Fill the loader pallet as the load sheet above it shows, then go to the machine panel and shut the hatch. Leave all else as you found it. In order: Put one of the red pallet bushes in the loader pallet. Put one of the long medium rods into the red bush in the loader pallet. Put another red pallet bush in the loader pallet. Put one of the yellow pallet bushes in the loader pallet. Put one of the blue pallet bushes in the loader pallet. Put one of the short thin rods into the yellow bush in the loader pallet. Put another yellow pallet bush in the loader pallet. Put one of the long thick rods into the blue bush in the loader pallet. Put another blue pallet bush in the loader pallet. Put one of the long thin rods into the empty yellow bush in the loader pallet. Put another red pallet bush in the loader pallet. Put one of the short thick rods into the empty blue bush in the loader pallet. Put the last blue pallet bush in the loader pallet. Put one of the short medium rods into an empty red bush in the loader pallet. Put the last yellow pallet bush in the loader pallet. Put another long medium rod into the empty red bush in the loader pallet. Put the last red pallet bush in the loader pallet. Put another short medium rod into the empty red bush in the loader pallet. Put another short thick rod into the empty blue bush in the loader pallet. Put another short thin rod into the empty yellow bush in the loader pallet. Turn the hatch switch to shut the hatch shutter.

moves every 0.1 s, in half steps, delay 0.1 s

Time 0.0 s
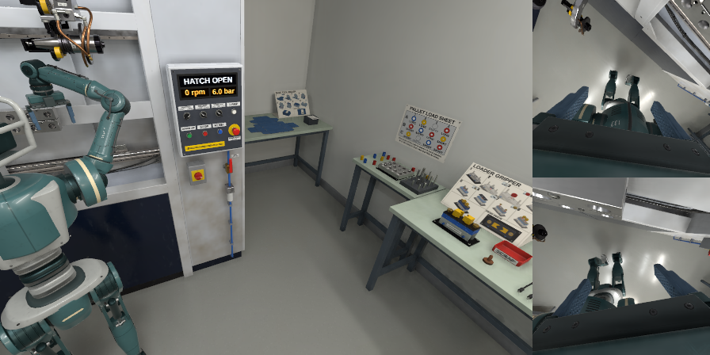C530 R291598504500600500565500576110e361571500 L239577440501600501564499577110e250558376

hold
E490502
E465506
E431512
E402518
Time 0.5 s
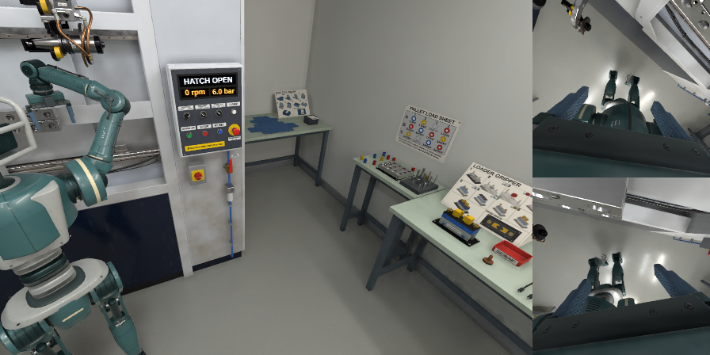C530 R291598504500600500565500576110e361571500 L239577440501600501564499577110e250558376

E386521
E389520
E410516
E444510
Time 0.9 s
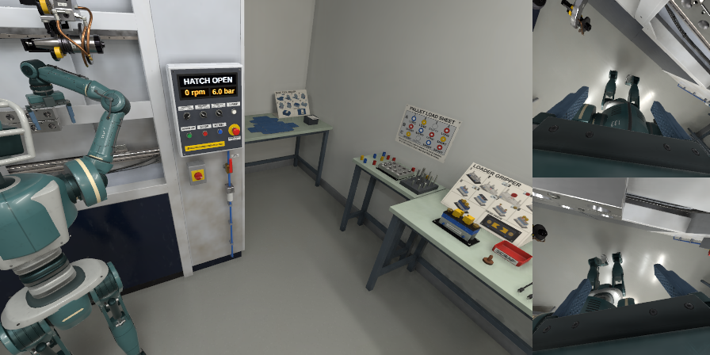C530 R291598504500600500565500576110e361571500 L239577440501600501564499577110e250558376

hold
hold
hold
hold
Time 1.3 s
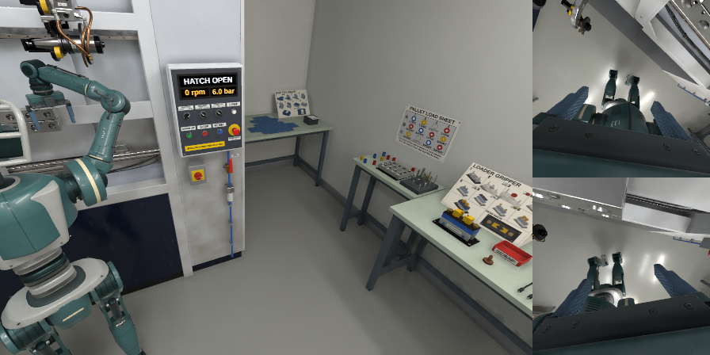C530 R291598504500600500565500576110e361571500 L239577440501600501564499577110e250558376

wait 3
B494503500
B485508500
B474514500
B464519500
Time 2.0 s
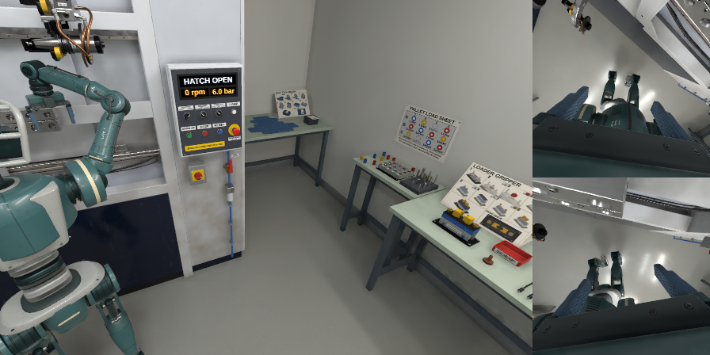C530 R291599501500600499565500576110e362571497 L240577438501600500564499577110e251558373

B456523501
B451526501
B447528500
B444530500
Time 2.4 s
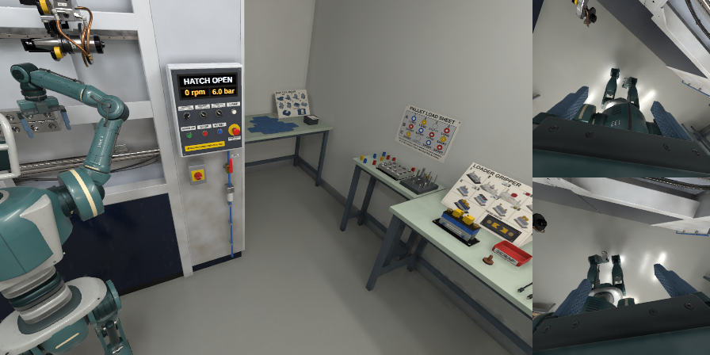C530 R299598481500600500565500576110e370571478 L248577418501600500564499577110e259558353

B444530500
B446529500
B450526501
B456523501
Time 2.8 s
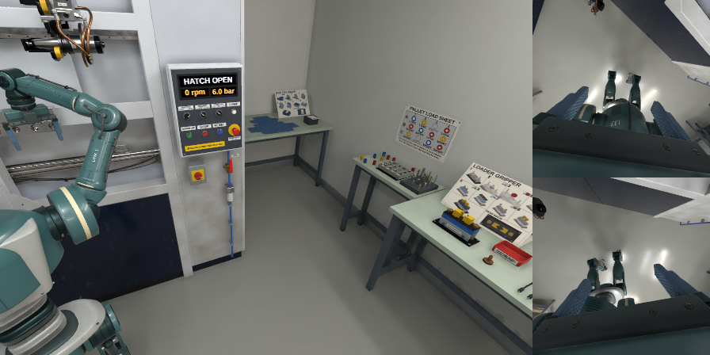C530 R310598455500600500565500576110e380571451 L258577391501600501564499577110e269558327

B464519500
B474514500
B484509500
B493503500
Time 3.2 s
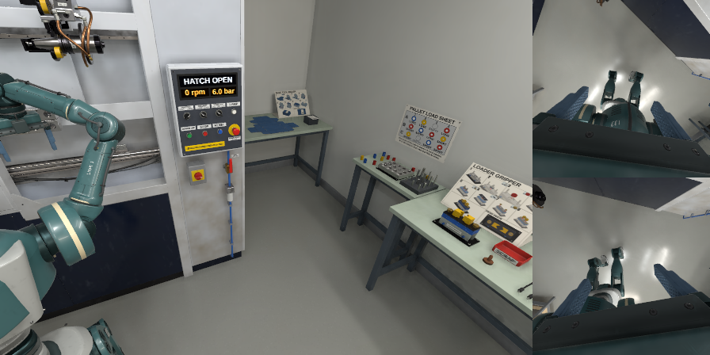C530 R317598437500600500565500576110e387571434 L266576373501600501564499577110e276558310

B498498496
B498494488
B495490478
B492485470
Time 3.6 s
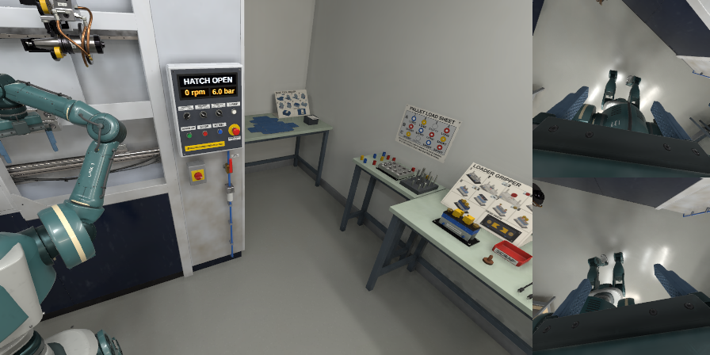C530 R320598437500600500566500575110e391571432 L267577374501600501565499576110e278558310

B490481462
B488478455
B486475448
B484472442
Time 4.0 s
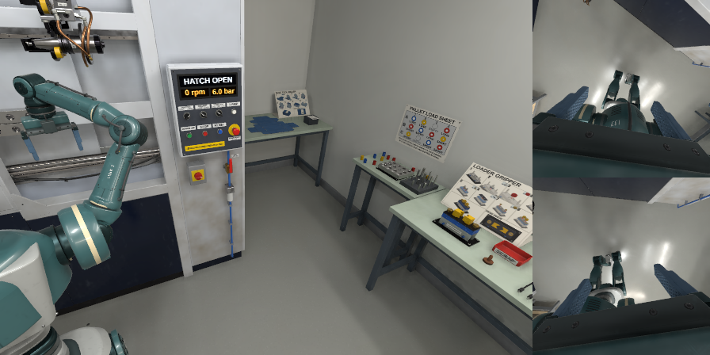C530 R340598443500600500574500567110e410571430 L281577386501600500573499568110e284558321

B483470436
B482468432
B481466429
B480465426
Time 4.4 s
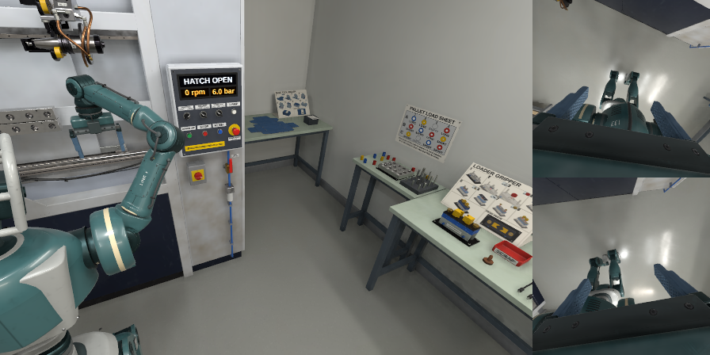C530 R375598446500600500585500552110e441571421 L306577402501600500585499553110e296558338

B479464425
B479464425
B480465426
B481466427
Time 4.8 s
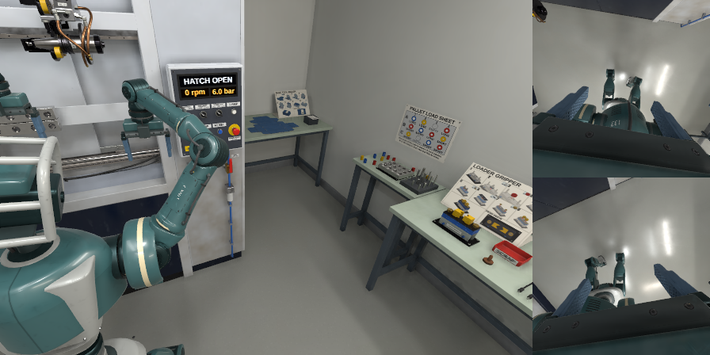C530 R417598442500600500595500531110e475571402 L340577415501600500595499532110e316558354

B481467430
B482468435
B484471440
B486474445
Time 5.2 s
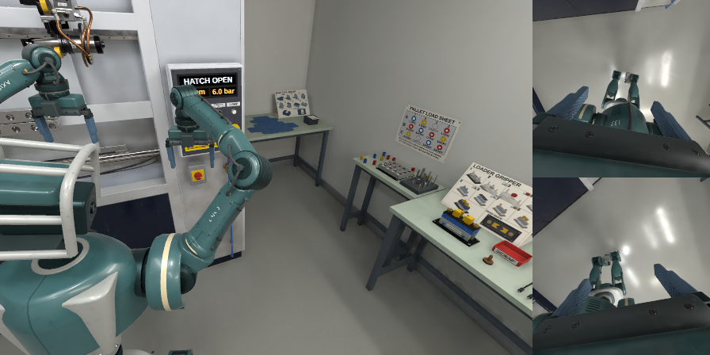C530 R455598429500600500600500510110e503571377 L374577419501600500599499511110e337558365

B488477451
B489480458
B491484467
B494488475
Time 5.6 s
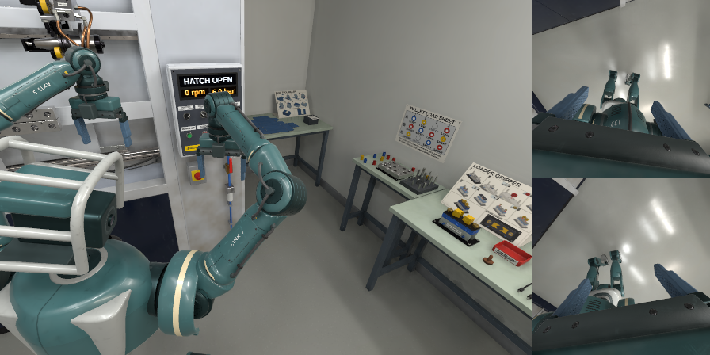C530 R479598415500600500600500494110e519571357 L397577418501600500600499495110e353558371

B496492483
B498496492
B502499497
B506500496
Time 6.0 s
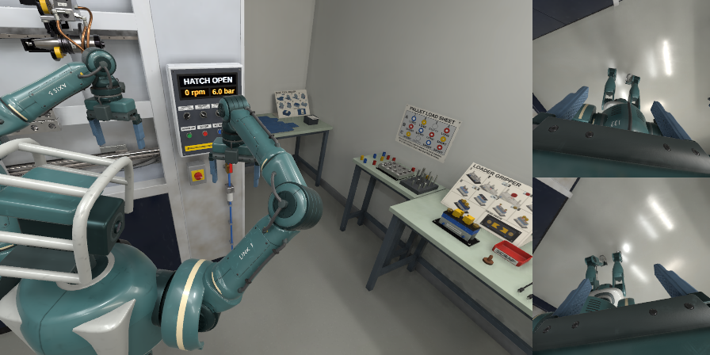C530 R488598409500600500599500489110e524571349 L406577416501600500599499490110e358558372

B511499492
B517498487
B523497483
B528497479
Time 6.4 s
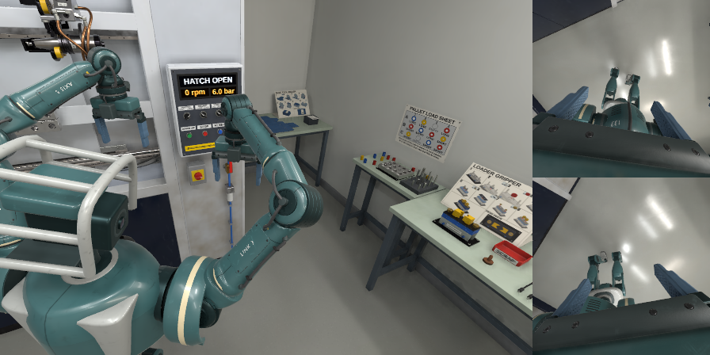C530 R490598412500600500599500487110e525571351 L408577421501600500599499487110e360558378

B532497476
B537496472
B541495468
B546495465
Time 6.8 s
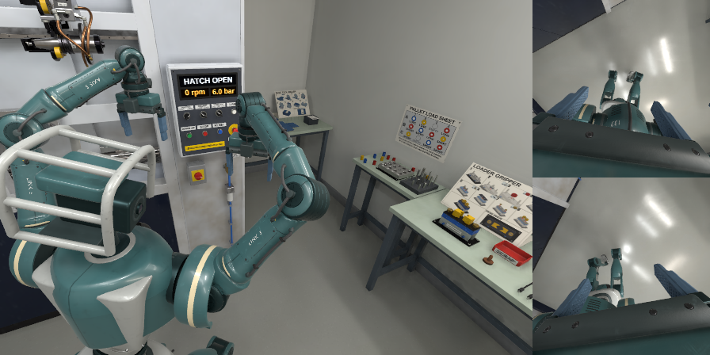C530 R499598420500600500598500479110e529571357 L418577435501600500598499480110e367558396

B550495462
B553494460
B557493457
B560493454
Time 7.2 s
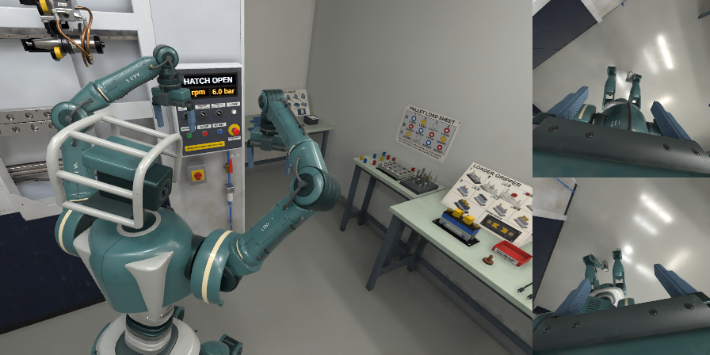C530 R514598432500600500595500468110e537571365 L435577456501600500595499469110e380558422

B563492452
B566492450
B568492449
B569491447
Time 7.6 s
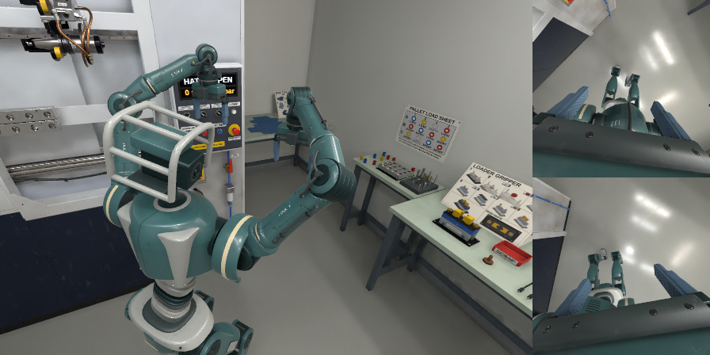C530 R535598444500600500589500455110e547571375 L461577480501600499589499455110e401558454

B570491446
B572491446
B572491446
B573491445
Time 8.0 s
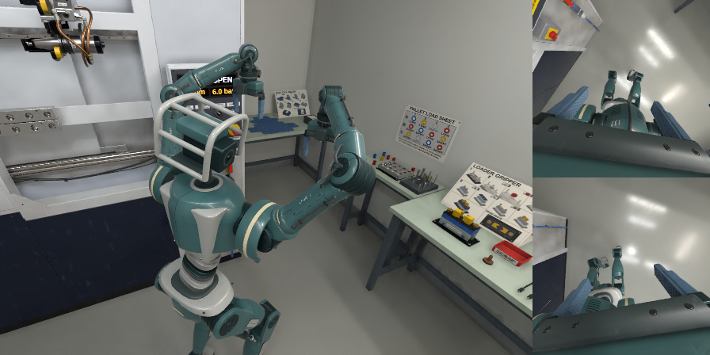C530 R560598454500600500580500440110e561571383 L493577501501600499581499441110e430558486

B572491445
B571491445
B570491446
B569491448
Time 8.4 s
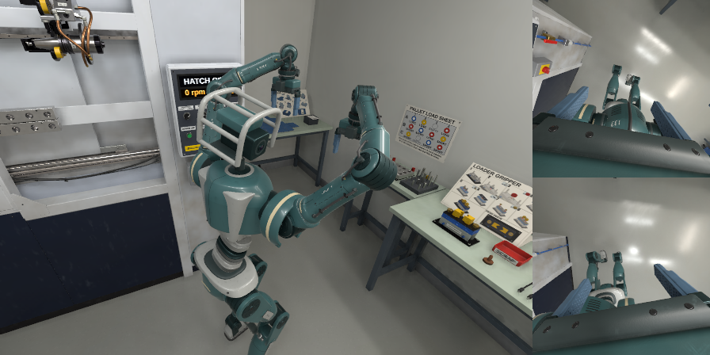C530 R587598459500600500569500428110e576571389 L529577517500600499570499428110e465558513

B567491450
B565492451
B562493452
B559493455
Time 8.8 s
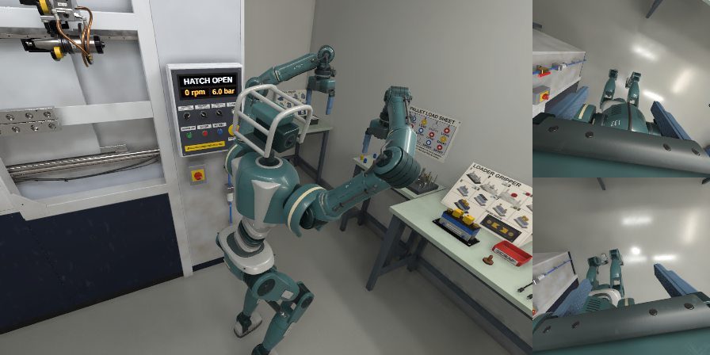C530 R614598460500600500557500418110e592571393 L566577526500600499558499418110e501558533

B556493457
B553494460
B549495463
B545495466
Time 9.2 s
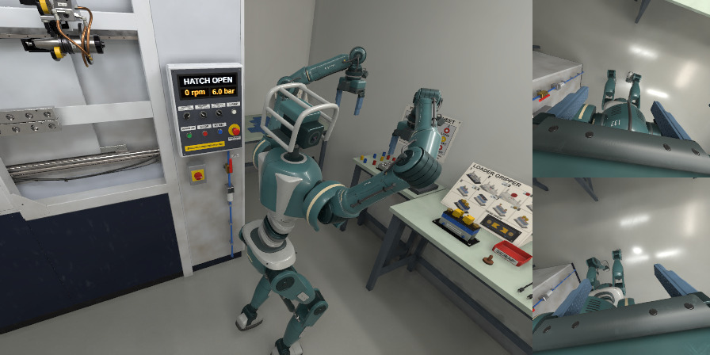C530 R636598457500600500545500411110e605571394 L597577530500600499546499411110e533558544

B540496469
B535497473
B531497477
B526497481
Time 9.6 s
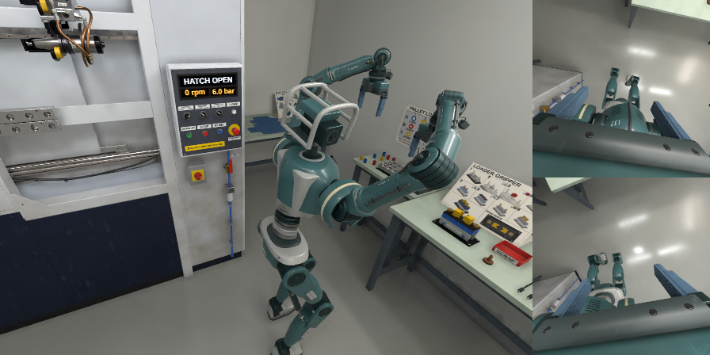C530 R651599454500600500536500407110e614571394 L619577529500600499537499407110e557558550

B521498484
B515499488
B510499492
B505500497
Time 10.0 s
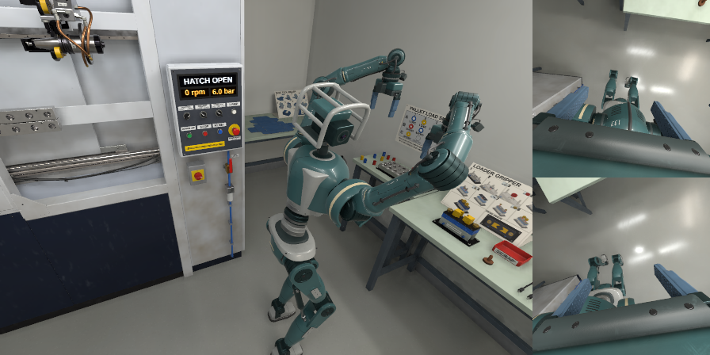C530 R659599451500600500532500405110e619571393 L631577528500600499533499405110e570558552

hold
hold
hold
hold
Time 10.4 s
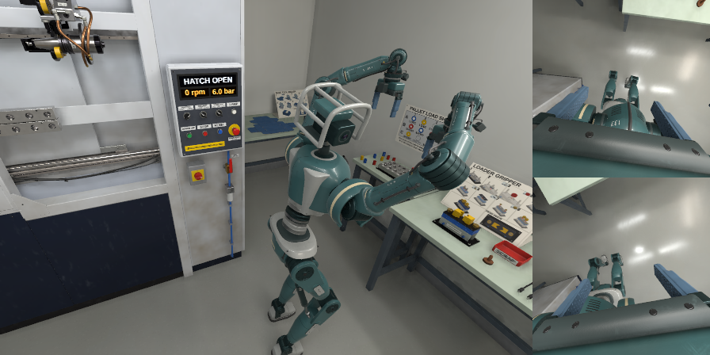C530 R660598451500600500531500405110e620571393 L632577528500600499532499405110e572558553

hold
hold
hold
hold
R503502495500502500500
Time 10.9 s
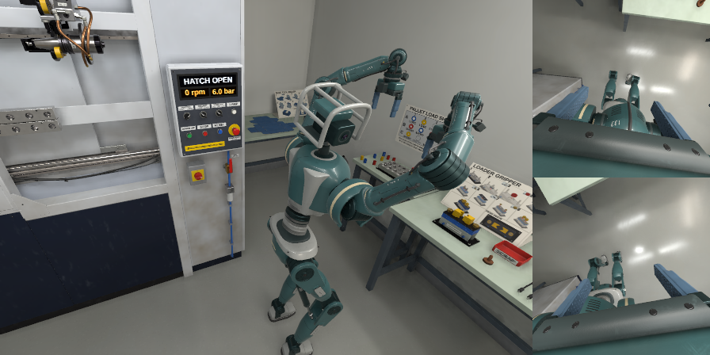C530 R660598451500600500531500405110e620571393 L632577528500600499532499405110e572558553

R506506481499506497500
R512510463499510497500
R518516448499514497500
R521524434498518496500
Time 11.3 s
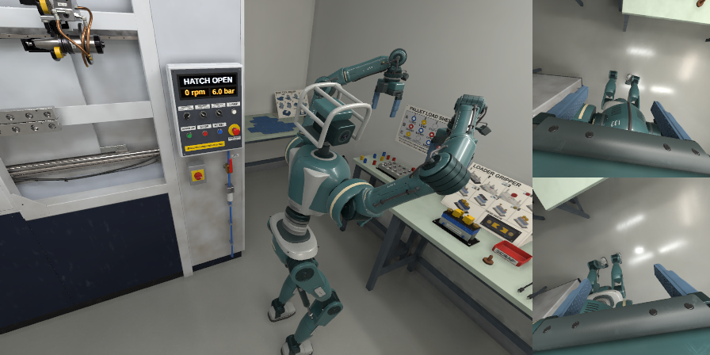C530 R661600445501600500526499403110e619573390 L632577528500600499532499405110e572558553

R525534420496520495500
R523542410498522496500e481540444
R519554405498524496500e481550441
R517568404497522498500e484562438
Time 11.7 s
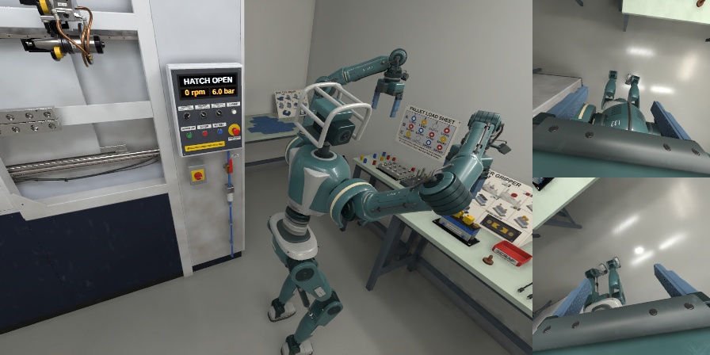C530 R666608427504600497510497401110e616580379 L632577528500600499532499405110e572558553

R515582408497520501500e488572440
R512594417497520501500
R508604433497516501500
R504612452496510502500e503598458
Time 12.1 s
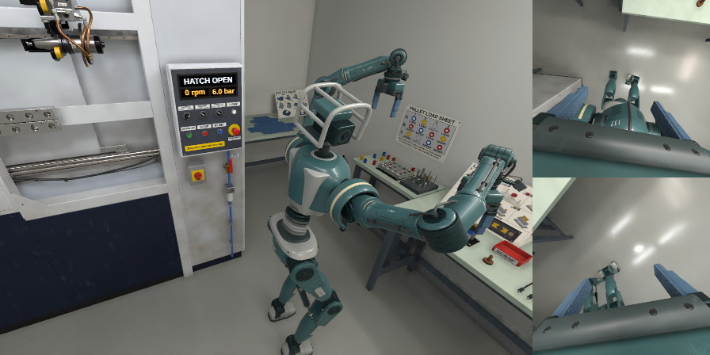C530 R669628407503600495494495400110e613597366 L632577528500600499532499405110e572558553

R504618472e508598470
R504616498
R503610520500494500500
R502604540500488496500e530606503
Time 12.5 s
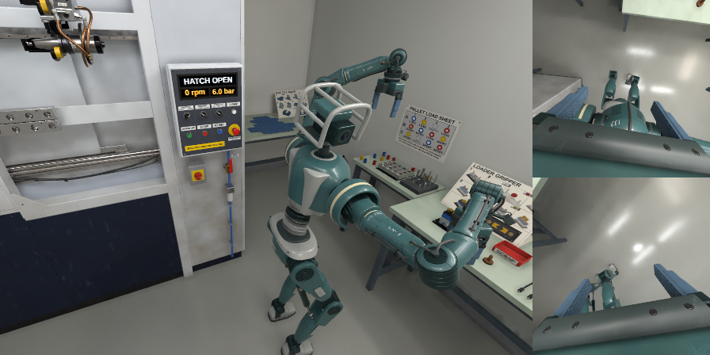C530 R670653403502600494491494401110e615620358 L632577528500600499532499405110e572558553

R502592558501484494500e537602516
R501578576502482492500e543596526
R501562588504480489500e545586535
R496550592506478485500
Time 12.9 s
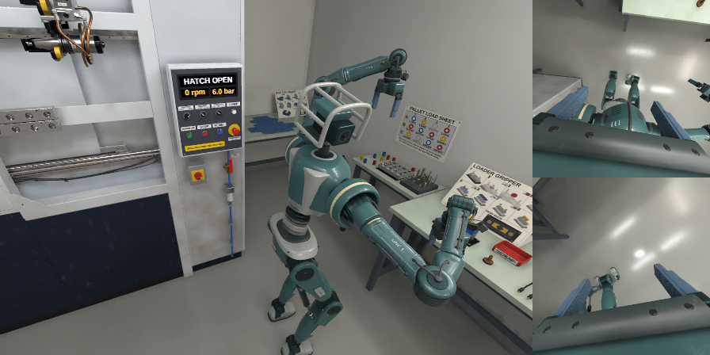C530 R670673417507600495504495400110e624642362 L632577528500600499532499405110e572558553

R494536591506476485500
R494522588506478485500
R492514583509480484500
R488508574508482486500
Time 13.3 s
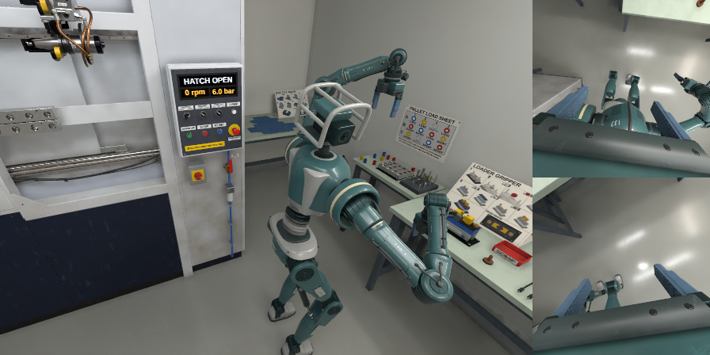C530 R669681437519598502520498402110e633657372 L632577528500600499532499405110e572558553

R489502560507486488500e525520533
R491500548506488490500
R492500535504490493500
R495500520
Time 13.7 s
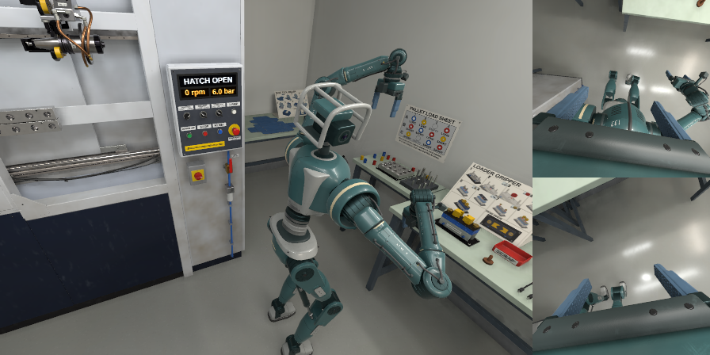C530 R667681449527596508531500405110e639663379 L632577528500600499532499405110e572558553

R498500508501498498500
hold
hold
hold
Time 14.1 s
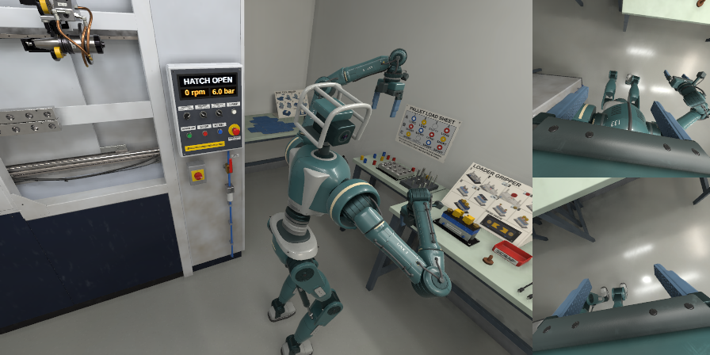C530 R667681451528595509532500405110e640664381 L632577528500600499532499405110e572558553

hold
L502504501
L505512503501502503500
L508520507501502507500
L511530509500504509500e522510522
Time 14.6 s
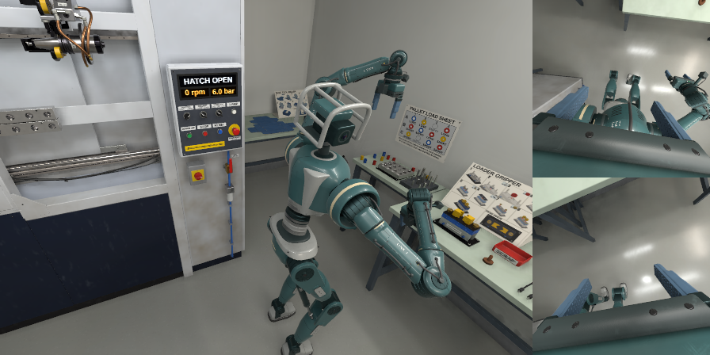C530 R667681451528595509532500405110e640664381 L633578529499600499531500405110e572558553

L514538512501506510500e527514529
L515546513500506512500e531518531
L515554513501506514500e536522534
L516560516501508514500e538528538
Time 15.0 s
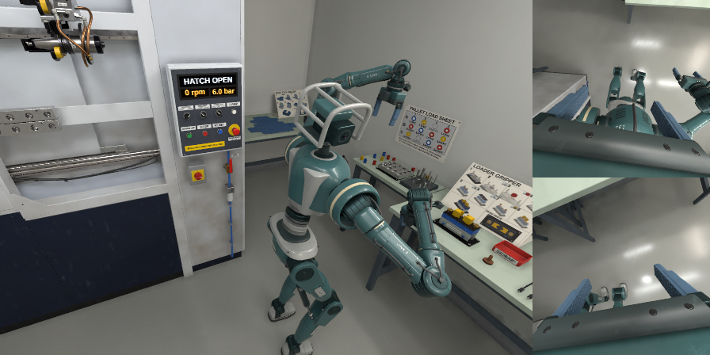C530 R667681451528595509532500405110e640664381 L636587531490600500527503404110e578561558

L516566516501510514500e541534541
L516572516499512513500e543540545
L513578517499514513500e543546550
L511582518500514512500e544554552
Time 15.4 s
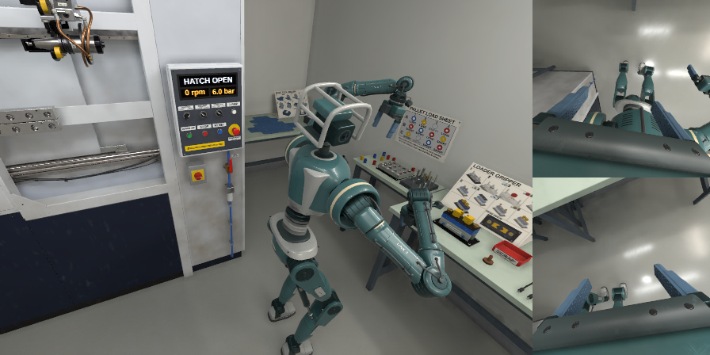C530 R667681451528595509532500405110e640664381 L640603535479598502519506402110e587569567

L509584517500514509500e542562551
L507586516496514507500e539570552
L505586516495514504500e534576554
L502584517495514502500e530580553
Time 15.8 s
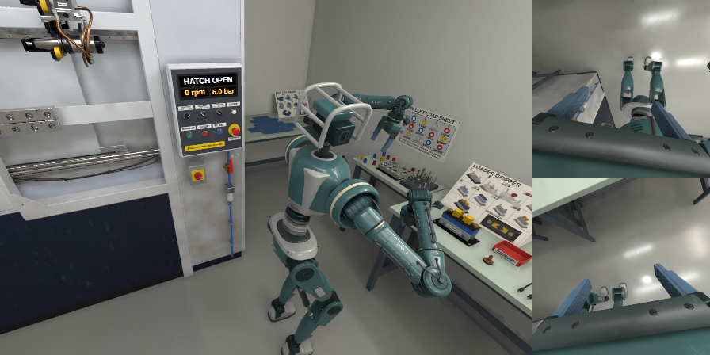C530 R667681451528595509532500405110e640664381 L641621539474596503507506400110e597582579

L500584516494512499500e523586552
L498584515493510496500e517592551
L496582516492506493500e511594545
L496578516492504491500e498594545
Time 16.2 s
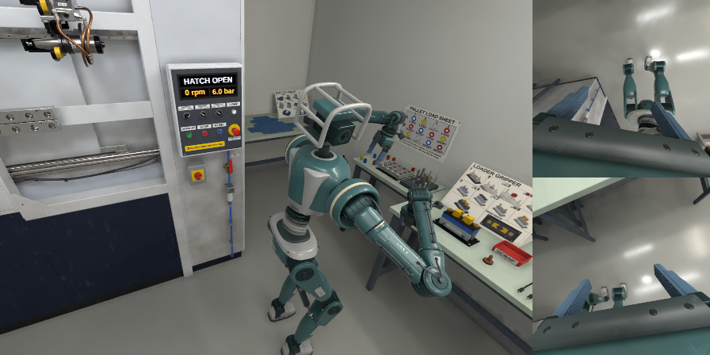C530 R667681451528595509532500405110e640664381 L641640542476597501499501400110e602601590

L493574517493502489500e491596541
L492570518493498487500e485592535
L491566520492496486500e473594535
Re500500500 L490562522493492484500e466588531
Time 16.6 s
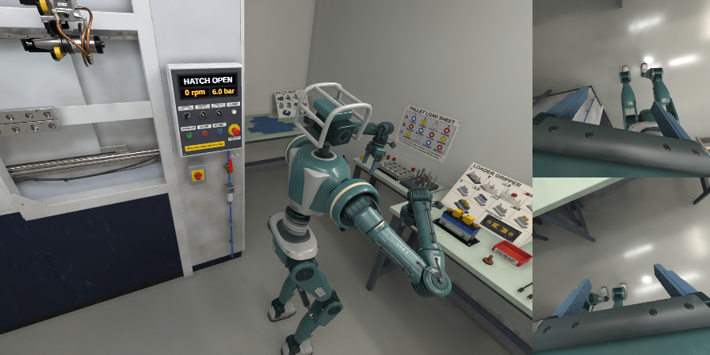C530 R667681451528595509532500405110e640664381 L640656546485599496498495400110e600622600

L488558525496490482500e460580526
L487552527498488483500e455572523
L486546529500486484500e453568517
L485540531503484483500e450558515
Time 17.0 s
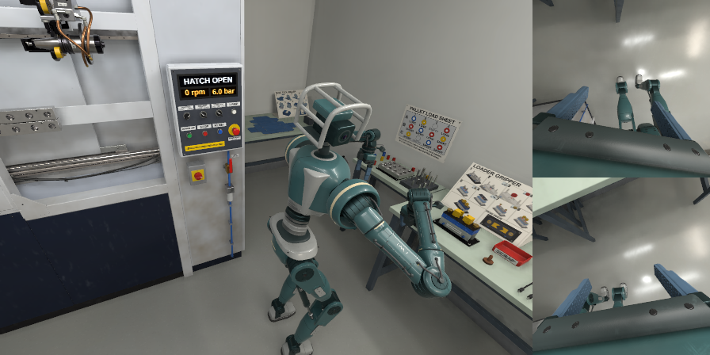C530 R667681451528595509532500405110e640664381 L638668552499600492506492400110e592640606

L483536530503484483500e445550515
L483532530504486484500e447544512
L482528531506486485500e449538508
L482522531508486486500e452530507
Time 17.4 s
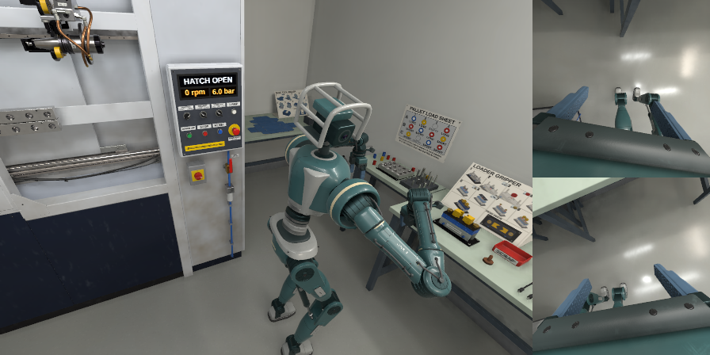C530 R667681451528596509532500405110e640664381 L634676559512599495517493402110e580652609

L482518529507486488500e456524505
L483514527506488490500e459518504
L484510523508490491500e463514504
L486508520508492491500e469510503
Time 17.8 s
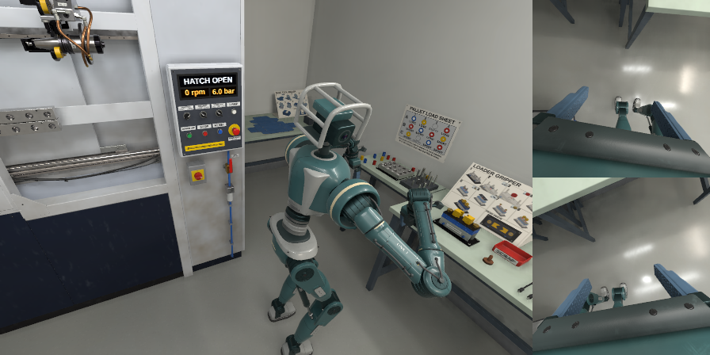C530 R667681451528595509532500405110e640664381 L630680565522598502526496403110e570658611

L487506518507492492500e471508502
L489504515506494494500e477506501
L491504511505496496500e484504500
L493502508504496498500e490502501
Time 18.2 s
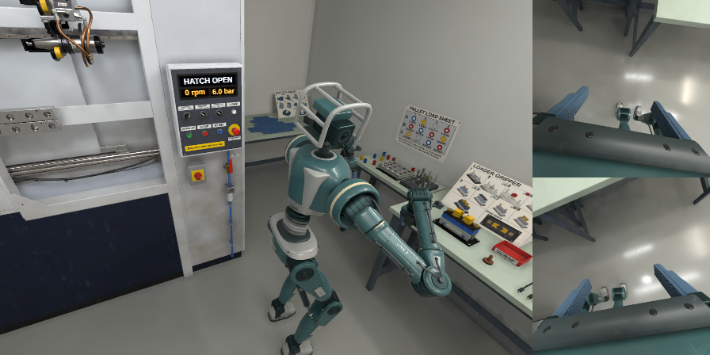C530 R667681451528595509532500405110e640664381 L628681569527596508530499405110e563659611

Le495502502
hold
hold
hold
E508503
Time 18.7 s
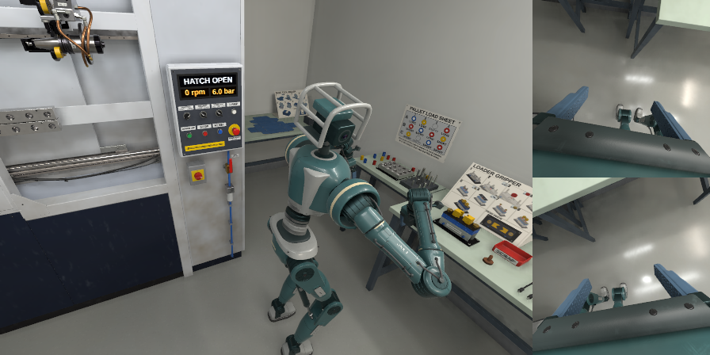C530 R667681451528595509532500405110e640664381 L627681570528596509532500405110e562660611

E528510
E557521
E589532
E617542
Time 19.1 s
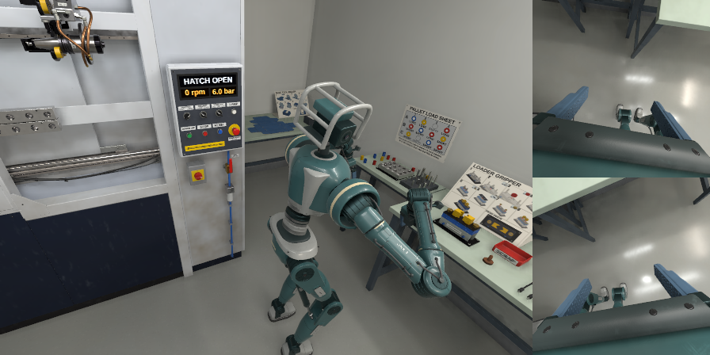C530 R667681451528595509532500405110e640664381 L627681570528596509532500405110e562660611

E638550
E650554
E652555
E645552
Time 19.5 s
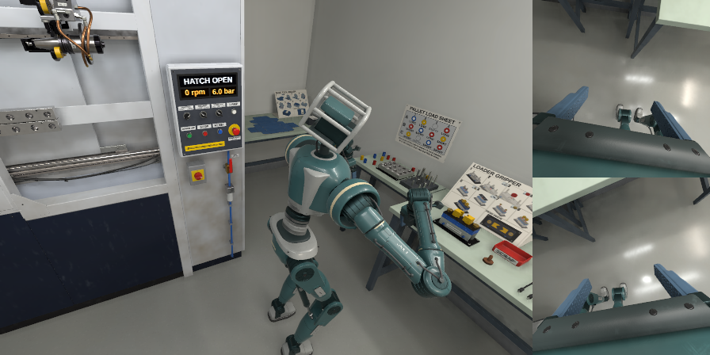C530 R667681451528595509532500405110e640664381 L627681570528596509532500405110e562660611

E628546
E604537
E572526
hold
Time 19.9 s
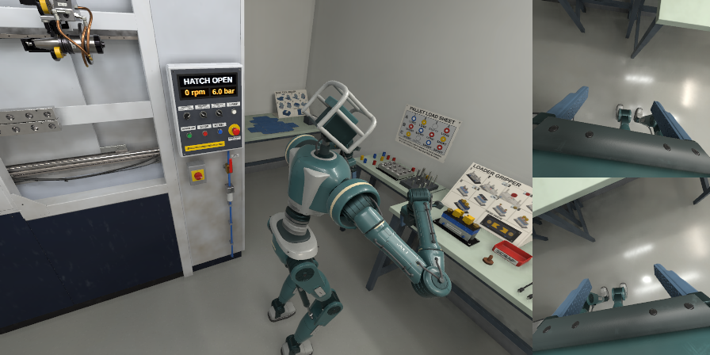C530 R667681451528595509532500405110e640664381 L627681570528596509532500405110e562660611

hold
hold
hold
hold
hold
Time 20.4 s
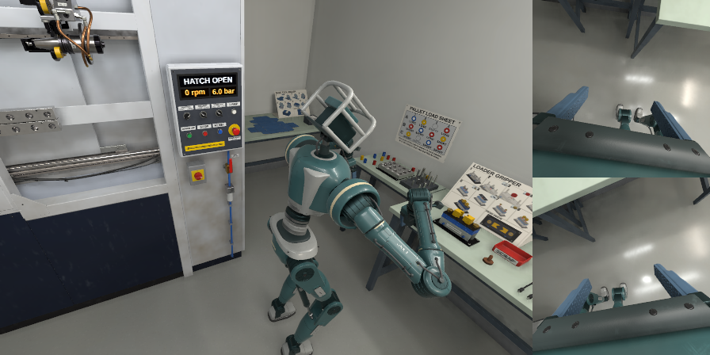C530 R667681451528595509532500405110e640664381 L627681570528596509532500405110e562660611

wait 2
B502502501
B504506501
B507509502
B510512503
B512515503
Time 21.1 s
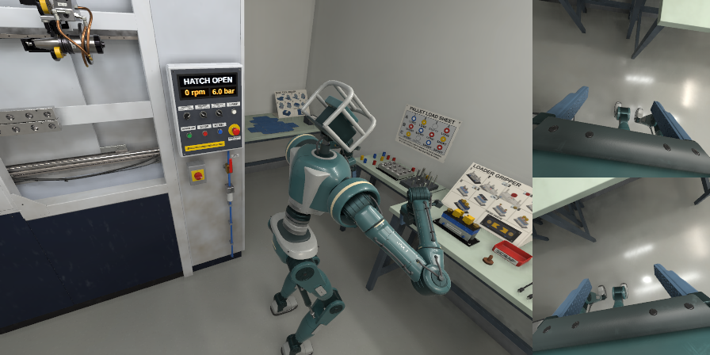C530 R668681454528595509532500405110e641664384 L628681572528596510532500405110e562660614

B514518503
B516520504
B518523506
B520526506
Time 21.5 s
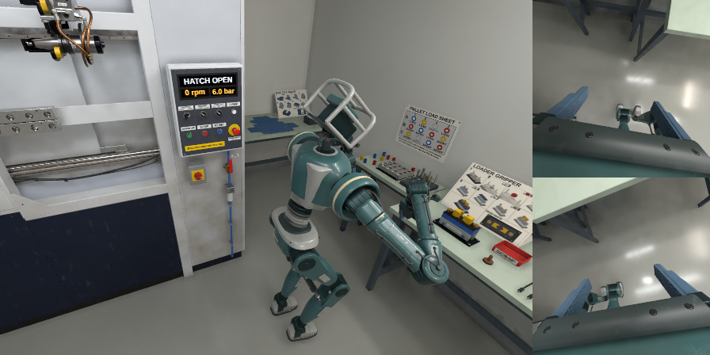C530 R671681464528595510533500406110e646664394 L630681582528596510533500406110e564660623

B523528506
B524530506
B525532507
B527534508
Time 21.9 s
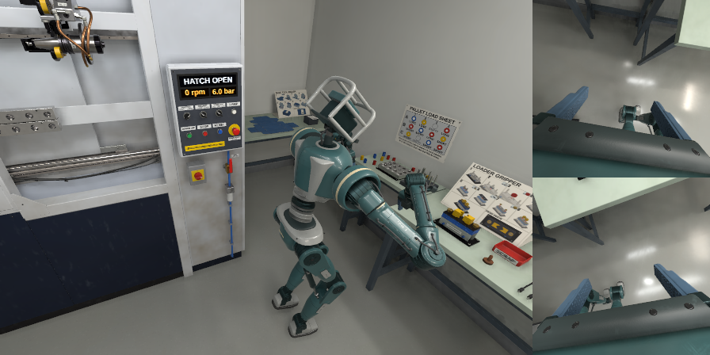C530 R677681481528596510535500406110e652664410 L633681598528596510535500406110e567660638

B528535508
B529536508
B529537508
B530538508
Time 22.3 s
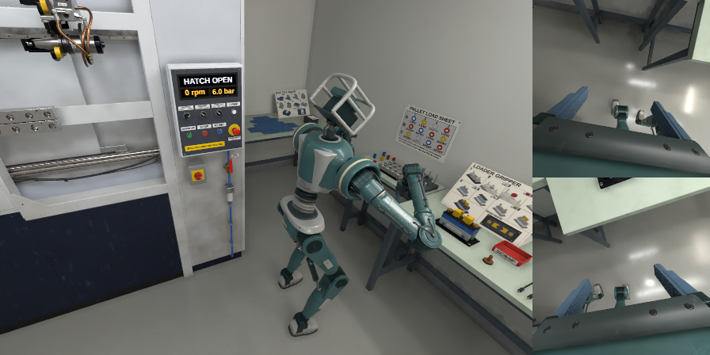C530 R684681503528596511537500407110e661664431 L637681619527596511537500407110e570660657

B531539509
B531539509
B531539509
B530539508
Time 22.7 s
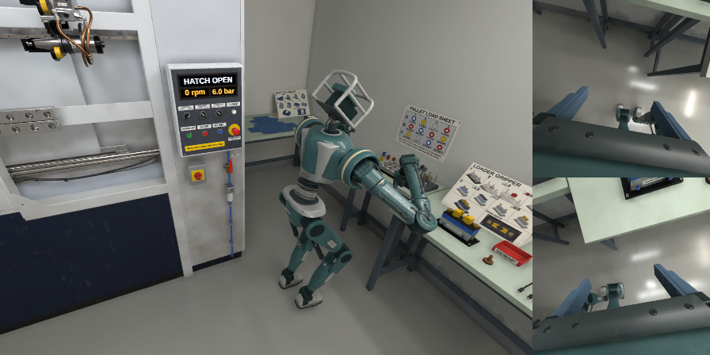C530 R690681527527596512540500408110e669664455 L641681641527596512540500408110e572660677

B530538508
B529537508
B528536508
B527534508
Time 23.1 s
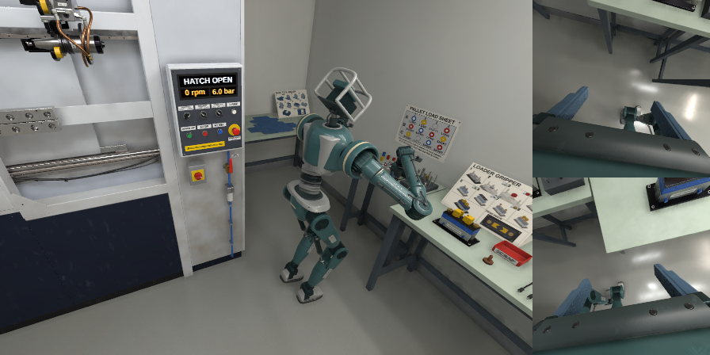C530 R696681551527596512542500409110e677664478 L644681664527596512542500409110e574660698

B526532507
B525531507
B523529506
B521527506
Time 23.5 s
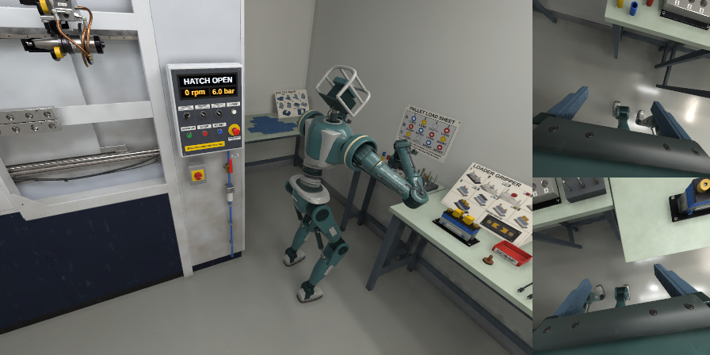C530 R701681571527596513544500410110e684664498 L646681683526596513544500410110e576660716

B520525506
B518522505
B515519504
B513516503
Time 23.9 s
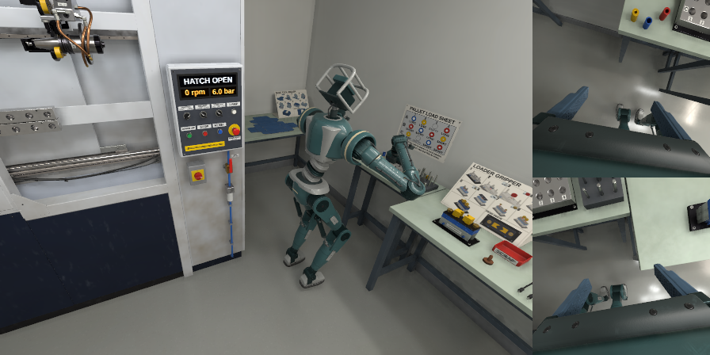C530 R704681587526596513546500411110e688664514 L647681698526596513546500411110e577660730

B511513503
B508510503
B506508502
hold
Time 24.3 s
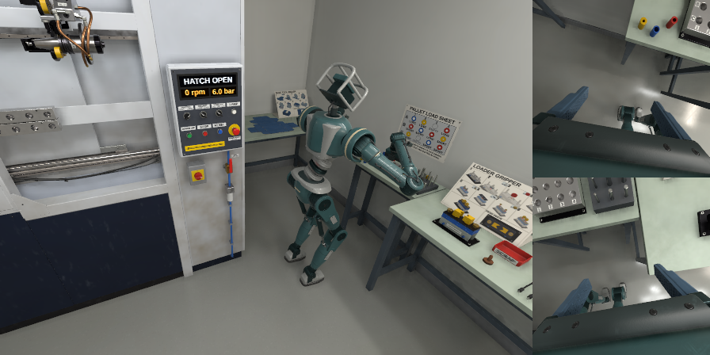C530 R706681596526596514547500412110e691664522 L648681706526596514547500412110e577660737

L500500500 B503501500
B510500499
B522500497
B535499496
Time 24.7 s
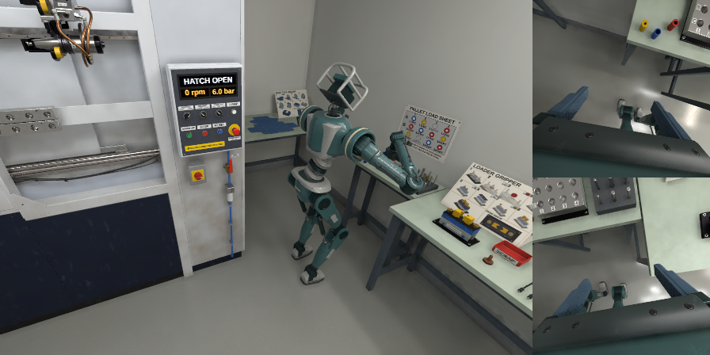C530 R707681598527595514547500412110e692664524 L649681708526595514547500412110e579660739

B546499494
B554499493
B559499493
B562499493
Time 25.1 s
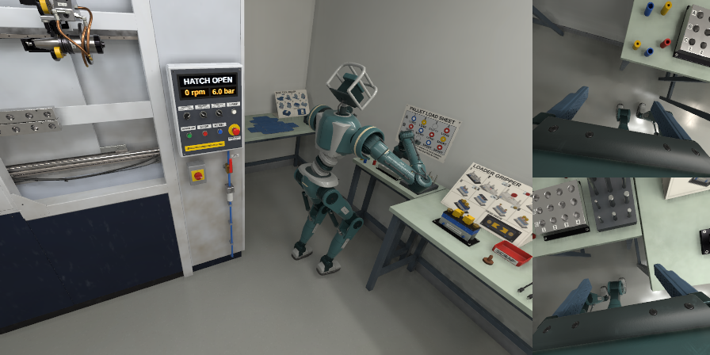C530 R724681604527595513545500411110e708664531 L668681716526596513545500411110e598660748

B562499493
B558499493
B552498493
R498498499 B544499494
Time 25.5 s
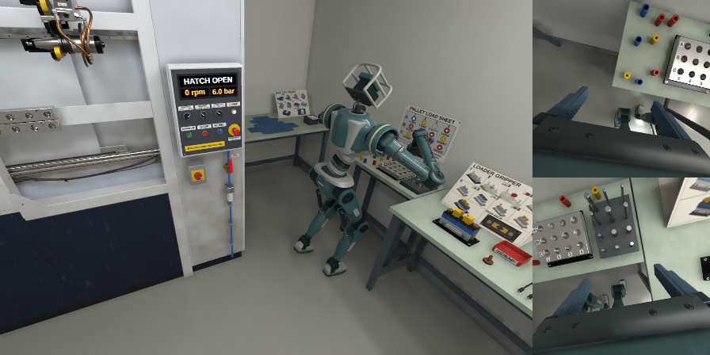C530 R749681614527596513543500410110e730664541 L695681727526596513543500410110e625660760

B534499496
B521500498
B509500499
hold
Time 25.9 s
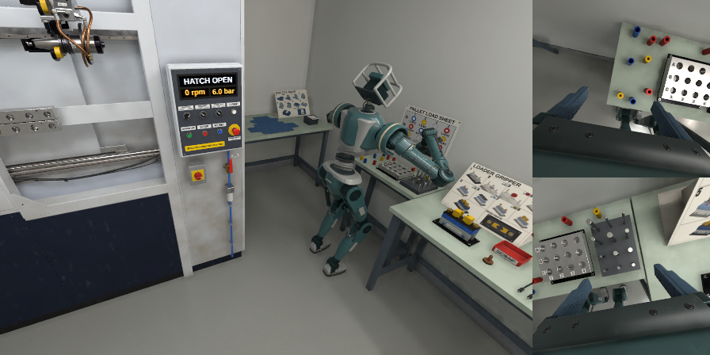C530 R763681619527596512542500409110e743664546 L711681732526596512542500409110e641660766

hold
hold
hold
hold
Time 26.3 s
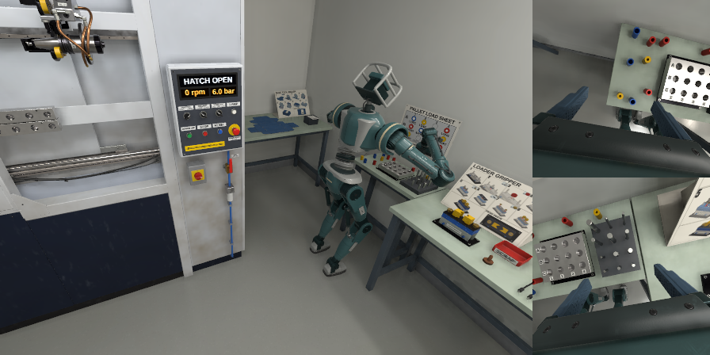C530 R763681618527595512542500409110e743664546 L710681732527596512542500409110e641660766

hold
R524508505499500502460e504484495 L527504484500500500460e537502497
R549518508499500502460e511470492 L558510465500500500460e574500493
R570528511498500504460e512478499 L579516453500500500460e595494490
R580538513497500505460e513498515 L589520447500500500460e602484484
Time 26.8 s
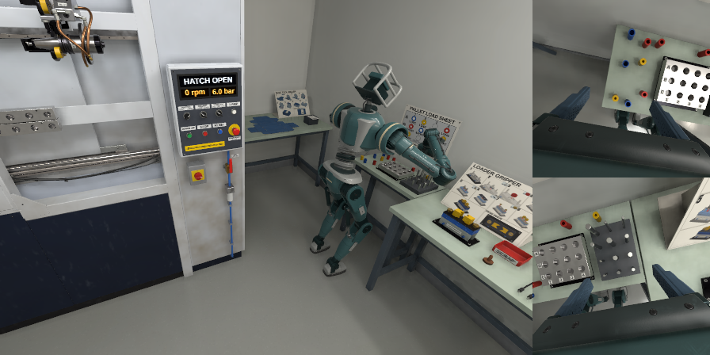C530 R768683619526596512542500409100e745661545 L717682728527596512542500409101e650660766

R580548513497500505460 L592522446500500500460e601474479
R572556512497500505460 L594524447499500502460e599480469
R554566508498500504460 L592526446499500502463e594498456
R535568505499500502460 L592528446
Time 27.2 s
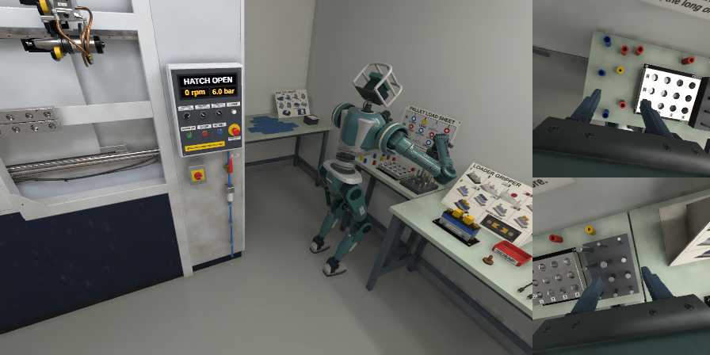C530 R785694621521597509542500409064e747662550 L737687717525596512542500409065e672656760

R516548503 L591528443498500499500
R504524502 L590532445
R500508500 L589534447500498500500
L589536447499498502500
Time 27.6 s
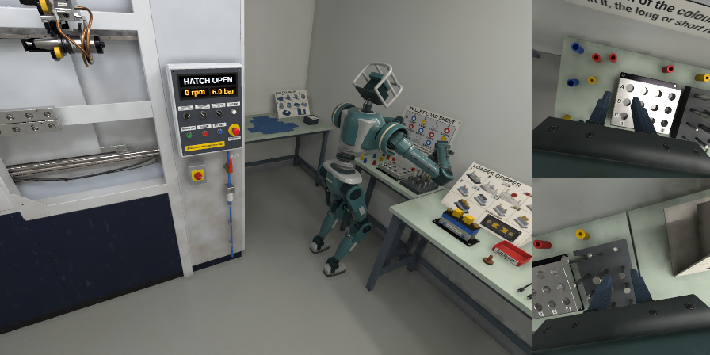C530 R789704622520597509542499409028e746666551 L757693705524596512542500409037e690658748

R500500500 L589542447
L586546448
L583550451498500499500
L577558454497500501500
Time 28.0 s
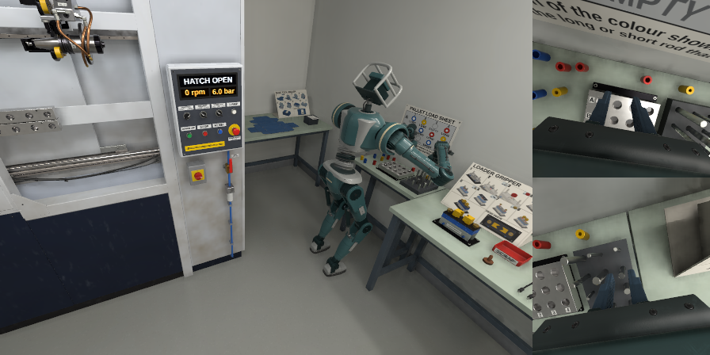C530 R789705622521597509542499409024e746666551 L776702693523597512543501410037e704658730

L562570463
L544574472
L524554487
L506528496
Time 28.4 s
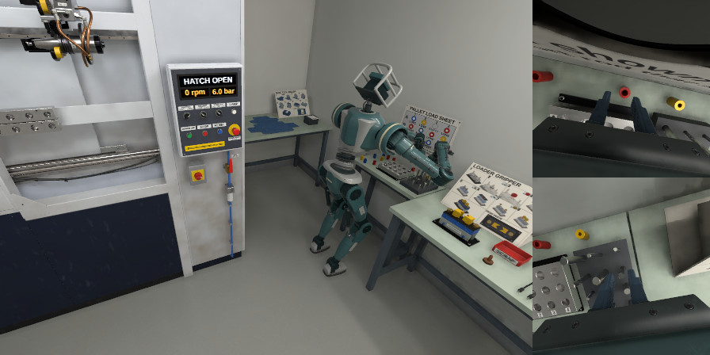C530 R789704622521597509542499409024e746666551 L790716685522597511544501410037e711658711

L500514500
hold
R500502500
hold
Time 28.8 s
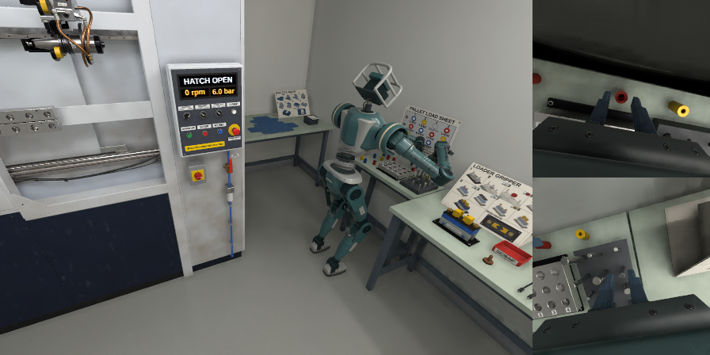C530 R789704622521597509542499409024e746666551 L791720684522597511544500410037e711660708

hold
hold
L500510500
L500520500499498502500
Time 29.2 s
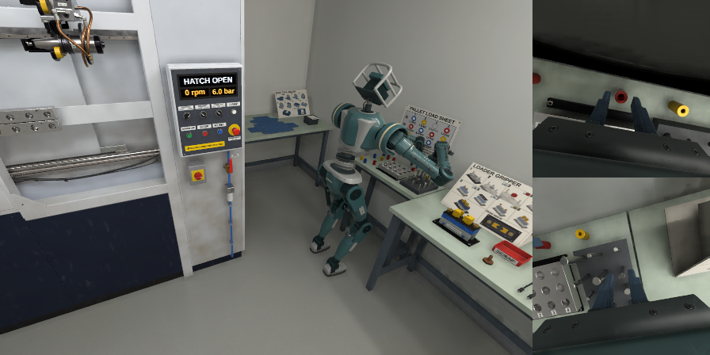C530 R789705622521597509542499409024e746666551 L791721684522597511544500410037e711660709

L500522500
L501520498500500500500
L500516500
L500508500
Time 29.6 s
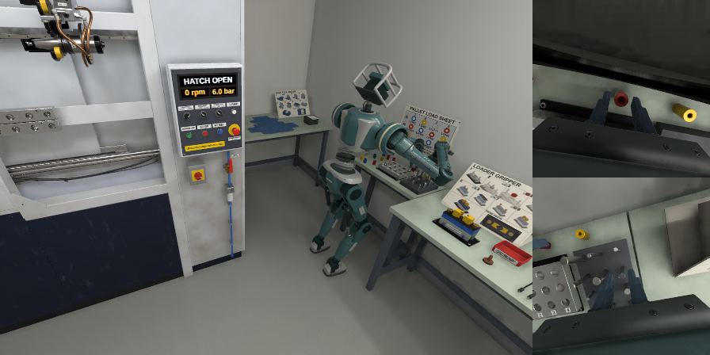C530 R789705622521597509542499409024e746666551 L792725684521597511544500410037e711661706

hold
hold
L500500500500500500464
hold
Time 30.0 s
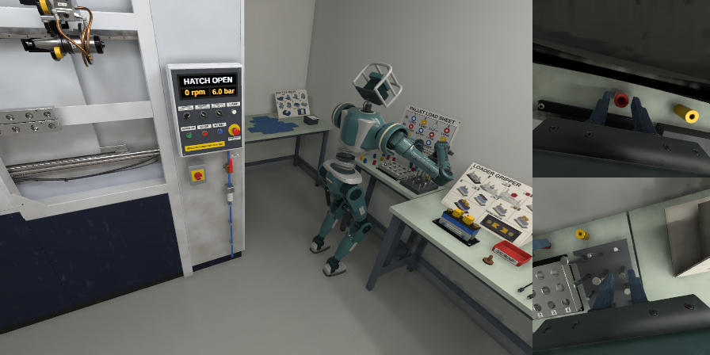C530 R789705622521597509542499409024e746666551 L792726684521597511544500410036e711661706

hold
hold
hold
L500492500
L499478497
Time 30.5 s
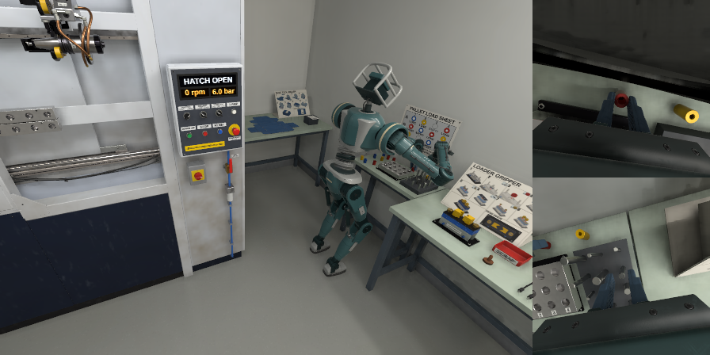C530 R789705622521597509542499409024e746666551 L792726684521597511544500410023e711661706

L486458487e497498521
L471444473e493500530
L458448458
L449460449
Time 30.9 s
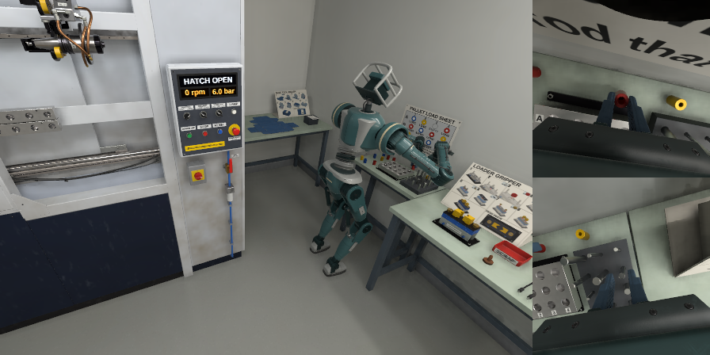C530 R789705622521597509542500409024e746666551 L788717681522597510544500410023e710661710

L447480449
L451498453
L472510471
L491514491
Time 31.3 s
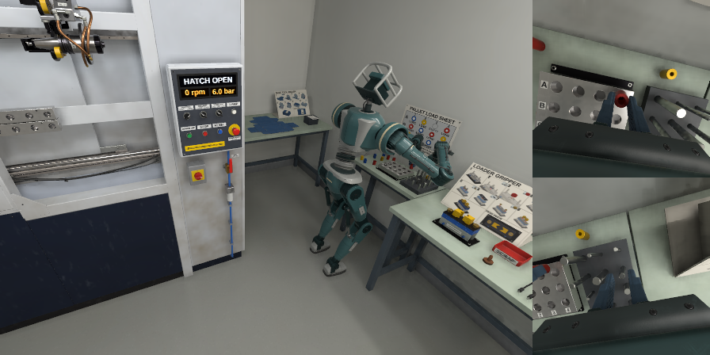C530 R789705622521597509542500409024e746666551 L777712670522597511544500410023e709662713

L498510499
hold
hold
R500510500 L498508499
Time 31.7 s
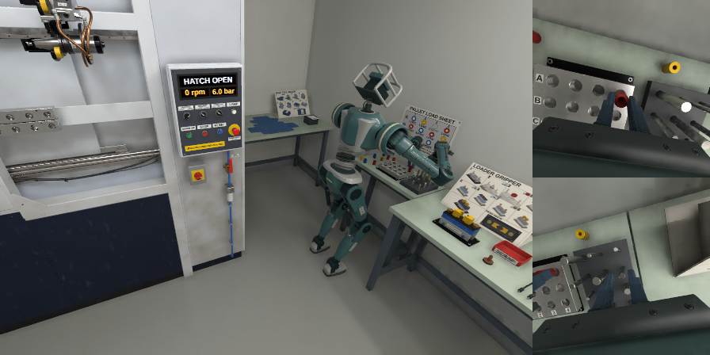C530 R789705622521597509542499409024e746666551 L776714669521597511544500410023e708663713

R500520500 L497514501
R500530500 L497516501
R500534500 L500518500
R500528500 L500524500
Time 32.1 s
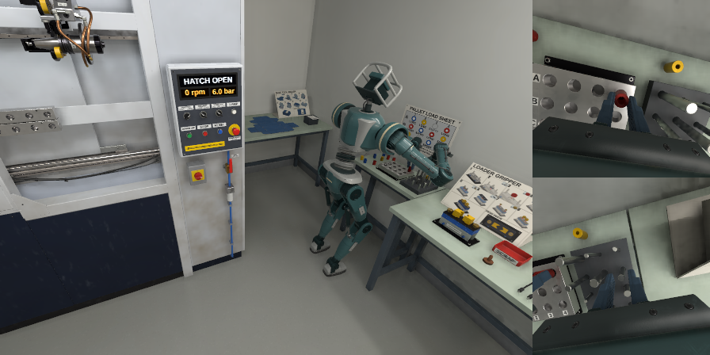C530 R789709622521597509542499409024e745667551 L775717669521597511544500410023e708664713

R500516500 L500528500
R500506500 L500520500
hold
hold
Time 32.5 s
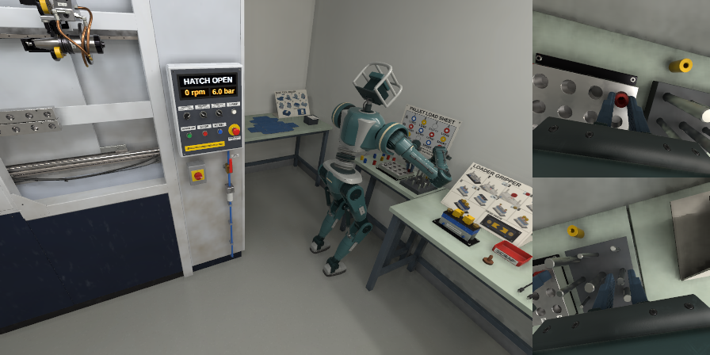C530 R789713622521597509542499409024e744668551 L775721669521597511544500410023e707666712

R500500500500500500476 L500504500500500500514
L500504500500500500513
hold
hold
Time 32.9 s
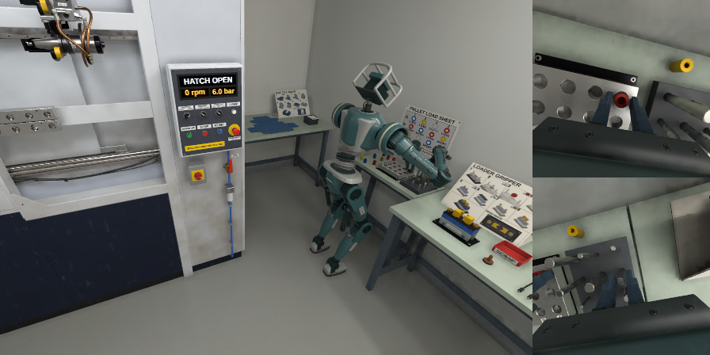C530 R789713622521597509542499409013e744668551 L775722669521597511544500410035e707666712

hold
hold
R500480500 L500490500
R500448500 L500478500
R502416501 L499464522e497494521
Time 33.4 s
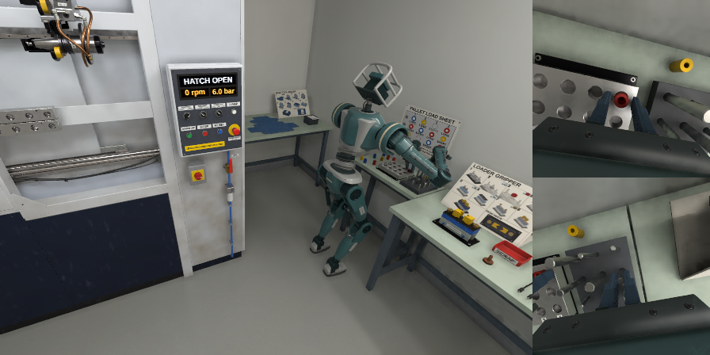C530 R789711622521597509542499409011e745668551 L775721669521597511544500410036e707666712

R500396500 L495454557
R496400518 L492458587
R485428550e538476551 L490474601
R478458576e544468562 L488490609
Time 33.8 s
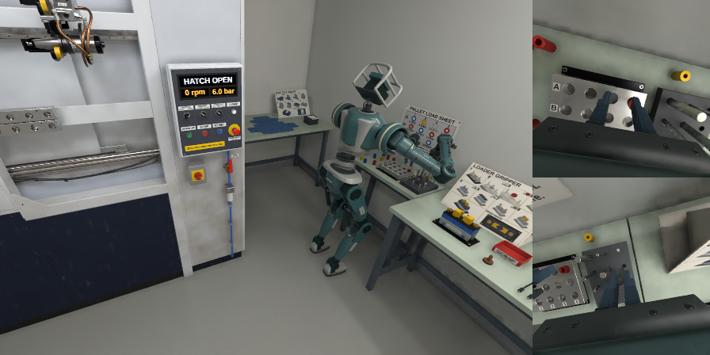C530 R789691623521597509542500409011e750662554 L774712680522597511544500410036e705663722

R475482590e540474570 L489498612
R474498594e533482575 L489504612
R471508595e526486576 L488512609497500501500
R472516593e516500578 L488524600
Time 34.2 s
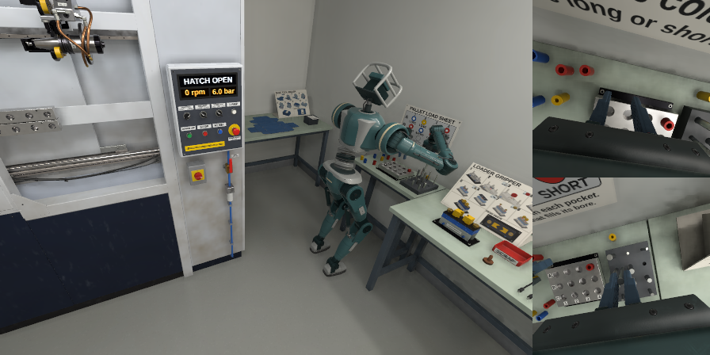C530 R784686642521597509542499409011e759657569 L772711705522597511544500410036e697662738

R475524592e508510581 L490540586
R477536582 L494542559
R480548566 L498530528
R486548540 L499516506
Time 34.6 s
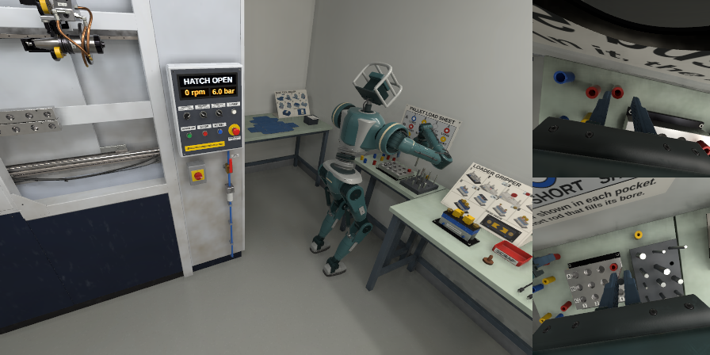C530 R779691662521597509542499409011e761658586 L770718723521597509544499410036e689663745

R494532517
R499516502
hold
R500500500499500502500
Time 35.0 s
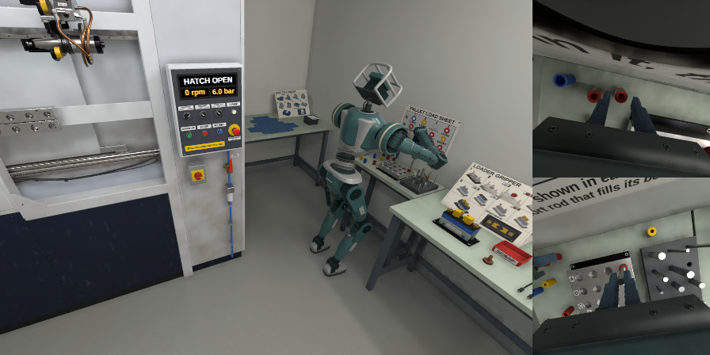C530 R777699668521597509542499409011e760662590 L770720724521597510544499410036e689664745

R500498500
hold
R498502499 L500504500
R497510501 L504514502
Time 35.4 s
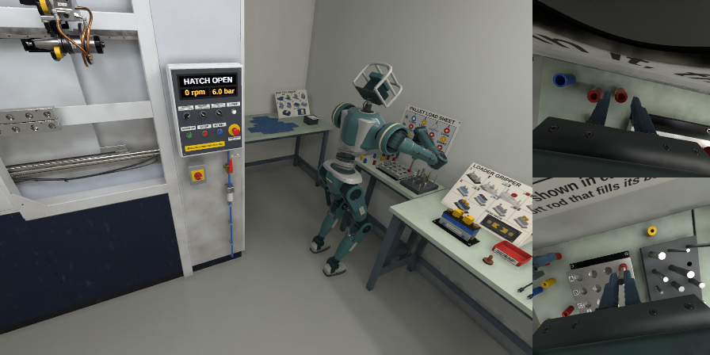C530 R777699668520598509542499409011e760662591 L770720724521597510544499410036e689664745

R497516501 L504522502
R500516500 L502522501
R500520500 L500518500
R500528500 L500512500
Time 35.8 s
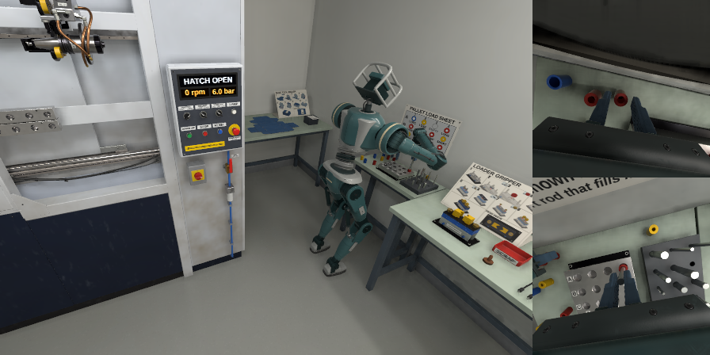C530 R777702668520598508542499409011e759663590 L771724724521597510544499410036e689665744

R500528500
R498522499
R498514499
R500506500
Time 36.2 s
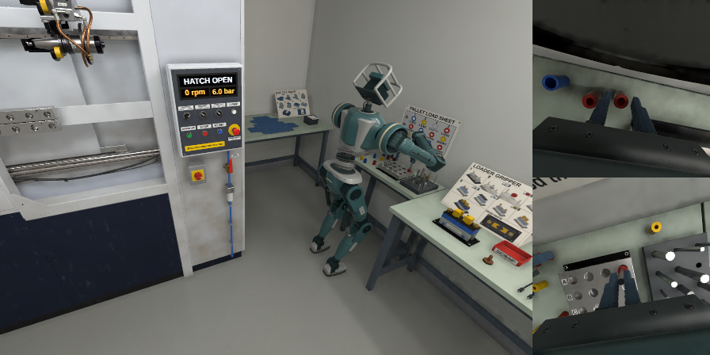C530 R777707668520598508542499409011e758666590 L771726724521597510544499410036e689666744

hold
hold
R500502500500500500525 L500502500500500500464
hold
L500500500
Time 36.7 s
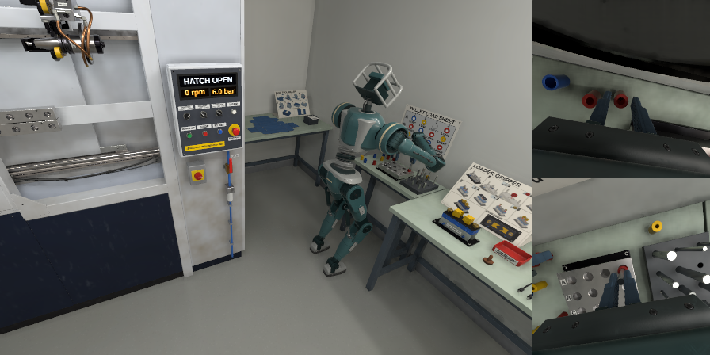C530 R776708668520598508542499409011e758666590 L771726724522597510544499410034e689666744

hold
hold
hold
R500488500 L500494500
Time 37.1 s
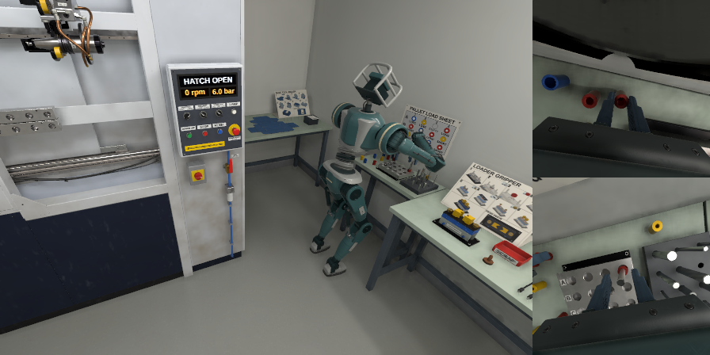C530 R776708668520598508542499409036e758666590 L771726724521597510544499410023e689666744

R500464500 L500486500
R519454491 L492470489
R550464477 L479454470
R574488464 L467450449
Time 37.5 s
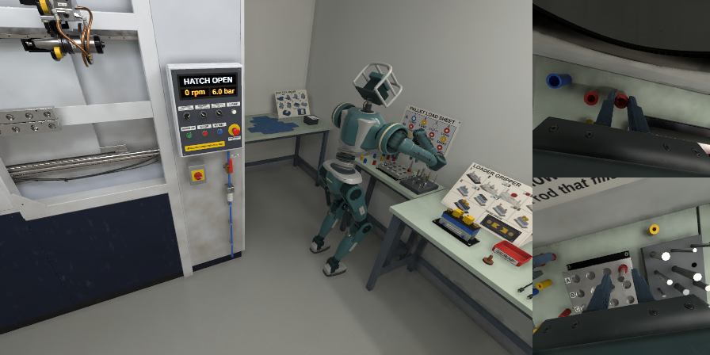C530 R778702667520598509542499409036e759663590 L770722723522597510544499410023e689665745

R582518461 L456458433500498500500e494504504
R582544461 L448470427
R574562464501500498500 L447480424
R560574471e494512489 L450490428
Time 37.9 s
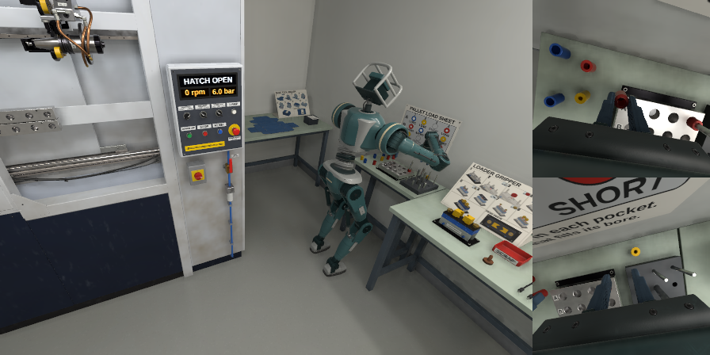C530 R795705659520598509542500409036e760662584 L761713710522597510545499411023e687665746

R542580482 L453502431
R522568491 L464510450
R506542496 L485514475
R500518500 L496514494
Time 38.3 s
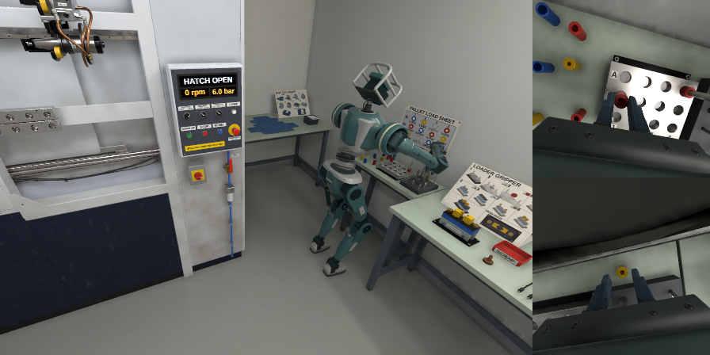C530 R805721653520598509542500409036e758665583 L751713696522597510545499411023e688667744

R499506502
hold
hold
hold
R500510500 L499506502
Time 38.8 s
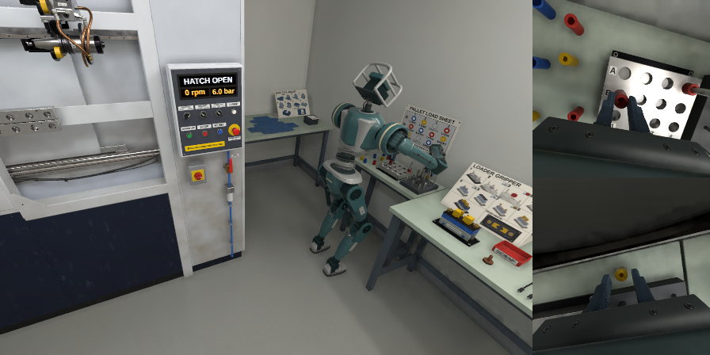C530 R805723653521597509542499409036e757666583 L750715695521597510545499411023e687668744

R500520500 L499512502
R498524499 L498516499
R498522499 L498518499
R500516500 L500524500
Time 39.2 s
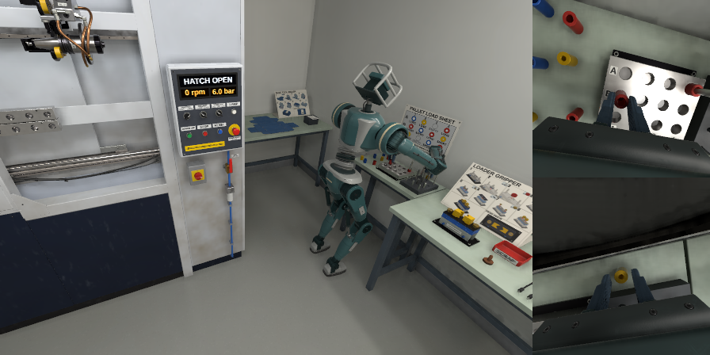C530 R805726653521597509542499409036e757668584 L750717695521597510545499411023e687669744

R502508501 L500528500
L500520500
L500506500
hold
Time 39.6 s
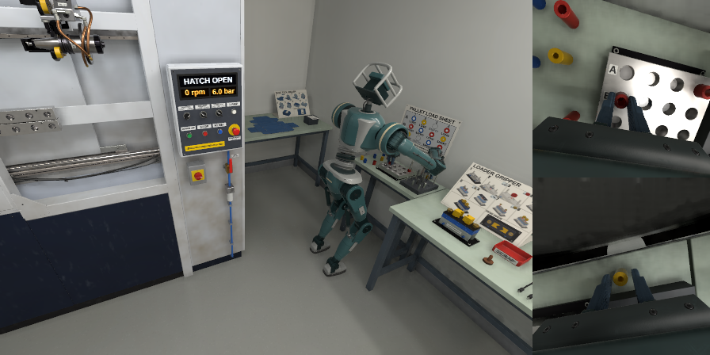C530 R805729653521597509542499409036e756668584 L750722695521597510545499411023e686671743

hold
R500500500500500500464 L500502500500500500514
L500502500500500500513
hold
hold
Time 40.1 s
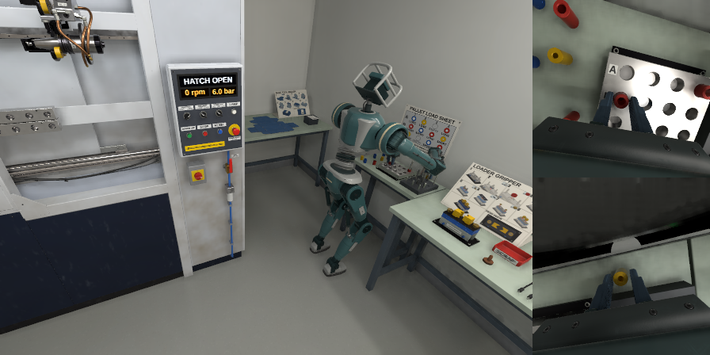C530 R805729653521597509542499409026e756668584 L750722695521597510545499411034e686671743

hold
hold
R500490500 L500492500
R500472500 L500478500
R500450500 L495462515
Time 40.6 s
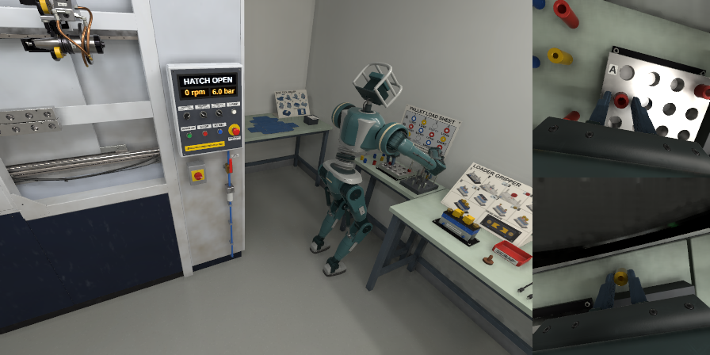C530 R805728653521597509542499409023e756668584 L750721695521597510545499411036e686671743

R501432498 L487454542e479482530
R486422502 L480458566e462482544
R460418510 L475474581
R436426514 L473488587
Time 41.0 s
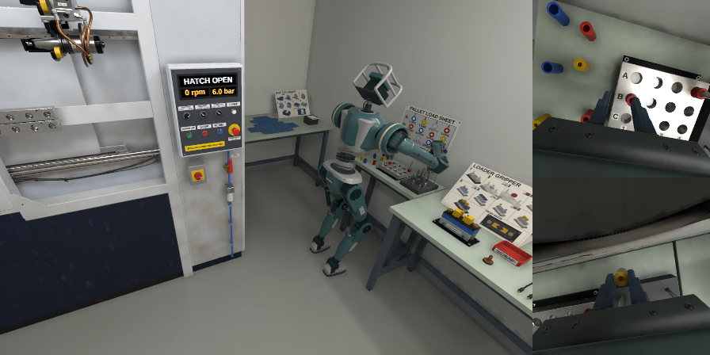C530 R804714654521597509542500409023e758664582 L747713704522597510545499411036e682667749

R415442517e504486495 L470496588
R402462520e502494501 L470504588
R395476521 L470514588
R395498521 L475526581
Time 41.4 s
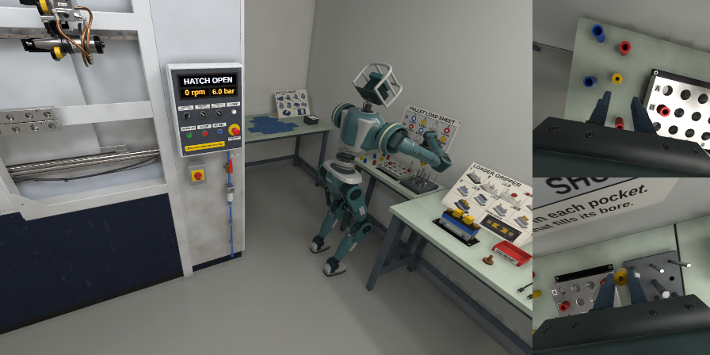C530 R787701658521597509542500409023e759661581 L741711723522597510545499410036e668662760

R404524521 L478538565
R429548515 L485540542
R467566509 L493528519
R492568503501500503500 L498516504
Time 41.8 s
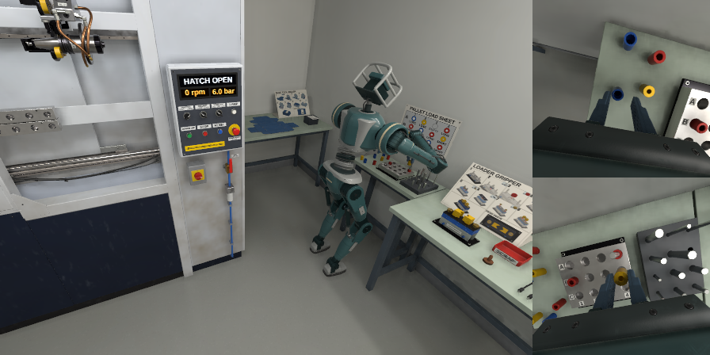C530 R767705662521597509542499409023e757666585 L737718737522597510545499411036e658661764

R500552500
R500532500
R500514500
L500500500500502500500
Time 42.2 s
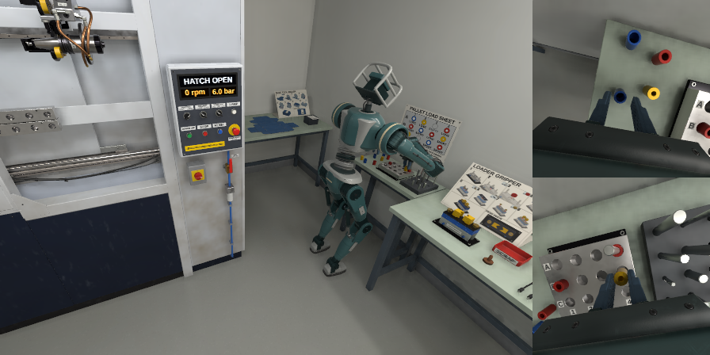C530 R766716662520598509542500409023e755671584 L737720737522597510545499411036e657662764

hold
hold
R501506498 L501510503
R501514498 L501520503
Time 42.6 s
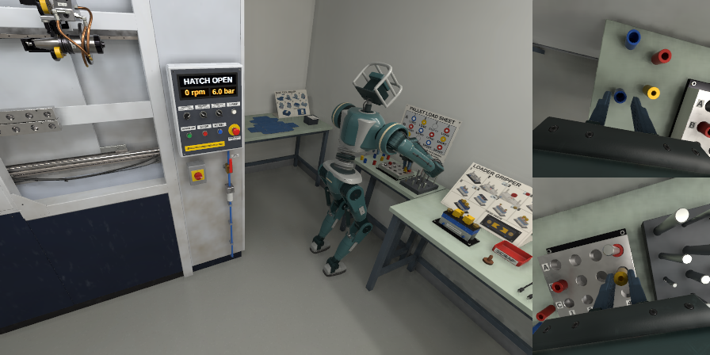C530 R766717663520598509542500409023e755672584 L737720737522597510544499410036e657662764

R500518500 L500524500
R500518500 L500520500
R500524500 L500514500
R500528500 L500508500
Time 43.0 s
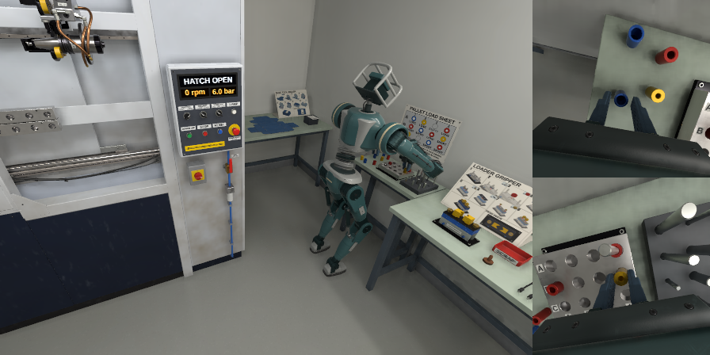C530 R766720662520598509542500409023e754673583 L737725738522597510544499410036e657663763

R500520500
hold
hold
R500502500500500500514 L500500500500500500464
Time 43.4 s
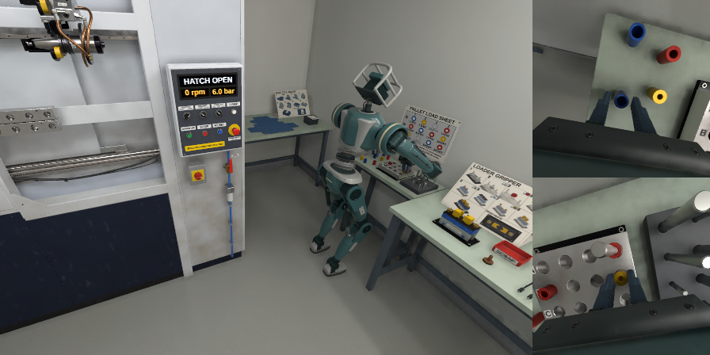C530 R766724662520597509542500409023e753674583 L737726738522597510544499410036e657664763

R500502500500500500511
hold
hold
hold
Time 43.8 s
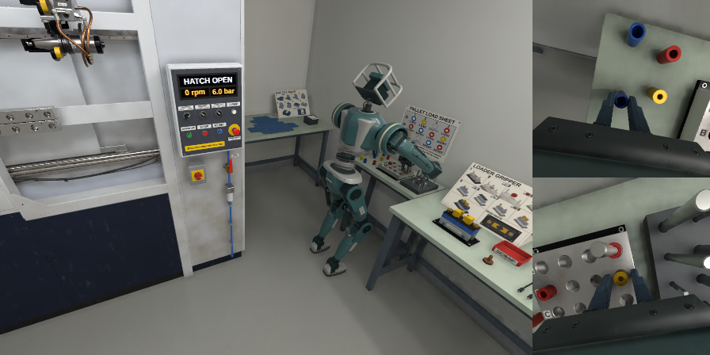C530 R766725662520597509542500409034e753674583 L737726738522597510544499410023e657664763

hold
R500492500 L500488500
R500478500e509486500 L502464501
R501462487 L513448482
R504452464 L533446449
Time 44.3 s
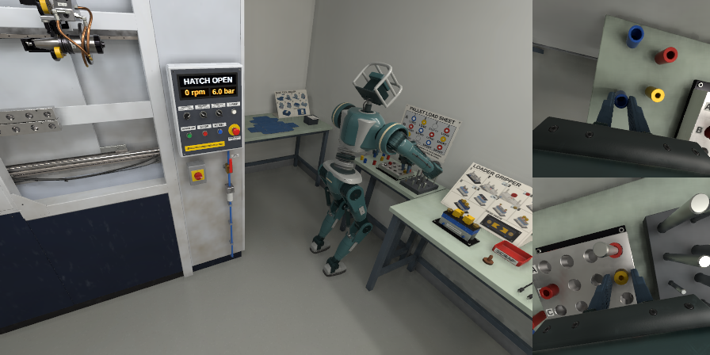C530 R766722662520597509542500409034e754673583 L737722738522597510544499410023e657662763

R507452439 L549456424
R507464424 L556468414
R506482421498500499500 L560480411
R505500427 L561486407
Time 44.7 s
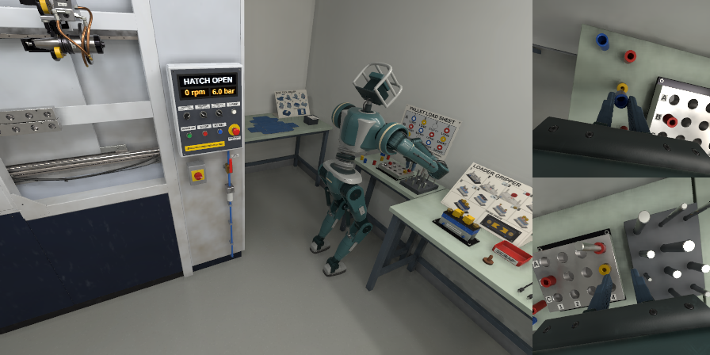C530 R767712651520597509542500409034e754668571 L746713723522597510544499410023e671663758

R504512449 L558496410
R502516477 L552508418e565516438
R502512496 L537514440
L517514473
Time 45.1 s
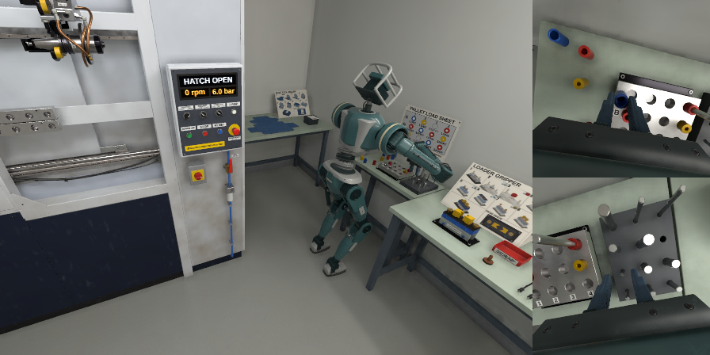C530 R767714639521597509542499409034e751666560 L758712704521597510544500410023e689665745

R499502502 L504512495
hold
hold
hold
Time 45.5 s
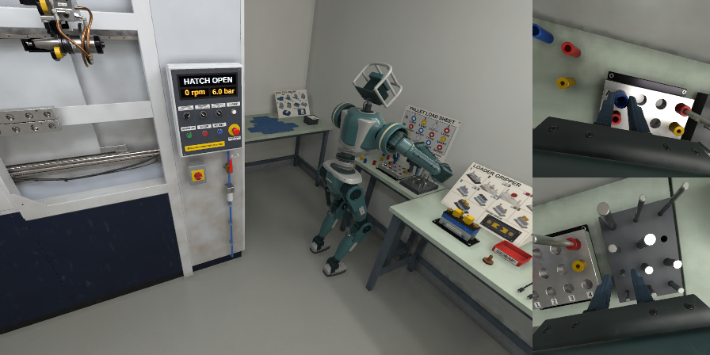C530 R767715639521597508542499409034e751667561 L761714700522597510544499410023e691666742

hold
hold
R500510500 L498506499
R500522500 L498514499
R500532500 L498518499
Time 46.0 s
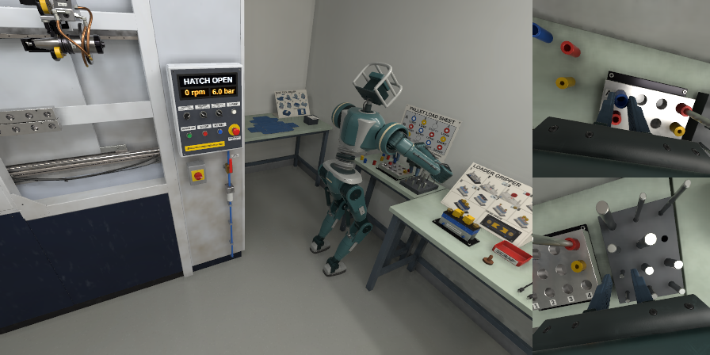C530 R767716639521597508542499409034e751667561 L761715700522597510544499410023e691666742

R500534500 L498518499
R500526500 L500524500
R500514500 L500528500
R500506500 L500518500
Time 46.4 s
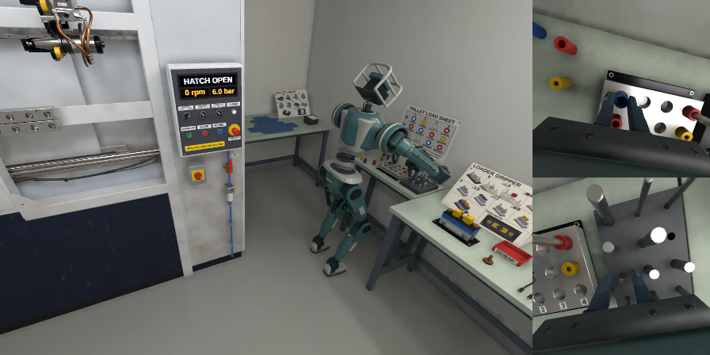C530 R767722639521597508542499409034e749669560 L760720700521597510544499410023e690668741

L500506500
hold
L500502500
R500500500500500500466 L500502500500500500515
L500502500500500500513
hold
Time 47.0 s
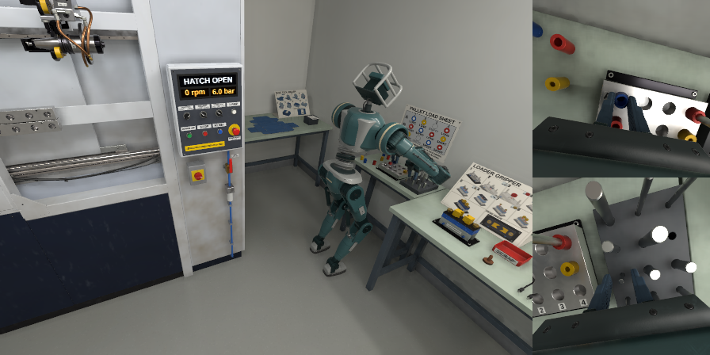C530 R767723639521597508542499409033e749670560 L760721700522597510544499410023e690669741

hold
hold
hold
R500496500 L500498500
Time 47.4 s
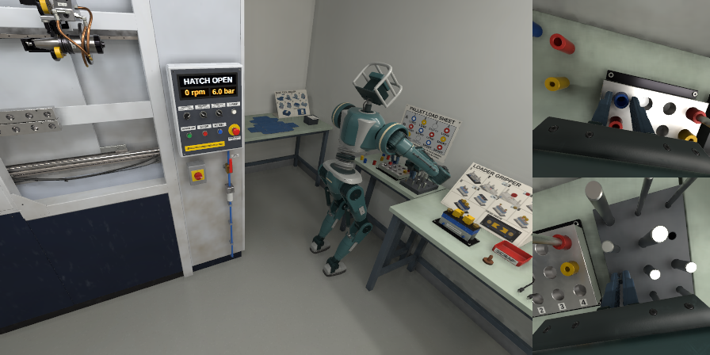C530 R767723639521597508542499409007e749670560 L760722700522597510544499410036e690669741

R500474500 L500484500
R501448503e514478502 L497472505
R500438524e522480524 L484468534
R497440549e526490552 L469472567
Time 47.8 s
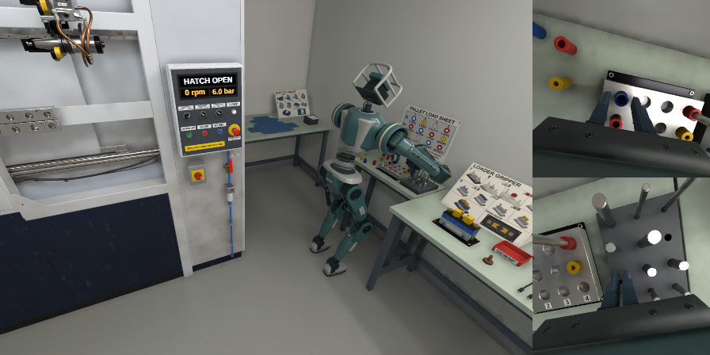C530 R767717640521597509542499409006e751667561 L760719701522597510544499410036e690668742

R494452570e527498574 L459486587
R495468577 L457500588
R495488577 L460514581
R495504566 L466524568
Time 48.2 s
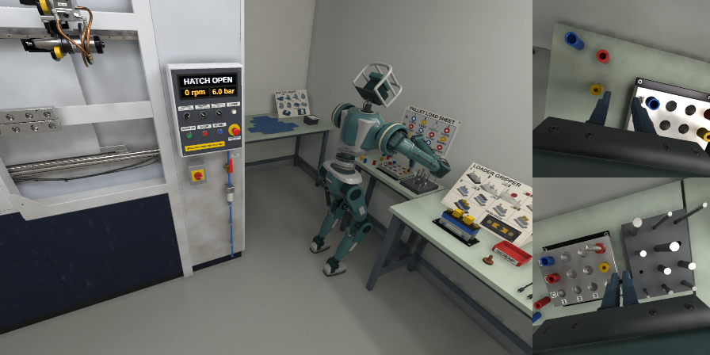C530 R767707654521597508542499409006e756666576 L752715718522597510544499410036e678665754

R497512539 L479524539
R500512513 L494518513
R500510500 L500510500
hold
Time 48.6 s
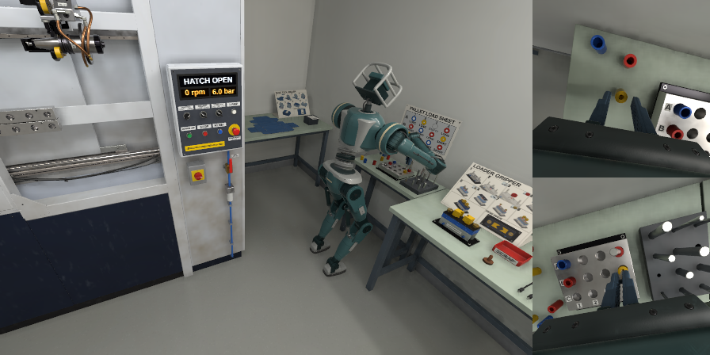C530 R766708663521597508542499409006e757668585 L747720727522597510544499410036e670664758

hold
hold
R500506500 L501510498
R500512500 L501520498
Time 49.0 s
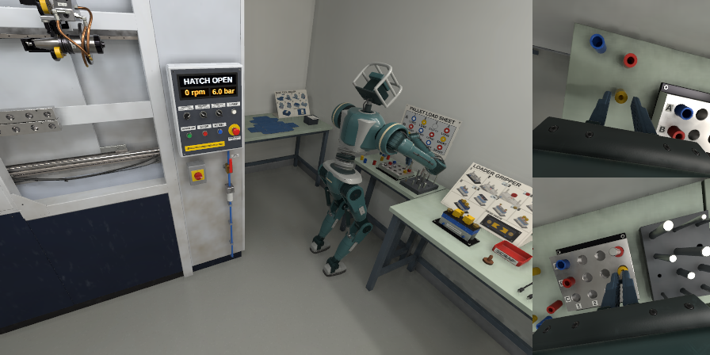C530 R766709663521597509542499409006e757668585 L748720727522597510544499410036e670665758

R498516499 L500524500
R500518500 L502520501
R500524500 L500514500
R500528500 L500508500
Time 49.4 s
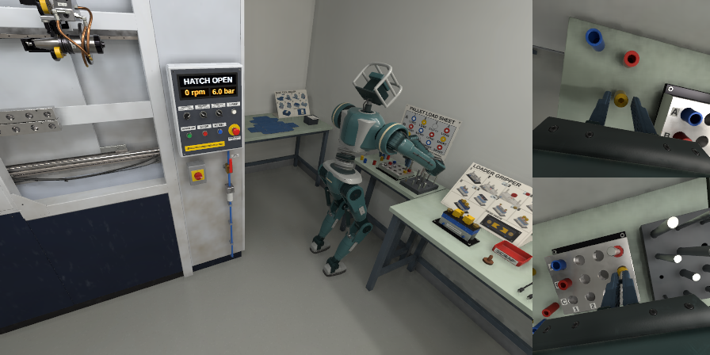C530 R766713663521597508542499409006e756669584 L748725727522597510544499410036e670666757

R500526500 L500504500
R500520500
R500510500
hold
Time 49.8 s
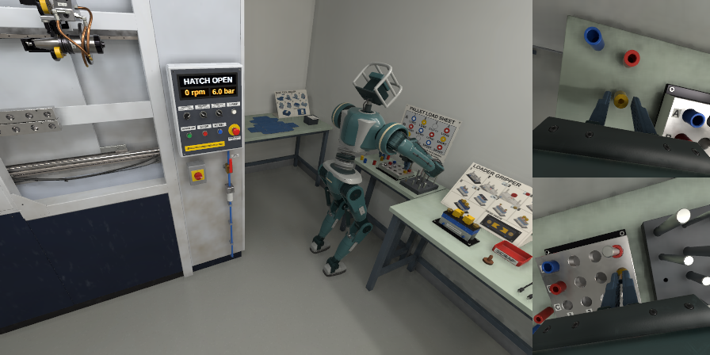C530 R766718663521597508542499409006e755672584 L748726727522597510544499410036e670667757

R500502500
hold
R500502500500500500522 L500500500500500500464
hold
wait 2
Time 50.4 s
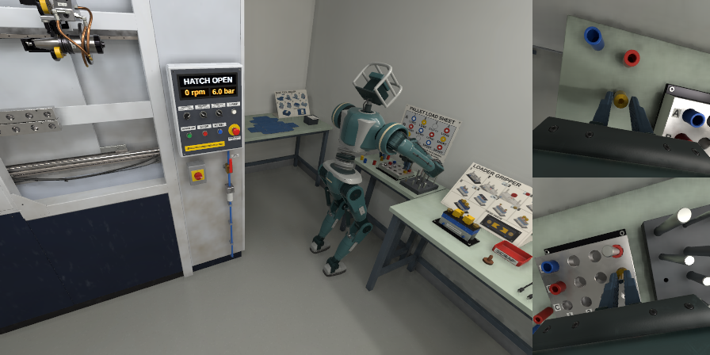C530 R766718663521597508542499409015e755672584 L748726727522597510544499410026e670667757

hold
hold
R500492500 L500498500
R500460500 L500490500
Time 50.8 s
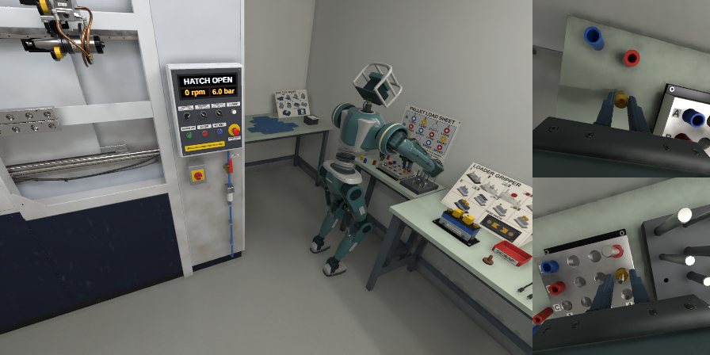C530 R766718663521597508542499409028e755672584 L748726727522597510544499410023e670667757

R505430498 L501478498
R529428485e519462489 L508456484
R556446471e517460473 L518440466
R573466462 L529442447
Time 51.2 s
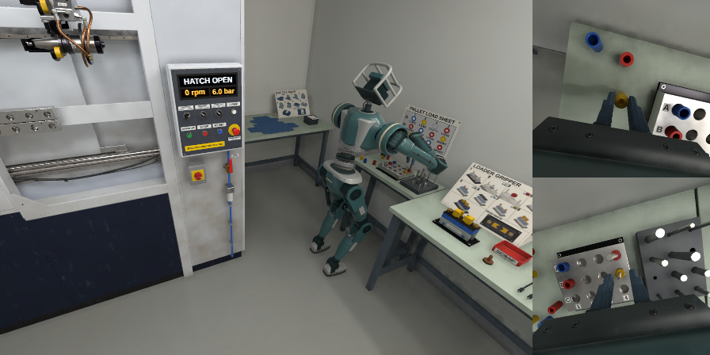C530 R770705660521597509542499409028e757667583 L749719724522597510544499410023e671665757

R581482459 L534454432
R578498461 L538466423e563502455
R564512466 L540476419e564504448
R536518479 L541486418e561502445
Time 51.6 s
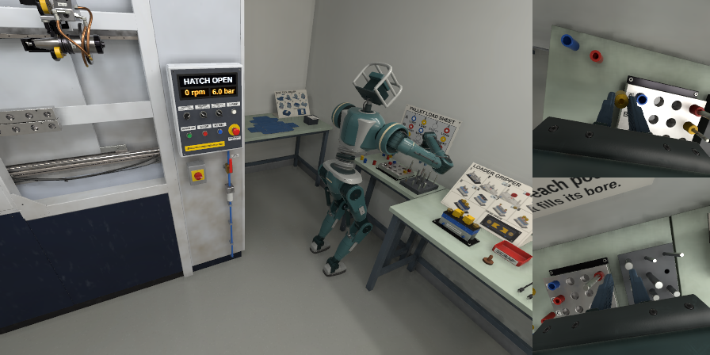C530 R787702651520598509542499409028e759661576 L756710709522597510544499410023e683663750

R511516494 L540496419e557504440
R502510501 L535514430
R499504502 L528530445
L515530467
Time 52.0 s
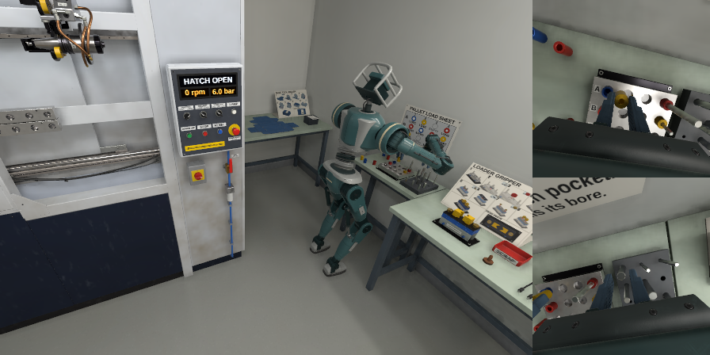C530 R790705650521597509542499409028e758661574 L764711693521597510544500410023e696664737

L502520490
L498510499
hold
hold
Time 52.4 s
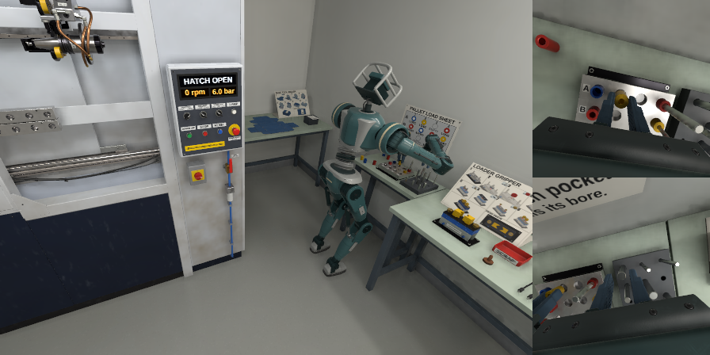C530 R790705650521597509542499409028e758661574 L766715690522597510544499410023e697666734

hold
R500510500 L500506500
R500522500 L500512500
R500532500 L500516500
R502534501 L500516500
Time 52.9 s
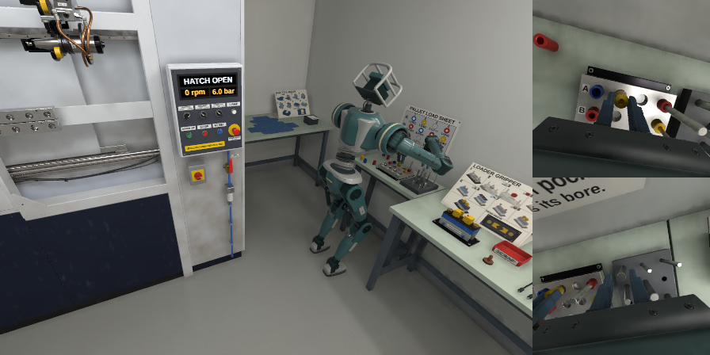C530 R790707650521597509542499409028e758662574 L766716690522597510544499410023e697667733

R500526500 L500524500
R500514500 L500530500
R500508500 L500522500
R502506501 L499522502
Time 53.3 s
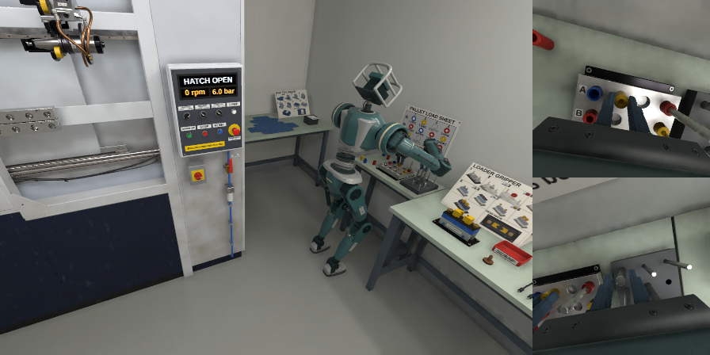C530 R790712650521597509542499409028e757664574 L766719690522597510544499410023e697668733

hold
hold
L500500500
hold
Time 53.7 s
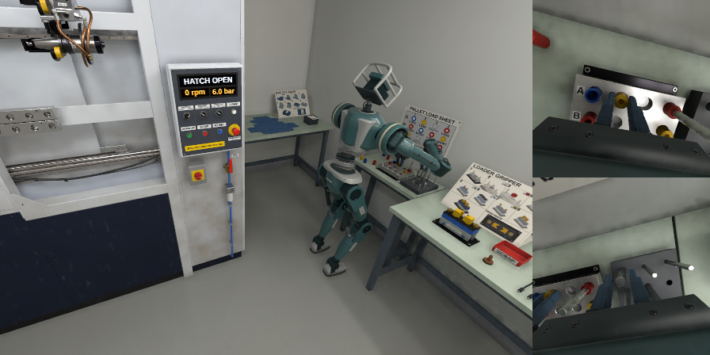C530 R790713650521597509542499409028e757665574 L765722690522597510544499410023e696669733

R500500500500500500471 L500500500500500500515
L500500500500500500513
hold
hold
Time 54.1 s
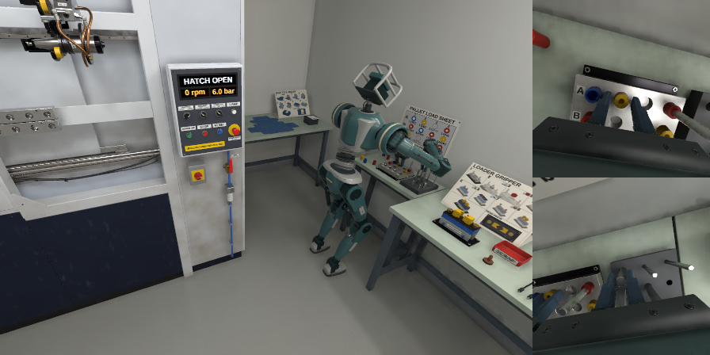C530 R790713650521597509542499409016e757665574 L765722690522597510544499410036e696669733

hold
hold
R500486500 L500492500
R501460498 L500478500
R499440517 L498464519
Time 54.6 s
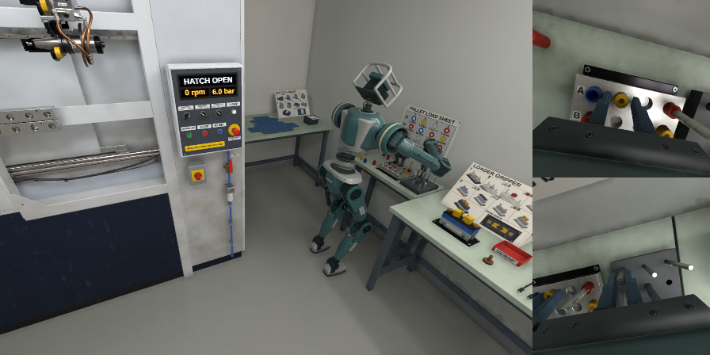C530 R790712650521597509542499409015e757664574 L765721690522597510544499410036e697668733

R491440547 L495456548
R484450572 L494462579e471482548
R479464583 L492474593e463488551
R471476586 L490488597
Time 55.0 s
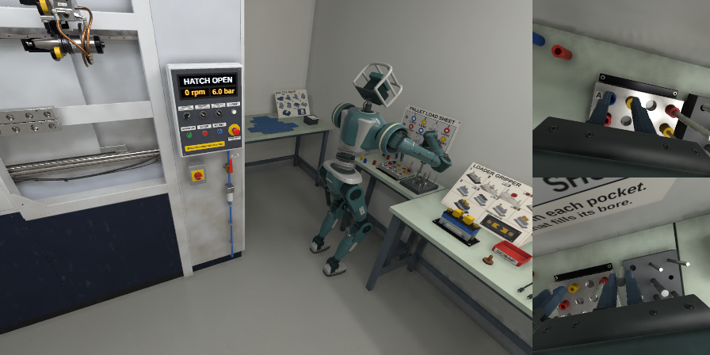C530 R788700659520597509542499409015e760660583 L765713700522597510544499410036e694664740

R464480587 L489494599
R456484583e495488577 L490498601
R447488579e490490573 L491502600
R443492575e486494568 L490508597
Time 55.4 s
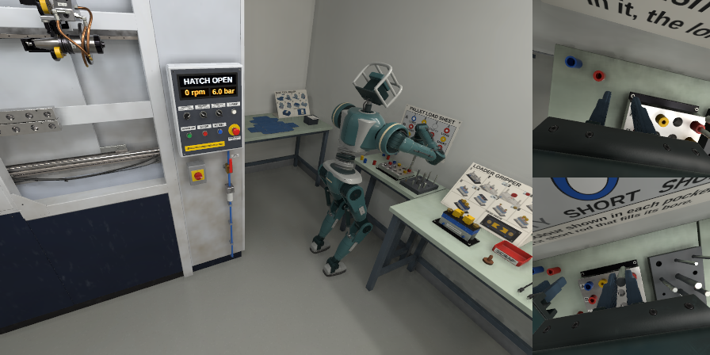C530 R781696678521598508542499409015e760658601 L763711722522597510544499410036e684661751

R436496570 L489514599
R435504562 L491524591
R439512555 L490538577
R456518537 L493538552
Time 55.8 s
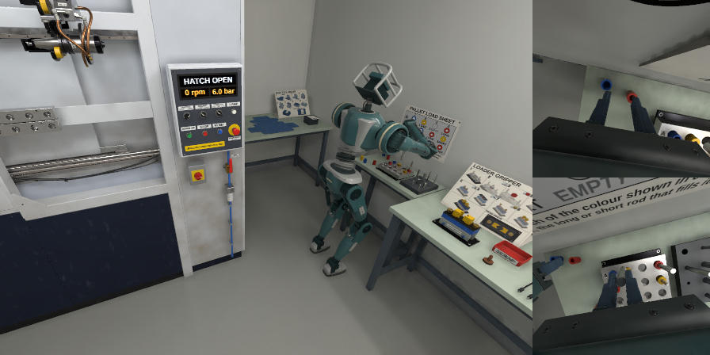C530 R768695694521597508542499409015e756658616 L761714743522597509544499410036e676660756

R480518515 L497526521
R496512503 L501514503
hold
R500500500
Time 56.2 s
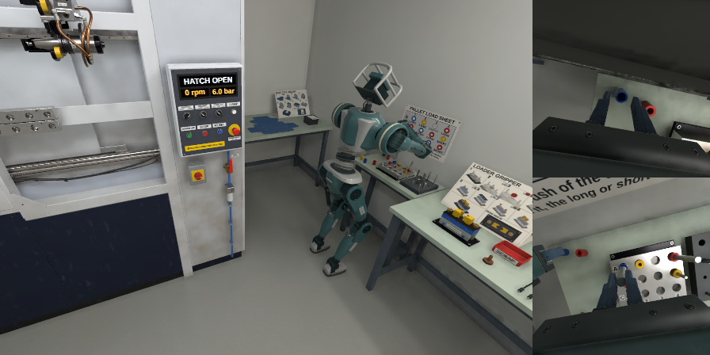C530 R762699699521597509542499409015e753660621 L760720750522597510544499410036e675661757

hold
hold
hold
R500504500 L500510500
R498510499 L500520500
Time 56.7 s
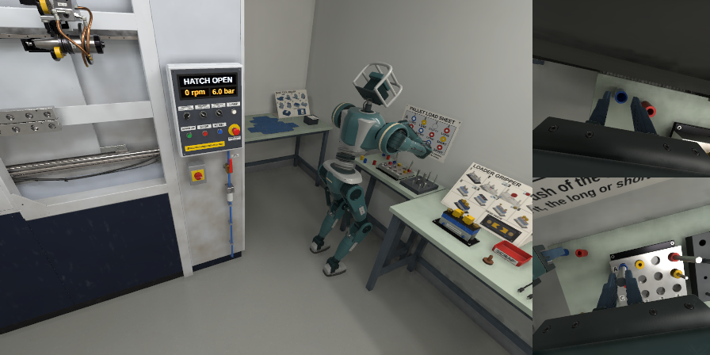C530 R762699699521597509542499409015e753660621 L760720750522597510544499410036e675661757

R499514497 L501524498
R501516498 L501520498
R500524500 L500514500
R499530502 L500508500
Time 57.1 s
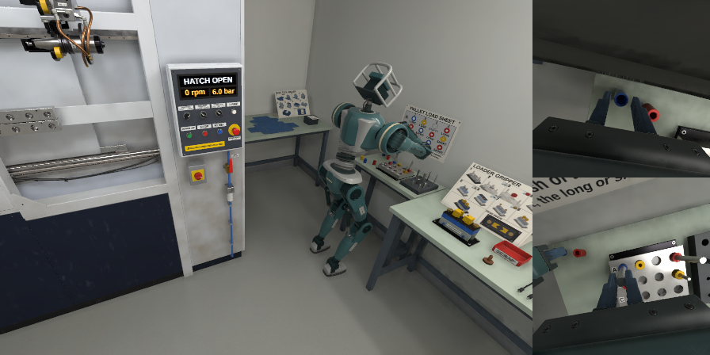C530 R762702699521597509542499409015e753662621 L760725749522597510544499410036e675663756

R499526502
R498518499
hold
R500502500
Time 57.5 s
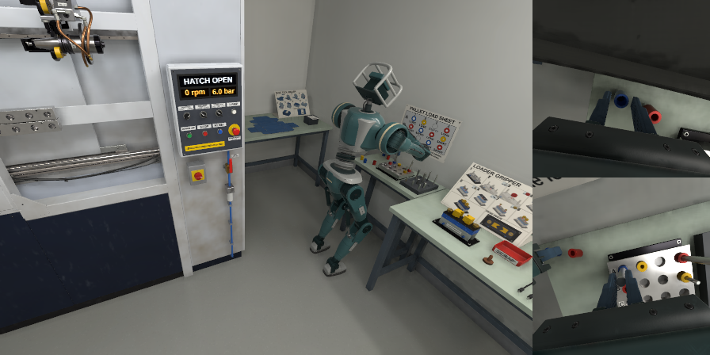C530 R762708699521597509542499409015e752664620 L760726749522597510544499410036e675663756

hold
hold
R500500500500500500515 L500500500500500500464
R500500500500500500511
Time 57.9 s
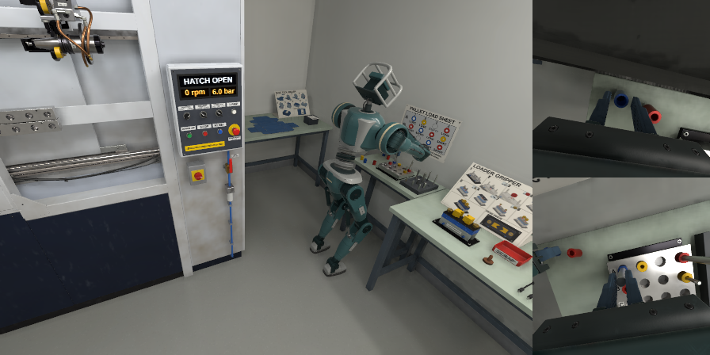C530 R762708699521597508542499409015e752664620 L760726749522597510544499410036e675663756

hold
hold
hold
hold
R500488500 L500496500
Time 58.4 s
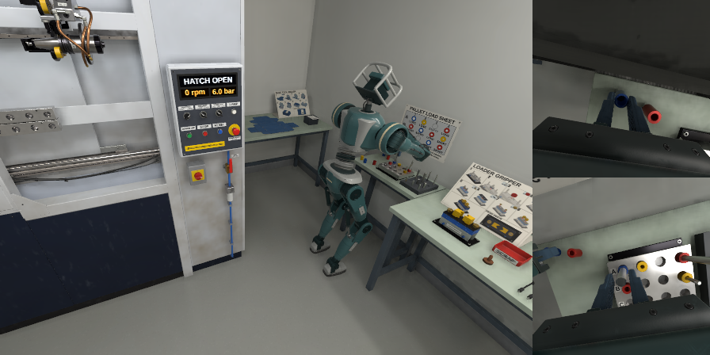C530 R762708699521597508542499409026e752664620 L760726749522597510544499410023e675663756

R500464500 L500486500
R511448481 L495464487
R532448446e531478453 L489440462
R547460418e536484424 L482432434
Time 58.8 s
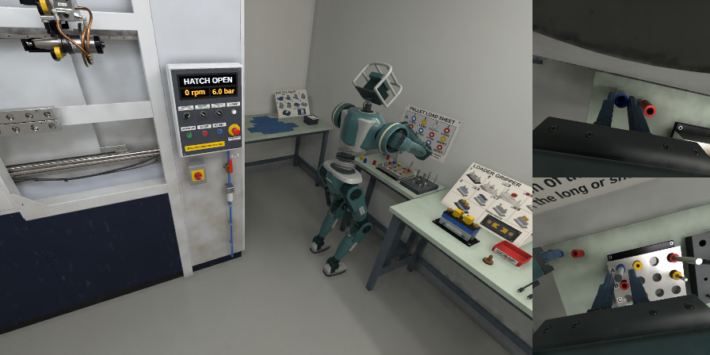C530 R763700696521597509542499409026e753662619 L759720747522597510544499410023e674662757

R552476407e530492412 L477440416
R556488405500500500500 L476448405
R557494403 L480454398
R557500403 L483460395e535506477
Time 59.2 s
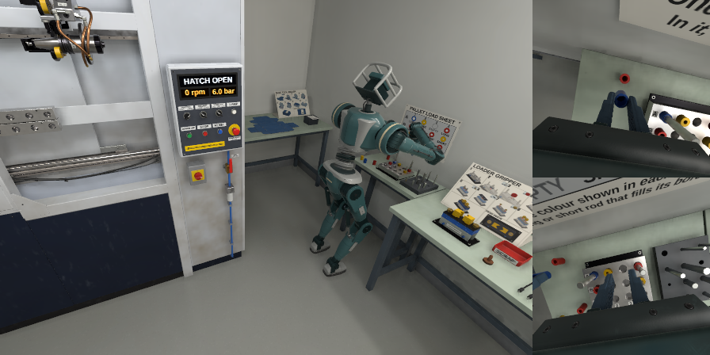C530 R775695675521597509542500409026e760660600 L754707728522597510544499410023e675659757

R556506405 L488464393
R556510405 L496466392
R556514405 L504468392
R553524410 L512478391
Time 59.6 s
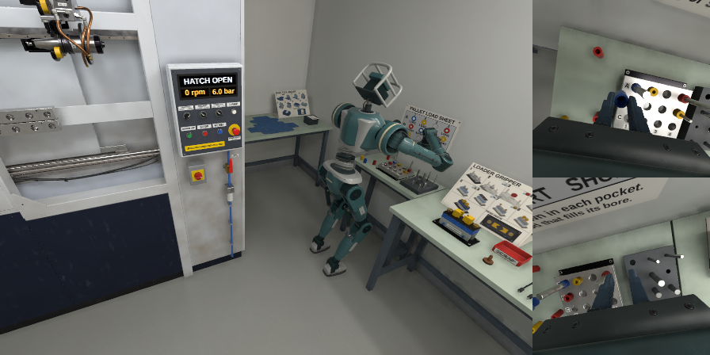C530 R787696653521597509542500409026e760659580 L752699705522597510544499410023e685660751

R546540422 L519492394
R532540446e486500454 L518522420
R514528476 L509564462
R502512496 L501582494e485542489
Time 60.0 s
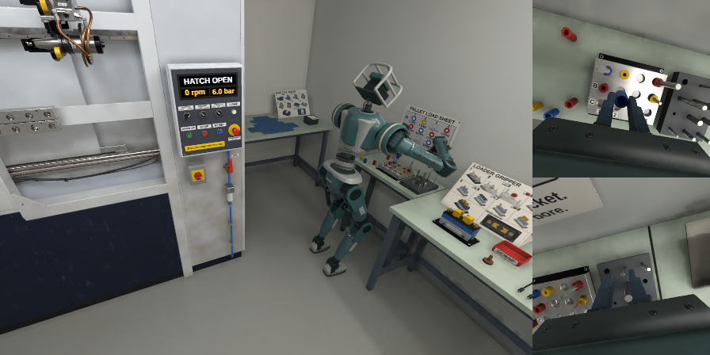C530 R795704638521597509542500409026e756660565 L755701685521597510544500410023e698661738

R499506502 L499570502
L498546499
hold
L499504502
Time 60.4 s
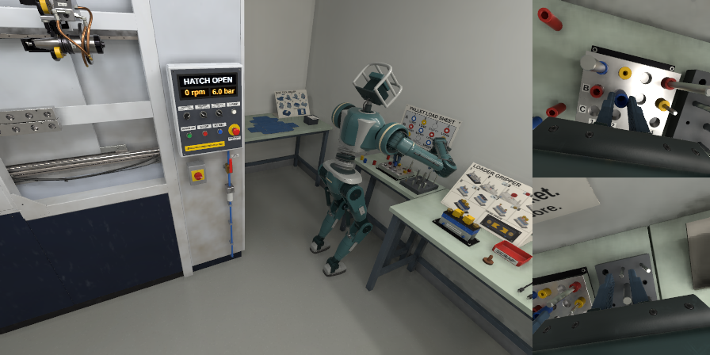C530 R795705638521597509542500409026e756660565 L755714685522597510544499410023e695668736

hold
hold
R499510502 L500506500
R499520502 L497512501
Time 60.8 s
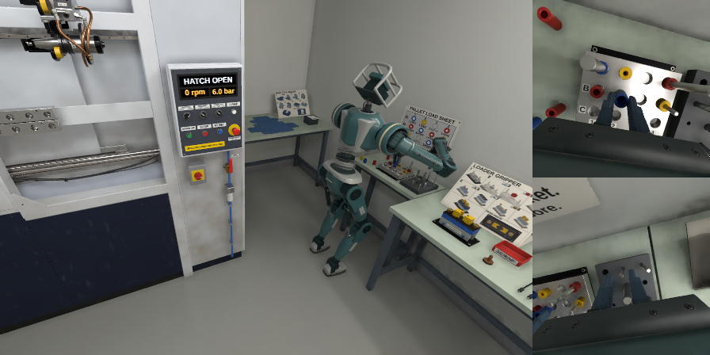C530 R795705639521597509542500409026e756660565 L755715685522597510544499410023e695668736

R499530502 L497516501
R502534501 L500516500
R500526500 L500524500
R500514500 L500530500
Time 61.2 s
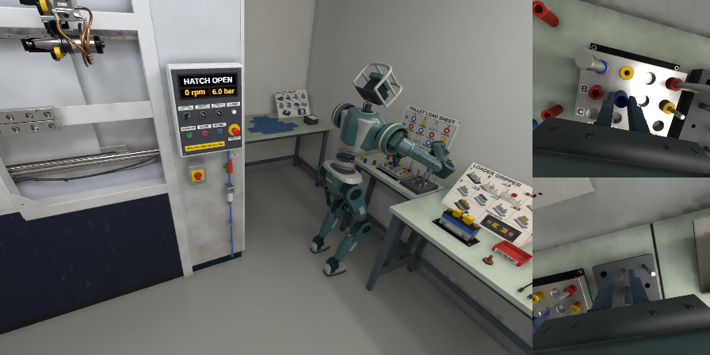C530 R795712639521597509542499409026e755662565 L755718685522597510544499410023e694669736

R500506500 L500520500
hold
hold
R500500500500500500474 L500502500500500500515
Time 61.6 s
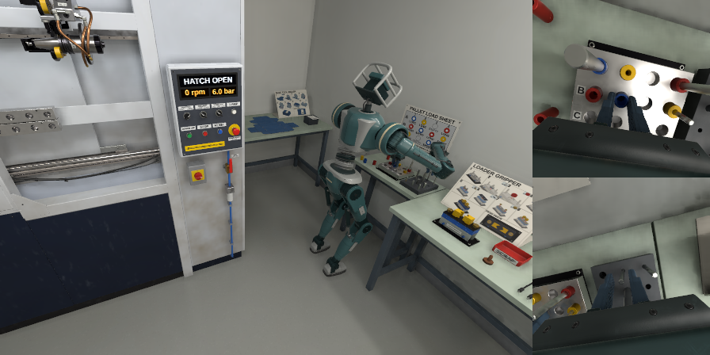C530 R795713639521597509542499409026e755663565 L755722685522597510544499410023e693670735

L500502500500500500513
hold
hold
hold
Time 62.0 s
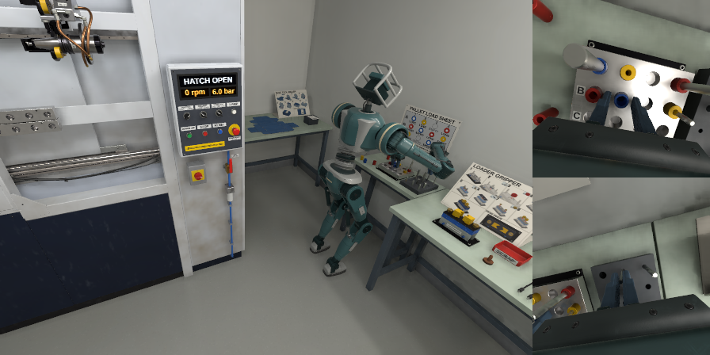C530 R795713639521597509542499409007e755663565 L755722685522597510544499410036e693670735

hold
R500496500 L500494500
R500474500 L500470500
R496448503 L500442500
R475440521 L500420500
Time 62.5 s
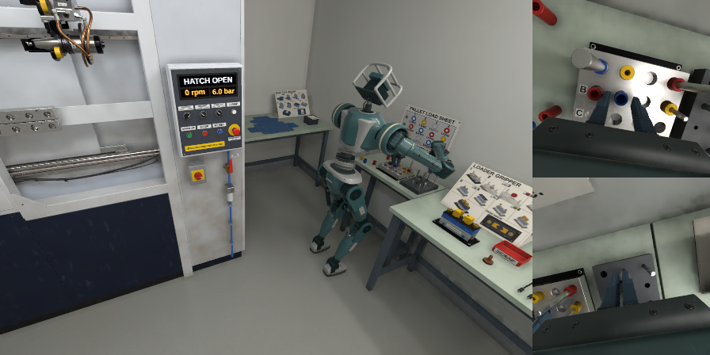C530 R795709639521597509542499409006e755662565 L755717685522597510544499410036e694669736

R452448541 L501410507e514466509
R441460556 L507422537e501468521
R437472563 L511444567e486470535
R438480570 L515468586e473478543
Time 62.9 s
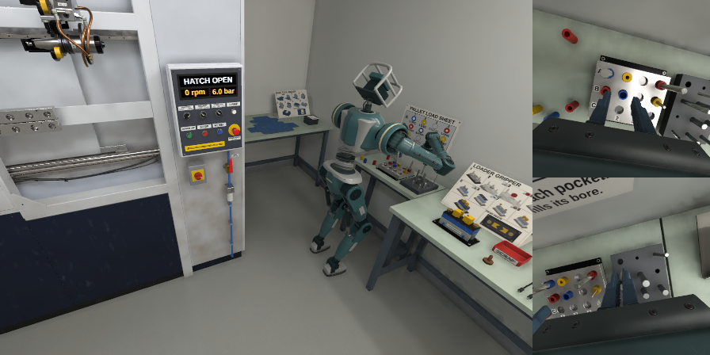C530 R785699649521597509542499409006e758660571 L756700690522597510544499410036e696662739

R442484577 L517486596
R449486580 L516500598
R456490583 L515506600
R463494589e499492588 L516516598
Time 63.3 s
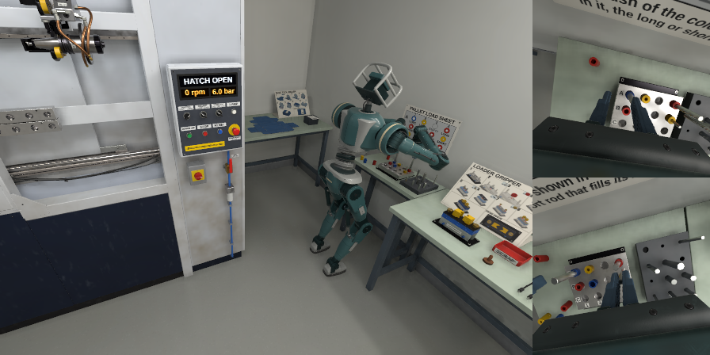C530 R773695666521597509542499409006e760661587 L759697711522597510544499410036e689658748

R469498589 L516524594500498500500
R478508585 L514540584
R485518570 L510556569
R492518540 L505570537
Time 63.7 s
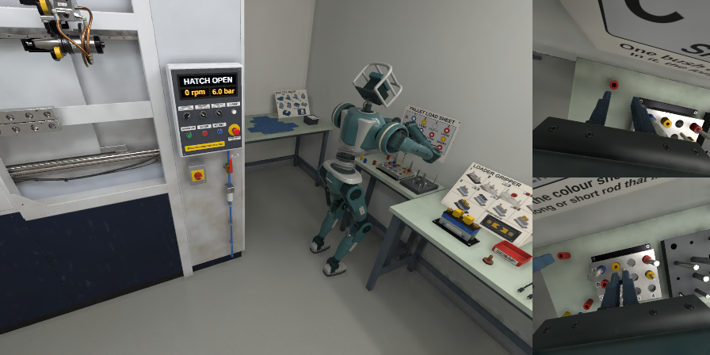C530 R767696685521597508542499409006e758660606 L763704731522597509545499410036e683657754

R498516514 L501574512
R500510500 L501562498
L499542497
L498522499
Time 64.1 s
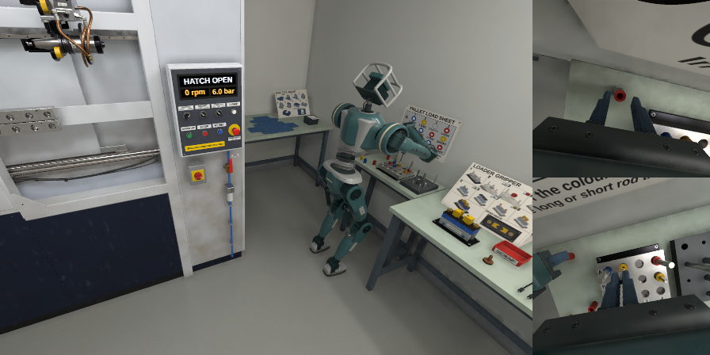C530 R767699688521597509542499409006e757661611 L763718734522597510545499410036e681662753

L500506500
hold
hold
R500506500 L500510500
R502512501 L500520500
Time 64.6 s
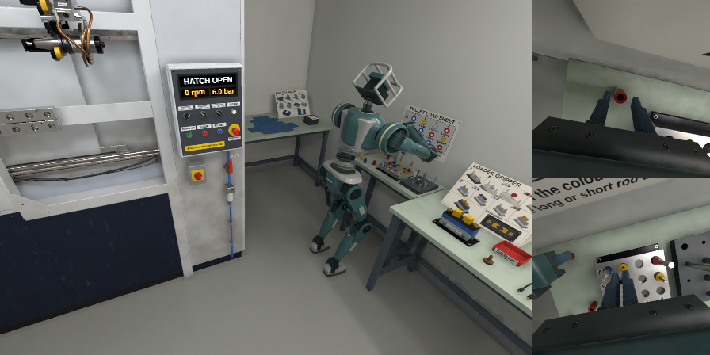C530 R767699688521597509542499409006e757661611 L763720734522597510545499411036e681663752

R502516501 L500524500500502500500
R500516500 L500522500
R498522499 L500514500
R500530500 L500508500
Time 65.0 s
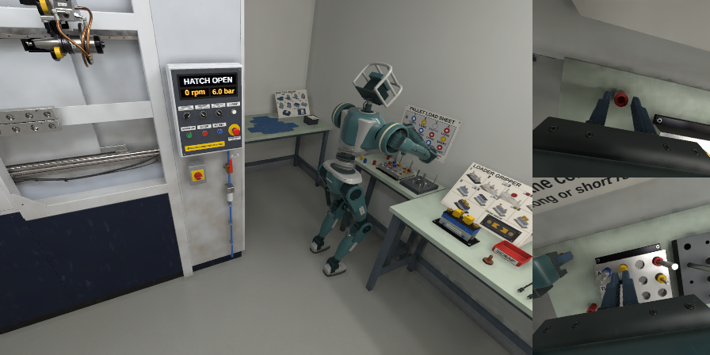C530 R767702688521597509542499409006e756663610 L763725734522597510544499410036e680665751

R500528500
R500520500
R500510500
hold
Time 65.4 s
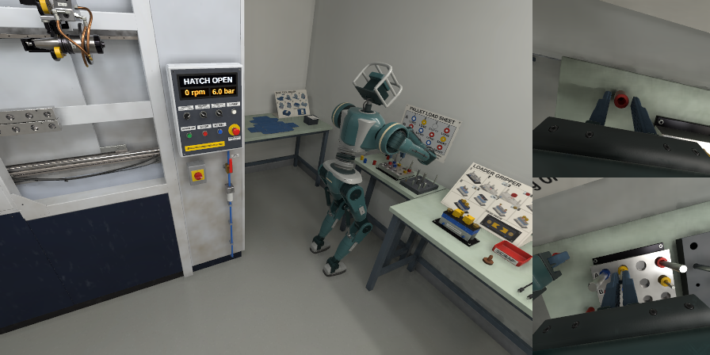C530 R767708688521597509542499409006e755665610 L763726734522597510544499410036e680665751

hold
R500500500500500500522 L500500500500500500464
hold
hold
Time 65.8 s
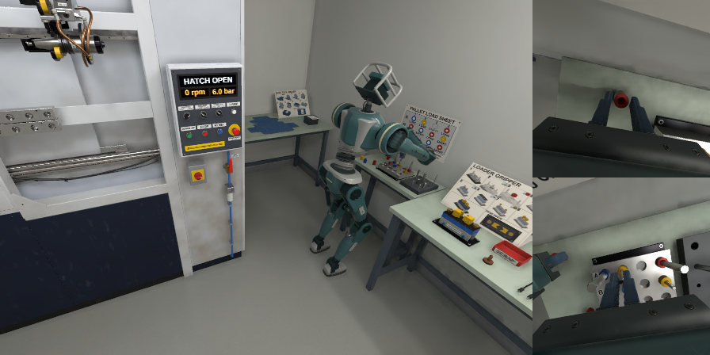C530 R767708688521597509542499409014e755665610 L763726734522597510544499410027e680665751

hold
hold
hold
R500488500 L500494500
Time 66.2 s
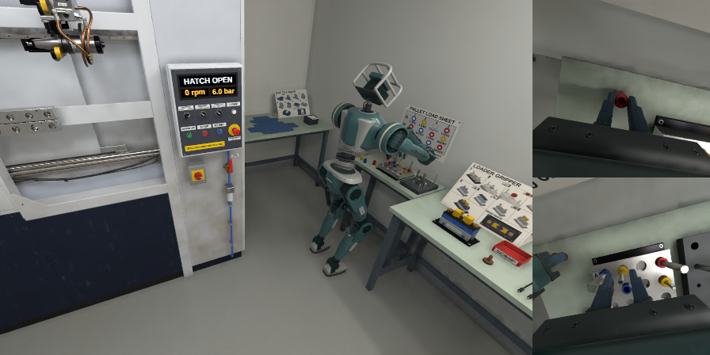C530 R767708688521597509542499409028e755665610 L763726734522597510544499410023e680665751

R500464500 L500486500
R503450479 L503464493e504496500
R508454444 L509438480
R516470415e521490422 L513422464
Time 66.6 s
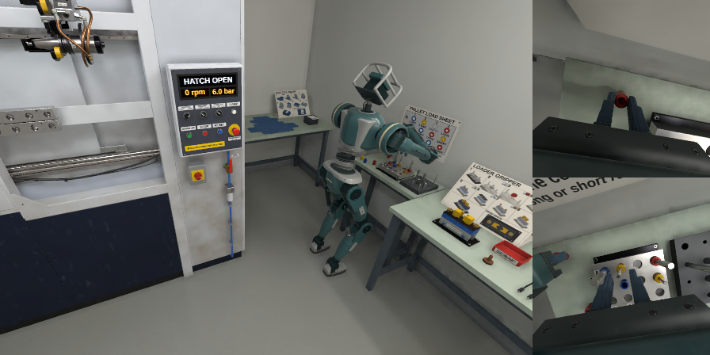C530 R767700685521597509542499409028e757663609 L764720733522597509544499410023e681665752

R518486400 L517422446
R519498398 L515432434
R517506398 L513440425
R516508399 L509446420
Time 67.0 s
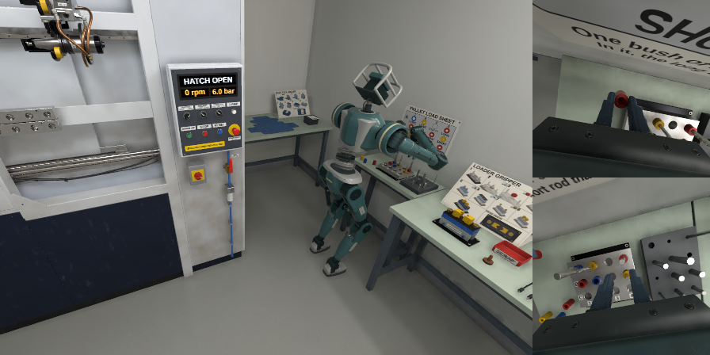C530 R771697664521597509542500409028e760662589 L767704720522597510544499410023e687659749

R516512399 L504450416
R516516399 L497454412
R518520400 L491460412
R517526402e464480399 L487466410
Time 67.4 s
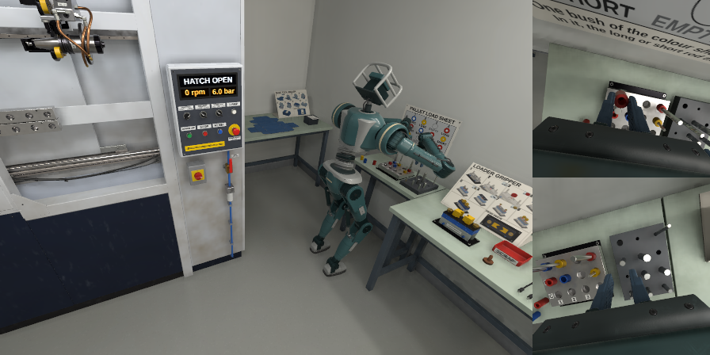C530 R774700641521597509542500409028e756662566 L767693701522597510544499410023e696656742

R516532404e459472403 L483470410
R514540414 L478478410e534480461
R513552431 L476490409e532470464
R508550455 L480518431e522482473
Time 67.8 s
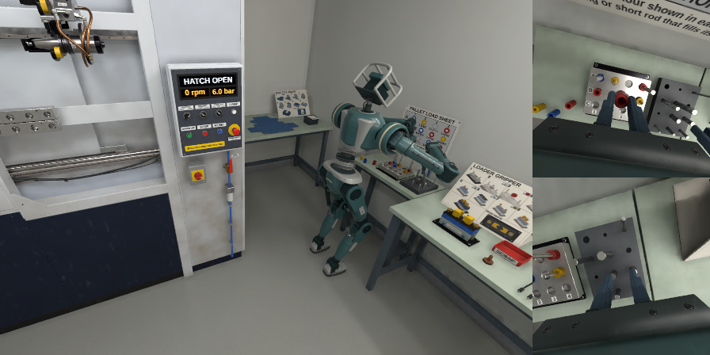C530 R777708621521597509542499409028e747657546 L762688681522597510544499410023e704652734

R503532479 L490562469e503512488
R502516496 L498590495e490538498
L499596502
R499500502502500501500 L498584499
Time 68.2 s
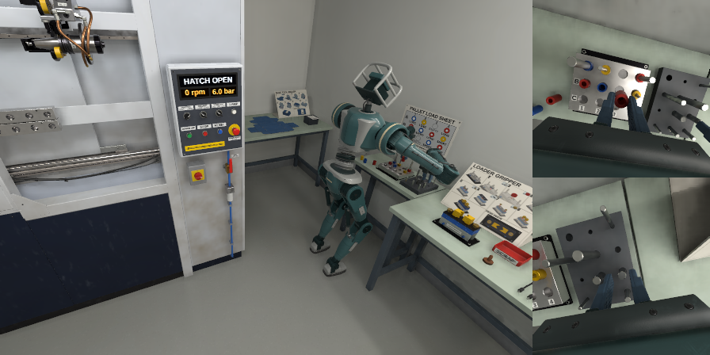C530 R778714617521597509542499409028e743657541 L760702675521597510544499410023e705654730

L498566499
R500500500 L500542500
hold
L500502500
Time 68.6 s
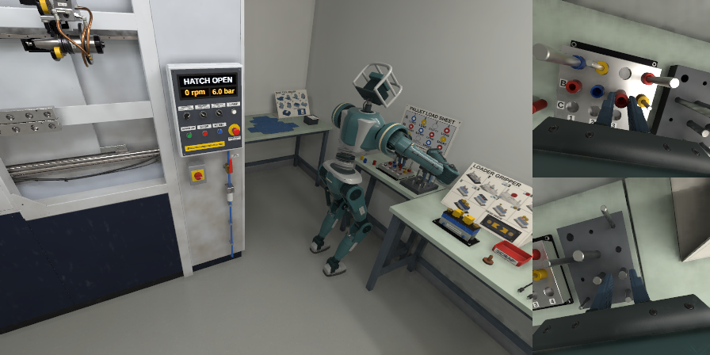C530 R778714617521597510542500409028e743657541 L760715675521597510544499410023e703660729

hold
hold
R501510498 L500506500
R501522498 L498512499
R500532500 L498516499
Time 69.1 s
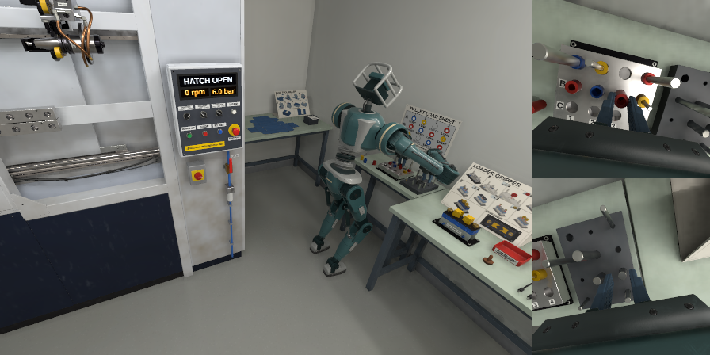C530 R778715617521597510542500409028e743657541 L760715675521597509544499410023e703661729

R500534500 L500518500
R500526500 L500524500
R500516500 L498530499
L498520499
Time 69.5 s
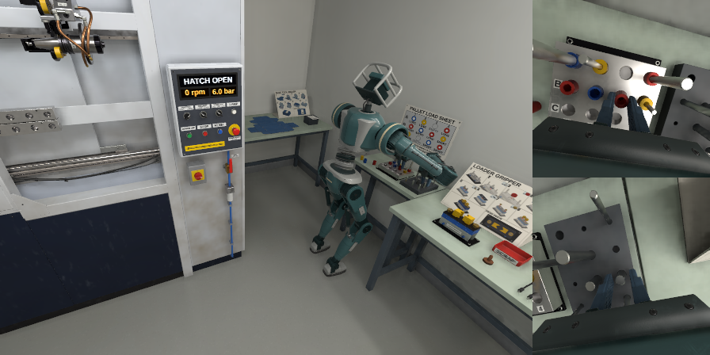C530 R778722616521597510542500409028e742659541 L760719675521597510544499410023e703663728

L500506500
hold
hold
R500500500500502500471 L500502500500500500515
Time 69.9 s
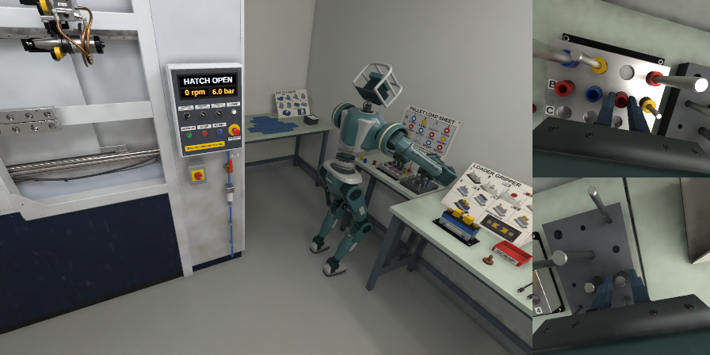C530 R778723616521597510542500409028e742659541 L760722675521597510544499410023e702664728

L500502500500500500513
hold
hold
hold
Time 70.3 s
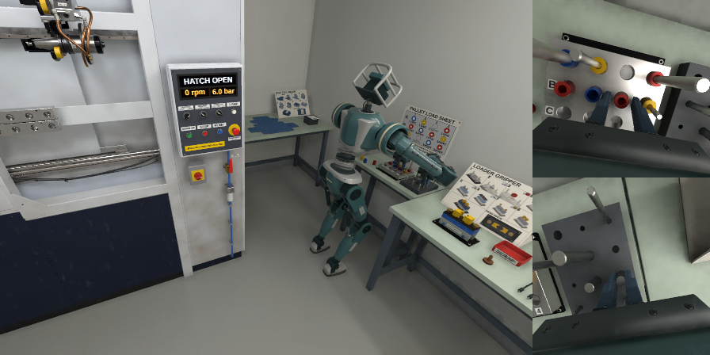C530 R778723616521597509541500409015e742660541 L760722675521597510544499410036e702664728

hold
R500478500 L500490500
R500438500 L500478500
R495418515 L485464513
R486426544498498499500 L458456533e476490546
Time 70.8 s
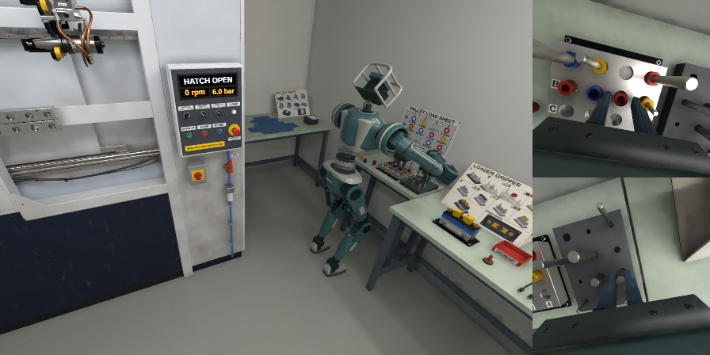C530 R778714617521597510541500409015e742658541 L759719675522597509544499410036e703663728

R476446570 L436460552
R471464586 L423474561
R469478589 L417486565
R468484591e535518590 L415496564
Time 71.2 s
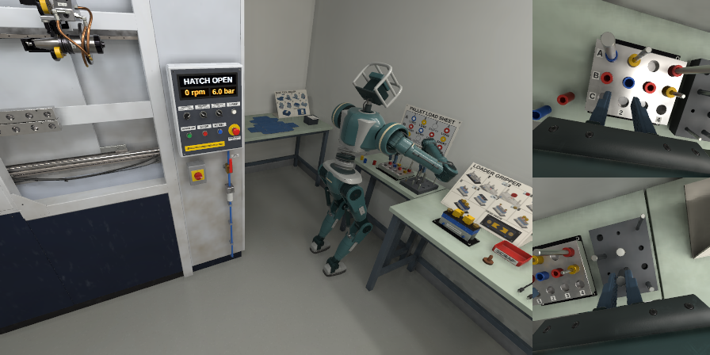C530 R773703633521597509542499409015e750660552 L745711686522597509544499410036e694660742

R469486594 L414500566
R469490594 L416504566
R467496593 L417510565
R467498593 L415516564
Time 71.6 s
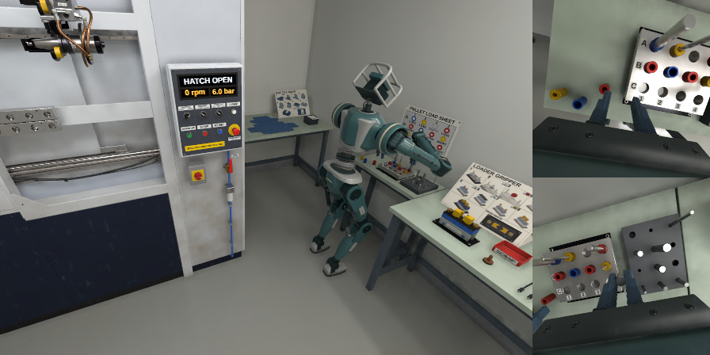C530 R766701654521597509542499409015e757664574 L726711701522597510544499410036e677658757

R467502593 L421524560
R467506593 L431538552
R471518586502500501500 L453540535
R476530575 L480528515
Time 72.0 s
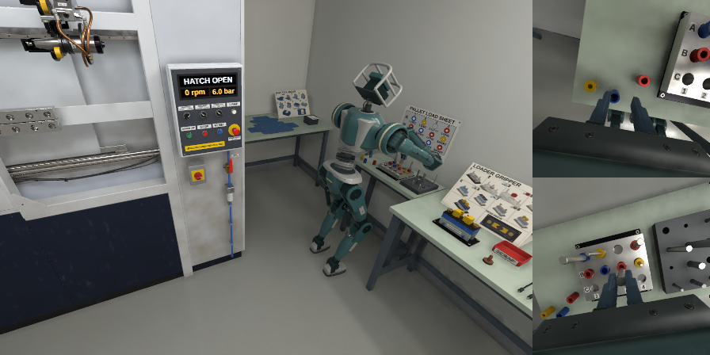C530 R759702675521597509542499409015e757667596 L710718713522597510544499410036e655656766

R482532551e488506545 L495514502
R492524523
R498512504 L500500500
R501506498
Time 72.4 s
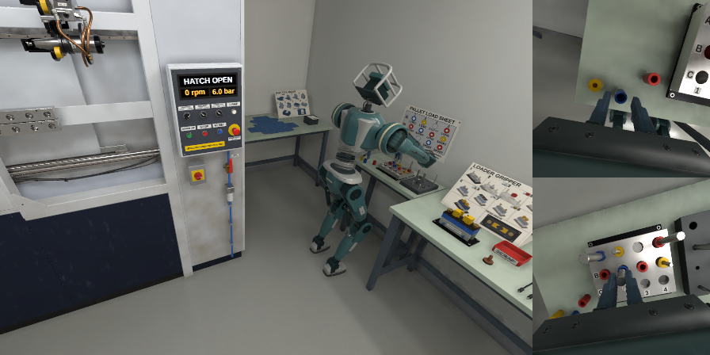C530 R756708684521597509542500409015e755668606 L709720714522597510544499410036e652656767

hold
hold
hold
R500506500 L501512498
R500512500 L499522497
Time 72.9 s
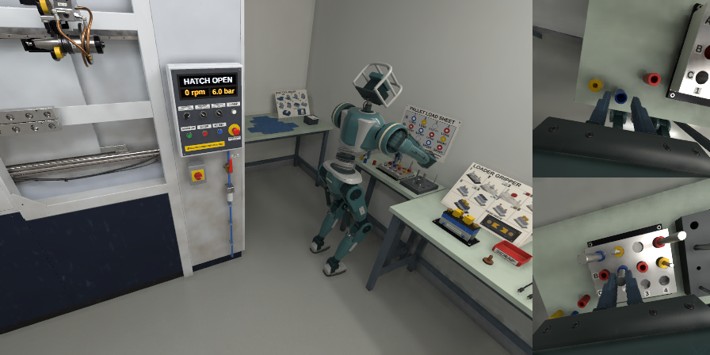C530 R756709684521597509542500409015e755669606 L709720714522597510544499410036e652656767

R498516499 L498524499
R498518499 L499522502
R500524500 L500516500
R502528501 L500508500
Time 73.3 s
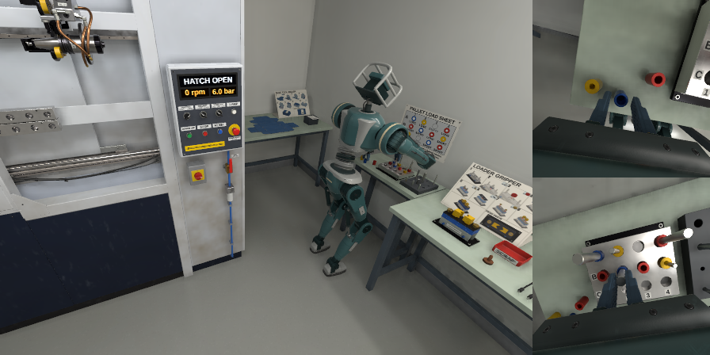C530 R756712683521597509542500409015e754670605 L709725714521597510544499410036e652658766

R500526500
R500520500
R500510500 L500500500
hold
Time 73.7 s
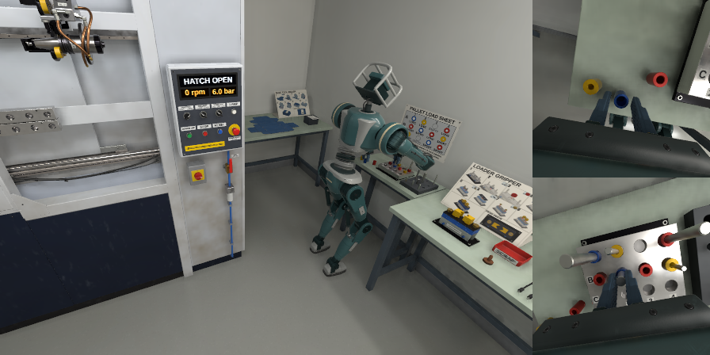C530 R756718683521597509542500409015e753672605 L709726714522597510544499410036e652659766

hold
R500502500500500500515 L500500500500500500464
R500502500500500500511
hold
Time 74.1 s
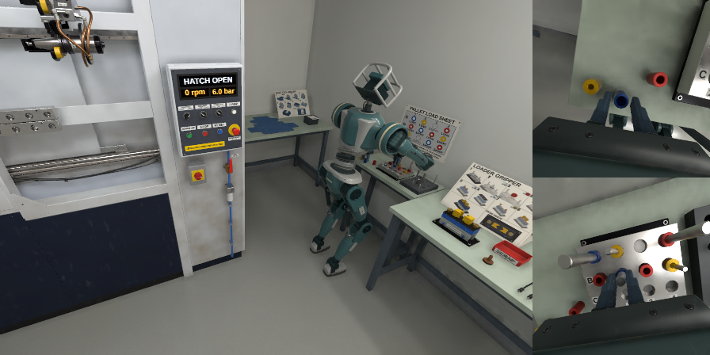C530 R756718683521597509542500409022e753673605 L709726714522597510544499410030e652659766

hold
hold
hold
R500486500 L500494500
R500464500 L500486500
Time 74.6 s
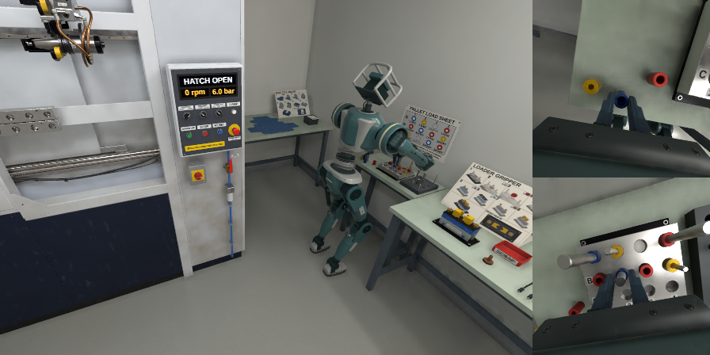C530 R756718683521597509542500409026e752673605 L709726714521597510544499410023e652659766

R501456478 L512472488
R505466443 L533460467
R510480414e515492421 L550458446
R511490406e512492408 L561466436
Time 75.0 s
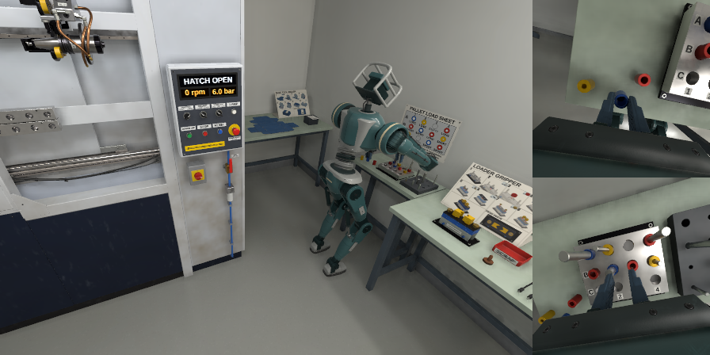C530 R757710675521597510542500409026e755670600 L714719709522597510544499410023e657659765

R509496405e504492407 L565474431
R509500405 L567478428
R509500405 L567482428
R510502403 L567486428
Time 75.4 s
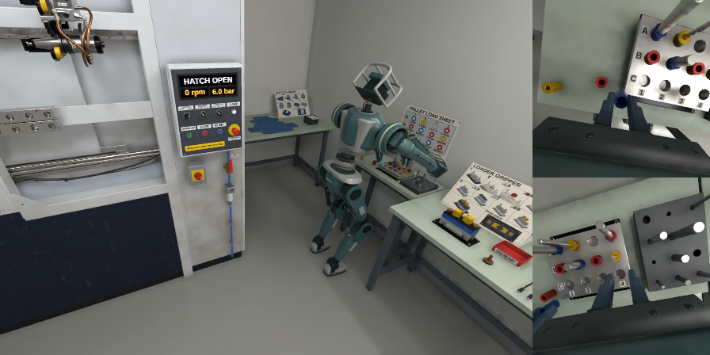C530 R759709654521597510542500409026e756669578 L728714693521597510544500410023e678662755

R509506405 L566488429
R509508405 L566492429
R507512410 L564498430
R507518419498500499500 L559504435
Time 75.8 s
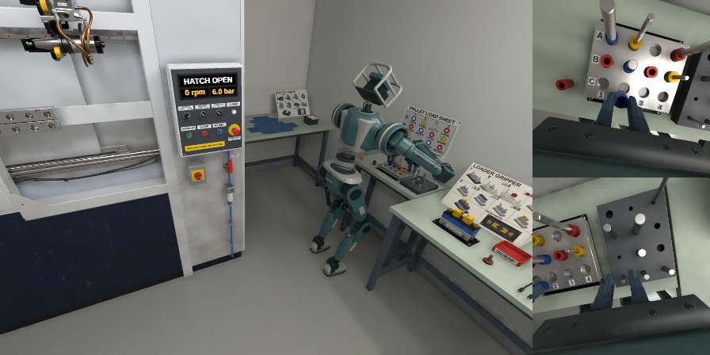C530 R761710633521597510542500409026e750664556 L742712678521597510544500410023e695662740

R506522441 L542512453
R504520473 L518516480e507514475
R500512496 L504514497e496514494
R499506502
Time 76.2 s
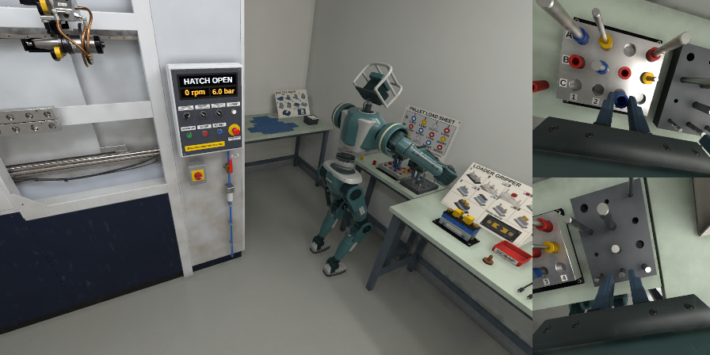C530 R761714622521597509542499409026e744660543 L750714669521597510544499410023e702663729

hold
hold
hold
R502510501 L499506502500498500500
R502522501 L497514501
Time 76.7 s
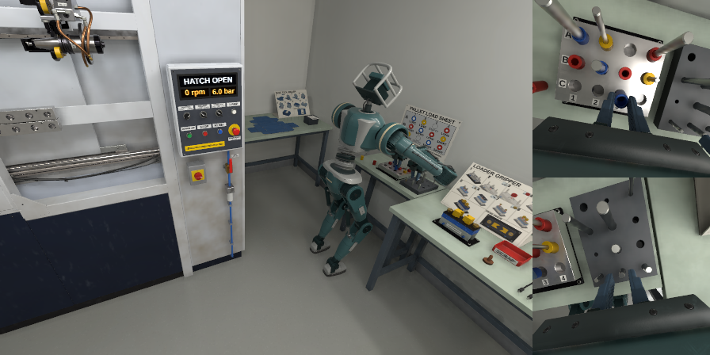C530 R761715623521597509542499409026e744660543 L750715670521597510544499410023e701664729

R502530501 L497518501
R502532501 L500518500
R500526500 L500524500
R498516499 L498528499
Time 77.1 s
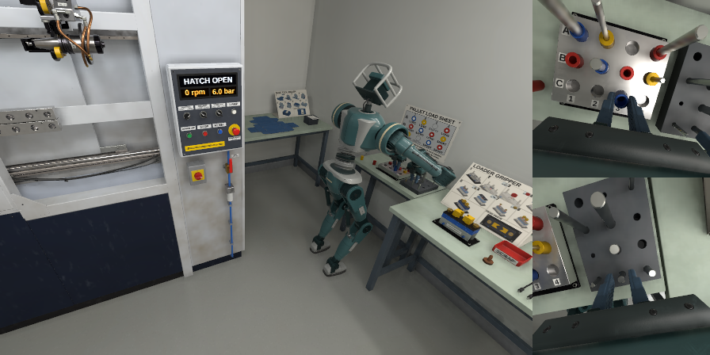C530 R762721623521597509542499409026e743662544 L750718670521597510545499411023e701665729

R500506500 L500518500
L500506500
hold
hold
hold
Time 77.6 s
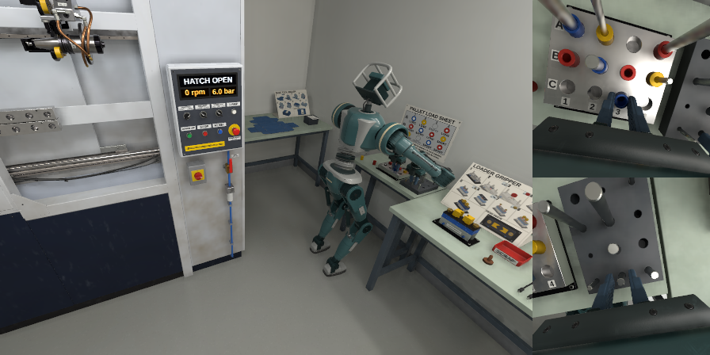C530 R762723623521597509542499409026e742663544 L749722670521597510545499411023e700667729

R500500500499500502474 L500502500500500500514
L500502500500500500513
hold
hold
hold
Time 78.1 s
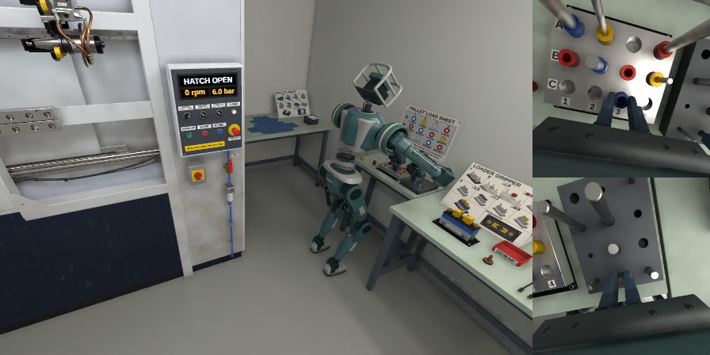C530 R762723623521597508542499409011e743663544 L749722670522597510545499411023e700667729

hold
hold
hold
R500496500 L500496500
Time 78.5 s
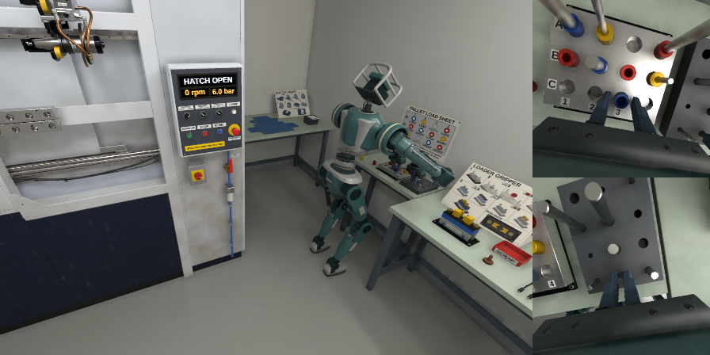C530 R762723623521597508542499409011e743663544 L749722670521597510545499411036e700667729

R500474500e507484499 L500484500
R500448504 L497470505
R495436529 L480462528
R490438559 L460460552
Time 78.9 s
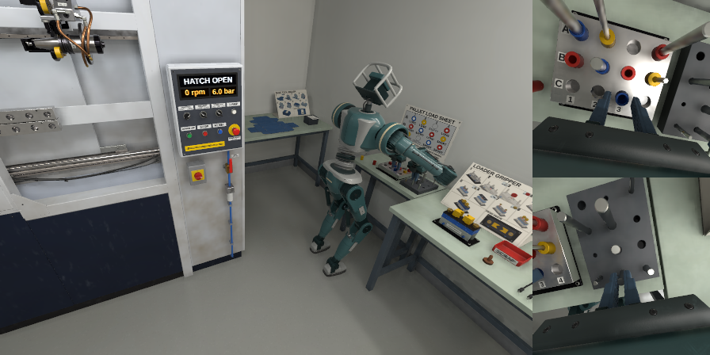C530 R762715624521597509542499409011e744660544 L749718671522597510545499411036e700666729

R488450583 L447468570
R485464593 L442480577e439492573
R485476597 L440490580
R485482599501500498500 L438496581
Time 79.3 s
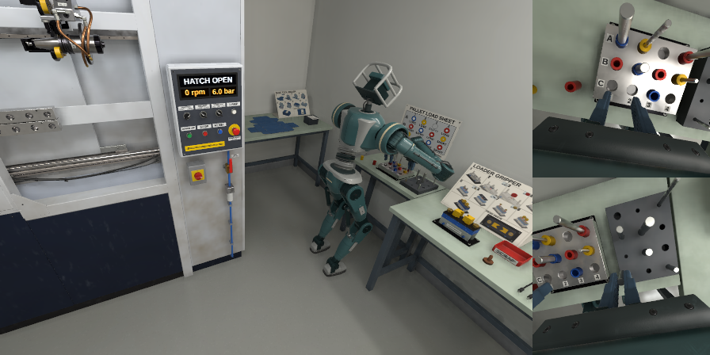C530 R759705642520598508542499409011e753664561 L737711686522597510545499410036e691662744

R484484601 L438498579
R484488601 L438500579
R485492599e506498605 L438504579
R484494601e499494601 L438508579
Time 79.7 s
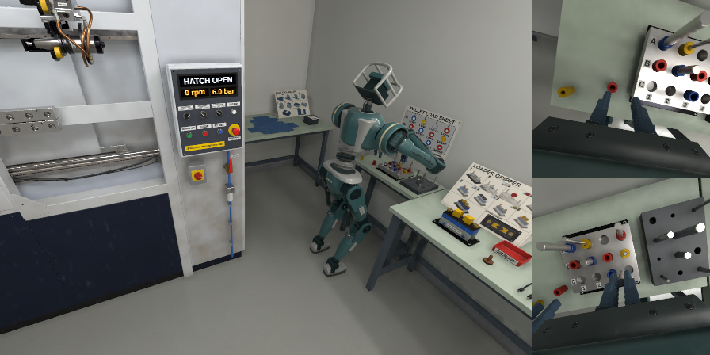C530 R756702665521597508542499409011e757668586 L723711704522597510545499410036e672659759

R484500601e491492600 L440512580
R485506597 L442518577
R486520586 L446530568
R488530572 L457536555501500503500
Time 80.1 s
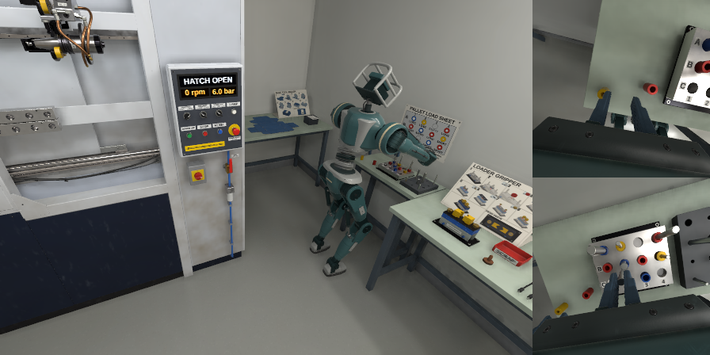C530 R753703687521597508542499409011e755666608 L710714721522597510545499411036e649653768

R494530541 L475530530
R499520513 L491520509
R500510500 L499510502
L500504500500500500500
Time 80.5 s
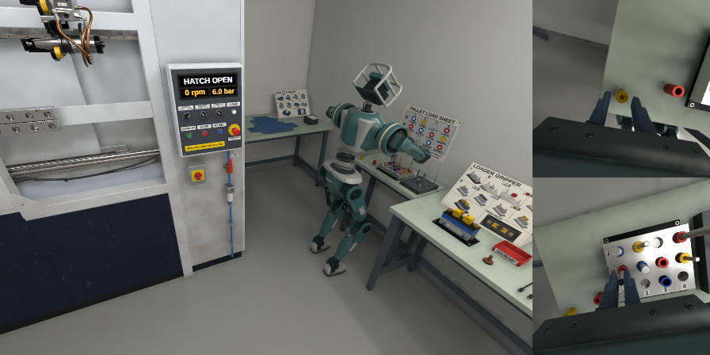C530 R751709694521597509542499409011e752667617 L706720727521597510545500410036e639651769

hold
hold
R501506498 L502510496
R501514498 L504520495
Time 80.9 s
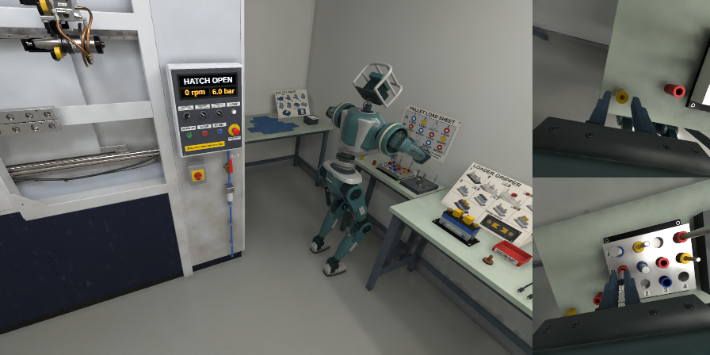C530 R751709694521597509542499409011e752667617 L706721727521597510545500410036e639651769

R501516498 L504524497
R500516500 L500520500
R500524500 L500514500
R500530500 L500508500
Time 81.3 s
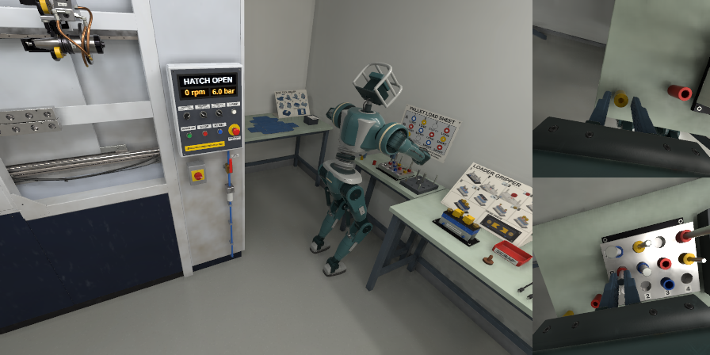C530 R752713694521597509542499409011e751669616 L706725726521597510545500411036e640653769

R500526500 L500504500
R500520500
hold
R500502500
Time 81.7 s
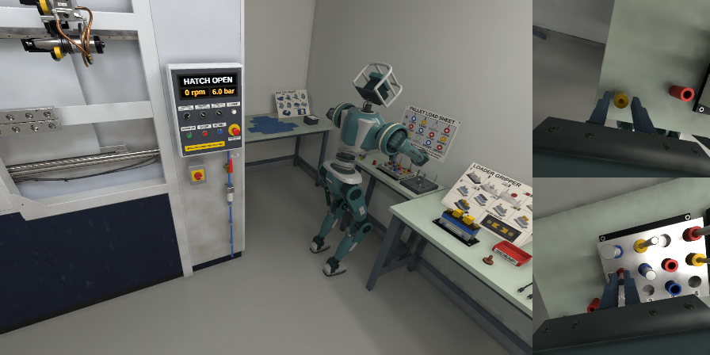C530 R752718694521597509542499409011e750671615 L706726726521597510545499410036e641654768

hold
hold
R500500500500500500514 L500500500500500500464
hold
hold
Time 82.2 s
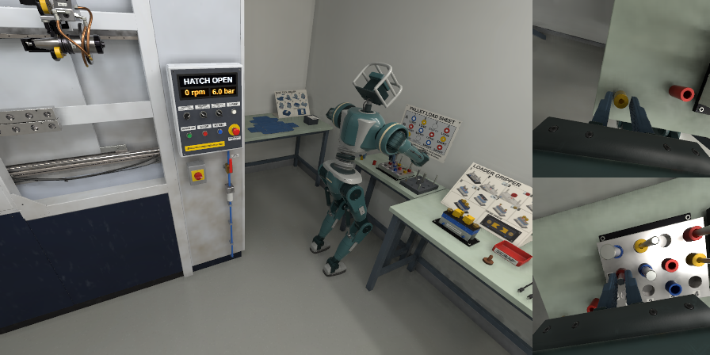C530 R752718694521597509542499409019e750671615 L706726726521597510545499410026e641654768

hold
hold
hold
R500488500 L500494500
R500464500 L500484500
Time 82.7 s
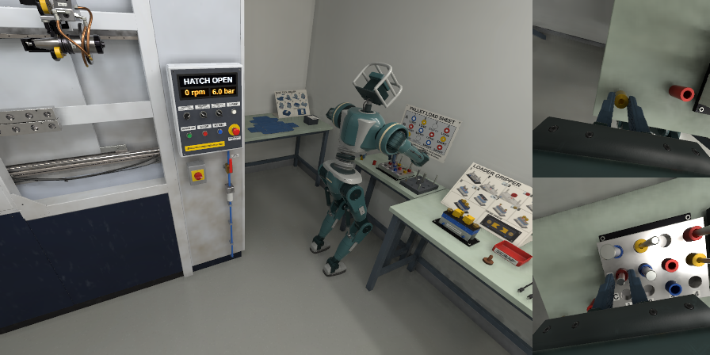C530 R752718694521597509542499409025e750671615 L706726726521597510545499410023e641654768

R511448481 L512472488
R528448449e530476455 L531458466
R546458422 L551454449
R552470412 L561462436
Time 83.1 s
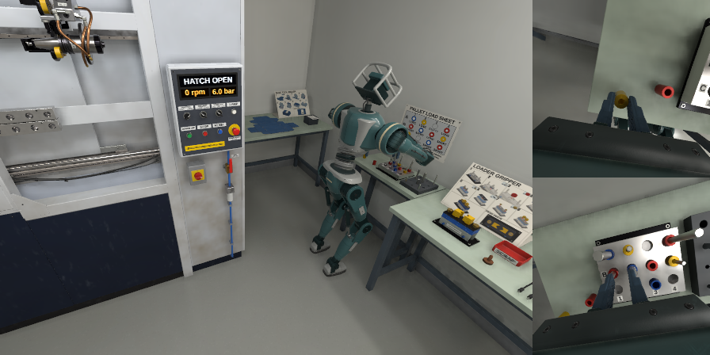C530 R756707686521597509542499409025e754668611 L711719721521597510544499410023e645654768

R554480408 L565472431
R552484407 L566478429
R553488406 L567482428
R555492406 L567484428
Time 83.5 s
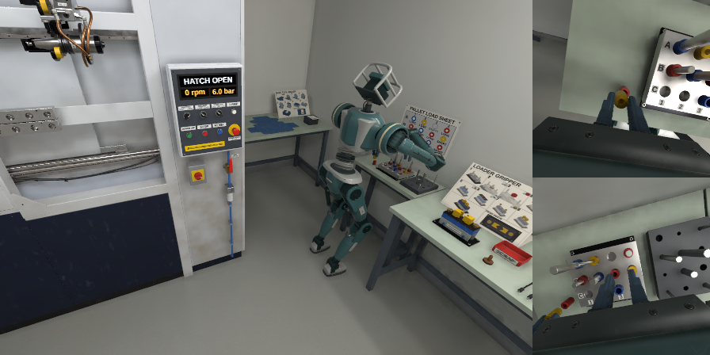C530 R767702666521597509542500409025e758665591 L725713706521597510544500410023e666659762

R553498410e496480410 L564494430
R548508417e491480416 L559504435
R535514439 L542510453
R515516472 L518514480
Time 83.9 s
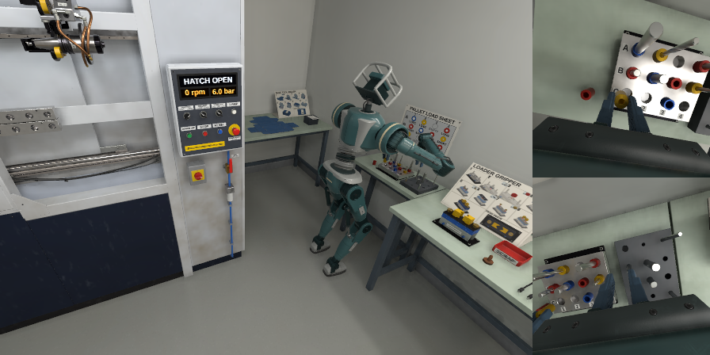C530 R778703646521597509542500409025e757662570 L738712692520597510544500410023e685661750

R503512495 L504512497
L499506502
hold
hold
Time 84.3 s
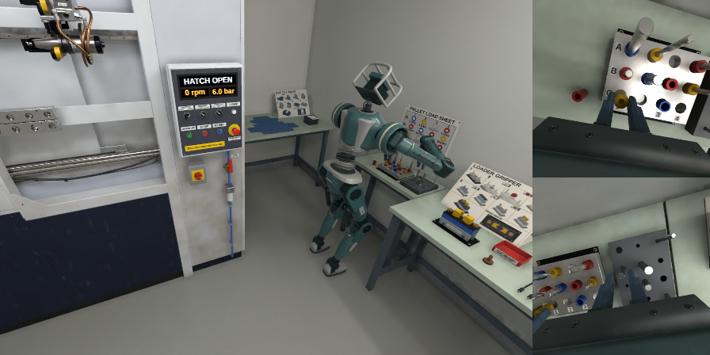C530 R779705645521597509542500409025e756662567 L740714690521597510544500410023e687663747

hold
R501510503 L498506499
R501520503 L498514499
R500530500 L500518500
R500534500 L501518498
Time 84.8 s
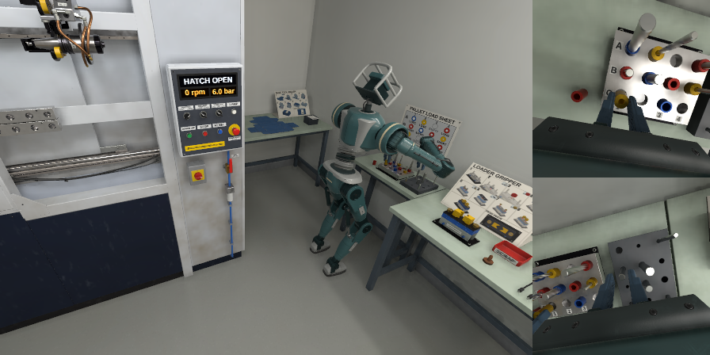C530 R779707645521597509542499409025e756663567 L739716690521597510544500410023e687663747

R500526500 L499524497
R500516500 L498528499
L500520500
hold
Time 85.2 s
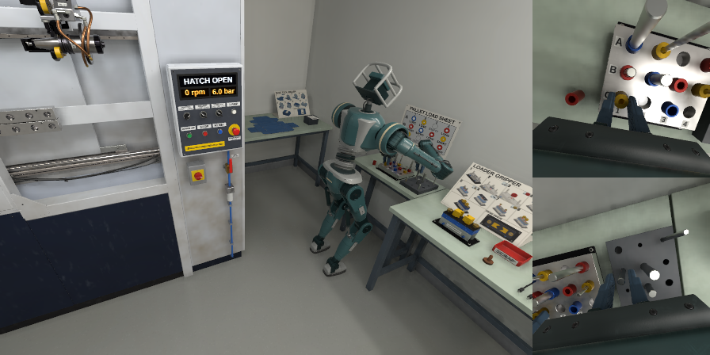C530 R779713645521597509542499409025e754665567 L739721690521597510545500410023e686665746

hold
hold
R500500500500500500475 L500500500500500500515
L500500500500500500513
hold
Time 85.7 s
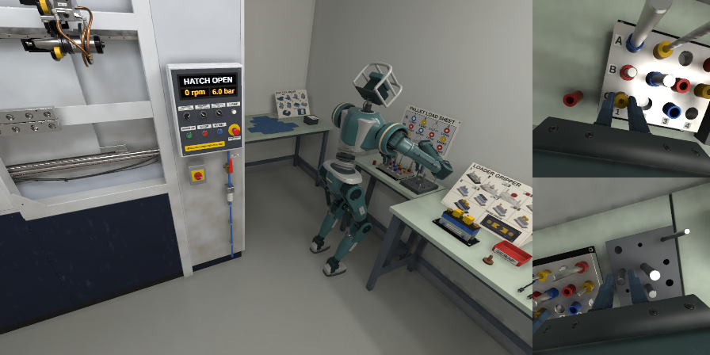C530 R779713645521597509542499409021e754665567 L739722690521597510544500410024e686666746

hold
hold
hold
R500486500 L500492500
R500460500 L500480500
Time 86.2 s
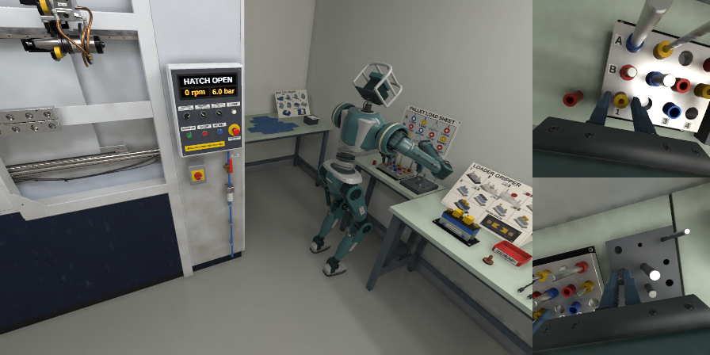C530 R779713645521597509542499409011e754665567 L739722690521597510544500410036e686666746

R488440507 L490470513
R461438522 L471468533
R443446537 L459478549
R434458551 L451494557
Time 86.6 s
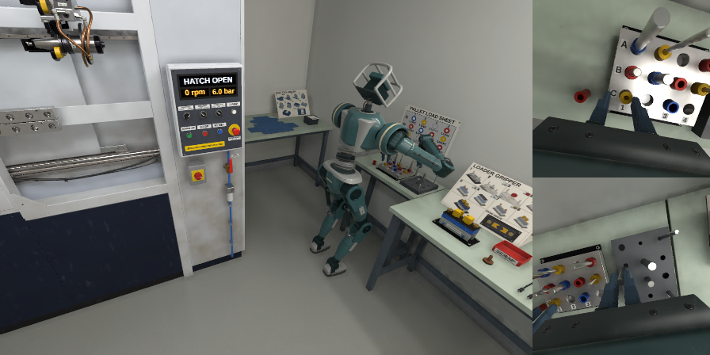C530 R775702647521597509542500409011e756662569 L737716693521597510544500410036e684663750

R441472565e517492577 L452508555
R454482578e519476586 L457520548
R471494581e511482585 L470526535500500500500
R486510577500500500500e500498575 L489522515
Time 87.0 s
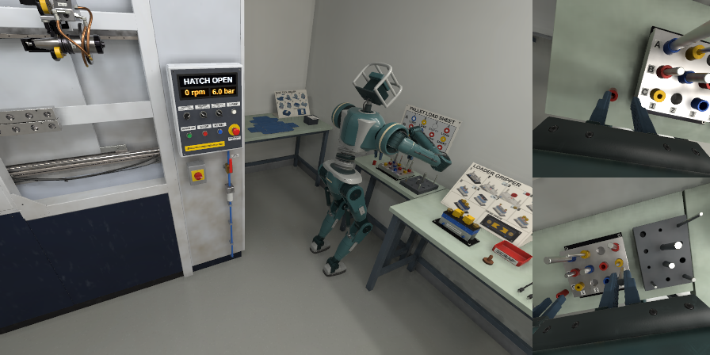C530 R763695661521597509542499409011e760660585 L727717705521597510544499410036e670660759

R496518556e496504551 L499514502
R500518524
R500512504
R501506498
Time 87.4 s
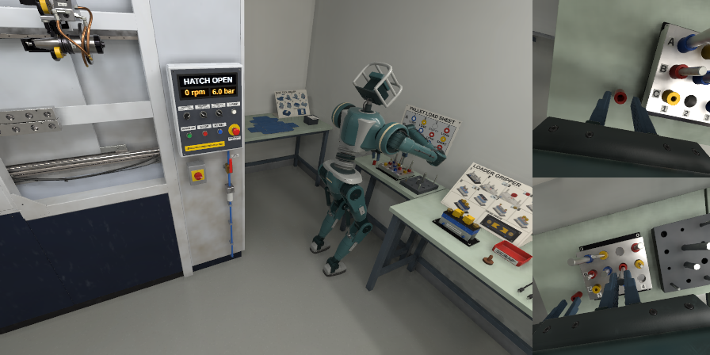C530 R761698673521597508541499409011e760660597 L725721707521597510544499410036e668661760

hold
R500500500
hold
hold
R500506500 L498510499
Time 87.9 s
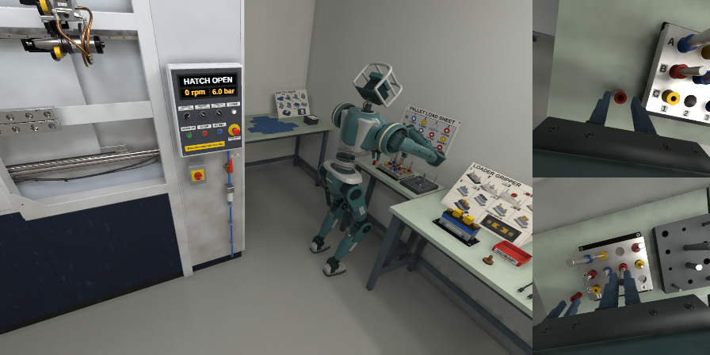C530 R761699673521597509542499409011e760660596 L725720707521597510544499410036e668661760

R501512503 L498522499
R501516503 L498524499
R500516500 L500520500
R498522499 L500514500
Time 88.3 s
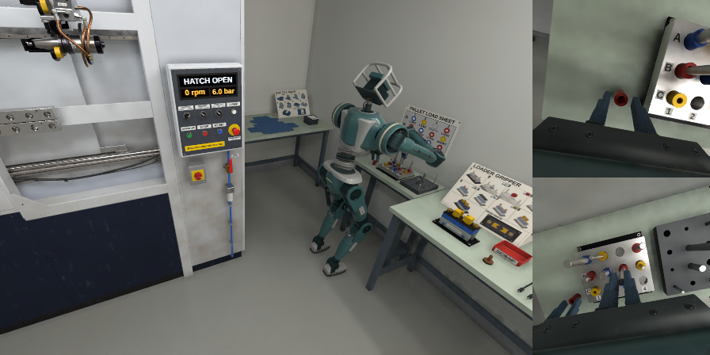C530 R761702674521597508542499409011e760661596 L725725707521597510544499410036e667662760

R498530499 L500508500
R500528500 L500504500
R500520500
hold
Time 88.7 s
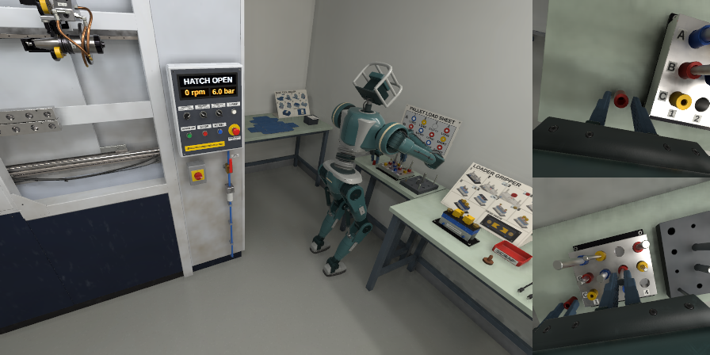C530 R761707673521597509542499409011e758664595 L725726707521597510544499410036e667663759

R500502500
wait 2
R500502500500500500515 L500500500500500500464
R500502500500500500513
hold
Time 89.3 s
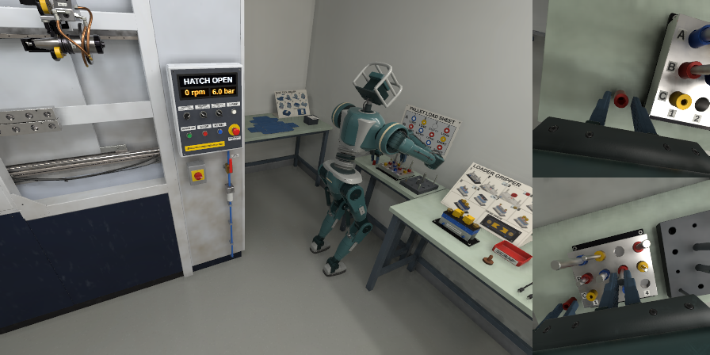C530 R761708673521597508542499409015e758664595 L725726707521597510544499410036e667663759

hold
hold
hold
hold
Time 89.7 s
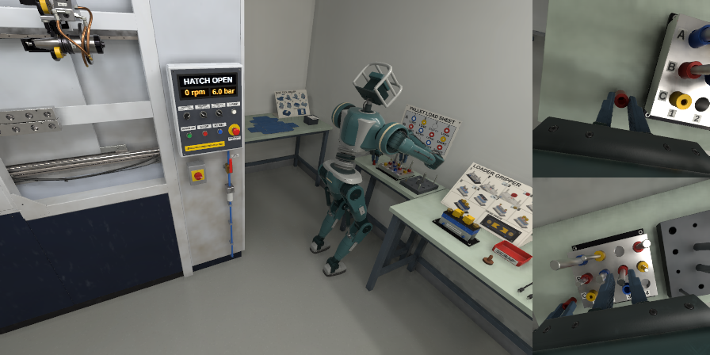C530 R761708673521597508542499409024e758664595 L725726707521597510544499410024e667663759

hold
R500486500 L500486500
R500464500 L502464501
R502458477 L510446489
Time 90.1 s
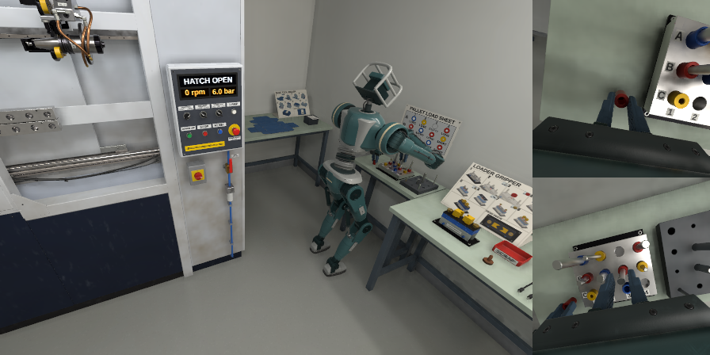C530 R761706673521597508541499409024e758664595 L725724707521597510544499410023e667663760

R507472439 L522438466
R512490408 L536444442
R512502400e496490396 L545458428
R509508400 L549472424
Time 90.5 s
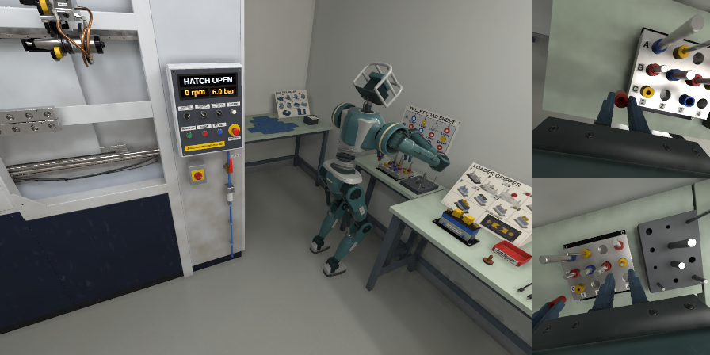C530 R763701659521597509542499409024e759662584 L731712698521597510544500410023e676660757

R508512402 L550480422
R511514401 L552486418
R511516401 L550490417
R508520402 L549496419
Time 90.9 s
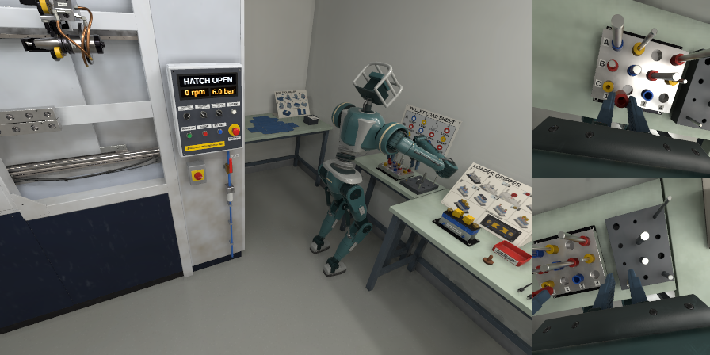C530 R765703637521597509542499409024e755659561 L742708680521597510544500410023e693660743

R510522403 L551502420
R509530411 L546514425e539510426
R507540424499500502500 L540530435e525520432
R505538447 L527534457e513516453
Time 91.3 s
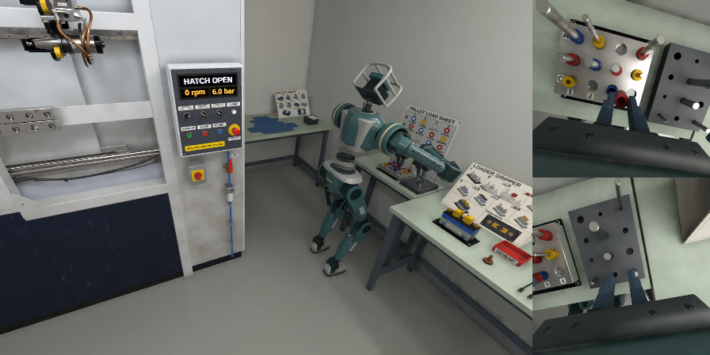C530 R766709616521597509542499409024e744653540 L752710663521597510544500410023e705661725

R503526475 L513526482
R500514496 L504514497
L499506502
hold
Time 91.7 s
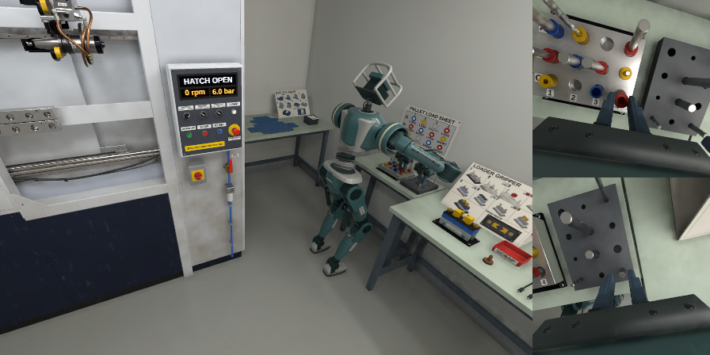C530 R767714611521597509542499409024e739650534 L755714659521597510544499410023e707663719

hold
hold
R502510501 L498506499
R504522502 L496512498
R502532501 L498516499
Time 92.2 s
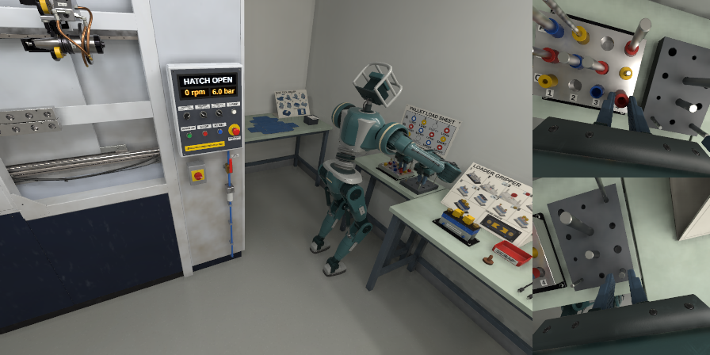C530 R767715611521597508542499409024e739651534 L755715659521597510544499410023e706663719

R500534500 L500518500
R500526500 L500524500
R500516500502502501500 L500528500
L500518500
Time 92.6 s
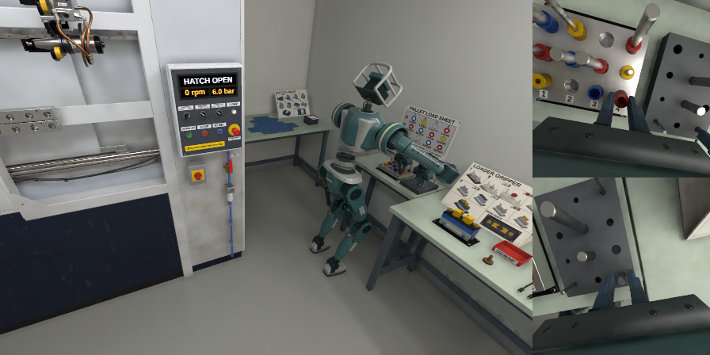C530 R767722611521597508542499409024e739653535 L754720659521597510544500410023e706665718

R500502500500500500500 L498506499
R500500500
hold
hold
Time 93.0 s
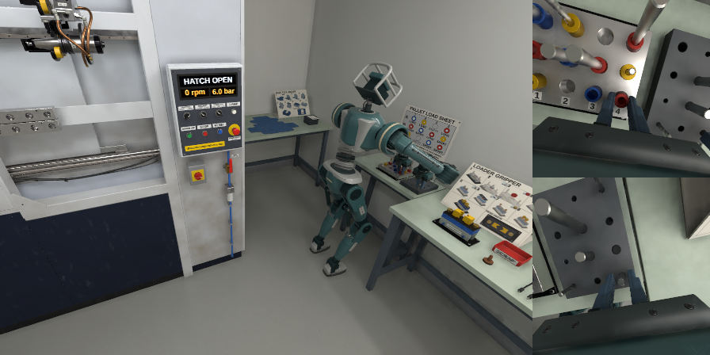C530 R767723611521597509541499409024e739654535 L754722659521597510544499410023e705666718

hold
R500500500500500500476 L500500500500500500514
L500500500500500500513
hold
hold
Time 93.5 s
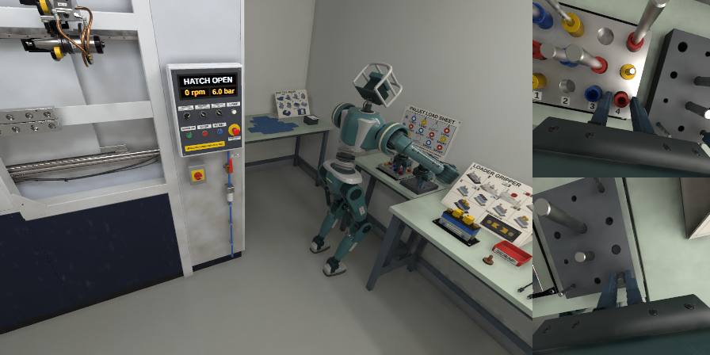C530 R767723611521597509541499409012e739654535 L754722659521597510544499410037e705666718

hold
hold
R500484500 L500492500
R500458500 L500478500
R497444516 L491458514
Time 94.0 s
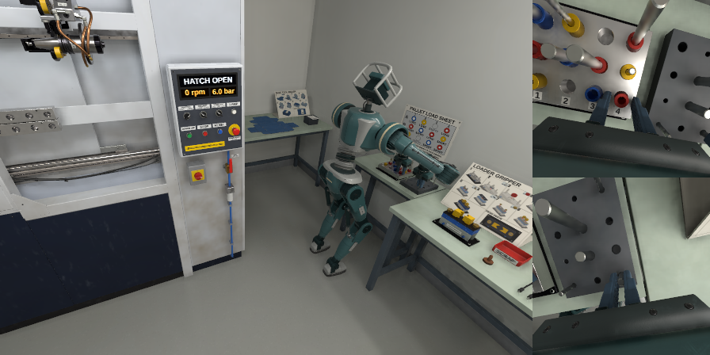C530 R767721611520597509541499409011e739653535 L754721659521597510544499410036e705666718

R489446546e531504532 L473438538
R481456573 L458434562
R478468585 L448444577
R476478588 L441454583e452484583
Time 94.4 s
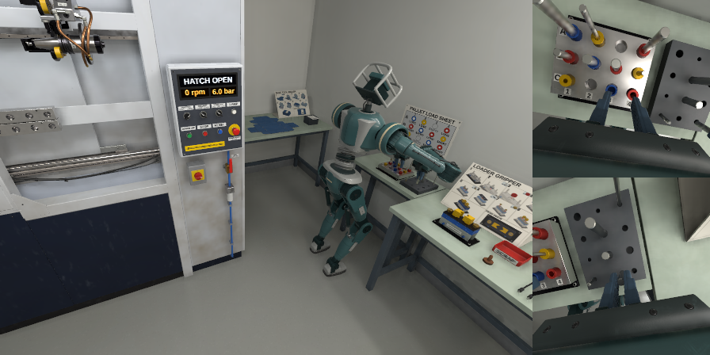C530 R765710620520597509541500409011e745654541 L749709667522597510544499410036e704661728

R478482589 L439460584499500502500e441488583
R478486589 L437466587e434484579
R477490591 L436468589e426480578
R476498588501500498500 L436470589
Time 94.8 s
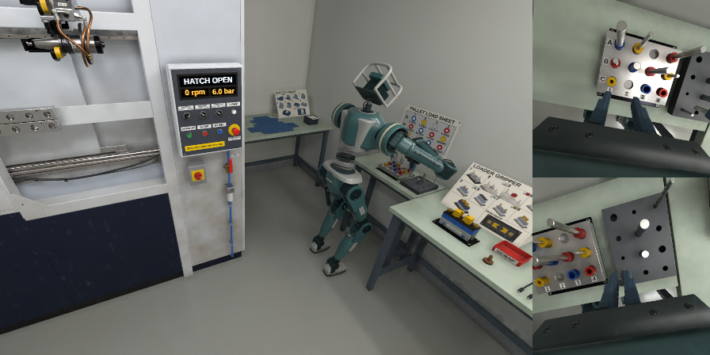C530 R760706640520598508541499409011e754661562 L736700685522597509544499410036e691657746

R478508580 L436472589
R486512558 L435476591
R494514526 L435480591
R497512505 L442486581
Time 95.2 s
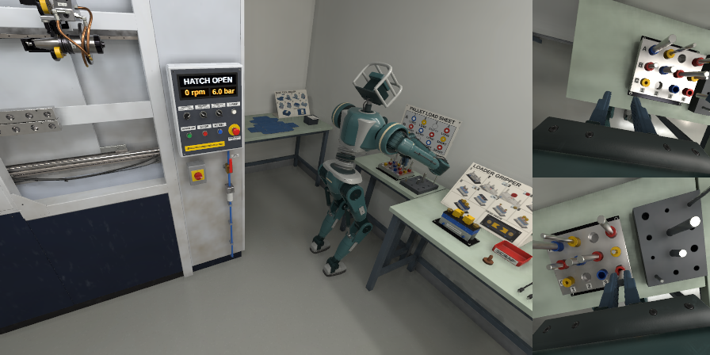C530 R756707657521597508541499409011e757666580 L722694705522597509544499410036e671652762

L452496564
L469502543
L486502520
hold
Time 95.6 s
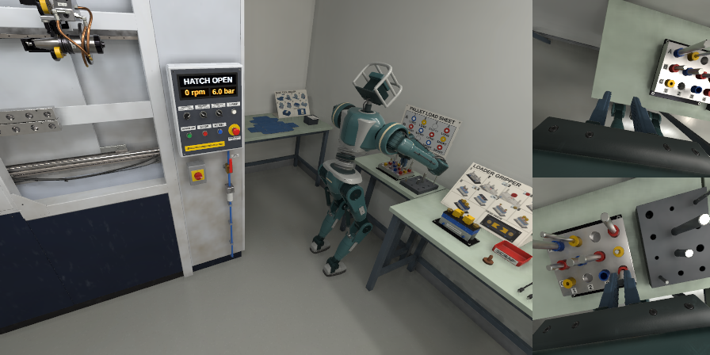C530 R756709658521597509541499409011e757666581 L711692719522597509544499410036e650647769

hold
R501506498
R499512497
R498516499
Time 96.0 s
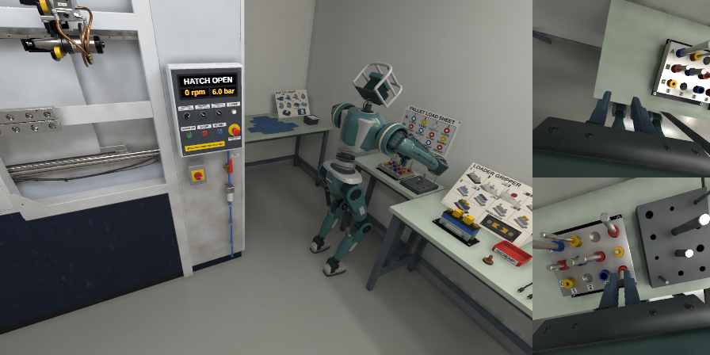C530 R756709658521597509541499409011e757667580 L711692720522597510544499410036e649647770

R500516500
R500524500
R500530500
R500528500
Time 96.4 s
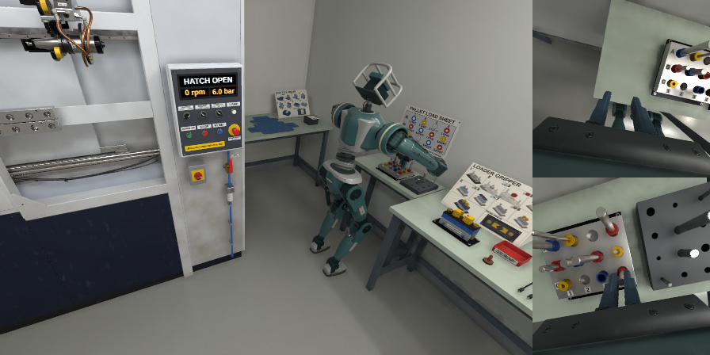C530 R756714658521597509541499409011e756668580 L711692720521597510544499410036e649647770

R500520500
hold
hold
hold
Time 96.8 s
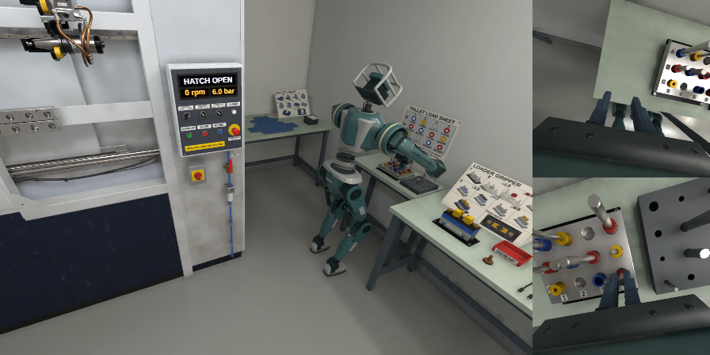C530 R756718658521597509541499409011e755670579 L711692720521597510544499410036e649647770

R500500500500500500517
hold
hold
hold
hold
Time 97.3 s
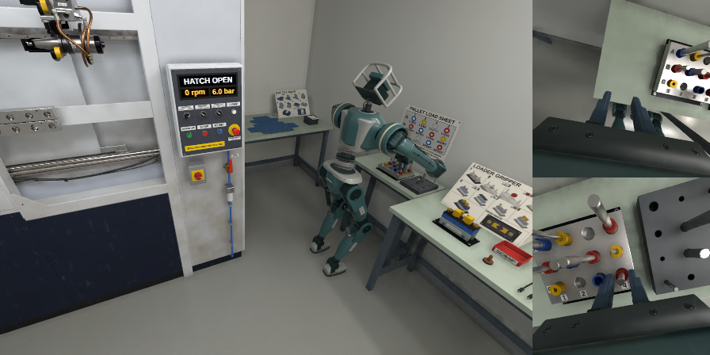C530 R756718658521597509541499409028e755670579 L711692720521597510544499410036e649647770

hold
R500488500
R500464500
R512454479e511472481
R534464441e507462439
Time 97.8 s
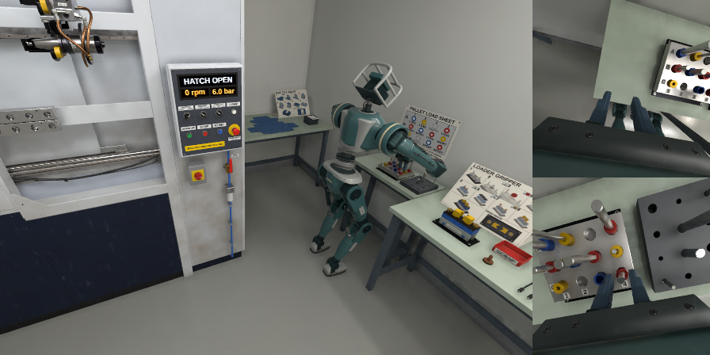C530 R756714658521597509541499409028e756669580 L711692720521597510544499410036e649647770

R552480414
R558494406
R554510408
R550522417
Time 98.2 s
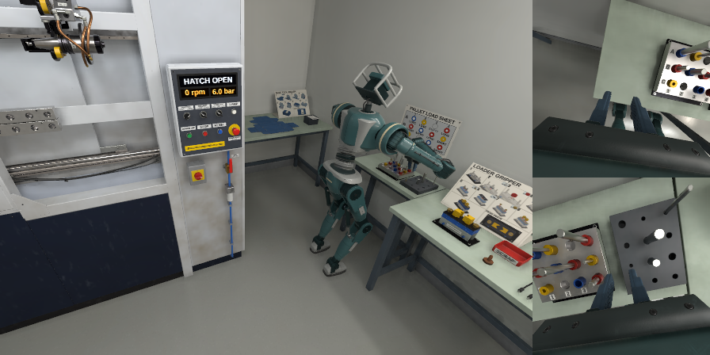C530 R766709641521597509541500409028e754661562 L711692719521597510544499410036e649647770

R537526440
R517522473
R503514495
hold
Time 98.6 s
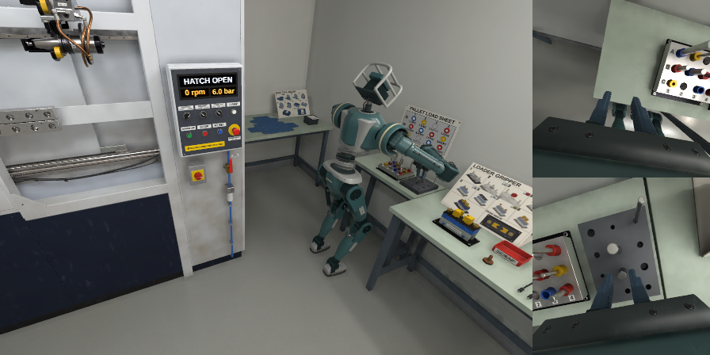C530 R773714628521597509541500409028e749658549 L711692720521597510544499410036e649647770

hold
R500500500
hold
R500506500
R502516501
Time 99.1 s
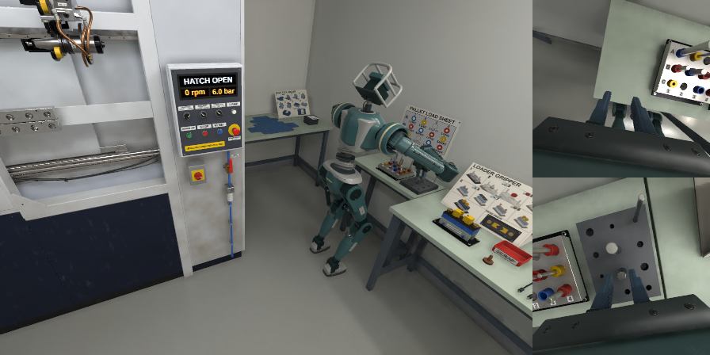C530 R773715628521597509541499409028e749659549 L711692720521597510544499410036e649647770

R502526501
R500534500
R498530499
R500520500
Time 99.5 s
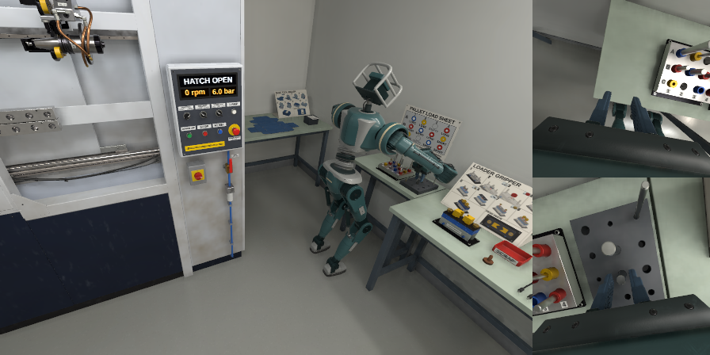C530 R773721628521597509541499409028e748661550 L711692720521597510544499410036e649647770

R500510500
R499504502
hold
R500500500
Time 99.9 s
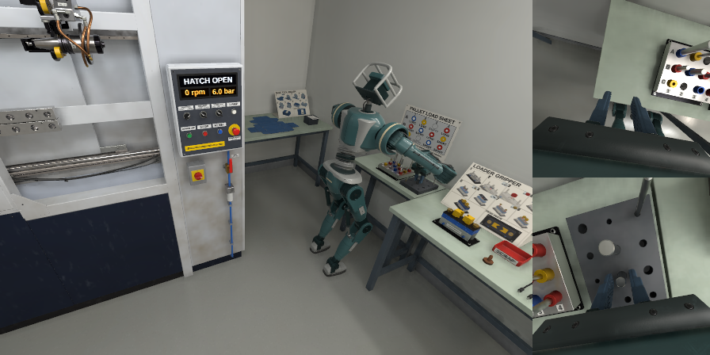C530 R773723628521597509541499409028e748662550 L711692720521597510544499410036e649647770

hold
R500500500500500500472
hold
hold
hold
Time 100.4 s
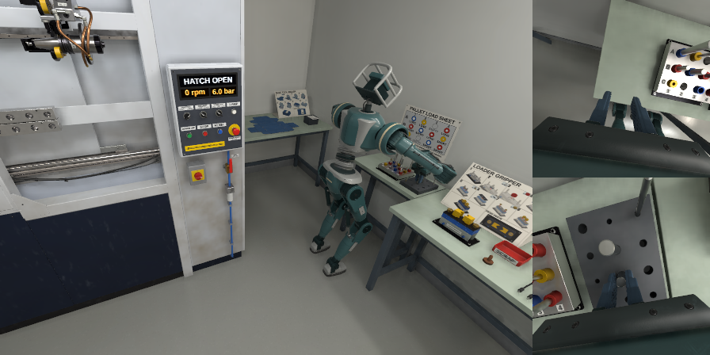C530 R773723628521597509541499409015e748662550 L711692720521597510544499410036e649647770

hold
hold
R500486500
R500460500
R499442515
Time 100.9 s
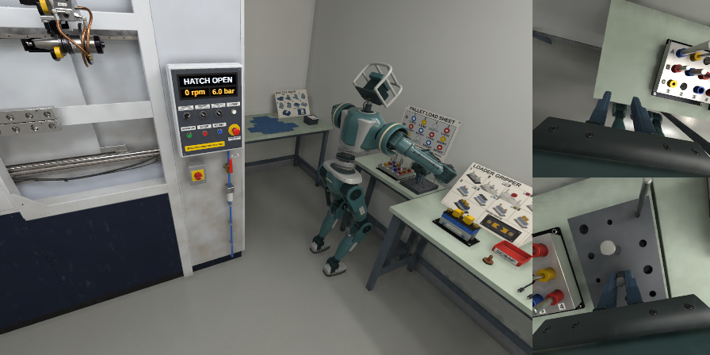C530 R773721628521597509541499409015e748661550 L711692720521597510544499410036e649647770

R497440545
R489448570e537500568
R481462584e536504583
R473474587
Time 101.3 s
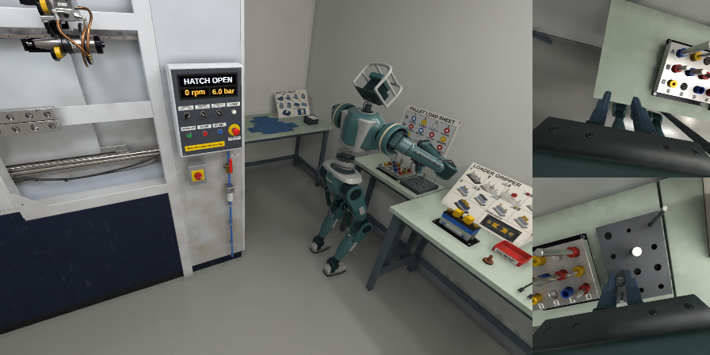C530 R772709639521597509541499409015e753660558 L711692720521597510544499410036e650647770

R462480586
R449486580500498500500
R439492573
R436500565
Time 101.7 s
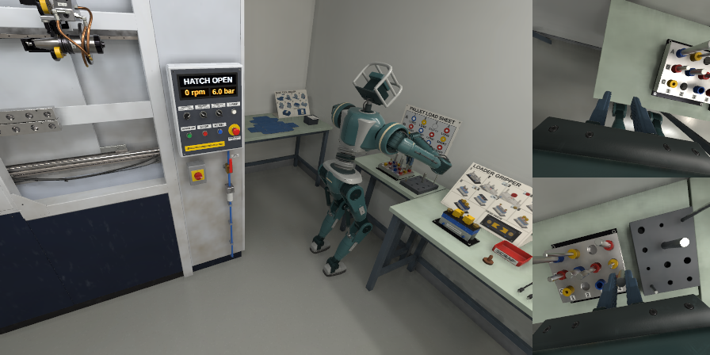C530 R762705658521597508542499409015e758663578 L711692720521597510544499410036e650647770

R440512553
R453520535
R478518514
R495512502
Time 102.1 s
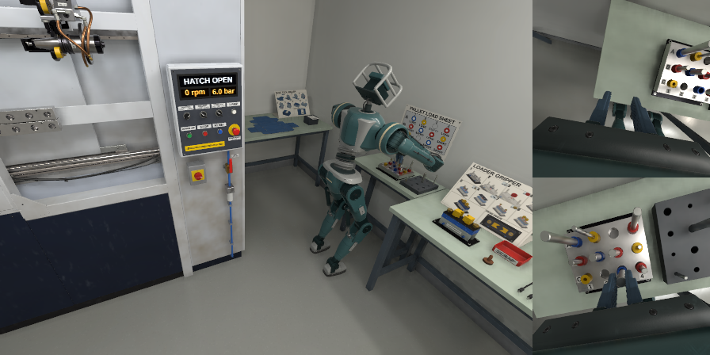C530 R751708668521597508542499409015e757667592 L711692720521597510544499410036e650647770

R500506500e503496499
hold
hold
hold
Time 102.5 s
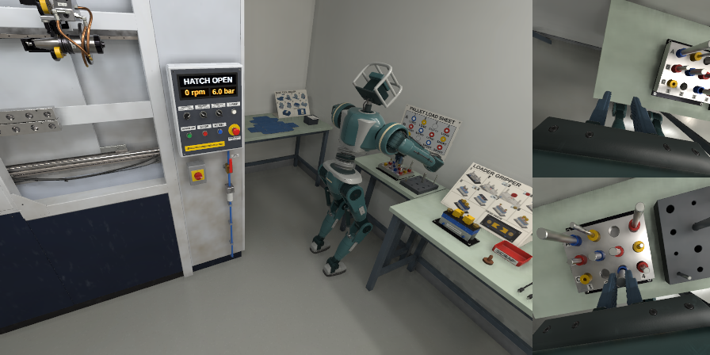C530 R751709668521597509542499409015e757667592 L711692720521597510544499410036e650647770

R502506501
R502512501
R500514500
R500516500
R500524500
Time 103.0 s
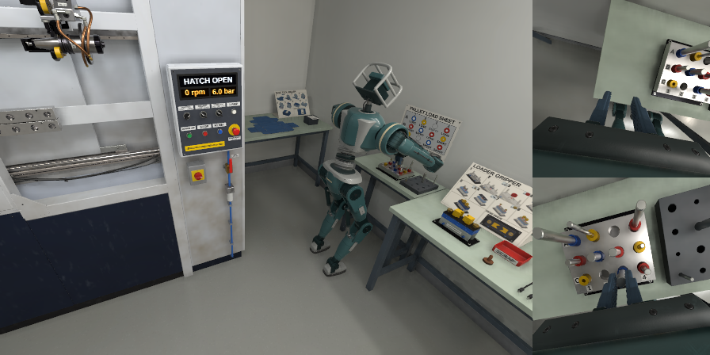C530 R751711668521597509542499409015e757668592 L711692720521597510544499410036e649647770

R500530500
R500526500
R498520499
hold
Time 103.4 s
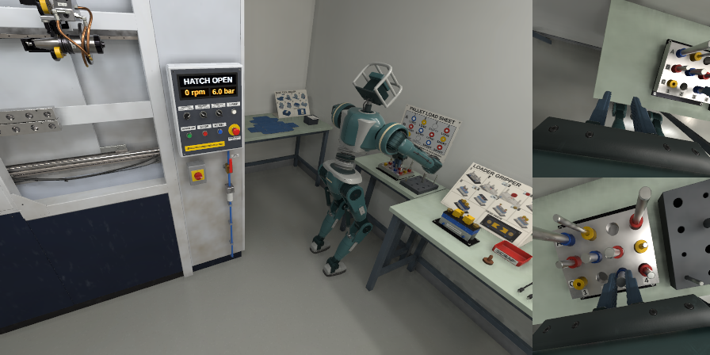C530 R751717668521597509542499409015e756670591 L711692720521597510544499410036e649647770

R500502500
hold
hold
R500500500500502500514
R500500500500502500511
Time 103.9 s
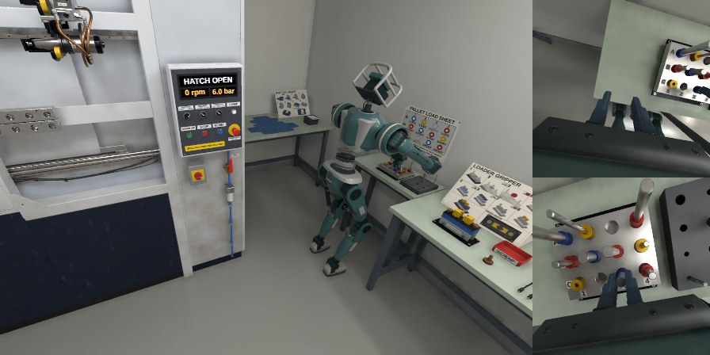C530 R751718668521597509542499409015e755671591 L711692720521597510544499410036e649647770

R500500500500500500500
hold
R502488501
R502464501
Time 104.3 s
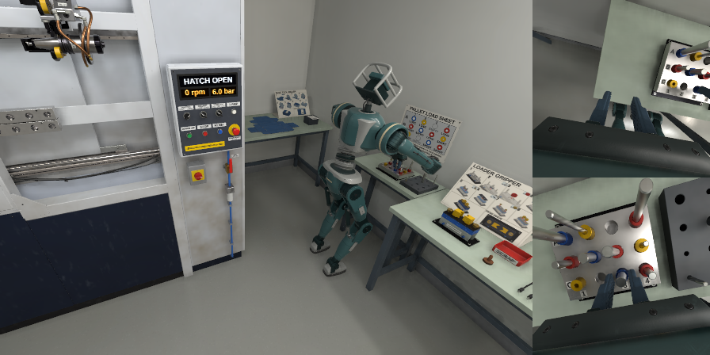C530 R751718668521597508541499409026e755671591 L711692720521597510544499410036e649647770

R505454476
R510464432
R518480400e504476398
R519494389e492474381
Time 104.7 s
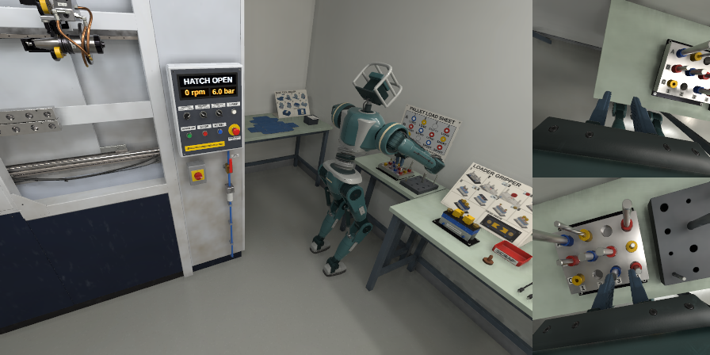C530 R752710662521597509541499409026e757668585 L711692720521597510544499410036e649647770

R517508393e480476382
R515522401
R511526430
R506522469
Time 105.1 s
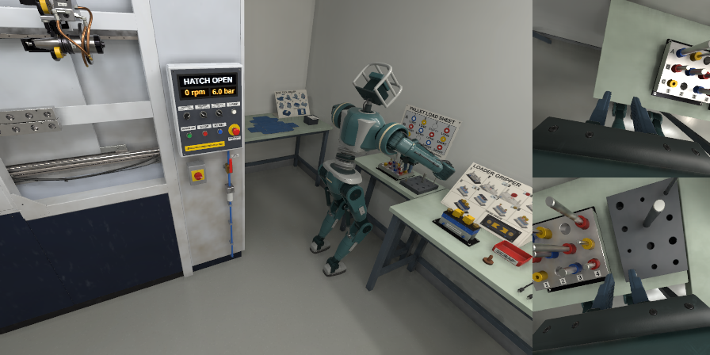C530 R756711638521597509541499409026e753662559 L711692720521597510544499410036e649647770

R501514494
hold
hold
hold
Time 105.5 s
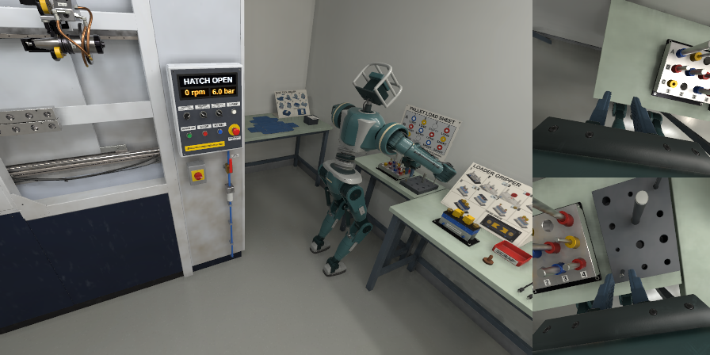C530 R756714634521597509541499409026e750662555 L711692720521597510544499410036e649647770

hold
R501512503
R501524503
R500532500
R498534499
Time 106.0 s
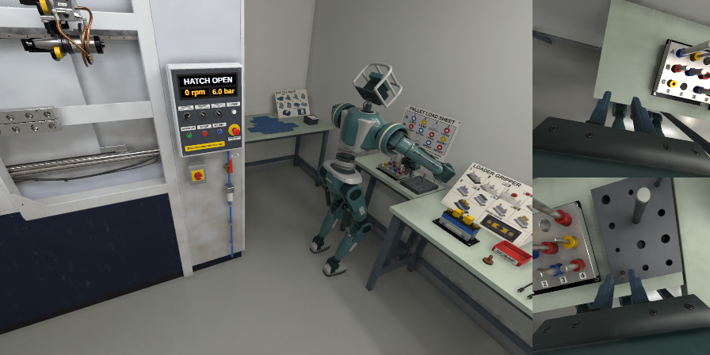C530 R756717634521597508541499409026e750663555 L711692720521597510544499410036e649647770

R500524500
R500514500
hold
R500502500
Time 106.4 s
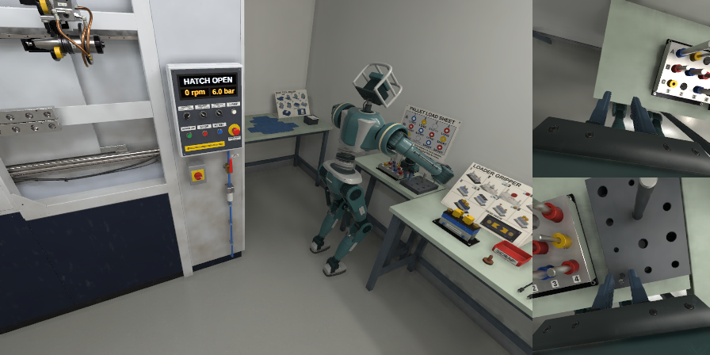C530 R756722634521597508541499409026e749665555 L711692720521597510544499410036e649647770

hold
hold
R500500500500500500474
hold
hold
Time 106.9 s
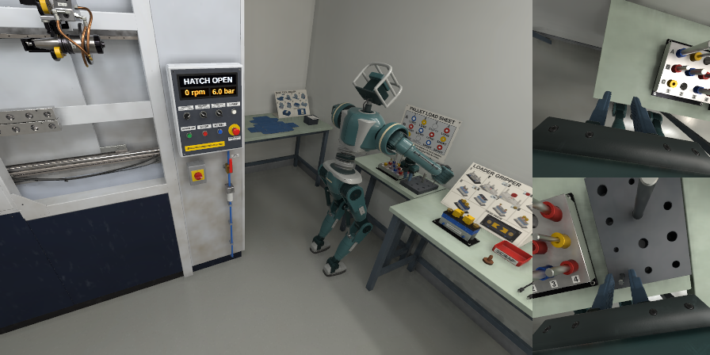C530 R756723634521597508541499409023e749665555 L711692720521597510544499410036e649647770

hold
hold
hold
R500496500
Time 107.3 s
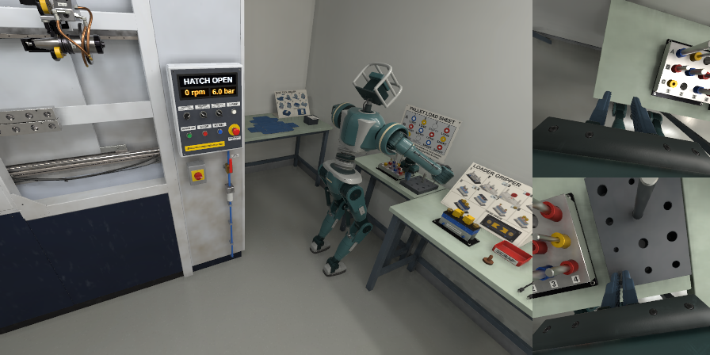C530 R756723634521597508541499409006e749665555 L711692720521597510544499410036e649647770

R500472500
R497448505
R488444539
R478450576
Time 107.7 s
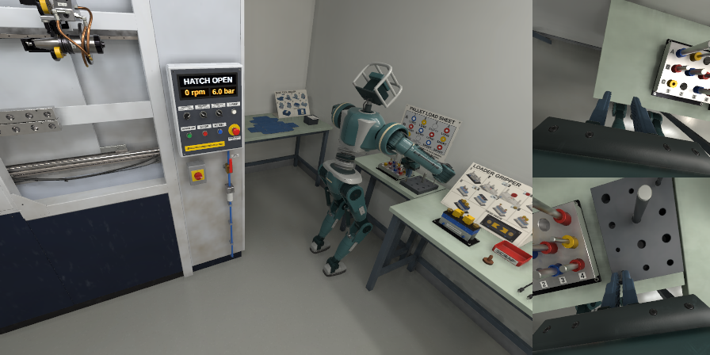C530 R756715636521597509541499409006e750664555 L711692719521597510544499410036e650647770

R473462596e534512611
R470472601e526508618
R469480603
R469486605
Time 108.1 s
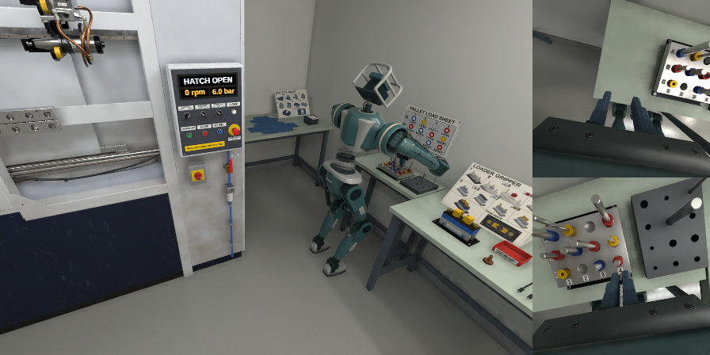C530 R750708657521597508541499409006e757666578 L711692720521597510544499410036e650647770

R470488607
R470492605
R472500597
R473510585
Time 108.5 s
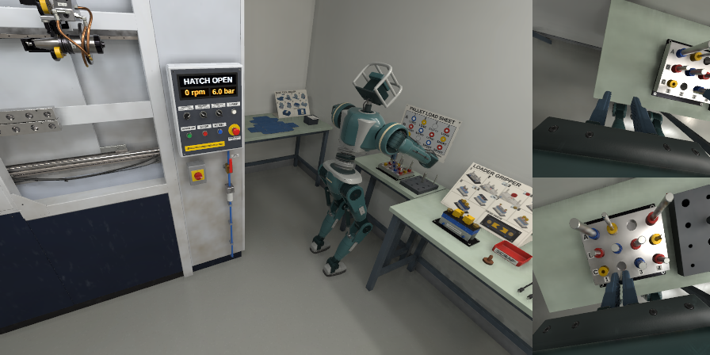C530 R744706680521597508541498409006e756667604 L711692720521597510544499410036e650647770

R485514550
R495514515
R500510500
hold
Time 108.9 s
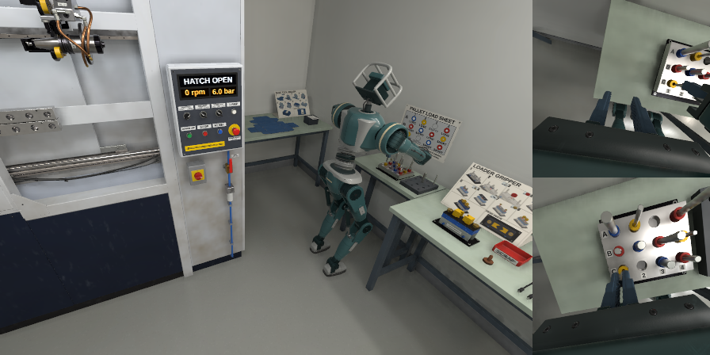C530 R741708689521597508541499409006e752668615 L711692720521597510544499410036e650647770

hold
hold
R501506498e504496497
R501514498
R501516498
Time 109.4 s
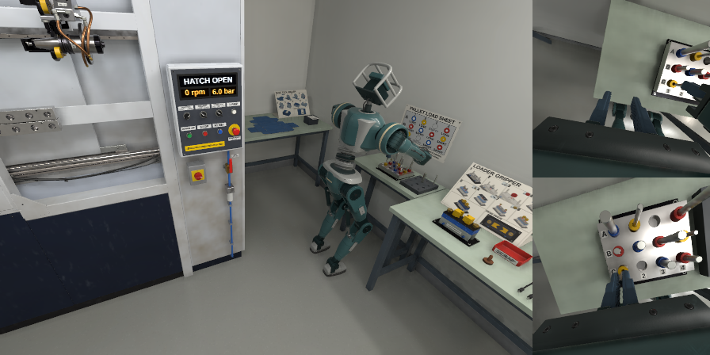C530 R741709689521597508541499409006e752668615 L711692720521597510544499410036e649647770

R500516500
R500524500
R500530500
R500526500
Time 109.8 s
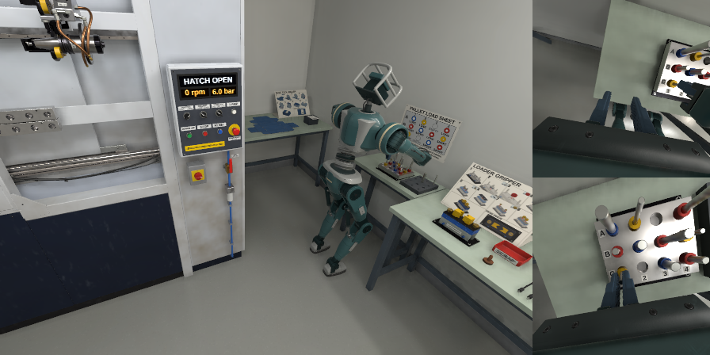C530 R741714689521597508541499409006e752670614 L711692720521597510544499410036e649647770

R500518500
R500510500
hold
hold
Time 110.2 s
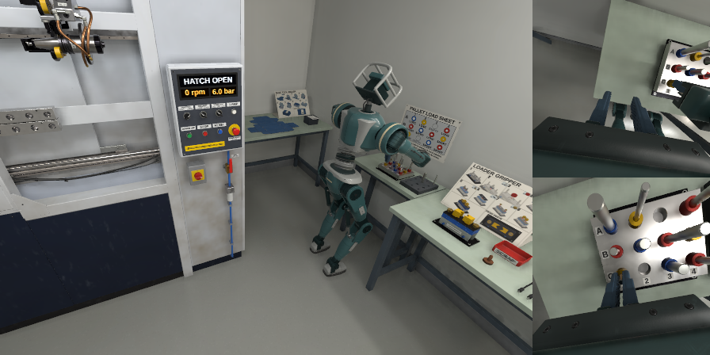C530 R741718689521597509541499409006e751671613 L711692720521597510544499410036e649647770

R498500499
R498500499500500500529
hold
R500500500
hold
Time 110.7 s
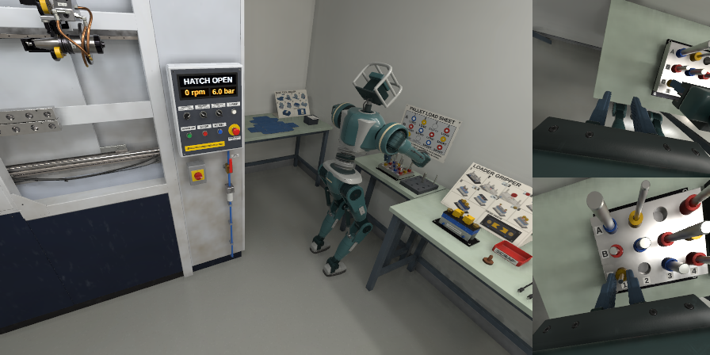C530 R741718689521597509541499409023e751671613 L711692720521597510544499410036e649647770

hold
hold
R500496500
R500476500
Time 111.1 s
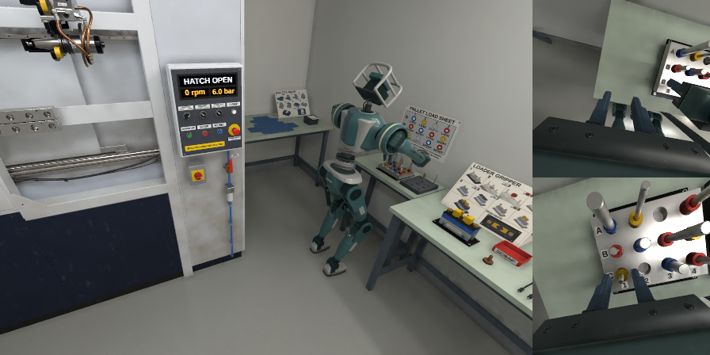C530 R741718689521597508541499409035e751671613 L711692720521597510544499410036e649647770

R503454495
R509442467
R517442435e536462446
R523452414e543452423
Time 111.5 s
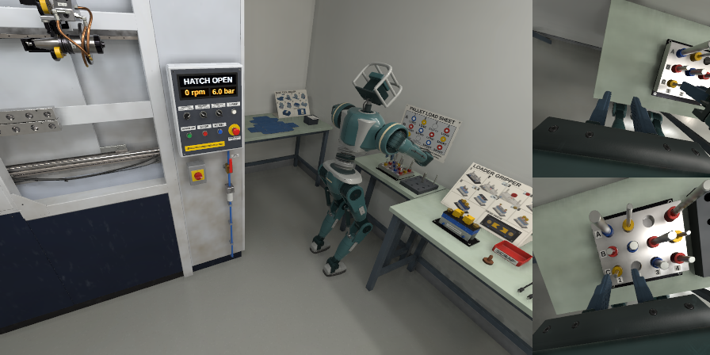C530 R742708684521597509541499409035e753669611 L711692720522597510544499410036e649647770

R525464404e531466411
R527472400e519480403
R527474400
R527478400
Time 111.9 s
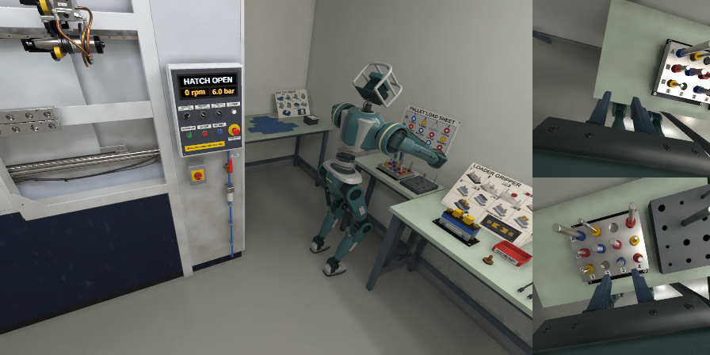C530 R748699663521597509541500409035e760661592 L711692720521597510544499410036e649647770

R528480398
R526484397
R526486397
R528488398
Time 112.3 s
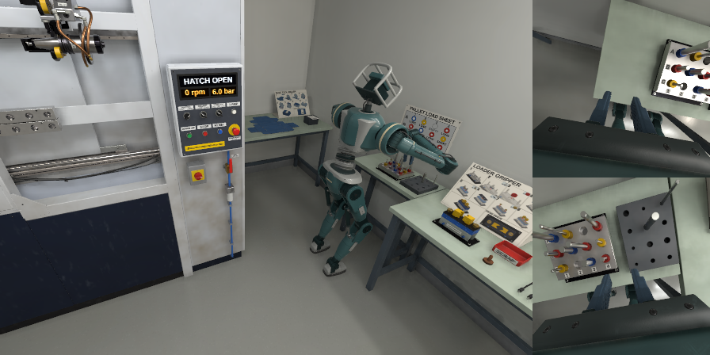C530 R753695641521597509541500409035e758657568 L711692720522597510544499410036e649647770

R526492402498500499500
R520500419
R516506441
R509506471
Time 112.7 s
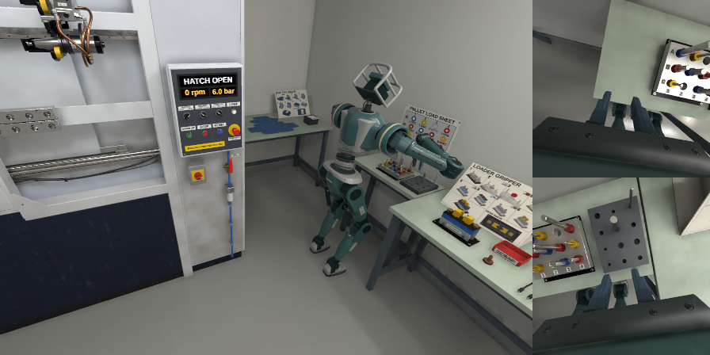C530 R758694621521597509541499409035e748650544 L711692720522597510544499410036e649647770

R504502491
R500500500
hold
hold
hold
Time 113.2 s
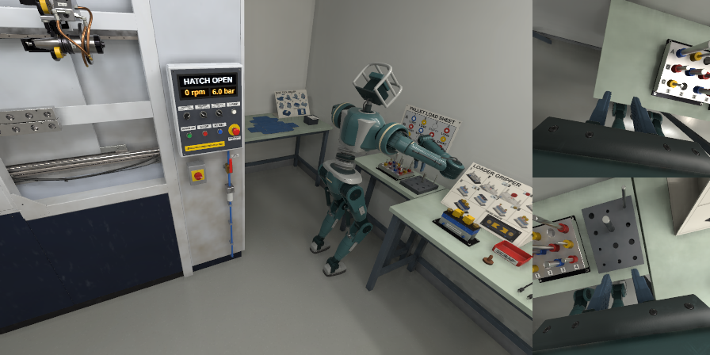C530 R759694619521597509541499409035e745648540 L711692720521597510544499410036e649647770

E504492
E515468
E529436
E541409
E546399
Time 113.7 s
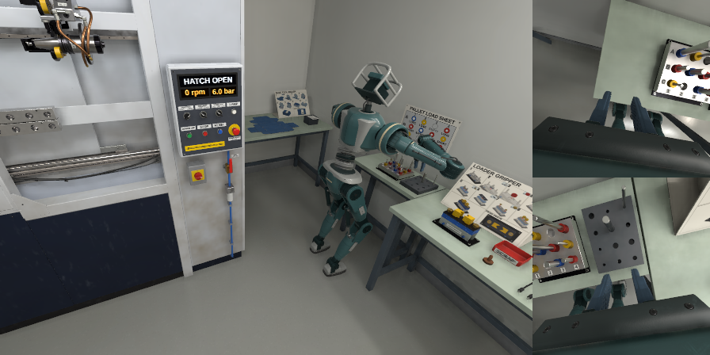C530 R759694619521597509541499409035e745648540 L711692720521597510544499410036e649647770

E541410
E528439
hold
hold
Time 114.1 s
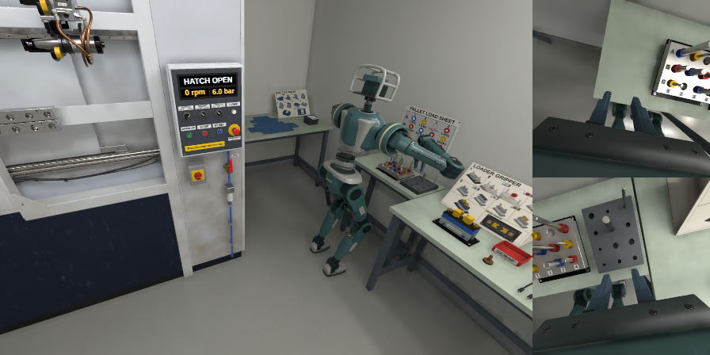C530 R759694619521597509541499409035e745648540 L711692720521597510544499410036e649647770

hold
hold
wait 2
B499500500
B496500502
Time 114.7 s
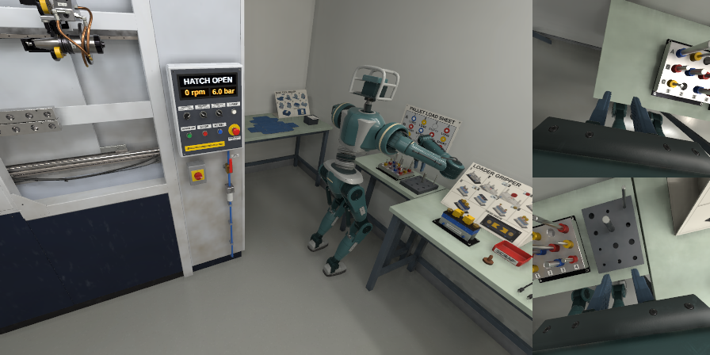C530 R759694619521597509541499409035e745648540 L711692720521597510544499410036e649647770

B488501508
B478501514
B468501520
B460501526
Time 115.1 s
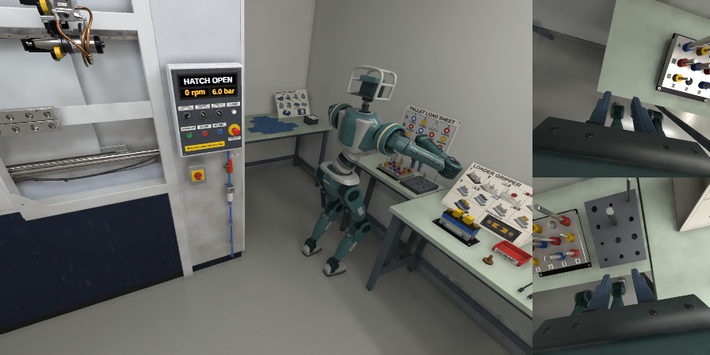C530 R753694620521597509544499410035e743648540 L702692719521597510547499412036e642647768

B452502531
B445502534
B440502538
B437501541
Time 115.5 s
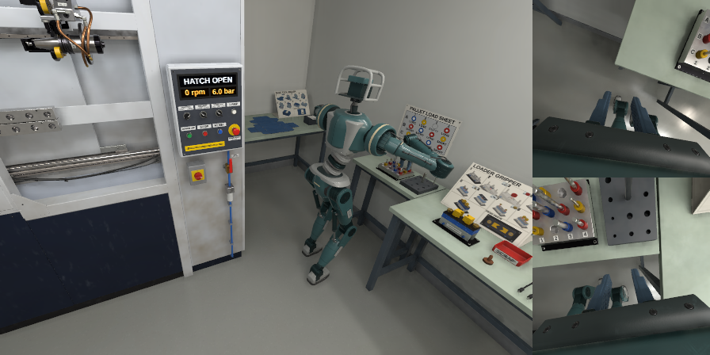C530 R734694621520597511553499415035e732648540 L674692714520597512555499417036e611647758

B434501542
B433501542
B434502543
B436502541
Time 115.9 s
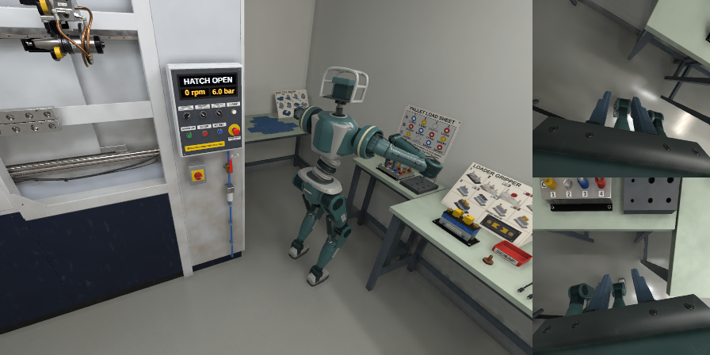C530 R709694619518597514563499423035e718648539 L637692704518597515566499425036e570647739

B439501539
B444501536
B451501532
B458501527
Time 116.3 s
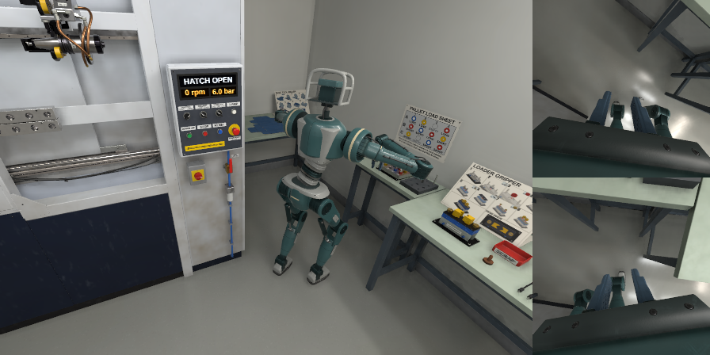C530 R686694614517597516572499430035e704648537 L605692690517597517574499433036e533647717

B466501522
B475502516
B484501510
hold
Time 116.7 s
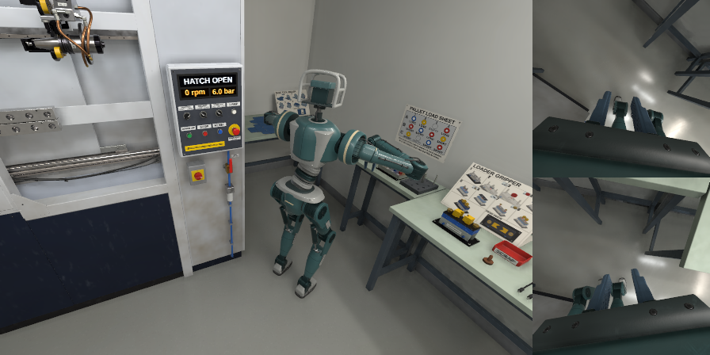C530 R675694611516597517576499435035e697648534 L589692682516597518578499437036e513647702

B498499501
B497496500
B494493500
B491490500
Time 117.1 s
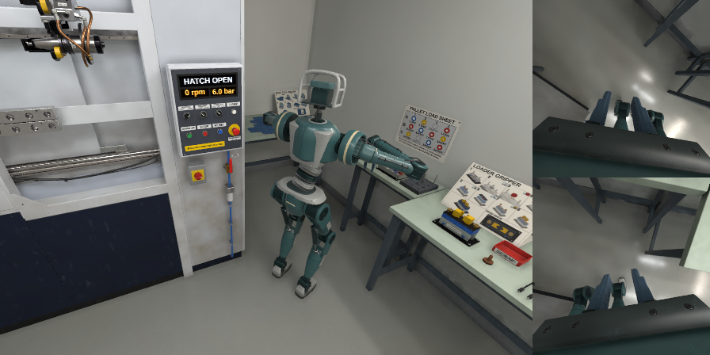C530 R675694610516597517576499435035e696648533 L589692680515597518578499438036e511647700

B488487500
B486484500
B484482500
B482479500
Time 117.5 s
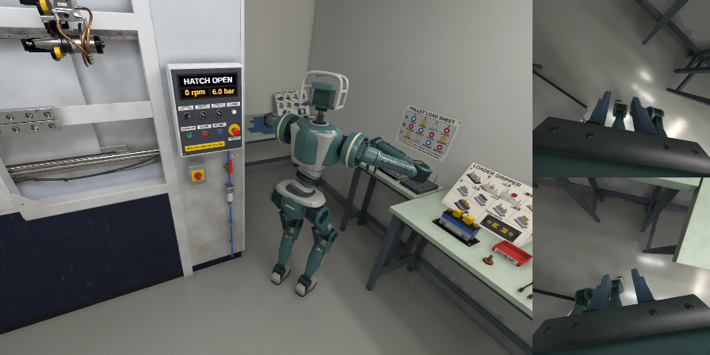C530 R676694602516597517576499435035e697648526 L590692672515597518578499438036e513647692

B480477500
B478475500
B476472500
B474470500
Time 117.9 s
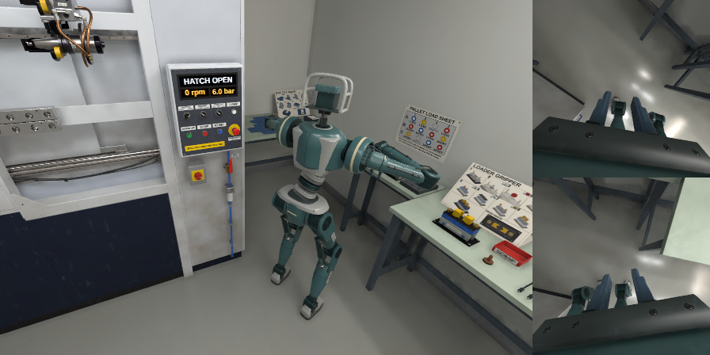C530 R678694588516597517576499435035e699648513 L592692658515597518578499438036e515647679

B472468500
B471467500
B470466500
B469464500
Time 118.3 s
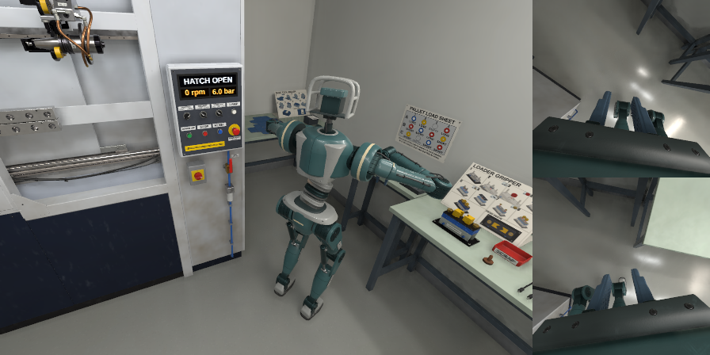C530 R681694569516597517576499435035e702648494 L595692640515597518578499438036e518647661

B468463500
B468462500
B467462500
B466462500
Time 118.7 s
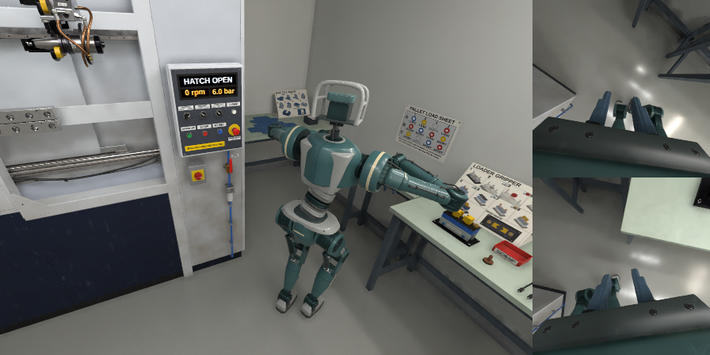C530 R685694547516597517576499435035e706648473 L599692618515597518578499438036e521647640

B466461499
B467461499
B467462500
B467462500
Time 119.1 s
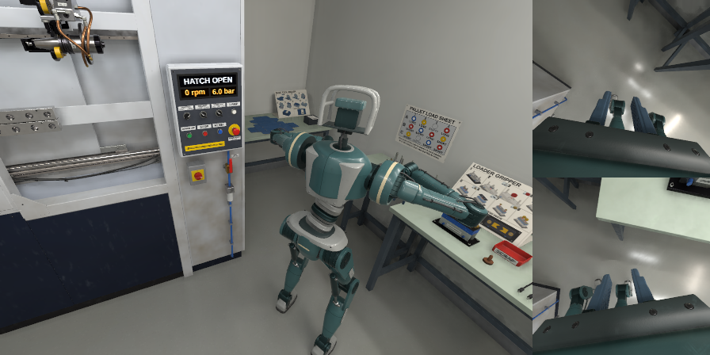C530 R688694525516597517576499435035e709648450 L602692595515597518578499438036e525647617

B467462500
B468463500
B470465500
B471466500
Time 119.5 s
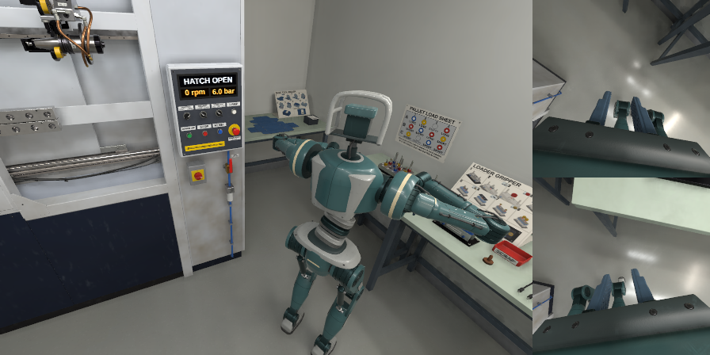C530 R692694503516597517576499435035e713648428 L606692574515597518578499438036e528647595

B472468500
B473469500
B475471500
B477473500
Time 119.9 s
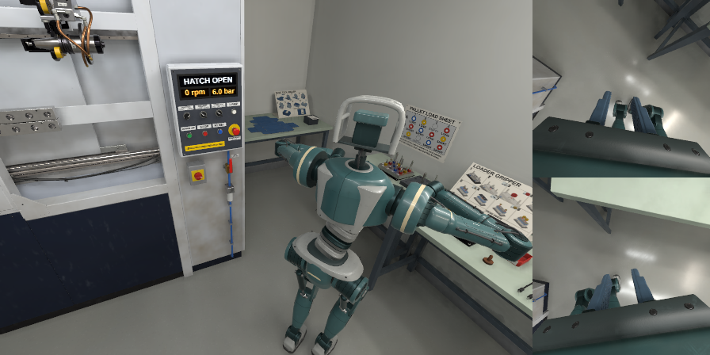C530 R695694485516597517576499435035e716648409 L609692555515597518578499438036e531647576

B479476500
B481478500
B483480500
B485483500
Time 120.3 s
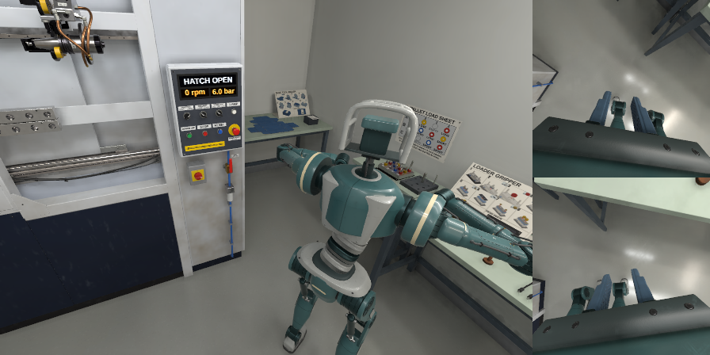C530 R697694471516597517576499435035e718648395 L611692542515597518578499438036e534647562

B488486500
B490488500
B492491500
B495494500
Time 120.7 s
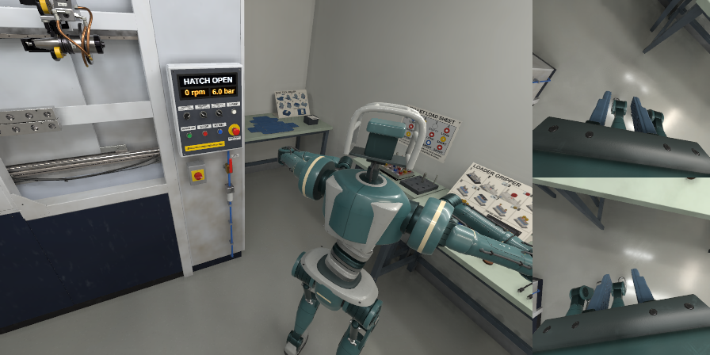C530 R698694463516597517576499435035e720648386 L612692534515597518578499438036e535647553

hold
B499501502
B500504507
B500507514
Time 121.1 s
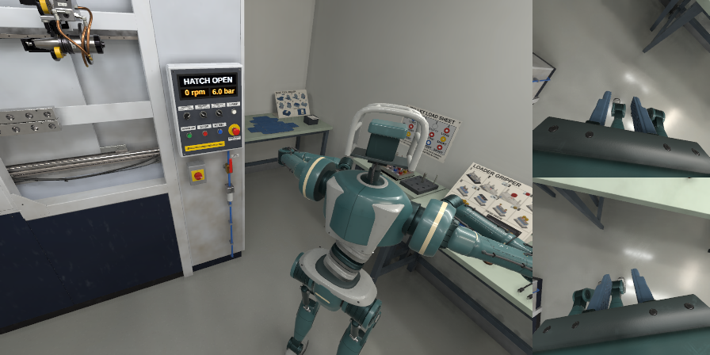C530 R698694462515597517576499436035e720648385 L612692533515597518578499438036e535647551

B500511521
B499515527
B499518534
B499521540
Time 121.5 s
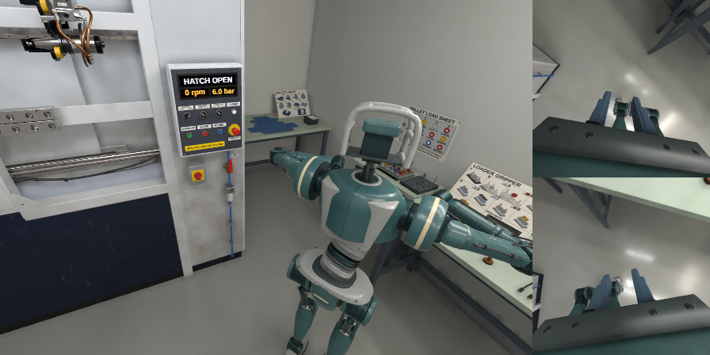C530 R691694473514597518581499441035e719648395 L600692537514597519583499444036e524647550

B499524546
B499527551
B499530556
B498532560
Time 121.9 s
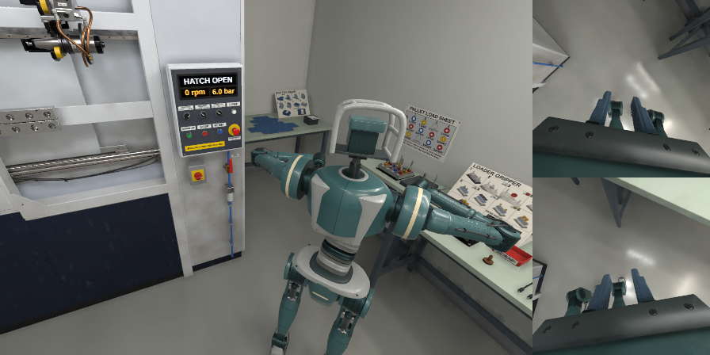C530 R675694493511597520589499454035e714648419 L576692543511597521590499456036e500647546

B498534563
B498535566
B498536569
B497537570
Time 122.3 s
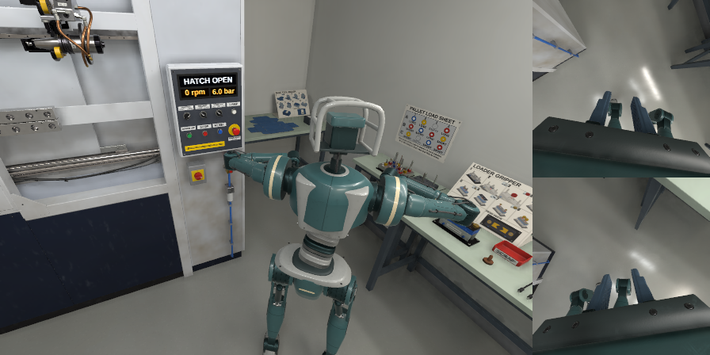C530 R649694517507597522596499472035e702648451 L542692546507597523597499475036e468647534

B497538571
B497538571
B498538571
B498537570
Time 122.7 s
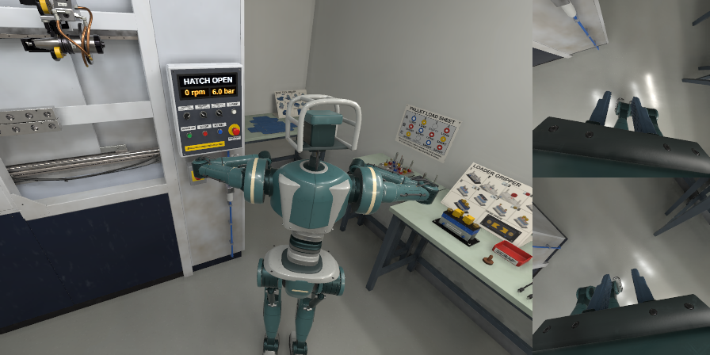C530 R615694536502597523600499494035e682648483 L504692541502597523600499497036e435647513

B498536569
B498535566
B498533563
B498531560
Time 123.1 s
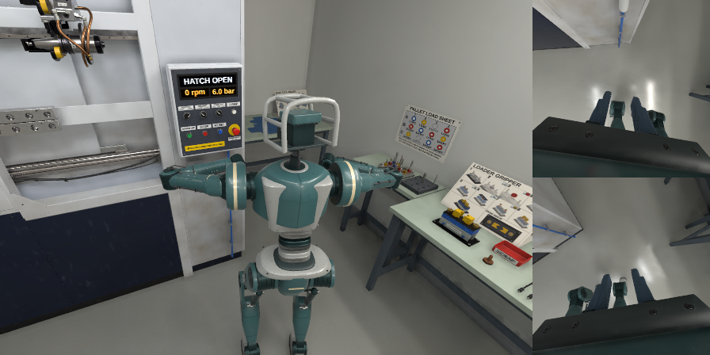C530 R580694547498597523599499515035e656648509 L470692529497597523598499518036e408647486

B498529556
B499527550
B499525545
B499521540
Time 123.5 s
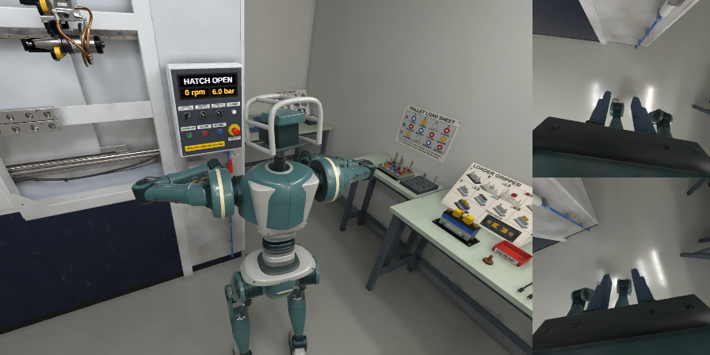C530 R551694550494597522595499531035e631648526 L446692514493597523594499534036e391647461

B499518534
B500514527
B500511520
B500507514
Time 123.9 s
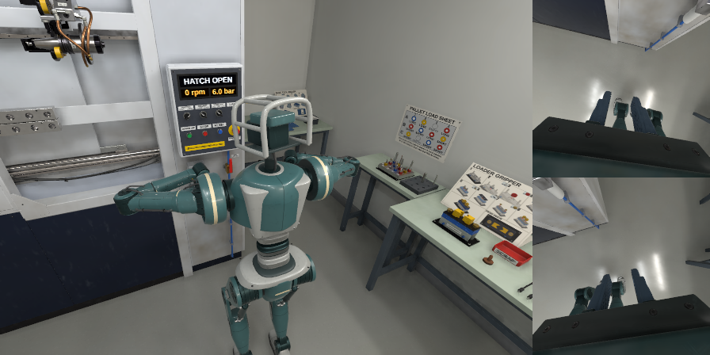C530 R534694550492597521592499540035e614648535 L433692503491597522590499543036e382647444

B500504507
hold
hold
hold
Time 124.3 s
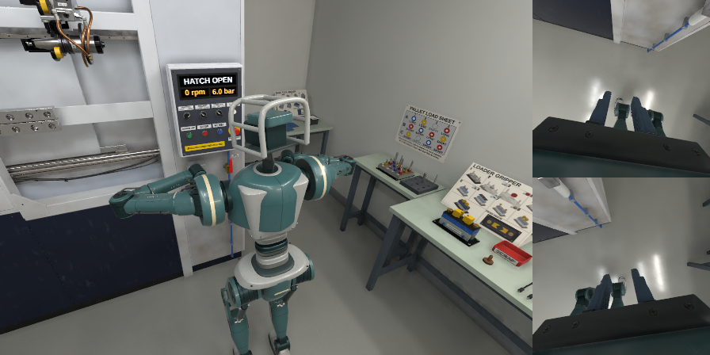C530 R531694549491597521591499542035e610648536 L430692501490597521590499544036e381647439

hold
L497498503502500501500
L485484518506504508500
L472468537512508517500
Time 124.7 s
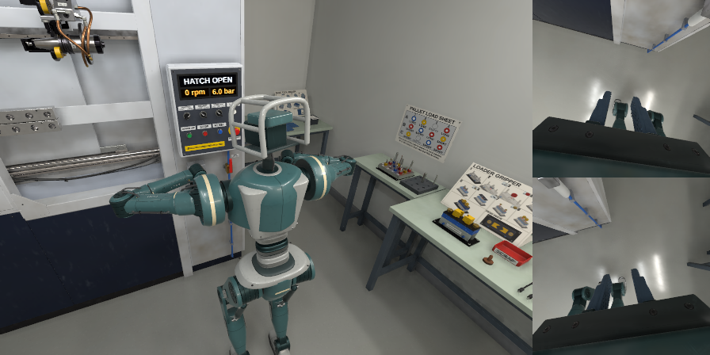C530 R531694549491597521591499542035e610648536 L430692502489597522590500544036e381647439

L461452553518512525500
L453440565523514532500
L454430568524514533500
L458426566524516533500
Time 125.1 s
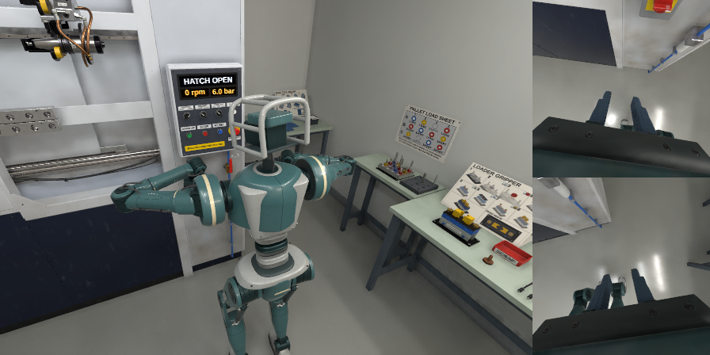C530 R531694549491597521591499542035e610648536 L421680514473589538592513537036e381644443

L462420565524516533500
L466416563524514533500
L473412561524514533500
L478410557524514533500
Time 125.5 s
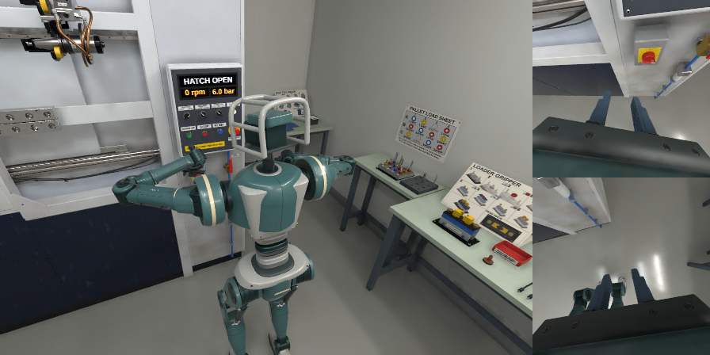C530 R531694549491597521591499542035e610648536 L413662528458571557591530530036e381639448

L482404556524516533500
L488402552524516533500
L494400547524514533500
L498398543524514533500
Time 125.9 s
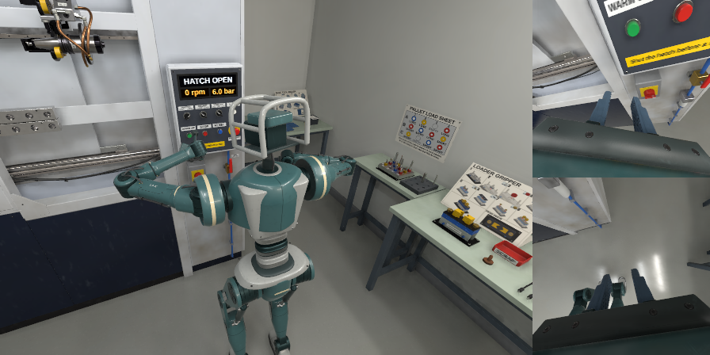C530 R531694549491597521591499542035e610648536 L410641540451547573584547527036e382633452

L505396541524516533500
L509396536524516533500
L516394531524516533500
L519396527523514532500
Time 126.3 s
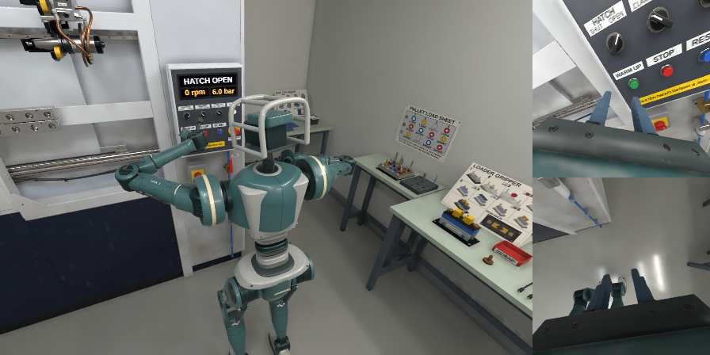C530 R531694549491597521591499542035e610648536 L411618549451520585573562527036e383627455

L520412519519512527500
L518436513515510520500
L510466506509506511500
hold
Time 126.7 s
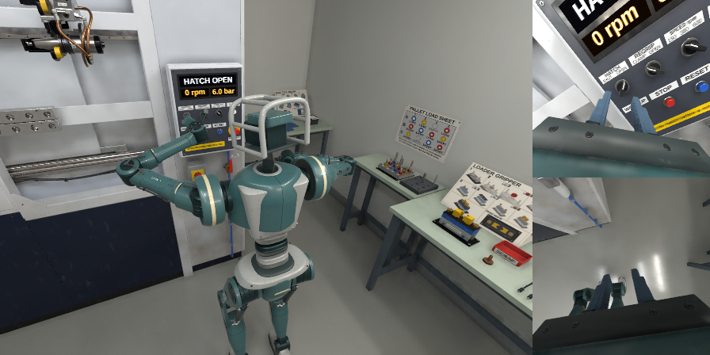C530 R531694549491597521591499542035e610648536 L415601553457500590564571530036e384622457

hold
hold
hold
L487514518
L474526538501498498500
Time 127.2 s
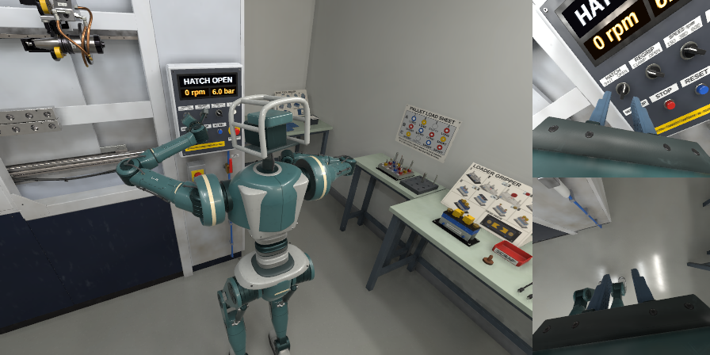C530 R531694549491597521591499542035e610648536 L415600553457499590564571531036e384622457

L473520545
L478506542
L483500533
L485500527
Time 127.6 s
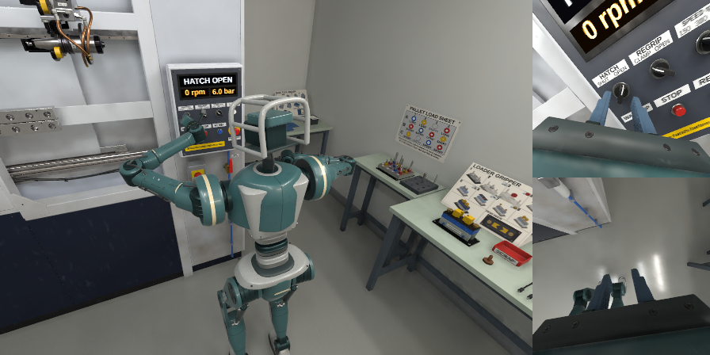C530 R531694549491597521591499542035e610648536 L410603562456499590564570532036e385625460

L492500519
L495500512
hold
hold
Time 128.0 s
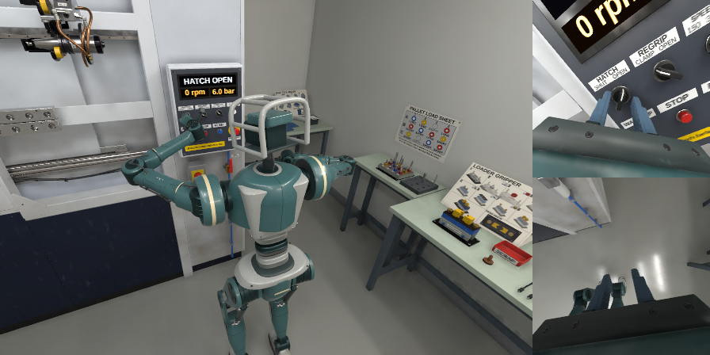C530 R531694549491597521591499542035e610648536 L408603566456499590564570532036e386625462

hold
L500500500498500499464
hold
L500500500500500500500
hold
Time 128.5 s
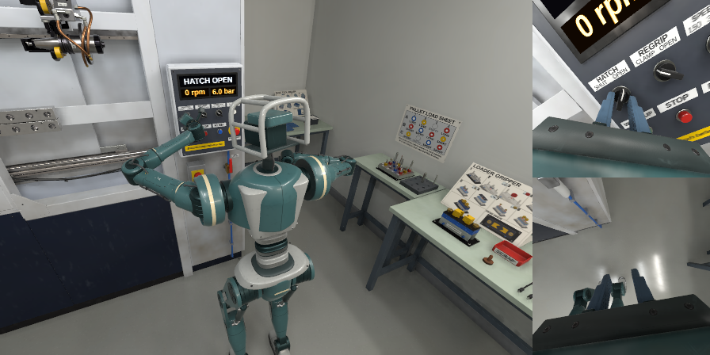C530 R531694549491597521591499542035e610648536 L408603566456500590564570531020e386625462

hold
hold
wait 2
L500502500506500490500
L500502500517500467500
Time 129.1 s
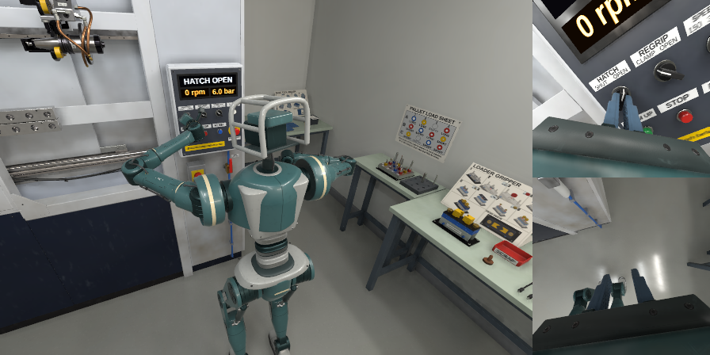C530 R531694549491597521591499542035e610648536 L408603566456500590564570531009e386625462

L500502500529500443500e500512503
L500502500538500423500e500502500
L500502500545500412500e500502500
L500502500548500408500e500502500
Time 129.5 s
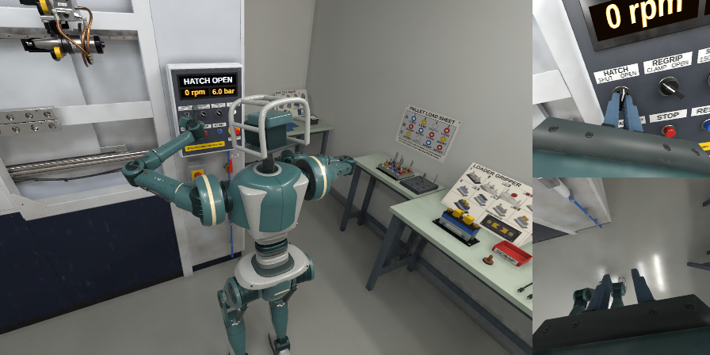C530 R531694549491597521591499542035e610648536 L408603566457500590585533541009e386627462

L500502500547498409500e498502499
L498502499546498411500e500500500
L498502499540498421500e500500500
L498502499532498440500e500500500
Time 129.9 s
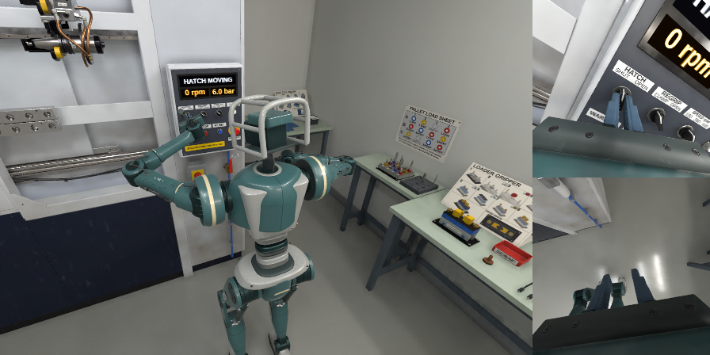C530 R531694549491597521591499542035e610648536 L408603566457500590581457539009e386627462

L498502499521498463500
L498502499508498484500
hold
hold
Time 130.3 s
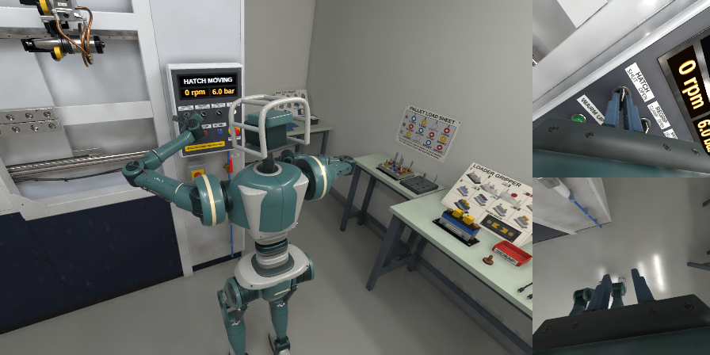C530 R531694549491597521591499542035e610648536 L408603566457500590564429530009e386627462

hold
hold
hold
hold
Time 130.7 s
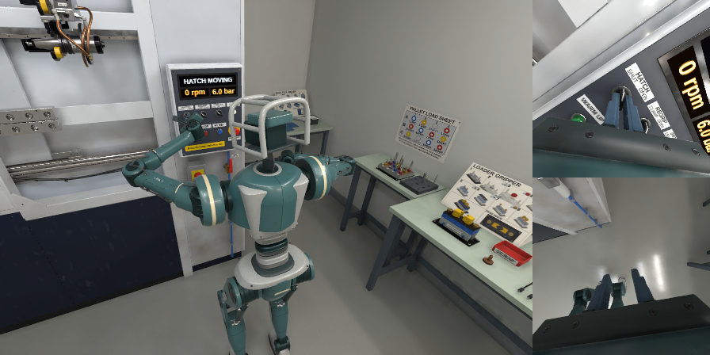C530 R531694549491597521591499542035e610648536 L408603566457500590563429530009e386627462

L498502499500498500525
hold
hold
hold
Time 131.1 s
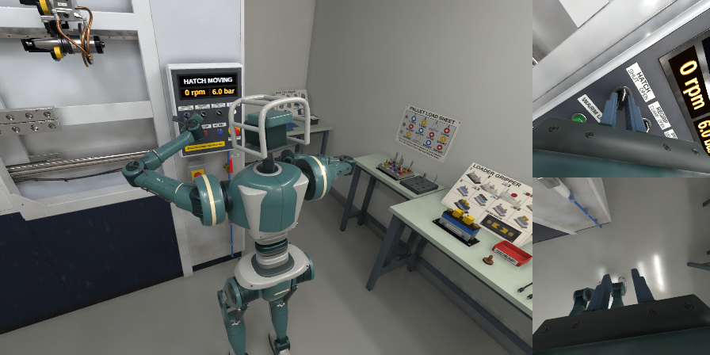C530 R531694549491597521591499542035e610648536 L408604566457500590563428530020e386627462

hold
hold
L502498494
L508498481
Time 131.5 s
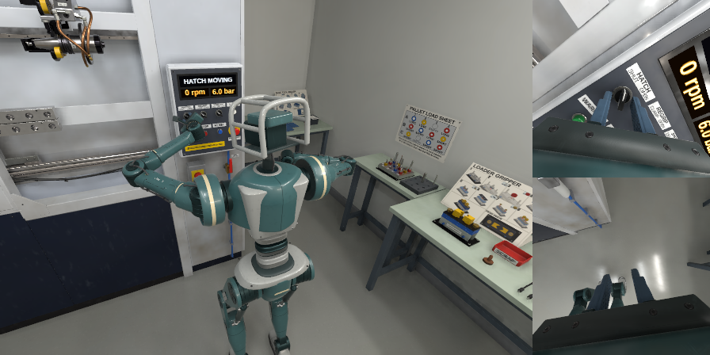C530 R531694549491597521591499542035e610648536 L408604566457500590563429530034e386627462

L518498460
L531500438
L540500424
L538498420
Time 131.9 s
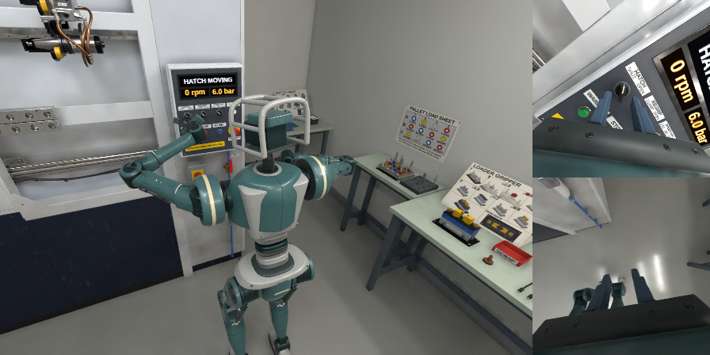C530 R531694549491597521591499542035e610648536 L412604558457500590563429530034e384627459

L535500427
L528500445501500498500
L517500464
L507500485
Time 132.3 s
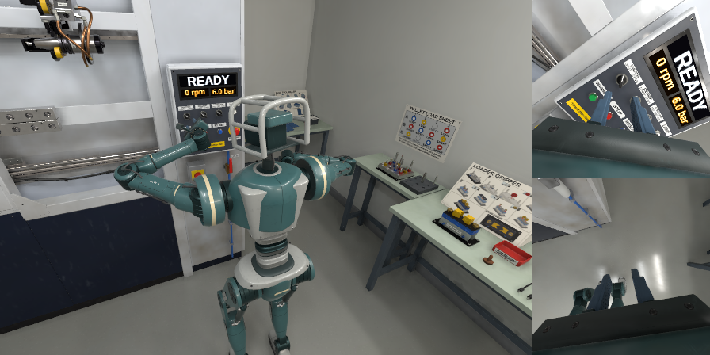C530 R531694549491597521591499542035e610648536 L419604542457499590563428530034e383626454

hold
hold
hold
hold
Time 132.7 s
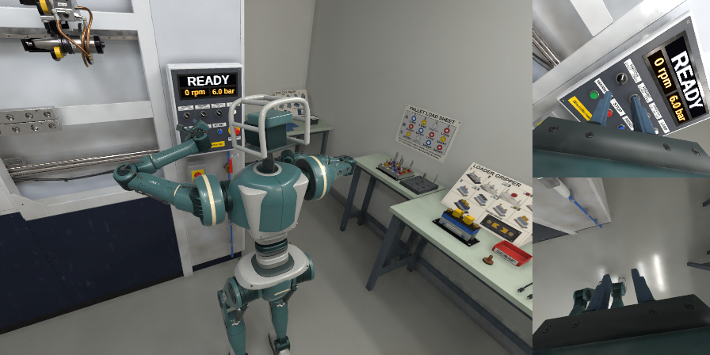C530 R531694549491597521591499542035e610648536 L420604540457500590563428530034e383626454

hold
hold
hold
hold
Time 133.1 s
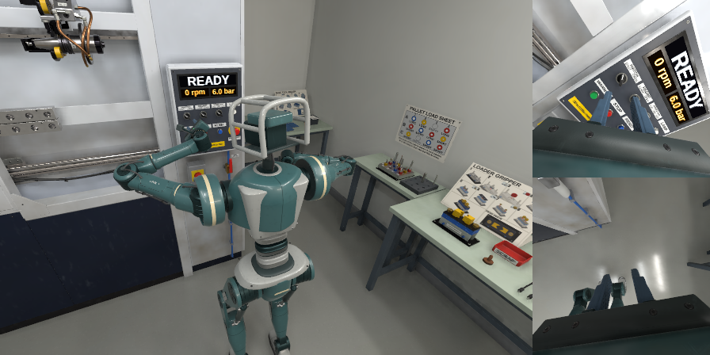C530 R531694549491597521591499542035e610648536 L420604540457499590563428530034e383626454

hold
hold
hold
hold
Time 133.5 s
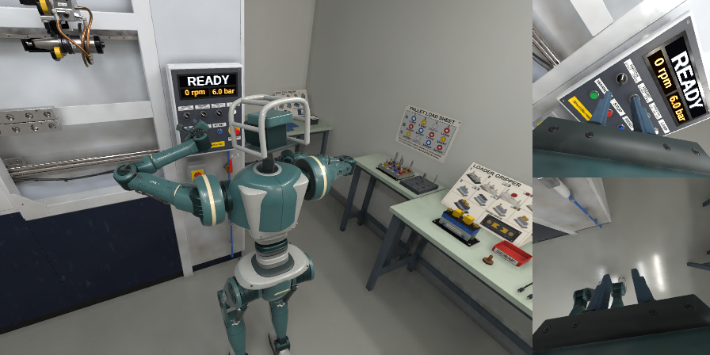C530 R531694549491597521591499542035e610648536 L420604540457499590563428530034e383626454

done
